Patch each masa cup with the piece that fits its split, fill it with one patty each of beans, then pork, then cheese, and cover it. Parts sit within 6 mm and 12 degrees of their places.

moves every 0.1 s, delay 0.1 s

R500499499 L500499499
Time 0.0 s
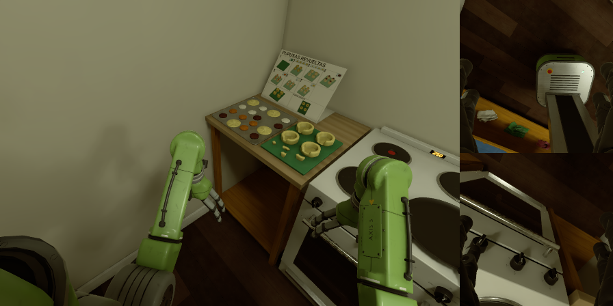C542 R578645327500600500405500530126t518426647i518574647m482574647r482426647e557607256 L474645350500600500596500470126t518574647i518426647m482426647r482574647e459609279 E517542

R500497499 L500497499
R500492499e500492501 L500492499e500492501
R500484499e500485501 L500484499e500485501
R499476499e500479501 L499476499e500479501
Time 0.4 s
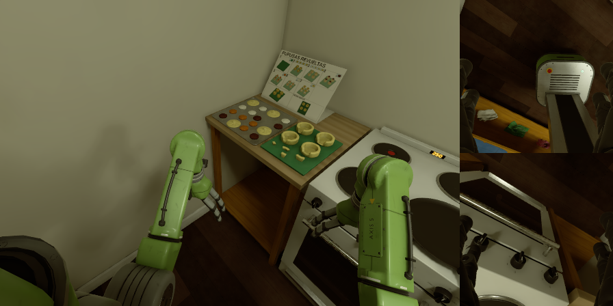C542 R578644327500600500405500530126t518426647i518574647m482574647r482426647e557606256 L474644350500600500596500470126t518574647i518426647m482426647r482574647e459608279 E517542

R499473498e500476501 L499473498e500477502
R500474499e500475501 L500474499e500477501
R500477499e500476501 L500476499e500477501
R500477499e500477501 L500477499e500477501
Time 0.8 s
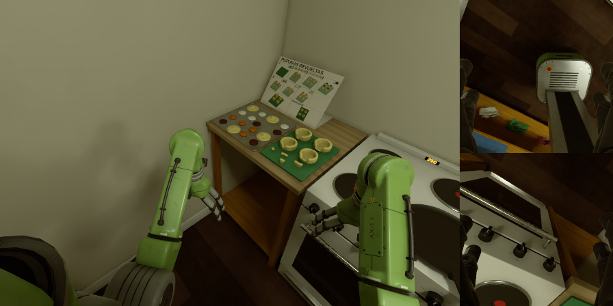C541 R578643327500600500405500530126t518426647i518574647m482574647r482426647e557605257 L474643351500600500596500470126t518574647i518426647m482426647r482574647e459608280 E517542

R500477499e500478501 L500477499e500478501
R500477499e500478501 L500477499e500478501
R500477499e500478501 L500477499e500478501
R500479498e500480500 L500480498e500479500
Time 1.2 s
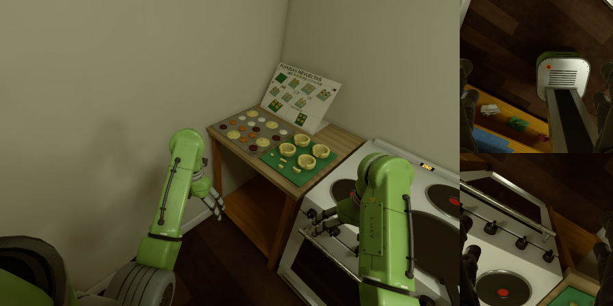C542 R578643327500600500405500530126t518426647i518574647m482574647r482426647e557605257 L474643351500600500595500470126t518574647i518426647m482426647r482574647e459608280 E517542

R500485498e500484500 L500485498e500483499
R500492499e500491500 L500492499e500490500
hold
hold
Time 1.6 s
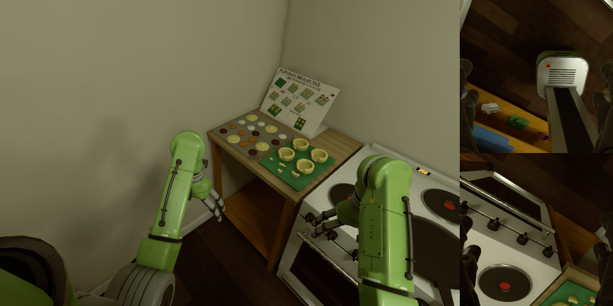C541 R578644327500600500405500530126t518426647i518574647m482574647r482426647e557606257 L474644351500600500596500470126t518574647i518426647m482426647r482574647e459608280 E517542

R496501498t500502500i500499500m500499500r500501500 L497500499501508500500t500498500i500502500m500502500r500498500
R492502497499500500500t500507500i500493500m500493500r500507500 L494502498501517500500t500493500i500507500m500507500r500493500
R488503495t500512500i500488500m500488500r500512500 L490505496501528500500t500488500i500512500m500512500r500488500
R485504494498500501500t500511500i500489500m500489500r500511500 L488507495501536499500t500489500i500511500m500511500r500489500
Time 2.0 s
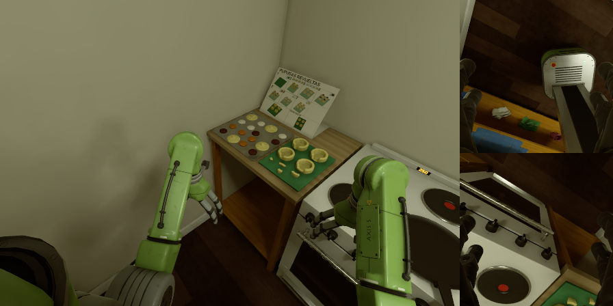C542 R575645326500600499405500530117t518434647i518566647m482566647r482434647e556607255 L471645350500600501586501449117t518567647i518433647m482433647r482567647e458611278 E517542

R482506494498500501500t500507500i500495500m500495500r500505500 L486508496501541499500t500491500i500511500m500511500r500489500
R479507493497500501500t500500501i500496501m500496501r500504501 L486508496501543499500t500494500i500511500m500511500r500489500
R477508493497500501500t500494500i500499500m500499500r500501500 L486508496500544499500t500496500i500511500m500511500r500489500
R475509492497500501500t500500499i500497499m500497499r500503499 L486509496500544499500t500495500i500511500m500511500r500489500
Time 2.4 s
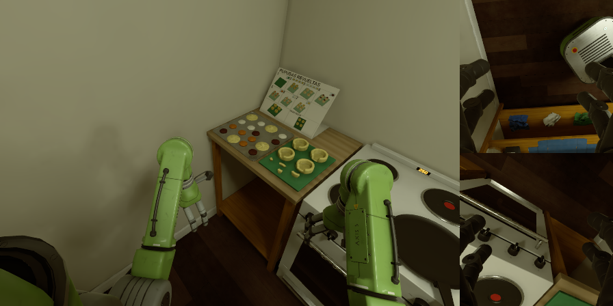C541 R567648324499600495405500530107t518437648i518560648m482560648r482440648e554608254 L466649349503600501541500409093t518557647i518447647m482447647r482553647e457616277 E517542

R474510491497500501500t500504499 L486508497501545499500t500493500i500511500m500511500r500489500
R473510491496500502500t500502500i500500499m500500499r500500499 L486508496501545499500t500492500i500511500m500511500r500489500
R473510491496500502500t500506501i500493501m500493501r500507501 L486508496500545499500t500491500i500511500m500511500r500489500
R473510491497500501500t500502500i500501500m500501500r500499500 L486509496499544499500t500491500i500505500m500505500r500495500
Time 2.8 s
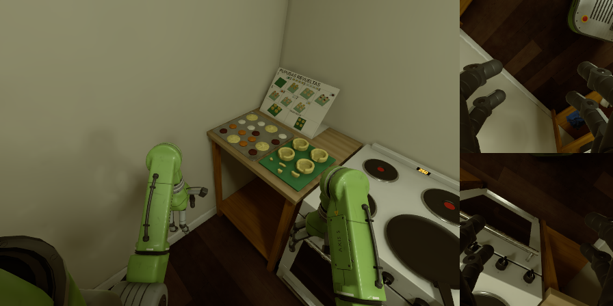C541 R555653320497599490405500530101t518440647i518557647m482557647r482443647e551610252 L460653348505600499477500403071t518547647i518460647m482460647r482540647e455618276 E517542

R474509492497500501500i500501500m500501500r500499500 L486508497499544499500t500491500i500504500m500504500r500496500
R476508492497500502500 L487508497500544499500t500492500
R479508493497500502500 L487508497499545499500t500500499i500506499m500506499r500494499
R480508493 L487508496499545500500t500497499i500510498m500510498r500490498
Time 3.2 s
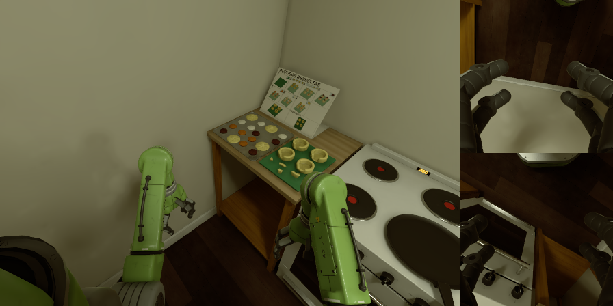C541 R545657317496599485405500530100t518442647i518558647m482558647r482442647e549612251 L454657347505600495423500436058t518538647i518465647m482465647r482535647e454618277 E517542

R482506494498500501500 L487508496499544500500t500498500i500501500m500501500r500499500
R485505495498500501500 L487509496499544500500i500496501m500496501r500504501
R488504495498500501500 L488508496499543500500t500498500
R490503496 L489507497499540500500t500499500i500497500m500497500r500503500
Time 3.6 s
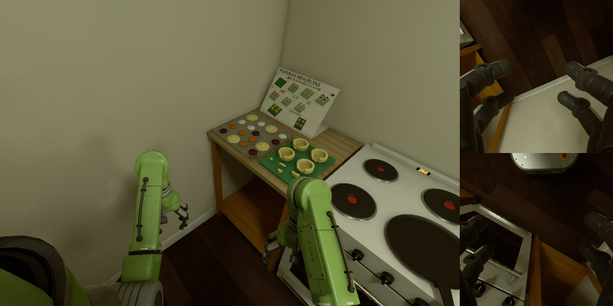C541 R538659315495598482405500530100t518442647i518558647m482558647r482442647e547613251 L449661345501600491400500494055t518536647i518465647m482465647r482535647e453620277 E517542

R492503496499500501500 L491505497499532500500
R495502497 L493504497500523501500e500500498
R498501498 L497501498500513501500e500498498
hold
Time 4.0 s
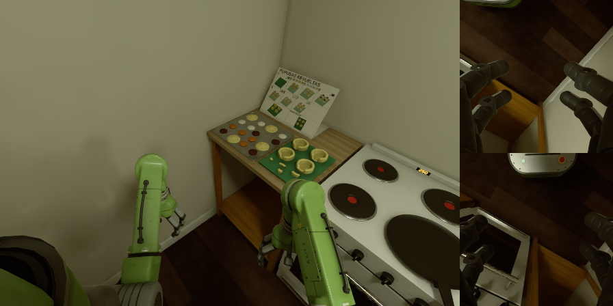C542 R536661314494598481405500530100t518442647i518558647m482558647r482442647e547614251 L446663345497600491404500529055t518536647i518464647m482464647r482536647e453621276 E517542

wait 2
R500499499
hold
R500499498 L500499498
R500498498 L500499497
hold
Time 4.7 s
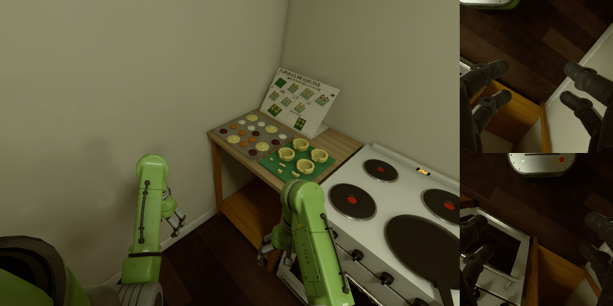C542 R536661314494598481405500530100t518442647i518558647m482558647r482442647e547614250 L446663345497599490405500530055t518536647i518464647m482464647r482536647e453621276 E517542

hold
hold
B501501499
L501499499 B505504497
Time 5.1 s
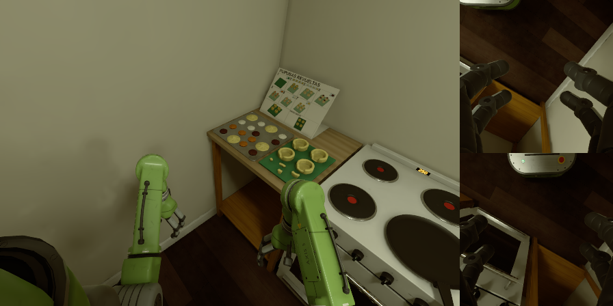C541 R536660314494598482405500530100t518442647i518558647m482558647r482442647e546614251 L446663345497599490405500530055t518536647i518464647m482464647r482536647e453621276 E517542

B511508494
R500500500 B516512490
B522516486
B527520483
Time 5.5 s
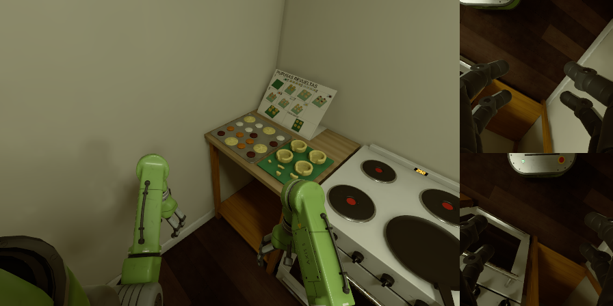C541 R536660315494598482405500530100t518442647i518558647m482558647r482442647e546614252 L446663345497600491405500530055t518536647i518464647m482464647r482536647e453621278 E517542

B533524481
B537527478
B542530474
B546533472
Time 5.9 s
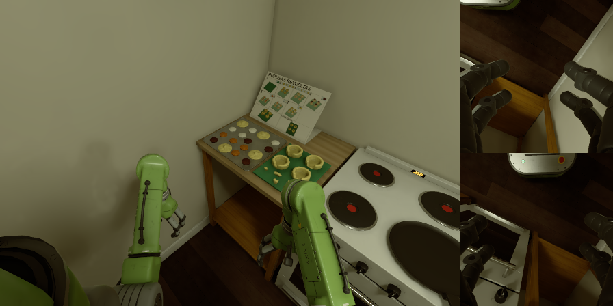C541 R536660315494598482405500530100t518442647i518558647m482558647r482442647e547614251 L446663345497600491405500530055t518536647i518464647m482464647r482536647e453621277 E517542

B550535470
B553538468
B555539466
B557541465
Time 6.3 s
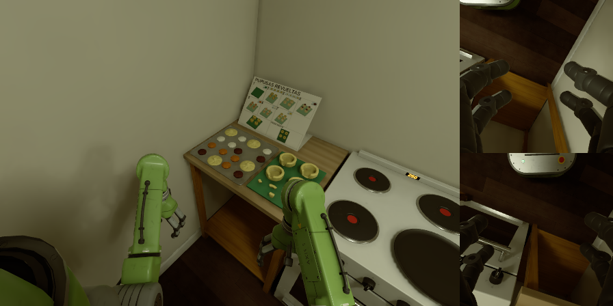C541 R536660315494598482405500530100t518442647i518558647m482558647r482442647e547614251 L446663345497599491405500530055t518536647i518464647m482464647r482536647e453621277 E517542

B560542464
B561543464
B561543463
B561543463
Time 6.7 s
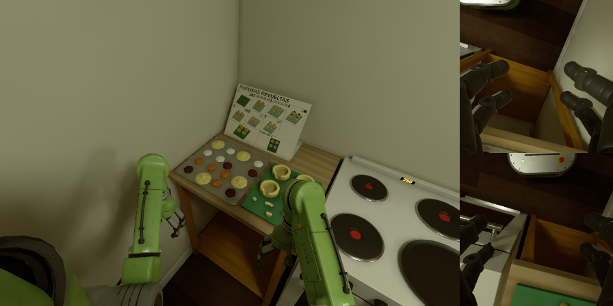C541 R536660314494598481405500530100t518442647i518558647m482558647r482442647e547614251 L446663345497599490405500530055t518536647i518464647m482464647r482536647e453621276 E517542

B561543463
B560543464
B558541464
B556539466
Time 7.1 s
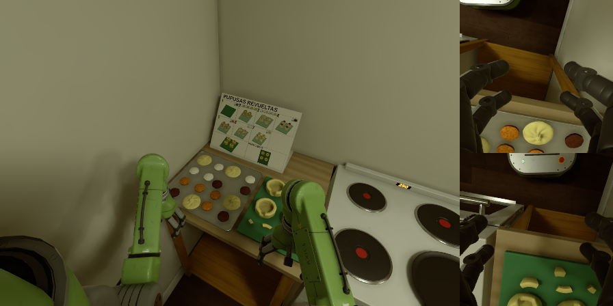C542 R536660314494598481405500530100t518442647i518558647m482558647r482442647e547614250 L446663344497599490405500530055t518536647i518464647m482464647r482536647e454621276 E517542

B553538468
B550536470
B546533472
B542530474
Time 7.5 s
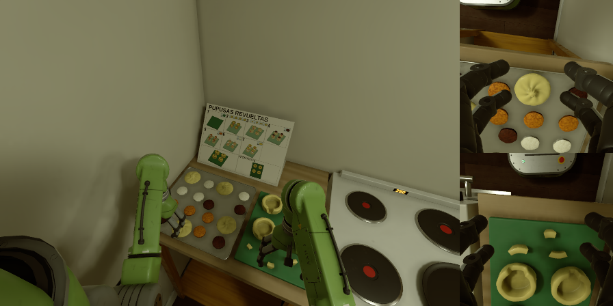C542 R536660314494598481405500530100t518442647i518558647m482558647r482442647e547614249 L446663344497599490405500530055t518536647i518464647m482464647r482536647e454620275 E517542

B537527477
B533523480
B528520483
B522517486
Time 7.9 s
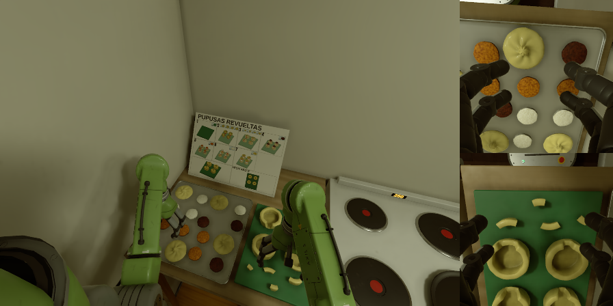C542 R536660314494598481405500530100t518442647i518558647m482558647r482442647e547614249 L446663344497599490405500530055t518536647i518464647m482464647r482536647e454620275 E517542

B516513490
B511508494
B506504497
hold
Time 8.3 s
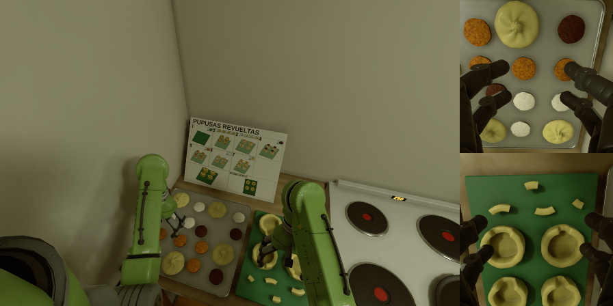C542 R536660313494598481405500530100t518442647i518558647m482558647r482442647e547614249 L446663344497599490405500530055t518536647i518464647m482464647r482536647e454620275 E517542

hold
hold
hold
hold
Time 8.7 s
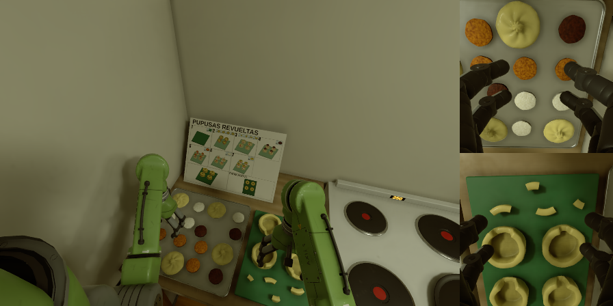C541 R536660314494598482405500530100t518442647i518558647m482558647r482442647e546614251 L446663345497600491404500530055t518536647i518464647m482464647r482536647e453621277 E517542

hold
E492511
E476531
E461550
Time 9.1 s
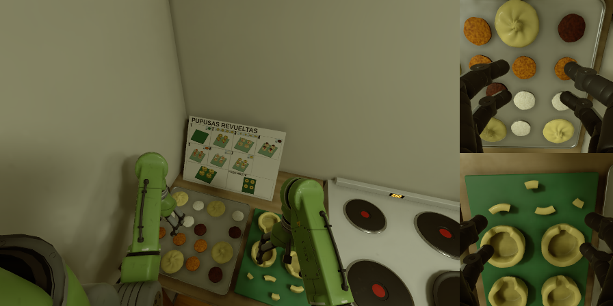C544 R533660316495598481404500527100t518442647i518558647m482558647r482442647e546613252 L442662343497599490404500527055t518536647i518464647m482464647r482536647e452620275 E515544

E458552
E471537
hold
hold
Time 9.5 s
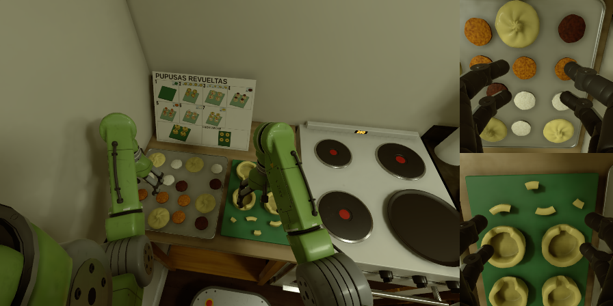C554 R521656323497598481401500513100t518442647i518558647m482558647r482442647e542610262 L427659337498599490401500513055t518536647i518464647m482464647r482536647e446617271 E507554

hold
hold
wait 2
R501501496499494500500t500504500i500496500m500496500r500504500
R502503494497488500500t500509500i500491500m500491500r500509500
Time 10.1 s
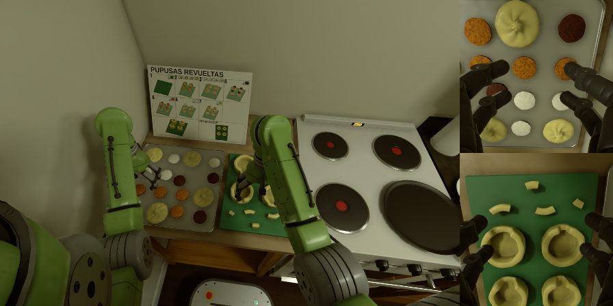C554 R520656323497598481401500512100t518442647i518558647m482558647r482442647e542609262 L426659337499599490401500513055t518536647i518464647m482464647r482536647e446616271 E507554

R502505491496482500500t500511500i500488500m500488500r500512500
R503506490496478500500t500509500i500488500m500488500r500512500
R503508489495474499500i500488500m500488500r500512500
R503508488494472498500t500504500i500488500m500488500r500512500
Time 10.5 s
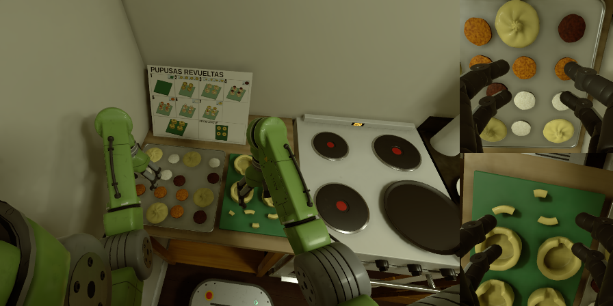C554 R521659319504597475401500484075t518454647i518545647m482545647r482455647e541606261 L426659337499599490401500513055t518536647i518464647m482464647r482536647e446616271 E507554

R502508488494472497500t500505500i500488500m500488500r500512500
R502508488494472497500t500507500i500488500m500488500r500512500
R501509489495471497500t500509500i500488500m500488500r500512500
R501509489495471496500t500512500i500488500m500488500r500512500
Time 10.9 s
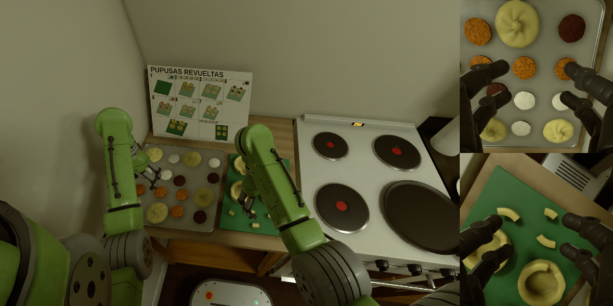C554 R523662315519594471416500445054t518460647i518531647m482531647r482469647e539604261 L426659337499599490401500513055t518536647i518464647m482464647r482536647e446616271 E507554

R501509489496471496500t500512500i500495500m500495500r500505500
R501509489496472495500t500512500i500495500m500495500r500505500e497509491
R501510489497472495500t500502499i500496499m500496499r500504499
R500510490497472495500t500504499i500489498m500489498r500511498
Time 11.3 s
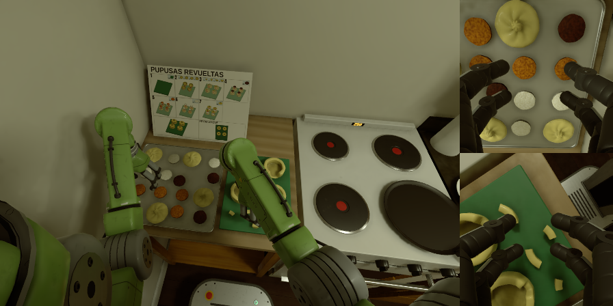C554 R523666311536590477446500416031t518475647i518522647m482522647r482478647e538606257 L427658337499599490401500513055t518536647i518464647m482464647r482536647e446616271 E507554

R500510491498473494500t500505500i500499500m500499500r500501500
R500511493498475494500t500504499i500498499m500498499r500502499
R500511494499479496500t500500501i500504501m500504501r500496501
R499510496500482497500t500501501
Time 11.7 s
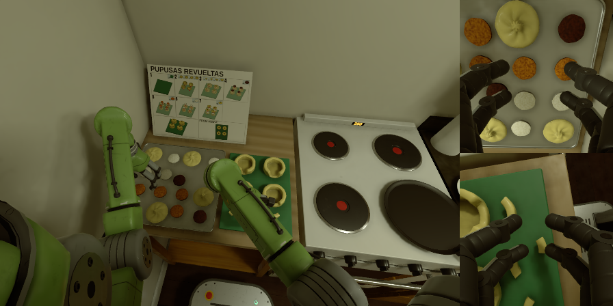C554 R523670308550586491482500402023t518479646i518517646m482517646r482483646e539609252 L427658337499599490401500513055t518536647i518464647m482464647r482536647e446616271 E507554

R500510496500488498500t500502501r500498501
R501509497500494499500t500502500
hold
R500501499500499500500
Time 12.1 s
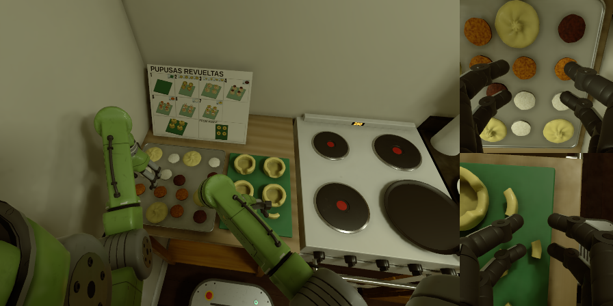C554 R523674307553585498497500400024t518480647i518520647m482520647r482480647e539611250 L427658337499599490401500513055t518536647i518464647m482464647r482536647e446616271 E507554

R500500499
hold
hold
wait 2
R502500499
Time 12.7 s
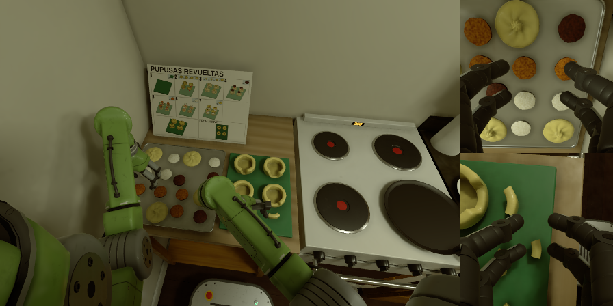C554 R523674307553585499498500400024t518480647i518520647m482520647r482480647e539611250 L427658337499599490401500513055t518536647i518464647m482464647r482536647e446616271 E507554

hold
hold
hold
R500507499t500506500i500495500m500495500r500505500
R500513499
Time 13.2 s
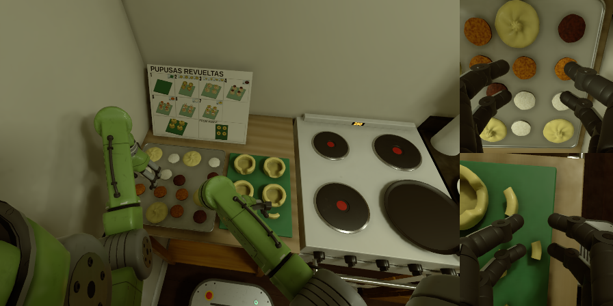C554 R523674307553585499498500400024t518480647i518520647m482520647r482480647e539612250 L426658337499599490401500513055t518536647i518464647m482464647r482536647e446616271 E507554

R500510498t500506500i500495500m500495500r500505500
R500503499t500506500i500495500m500495500r500505500
Rt500505500i500495500m500495500r500505500
Rt500506500i500495500m500495500r500505500
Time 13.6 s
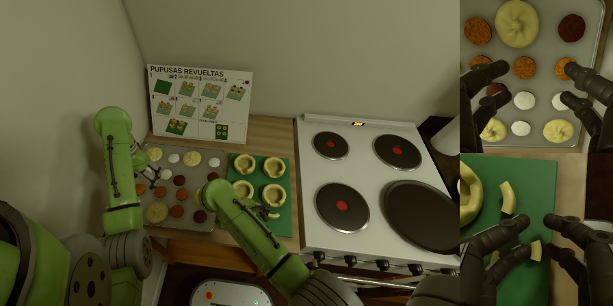C554 R523678307553585499498500400009t518489647i518514647m482514647r482486647e539614250 L427658337499599490401500513055t518536647i518464647m482464647r482536647e446616271 E507554

Rt500506500i500495500m500500499r500501500
R501498499t500505500i500495500m500500499r500500499
R501490499i500495500r500500499
R500481501t500502499i500497499m500496499r500505499
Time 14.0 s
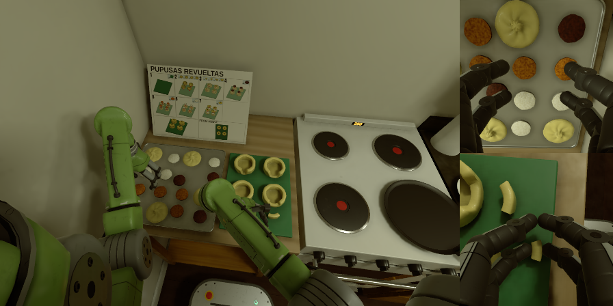C554 R523677307553585499498500400000t518495647i518509647m482514647r482487647e540613250 L427658337499599490401500513055t518536647i518464647m482464647r482536647e446616271 E507554

R498475513500501499500t500505497i500493496m500491497r500510497
R496475527500502499500t500504498i500495497m500494498r500507498
R494483542500503500500i500496498
R492493551500503500500
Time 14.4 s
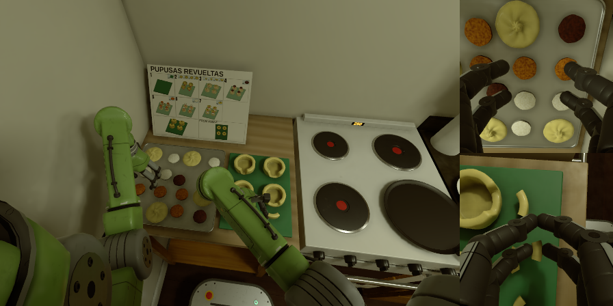C554 R522668316553585498496500400000t518495646i518508646m482513646r482488647e534608259 L426658337498600490401500513055t518536647i518464647m482464647r482536647e446616272 E507554

R491498555501503500500
R491499555501502500500
R492499553501502501500
R493499550501502501500t500502498i500496498
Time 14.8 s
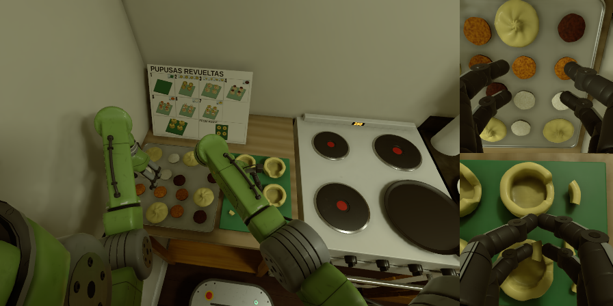C554 R519667338554584494491499400000t518495647i518508646m482513646r482488647e525605278 L427658337498599490401500513055t518536647i518464647m482464647r482536647e446616271 E507554

R494500543501502501500
R495501534
R496505523502501501500
R498507514t500503499
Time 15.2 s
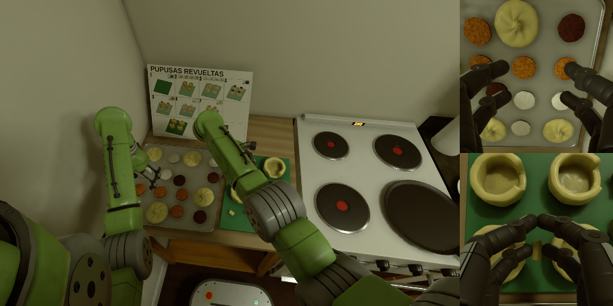C554 R516667355553584493488499401000t518495646i518508646m482513646r482488647e519601293 L427658337498600490401500513055t518536647i518464647m482464647r482536647e446616270 E507554

R499506505
R500502500i500497499
hold
hold
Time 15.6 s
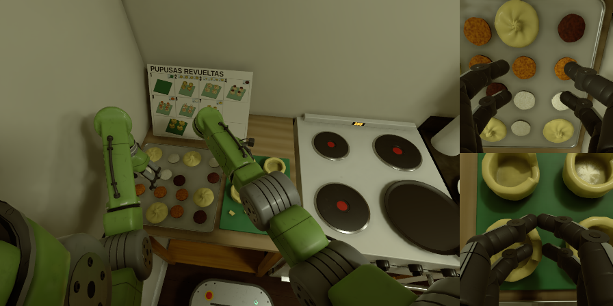C554 R515669358553585493487500401000t518495646i518508646m482513646r482488647e518602295 L427658337499599490401500513055t518536647i518464647m482464647r482536647e446616270 E507554

R501505499
R501510499
R502511498
R501509498t500502499
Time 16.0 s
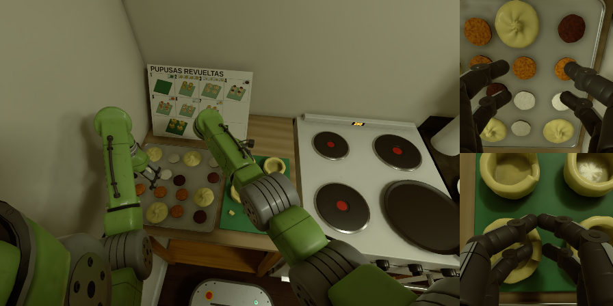C554 R515672358553585494488500401000t518495646i518508646m482513646r482488647e518603295 L427658337499599490401500513055t518536647i518464647m482464647r482536647e446616271 E507554

R501507498
R501504499
R501502499
hold
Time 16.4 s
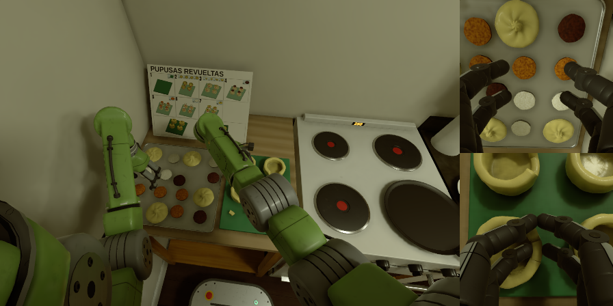C554 R516675358553585494488500401000t518495646i518508646m482513646r482488647e518604295 L427658337499599490401500513055t518536647i518464647m482464647r482536647e446616270 E507554

hold
hold
R501499498
R501498498t500500499i500499499m500496499r500504498
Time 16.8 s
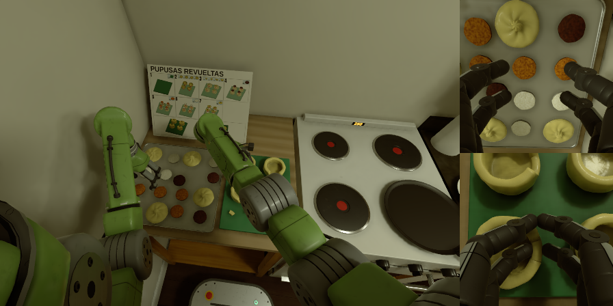C554 R516675358553585494488500401000t518495646i518508646m482513646r482488647e518605295 L427658337499599490401500513055t518536647i518464647m482464647r482536647e446616270 E507554

Rt500493500i500506500m500501499r500498499
Rt500486501i500511501m500506500r500493500
Rt500487501i500512501m500507500r500492500
R501498499
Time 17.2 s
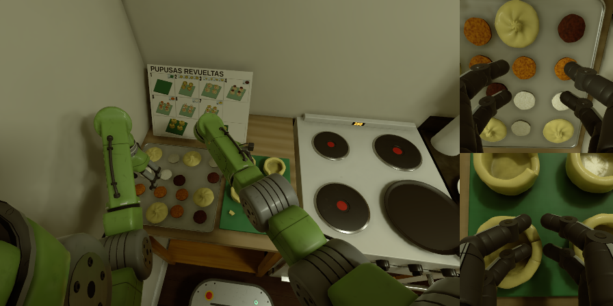C554 R516675358553585494488500401018t518483647i518517647m482517646r482483647e518605295 L427658337499599490401500513055t518536647i518464647m482464647r482536647e446616270 E507554

R501492498500499500500i500503500e501500499
R501485497500496500500m500501500r500499500e502501494
R499485494500488500500
R498489490500480500500
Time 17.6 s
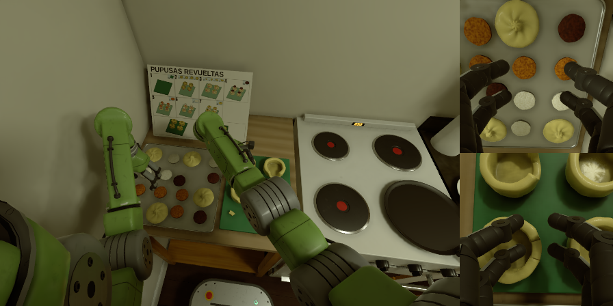C554 R515671357553585498496500400024t518480647i518520647m482520647r482480647e519606291 L427659337499599490401500512055t518536647i518464647m482464647r482536647e446616270 E507554

R497493484500472500500
R495494481500467499500
R494497479500464499500
R494499479500464499500
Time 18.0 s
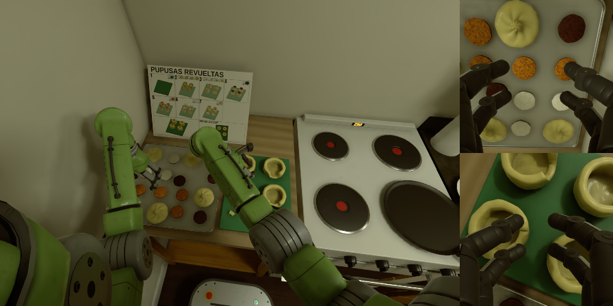C554 R513669351549585522540500408024t518480647i518520647m482520646r482480647e525614274 L427659337499599490401500512055t518536647i518464647m482464647r482536647e446616271 E507554

R494500480500464500500
R493500480500463500500
R493500479500463500500
R493500479500464499500
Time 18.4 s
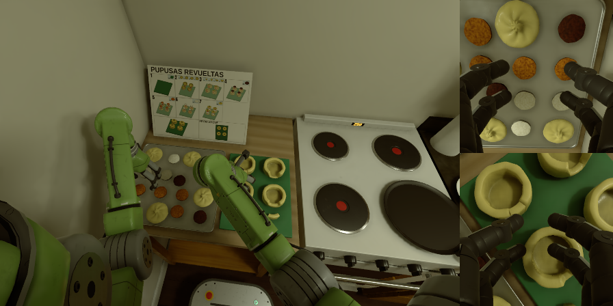C554 R509669344531585544581500442024t518480647i518520647m482520646r482480647e536620255 L427659337499599490401500513055t518536647i518464647m482464647r482536647e446616271 E507554

R493500479500464500500
R493501478500464500500
R493500478500464500500
R492500478500464500500
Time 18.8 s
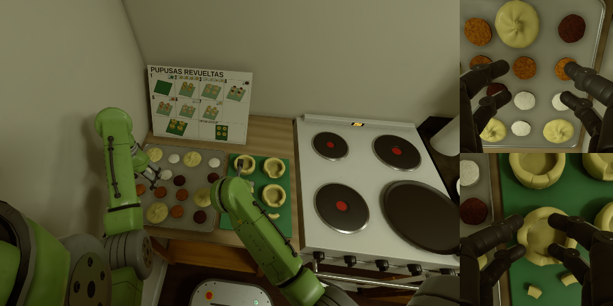C554 R505669335505585553600500491024t518480647i518520647m482520646r482480647e547622240 L426659337499599490401500513055t518536647i518464647m482464647r482536647e446616271 E507554

R492501478500464500500
R493502478500463500500
R493504478500463500500
R493506479500465500500
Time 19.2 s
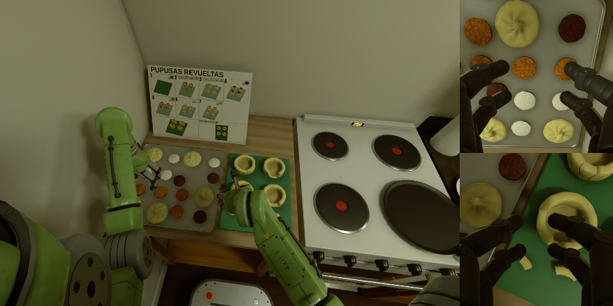C554 R500670326477585548590500543024t518480647i518520647m482520646r482480647e554621230 L426659337499599490401500513055t518536647i518464647m482464647r482536647e446616271 E507554

R495507485500473500500
R497507491500481500500
R498508494499485500500
R498508495499487500500
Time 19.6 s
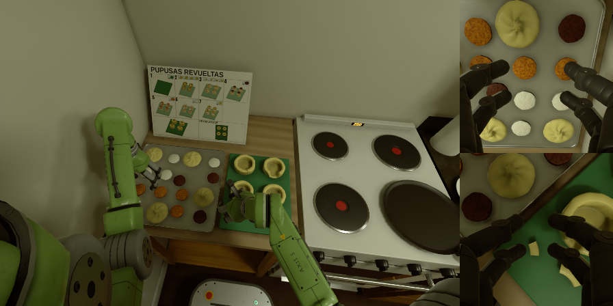C554 R498673322463585539572499569024t518480647i518520647m482520646r482480647e554628228 L426659337499599490401500513055t518536647i518464647m482464647r482536647e446616271 E507554

R499509497500490500500
R500509498500494500500
R501506498
hold
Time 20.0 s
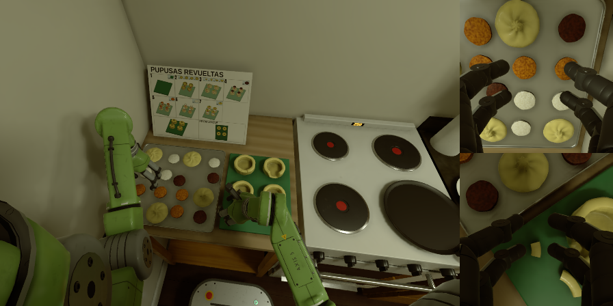C554 R498676321459584535565499576024t518480647i518520647m482520646r482480647e553639229 L426659337499599490401500513055t518536647i518464647m482464647r482536647e446616271 E507554

Re498511504
Re498510504
hold
hold
R500500499
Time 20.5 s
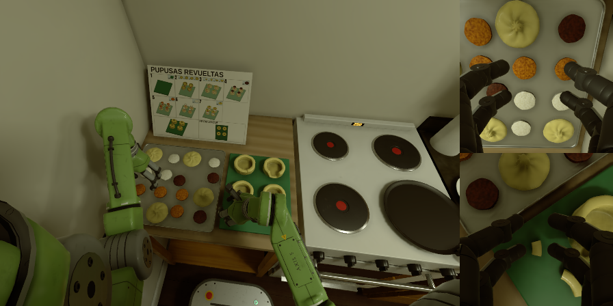C554 R498676321460585535565500576024t518480647i518520647m482520646r482480647e553639230 L426659337499599490401500513055t518536647i518464647m482464647r482536647e446616271 E507554

R500500499
Re498511504
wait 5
Re500512501
hold
hold
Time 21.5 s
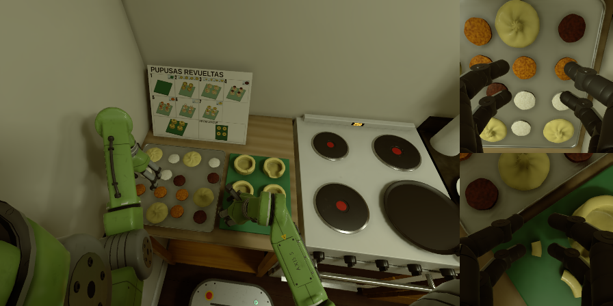C554 R498676321460585535565500576024t518480647i518520647m482520646r482480647e553639230 L426659337499599490401500513055t518536647i518464647m482464647r482536647e446616271 E507554

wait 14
R501507499500499500500t500503500i500497500m500498500r500502500
R501512499500498499500t500505500i500494500m500495500r500505500
R500509500t500505500
Rt500505500i500494500m500495500r500505500
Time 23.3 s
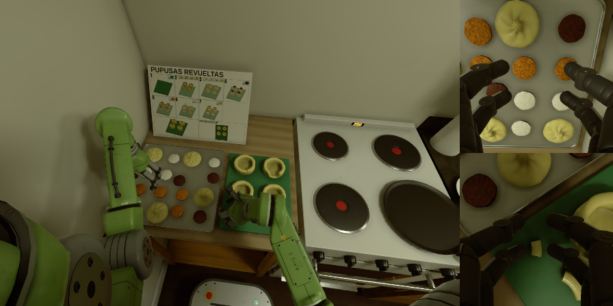C554 R498680321460585534564499577017t518484647i518516647m482517647r482483647e552642230 L426659337499599490401500513055t518536647i518464647m482464647r482536647e446616271 E507554

Rt500505500i500494500m500495500r500505500
Rt500505500i500494500m500495500r500505500
Rt500505500i500494500m500495500r500505500
R501498499t500505500i500494500m500500499r500500499
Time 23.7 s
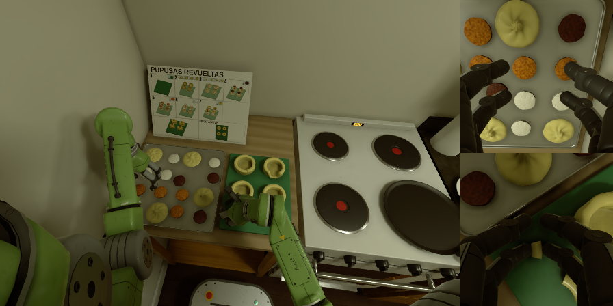C554 R498680321460585534563499577004t518490647i518510647m482513647r482487647e552642230 L426659337499599490401500513055t518536647i518464647m482464647r482536647e446616271 E507554

R501493499500501501500t500505500
R501486500500503501500t500502499i500496498m500494498r500506498
R501487500501510501500t500504497i500492496m500489497r500511497
R501491500500519500500t500502498i500495497m500492498r500508498
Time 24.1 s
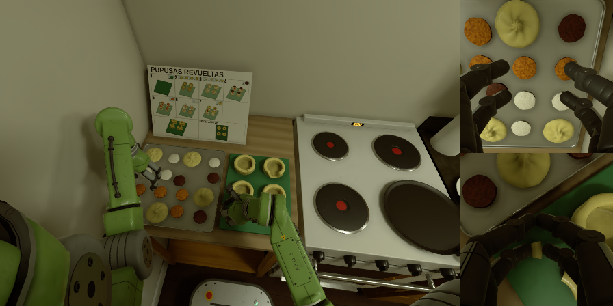C554 R498676321460585535566500575000t518493647i518506647m482513646r482488647e553642230 L426659337499599490401500513055t518536647i518464647m482464647r482536647e446616271 E507554

R502493500500528500500m500493498
R503492501500534500500
R503492501501537500500
R504491502501538500500
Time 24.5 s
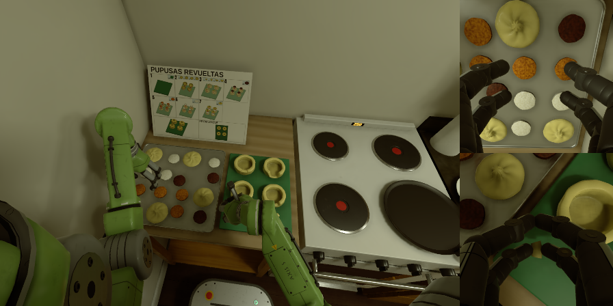C554 R499674322478585549591500541000t518493646i518506646m482512647r482488647e554642231 L426659337499599490401500513055t518536647i518464647m482464647r482536647e446616271 E507554

R505492503500537501500
R505493504500537501500
R506495504500538500500
R506495504500538500500
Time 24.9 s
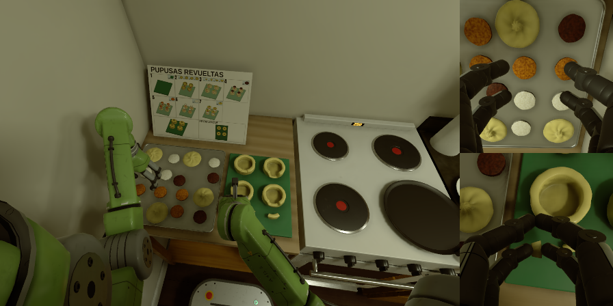C554 R502671324506584553599500489000t518493646i518506646m482512647r482488647e548642239 L426659337498599490401500513055t518536647i518464647m482464647r482536647e446616271 E507554

R507496504500538500500
R507497504500538500500
R508498504500537500500
R507499504500535500500
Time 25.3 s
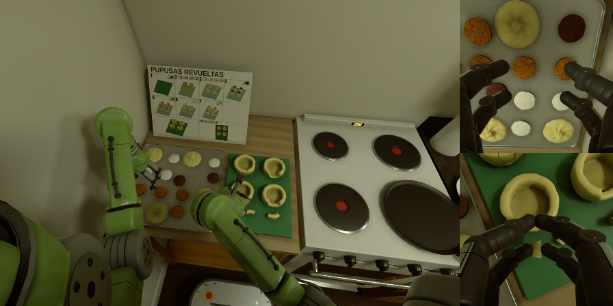C554 R506669326533584542578501438000t518493646i518506646m482512647r482488647e537639250 L427659337499599490401500513055t518536647i518464647m482464647r482536647e446616271 E507554

R505499502499525500500
R503499501499515500500
R503501500500509500500
R502502500500507500500
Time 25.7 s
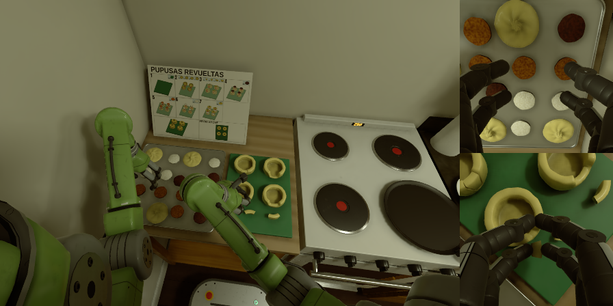C554 R508669326545585529554500416000t518493646i518506646m482512647r482488647e532636255 L427659337499599490401500513055t518536647i518464647m482464647r482536647e446616271 E507554

R502499499500507500500t500502499i500497498
R503497500500508500500
R503498500500508500500
R502500500500508500500e495499507
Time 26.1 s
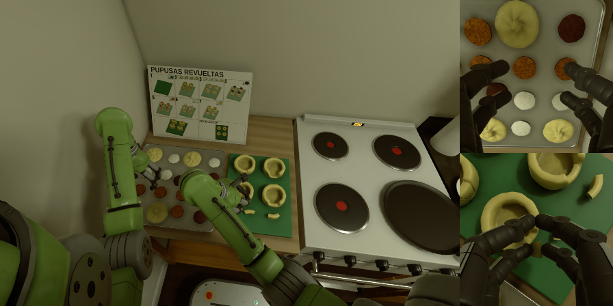C554 R508669327548585524544500410000t518493646i518506646m482512647r482488647e530634258 L427659337499599490401500513055t518536647i518464647m482464647r482536647e446616271 E507554

R502500500500508500500
R503500501500514500500
R505500502500524500500
R506500502500530500500
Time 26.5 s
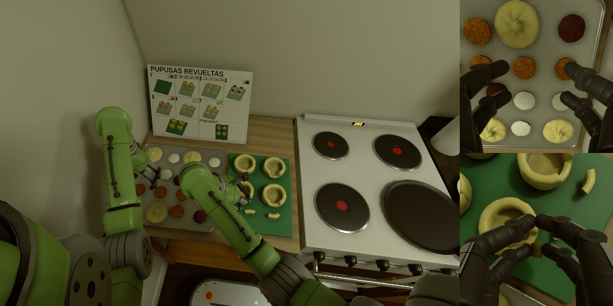C554 R509669327551585515527500404000t518493646i518506646m482512647r482488647e528628263 L427658337499599490401500513055t518536647i518464647m482464647r482536647e446616271 E507554

R506500502500529500500i500496499
R505502502500523500500
R504505502500514501500
R504505502501506501500
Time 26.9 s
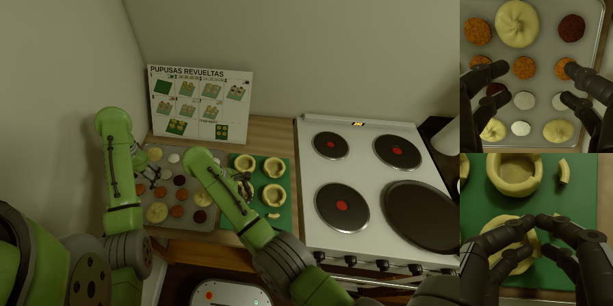C554 R511670328553584495490500401000t518493646i518506646m482512647r482488647e525618270 L427658337499599490401500513055t518536647i518464647m482464647r482536647e446616271 E507554

Re500499502
R502501498500500500500
hold
hold
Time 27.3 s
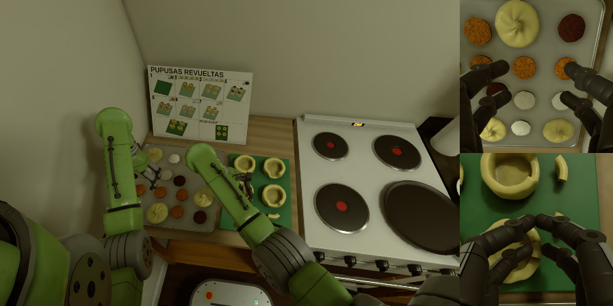C554 R512672328553585493487500401000t518493646i518506646m482512647r482488647e525618270 L427659337499599490401500512055t518536647i518464647m482464647r482536647e446617271 E507554

R500504500
R500509499
R500510499
R501507499
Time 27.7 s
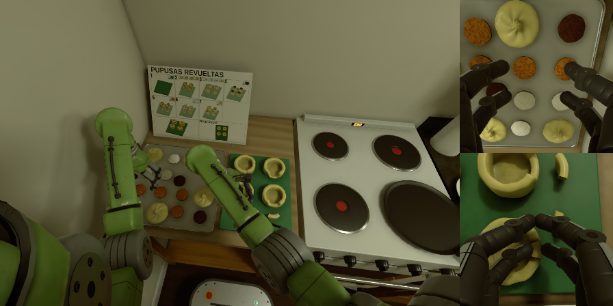C554 R512675328553585493487500401000t518493646i518506646m482512647r482488647e525620270 L427659337499599490401500512055t518536647i518464647m482464647r482536647e446617271 E507554

R501503499e500500500
Re500498500
hold
hold
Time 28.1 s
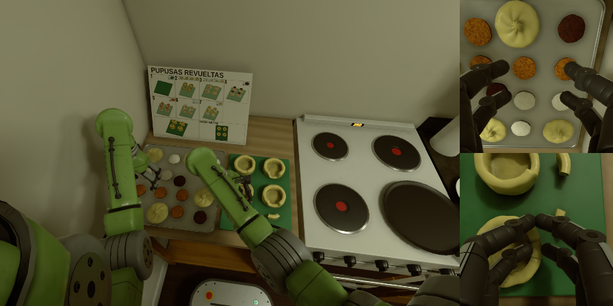C554 R512676329553585494487501401000t518493646i518506646m482512647r482488647e525621271 L427660337499599490401500513055t518536647i518464647m482464647r482536647e446617271 E507554

hold
R501499499t500499500i500500499m500497498r500504498
Rt500493500i500507500m500502499r500498499
Rt500490501i500512501m500505500r500494500
Ri500511501m500505500r500494500
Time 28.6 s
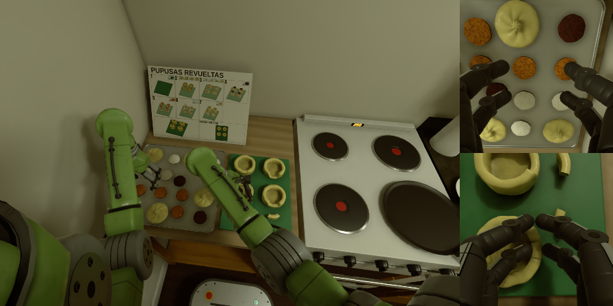C554 R512676328553585493487500401009t518487646i518511646m482514646r482486646e525621271 L427659337499599490401500513055t518536647i518464647m482464647r482536647e446617271 E507554

R501498498t500495500m500504500r500495500
R503491497500499500500r500498500
R507484496500497499500
R519484491500490496500
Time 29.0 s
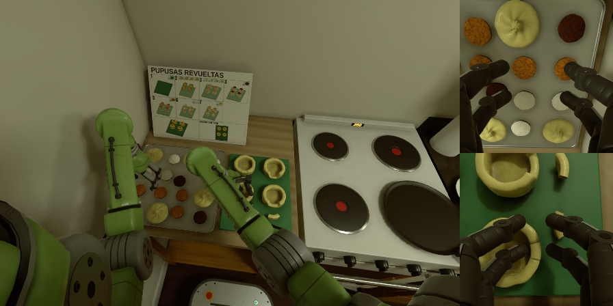C554 R513673328553585495489501401020t518482646i518518647m482518646r482482646e526619269 L427659337499599490401500513055t518536647i518464647m482464647r482536647e446617271 E507554

R532489484500483492500
R543495478500478490500
R547499476501476489500
R544503477502477490500
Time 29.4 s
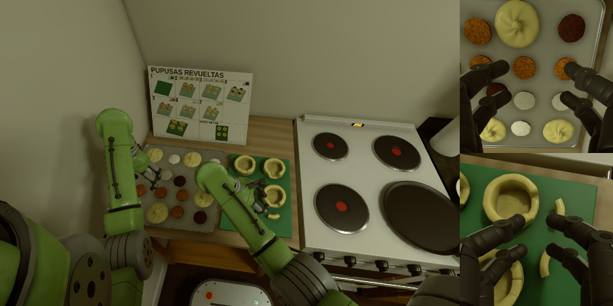C554 R529670321562578512518501402020t518482646i518518647m482518646r482482647e538623253 L427659337499599490401500513055t518536647i518464647m482464647r482536647e446617271 E507554

R536508482502481491500
R523513488502487493500
R511515494501493496500
R504510498
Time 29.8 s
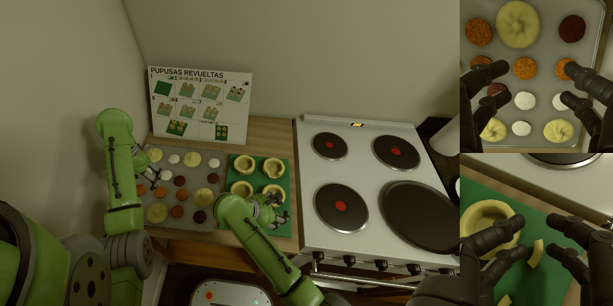C554 R539674316565571527538501407020t518482646i518518647m482518646r482482647e547628240 L426659337498599490401500513055t518536647i518464647m482464647r482536647e445617272 E507554

R501503499
hold
hold
hold
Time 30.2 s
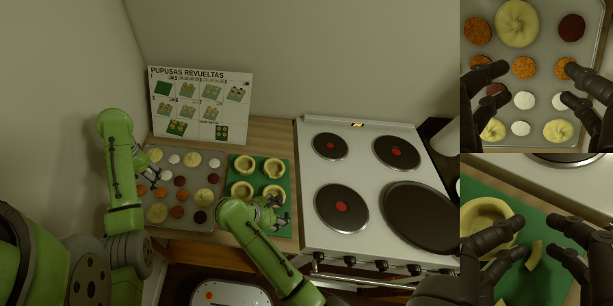C554 R539675316565571527538500408020t518482646i518518647m482518646r482482647e548628240 L427659337499599490401500513055t518536647i518464647m482464647r482536647e446617271 E507554

hold
hold
R500499499
hold
hold
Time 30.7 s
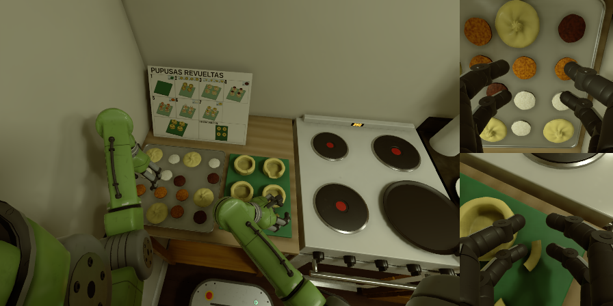C554 R539675316565571527538500408020t518482646i518518647m482518646r482482647e548628240 L427659337499599490401500513055t518536647i518464647m482464647r482536647e446617271 E507554

hold
R501507500500499500500t500504500i500494500m500496500r500505500
R502514500
R501511500t500504500i500494500m500496500r500505500
R500504499t500504500i500494500m500495500r500505500
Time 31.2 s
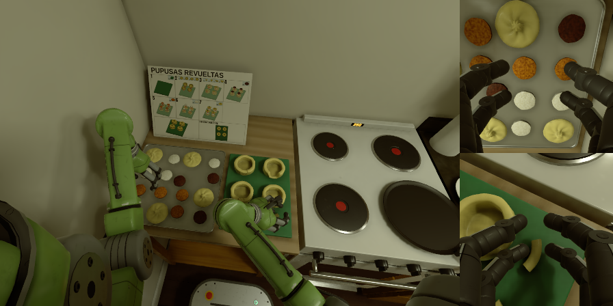C554 R540679316565571527539500408012t518485646i518513647m482515646r482485647e548629240 L426659337499599490401500513055t518536647i518464647m482464647r482536647e446617271 E507554

Rt500504500i500494500r500505500
Rt500504500i500494500m500498500r500501500
Rt500504501i500495500m500501500
R501498499t500504500r500500499
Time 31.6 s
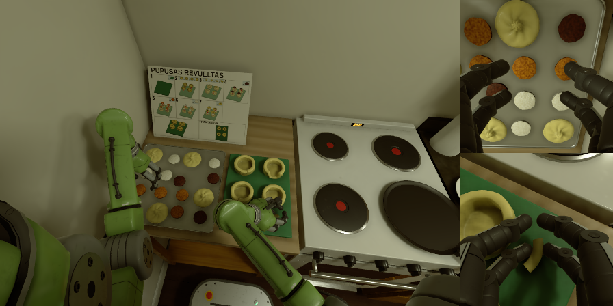C554 R539679316565571528539500408001t518490646i518507647m482513647r482487647e548629240 L427659337499599490401500513055t518536647i518464647m482464647r482536647e446617271 E507554

R501490499t500505500
R501481502t500502498i500495497m500495498r500505498
R502475513500502500500t500505497i500490495m500490496r500510496
R504474528500505500500t500502498i500493497m500493498r500506498
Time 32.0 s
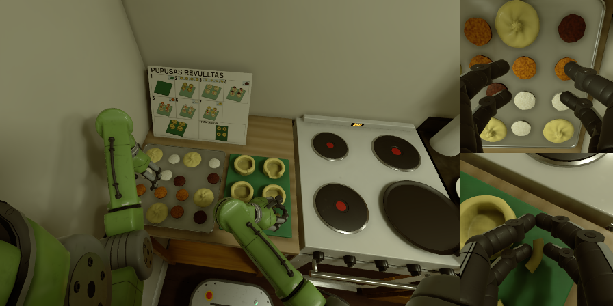C554 R540674317565571527539500408000t518492647i518505647m482514647r482488646e547627241 L426659337499599490401500513055t518536647i518464647m482464647r482536647e446617271 E507554

R505482543500506500500
R506492552500506500500
R507498554501506500500
R507499551501505500500
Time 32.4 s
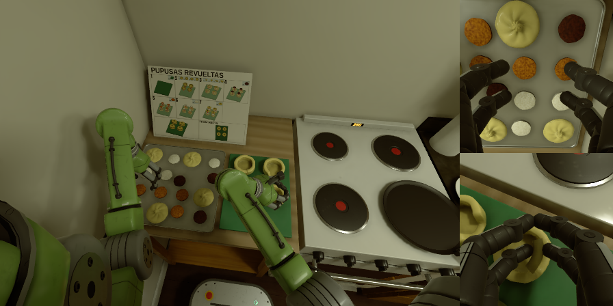C554 R542668336567571521530500405000t518492646i518504647m482513647r482489646e538625258 L427659337498600490401500513055t518536647i518464647m482464647r482536647e446617271 E507554

R505500543501504500500
R504501535501503500500
R503504523501502500500i500496498
R502506513
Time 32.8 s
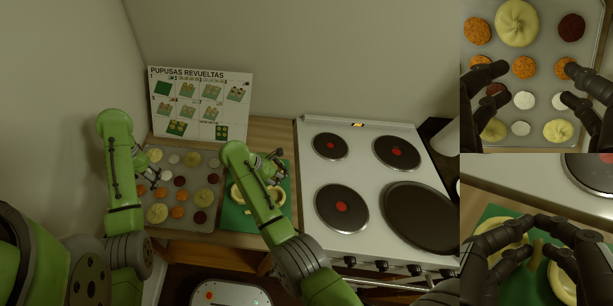C554 R544668353569571517524500403000t518492646i518504647m482513647r482488646e533622273 L427659337499599490401500513055t518536647i518464647m482464647r482536647e446617270 E507554

R501505505
R501502501
R501500499
Rt500502499
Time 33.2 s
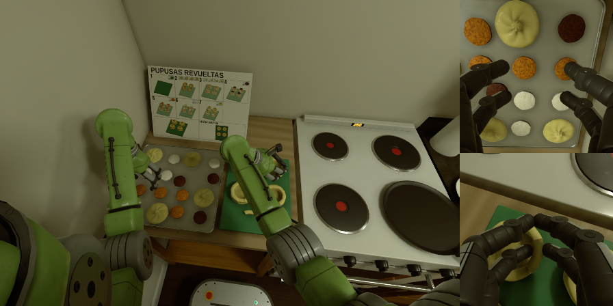C554 R545670356569571517524500403000t518492646i518504647m482513647r482489646e533622274 L426659337499599490401500513055t518536647i518464647m482464647r482536647e446617271 E507554

hold
hold
R501505499
R502510499
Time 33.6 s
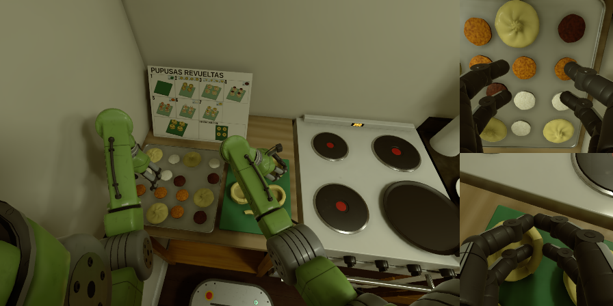C554 R545671356569571517524500403000t518491646i518504646m482513647r482489646e533623274 L426659337499599490401500513055t518536647i518464647m482464647r482536647e446617271 E507554

R502512499
R501510499500501501500
R501507499
R500505499
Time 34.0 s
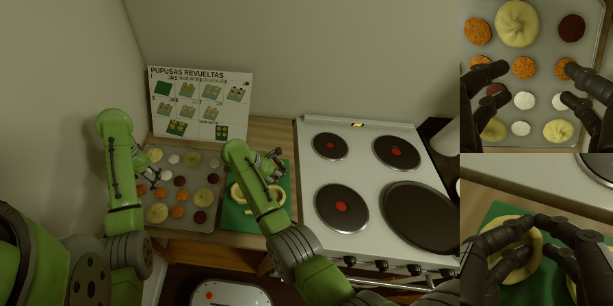C554 R545676356568571516523500403000t518491646i518504646m482513647r482489646e533624275 L426659337499599490401500513055t518536647i518464647m482464647r482536647e446617271 E507554

hold
hold
hold
hold
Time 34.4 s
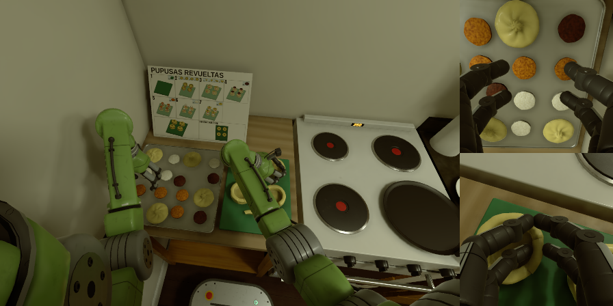C554 R545676356568571516523500403000t518491646i518504646m482513647r482489646e533624275 L426659337499599490401500513055t518536647i518464647m482464647r482536647e446617271 E507554

R501499499
Rt500500499i500500499m500497498r500503499
Rt500494500i500508500m500501499r500498500
R501499499t500489500i500515500m500505500r500493500
Rt500490501i500514501m500506501r500493501
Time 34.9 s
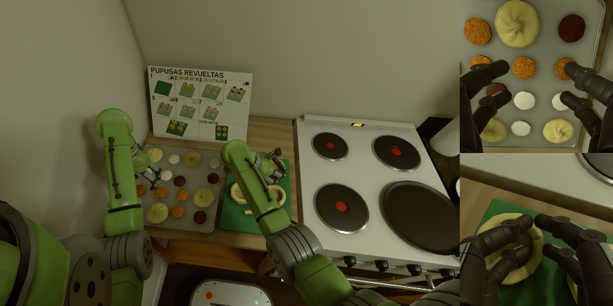C554 R545676356568571516523500403009t518486646i518511646m482515646r482486646e533624275 L426659337499599490401500513055t518536647i518464647m482464647r482536647e446617271 E507554

R501498499r500494500
R500490497500501500500m500503500r500497500
R498483494500503501500r500499500
R490483482500510504500t500501500
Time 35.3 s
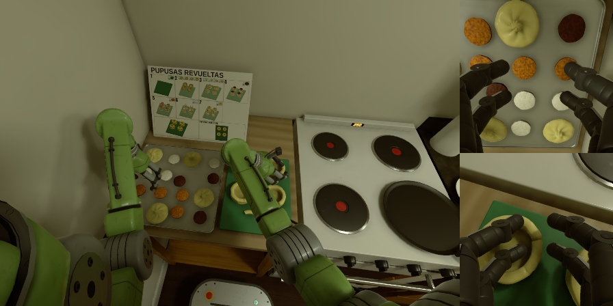C554 R544673355568572515521500402023t518480647i518519647m482519647r482481646e533623274 L426659337499599490401500513055t518536647i518464647m482464647r482536647e446617271 E507554

R482488469499517507500
R475494458499523510500
R470498451500527511500
R469501448500528511500
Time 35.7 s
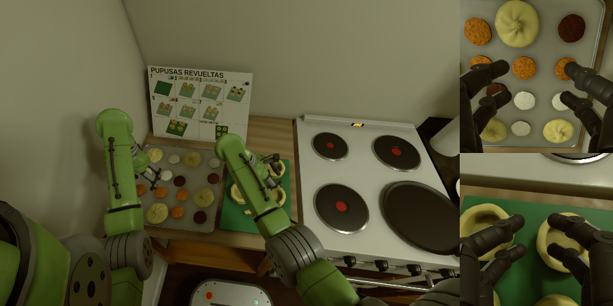C554 R534670338560580496492502400023t518481647i518520647m482520647r482481647e532619272 L427659337499599490401500513055t518536647i518464647m482464647r482536647e446617271 E507554

R470502450501527511500
R475508456502525510500
R481513465502521508500
R489517478500514505500
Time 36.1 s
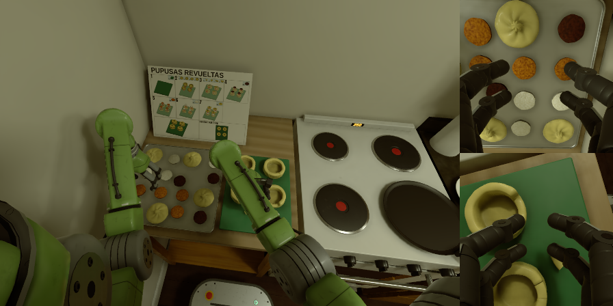C554 R523673321544588481458502409023t518481647i518520647m482520647r482481647e533617265 L427659337499599490401500513055t518536647i518464647m482464647r482536647e446617271 E507554

R495517490500508503500
R499511497
hold
hold
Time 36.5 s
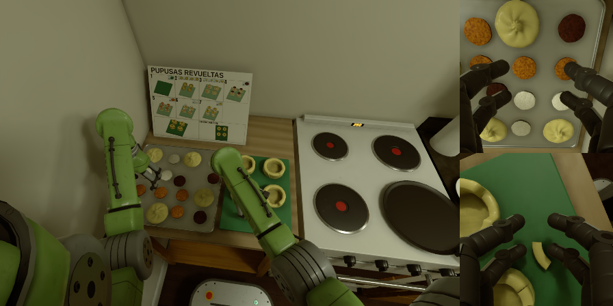C554 R521678318541589478452500412023t518481647i518520647m482520647r482481647e534620264 L427659337499599490401500513055t518536647i518464647m482464647r482536647e446617271 E507554

hold
R502507498500501500500t500503500i500496500m500497500r500503500
R502513498500502500500t500505500i500494500m500495500r500505500e500506501
R501510498t500505500r500505500e500503501
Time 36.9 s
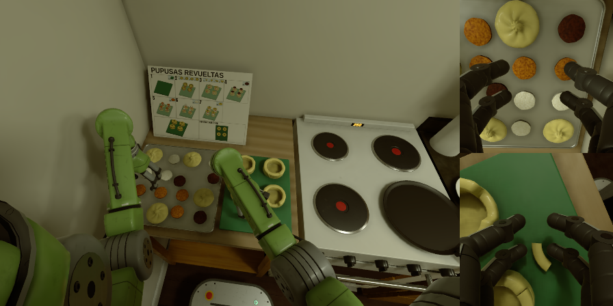C554 R522681318541588477451500413017t518484647i518517647m482517647r482483647e534622265 L426659337499599490401500513055t518536647i518464647m482464647r482536647e446617271 E507554

Rt500505500i500494500m500495500r500505500
Rt500505500i500494500m500495500r500505500
R501500499t500505500i500494500m500495500r500505500
Rt500505500i500494500m500500499r500501500
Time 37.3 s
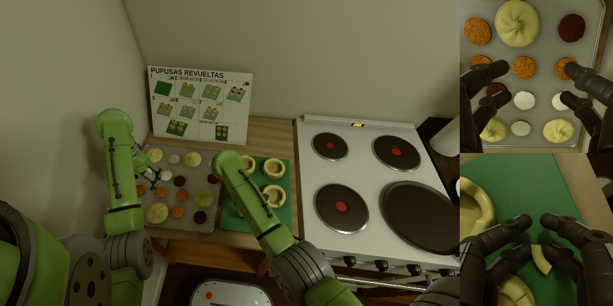C554 R521682318540589477451500413004t518490647i518510647m482513647r482487647e534622265 L427660337499599490401500513055t518536647i518464647m482464647r482536647e446617271 E507554

R501498499500499500500t500505500i500494499m500500499
R501492499500495500500t500501500i500497499m500496499r500504499
R502486499500489500500t500503498i500494497m500491498r500509497
R505484493500482500500t500502498i500495497m500493498r500508497
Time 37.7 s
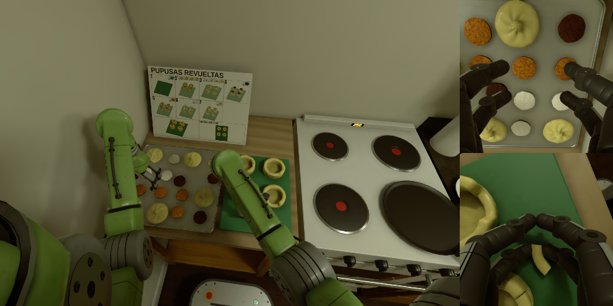C554 R522679318542589480457500410000t518493647i518506647m482513647r482488647e534620263 L427660337499599490401500513055t518536647i518464647m482464647r482536647e446617271 E507554

R508488487500476500500t500503498i500494497m500492497r500509497
R506501489500477500500t500502499i500497498m500494498r500507497
R503513495500481500500
R501516500500487500500
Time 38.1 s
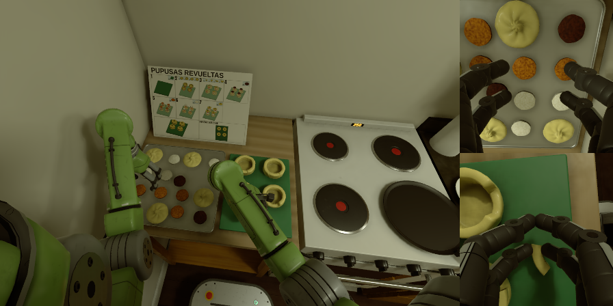C554 R524679315546589495488500401000t518493646i518506646m482513647r482488647e538623255 L426659337499600490401500512055t518536647i518464647m482464647r482536647e446617271 E507554

R501512501500492500500
R500506501500496500500
hold
Rr500506498
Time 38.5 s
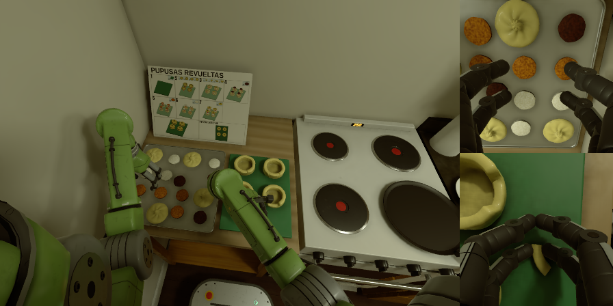C554 R524682316546589498495500400000t518493646i518506646m482513647r482489647e539625253 L427660337499599490401500513055t518536647i518464647m482464647r482536647e446617271 E507554

hold
hold
R501499498t500498500i500501500m500497499r500503499
Rt500492500i500508500m500503499r500497499
R501499499t500488501i500513501m500507500r500492500
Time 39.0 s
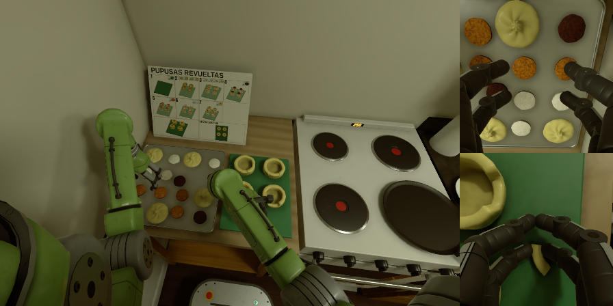C554 R524682315546589498495500400000t518492646i518507646m482513647r482488647e539625253 L427660337499599490401500513055t518536647i518464647m482464647r482536647e446617271 E507554

Ri500512501m500507500r500492500
Rr500494500
R500498499t500498500m500502500
R500492499500501500500
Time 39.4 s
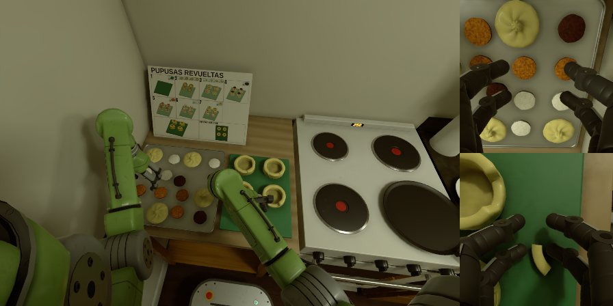C554 R524681316546589498495500400022t518481647i518519647m482520647r482480647e539624253 L426660337499599490401500513055t518536647i518464647m482464647r482536647e446617271 E507554

R501487499500504500500
R501488498500513500500
R500492498500522500500e494485514 Le500501500
R499494498500530500500
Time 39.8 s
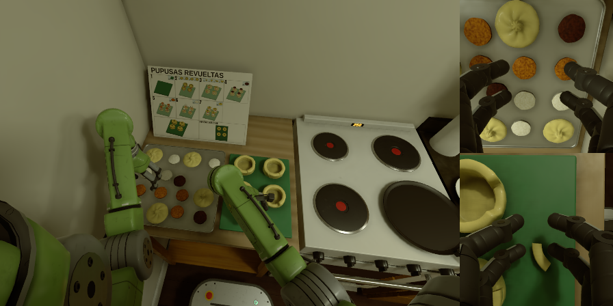C554 R524677315545589492482500402024t518480647i518520647m482520647r482480646e537620257 L426660337499599490401500513055t518536647i518464647m482464647r482536647e446617271 E507555

R500494497500535500500
R500493497500538500500
R499492497500538500500
R499493496500538501500
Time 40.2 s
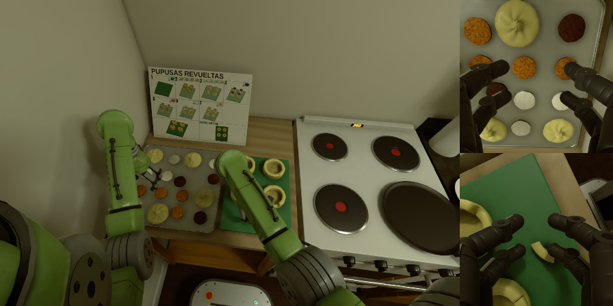C554 R523676314536589471436500423024t518480647i518520647m482520647r482480646e536614264 L427661337499599490401500513055t518536647i518464647m482464647r482536647e446618271 E507554

R499493496500538501500
R498493497500539500500
R497493498500538500500
R495494498500538500500
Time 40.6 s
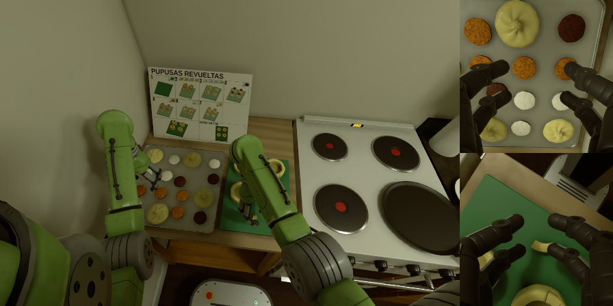C554 R521673312515589456405500469024t518480647i518520647m482520647r482480646e539609268 L426661337499599490401500513055t518536647i518464647m482464647r482536647e446618271 E507554

R494496497500538500500
R494499498500538500500e510506492 Le500501501
R495503498500538500500e511510488
R496505499500538500500e510514484
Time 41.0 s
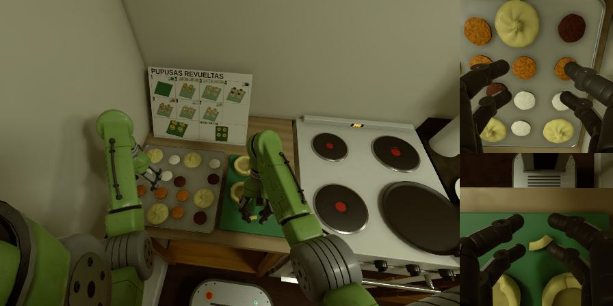C554 R518672312490589455403500523024t518480647i518520647m482520647r482480646e543611264 L426660337499599490401500513055t518536647i518464647m482464647r482536647e446618271 E507554

R497506500500539500500
R497506501500539501500
R498507500500538501500
R498506500500535500500e506523475 Le500499501
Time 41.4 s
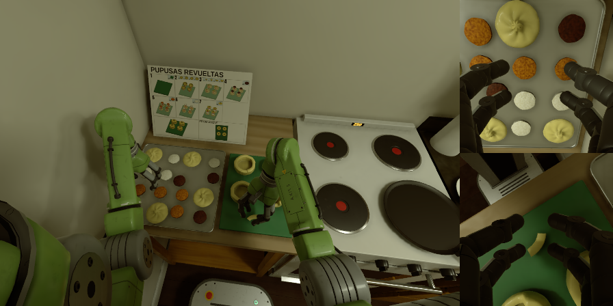C554 R516673313467589468430500571024t518480647i518520647m482520647r482480646e547621255 L426659337499599490401500512055t518536647i518464647m482464647r482536647e446617271 E507554

R499505500500530500500
R499506500500520500500
R500508500501510500500
R500506500500504500500
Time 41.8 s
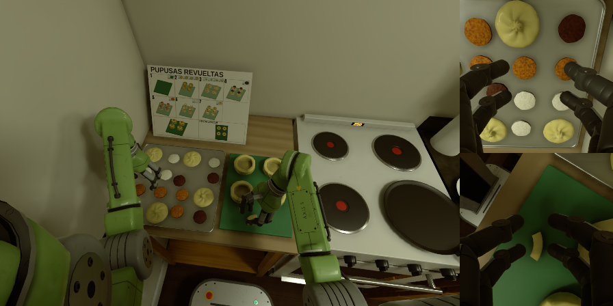C554 R515676314457589482460500592024t518480647i518520647m482520647r482480646e548626248 L426659337499599490401500513055t518536647i518464647m482464647r482536647e446617271 E507554

hold
hold
hold
R500507499501503500500t500503500i500497500m500497500r500503500
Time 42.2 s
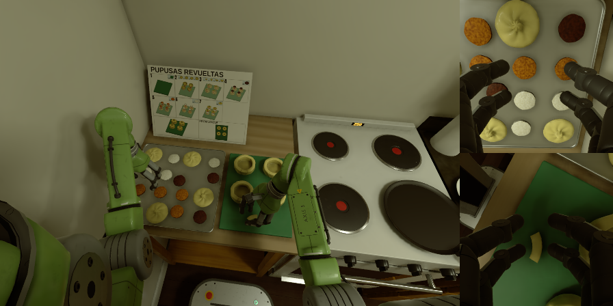C554 R515677314457589482462500593024t518480647i518520647m482520647r482480646e548627248 L426659337499599490401500513055t518536647i518464647m482464647r482536647e446617271 E507554

R500514499501506500500t500506500i500495500m500495500r500505500
R500511499500505500500i500495500m500495500
Rt500506500i500494500m500495500r500505500
R500500500t500505500i500494500m500495500r500505500
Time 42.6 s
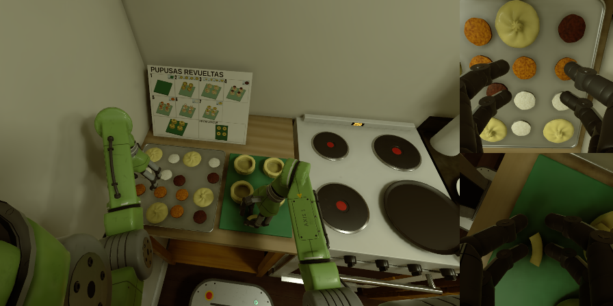C554 R515681314456589485468500595014t518486647i518515647m482515647r482484647e548629247 L426659337499599490401500513055t518536647i518464647m482464647r482536647e446617271 E507554

Rt500505500i500494500m500495500r500505500
Rt500505500i500494500m500494500r500502500
R501499499t500505500i500494500m500500499r500500499
R501492498500499500500t500501499i500498499m500497499r500503499
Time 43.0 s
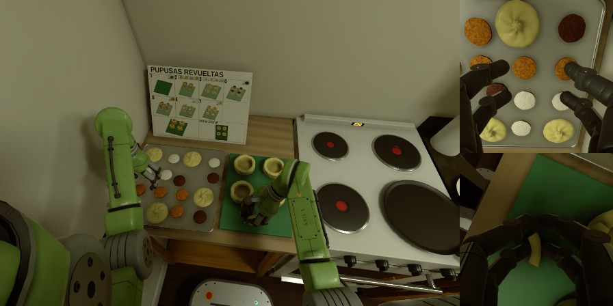C554 R515681314456589485468500595000t518492647i518509647m482512648r482486647e548629247 L426659337499599490401500513055t518536647i518464647m482464647r482536647e446617271 E507554

R501485498500497500500t500503498i500495497m500492497r500508497
R501485499500489500500t500505497i500493496m500489496r500511497
R502489498500479500500
R504490499500470500500t500502499i500497499m500494498r500506498
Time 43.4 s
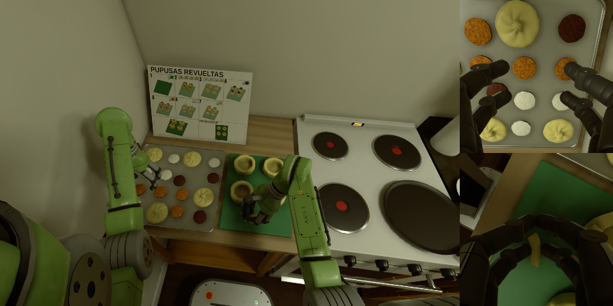C554 R515676314458589481458500591000t518494646i518506646m482511647r482487647e548625251 L426659337499599490401500513055t518536647i518464647m482464647r482536647e446617271 E507554

R506490500500465500500
R507490501500462500500
R509491502500461500500
R511492502500461500500
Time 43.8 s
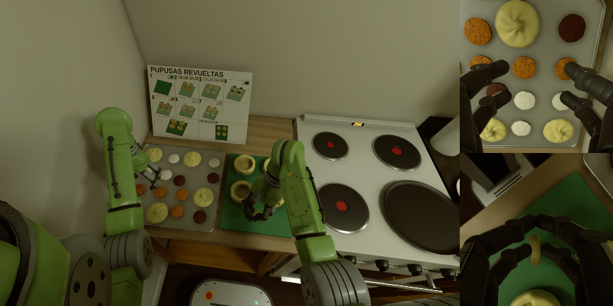C554 R518672314473589463419500558000t518493646i518507646m482512647r482487647e545614262 L426659337498599490401500513055t518536647i518464647m482464647r482536647e446617271 E507554

R513495502500461499500
R514497502500461499500
R514498503500461500500e491483514
R514498505500461500500e492491509
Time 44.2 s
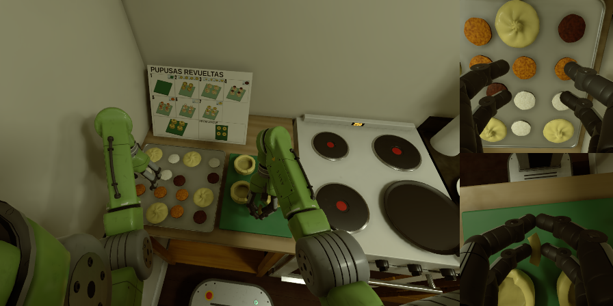C554 R524670315498589454400500506000t518493646i518507646m482512647r482487647e542603269 L426659337499599490401500513055t518536647i518464647m482464647r482536647e446617271 E507554

R514499505500461500500e492497504
R514500505500461500500e493501499
R514500505501461500500e495504494
R513499506501461500500e497505490
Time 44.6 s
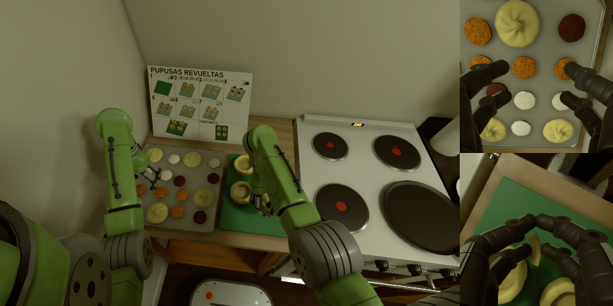C554 R531670318522589460413500451000t518493646i518507646m482512647r482487647e539604269 L426659337499599490401500513055t518536647i518464647m482464647r482536647e446617271 E507554

R513500506500462499500
R513500506500462499500
R513501506500462500500
R511501506500466500500
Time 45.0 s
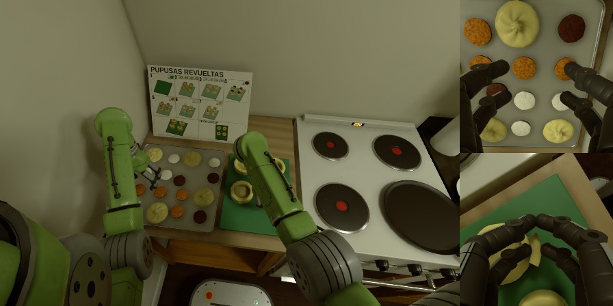C554 R537670321541589478452500412000t518493646i518507646m482512647r482487647e539605263 L426659337499599490401500513055t518536647i518464647m482464647r482536647e446617271 E507554

R509502505500472500500
R508504504501481500500
R507506502501490500500
R504504501
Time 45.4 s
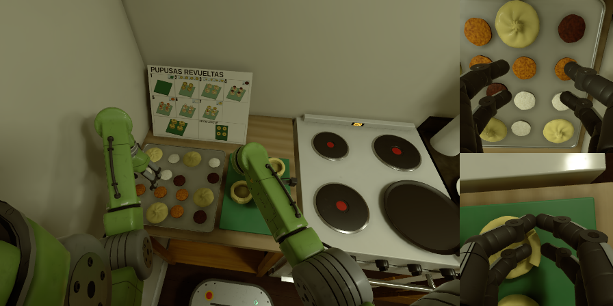C554 R540671325545589494486500401000t518493646i518507646m482512647r482487647e541607257 L426659337499599490401500513055t518536647i518464647m482464647r482536647e446617271 E507554

hold
hold
hold
R500504498
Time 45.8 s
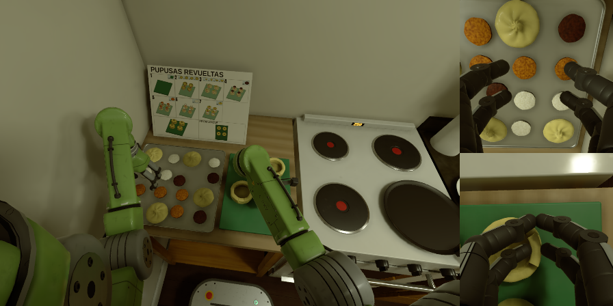C554 R541672325546589494487500401000t518493646i518507646m482512647r482487647e541607257 L426659337499599490401500513055t518536647i518464647m482464647r482536647e446617271 E507554

R500508497
R501509498e500509500
R501507499500500500500
hold
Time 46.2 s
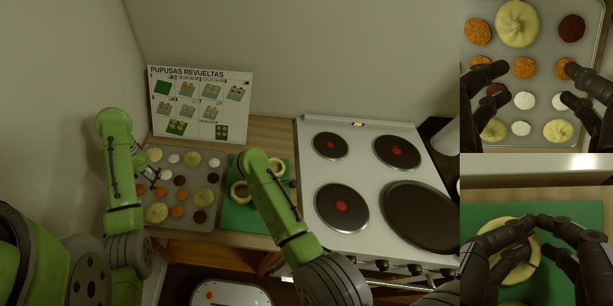C554 R541675325546589494487500401000t518493646i518507646m482512647r482487647e541609257 L426658337499600490401500512055t518536647i518464647m482464647r482536647e446616271 E507554

hold
hold
hold
Rt500501499 Lt500496500i500504500m500504500r500496500
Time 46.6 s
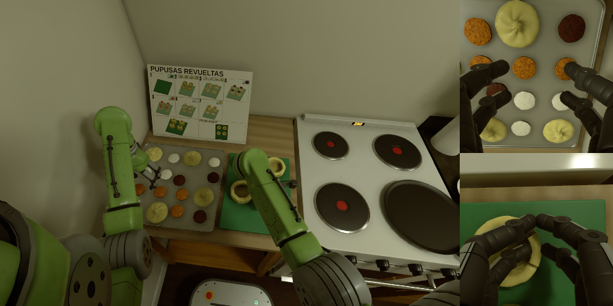C554 R541675325546589494487500401000t518493646i518507646m482512647r482487647e541609257 L427658337499599490401500512055t518536647i518464647m482464647r482536647e446616271 E507554

R501499499t500497500i500502500m500498499r500502499 Lt500495500i500505500m500505500r500495500
Rt500491500i500509500m500504499r500496499 Lt500495500i500505500m500505500r500495500
Rt500489501i500513501m500507500r500494500 Lt500499500i500502500m500502500r500498500
Rt500491501m500507500r500494500 Lt500495499i500508499m500508499r500492499
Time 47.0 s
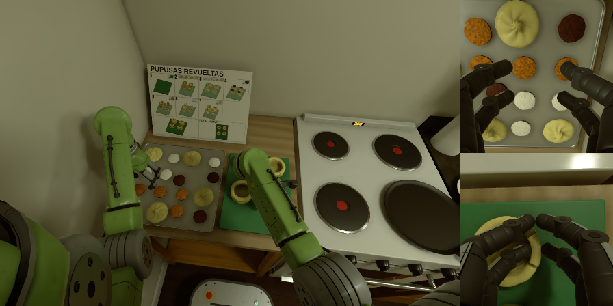C554 R541675325546589494487500401007t518488646i518511646m482514647r482485646e541609257 L426658337499599490401500513046t518531647i518469647m482469647r482531647e446616271 E507554

R500498499m500505500 Lt500499500i500502500m500502500r500498500
R501489499 Lt500495499i500506499m500506499r500494499
R503481499500502500500 Lt500501500i500498500m500498500r500502500
R507479500500509502500
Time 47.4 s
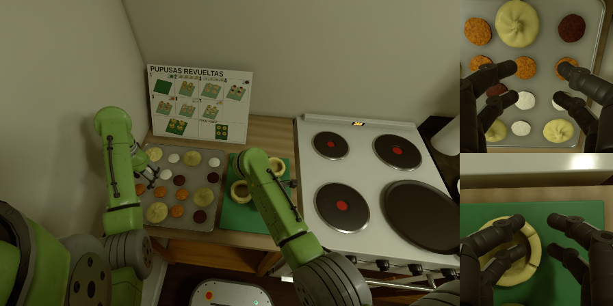C554 R541672325546589494487500401022t518481647i518519647m482519647r482481646e541607257 L426658337499599490401500513038t518527646i518473646m482473646r482527646e446616271 E507554

R512482501501516505500 Lt500502501
R521482502503525508500
R528482503504531509500 L502500500
R533482503505535509500 L507504503501502500500
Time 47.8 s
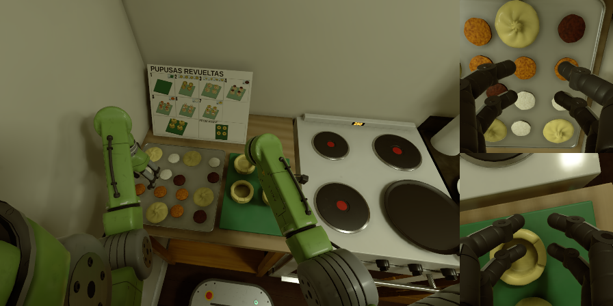C554 R547664325535593485460501408023t518481647i518519647m482520647r482480646e545605260 L427658337499599490401500513042t518529647i518471646m482471646r482529646e446616271 E507554

R535484503506535509500 L513509507502505500500e503505501
R535486502507535508500e508499503 L521516512502508499500e505506502
R535486501508536507500e508498502 L528522516503511499500e506511505
R535486501509536505500 L532525519504513499500
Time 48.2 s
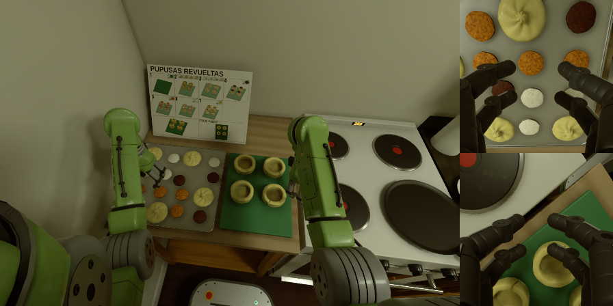C554 R561658326514597482420500440023t518481647i518519647m482520647r482480646e550605261 L433663341499600492402500521042t518529647i518471646m482471646r482529646e447619272 E507554

R534486501510535504500 L532527520505513499500
R533486501510534503500 L528526518505512499500
R531487500510533502500 L523523514504510499500
R525489500508527500500 L516519509503507499500
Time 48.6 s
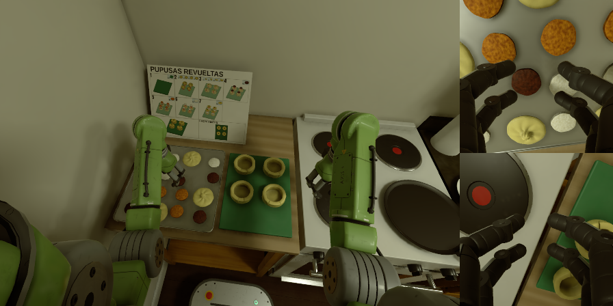C554 R575653328501600493401500488023t518481647i518519647m482520647r482480646e555608259 L445675349499600498408500538042t518529647i518471646m482471646r482529646e450626275 E507554

R518492499506520499500 L509516505502505499500
R509495499503511499500 L503509502
hold
R500500500500500500500
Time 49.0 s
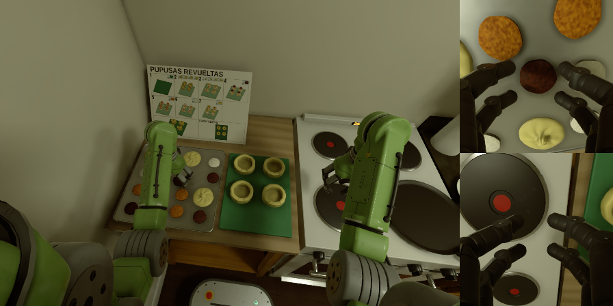C554 R581650328500600500401500513023t518481647i518519647m482520647r482480646e556610259 L449680352500600500410500544042t518529647i518471646m482471646r482529646e450628276 E507554

Re501510503
Re501509503 Le500499501
hold
hold
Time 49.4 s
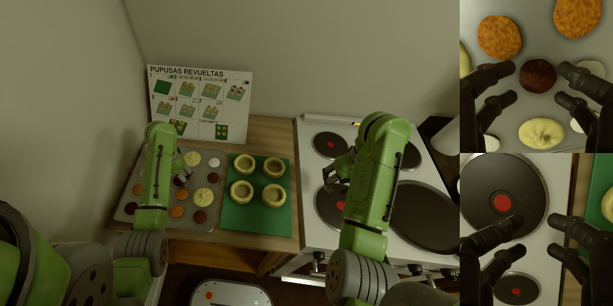C554 R581650328500600500401500513023t518481647i518519647m482520647r482480646e556612259 L449680352500600500410500544042t518529647i518471646m482471646r482529646e450627275 E507554

L500499499500492500500
R499499498 L500499499500483500500
L500499500500473500500
L500500500500466500500
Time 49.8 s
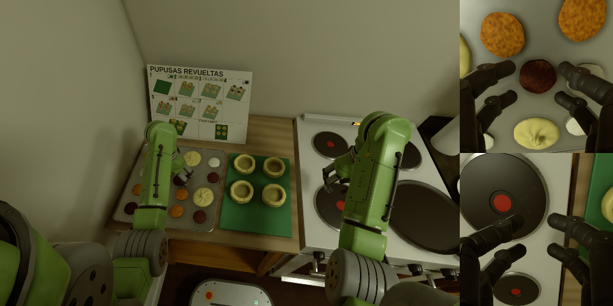C554 R581650328500600500401500512023t518481647i518519647m482520647r482480646e556612259 L449680352500600500404500528042t518529647i518471646m482471646r482529646e450626276 E507554

L500500500501463500500
L500500500501462500500
L500499500500462500500
L500499500500464500500
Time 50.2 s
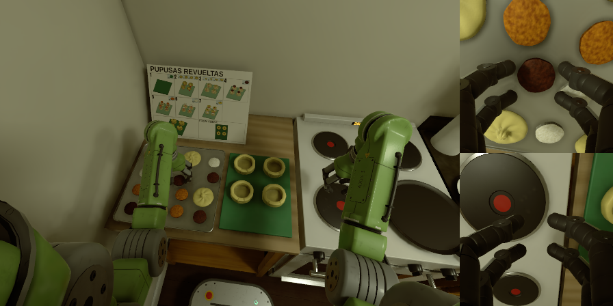C554 R581650328500600500401500512023t518481647i518519647m482520647r482480646e556612259 L449680352500600500403500475042t518529647i518471646m482471646r482529646e450624276 E507554

L500500500500470500500
L500500499500478500500
L500500499500488500500
hold
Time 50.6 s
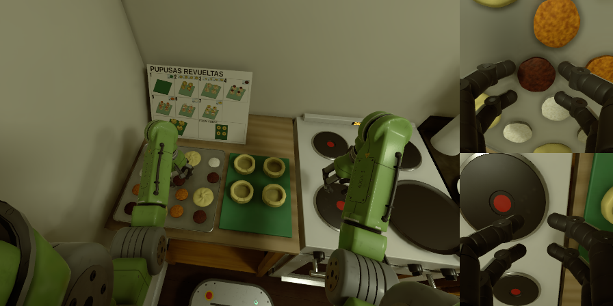C554 R581650328500600500401500512023t518481647i518519647m482520647r482480646e556612259 L449680353500600500420499440042t518529647i518471646m482471646r482529646e450623276 E507554

hold
hold
L499506499t500494500i500505501m500505501r500495501
L499512499t500488500i500510501m500510501r500490501
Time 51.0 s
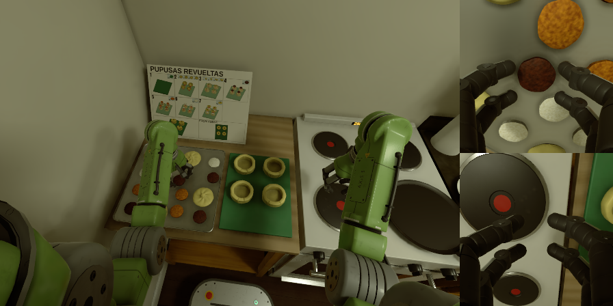C554 R581650328500600500401500512023t518481647i518519647m482520647r482480646e556612259 L449680353500600500421500439042t518529647i518471646m482471646r482529646e450623276 E507554

L499510499t500487500i500512500m500512500r500488500
Lt500498499i500503499m500503499r500497499
Lt500496498i500506498m500507498r500494498
Lt500495497i500508497m500509497r500492497
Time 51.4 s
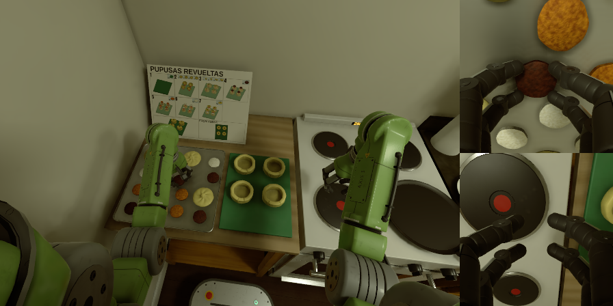C554 R581650328500600500401500512023t518481647i518519647m482520647r482480646e556612259 L449684353500600500421500439025t519520646i518479646m482478647r482521646e450624276 E507554

Lt500494498
L500498499
L500489499i500505498m500506498r500494498
L503478499t500498499
R500499499 L515468501e503491504
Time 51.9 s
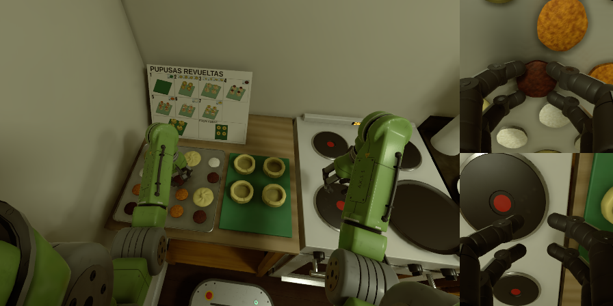C554 R581650328500600500401500512023t518481647i518519647m482520647r482480646e556612259 L449681353499600500421499439020t519517645i518481646m482481646r482520646e450622276 E507554

L529466503i500505498m500506498r500493498
L545475505t500497500i500506499m500507498r500492498
L555488506500500499500t500496499i500507498r500491497
L561496507i500506498r500492497
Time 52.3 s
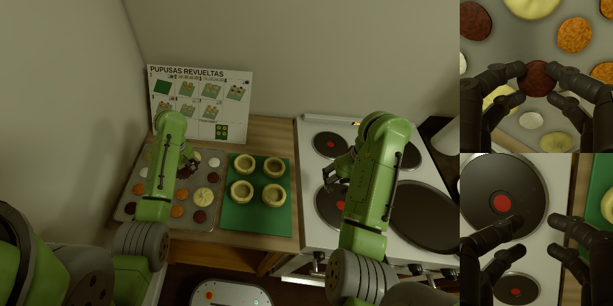C554 R581650328500600500401500512023t518481647i518519647m482520647r482480646e556612260 L463670355499600500421499439020t519517646i518481646m482481646r482520646e455618279 E507554

L561498507i500507498m500507498r500491497
L561499507m500508497
L560499507
L561499506
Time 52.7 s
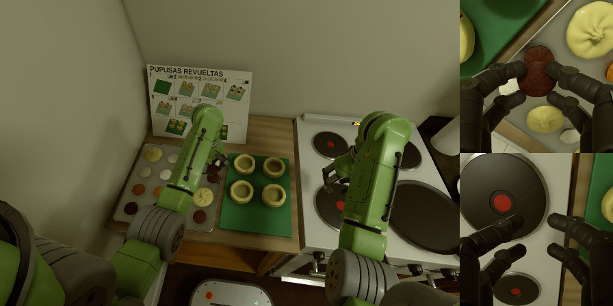C554 R581650328500600500401500512023t518481647i518519647m482520647r482480646e556612259 L489669358499600500421499439019t519517645i518482646m482481646r482520646e464614286 E507554

L560499506
L561499506
L560499507
L559499507
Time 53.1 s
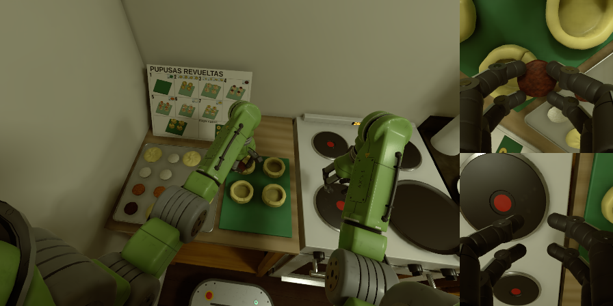C554 R581650328500600500401500512023t518481647i518519647m482520647r482480646e556612259 L514669360499600500421499439019t519517645i518482646m482481646r482520646e477608295 E507554

L557500507
L549502505
L539504504
L523509502
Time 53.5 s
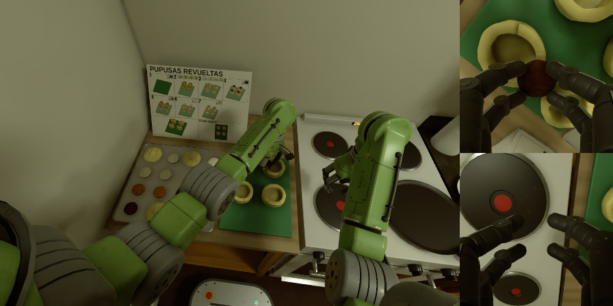C554 R581650328500600500401500512023t518481647i518519647m482520647r482480646e555612259 L537670363499600499421499439019t519517645i518482646m482481646r482520646e491600303 E507554

L509512501
L500510500
Lt499498500i500504499m500505499r500494499
hold
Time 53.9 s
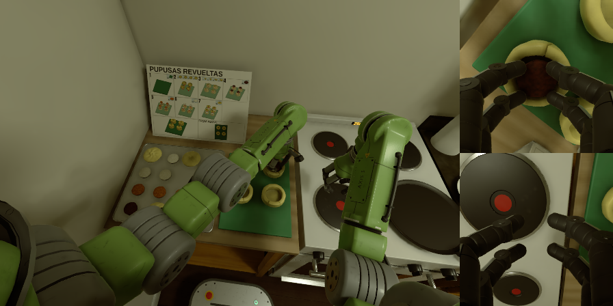C554 R581650328500600500401500512023t518481647i518519647m482520647r482480646e555612259 L541674364500600500421500439019t519517645i518482646m482481646r482520646e493600304 E507554

Lr500494498
hold
hold
L498499499
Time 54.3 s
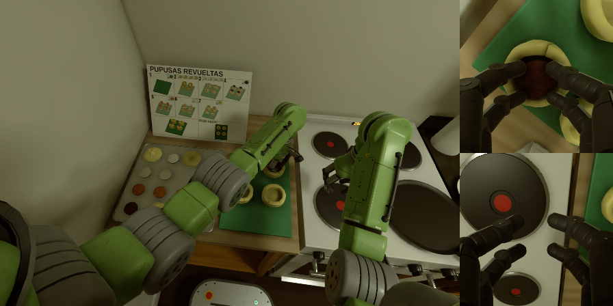C554 R581650328500600500401500512023t518481647i518519647m482520647r482480646e556612259 L541674364500600500421500439020t519517646i518481646m482481646r482520646e493600304 E507554

L497499499
hold
hold
hold
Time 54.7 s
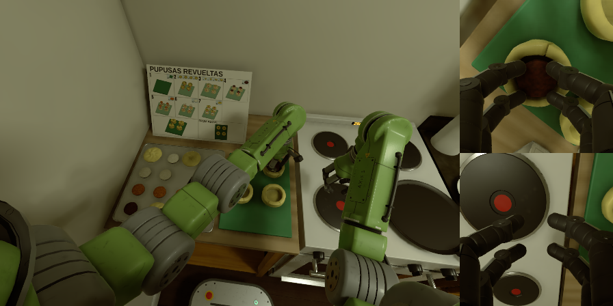C554 R581650328500600500401500512023t518481647i518519647m482520647r482480646e556612259 L541674364500600500421500439019t519517646i518481646m482481646r482520646e493600304 E507554

hold
L499499499t500499499i500503498m500503498r500496498
L499498499t500504500i500498500m500498500r500501500
Lt500510500i500492500m500492500r500507500
Lt500512501i500490501m500490501r500509501
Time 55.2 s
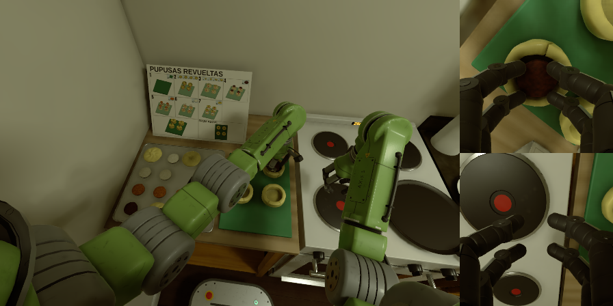C554 R581650328500600500401500512023t518481647i518519647m482520647r482480646e555612259 L541674364500600500421500439026t519521646i518479646m482479646r482521646e493600304 E507554

hold
Re500499501 L497498498r500504500e500503500
L492493497500498500500t500501500i500498500e495505497
L483489496500496500500e489508494
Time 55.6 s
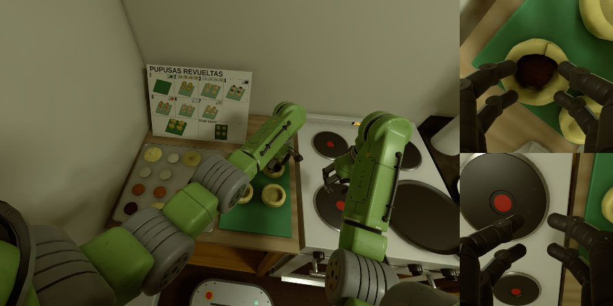C554 R581650328500600500401500512023t518481647i518519647m482520647r482480646e555611259 L540673363500600500422500438042t519529647i518472647m482472646r482529647e492601303 E507555

L468490494500493500500
L453495492500489500500
L444498490500485500500
L440499490500484500500
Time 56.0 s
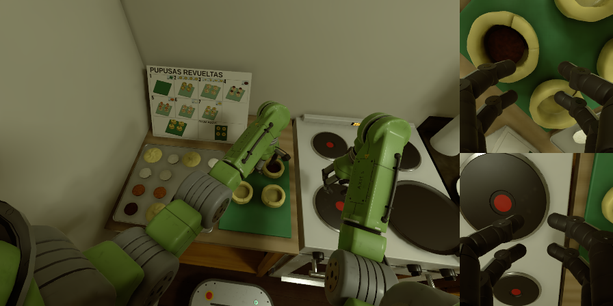C554 R581651328500600500401500512023t518481647i518519647m482520647r482480646e555612259 L523671361501600501432501427042t519529646i518471647m482471646r482529647e480609296 E507554

L440500489499484501500
L440500489499484501500
L441502490499484501500
L444506490500484501500
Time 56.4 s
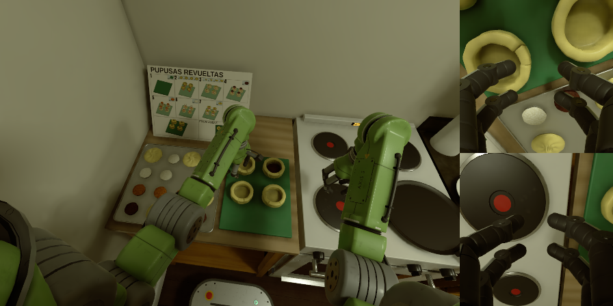C554 R581651328500600500401500512023t518481647i518519647m482520647r482480646e556612259 L499671357501600500450501413042t519529646i518471647m482471646r482529647e467614286 E507554

L451512491500485501500
L461517493500488500500
L476520496499492500500
L489519498499495501500
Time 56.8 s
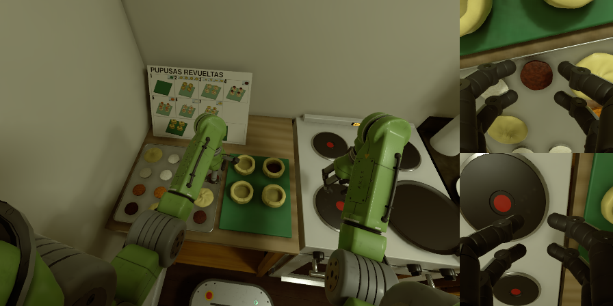C554 R581651328500600500401500512023t518481647i518519647m482520647r482480646e556612259 L483678355501600500466500406042t519529646i518471647m482471646r482529647e460618281 E507554

L497512499500497501500
hold
hold
hold
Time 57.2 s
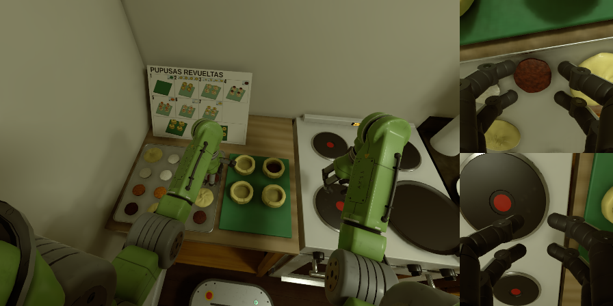C554 R581651328500600500401500512023t518481647i518519647m482520647r482480646e556612259 L482681354500600500469500405042t519529646i518471647m482471646r482529647e459618280 E507554

hold
hold
L499507501t500495500i500506500m500505500r500495500
L499514503t500489500i500511500m500511500r500489500
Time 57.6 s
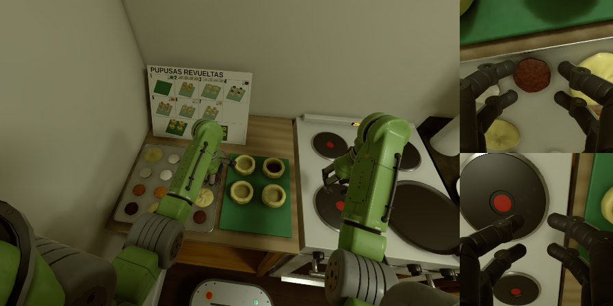C554 R581651328500600500401500512023t518481647i518519647m482520647r482480646e556612259 L482682355500600500469500405040t519528646i518472647m482472647r482528647e459619281 E507554

L499511503t500488500i500512500m500512500r500488500
Lt500499500i500502500m500502500r500498500
Lt500498499i500505498m500505498r500494498
Lt500496498i500506497m500506497r500492497
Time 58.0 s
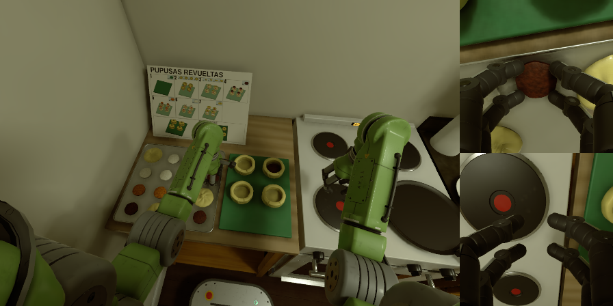C554 R581651328500600500401500512023t518481647i518519647m482520647r482480646e556612259 L482685356500600500469500405026t519521647i518479647m482479646r482522647e459620282 E507554

Lr500493497
L499499499i500506498r500494498
L500489498t500498499e500500500
L503476497
L517467493t500498499i500506498m500505499r500493498
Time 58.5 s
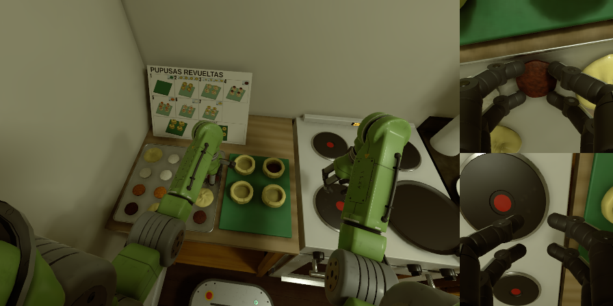C554 R581650328500600500401500512023t518481647i518519647m482520647r482480646e556612259 L482682355500600500469500405021t519518645i518481646m482482645r482520646e460619281 E507554

L532466487i500506498
L547476481
L556489478m500505498
L560497477
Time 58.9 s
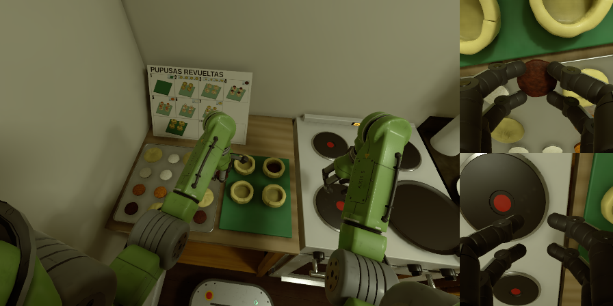C554 R581650328500600500401500512023t518481647i518519647m482520647r482480646e556612259 L497670350500600500469500405021t519518645i518482645m482482645r482520646e465614280 E507554

L561499476
L560500476
L558500477
Re500499501 L551502480e525498503
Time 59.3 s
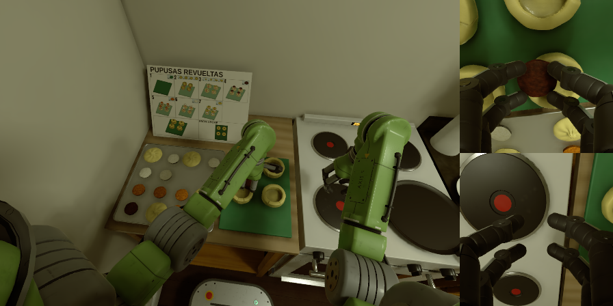C554 R581650328500600500401500512023t518481647i518519647m482520647r482480646e556612259 L522670340499600500469500405020t519518645i518482645m482482645r482520646e475611280 E507554

L541505483
L525510489
L511512495
L502510498
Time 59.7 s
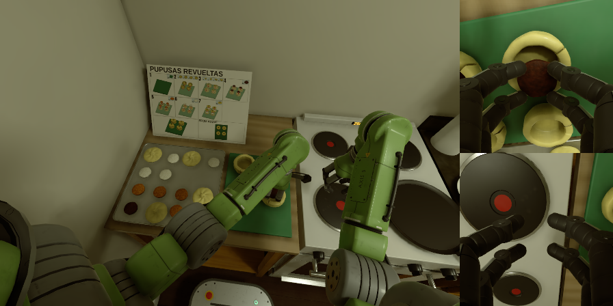C554 R581650328500600500401500512023t518481647i518519647m482520647r482480646e555611259 L537673334499600500469500405020t519518645i518482645m482482645r482520646e481611281 E507554

hold
hold
hold
L499499499
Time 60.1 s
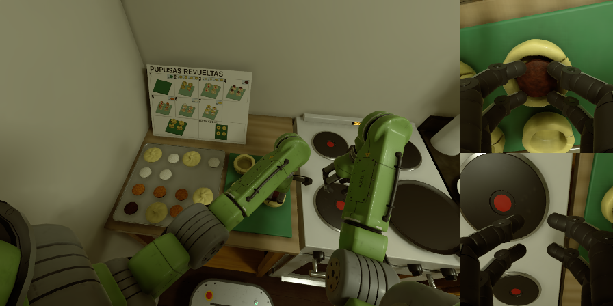C554 R581650328500600500401500512023t518481647i518519647m482520647r482480646e556611259 L538674334500600500469500405020t519518645i518482645m482482645r482520646e482611281 E507554

Lt500501500i500502499m500501500r500497499
Lt500507501i500495501m500494501r500504500
Lt500510501i500490501m500489501r500508500
Lt500509501i500489501m500489501r500509501
L498498499m500493501
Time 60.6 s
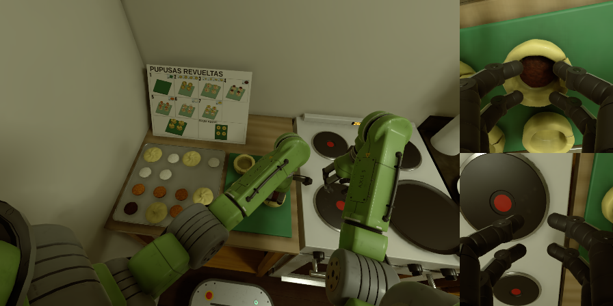C554 R581650328500600500401500512023t518481647i518519647m482520647r482480646e556611259 L538674334500600500469500405036t519527646i518475646m482474646r482526646e482611281 E507554

L494493498500501500500i500494501
L488489496500504500500i500498500
L476489493500512500500
L463493489500520500500i500501500
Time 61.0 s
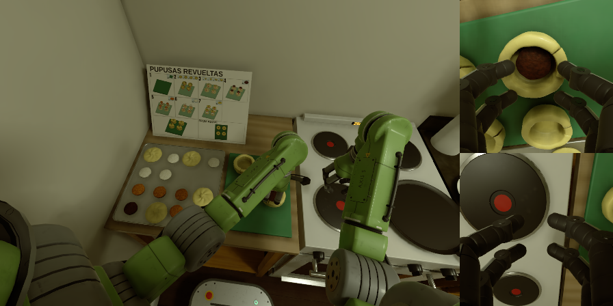C554 R581650328500600500401500512023t518481647i518519647m482520647r482480646e555611259 L533671333500600500461500408043t519529646i518470646m482471647r482529647e477611278 E507554

L452497486500526500500
L445499484500530500500
L441500483500533501500
L441500483500533501500
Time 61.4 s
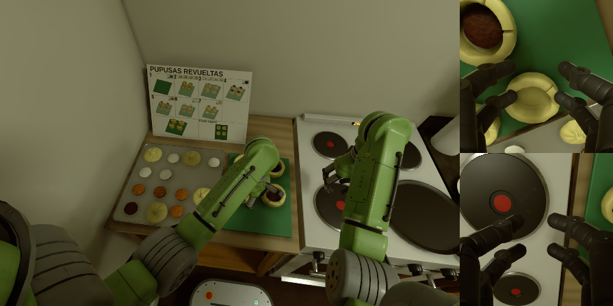C554 R581650328500600500401500512023t518481647i518519647m482520647r482480646e556611259 L512670327501600501427501432042t519529646i518471647m482471647r482529647e463616267 E507554

L442501483499533501500
L442501483499533501500
L442502483500533501500
L445506483500532501500
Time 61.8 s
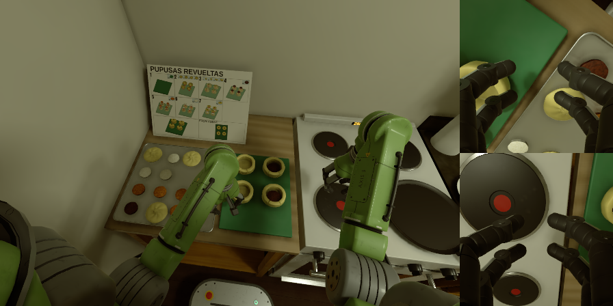C554 R581650328500600500401500512023t518481647i518519647m482520647r482480646e556611259 L488670320501600501404501473042t519529646i518471647m482471647r482529647e451619252 E507554

L453513485500529501500
L463518489500524501500
L477521493500517501500
L489519497500511501500
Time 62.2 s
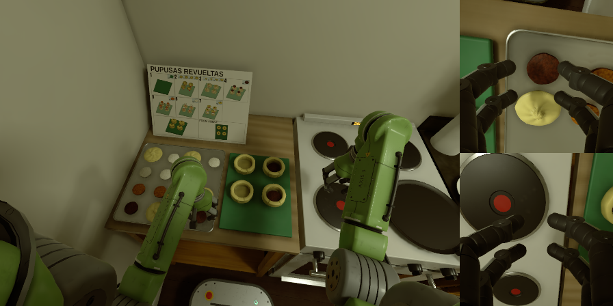C554 R581650329500600500401500512023t518481647i518519647m482520647r482480646e556611260 L472677316501600500400501508042t519529646i518471647m482471647r482529647e448623243 E507554

L497512499
L499504499500502501500
hold
hold
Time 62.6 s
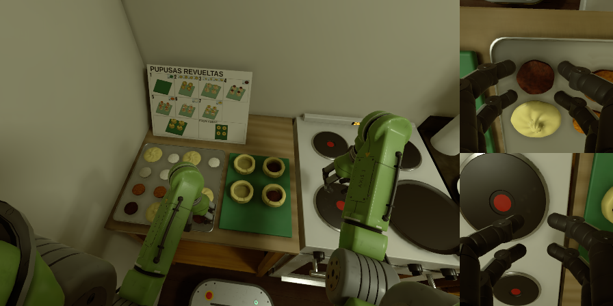C554 R581650328500600500401500512023t518481647i518519647m482520647r482480646e556611260 L471680316500600500401500513042t519529646i518471647m482471647r482529647e448625242 E507554

hold
hold
L501500499
hold
hold
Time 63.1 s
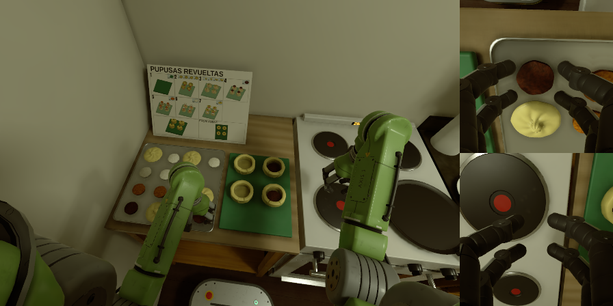C554 R581650328500600500401500512023t518481647i518519647m482520647r482480646e556611260 L471680316500600500401500513042t519529646i518471647m482471647r482529647e448625243 E507554

hold
L500506501t500495500i500506500m500506500r500494500
L500512503t500489500i500511500m500511500r500489500
L500510502t500489500i500512500m500512500r500488500
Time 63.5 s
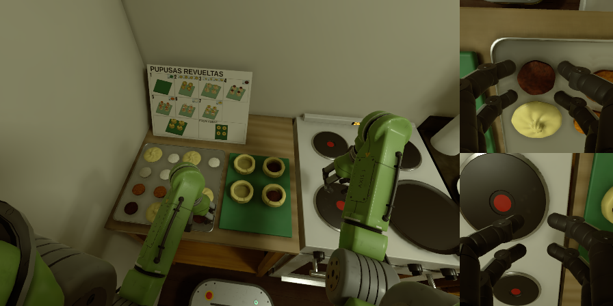C554 R581650328500600500401500512023t518481647i518519647m482520647r482480646e556611260 L472682316500600500401500513036t519526646i518474647m482474647r482526647e448626243 E507554

Lt500499500i500503499m500503499r500497499
Lt499498499i500505498m500506498r500494498
Lt499497498i500506497m500507497r500492497
Lt500494498i500507498m500508497r500491497
L500498499m500508498
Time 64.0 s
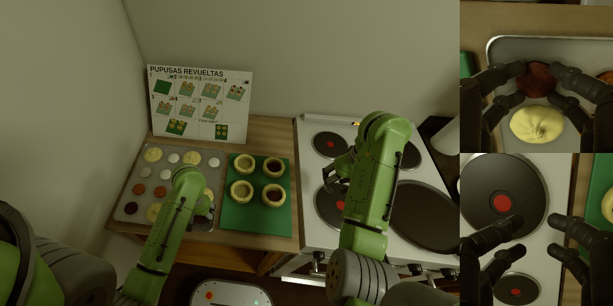C554 R581650328500600500401500512023t518481647i518519647m482520647r482480646e556611260 L472684317500600500401500513022t518519646i518481646m482480646r482520646e448626244 E507554

L500489499t500497499i500504499m500506498r500493498
L502478500t500499500i500505499
L513468507
L527466514
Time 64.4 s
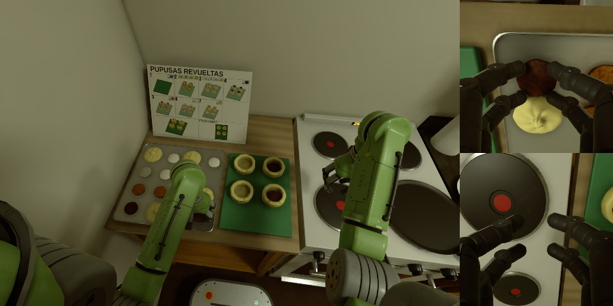C554 R581650328500600500401500512023t518481647i518519647m482520647r482480646e556611260 L474676318500600500401500513021t519518646i518481646m482482645r482520646e449623246 E507554

L540475523
L549488528
L553496530t500498499m500505499r500493498
L552499529t500497499i500507498m500506499r500492498
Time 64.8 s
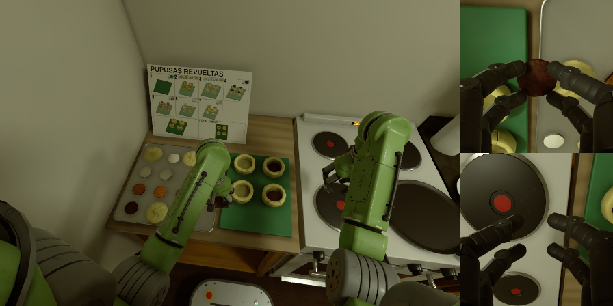C554 R581650328500600500401500512023t518481647i518519647m482520647r482480646e556611260 L493669329499600500401499513021t519518646i518481646m482482645r482519646e457619262 E507554

L545502525t500496499m500507498r500491497
L536505519i500508497
L521510511
L509513504
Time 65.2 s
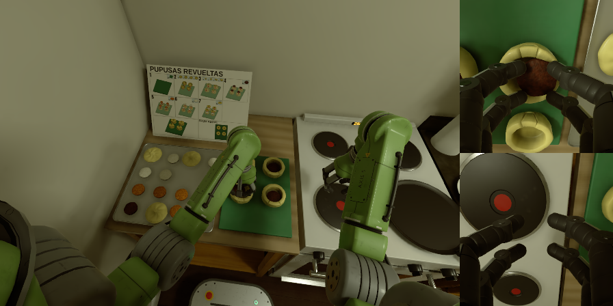C554 R581650328500600500401500512023t518481647i518519647m482520647r482480646e555611259 L508671337499600499401499513020t519518646i518482646m482482646r482519646e465618274 E507554

L501510500
Lt499497499i500506498m500506498r500492498
L499500500t499498499i500505498m500504498r500494498
hold
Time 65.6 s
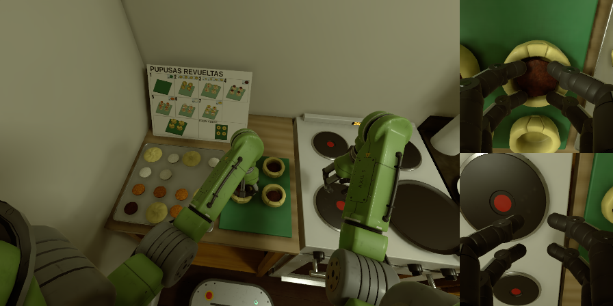C554 R581650328500600500401500512023t518481647i518519647m482520647r482480646e556611259 L509674338500600500401500513020t519518646i518482646m482482646r482519646e466619274 E507554

Lt500499499m500504498
L499499499t500501500i500501499m500501500r500498499
L499498499t500507501i500494501m500494501r500504500
Lt500510501i500490501m500489501r500509500
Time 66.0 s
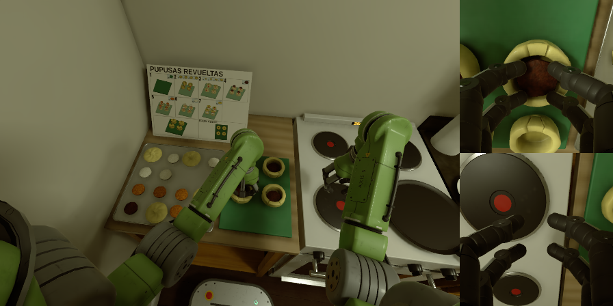C554 R581650328500600500401500512023t518481647i518519647m482520647r482480646e556611259 L509674338500600500401500513023t519520646i518481646m482482646r482520646e466619274 E507554

Lt500509501i500490501m500489501
hold
L498498499r500503500
L491493500
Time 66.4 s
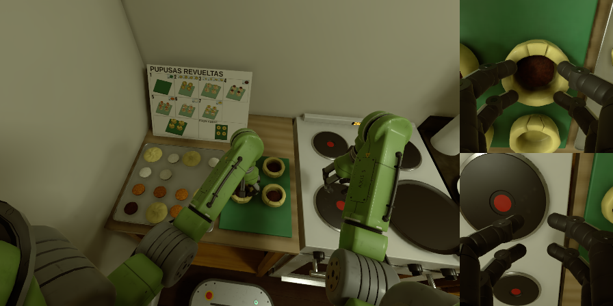C554 R581650328500600500401500512023t518481647i518519647m482520647r482480646e556611259 L509674338500600500401500513041t519529647i518471647m482472646r482528646e466619274 E507554

L482487501
L465488502
L449492503
L440494504500499500500
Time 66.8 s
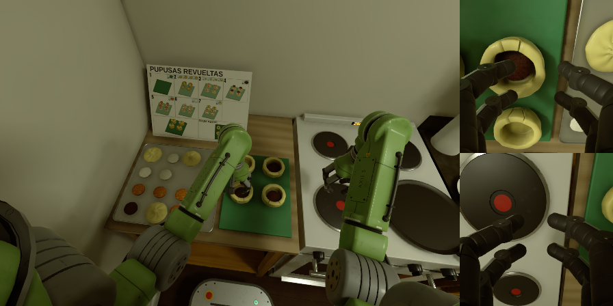C554 R581650328500600500401500512023t518481647i518519647m482520647r482480646e556611259 L495669339500600500401500513042t519529647i518471647m482471646r482529646e460618271 E507554

L437495505
L436496504
L436496503
L436496501
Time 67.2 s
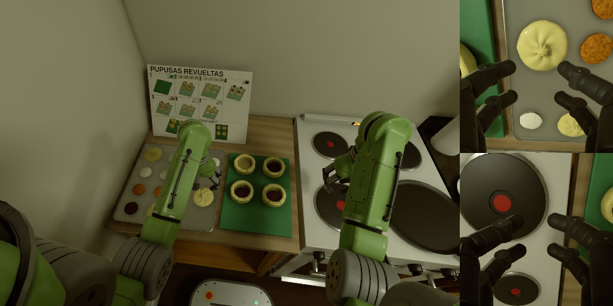C554 R581650328500600500401500512023t518481647i518519647m482520647r482480646e556611259 L469668341501600500401501512042t519529647i518471647m482471646r482529646e454619267 E507554

L436495500
L436495499
L436495498
L436496497
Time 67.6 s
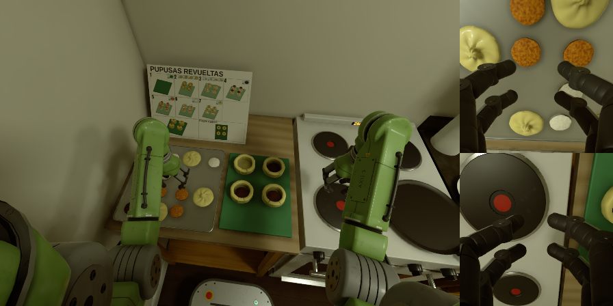C554 R581650328500600500401500512023t518481647i518519647m482520647r482480646e556611259 L442666341501600500401501512042t519529647i518471647m482471646r482529646e449619266 E507554

L437496497
L442496497
L451496498
L462497498
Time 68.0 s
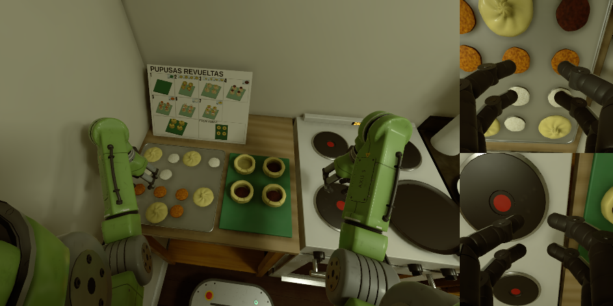C554 R581650328500600500401500512023t518481647i518519647m482520647r482480646e556611259 L419664340501600500401501512042t519529647i518471647m482471646r482529646e444619269 E507554

L473498498
L486498498
hold
hold
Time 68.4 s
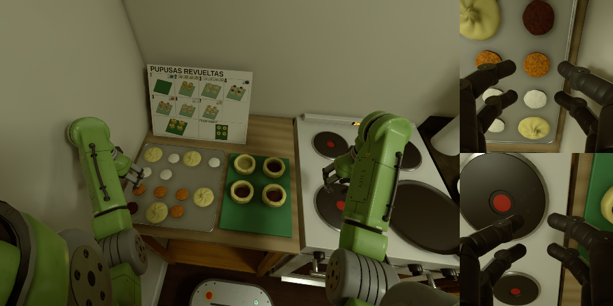C554 R581650328500600500401500512023t518481647i518519647m482520647r482480646e556611259 L411664340501600500401501512042t519529647i518471647m482471646r482529646e442618271 E507554

hold
hold
L500500499
B497497500
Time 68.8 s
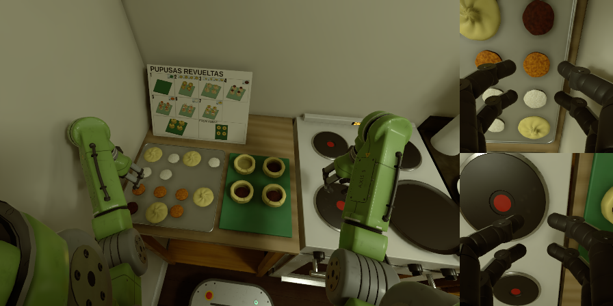C554 R581650328500600500401500512023t518481647i518519647m482520647r482480646e556611259 L411664340500600500401500512042t519529647i518471647m482471646r482529646e442618271 E507554

B489487499
B478475499
B470466498
B468463498
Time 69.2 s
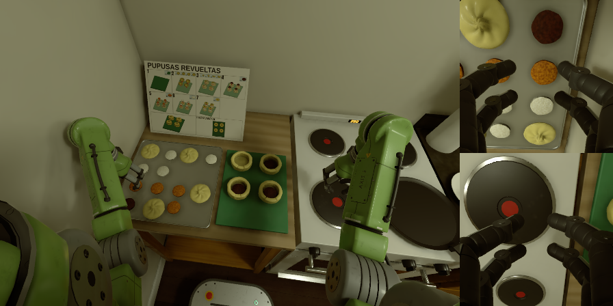C555 R583650326500600499401501512023t518481647i518519647m482520647r482480646e559611256 L413665338501600500401501512042t519529647i518471647m482471646r482529646e444618267 E507554

B472467498
B481478499
hold
hold
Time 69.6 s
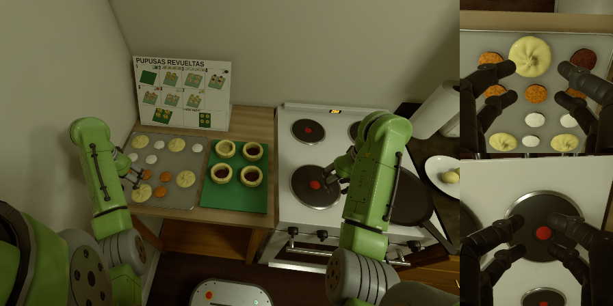C554 R579650330499600501401499512023t518481647i518519647m482520647r482480646e552611264 L409662342499600501401499512042t519529647i518471647m482471646r482529646e437619276 E507555

hold
hold
hold
hold
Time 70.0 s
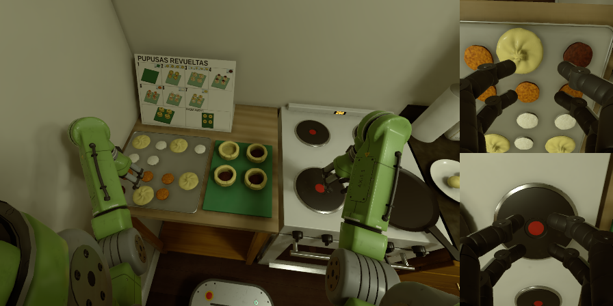C555 R582650327501600499401501512023t518481647i518519647m482520647r482480646e558611257 L412665339501600500401501512042t519529647i518471647m482471646r482529646e444618269 E507554

hold
hold
hold
hold
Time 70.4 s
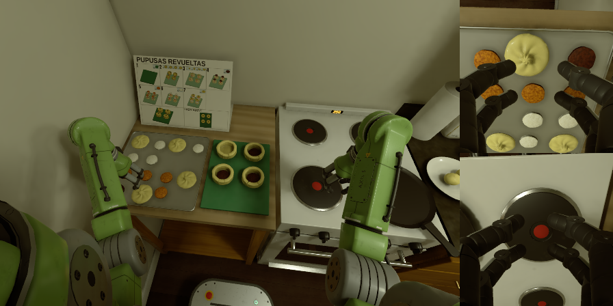C554 R581650329500600500401500512023t518481647i518519647m482520647r482480646e555611261 L411663340500600500401500512042t519529647i518471647m482471646r482529646e441619272 E507555

L490506502
L483510501
L474516501
L469522502
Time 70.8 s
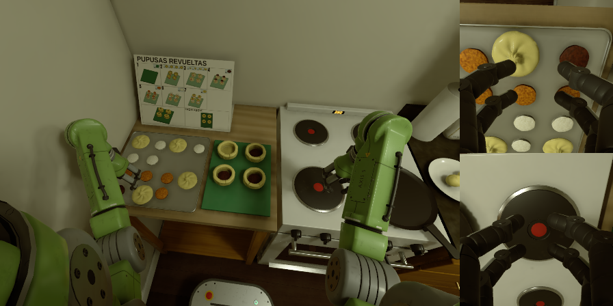C554 R581650328500600500401500512023t518481647i518519647m482520647r482480646e556611259 L405668341501600500401501512042t519529647i518471647m482471646r482529646e439620273 E507554

L468524503
L471524504
L479521503500501501500
L488517502
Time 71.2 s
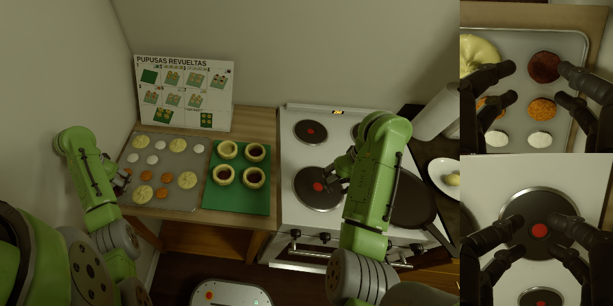C554 R581650328500600500401500512023t518481647i518519647m482520647r482480646e556611259 L393678343501600499401501512042t519529647i518471647m482471646r482529646e434623278 E507554

L495509500
hold
hold
hold
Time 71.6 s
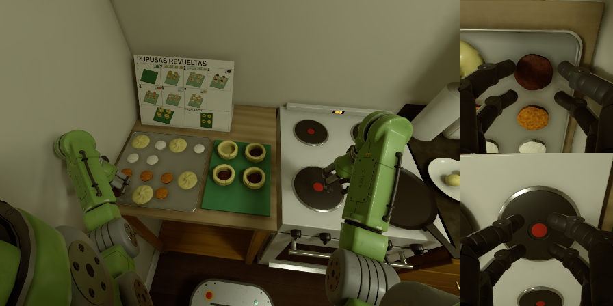C554 R581650328500600500401500512023t518481647i518519647m482520647r482480646e556611259 L392681343500600500401500513042t519529647i518471647m482471646r482529646e433624278 E507554

hold
hold
hold
L501499499
hold
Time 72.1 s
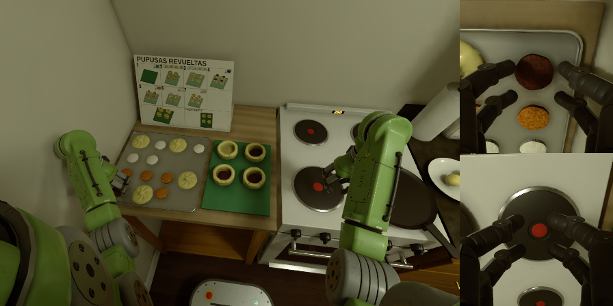C554 R581650328500600500401500512023t518481647i518519647m482520647r482480646e556611259 L392681343500600500401500513042t519529647i518471647m482471646r482529646e433624278 E507554

hold
hold
L502506497t500494500i500506500m500505500r500495500
L503511496t500489500i500511500m500511500r500489500
L502509497t500488500i500512500m500512500r500489500
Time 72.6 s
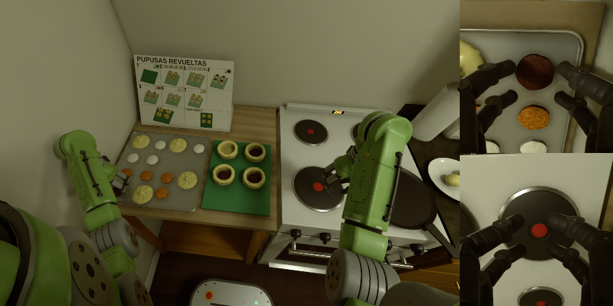C554 R581650328500600500401500512023t518481647i518519647m482520647r482480646e556611259 L393682342500600499401500513036t519526647i518474647m482473647r482527646e434625277 E507554

L501502498501500500500t500495500i500505500m500510500r500490500
Lm500501499r500499499
Lt500495498i500508497m500506498r500496498
L500501499t500493497i500510496m500507497r500493497
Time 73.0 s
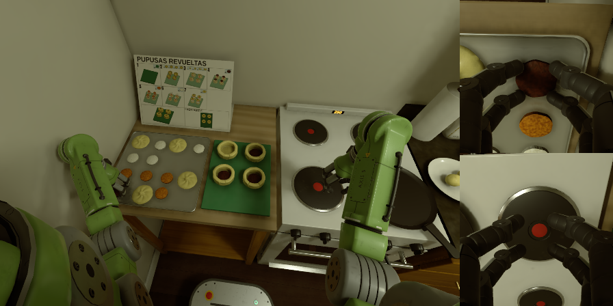C554 R581650328500600500401500512023t518481647i518519647m482520647r482480646e556611259 L393684342500600500401500513025t519520647i518479647m482480647r482520647e434625277 E507554

L500499499i500509497
L501489499i500507498
L504477501i500508498m500507498r500493498
L515467506t499498499i500505498m500505498r500494498
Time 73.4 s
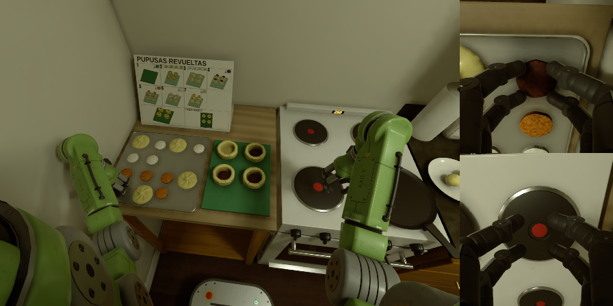C554 R581650328500600500401500512023t518481647i518519647m482520647r482480646e556611259 L393681342500600500401500513019t519517646i518481646m482482646r482520646e434624277 E507554

L530465512t499497499i500506498m500505498
L545475518i500507498m500506498r500493498
L555488522t500495499m500507498r500492498
R501500499 L559497524i500508497r500491497
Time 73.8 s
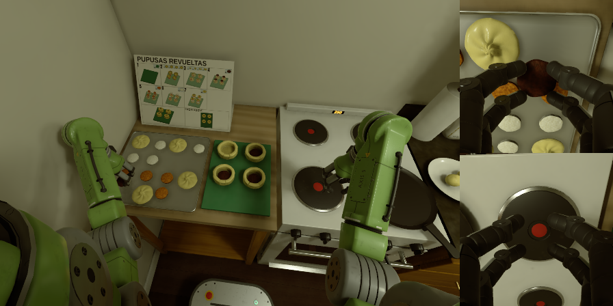C554 R581650328500600500401500512023t518481647i518519647m482520647r482480646e556611259 L407670348500600500401500513019t519517646i518482646m482482646r482520646e439620279 E507554

L559499524
L559499524m500508497
L559499524
L559499524
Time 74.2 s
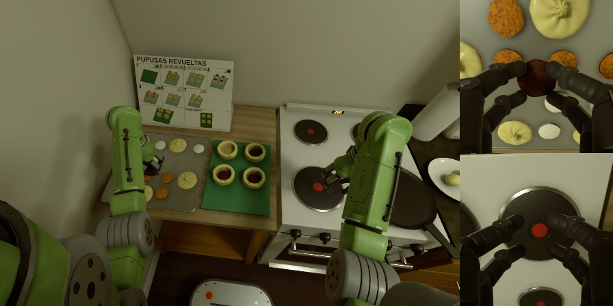C554 R581650328500600500401500512023t518481647i518519647m482520647r482480646e556611259 L432669358499600500401499513019t519517646i518482646m482482646r482520646e446617284 E507554

L559499524
L559499524e519494525
Re500500501 L559499524e520494526
L558499524
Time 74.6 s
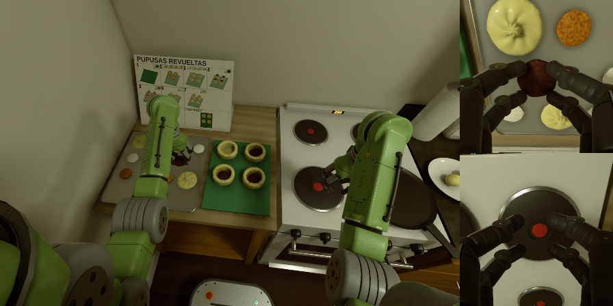C554 R581649328500600500401500512023t518481647i518519647m482520647r482480646e556610259 L457669369499600500401499513019t519517646i518482646m482482646r482520646e454614294 E507554

L558498525
L558499524
L556499523
L549501520
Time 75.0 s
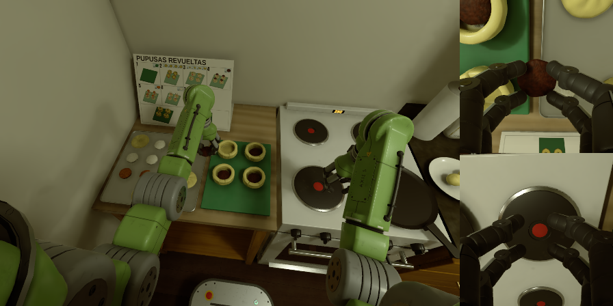C554 R581649328500600500401500512023t518481647i518519647m482520647r482480646e556610259 L481668379500600500401500513019t519517646i518482646m482482646r482520646e465607306 E507554

L539504516
L523509509
L509512504
L501509501
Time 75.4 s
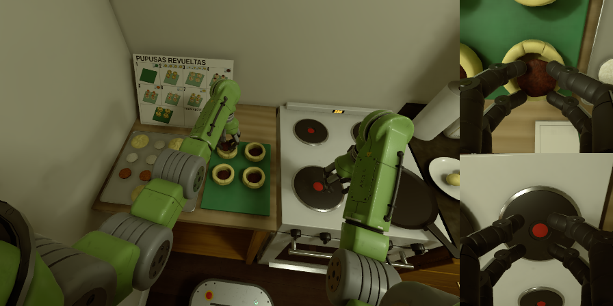C554 R581649328500600500401500512023t518481647i518519647m482520647r482480646e555610258 L495671385500600500401500513019t519517646i518482646m482482646r482520646e471603312 E507554

Lt499498499i500505498m500504499r500495498
hold
hold
hold
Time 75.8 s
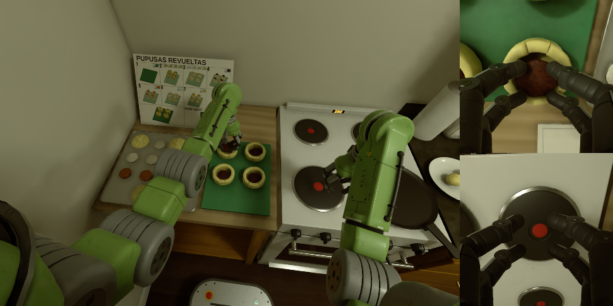C554 R581649328500600500401500512023t518481647i518519647m482520647r482480646e556610259 L496673386500600500401500513019t519517646i518482646m482482646r482520646e471603312 E507554

hold
L499500498
L498499498
L498499498
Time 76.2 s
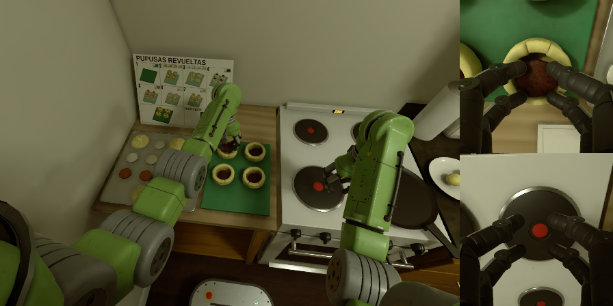C554 R581649328500600500401500512023t518481647i518519647m482520647r482480646e556610259 L496673385500600500401500513019t519517646i518482646m482482646r482520646e471603312 E507554

hold
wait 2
Lt500498499i500503499m500503499r500496499
L500498499t500504500i500498500m500497500r500501500
Lt500510500i500491500m500491500r500507500
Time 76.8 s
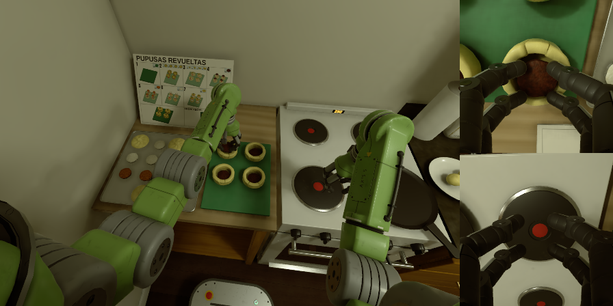C554 R581649328500600500401500512023t518481647i518519647m482520647r482480646e556610259 L496673385500600500401500513020t519518646i518482646m482482646r482520646e471603312 E507554

Lt500511501i500489501m500489501r500509501
L499499498
L498498498r500504500
L492493496
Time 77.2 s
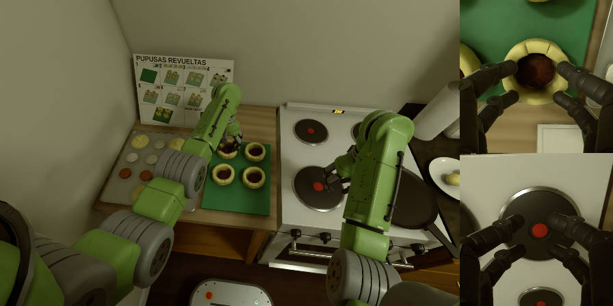C554 R581649328500600500401500512023t518481647i518519647m482520647r482480646e556610259 L496673385500600500401500513041t519528647i518472647m482472647r482528647e471603312 E507554

L483489494
L469491488
L457495483
L448498481
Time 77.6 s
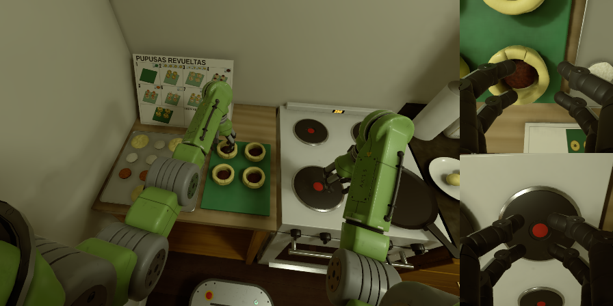C554 R581649328500600500401500512023t518481647i518519647m482520647r482480646e555610259 L484669381500600501401500513041t519529647i518471647m482471647r482529646e464607305 E507554

L444499480
L443500480
L443500480
L444500480
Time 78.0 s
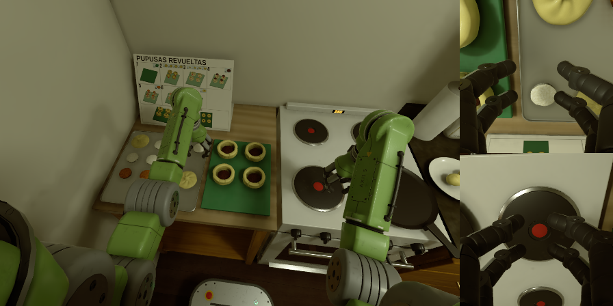C554 R581649328500600500401500512023t518481647i518519647m482520647r482480646e556610259 L461669374501600501401501513041t519529647i518471647m482471647r482529646e454612296 E507554

L444500479
L445500480499499501500
L444500480
L445502480
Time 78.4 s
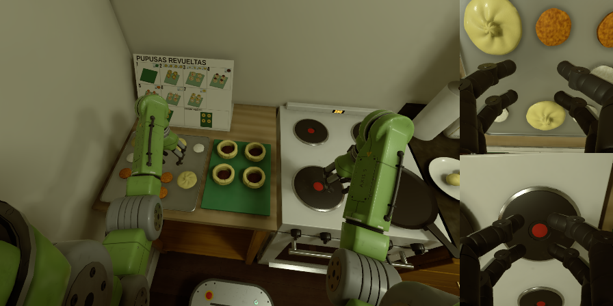C554 R581649328500600500401500512023t518481647i518519647m482520647r482480646e556610259 L437669366500600500401500512041t519529647i518471647m482471647r482529646e446615289 E507554

L447505480
L455511483
L465517487
L479520492
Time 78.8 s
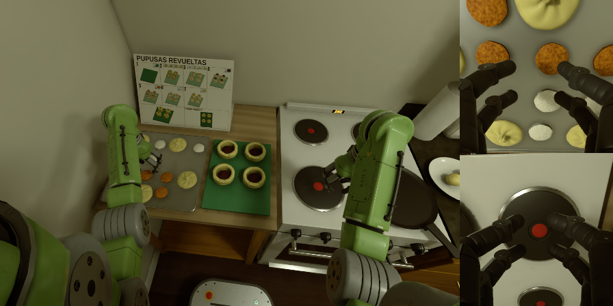C554 R581649328500600500401500512023t518481647i518519647m482520647r482480646e556610259 L418674359501600500401501512041t519529647i518471647m482471647r482529646e440618285 E507554

L491518497
L498511498
hold
L501500499
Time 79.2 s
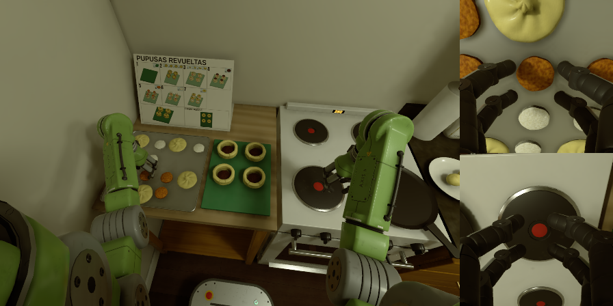C554 R581649328500600500401500512023t518481647i518519647m482520647r482480646e556610259 L415679358500600500401500512041t519529647i518471647m482471647r482529646e439620284 E507554

hold
L501500499t500497500i500504500m500503500r500498500
L501506499t500492500i500509500m500508500r500492500
L501512499t500488500i500513500m500512500r500488500
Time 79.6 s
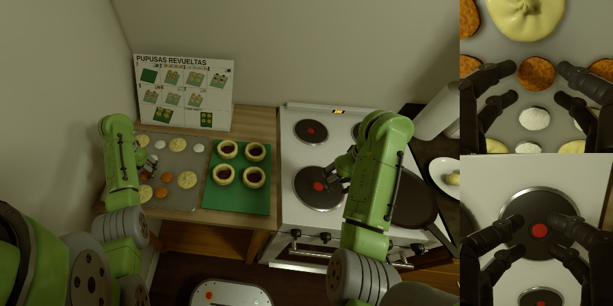C554 R581649328500600500401500512023t518481647i518519647m482520647r482480646e556610259 L416680358500600500401500512035t519525647i518474647m482474647r482527646e440620285 E507554

L501510499t500489500i500508500m500511500r500488500
Lt500495500i500506500m500505500r500495500
Lt500498499i500505498m500503499r500498499
L500501499t500495498i500510496m500509497r500493497
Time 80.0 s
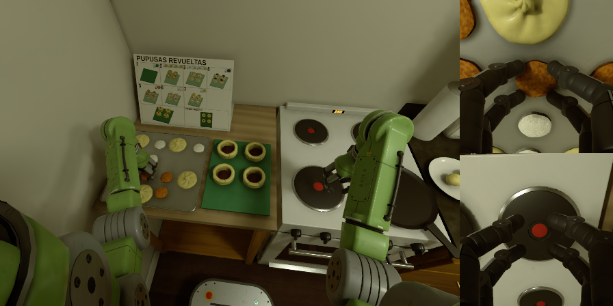C554 R581649328500600500401500512023t518481647i518519647m482520647r482480646e556610259 L416682358500600500401500512021t519518647i518481647m482481647r482520647e440621285 E507554

Lt500494497i500510496m500509496r500491496
L500499499r500491497
L500489499i500511496m500510496r500490496
L503477500i500509497m500508497r500491497
L516467503t499497499i500507498m500506498r500493498
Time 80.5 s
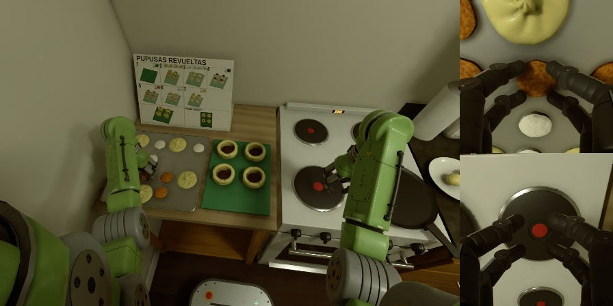C554 R581649328500600500401500512023t518481647i518519647m482520647r482480646e556610259 L416680358500600500401500512018t519517646i518482646m482482646r482520646e440619284 E507554

L532466505
L548475509t499496499i500507497m500506498r500493498
L558489512i500508497m500508498r500492498
L562497514t500495498i500509496m500509497r500491497
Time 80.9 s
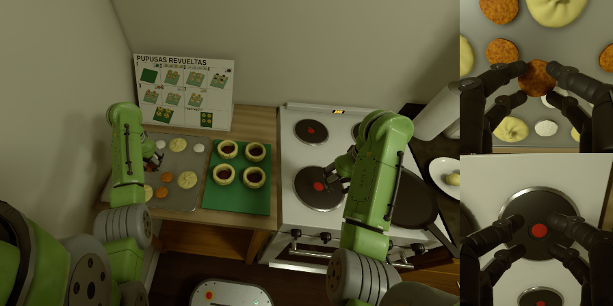C554 R581649328500600500401500512023t518481647i518519647m482520647r482480646e556610259 L431669361499600500401499512018t519517646i518483646m482482646r482519646e446615286 E507554

L563499514i500509497
L562499513m500508497
L561499512
L561499512
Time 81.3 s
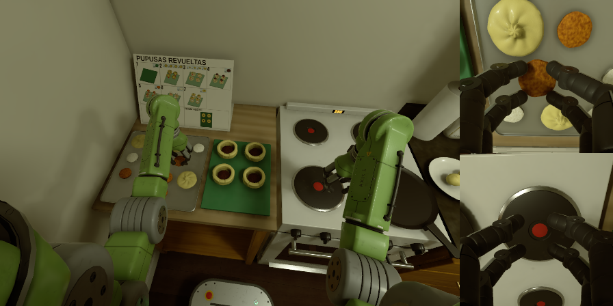C554 R581649328500600500401500512023t518481647i518519647m482520647r482480646e556610259 L457668367499600500401499512018t519517646i518483646m482483646r482519646e454612291 E507554

L562499513
L562499513
L562499513
L562499513
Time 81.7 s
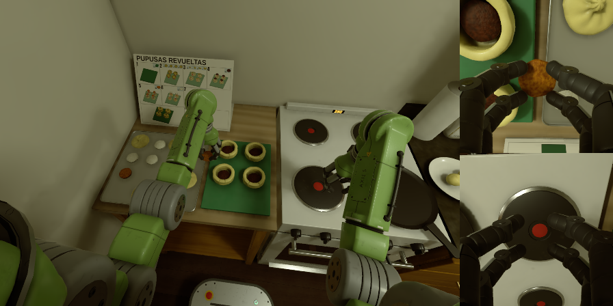C554 R581649328500600500401500512023t518481647i518519647m482520647r482480646e556610259 L483668373499600499401499512017t519517646i518483646m482483646r482519646e465607300 E507554

L562499513
L560498513
L558499513
L551501511
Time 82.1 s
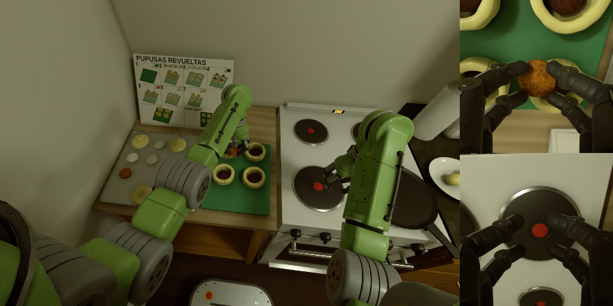C554 R581649328500600500401500512023t518481647i518519647m482520647r482480646e556610259 L509668378499600499401499512017t519517646i518483646m482483646r482519646e479598310 E507554

L541504509
L524509505
L510512502
L500509500
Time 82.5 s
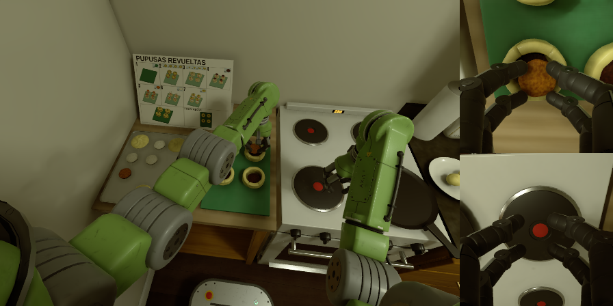C554 R581649328500600500401500512023t518481647i518519647m482520647r482480646e555610258 L524671381499600499401499512017t519517646i518483646m482483646r482519646e487592316 E507554

L498502500
Lt499497499i500506498m500505498r500494498
hold
hold
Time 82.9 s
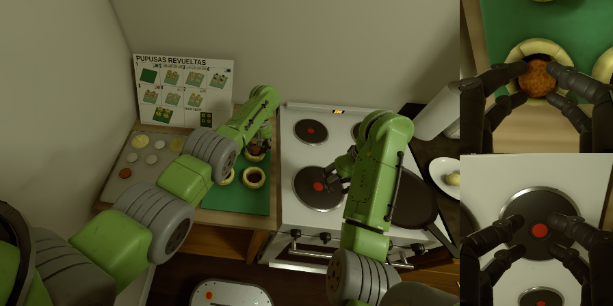C554 R581649328500600500401500512023t518481647i518519647m482520647r482480646e556610259 L525673382500600500401500512018t519517646i518483646m482483646r482519646e488592316 E507554

Lt500501500i500502499m500501500r500498499
L498498498t500507500i500494500m500494500r500504500
L498498498t500511501i500488501m500489501r500509501
Lt500510501i500488501m500489501r500510501
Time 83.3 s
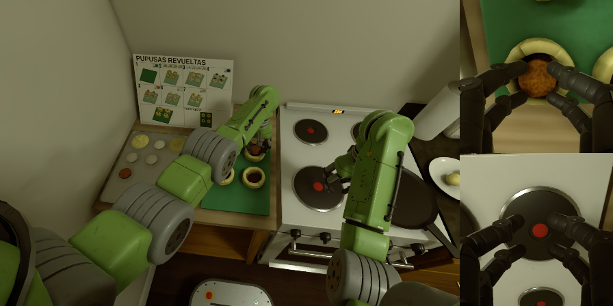C554 R581649328500600500401500512023t518481647i518519647m482520647r482480646e555610259 L524673382500600500401500512024t519521646i518481646m482481646r482521646e487592316 E507554

Lr500507500
L497498498
L491493496e493509494
L482488493m500499500e486518488
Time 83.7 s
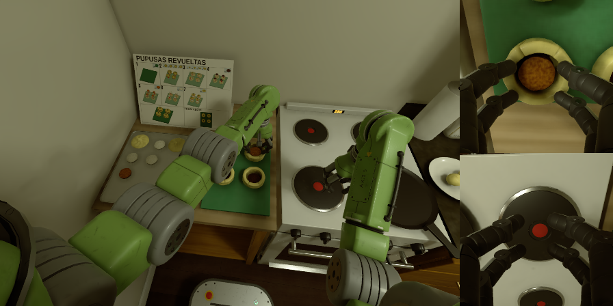C554 R581649328500600500401500512023t518481647i518519647m482520647r482480646e555610259 L524673382500600500401500512041t519529647i518471647m482472647r482529647e486594315 E507555

L465490488
L450495484
L440499481
L438499480
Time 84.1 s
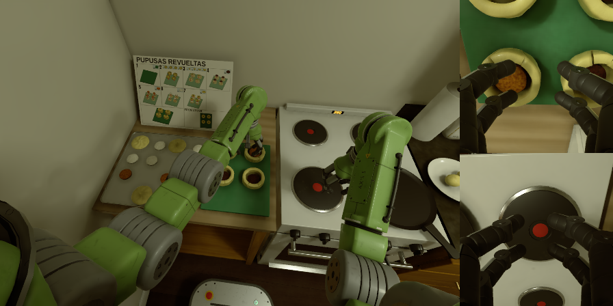C554 R581650328500600500401500512023t518481647i518519647m482520647r482480646e555611258 L509671377500600501401500512042t519529647i518471647m482471647r482529647e474607305 E507554

L438500480
L438500480
L438500481
L439501481
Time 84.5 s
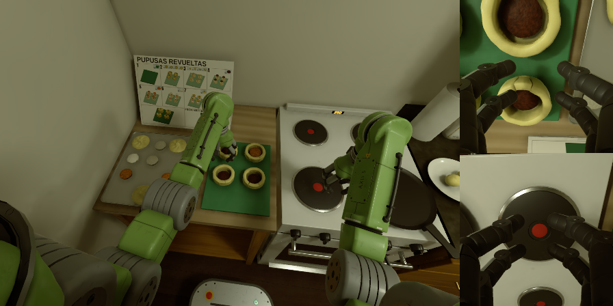C554 R581650328500600500401500512023t518481647i518519647m482520647r482480646e556611259 L483670370501600501401500512042t519529647i518471647m482471647r482529647e461614293 E507554

L438501481
L438500480
L438501480
L441504481
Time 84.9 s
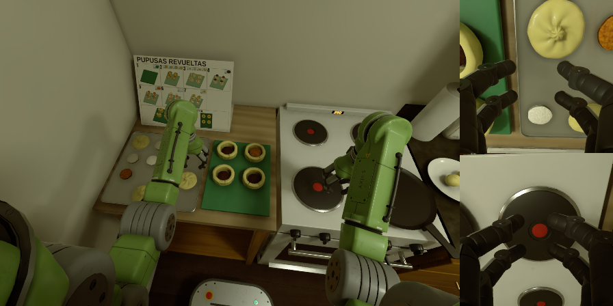C554 R581650328500600500401500512023t518481647i518519647m482520647r482480646e556611259 L458671362501600500401500512042t519529647i518471647m482471647r482529647e451618284 E507554

L448511483
L458517487
L474521491
L489520496
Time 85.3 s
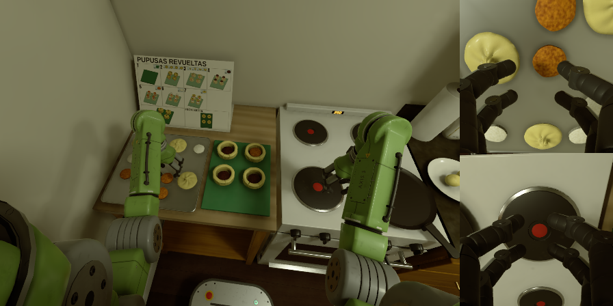C554 R581650328500600500401500512023t518481647i518519647m482520647r482480646e556611259 L438676356501600500401501512042t519529647i518471647m482471647r482529647e447621280 E507554

L497513498
hold
hold
hold
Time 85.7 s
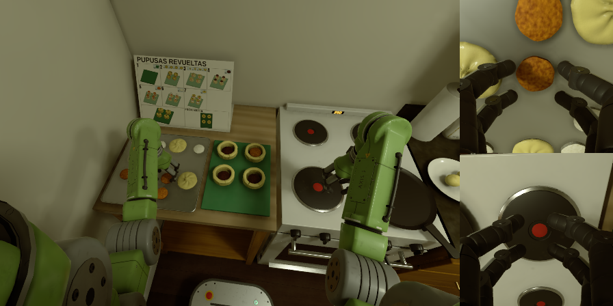C554 R581650328500600500401500512023t518481647i518519647m482520647r482480646e556611259 L436681355500600500401500512042t519529647i518471647m482471647r482529647e447623279 E507554

hold
L500506499t500496500i500503500m500503500r500497500
L500513499t500491500i500509500m500509500r500492500
L501510500t500487500i500513500m500512500r500488500
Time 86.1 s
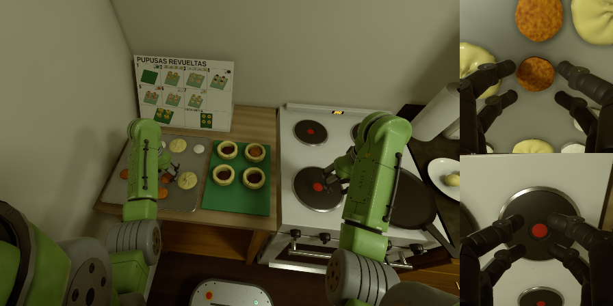C554 R581650328500600500401500512023t518481647i518519647m482520647r482480646e556611259 L436683355500600500401500512038t519527647i518472647m482472647r482528647e447624279 E507554

Lt500494500i500512500m500511500r500488500
L500499499t500500499i500501500m500500499r500495500
Lt499495498i500506497m500505498r500497498
Lt499491497i500510495m500509496r500493496
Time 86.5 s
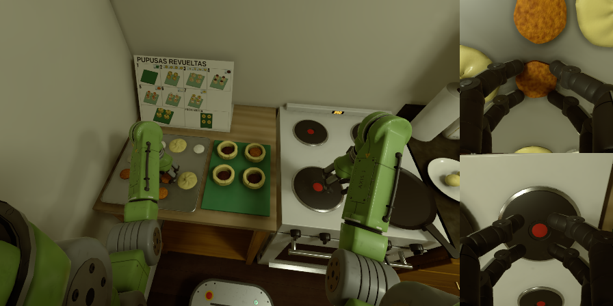C554 R581650328500600500401500512023t518481647i518519647m482520647r482480646e556611259 L436684356500600500401500512026t519521647i518479648m482478647r482521647e447624279 E507554

L500498499t500493499i500509497m500508498r500494498
L500489499t500495498r500495498
L504477499
L517468499
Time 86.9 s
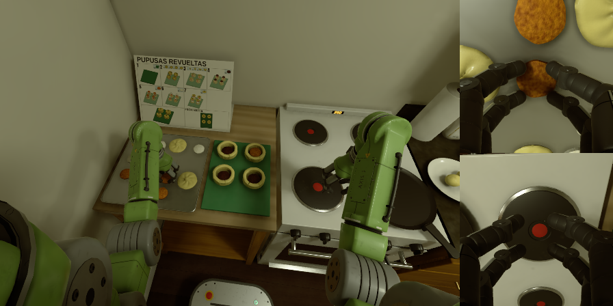C554 R581650328500600500401500512023t518481647i518519647m482520647r482480646e556611259 L436681355500600500401500512018t519517646i518482646m482481646r482520646e447622279 E507554

L533466498m500506498r500494498
L548475497t500496499i500507498m500507498r500493498
L558488496t500495499r500492498
L563497497i500508497m500508497
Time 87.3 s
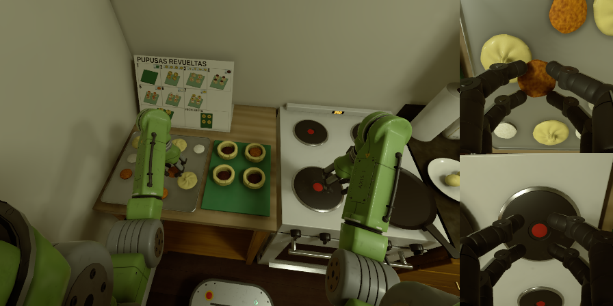C554 R581650328500600500401500512023t518481647i518519647m482520647r482480646e556611259 L452670355499600500401499512018t519517646i518483646m482482646r482520646e452618278 E507554

L564499498500500499500
L564500497t499495498
L564500496e520498509
L563499497e522497511
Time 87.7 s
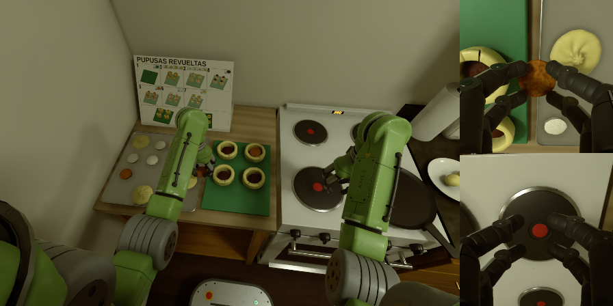C554 R581650328500600500401500512023t518481647i518519647m482520647r482480646e556611259 L478670354499600500401499512017t519516646i518483646m482482646r482519646e459616280 E507554

L563499497e524494513
L563499497e526492514
L560500497e527492514
L553501497e525493513
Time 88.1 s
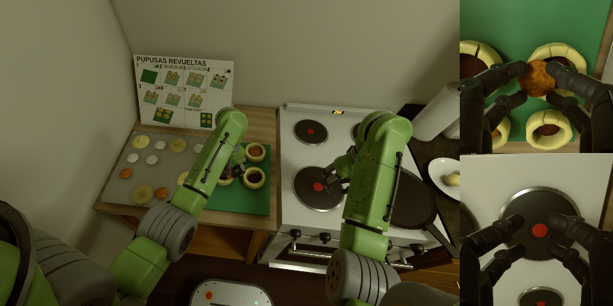C554 R581650328500600500401500512023t518481647i518519647m482520647r482480646e556611259 L505669353499600500401499512017t519516646i518483646m482483646r482519646e470612286 E507554

L542504498
L525510498
L511513499
L502509499
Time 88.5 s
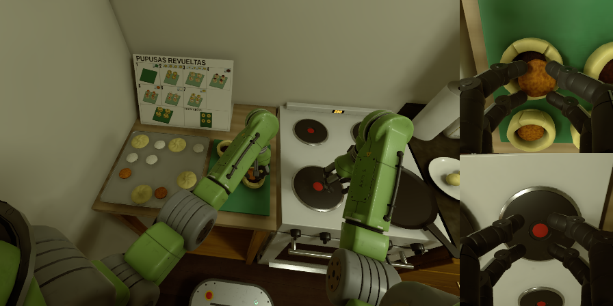C554 R581649328500600500401500512023t518481647i518519647m482520647r482480646e555610259 L520672352499600500401499512017t519516646i518483646m482483646r482519646e476611289 E507554

L499503499t500497499i500504499m500504499r500495499
hold
hold
L499499499
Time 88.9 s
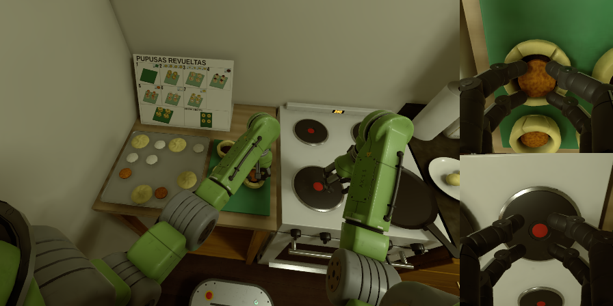C554 R581649328500600500401500512023t518481647i518519647m482520647r482480646e556610259 L521673352500600500401500512017t519516646i518483646m482482646r482519646e477612289 E507554

L499498499t499501499i500500499m500500499r500499499
Lt499508500i500493500m500494500r500505500
Lt499512501i500489501m500489501r500509501
Li500489501r500509501
L498498499r500506500
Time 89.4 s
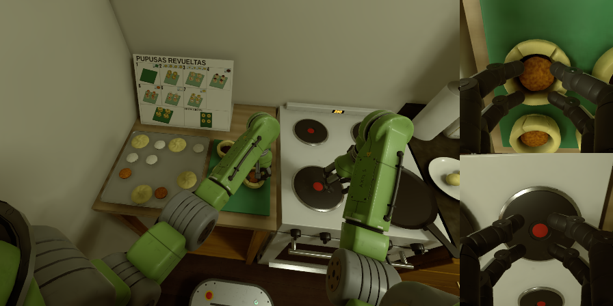C554 R581649328500600500401500512023t518481647i518519647m482520647r482480646e556610259 L521673352500600500401500512034t518525647i518476646m482475646r482525647e476612289 E507554

L493494498500498500500t500502500m500497500
L485489497500495500500
L470490495500488500500
L456494493500479500500
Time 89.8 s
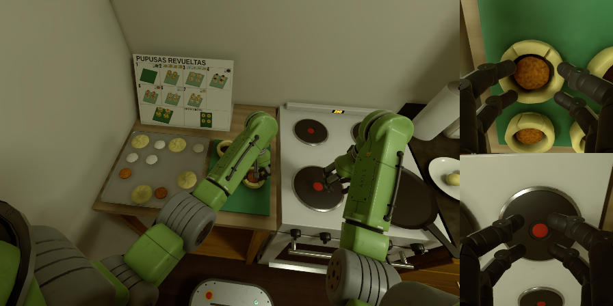C554 R581649328500600500401500512023t518481647i518519647m482520647r482480646e555610259 L517670352500600500400500506042t518529647i518471647m482471647r482529646e472611286 E507554

L445498490500473500500
L439499490500471500500
L437500490500469500500
L438500490499469500500e477504479
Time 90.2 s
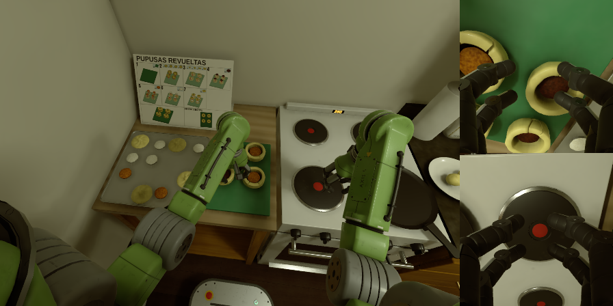C554 R581649328500600500401500512023t518481647i518519647m482520647r482480646e556610259 L494669348501600501405501468042t518529647i518471647m482471647r482529646e461613276 E507554

L438500490499469501500
L438500491499469501500
L438501490500469501500
L438501490500469501500
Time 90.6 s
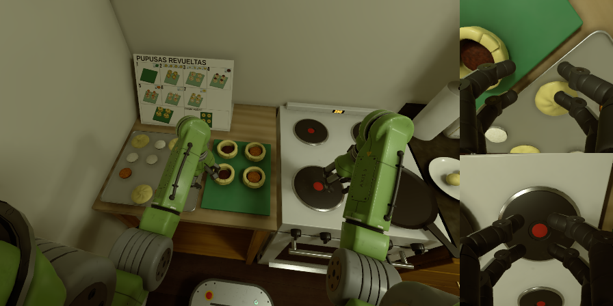C554 R581649328500600500401500512023t518481647i518519647m482520647r482480646e556610259 L468669345501600500429501430042t518529647i518471647m482471647r482529646e453613268 E507554

L438502490500469501500
L440504490499470501500
L448511491499473501500
L459517494500477501500
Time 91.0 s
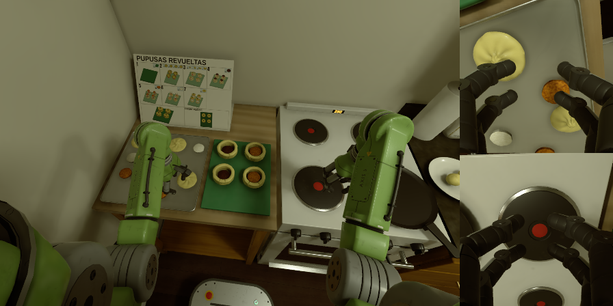C554 R581649328500600500401500512023t518481647i518519647m482520647r482480646e556610260 L443670341501600500466500406042t518529647i518471647m482471647r482529646e449613264 E507554

L475521496500483501500
L488520498500489501500
L496512499
hold
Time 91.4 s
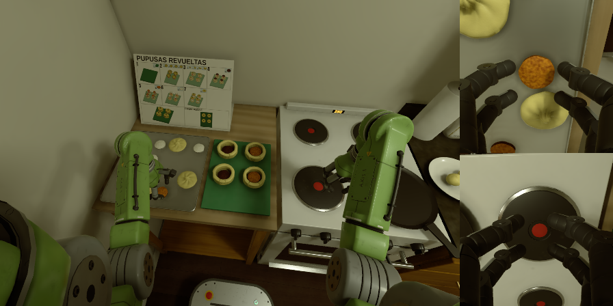C554 R581649328500600500401500512023t518481647i518519647m482520647r482480646e556610259 L434679340501600500488500401042t518529647i518471647m482471647r482529646e448616264 E507554

L501500499
hold
L500500499
L500500499500499500500
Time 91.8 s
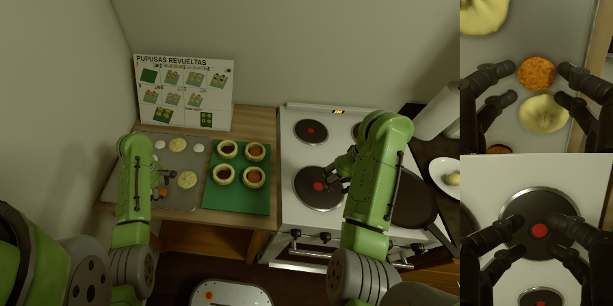C554 R581649328500600500401500512023t518481647i518519647m482520647r482480646e556610259 L434679340500600500487500401042t518529647i518471647m482471647r482529646e448616264 E507554

L500503499t500494500i500506500m500506500r500495500
L500510499t500489500i500511500m500511500r500489500
L500511499t500488500i500512500m500512500r500488500
L500506499t500498500i500502500m500502500r500498500
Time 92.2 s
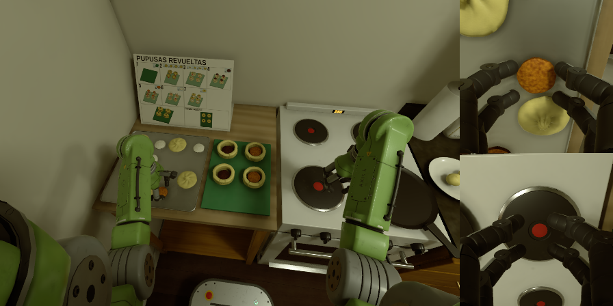C554 R581649328500600500401500512023t518481647i518519647m482520647r482480646e556610259 L434682339500600500488500401027t518521647i518478647m482478647r482522647e448617264 E507554

Lt500496498i500506498m500506498r500495498
Lt500494497i500508497m500508497r500493497
Lm500509497r500492498
Li500508498
L500494499t500495499i500509497m500510497r500491497
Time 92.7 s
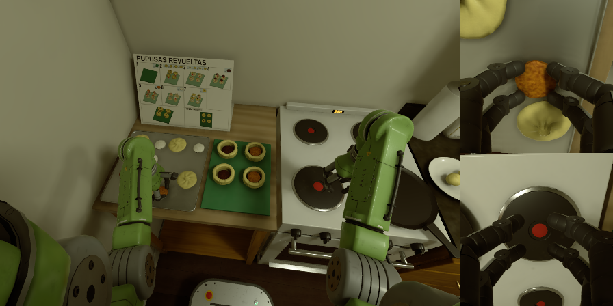C554 R581649328500600500401500512023t518481647i518519647m482520647r482480646e556610259 L434683340500600500488500401020t518517645i518481646m482480646r482520646e448617264 E507554

L500483499
L509471502t500496499i500507497m500508497r500492497
L525464506t500497499i500505498m500505498r500494498
L542470511i500506498m500505498
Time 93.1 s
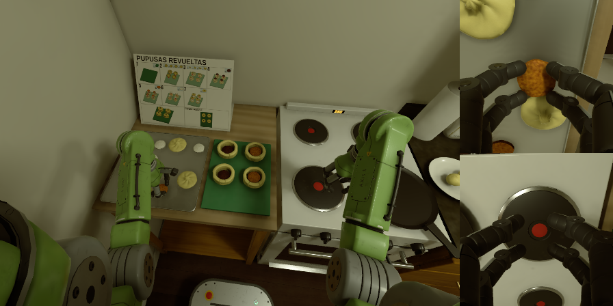C554 R581649328500600500401500512023t518481647i518519647m482520647r482480646e556610259 L439672341500600500488500401019t519517646i518482646m482483646r482519646e449613264 E507554

L554483514t500496499i500507498m500506498r500493498
L561494516i500508498m500507498r500492498
L563499517t500495498r500491497
L563500518
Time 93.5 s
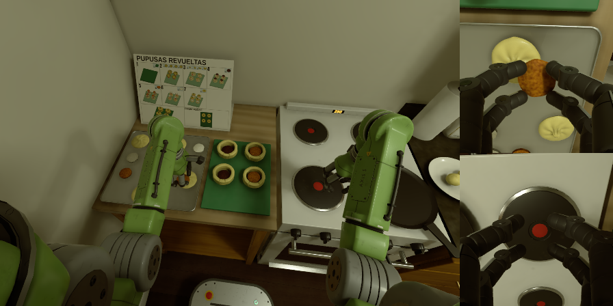C554 R581649328500600500401500512023t518481647i518519647m482520647r482480646e556610259 L463668348499600500488500401018t519517646i518482646m482483646r482519646e453609271 E507554

L562499517
L556500515i500508497
L549503513
L536508509
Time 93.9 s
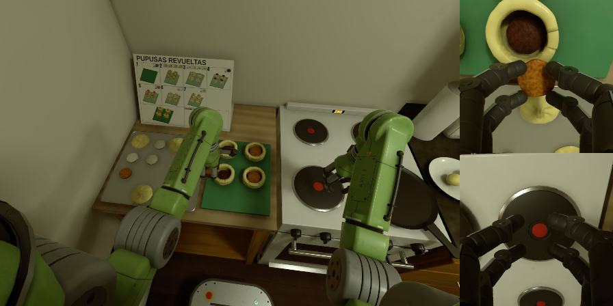C554 R581649328500600500401500512023t518481647i518519647m482520647r482480646e556610259 L486669354499600499488499401018t519516646i518482646m482483646r482519646e461607281 E507554

L519512505
L506512501
hold
L499501499
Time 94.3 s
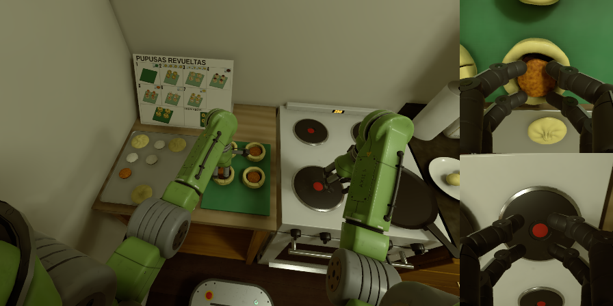C554 R581649328500600500401500512023t518481647i518519647m482520647r482480646e556610259 L492673355500600500488499401018t519516646i518482646m482483646r482519646e463608284 E507554

hold
hold
Lt499497499i500506498m500506498r500493498
L500498500t499503500i500499499m500499499r500500499
Lt500510501i500491501m500491501r500508501
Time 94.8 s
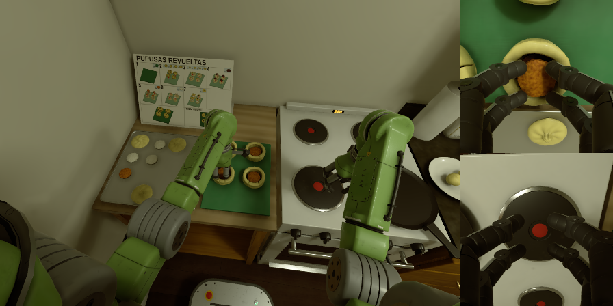C554 R581649328500600500401500512023t518481647i518519647m482520647r482480646e556610259 L492673356500600500488500401018t519517646i518482646m482483646r482519646e463608284 E507554

Lt500512501i500489501m500488501r500510501
Li500490501
L498499499
L493494499501502500500
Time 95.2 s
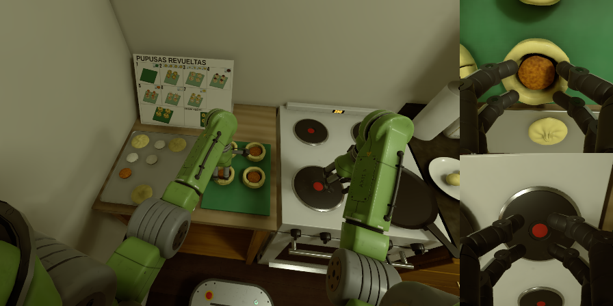C554 R581649328500600500401500512023t518481647i518519647m482520647r482480646e556610259 L492673356500600500488500401041t519528647i518472647m482472647r482528647e463608284 E507554

L486489499501505500500
L471490500500511500500
L457494501499518500500
L446498501500524500500
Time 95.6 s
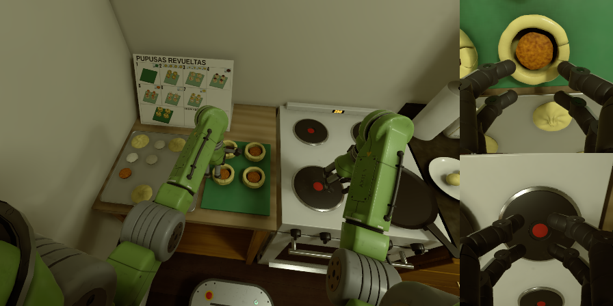C554 R581649328500600500401500512023t518481647i518519647m482520647r482480646e556610259 L480669356500600500473500404042t519529647i518471647m482471647r482529647e459608282 E507554

L441499502500526500500
L439500502500527501500
L440500502500527501500
L440500502500527501500
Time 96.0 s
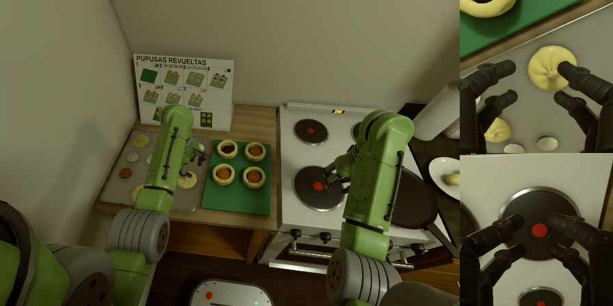C554 R581649328500600500401500512023t518481647i518519647m482520647r482480646e556610259 L456669358501600500439501421042t519529647i518471647m482471647r482529647e452611280 E507554

L440499502500527501500
L440499502500528501500
L440499502500528501500
L440500503501527501500
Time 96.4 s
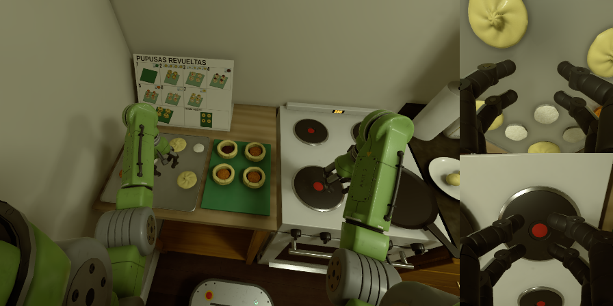C554 R581649328500600500401500512023t518481647i518519647m482520647r482480646e556610259 L431669359501600500413501451042t519529647i518471647m482471647r482529647e444612283 E507554

L440500502501527501500
L441501502500527501500
L443504502500526501500
L451511502501524501500
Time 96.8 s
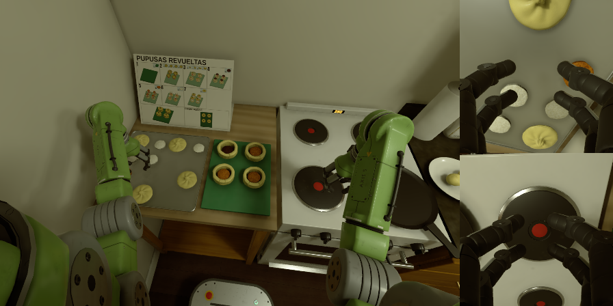C554 R581649328500600500401500512023t518481647i518519647m482520647r482480646e556610259 L406670360501600500401501488042t519529647i518471647m482471647r482529647e435613289 E507554

L462517501501520501500
L478519501500515501500
L491518500500510501500
L498511500e500509501
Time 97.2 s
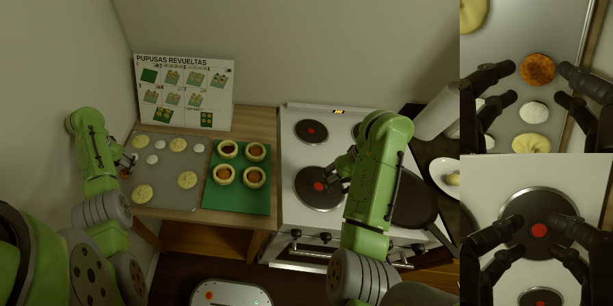C554 R581649328500600500401500512023t518481647i518519647m482520647r482480646e556610259 L395678361501600499401501511042t519529647i518471647m482471647r482529647e430615292 E507554

L501504499501501501500
hold
hold
hold
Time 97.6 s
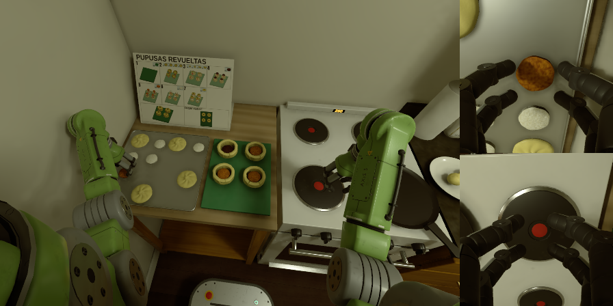C554 R581648328500600500401500512023t518481647i518519647m482520647r482480646e556609259 L394678361500600500401500512042t519529647i518471647m482471647r482529647e430616292 E507554

hold
L501499500
L502499500
hold
hold
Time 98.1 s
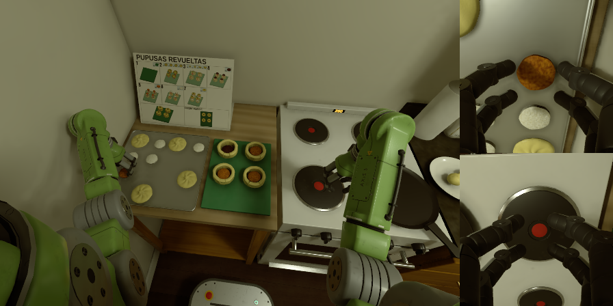C554 R581648328500600500401500512023t518481647i518519647m482520647r482480646e556609259 L395678361500600500401500512042t519529647i518471647m482471647r482529647e430616292 E507554

hold
L500506498t500494500i500506500m500506500r500494500
L500512497t500489500i500512500m500511500r500488500
L500509498t500488500i500513500m500512500r500487500
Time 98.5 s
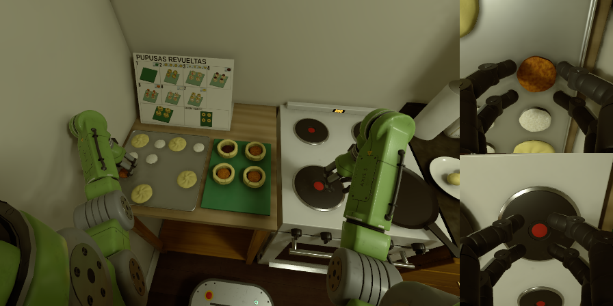C554 R581648328500600500401500512023t518481647i518519647m482520647r482480646e556609259 L395681361500600500401500512032t519523647i518476647m482476647r482524647e430617292 E507554

Lt500498499i500503499m500503499r500497499
L501500499t500496498i500507497m500507497r500493497
Li500509496m500507497r500493497
Lt500494498m500507498r500492497
L500498499t500495499i500507498
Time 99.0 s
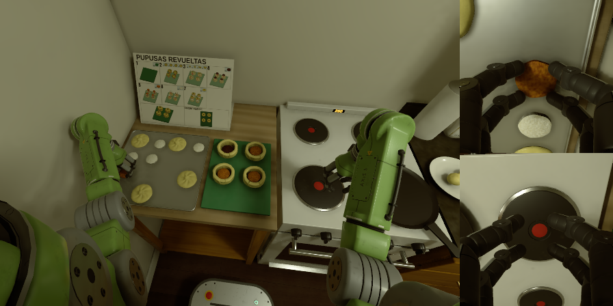C554 R581648328500600500401500512023t518481647i518519647m482520647r482480646e556609259 L395682361500600500401500512022t519519646i518480646m482480646r482519646e430617292 E507554

L501489499r500492498
L503478499i500508498m500507498
L514469502t500496499i500509498m500508498r500491498
L528465506r500491497
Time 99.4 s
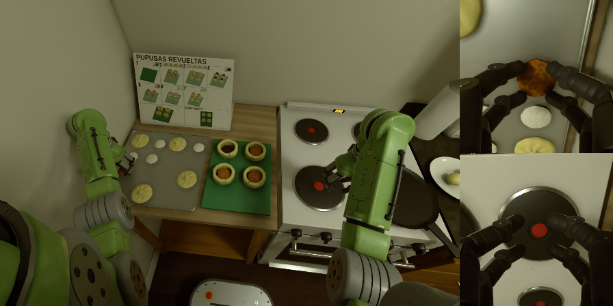C554 R581648328500600500401500512023t518481647i518519647m482520647r482480646e556609259 L397674361500600500401500512020t519517646i518482646m482482646r482519646e431615291 E507554

L543474510
L553487512
L559496513
L559498514
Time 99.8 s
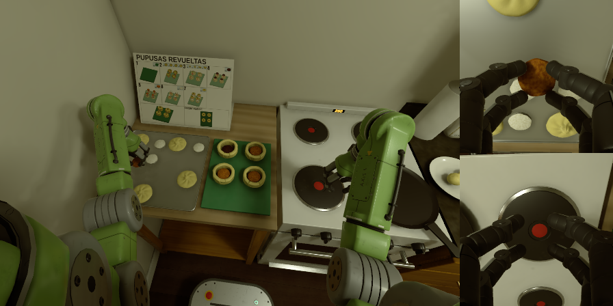C554 R581648328500600500401500512023t518481647i518519647m482520647r482480646e556609259 L417667366500600500401500512019t519517646i518482646m482483646r482518646e439612292 E507554

L559499514
L558499514
L558499514
L558499513
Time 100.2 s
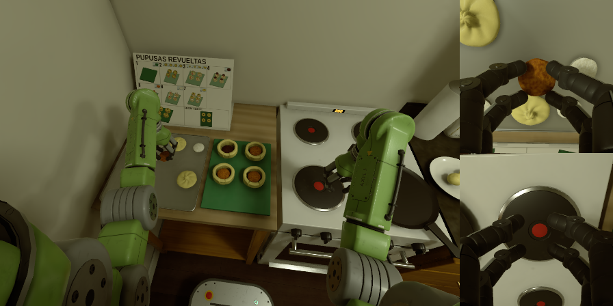C554 R581648328500600500401500512023t518481647i518519647m482520647r482480646e556609259 L442667372500600500401500512019t519517646i518482646m482483646r482518646e448610295 E507554

L558499513
L558499514
L558499513
L558499513
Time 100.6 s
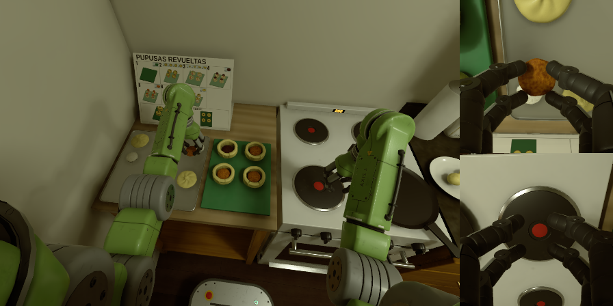C554 R581648328500600500401500512023t518481647i518519647m482520647r482480646e556609259 L467667378499600500401500512019t519517646i518482646m482483646r482518646e457607302 E507554

L557499513
L554499513
L547501511
L537505508
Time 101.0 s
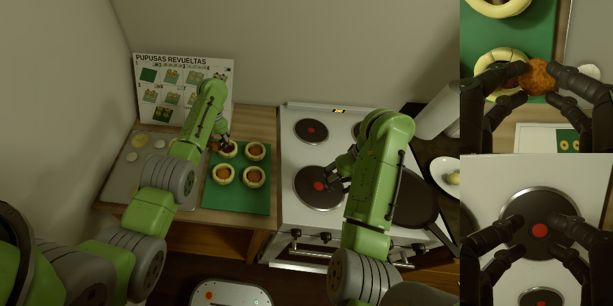C554 R581648328500600500401500512023t518481647i518519647m482520647r482480646e556609259 L490668384500600500401500512019t519517646i518482646m482483646r482518646e468601310 E507554

L521510504
L509512501
L501508499
L499502499
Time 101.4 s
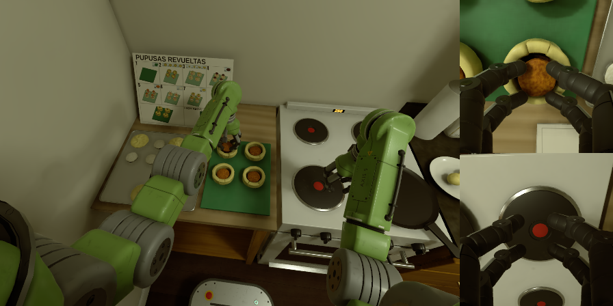C554 R581648328500600500401500512023t518481647i518519647m482520647r482480646e556609259 L496672385500600500401500512019t519517646i518482646m482483646r482518646e471600312 E507554

hold
hold
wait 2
L498499499
hold
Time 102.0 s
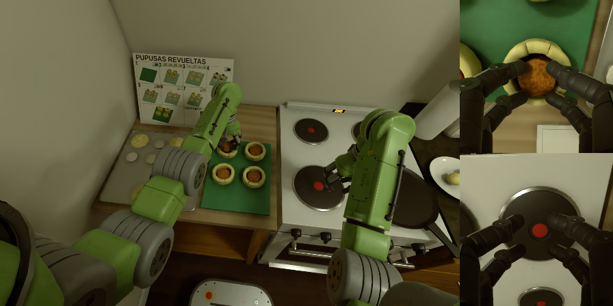C554 R581648328500600500401500512023t518481647i518519647m482520647r482480646e556609259 L496672385500600500401500512019t519517646i518482646m482483646r482518646e471601312 E507554

hold
hold
L499498498t499498498i500506497m500504498r500493497
Lt499503500i500499499m500498500r500500499
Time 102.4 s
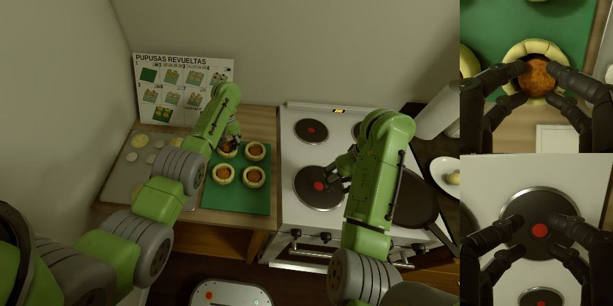C554 R581648328500600500401500512023t518481647i518519647m482520647r482480646e556609259 L495672385500600500401500512019t519517646i518482646m482483646r482518646e471601312 E507554

L499498499t499510501i500491500m500490501r500508500
Lt500511501i500489501m500488501r500511501
Li500490501
L498498499t500504500
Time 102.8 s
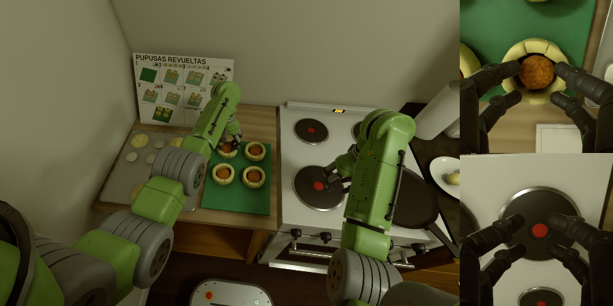C554 R581648328500600500401500512023t518481647i518519647m482520647r482480646e556609259 L495672385500600500401500512039t519528646i518473647m482473646r482527647e471601312 E507554

L493493500i500498500
L486489501
L472491503
L458495505
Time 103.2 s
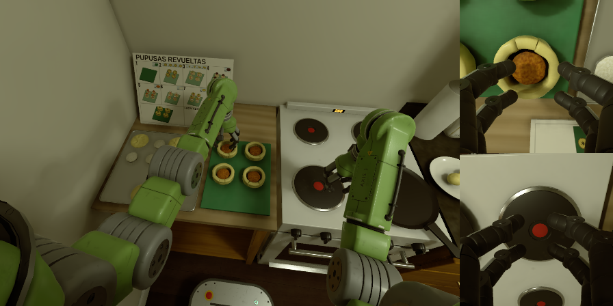C554 R581648328500600500401500512023t518481647i518519647m482520647r482480646e556609259 L489668386500600500401500512042t518529646i518471647m482471646r482529647e468600312 E507554

L449500507
L448504507
L456512506
L468517504
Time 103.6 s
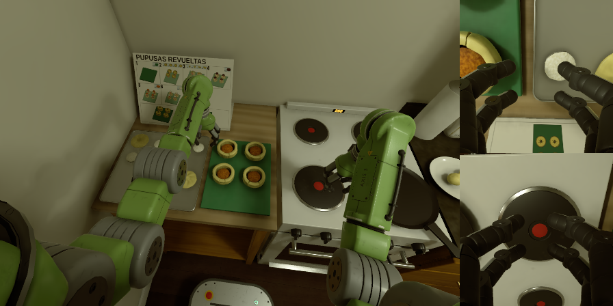C554 R581648328500600500401500512023t518481647i518519647m482520647r482480646e556609259 L469671390501600500401501512042t518529646i518471647m482471646r482529647e459602313 E507554

L482519502
L493517500
L498510499
hold
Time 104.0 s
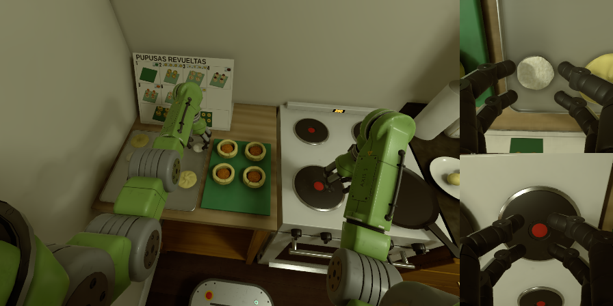C554 R581648328500600500401500512023t518481647i518519647m482520647r482480646e556609259 L464678391500600500401500512042t518529646i518471647m482471646r482529647e457604314 E507554

hold
hold
hold
L501507499t500498500i500503500m500503500r500497500
L501514499t500492500i500508500m500508500r500491500
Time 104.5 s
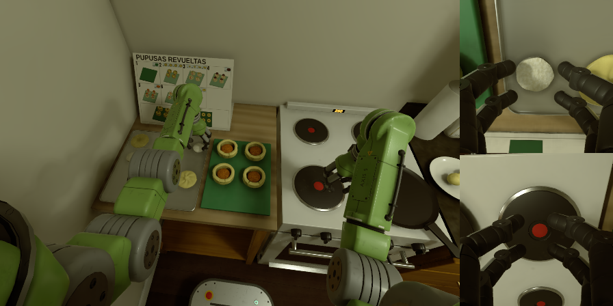C554 R581648328500600500401500512023t518481647i518519647m482520647r482480646e556609259 L464678391500600500401500512042t518529646i518471647m482471646r482529647e457604314 E507554

L501510499t500489500i500512500m500512500r500488500
L500502499t500489500i500512500m500512500r500488500
Lt500499500i500503499m500503499r500497499
Lt500498498i500506497m500505497r500493496
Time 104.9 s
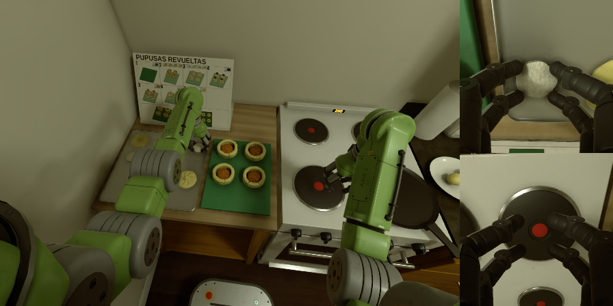C554 R581648328500600500401500512023t518481647i518519647m482520647r482480646e556609259 L465681391500600500401500512024t518519647i518480647m482480647r482520648e457605314 E507554

hold
L500498499t500493498i500509498m500509498r500490497
L500488499i500509498m500510498r500489497
Re500499502 L503476498t500494499i500510497m500510497r500488497e502497499
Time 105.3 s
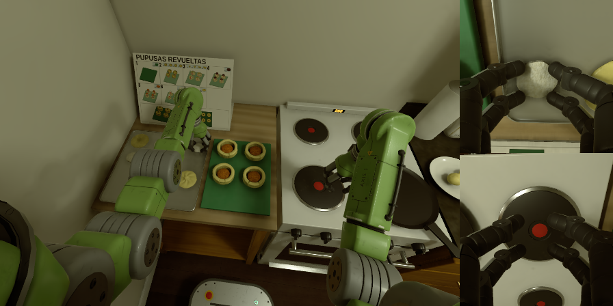C554 R581648328500600500401500512023t518481647i518519647m482520647r482480646e556609259 L465681391500600500401500512020t518518645i518481646m482481646r482519646e457605314 E507554

L517466496m500510497
L534465493
L551475491
L561490490
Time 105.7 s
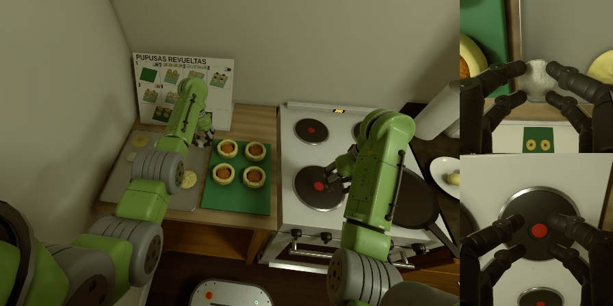C554 R581648328500600500401500512023t518481647i518519647m482520647r482480646e556609259 L475668389500600501401500512018t519517646i518482646m482482646r482518646e463601312 E507554

L565497491
L564499490
L562499490
L560500490
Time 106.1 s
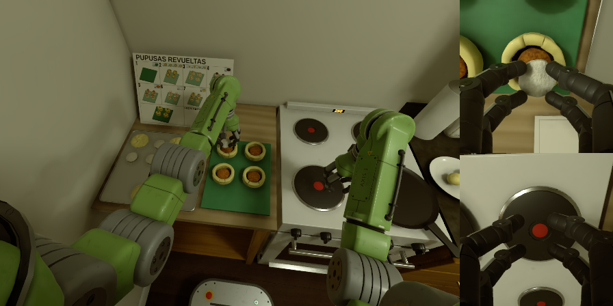C554 R581648328500600500401500512023t518481647i518519647m482520647r482480646e556609259 L501667385500600500401499512018t519517646i518483646m482483646r482518646e476597313 E507554

L554501490
L544504491
L527509495
L511513497
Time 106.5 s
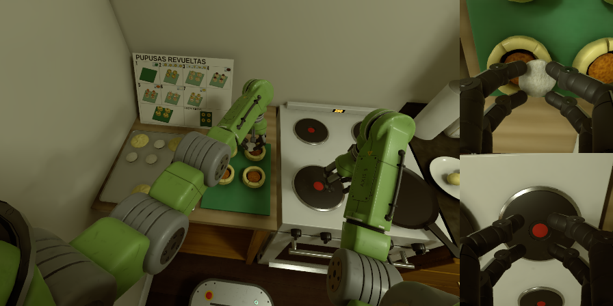C554 R581648328500600500401500512023t518481647i518519647m482520647r482480646e555609259 L523669382499600500401499512018t519516646i518483646m482483646r482518646e486592316 E507554

L501509499
hold
L498499499
hold
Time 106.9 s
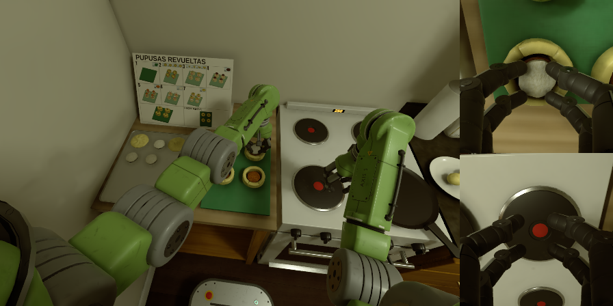C554 R581648328500600500401500512023t518481647i518519647m482520647r482480646e556609258 L524672382500600500401500512018t519516646i518483646m482483646r482518646e487592316 E507554

Lm500508497
L499498498t500500499i500503498m500504498r500495498
Lt500507501i500495500m500495500r500504500
Lt500512501i500489501m500489501r500510500
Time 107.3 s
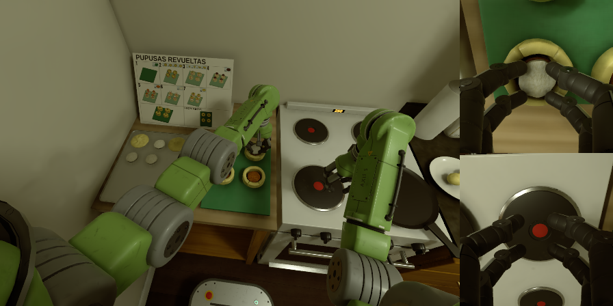C554 R581648328500600500401500512023t518481647i518519647m482520647r482480646e555609259 L524672382500600500401500512018t519517645i518483645m482483646r482518646e487593316 E507554

Lt500511501i500488501m500488501r500512500
Lr500508501
L497497499r500504500
L491492499i500499500r500501500
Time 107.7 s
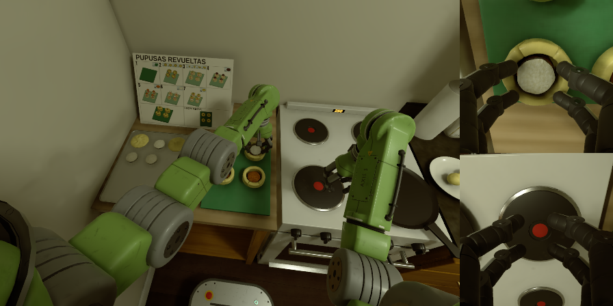C554 R581648328500600500401500512023t518481647i518519647m482520647r482480646e556609259 L524672382500600500401500512041t519529646i518471646m482472647r482529647e487592316 E507554

L482488500500499500500
L466490503500498500500
L451494505500498500500e473513496
L440498506500497500500e469515496
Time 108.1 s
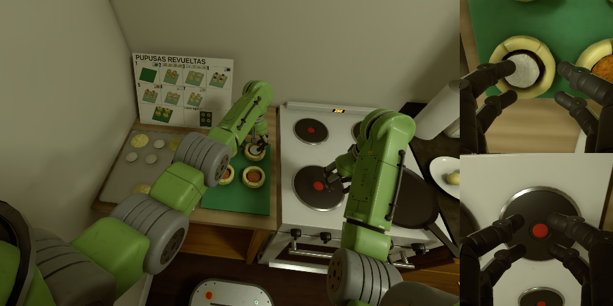C554 R581648328500600500401500512023t518481647i518519647m482520647r482480646e555609259 L514668383500600500401500510042t519529646i518471646m482471647r482529647e479596313 E507554

L438499506500497500500e469513497
L438500506500497500500
L438500506500497500500
L438499507500496501500
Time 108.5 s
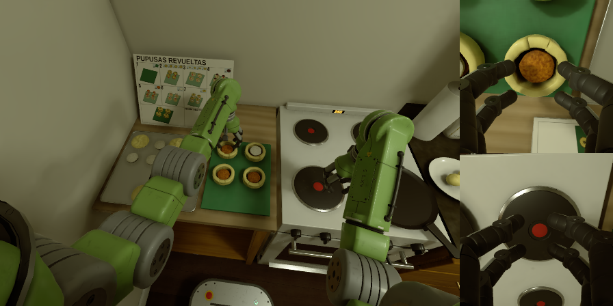C554 R581649328500600500401500512023t518481647i518519647m482520647r482480646e556610259 L489669387501600501400501506042t519529646i518471646m482471647r482529647e466602312 E507554

L439499507500496501500
L438499507500497500500
L439499506500497500500
L438499506500497501500
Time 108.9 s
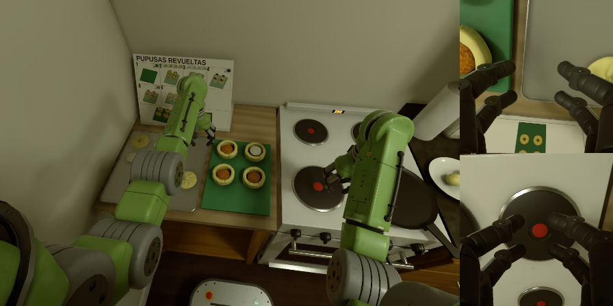C554 R581649328500600500401500512023t518481647i518519647m482520647r482480646e556610259 L463669390501600500400501501042t519529646i518471646m482471647r482529647e454603313 E507554

L439500507500497501500
L440501507500496501500
L441503506500496500500
L449510505500497500500
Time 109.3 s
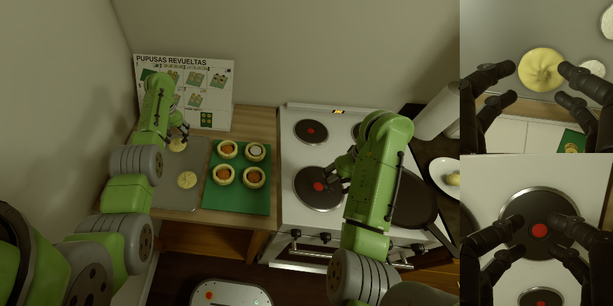C554 R581649328500600500401500512023t518481647i518519647m482520647r482480646e556610259 L438670393500600500400500496042t519529646i518471646m482471647r482529647e443600317 E507554

L459516504501498501500
L476520502501498501500
L490519500
L498511499
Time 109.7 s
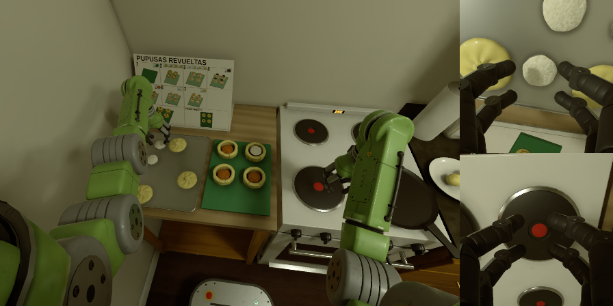C554 R581649328500600500401500512023t518481647i518519647m482520647r482480646e556610258 L423677395501600500400501492042t519529646i518471646m482471647r482529647e437599321 E507554

hold
hold
hold
L501499498
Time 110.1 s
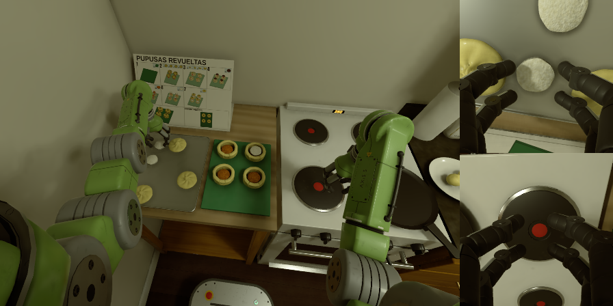C554 R581649328500600500401500512023t518481647i518519647m482520647r482480646e556610258 L422679395500600500400500493042t519529646i518471646m482471647r482529647e437599321 E507554

hold
L501503499t500495500i500505500m500505500r500495500
L501510499t500489500i500511500m500511500r500489500
L502512498t500488500i500512500m500512500r500488500
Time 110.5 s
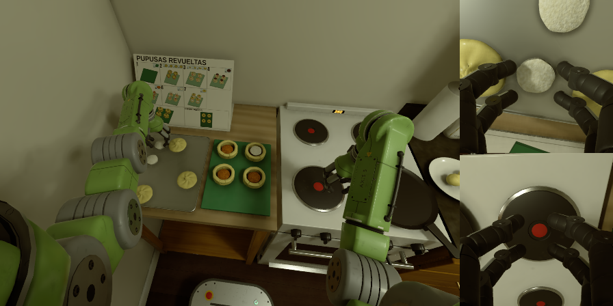C554 R581649328500600500401500512023t518481647i518519647m482520647r482480646e556610259 L422681395500600500400500492033t519524646i518475646m482475647r482525647e437599322 E507554

Lt500495500i500505500m500505500r500495500
Lt500498499i500505498m500505498r500494498
L500501498t500496498i500507497m500508497r500492497
hold
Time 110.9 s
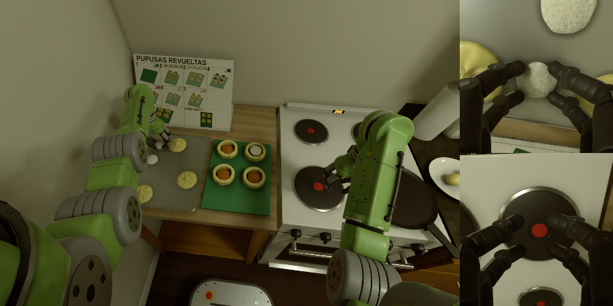C554 R581649328500600500401500512023t518481647i518519647m482520647r482480646e556610259 L423683396500600500400500493020t519518646i518481646m482479646r482521646e437599322 E507554

L500500498t500495499i500508498m500510497r500489497
L500494498t500495499i500509498m500511497
L501484498r500489497
L508472495
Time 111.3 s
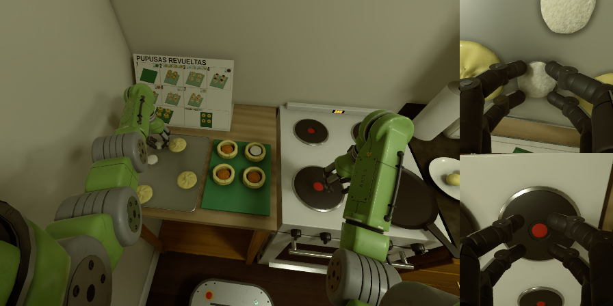C555 R581649328500600500401500512023t518481647i518519647m482520647r482480646e556610258 L423680395500600500400500492017t519516646i518483646m482481646r482520647e437599321 E507554

L521464489t499498499i500504498m500506498r500492498e512507484
L536469482i500505498m500507498r500491497
L549481477t499497499i500506498m500508498r500490497
L556493474t500496499i500507498m500509497
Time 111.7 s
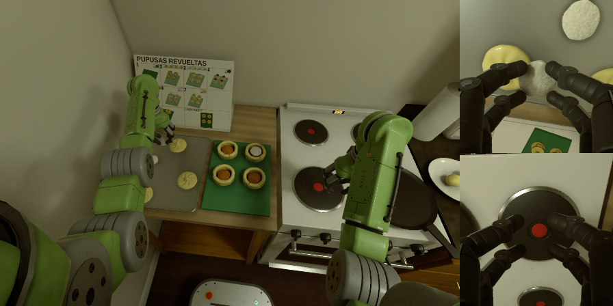C554 R581650328500600500401500512023t518481647i518519647m482520647r482480646e556610259 L436669390500600501400500492016t519516646i518483646m482481646r482520647e444605312 E507554

L558498473
L558500474
L557500474i500507497r500489496
L557500474
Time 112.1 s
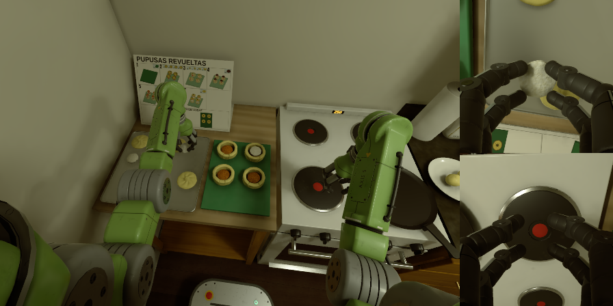C554 R581650328500600500401500512023t518481647i518519647m482520647r482480646e556610259 L459669379499600501400500493016t519516646i518483646m482482646r482520647e454609301 E507554

L558500473
L558499473
L557499474
L557500475
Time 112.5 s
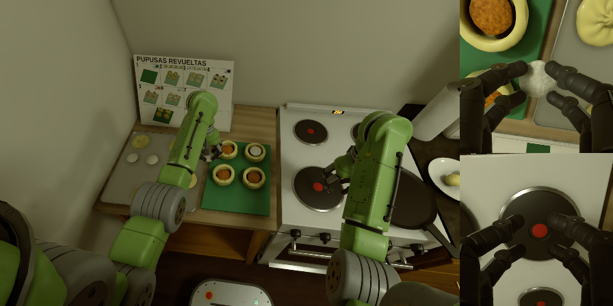C554 R581650328500600500401500512023t518481647i518519647m482520647r482480646e556610259 L484669369500600501400500493016t519516646i518484646m482482646r482520647e463610294 E507554

L557500474t499498499i500505498m500507498r500491497
L556500474m500506498r500492498
L554500475m500507498r500491497
L549501477t500497499i500507498m500509497r500490497
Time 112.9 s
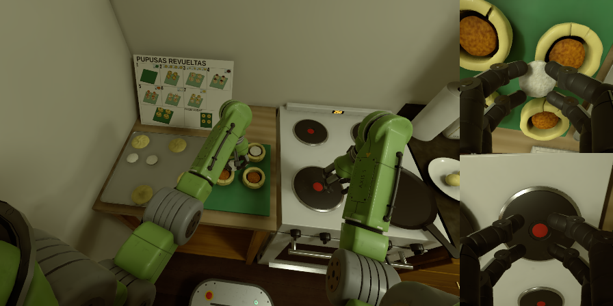C554 R581650328500600500401500512023t518481647i518519647m482520647r482480646e556610259 L507669358499600501400499492016t519516646i518483646m482482646r482520647e471609290 E507554

L542503480i500505498m500507498r500491497
L530507486t500498499m500506498r500492497
L515512492i500504499
L504512497
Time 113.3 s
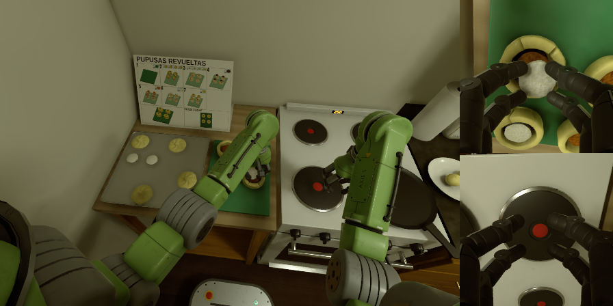C554 R581650328500600500401500512023t518481647i518519647m482520647r482480646e555610259 L521672352499600500400499492016t519516646i518483646m482482646r482520647e476609289 E507554

hold
hold
hold
hold
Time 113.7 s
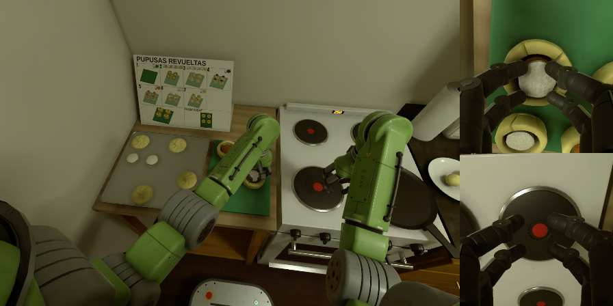C554 R581650328500600500401500512023t518481647i518519647m482520647r482480646e556610259 L521674352500600500400500493016t519516646i518483646m482481646r482520646e477610288 E507554

L500499499t499500500i500503499m500505498r500494498
L500498499t499505501i500497500m500499500r500500499
Lt500511501i500490501m500492500r500507500
Lt500512501i500488501m500490500r500509500
Lm500491500
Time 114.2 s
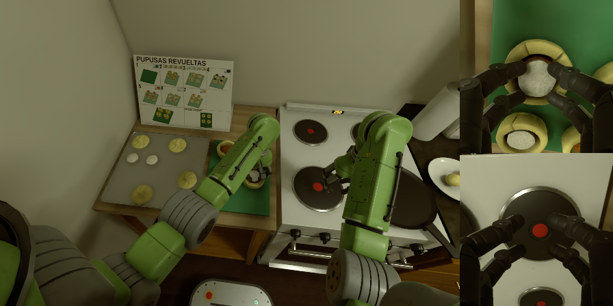C554 R581650328500600500401500512023t518481647i518519647m482520647r482480646e556610259 L521674352500600500400500493029t518523646i518478646m482478646r482523646e477610289 E507554

L497499499
L491493501
L482488503
L465489507500502500500
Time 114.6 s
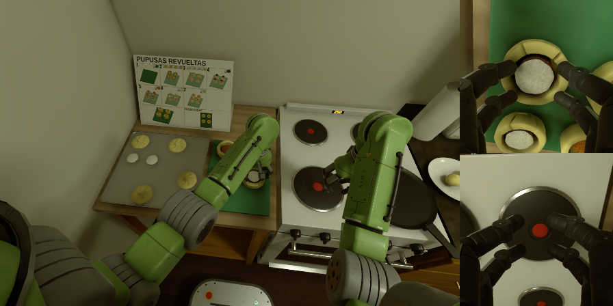C554 R581650328500600500401500512023t518481647i518519647m482520647r482480646e555610259 L519672353500600500400500493041t518529647i518471647m482471646r482529646e475609288 E507554

L450495510500503500500
L441498512500503500500
L438499513500503500500
L437500514500503501500
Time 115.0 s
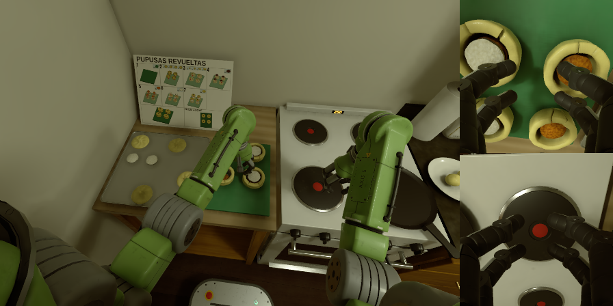C554 R581650328500600500401500512023t518481647i518519647m482520647r482480646e556610259 L498670357501600500400501496041t518529647i518471647m482471646r482529646e465611287 E507554

L437500514500503501500e479507503
L438499513500503501500
L438499513500503501500
L438499513500503501500
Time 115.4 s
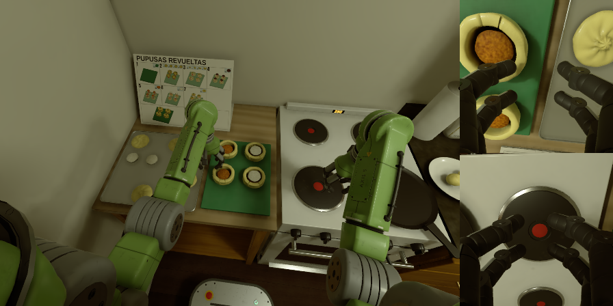C554 R581649328500600500401500512023t518481647i518519647m482520647r482480646e556610259 L472669364501600500400501501041t518529647i518471647m482471646r482529646e456612288 E507555

L438500513500503500500
L438499513501504500500
L438500513501504501500
L439501513500503501500
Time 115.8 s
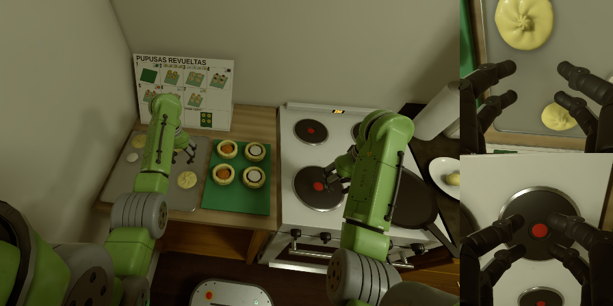C554 R581649328500600500401500512023t518481647i518519647m482520647r482480646e556610259 L446669370501600500400501506041t518529647i518471647m482471646r482529646e447612293 E507554

L441503513500503501500
L448509512501503501500
L458516509501502501500
L474520505
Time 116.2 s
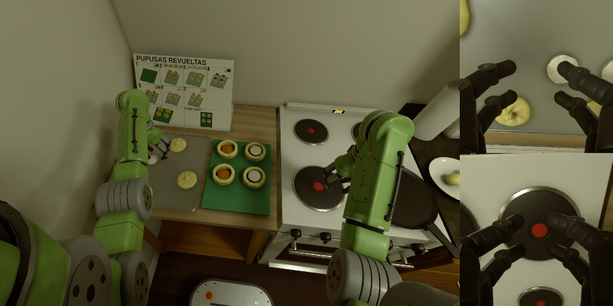C554 R581649328500600500401500512023t518481647i518519647m482520647r482480646e556610259 L423672375501600500401501511041t518529647i518471647m482471646r482529646e438611300 E507554

L489520502501501501500
L498512500
L501504499
hold
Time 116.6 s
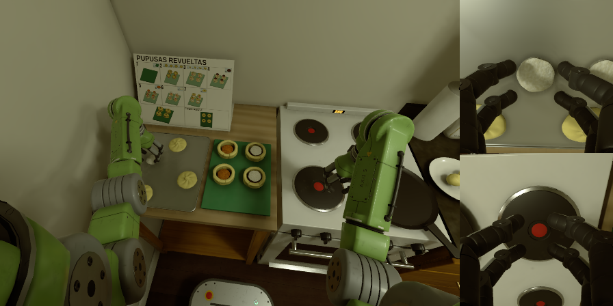C554 R581649328500600500401500512023t518481647i518519647m482520647r482480646e556610259 L418679376501600500401501512041t518529647i518471647m482471646r482529646e437612301 E507554

hold
hold
hold
L501499499
L502499499
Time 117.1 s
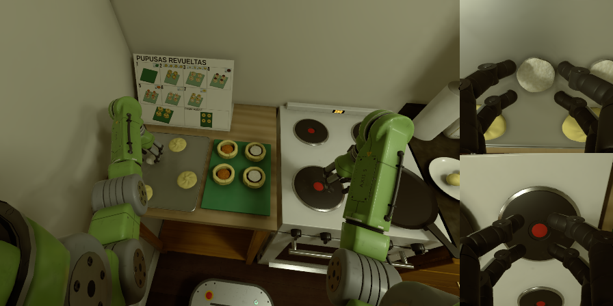C554 R581649328500600500401500512023t518481647i518519647m482520647r482480646e556610259 L418679376500600500401500512041t518529647i518471647m482471646r482529646e437613301 E507554

hold
hold
hold
L500506499t500494500i500506500m500505500r500495500
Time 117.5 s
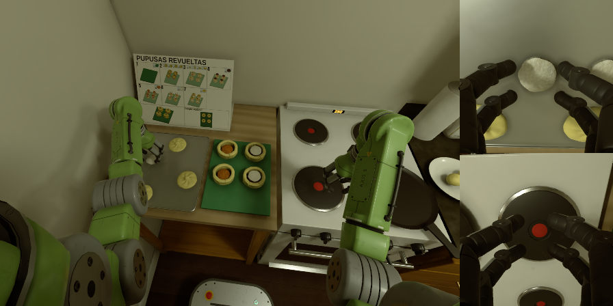C554 R581649328500600500401500512023t518481647i518519647m482520647r482480646e556610259 L418679376500600500401500512041t518529647i518471647m482471646r482529646e437613301 E507554

L500512499t500488500i500512500m500511500r500489500
L500510499t500488500i500512500m500511500r500488500
Lt500494500i500506500m500510500r500490500
Lt500498499i500503499m500501500r500499500
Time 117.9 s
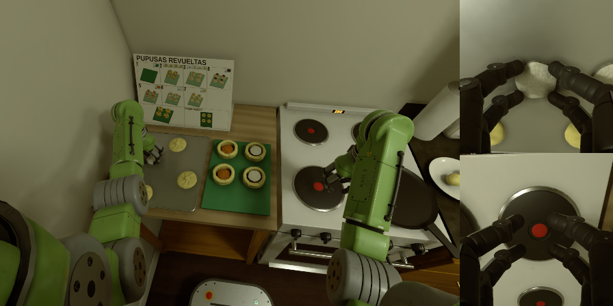C554 R581649328500600500401500512023t518481647i518519647m482520647r482480646e556610259 L418682377500600500401500512023t519519647i518480648m482479647r482520647e437614302 E507554

Lt500495498i500508497m500506498r500495498
Lt500494497i500510496m500508497r500493497
L500499499r500492497
L500490498
L502479498
L513468496500500500500t500497500i500506498m500505498r500494498
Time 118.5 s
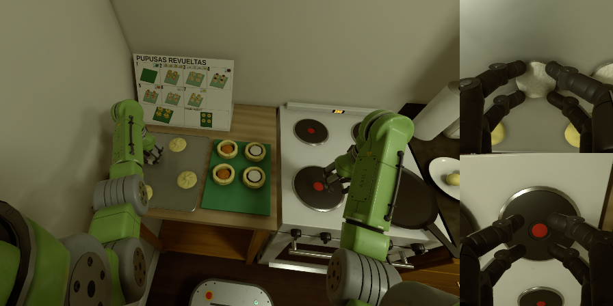C554 R581649328500600500401500512023t518481647i518519647m482520647r482480646e556610259 L418680376500600500401500512018t519516645i518482646m482481646r482520646e438613301 E507554

L527465492
L542474487i500506498r500494498
L553486484t499496499i500507498m500506498r500493498
L558495483t499496498i500508497m500507498r500491497e522505484
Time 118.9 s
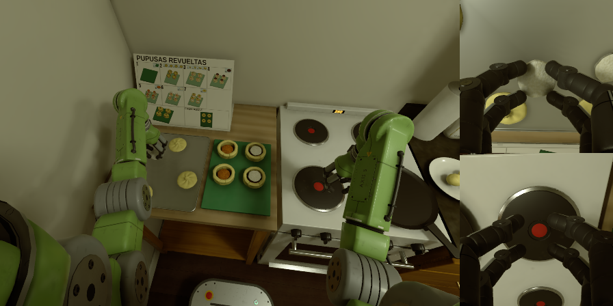C554 R581649328500600500401500512023t518481647i518519647m482520647r482480646e556610259 L431669373500600501401500512017t519516646i518483646m482482646r482520646e445611295 E507554

L558498484t500495498e521506485
L558501483
L558500483i500508497
L558500483
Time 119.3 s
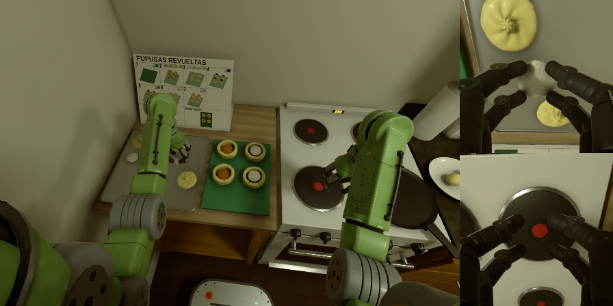C554 R581649328500600500401500512023t518481647i518519647m482520647r482480646e556610259 L455668366499600500401499512017t519516646i518483646m482482646r482519646e453613288 E507554

L557500483
L556500483
L554500484
L547503486
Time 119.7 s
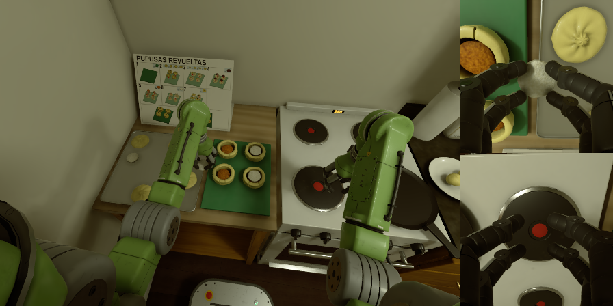C554 R581649328500600500401500512023t518481647i518519647m482520647r482480646e556610259 L478668359499600500401499512017t519516646i518483646m482482646r482519646e460612285 E507554

L537506489
L521510493t499497499i500507498m500505498r500493498
L508512497t499498499i500505499m500504499r500495498
L501508499
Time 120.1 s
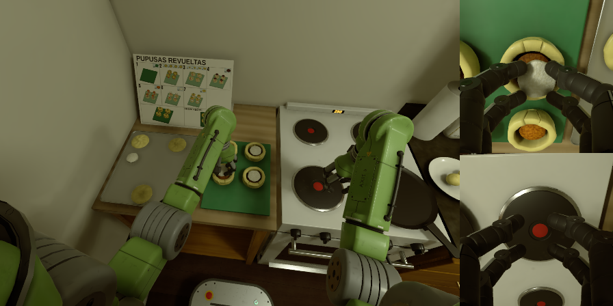C554 R581649328500600500401500512023t518481647i518519647m482520647r482480646e556610259 L491672356499600500401499512017t519516646i518483646m482482646r482519646e463613284 E507554

Li500505498
L499500499
hold
hold
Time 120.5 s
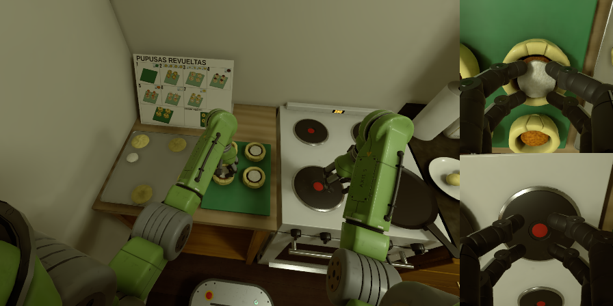C554 R581649328500600500401500512023t518481647i518519647m482520647r482480646e556610259 L492673356500600500401500512017t519516646i518483646m482482646r482520646e463614284 E507554

L499498499t500501500i500501499m500500499r500498499
Lt500508500i500493500m500494500r500505500
Lt500512501i500488501m500490501r500509501
Lt500511501m500490501r500509501
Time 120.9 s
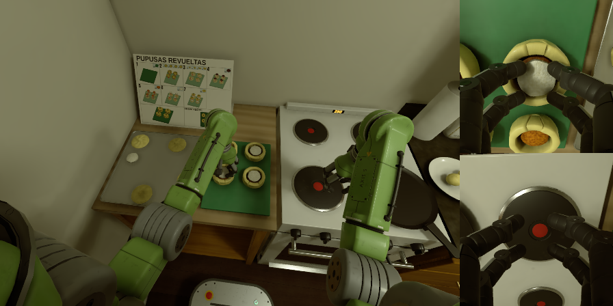C554 R581649328500600500401500512023t518481647i518519647m482520647r482480646e556610259 L492673356500600500401500512029t519523646i518478646m482477646r482523646e463614284 E507554

L500499499
L499498499
L493493501
L484489503
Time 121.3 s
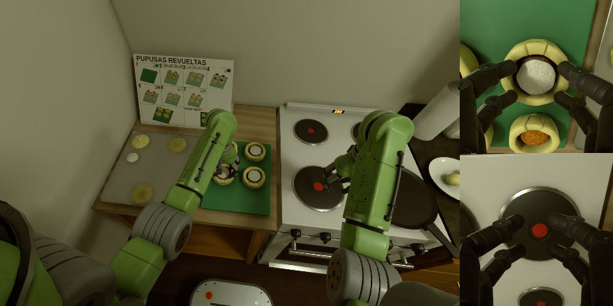C554 R581649328500600500401500512023t518481647i518519647m482520647r482480646e556610259 L491672356500600500401500512041t519529647i518472647m482471647r482529647e463613284 E507554

L469490506
L455495509
L446498512
L442499513
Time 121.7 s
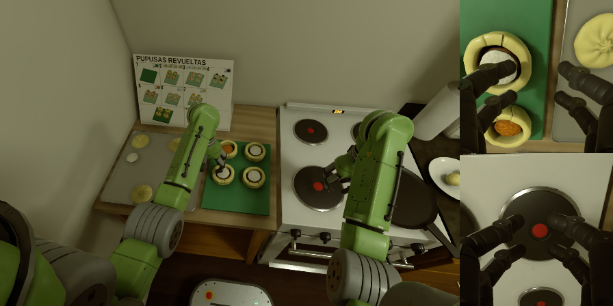C554 R581649328500600500401500512023t518481647i518519647m482520647r482480646e556610259 L474669360501600500401501512042t519529647i518471647m482471647r482529647e457613285 E507554

L442499513
L442499513
Re500499501 L442500513e482503514
L442499513
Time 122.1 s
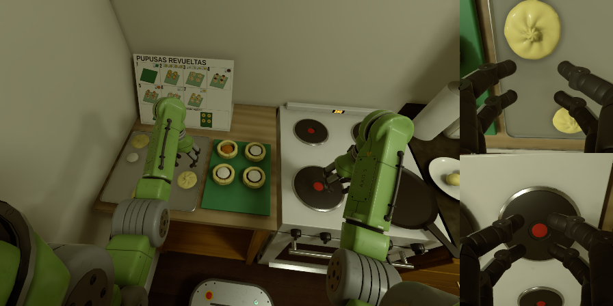C554 R581648328500600500401500512023t518481647i518519647m482520647r482480646e556609259 L450669366501600500401501512042t519529647i518471647m482471647r482529647e450613289 E507554

L442499512
L442499513
L442500513
L443499513
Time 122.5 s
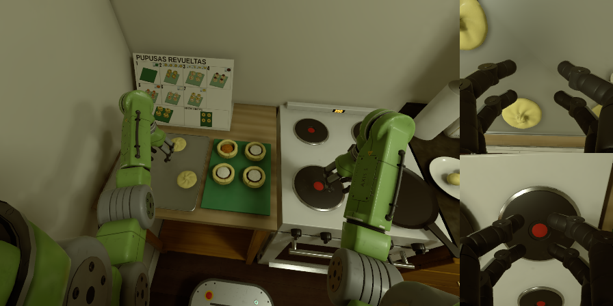C554 R581648328500600500401500512023t518481647i518519647m482520647r482480646e556609259 L425669372501600499401501512042t519529647i518471647m482471647r482529647e441611297 E507554

L444501513
L445504512
L453510510
L464516508
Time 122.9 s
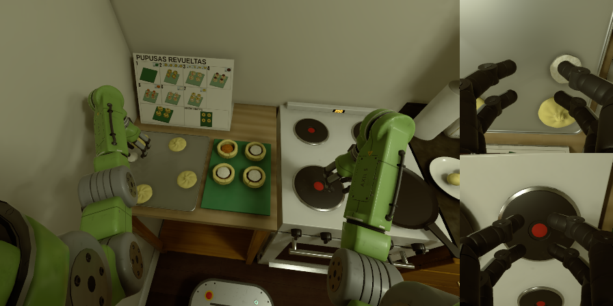C554 R581648328500600500401500512023t518481647i518519647m482520647r482480646e556609259 L403671377501600499401501512042t519529647i518471647m482471647r482529647e430607305 E507554

L479520505
L492518502
L499511499
L501503499
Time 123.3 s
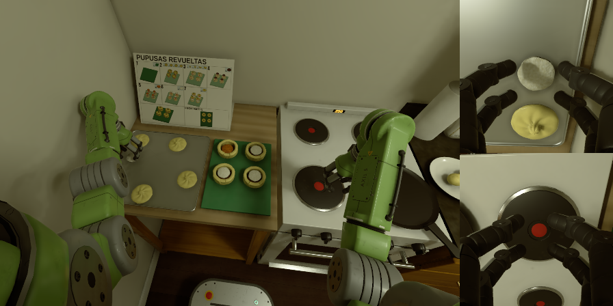C554 R581648328500600500401500512023t518481647i518519647m482520647r482480646e556609258 L397678379501600500401501512042t519529647i518471647m482471647r482529647e427607308 E507554

hold
hold
L502507499t500497500i500503500m500503500r500497500
L502513499t500491500i500509500m500508500r500491500
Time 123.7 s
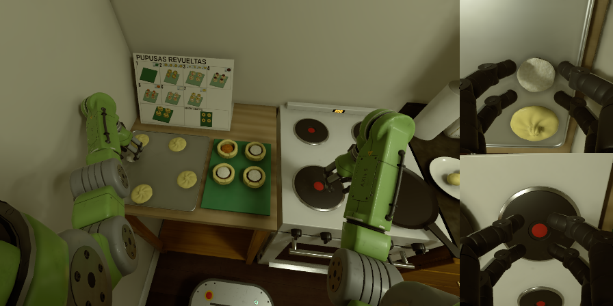C554 R581648328500600500401500512023t518481647i518519647m482520647r482480646e556609259 L397679379500600500401500512041t519529647i518472647m482471647r482528647e427608308 E507554

L501510499t500487500i500512500m500512500r500488500
Lt500489500i500511500m500512500r500489500
Lt500499499i500503499m500503499r500497499
Lt500498497i500508496m500507496r500493496
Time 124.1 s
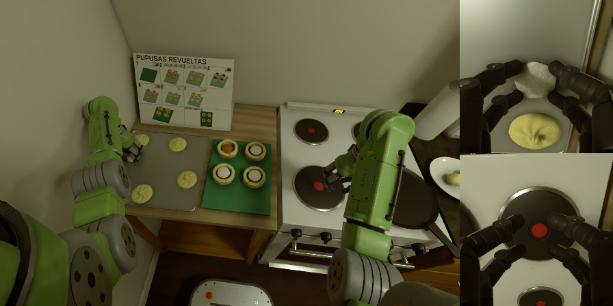C554 R581648328500600500401500512023t518481647i518519647m482520647r482480646e556609259 L397682379500600500401500512025t519520648i518479648m482478648r482521648e427608308 E507554

hold
L501498499i500505497m500505498
L501488499t500498499i500505498
L504476499t500497499i500506498m500504499r500493498
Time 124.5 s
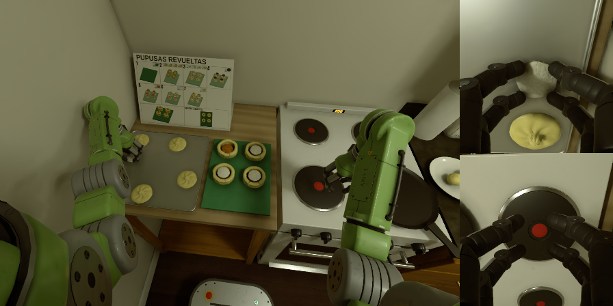C554 R581648328500600500401500512023t518481647i518519647m482520647r482480646e556609259 L397680379500600500401500512021t519518645i518481645m482482645r482520646e427608308 E507554

L517467500m500504499
L534465501
L550475502
L561488503
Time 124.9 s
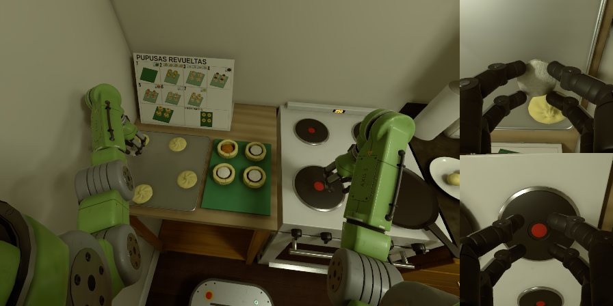C554 R581648328500600500401500512023t518481647i518519647m482520647r482480646e556609259 L410668380500600501401500512020t519518645i518482645m482482645r482519645e433606306 E507554

L565497503
L565499504
L565500503r500494498
L564499503
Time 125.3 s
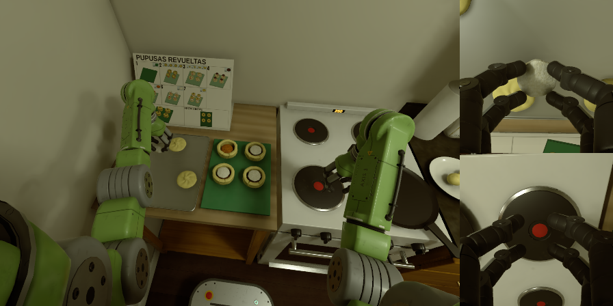C554 R581648328500600500401500512023t518481647i518519647m482520647r482480646e556609259 L436668381499600500401499512020t519518645i518482645m482482645r482519645e445606304 E507554

L563499503
L563499503
L563499503
L563499504
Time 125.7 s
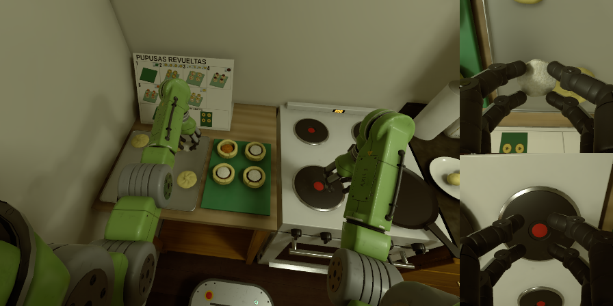C554 R581648328500600500401500512023t518481647i518519647m482520647r482480646e556609259 L463668383500600500401500512020t519518645i518482645m482482645r482519645e456604306 E507554

L562499504
L561500503
L553502502
L542504502
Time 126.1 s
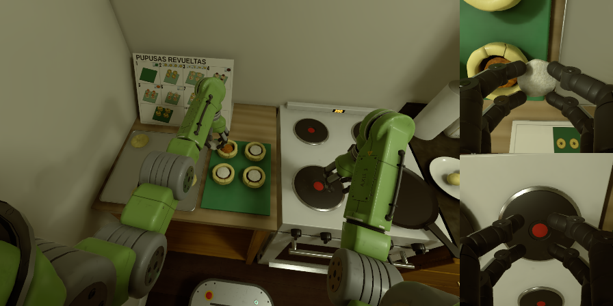C554 R581648328500600500401500512023t518481647i518519647m482520647r482480646e556609259 L488668385499600500401500512020t519518645i518482645m482482645r482519645e467600310 E507554

L526509501
L511512499
L502509498
L499503499
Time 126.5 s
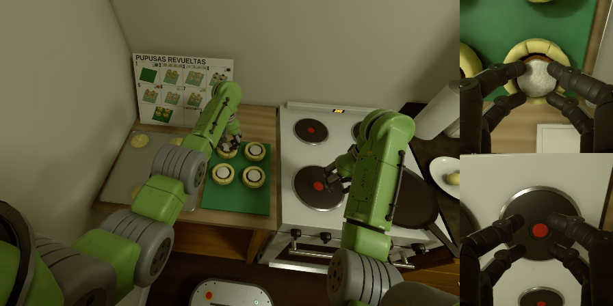C554 R581648328500600500401500512023t518481647i518519647m482520647r482480646e555609258 L496672385500600500401500512020t519518645i518482645m482482645r482519645e471600312 E507554

hold
hold
hold
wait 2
L498499498
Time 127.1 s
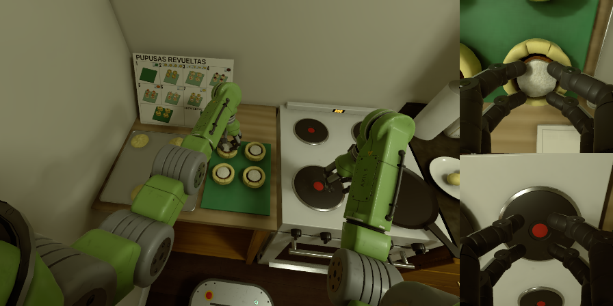C554 R581648328500600500401500512023t518481647i518519647m482520647r482480646e556609259 L496672385500600500401500512020t519518645i518482645m482482645r482519645e471600312 E507554

hold
hold
hold
L499498499t499501500i500502499m500501499r500497499
Lt499511502i500491501m500491501r500508501
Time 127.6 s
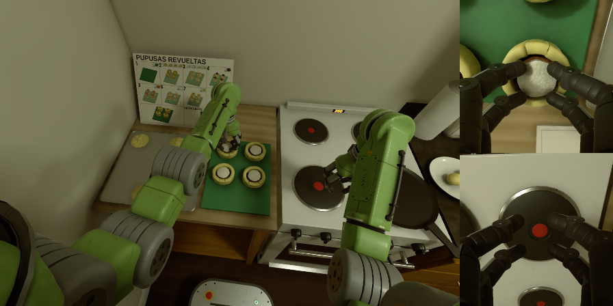C554 R581648328500600500401500512023t518481647i518519647m482520647r482480646e556609259 L495672385500600500401500512020t519518645i518482645m482482645r482519645e471600312 E507554

Lt500522502i500479502m500479502r500520501
Lt500523501i500475501m500476502r500524501
Lt500515500
L499497499
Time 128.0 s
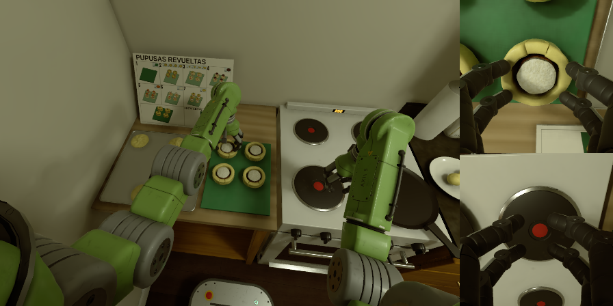C554 R581648328500600500401500512023t518481647i518519647m482520647r482480646e556609259 L495672385500600500401500512066t518542647i518460647m482460647r482540647e471600312 E507554

Re500499502 L496491499e499501501
L491484500i500499500e496499501
L476486503e489498502
L460491507e482498504
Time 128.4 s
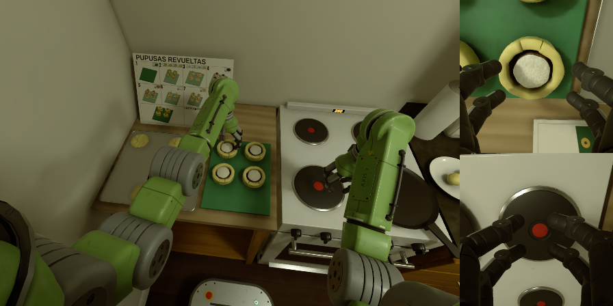C554 R581648328500600500401500512023t518481647i518519647m482520647r482480646e555609258 L491668386500600500401500512071t518543647i518456646m482457647r482543646e468600312 E507554

L449497509e477501506
L445498511e476500507
Re500499502 L443499510e476500508
L443499510
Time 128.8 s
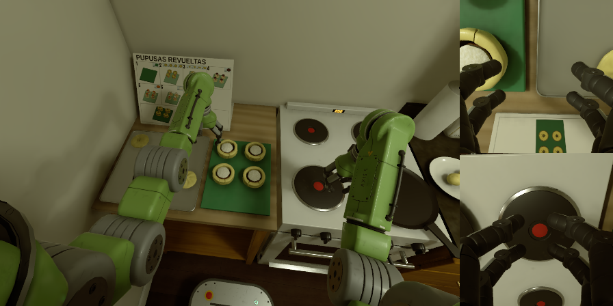C554 R581648328500600500401500512023t518481647i518519647m482520647r482480646e556608258 L469667391501600500401501512071t518543647i518456646m482457647r482543646e459600314 E507554

L445502510
L448505509
L456510507
L466514506
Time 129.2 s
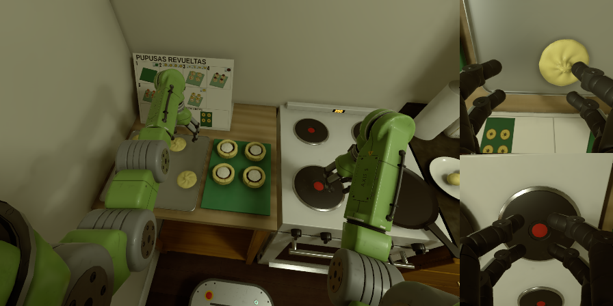C554 R581648328500600500401500512023t518481647i518519647m482520647r482480646e556608258 L447669395501600500401501512071t518544647i518456646m482457647r482543646e449599318 E507554

L479517503
L491516501
L497510499
L500502499
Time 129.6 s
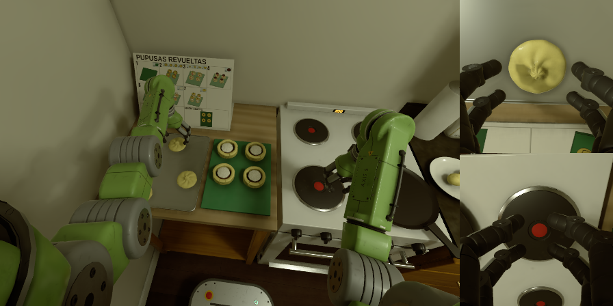C554 R581648328500600500401500512023t518481647i518519647m482520647r482480646e556608258 L442676397500600500401501512071t518544647i518456646m482457647r482543646e446600320 E507554

hold
hold
hold
hold
hold
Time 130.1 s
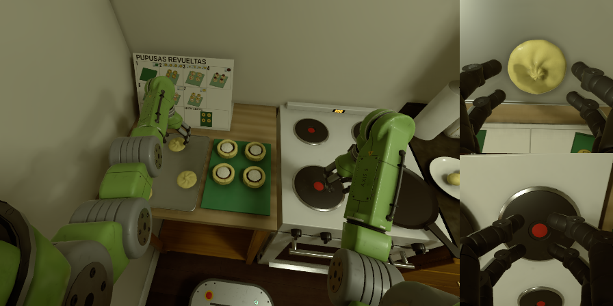C554 R581648328500600500401500512023t518481647i518519647m482520647r482480646e556608258 L442676397500600500401500512071t518544647i518456646m482457647r482543646e446600320 E507554

hold
L501499498
hold
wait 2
L500508499
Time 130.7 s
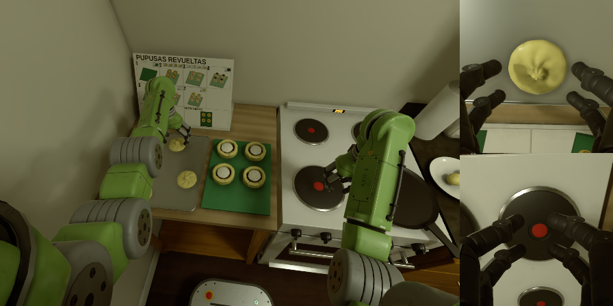C554 R581648328500600500401500512023t518481647i518519647m482520647r482480646e556608258 L442676397500600500401500512071t518544647i518456646m482457647r482543646e446600320 E507554

L500516498
L500517498
L500512499
Re501504503 Le500498503
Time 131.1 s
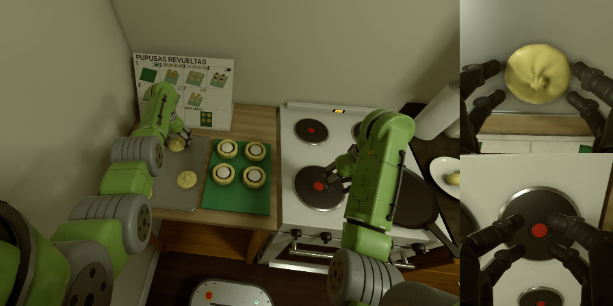C554 R581648328500600500401500512023t518481647i518519647m482520647r482480646e556608258 L442682396500600500401500512071t518544647i518456646m482457647r482543646e446601321 E507554

L500501498
hold
Lm500499500
Lt500497500i500503500m500503500r500497500
L500500498t500492500i500509500m500508500r500491500
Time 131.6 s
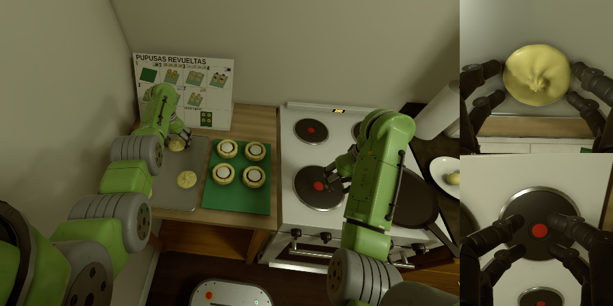C554 R581648328500600500401500512023t518481647i518519647m482520647r482480646e556609259 L442682397500600500401500512070t518543647i518457646m482457647r482543646e446601322 E507554

Lt500488500i500512500m500512500r500488500
Lt500489500i500511500m500512500r500488500
Lt500496500i500506500m500505500r500495500
Lt500492498i500512498m500510498r500490498
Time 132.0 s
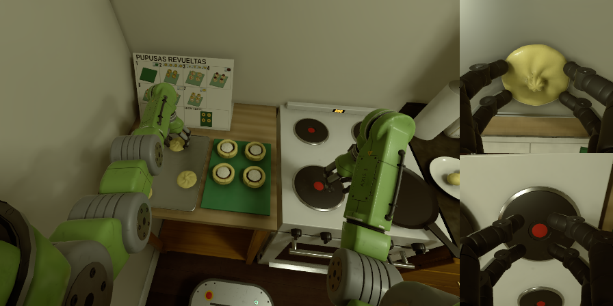C554 R581648328500600500401500512023t518481647i518519647m482520647r482480646e556609259 L442682397500600500401500512055t518535647i518464647m482465647r482534647e446600322 E507554

L500500498i500513498m500510498
L500490498
L502477497
L514465496
L530462493e515496492
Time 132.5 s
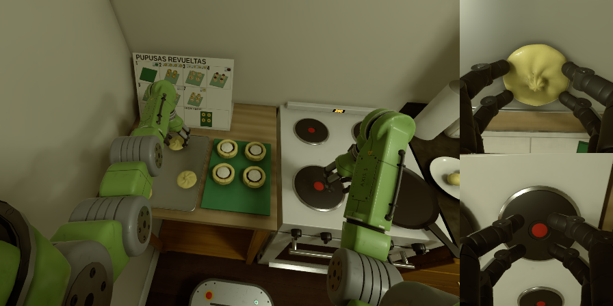C555 R581648328500600500401500512023t518481647i518519647m482520647r482480646e556609258 L442676396500600500401500512051t518533646i518465647m482467646r482534646e447600319 E507554

L546472490e522499492
L558486488
L563496488
L563499489
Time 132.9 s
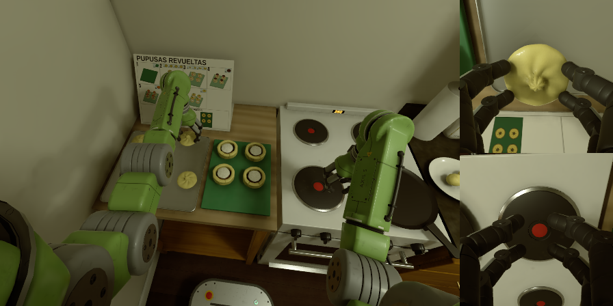C554 R581649328500600500401500512023t518481647i518519647m482520647r482480646e556610259 L462668393500600501401500512051t518533646i518466647m482467646r482534646e457601315 E507554

L563500488
L562499488
L562498488
L562498488
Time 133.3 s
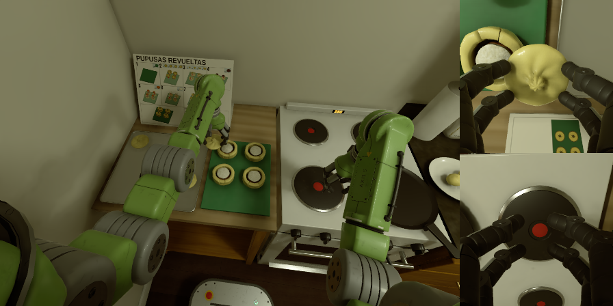C554 R581649328500600500401500512023t518481647i518519647m482520647r482480646e556610258 L489668388500600500401500512051t518533646i518466647m482467646r482534646e470599313 E507554

L562499487
L559500488
L551502490
L542504492
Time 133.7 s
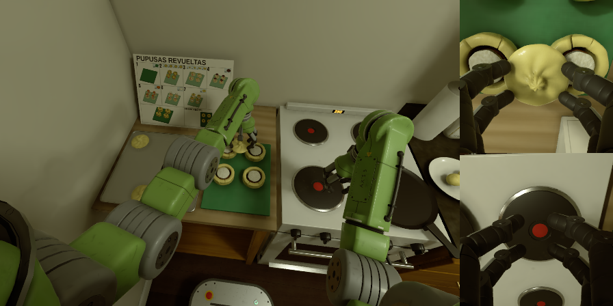C554 R581649328500600500401500512023t518481647i518519647m482520647r482480646e555610259 L514668384499600500401499512051t518533646i518466647m482467646r482534646e482594315 E507554

L526509494
L510512496
L501509498
hold
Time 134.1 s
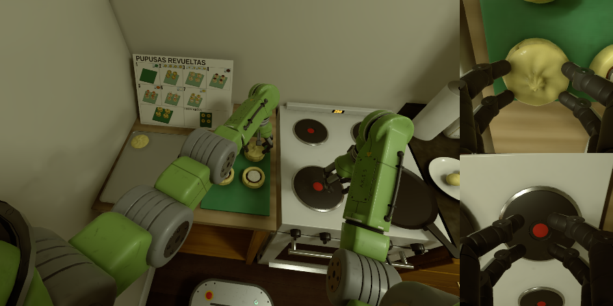C554 R581649328500600500401500512023t518481647i518519647m482520647r482480646e555610258 L524673382500600500401500512051t518533646i518466647m482467646r482534646e487592316 E507554

hold
hold
hold
hold
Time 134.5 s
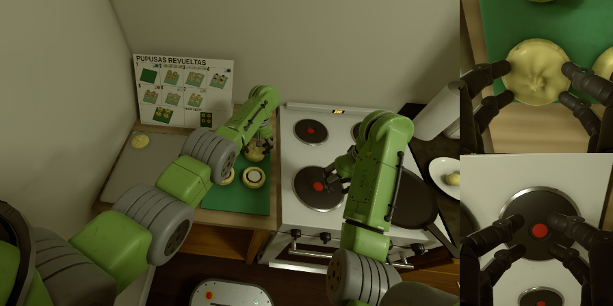C554 R581649328500600500401500512023t518481647i518519647m482520647r482480646e556610259 L524673382500600500401500512051t518533646i518466647m482467646r482534646e487593316 E507554

L498499498
L497500498
hold
hold
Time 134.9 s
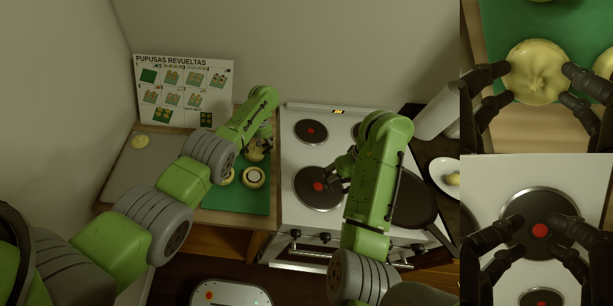C554 R581649328500600500401500512023t518481647i518519647m482520647r482480646e555610259 L524673382500600500401500512051t518533646i518466647m482467646r482534646e487593316 E507554

hold
L498499499t500496500i500509499m500507499r500492499e500503500
Lt500502501i500501500m500499500r500499500e500504499
Lt500508500i500493500m500492500r500507500
Lt500511500i500490500m500489500r500510500
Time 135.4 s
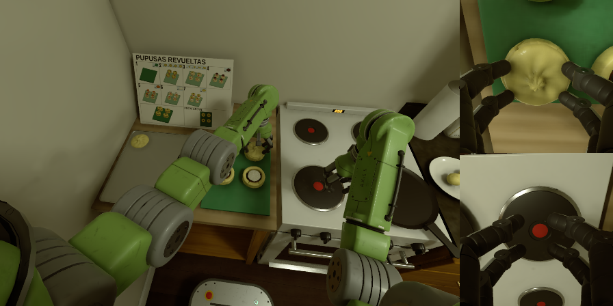C554 R581648328500600500401500512023t518481647i518519647m482520647r482480646e555609259 L524672382500600500401500512053t518535647i518465647m482466646r482535646e487593316 E507554

L499499498t500511500i500490500m500490500
L499497498t500505500i500495500m500495500
L499488498t500501500
L496480498
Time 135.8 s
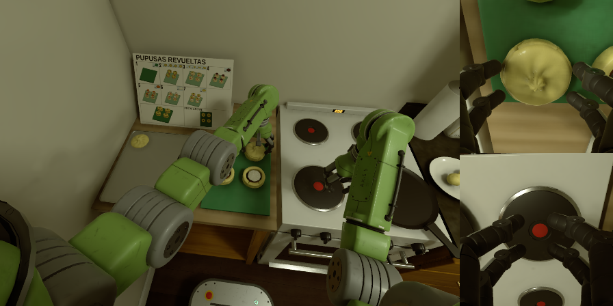C554 R581648328500600500401500512023t518481647i518519647m482520647r482480646e555609258 L524671382500600500401500512072t518544646i518457647m482457647r482543646e486593315 E507554

L483478492e488510489
L467483485
L453490479
L447496476
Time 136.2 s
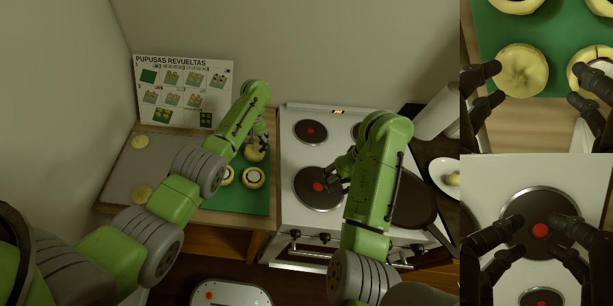C554 R581649328500600500401500512023t518481647i518519647m482520647r482480646e555610258 L512665377500600501401500512072t518544647i518457647m482457647r482544646e478601307 E507554

L444500475
L445500475
L445500476
L446500476
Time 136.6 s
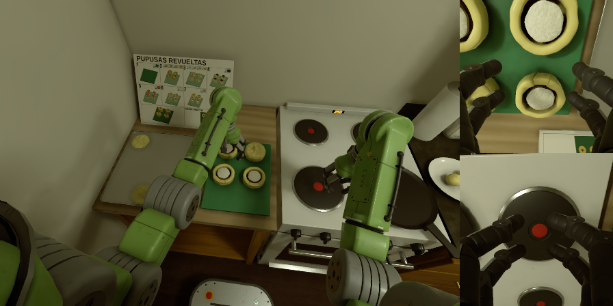C554 R581649328500600500401500512023t518481647i518519647m482520647r482480646e556610259 L490664368501600501401501512072t518544647i518457647m482457647r482544646e465609294 E507554

L445501475
L445501475
L445503476
L449507478
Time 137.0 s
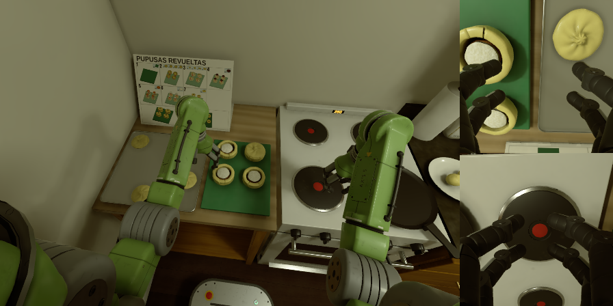C554 R581649328500600500401500512023t518481647i518519647m482520647r482480646e556610259 L467665358501600501401501512072t518544647i518457647m482457647r482544646e455613282 E507554

L462517483
L477527489
L490528494
L496522498
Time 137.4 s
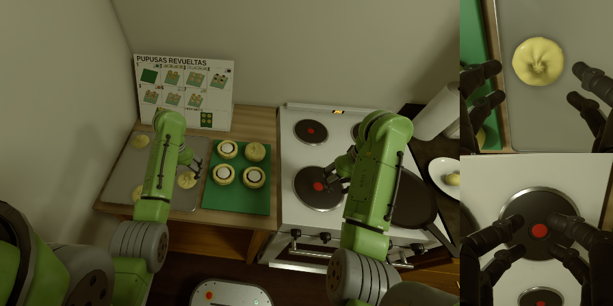C554 R581649328500600500401500512023t518481647i518519647m482520647r482480646e556610259 L456674353501600500401501512072t518544647i518457647m482457647r482544646e452618277 E507554

L499512499
hold
hold
L500499499
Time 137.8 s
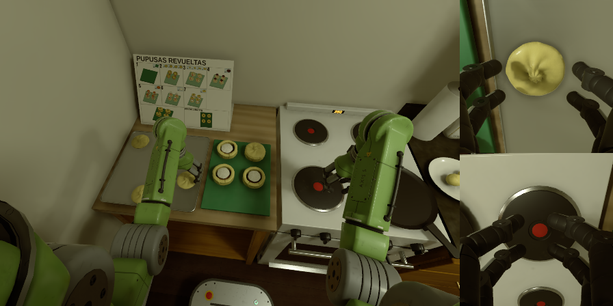C554 R581649328500600500401500512023t518481647i518519647m482520647r482480646e556610259 L456677353500600500401500512072t518544647i518457647m482457647r482544646e452620276 E507554

L500501499
L501508500
L501515500
L501516499
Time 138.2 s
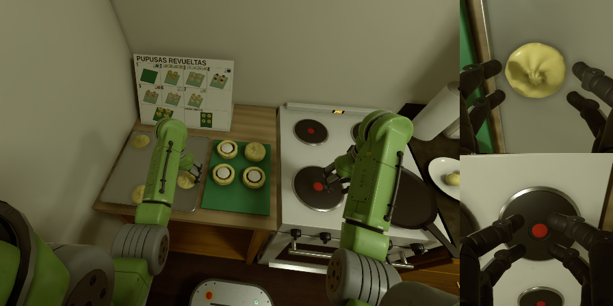C554 R581649328500600500401500512023t518481647i518519647m482520647r482480646e556610259 L456681353500600500401500512072t518544647i518457647m482457647r482544646e452621276 E507554

L500512499
L500506499
hold
hold
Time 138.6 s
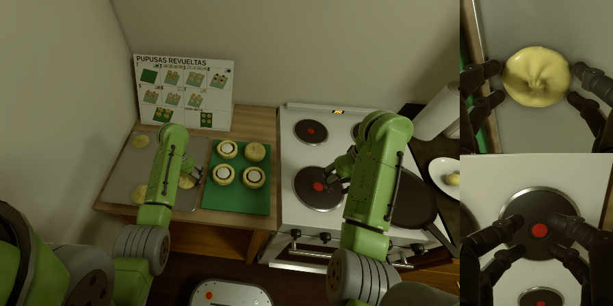C554 R581649328500600500401500512023t518481647i518519647m482520647r482480646e556610259 L456684353500600500401500512072t518544647i518457647m482457647r482544646e452622276 E507554

hold
Lt500497500i500503500m500503500r500497500
L500500499t500491500i500508500m500508500r500491500
Lt500488500i500512500m500512500r500488500
L500501499t500489500i500512500m500511500r500488500
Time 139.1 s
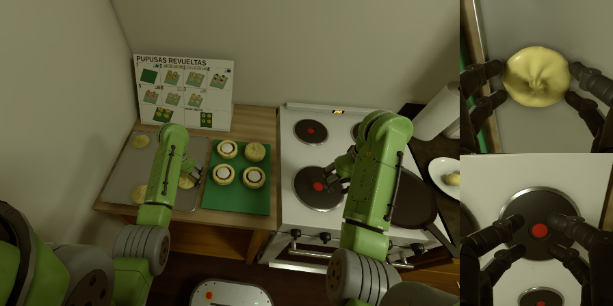C554 R581649328500600500401500512023t518481647i518519647m482520647r482480646e556610259 L457684353500600500401500512059t518537647i518462647m482462647r482538646e452622276 E507554

Lt500496499i500506499m500506499r500495499
L499500498t500493498i500511498m500512498r500489498
L499492498t500493499i500512498m500512498r500488498
L501480499t500493499i500511498
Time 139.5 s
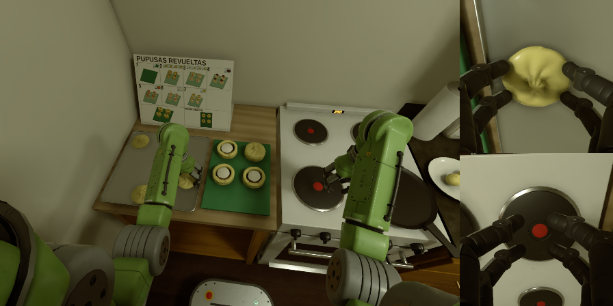C554 R581649328500600500401500512023t518481647i518519647m482520647r482480646e556610259 L456683353500600500401500512052t518533646i518466646m482466647r482536646e452622276 E507554

L512467500
L525463498
L540472498
L553484498e515493509
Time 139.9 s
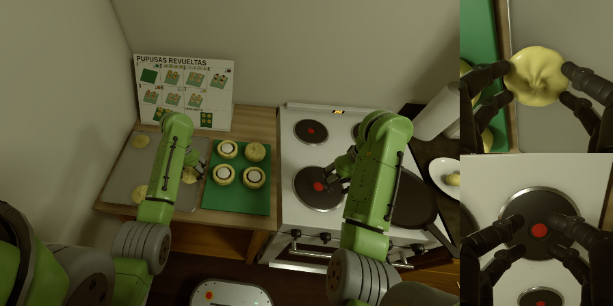C554 R581649328500600500401500512023t518481647i518519647m482520647r482480646e556610259 L466670353500600500401500512050t518532646i518466646m482466647r482535646e455616277 E507554

L559494499
L560499499
L560499499
L559499498
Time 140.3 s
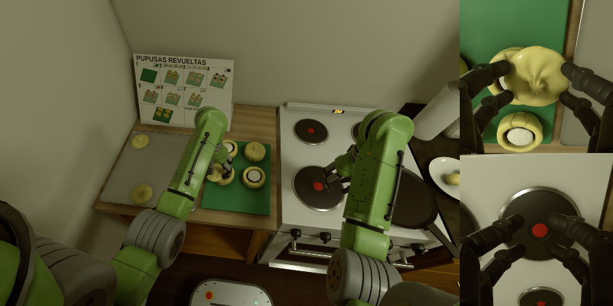C554 R581649328500600500401500512023t518481647i518519647m482520647r482480646e556610259 L491668353499600500401499512050t518532646i518466646m482466647r482535646e463613281 E507554

L558499498
L555500498
L548502498
L538505499
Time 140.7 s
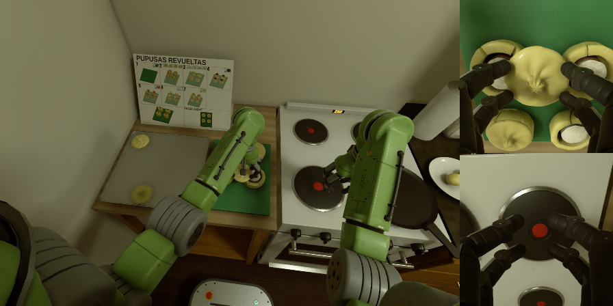C554 R581649328500600500401500512023t518481647i518519647m482520647r482480646e556610259 L514669352499600500401499512050t518532646i518466646m482466647r482535646e473610287 E507554

L523510499
L509512499
L500509499
hold
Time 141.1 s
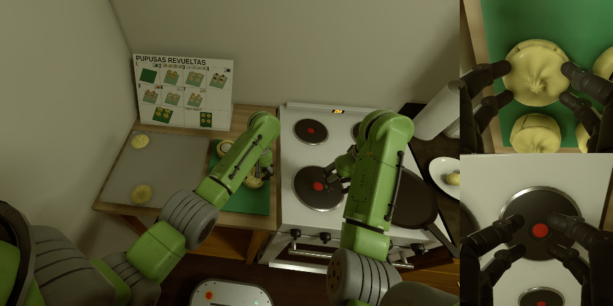C554 R581649328500600500401500512023t518481647i518519647m482520647r482480646e555610259 L521673352500600500401500512050t518532646i518466646m482466647r482535646e476610289 E507554

hold
hold
Lt500495499
L500499499t500499500i500505499m500505499r500494499
Lt500506500i500497500m500497500r500502500
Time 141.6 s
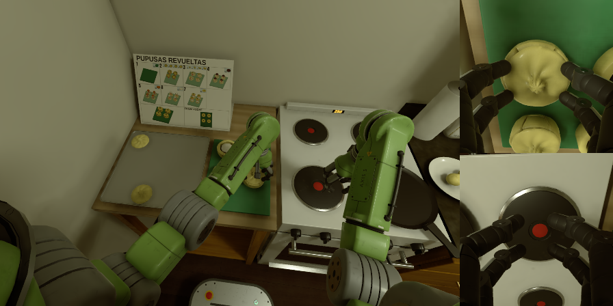C554 R581649328500600500401500512023t518481647i518519647m482520647r482480646e556610259 L521673352500600500401500512050t518532646i518466646m482467647r482535646e477611289 E507554

L499499499t500511500i500491500m500491500r500508500
Lt500511500i500489500m500489500r500509500
L499497499i500492500m500492500
L499488499
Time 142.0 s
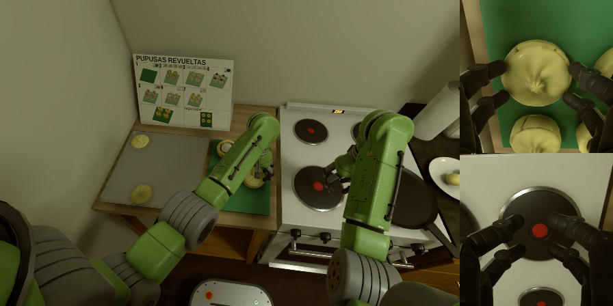C554 R581649328500600500401500512023t518481647i518519647m482520647r482480646e556610259 L521673352500600500401500512068t518543646i518458646m482458647r482542647e477610289 E507554

L496479499
L479479497
L460484494
L446491491
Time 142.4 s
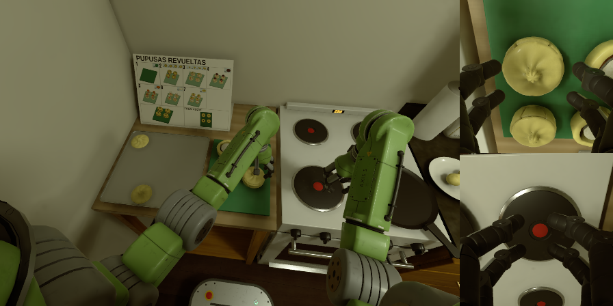C554 R581649328500600500401500512023t518481647i518519647m482520647r482480646e555610259 L515666351500600500401500512072t518544646i518456646m482456647r482544646e471609285 E507554

L440496491e472510481
L437500491e473510480
L437501491e475508481
L438500491e478506481
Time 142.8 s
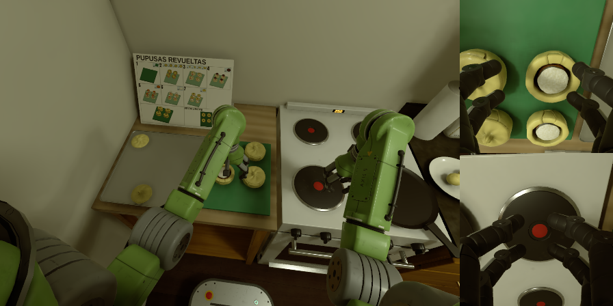C554 R581648328500600500401500512023t518481647i518519647m482520647r482480646e556609259 L491664348501600500401501512072t518544646i518456646m482456647r482544646e460612276 E507555

L439500491e481506483
L438500491e483505484
L438500491e486504487
Re500499501 L437500491e487505489
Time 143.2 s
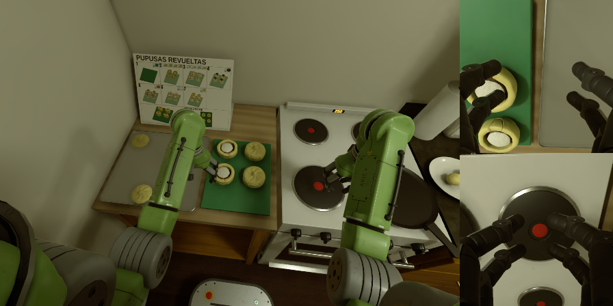C554 R581648328500600500401500512023t518481647i518519647m482520647r482480646e556609259 L466664345501600500401501512072t518544646i518456646m482456647r482544646e452615269 E507554

L437500491
L438500490
L438500490
L439502491
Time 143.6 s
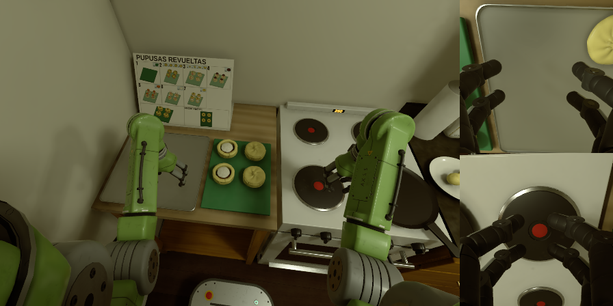C554 R581648328500600500401500512023t518481647i518519647m482520647r482480646e556609259 L440663342501600500401501512072t518544646i518456646m482456647r482544646e448616266 E507554

L441505492
L454516493
L469526495
L485528497
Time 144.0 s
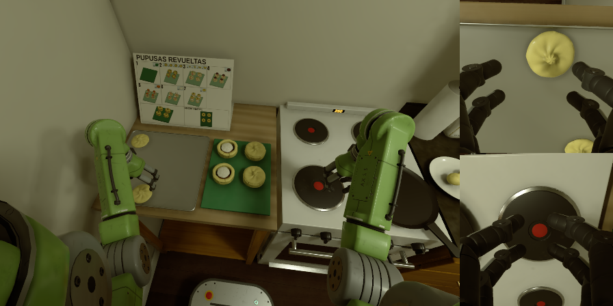C554 R581648328500600500401500512023t518481647i518519647m482520647r482480646e556609259 L419668339501600500401501512072t518544646i518456646m482456647r482544646e444619268 E507554

L495523499
L500513499
hold
hold
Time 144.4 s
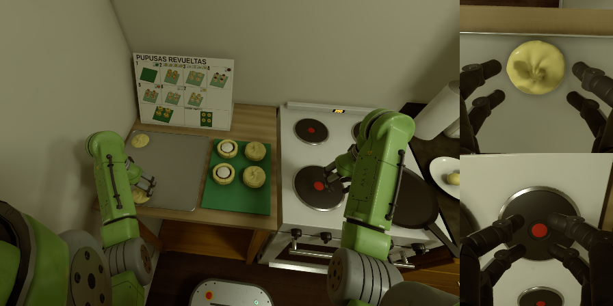C554 R581648328500600500401500512023t518481647i518519647m482520647r482480646e556609259 L416676339500600500401500512072t518544646i518456646m482456647r482544646e444622267 E507554

hold
hold
L501500499
hold
hold
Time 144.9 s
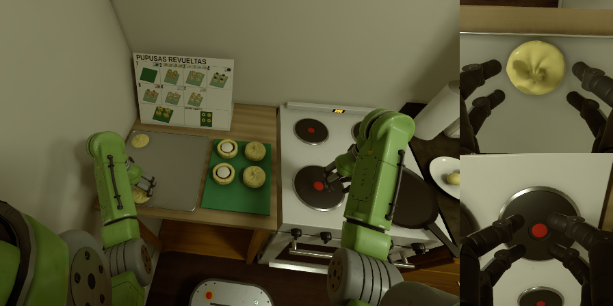C554 R581648328500600500401500512023t518481647i518519647m482520647r482480646e556609259 L416676339500600500401500512072t518544646i518456646m482456647r482544646e444622267 E507554

hold
L500508499
L500516499
L500517499
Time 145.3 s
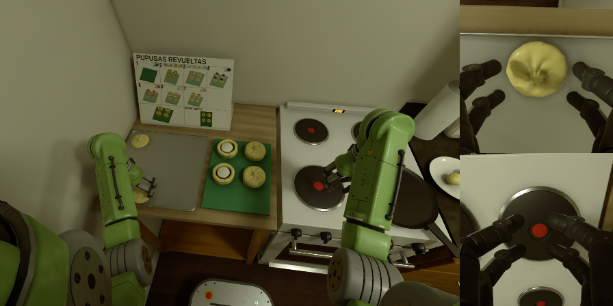C554 R581648328500600500401500512023t518481647i518519647m482520647r482480646e556609259 L416679339500600500401500512072t518544646i518456646m482456647r482544646e444623267 E507554

L500512499
L500506499
L500502499
hold
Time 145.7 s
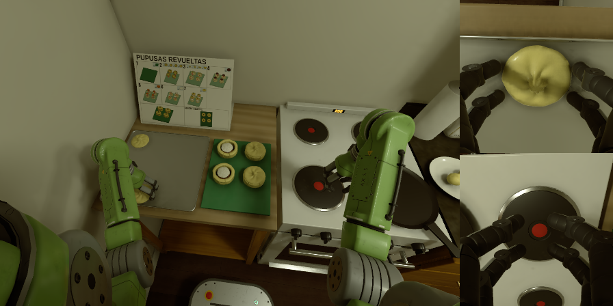C554 R581648328500600500401500512023t518481647i518519647m482520647r482480646e556609259 L416683339500600500401500512072t518544646i518456646m482456646r482544646e444625267 E507554

hold
L500501499t500497500i500503500m500503500r500497500
L500500499t500491500i500509500m500509500r500491500
Lt500488500i500512500m500512500r500488500
L500501499t500489500i500511500m500512500r500488500
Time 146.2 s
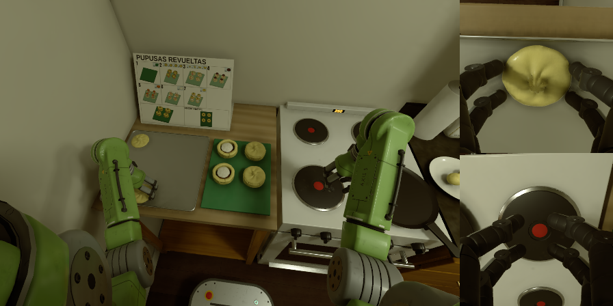C554 R581648328500600500401500512023t518481647i518519647m482520647r482480646e556609259 L416682339500600500401500512059t518537646i518462646m482463646r482537646e444624267 E507554

Lt500496500i500506500m500505500r500495500
L501500498t500493498i500512498m500510498r500490498
L500492499t500493499i500512498m500511498r500489498
L502480499
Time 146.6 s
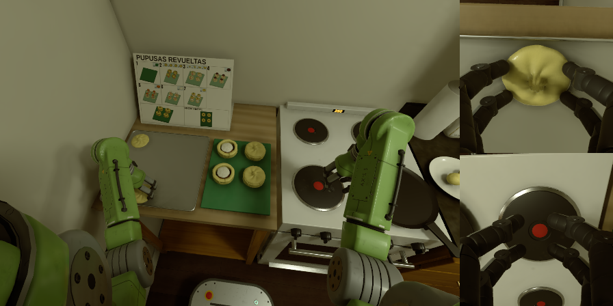C554 R581648328500600500401500512023t518481647i518519647m482520647r482480646e556609259 L416681339500600500401500512052t518533646i518465646m482466646r482535646e444624267 E507554

L512467502
L525463504
L540472508
L552485511
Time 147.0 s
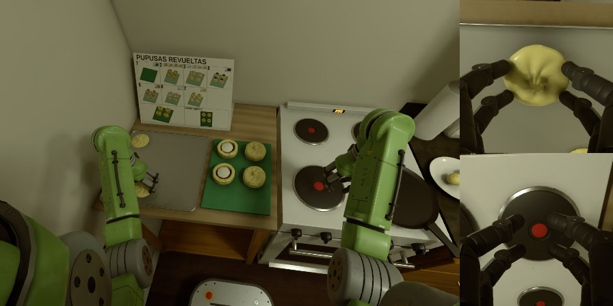C554 R581648328500600500401500512023t518481647i518519647m482520647r482480646e556609259 L426669341500600500401500512051t518533647i518466646m482467646r482535646e446619267 E507554

L559494513
L560498514
L559500513
L558499513
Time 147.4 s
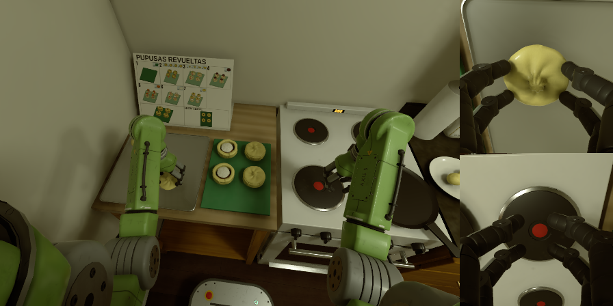C554 R581648328500600500401500512023t518481647i518519647m482520647r482480646e556609259 L450667346499600500401499512050t518533647i518466646m482467646r482535646e450616270 E507554

L559499513
L559499512
L558499512
L555500512
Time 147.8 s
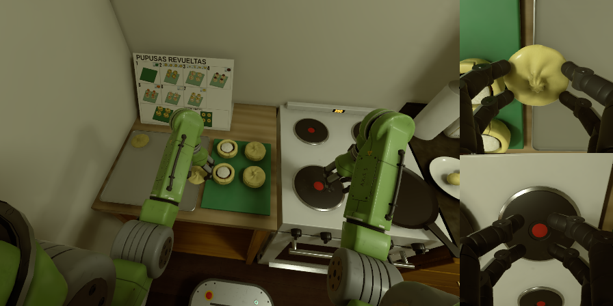C554 R581648328500600500401500512023t518481647i518519647m482520647r482480646e556609259 L475667352499600500401499512050t518533647i518466646m482467646r482535646e457614277 E507554

L548502511
L538505508
L523510505
L510512501
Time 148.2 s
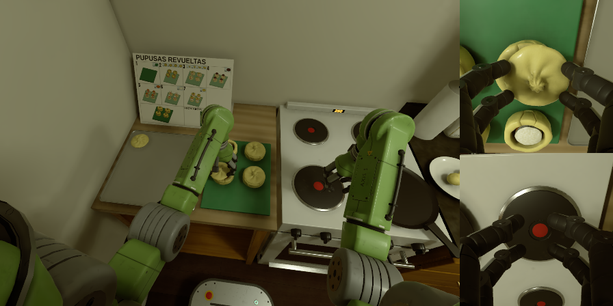C554 R581648328500600500401500512023t518481647i518519647m482520647r482480646e555609259 L491670355499600500401499512050t518533647i518466646m482467646r482535646e463612284 E507554

L502508499
hold
hold
hold
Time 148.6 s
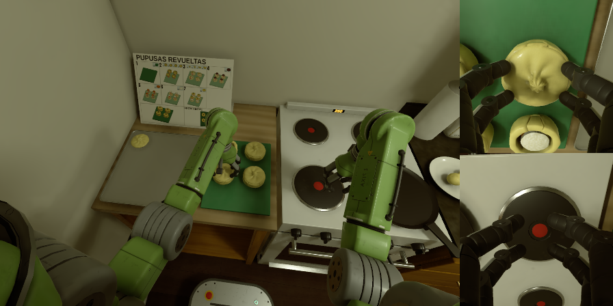C554 R581648328500600500401500512023t518481647i518519647m482520647r482480646e556609259 L492672356500600500401500512050t518533646i518466646m482467646r482535646e463613284 E507554

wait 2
Lt500496499i500508499m500507499r500491499
L499499499t500502500i500501500m500500499r500498500
Lt500509500i500493500m500492500r500506500
Lt500511500i500490500m500489500r500509500
Lt500510500i500490500r500510500
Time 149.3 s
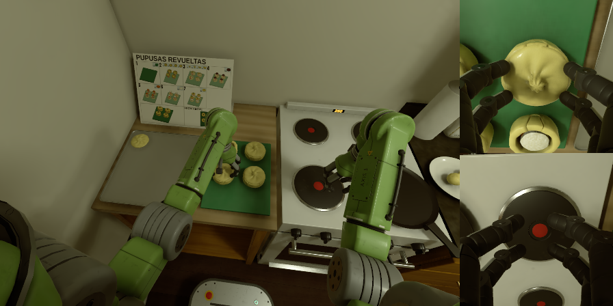C554 R581648328500600500401500512023t518481647i518519647m482520647r482480646e556609259 L492672356500600500401500512062t518540647i518461646m482461646r482539647e463613284 E507554

L500498499t500504500i500495500r500505500
L500489499500499500500
L496480500500496500500
L481478506500490500500
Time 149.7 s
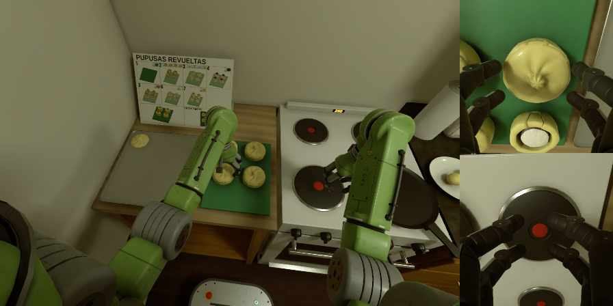C554 R581648328500600500401500512023t518481647i518519647m482520647r482480646e556609259 L492668356500600500400500510071t518544646i518457646m482456646r482543647e463611284 E507554

L465483513500485500500
L452491518500482500500
L445497520500481500500
L442499521500480501500
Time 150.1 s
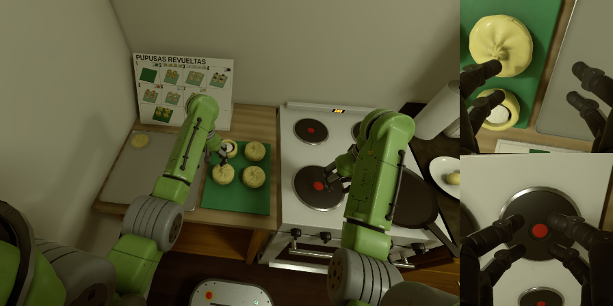C554 R581648328500600500401500512023t518481647i518519647m482520647r482480646e556609259 L474664363501600500401501485071t518544646i518457646m482456646r482543647e458609288 E507554

L442499522500480501500
L443499521500480501500
L444499521501480500500
L444499521501480500500
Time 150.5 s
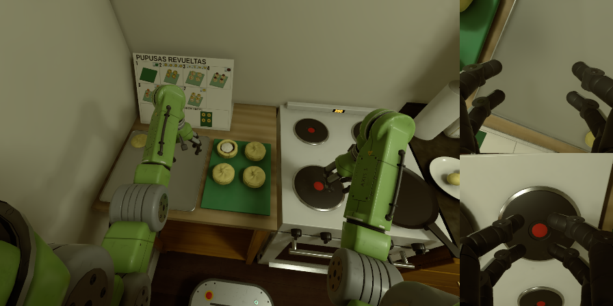C554 R581648328500600500401500512023t518481647i518519647m482520647r482480646e556609259 L450664372501600499410500457071t518544646i518457646m482456646r482543647e450606295 E507554

L443499521501480501500
L443499521501480501500
L443499522501480501500
L444500522501480501500
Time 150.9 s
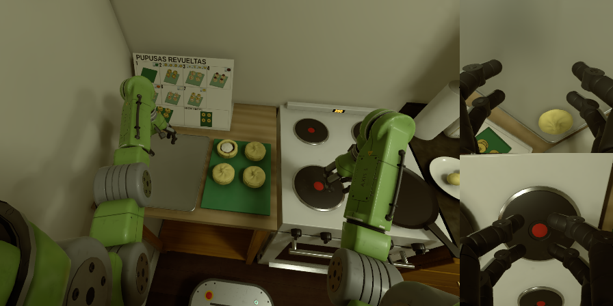C554 R581648328500600500401500512023t518481647i518519647m482520647r482480646e556609259 L426664382501600499426500432071t518544646i518457646m482456646r482543647e440601306 E507554

L447502520501481501500
L456510516501483501500
L467518512501485501500
L483522506501489501500
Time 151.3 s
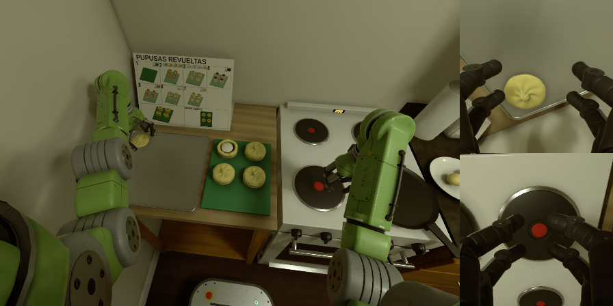C554 R581648328500600500401500512023t518481647i518519647m482520647r482480646e556609258 L407668389501600499446500416071t518544646i518457646m482456646r482543647e430595316 E507554

L495520502501493501500
L502513499
hold
hold
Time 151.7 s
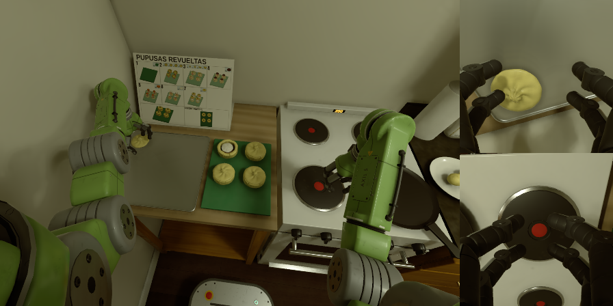C554 R581648328500600500401500512023t518481647i518519647m482520647r482480646e556609258 L405674390500600500451500413071t518544646i518457646m482456646r482543647e429596317 E507554

hold
L501499499
hold
B503502500
B512508500
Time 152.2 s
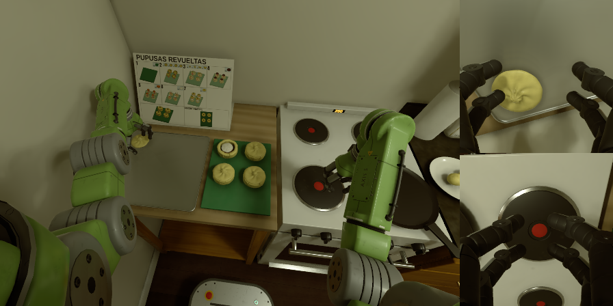C554 R581648328500600500401500512023t518481647i518519647m482520647r482480646e556609259 L405674390500600500451500413071t518544646i518457646m482456646r482543647e429596318 E507554

B523515499
B529519499
B525516499
B513508500
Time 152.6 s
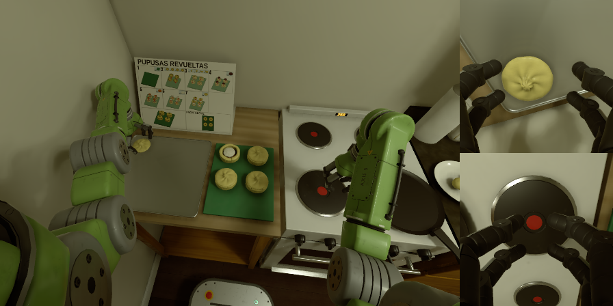C554 R581648329500600500401500512023t518481647i518519647m482520647r482480646e555609261 L405673391499600500451500413071t518544646i518457646m482456646r482543647e428596320 E507555

hold
hold
hold
hold
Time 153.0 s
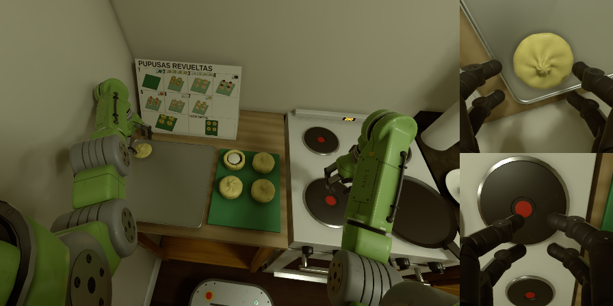C555 R582648326500600500401500512023t518481647i518519647m482520647r482480646e557609256 L406674389500600500451500413071t518544646i518457646m482456646r482543647e430597315 E507554

hold
hold
hold
hold
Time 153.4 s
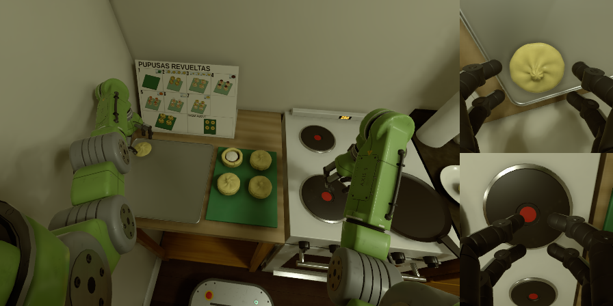C555 R581648328500600500401500512023t518481647i518519647m482520647r482480646e556609259 L405674390500600500451500413071t518544646i518457646m482456646r482543647e429596318 E507554

hold
hold
L502504495e500506500
L502513496
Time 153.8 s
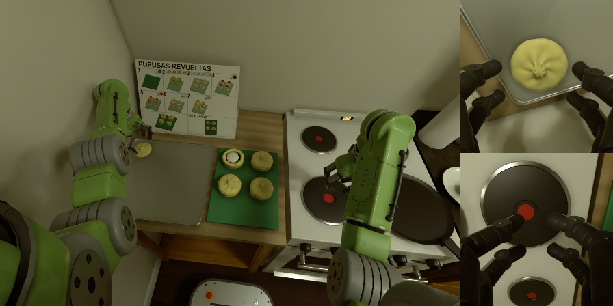C554 R581648328500600500401500512023t518481647i518519647m482520647r482480646e556609259 L405674390500600500451500413071t518544646i518457646m482456646r482543647e429597317 E507554

L501517497500500500500
L501514498
L500511497
L500506497
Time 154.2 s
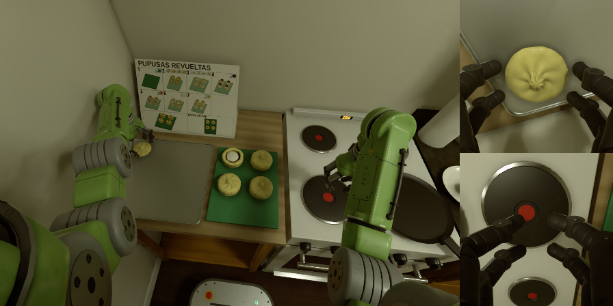C555 R581647328500600500401500512023t518481647i518519647m482520647r482480646e556608258 L406680388500600500451500413071t518544646i518457646m482456646r482543647e429600316 E507554

L501502497
hold
hold
hold
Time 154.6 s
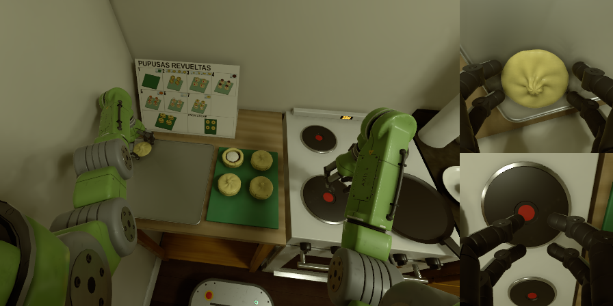C554 R581647328500600500401500512023t518481647i518519647m482520647r482480646e556608259 L406681389500600500451500413071t518544646i518457646m482456646r482543647e429600317 E507554

R500500500
hold
L500498499
hold
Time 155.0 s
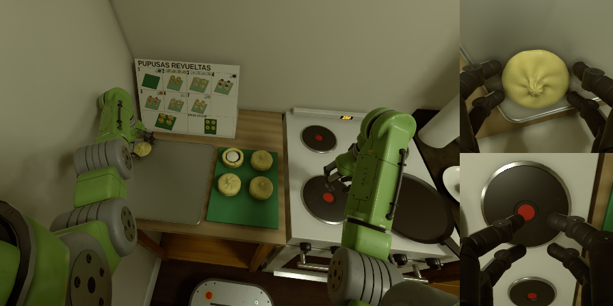C554 R581647328500600500401500512023t518481647i518519647m482520647r482480646e556608259 L406681388500600500451500413071t518544646i518457646m482456646r482543647e429600316 E507554

hold
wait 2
L500499499t500494500i500506500m500506500r500494500
L500499500t500489500i500511500m500511500r500489500
Lt500488500i500512500m500512500r500488500
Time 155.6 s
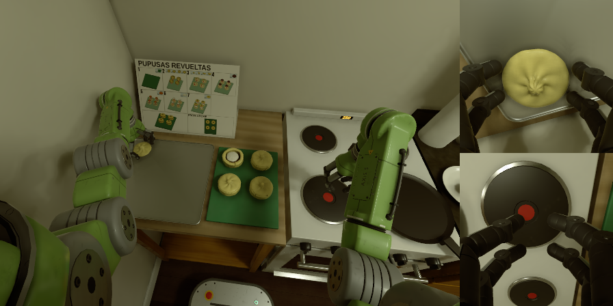C554 R581647328500600500401500512023t518481647i518519647m482520647r482480646e556608259 L405681389500600500451500413065t518541647i518459646m482459646r482541647e429600317 E507554

L501500499t500498500i500503500m500503500r500497500
Lt500496499i500508499m500508499r500491499
L501498498t500494499i500510498m500511498r500488498
L501488498e501501498
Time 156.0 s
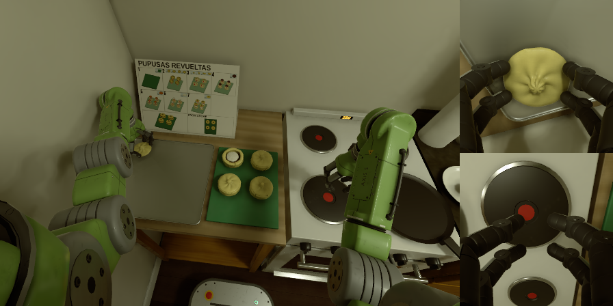C554 R581647328500600500401500512023t518481647i518519647m482520647r482480646e556608259 L405681389500600500451500413052t518533646i518465647m482465647r482536647e429600317 E507554

L503476498t500495499i500510498m500510498e503500495
L515466496r500489498
L530463493
L546473490
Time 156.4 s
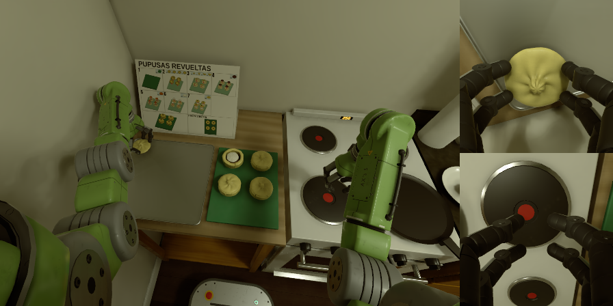C555 R581648328500600500401500512023t518481647i518519647m482520647r482480646e556609258 L410672388500600501451501413050t518533646i518466646m482466646r482535647e433601313 E507554

L558486489
L564496488
L565499489
L564500489
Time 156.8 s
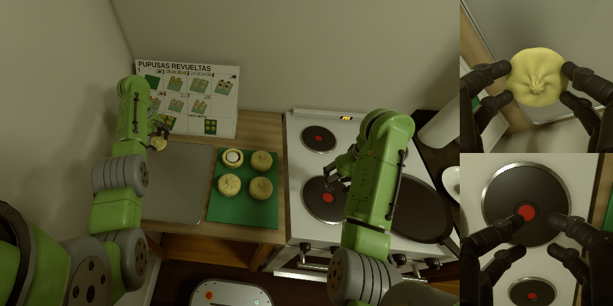C554 R581648328500600500401500512023t518481647i518519647m482520647r482480646e556609259 L433666384499600501451500413050t518533646i518467646m482466646r482535647e445603306 E507554

L564500489
L564500488
L563500488e525502493
L563500488e524502495
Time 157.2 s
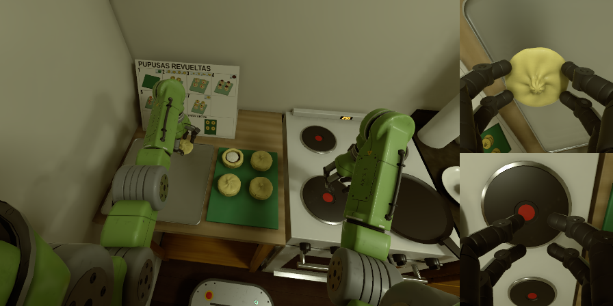C554 R581648328500600500401500512023t518481647i518519647m482520647r482480646e556609259 L459667380499600501451500413050t518533646i518467646m482466646r482535647e456604302 E507554

L562499489e525499498
L561499489e525497499
L559500489
L552502490
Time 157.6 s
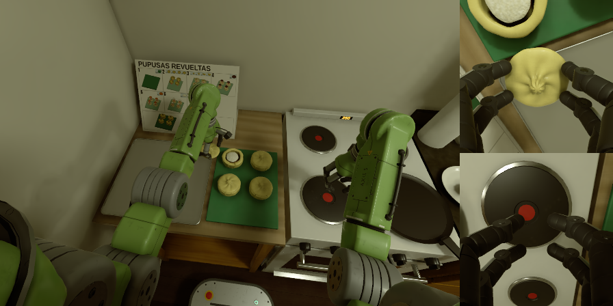C554 R581648328500600500401500512023t518481647i518519647m482520647r482480646e556609259 L486667375499600501451500413050t518533646i518467646m482466646r482535647e466603301 E507554

L542505492
L526509495
L511513497
L502509498
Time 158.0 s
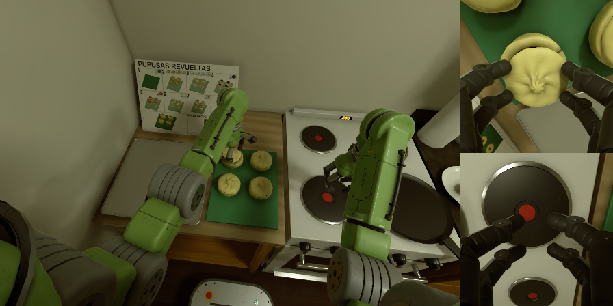C554 R581648328500600500401500512023t518481647i518519647m482520647r482480646e555609259 L501670373499600500451500413050t518533646i518467646m482466646r482535647e471603301 E507554

hold
hold
hold
hold
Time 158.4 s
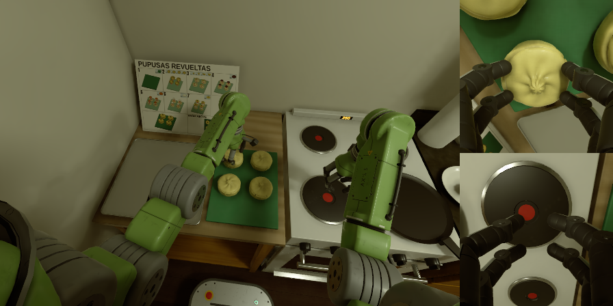C554 R581648328500600500401500512023t518481647i518519647m482520647r482480646e556609259 L501671373500600500451500413050t518533646i518467646m482466646r482535647e472604301 E507554

hold
L498500499
L498500500
hold
L499499499
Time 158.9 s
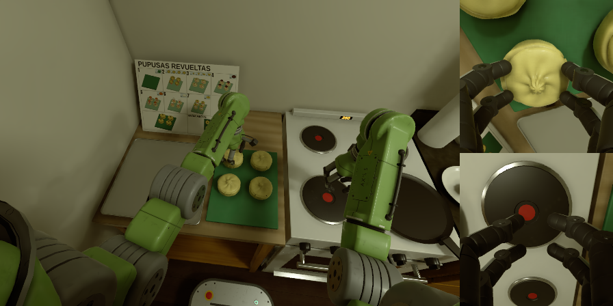C554 R581648328500600500401500512023t518481647i518519647m482520647r482480646e556609259 L501672373500600500451500413050t518533646i518467646m482466646r482535647e471604301 E507554

hold
hold
L500500500
L500500502
hold
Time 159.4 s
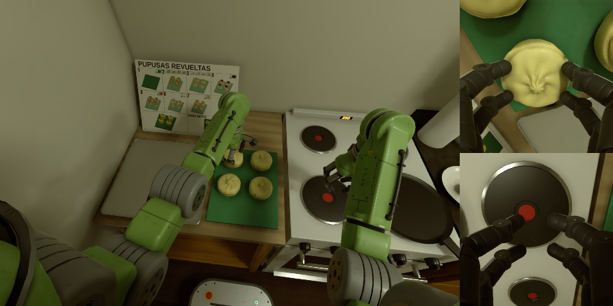C554 R581648328500600500401500512023t518481647i518519647m482520647r482480646e556609259 L501672374500600500451500413049t519532646i518467646m482466646r482535647e472603302 E507554

hold
hold
hold
Rt500495500i500505500m500505500r500495500 Lt500497499i500507499m500507499r500492498
Rt500489500i500511500m500511500r500489500 Lt500505500i500498500m500498500r500500499
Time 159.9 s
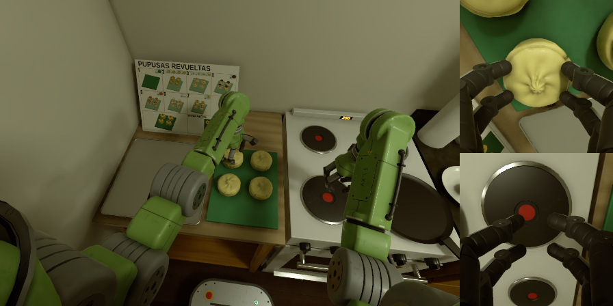C554 R581648328500600500401500512025t518480647i518520647m482521647r482479646e556609259 L501672374500600500451500413049t519532646i518467646m482466646r482535647e472603302 E507554

Rt500484500i500515500m500515500r500485500 L499499499t500512501i500489501m500489501r500509500
Rt500483500i500518500m500517500r500483500 Lt500515500i500486500m500486500r500512500
Rt500483500i500518500m500518500r500482500 Lt500511500i500487500m500488500r500512500
Rt500488500i500514500m500514500r500486500 L499497499t500505500i500493500r500506500
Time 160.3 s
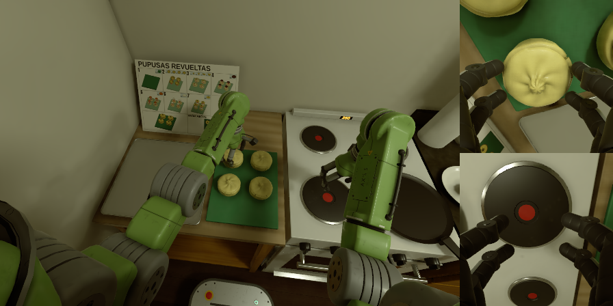C554 R581648328500600500401500512064t518460647i518540647m482539647r482461647e556609259 L501672374500600500451500413075t519546646i518455647m482455647r482545647e472603302 E507554

L498488498i500497500
L495479496
L482475487
L467476478
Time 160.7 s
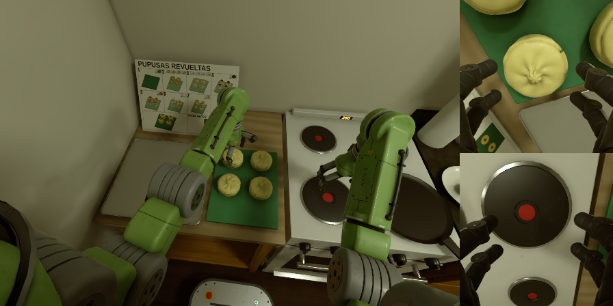C554 R581648328500600500401500512078t518453647i518547647m482547647r482453647e555609259 L498665372500600501451501413080t519548647i518452647m482452647r482547647e469602299 E507554

L455481471
L450486467
L448490466e476509466
L448491467
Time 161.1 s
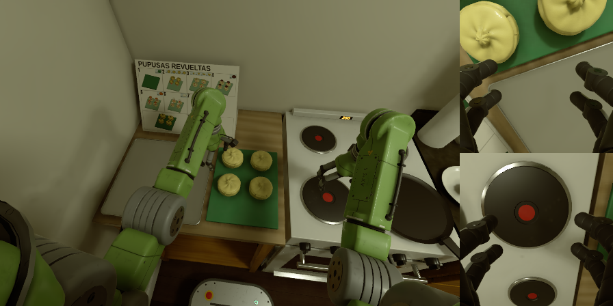C554 R581647328500600500401500512078t518453647i518547647m482547647r482453647e556608259 L479658360500600502451501413080t519548647i518452647m482452647r482547647e459604285 E507554

L448491467
L450490467
L455492470
L461493474
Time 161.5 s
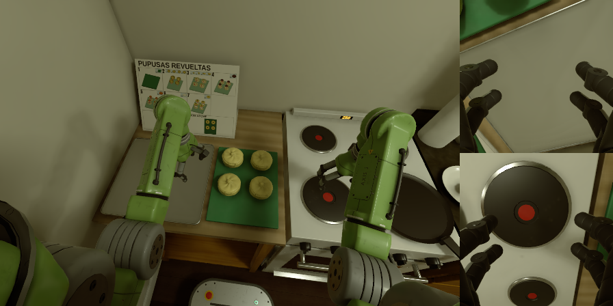C554 R581647328500600500401500512078t518453647i518547647m482547647r482453647e556608259 L459654347500600501451501413080t519548647i518452647m482452647r482547647e452606271 E507554

L469495480
L478497485
L488499492
L496499497499500500500
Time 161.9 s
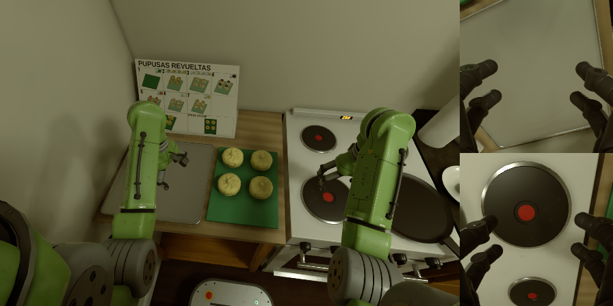C554 R581647328500600500401500512078t518453647i518547647m482547647r482453647e556608260 L449652341500600501451501413080t519548647i518452647m482452647r482547647e450608266 E507554

hold
hold
L500500498
hold
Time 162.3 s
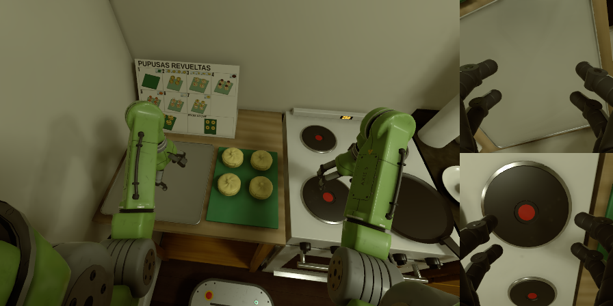C554 R581647328500600500401500512078t518453647i518547647m482547647r482453647e556608259 L449652341500600500451500413080t519548647i518452647m482452647r482547647e450608266 E507554

R499499499
hold
hold
hold
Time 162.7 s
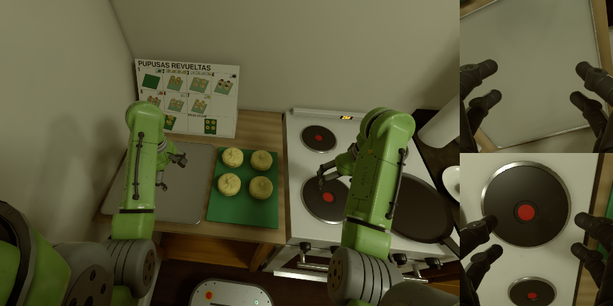C554 R581647328500600500401500512078t518453647i518547647m482547647r482453647e556608260 L449652341500600500451500413080t519548647i518452647m482452647r482547647e450608266 E507554

hold
hold
hold
R499499499
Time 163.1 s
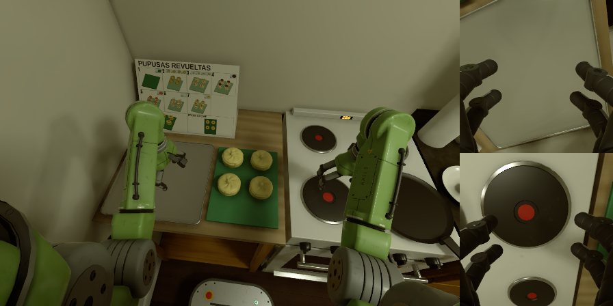C554 R581647328500600500401500512078t518453647i518547647m482547647r482453647e556608259 L449652341500600500451500413080t519548647i518452647m482452647r482547647e450608266 E507554

done
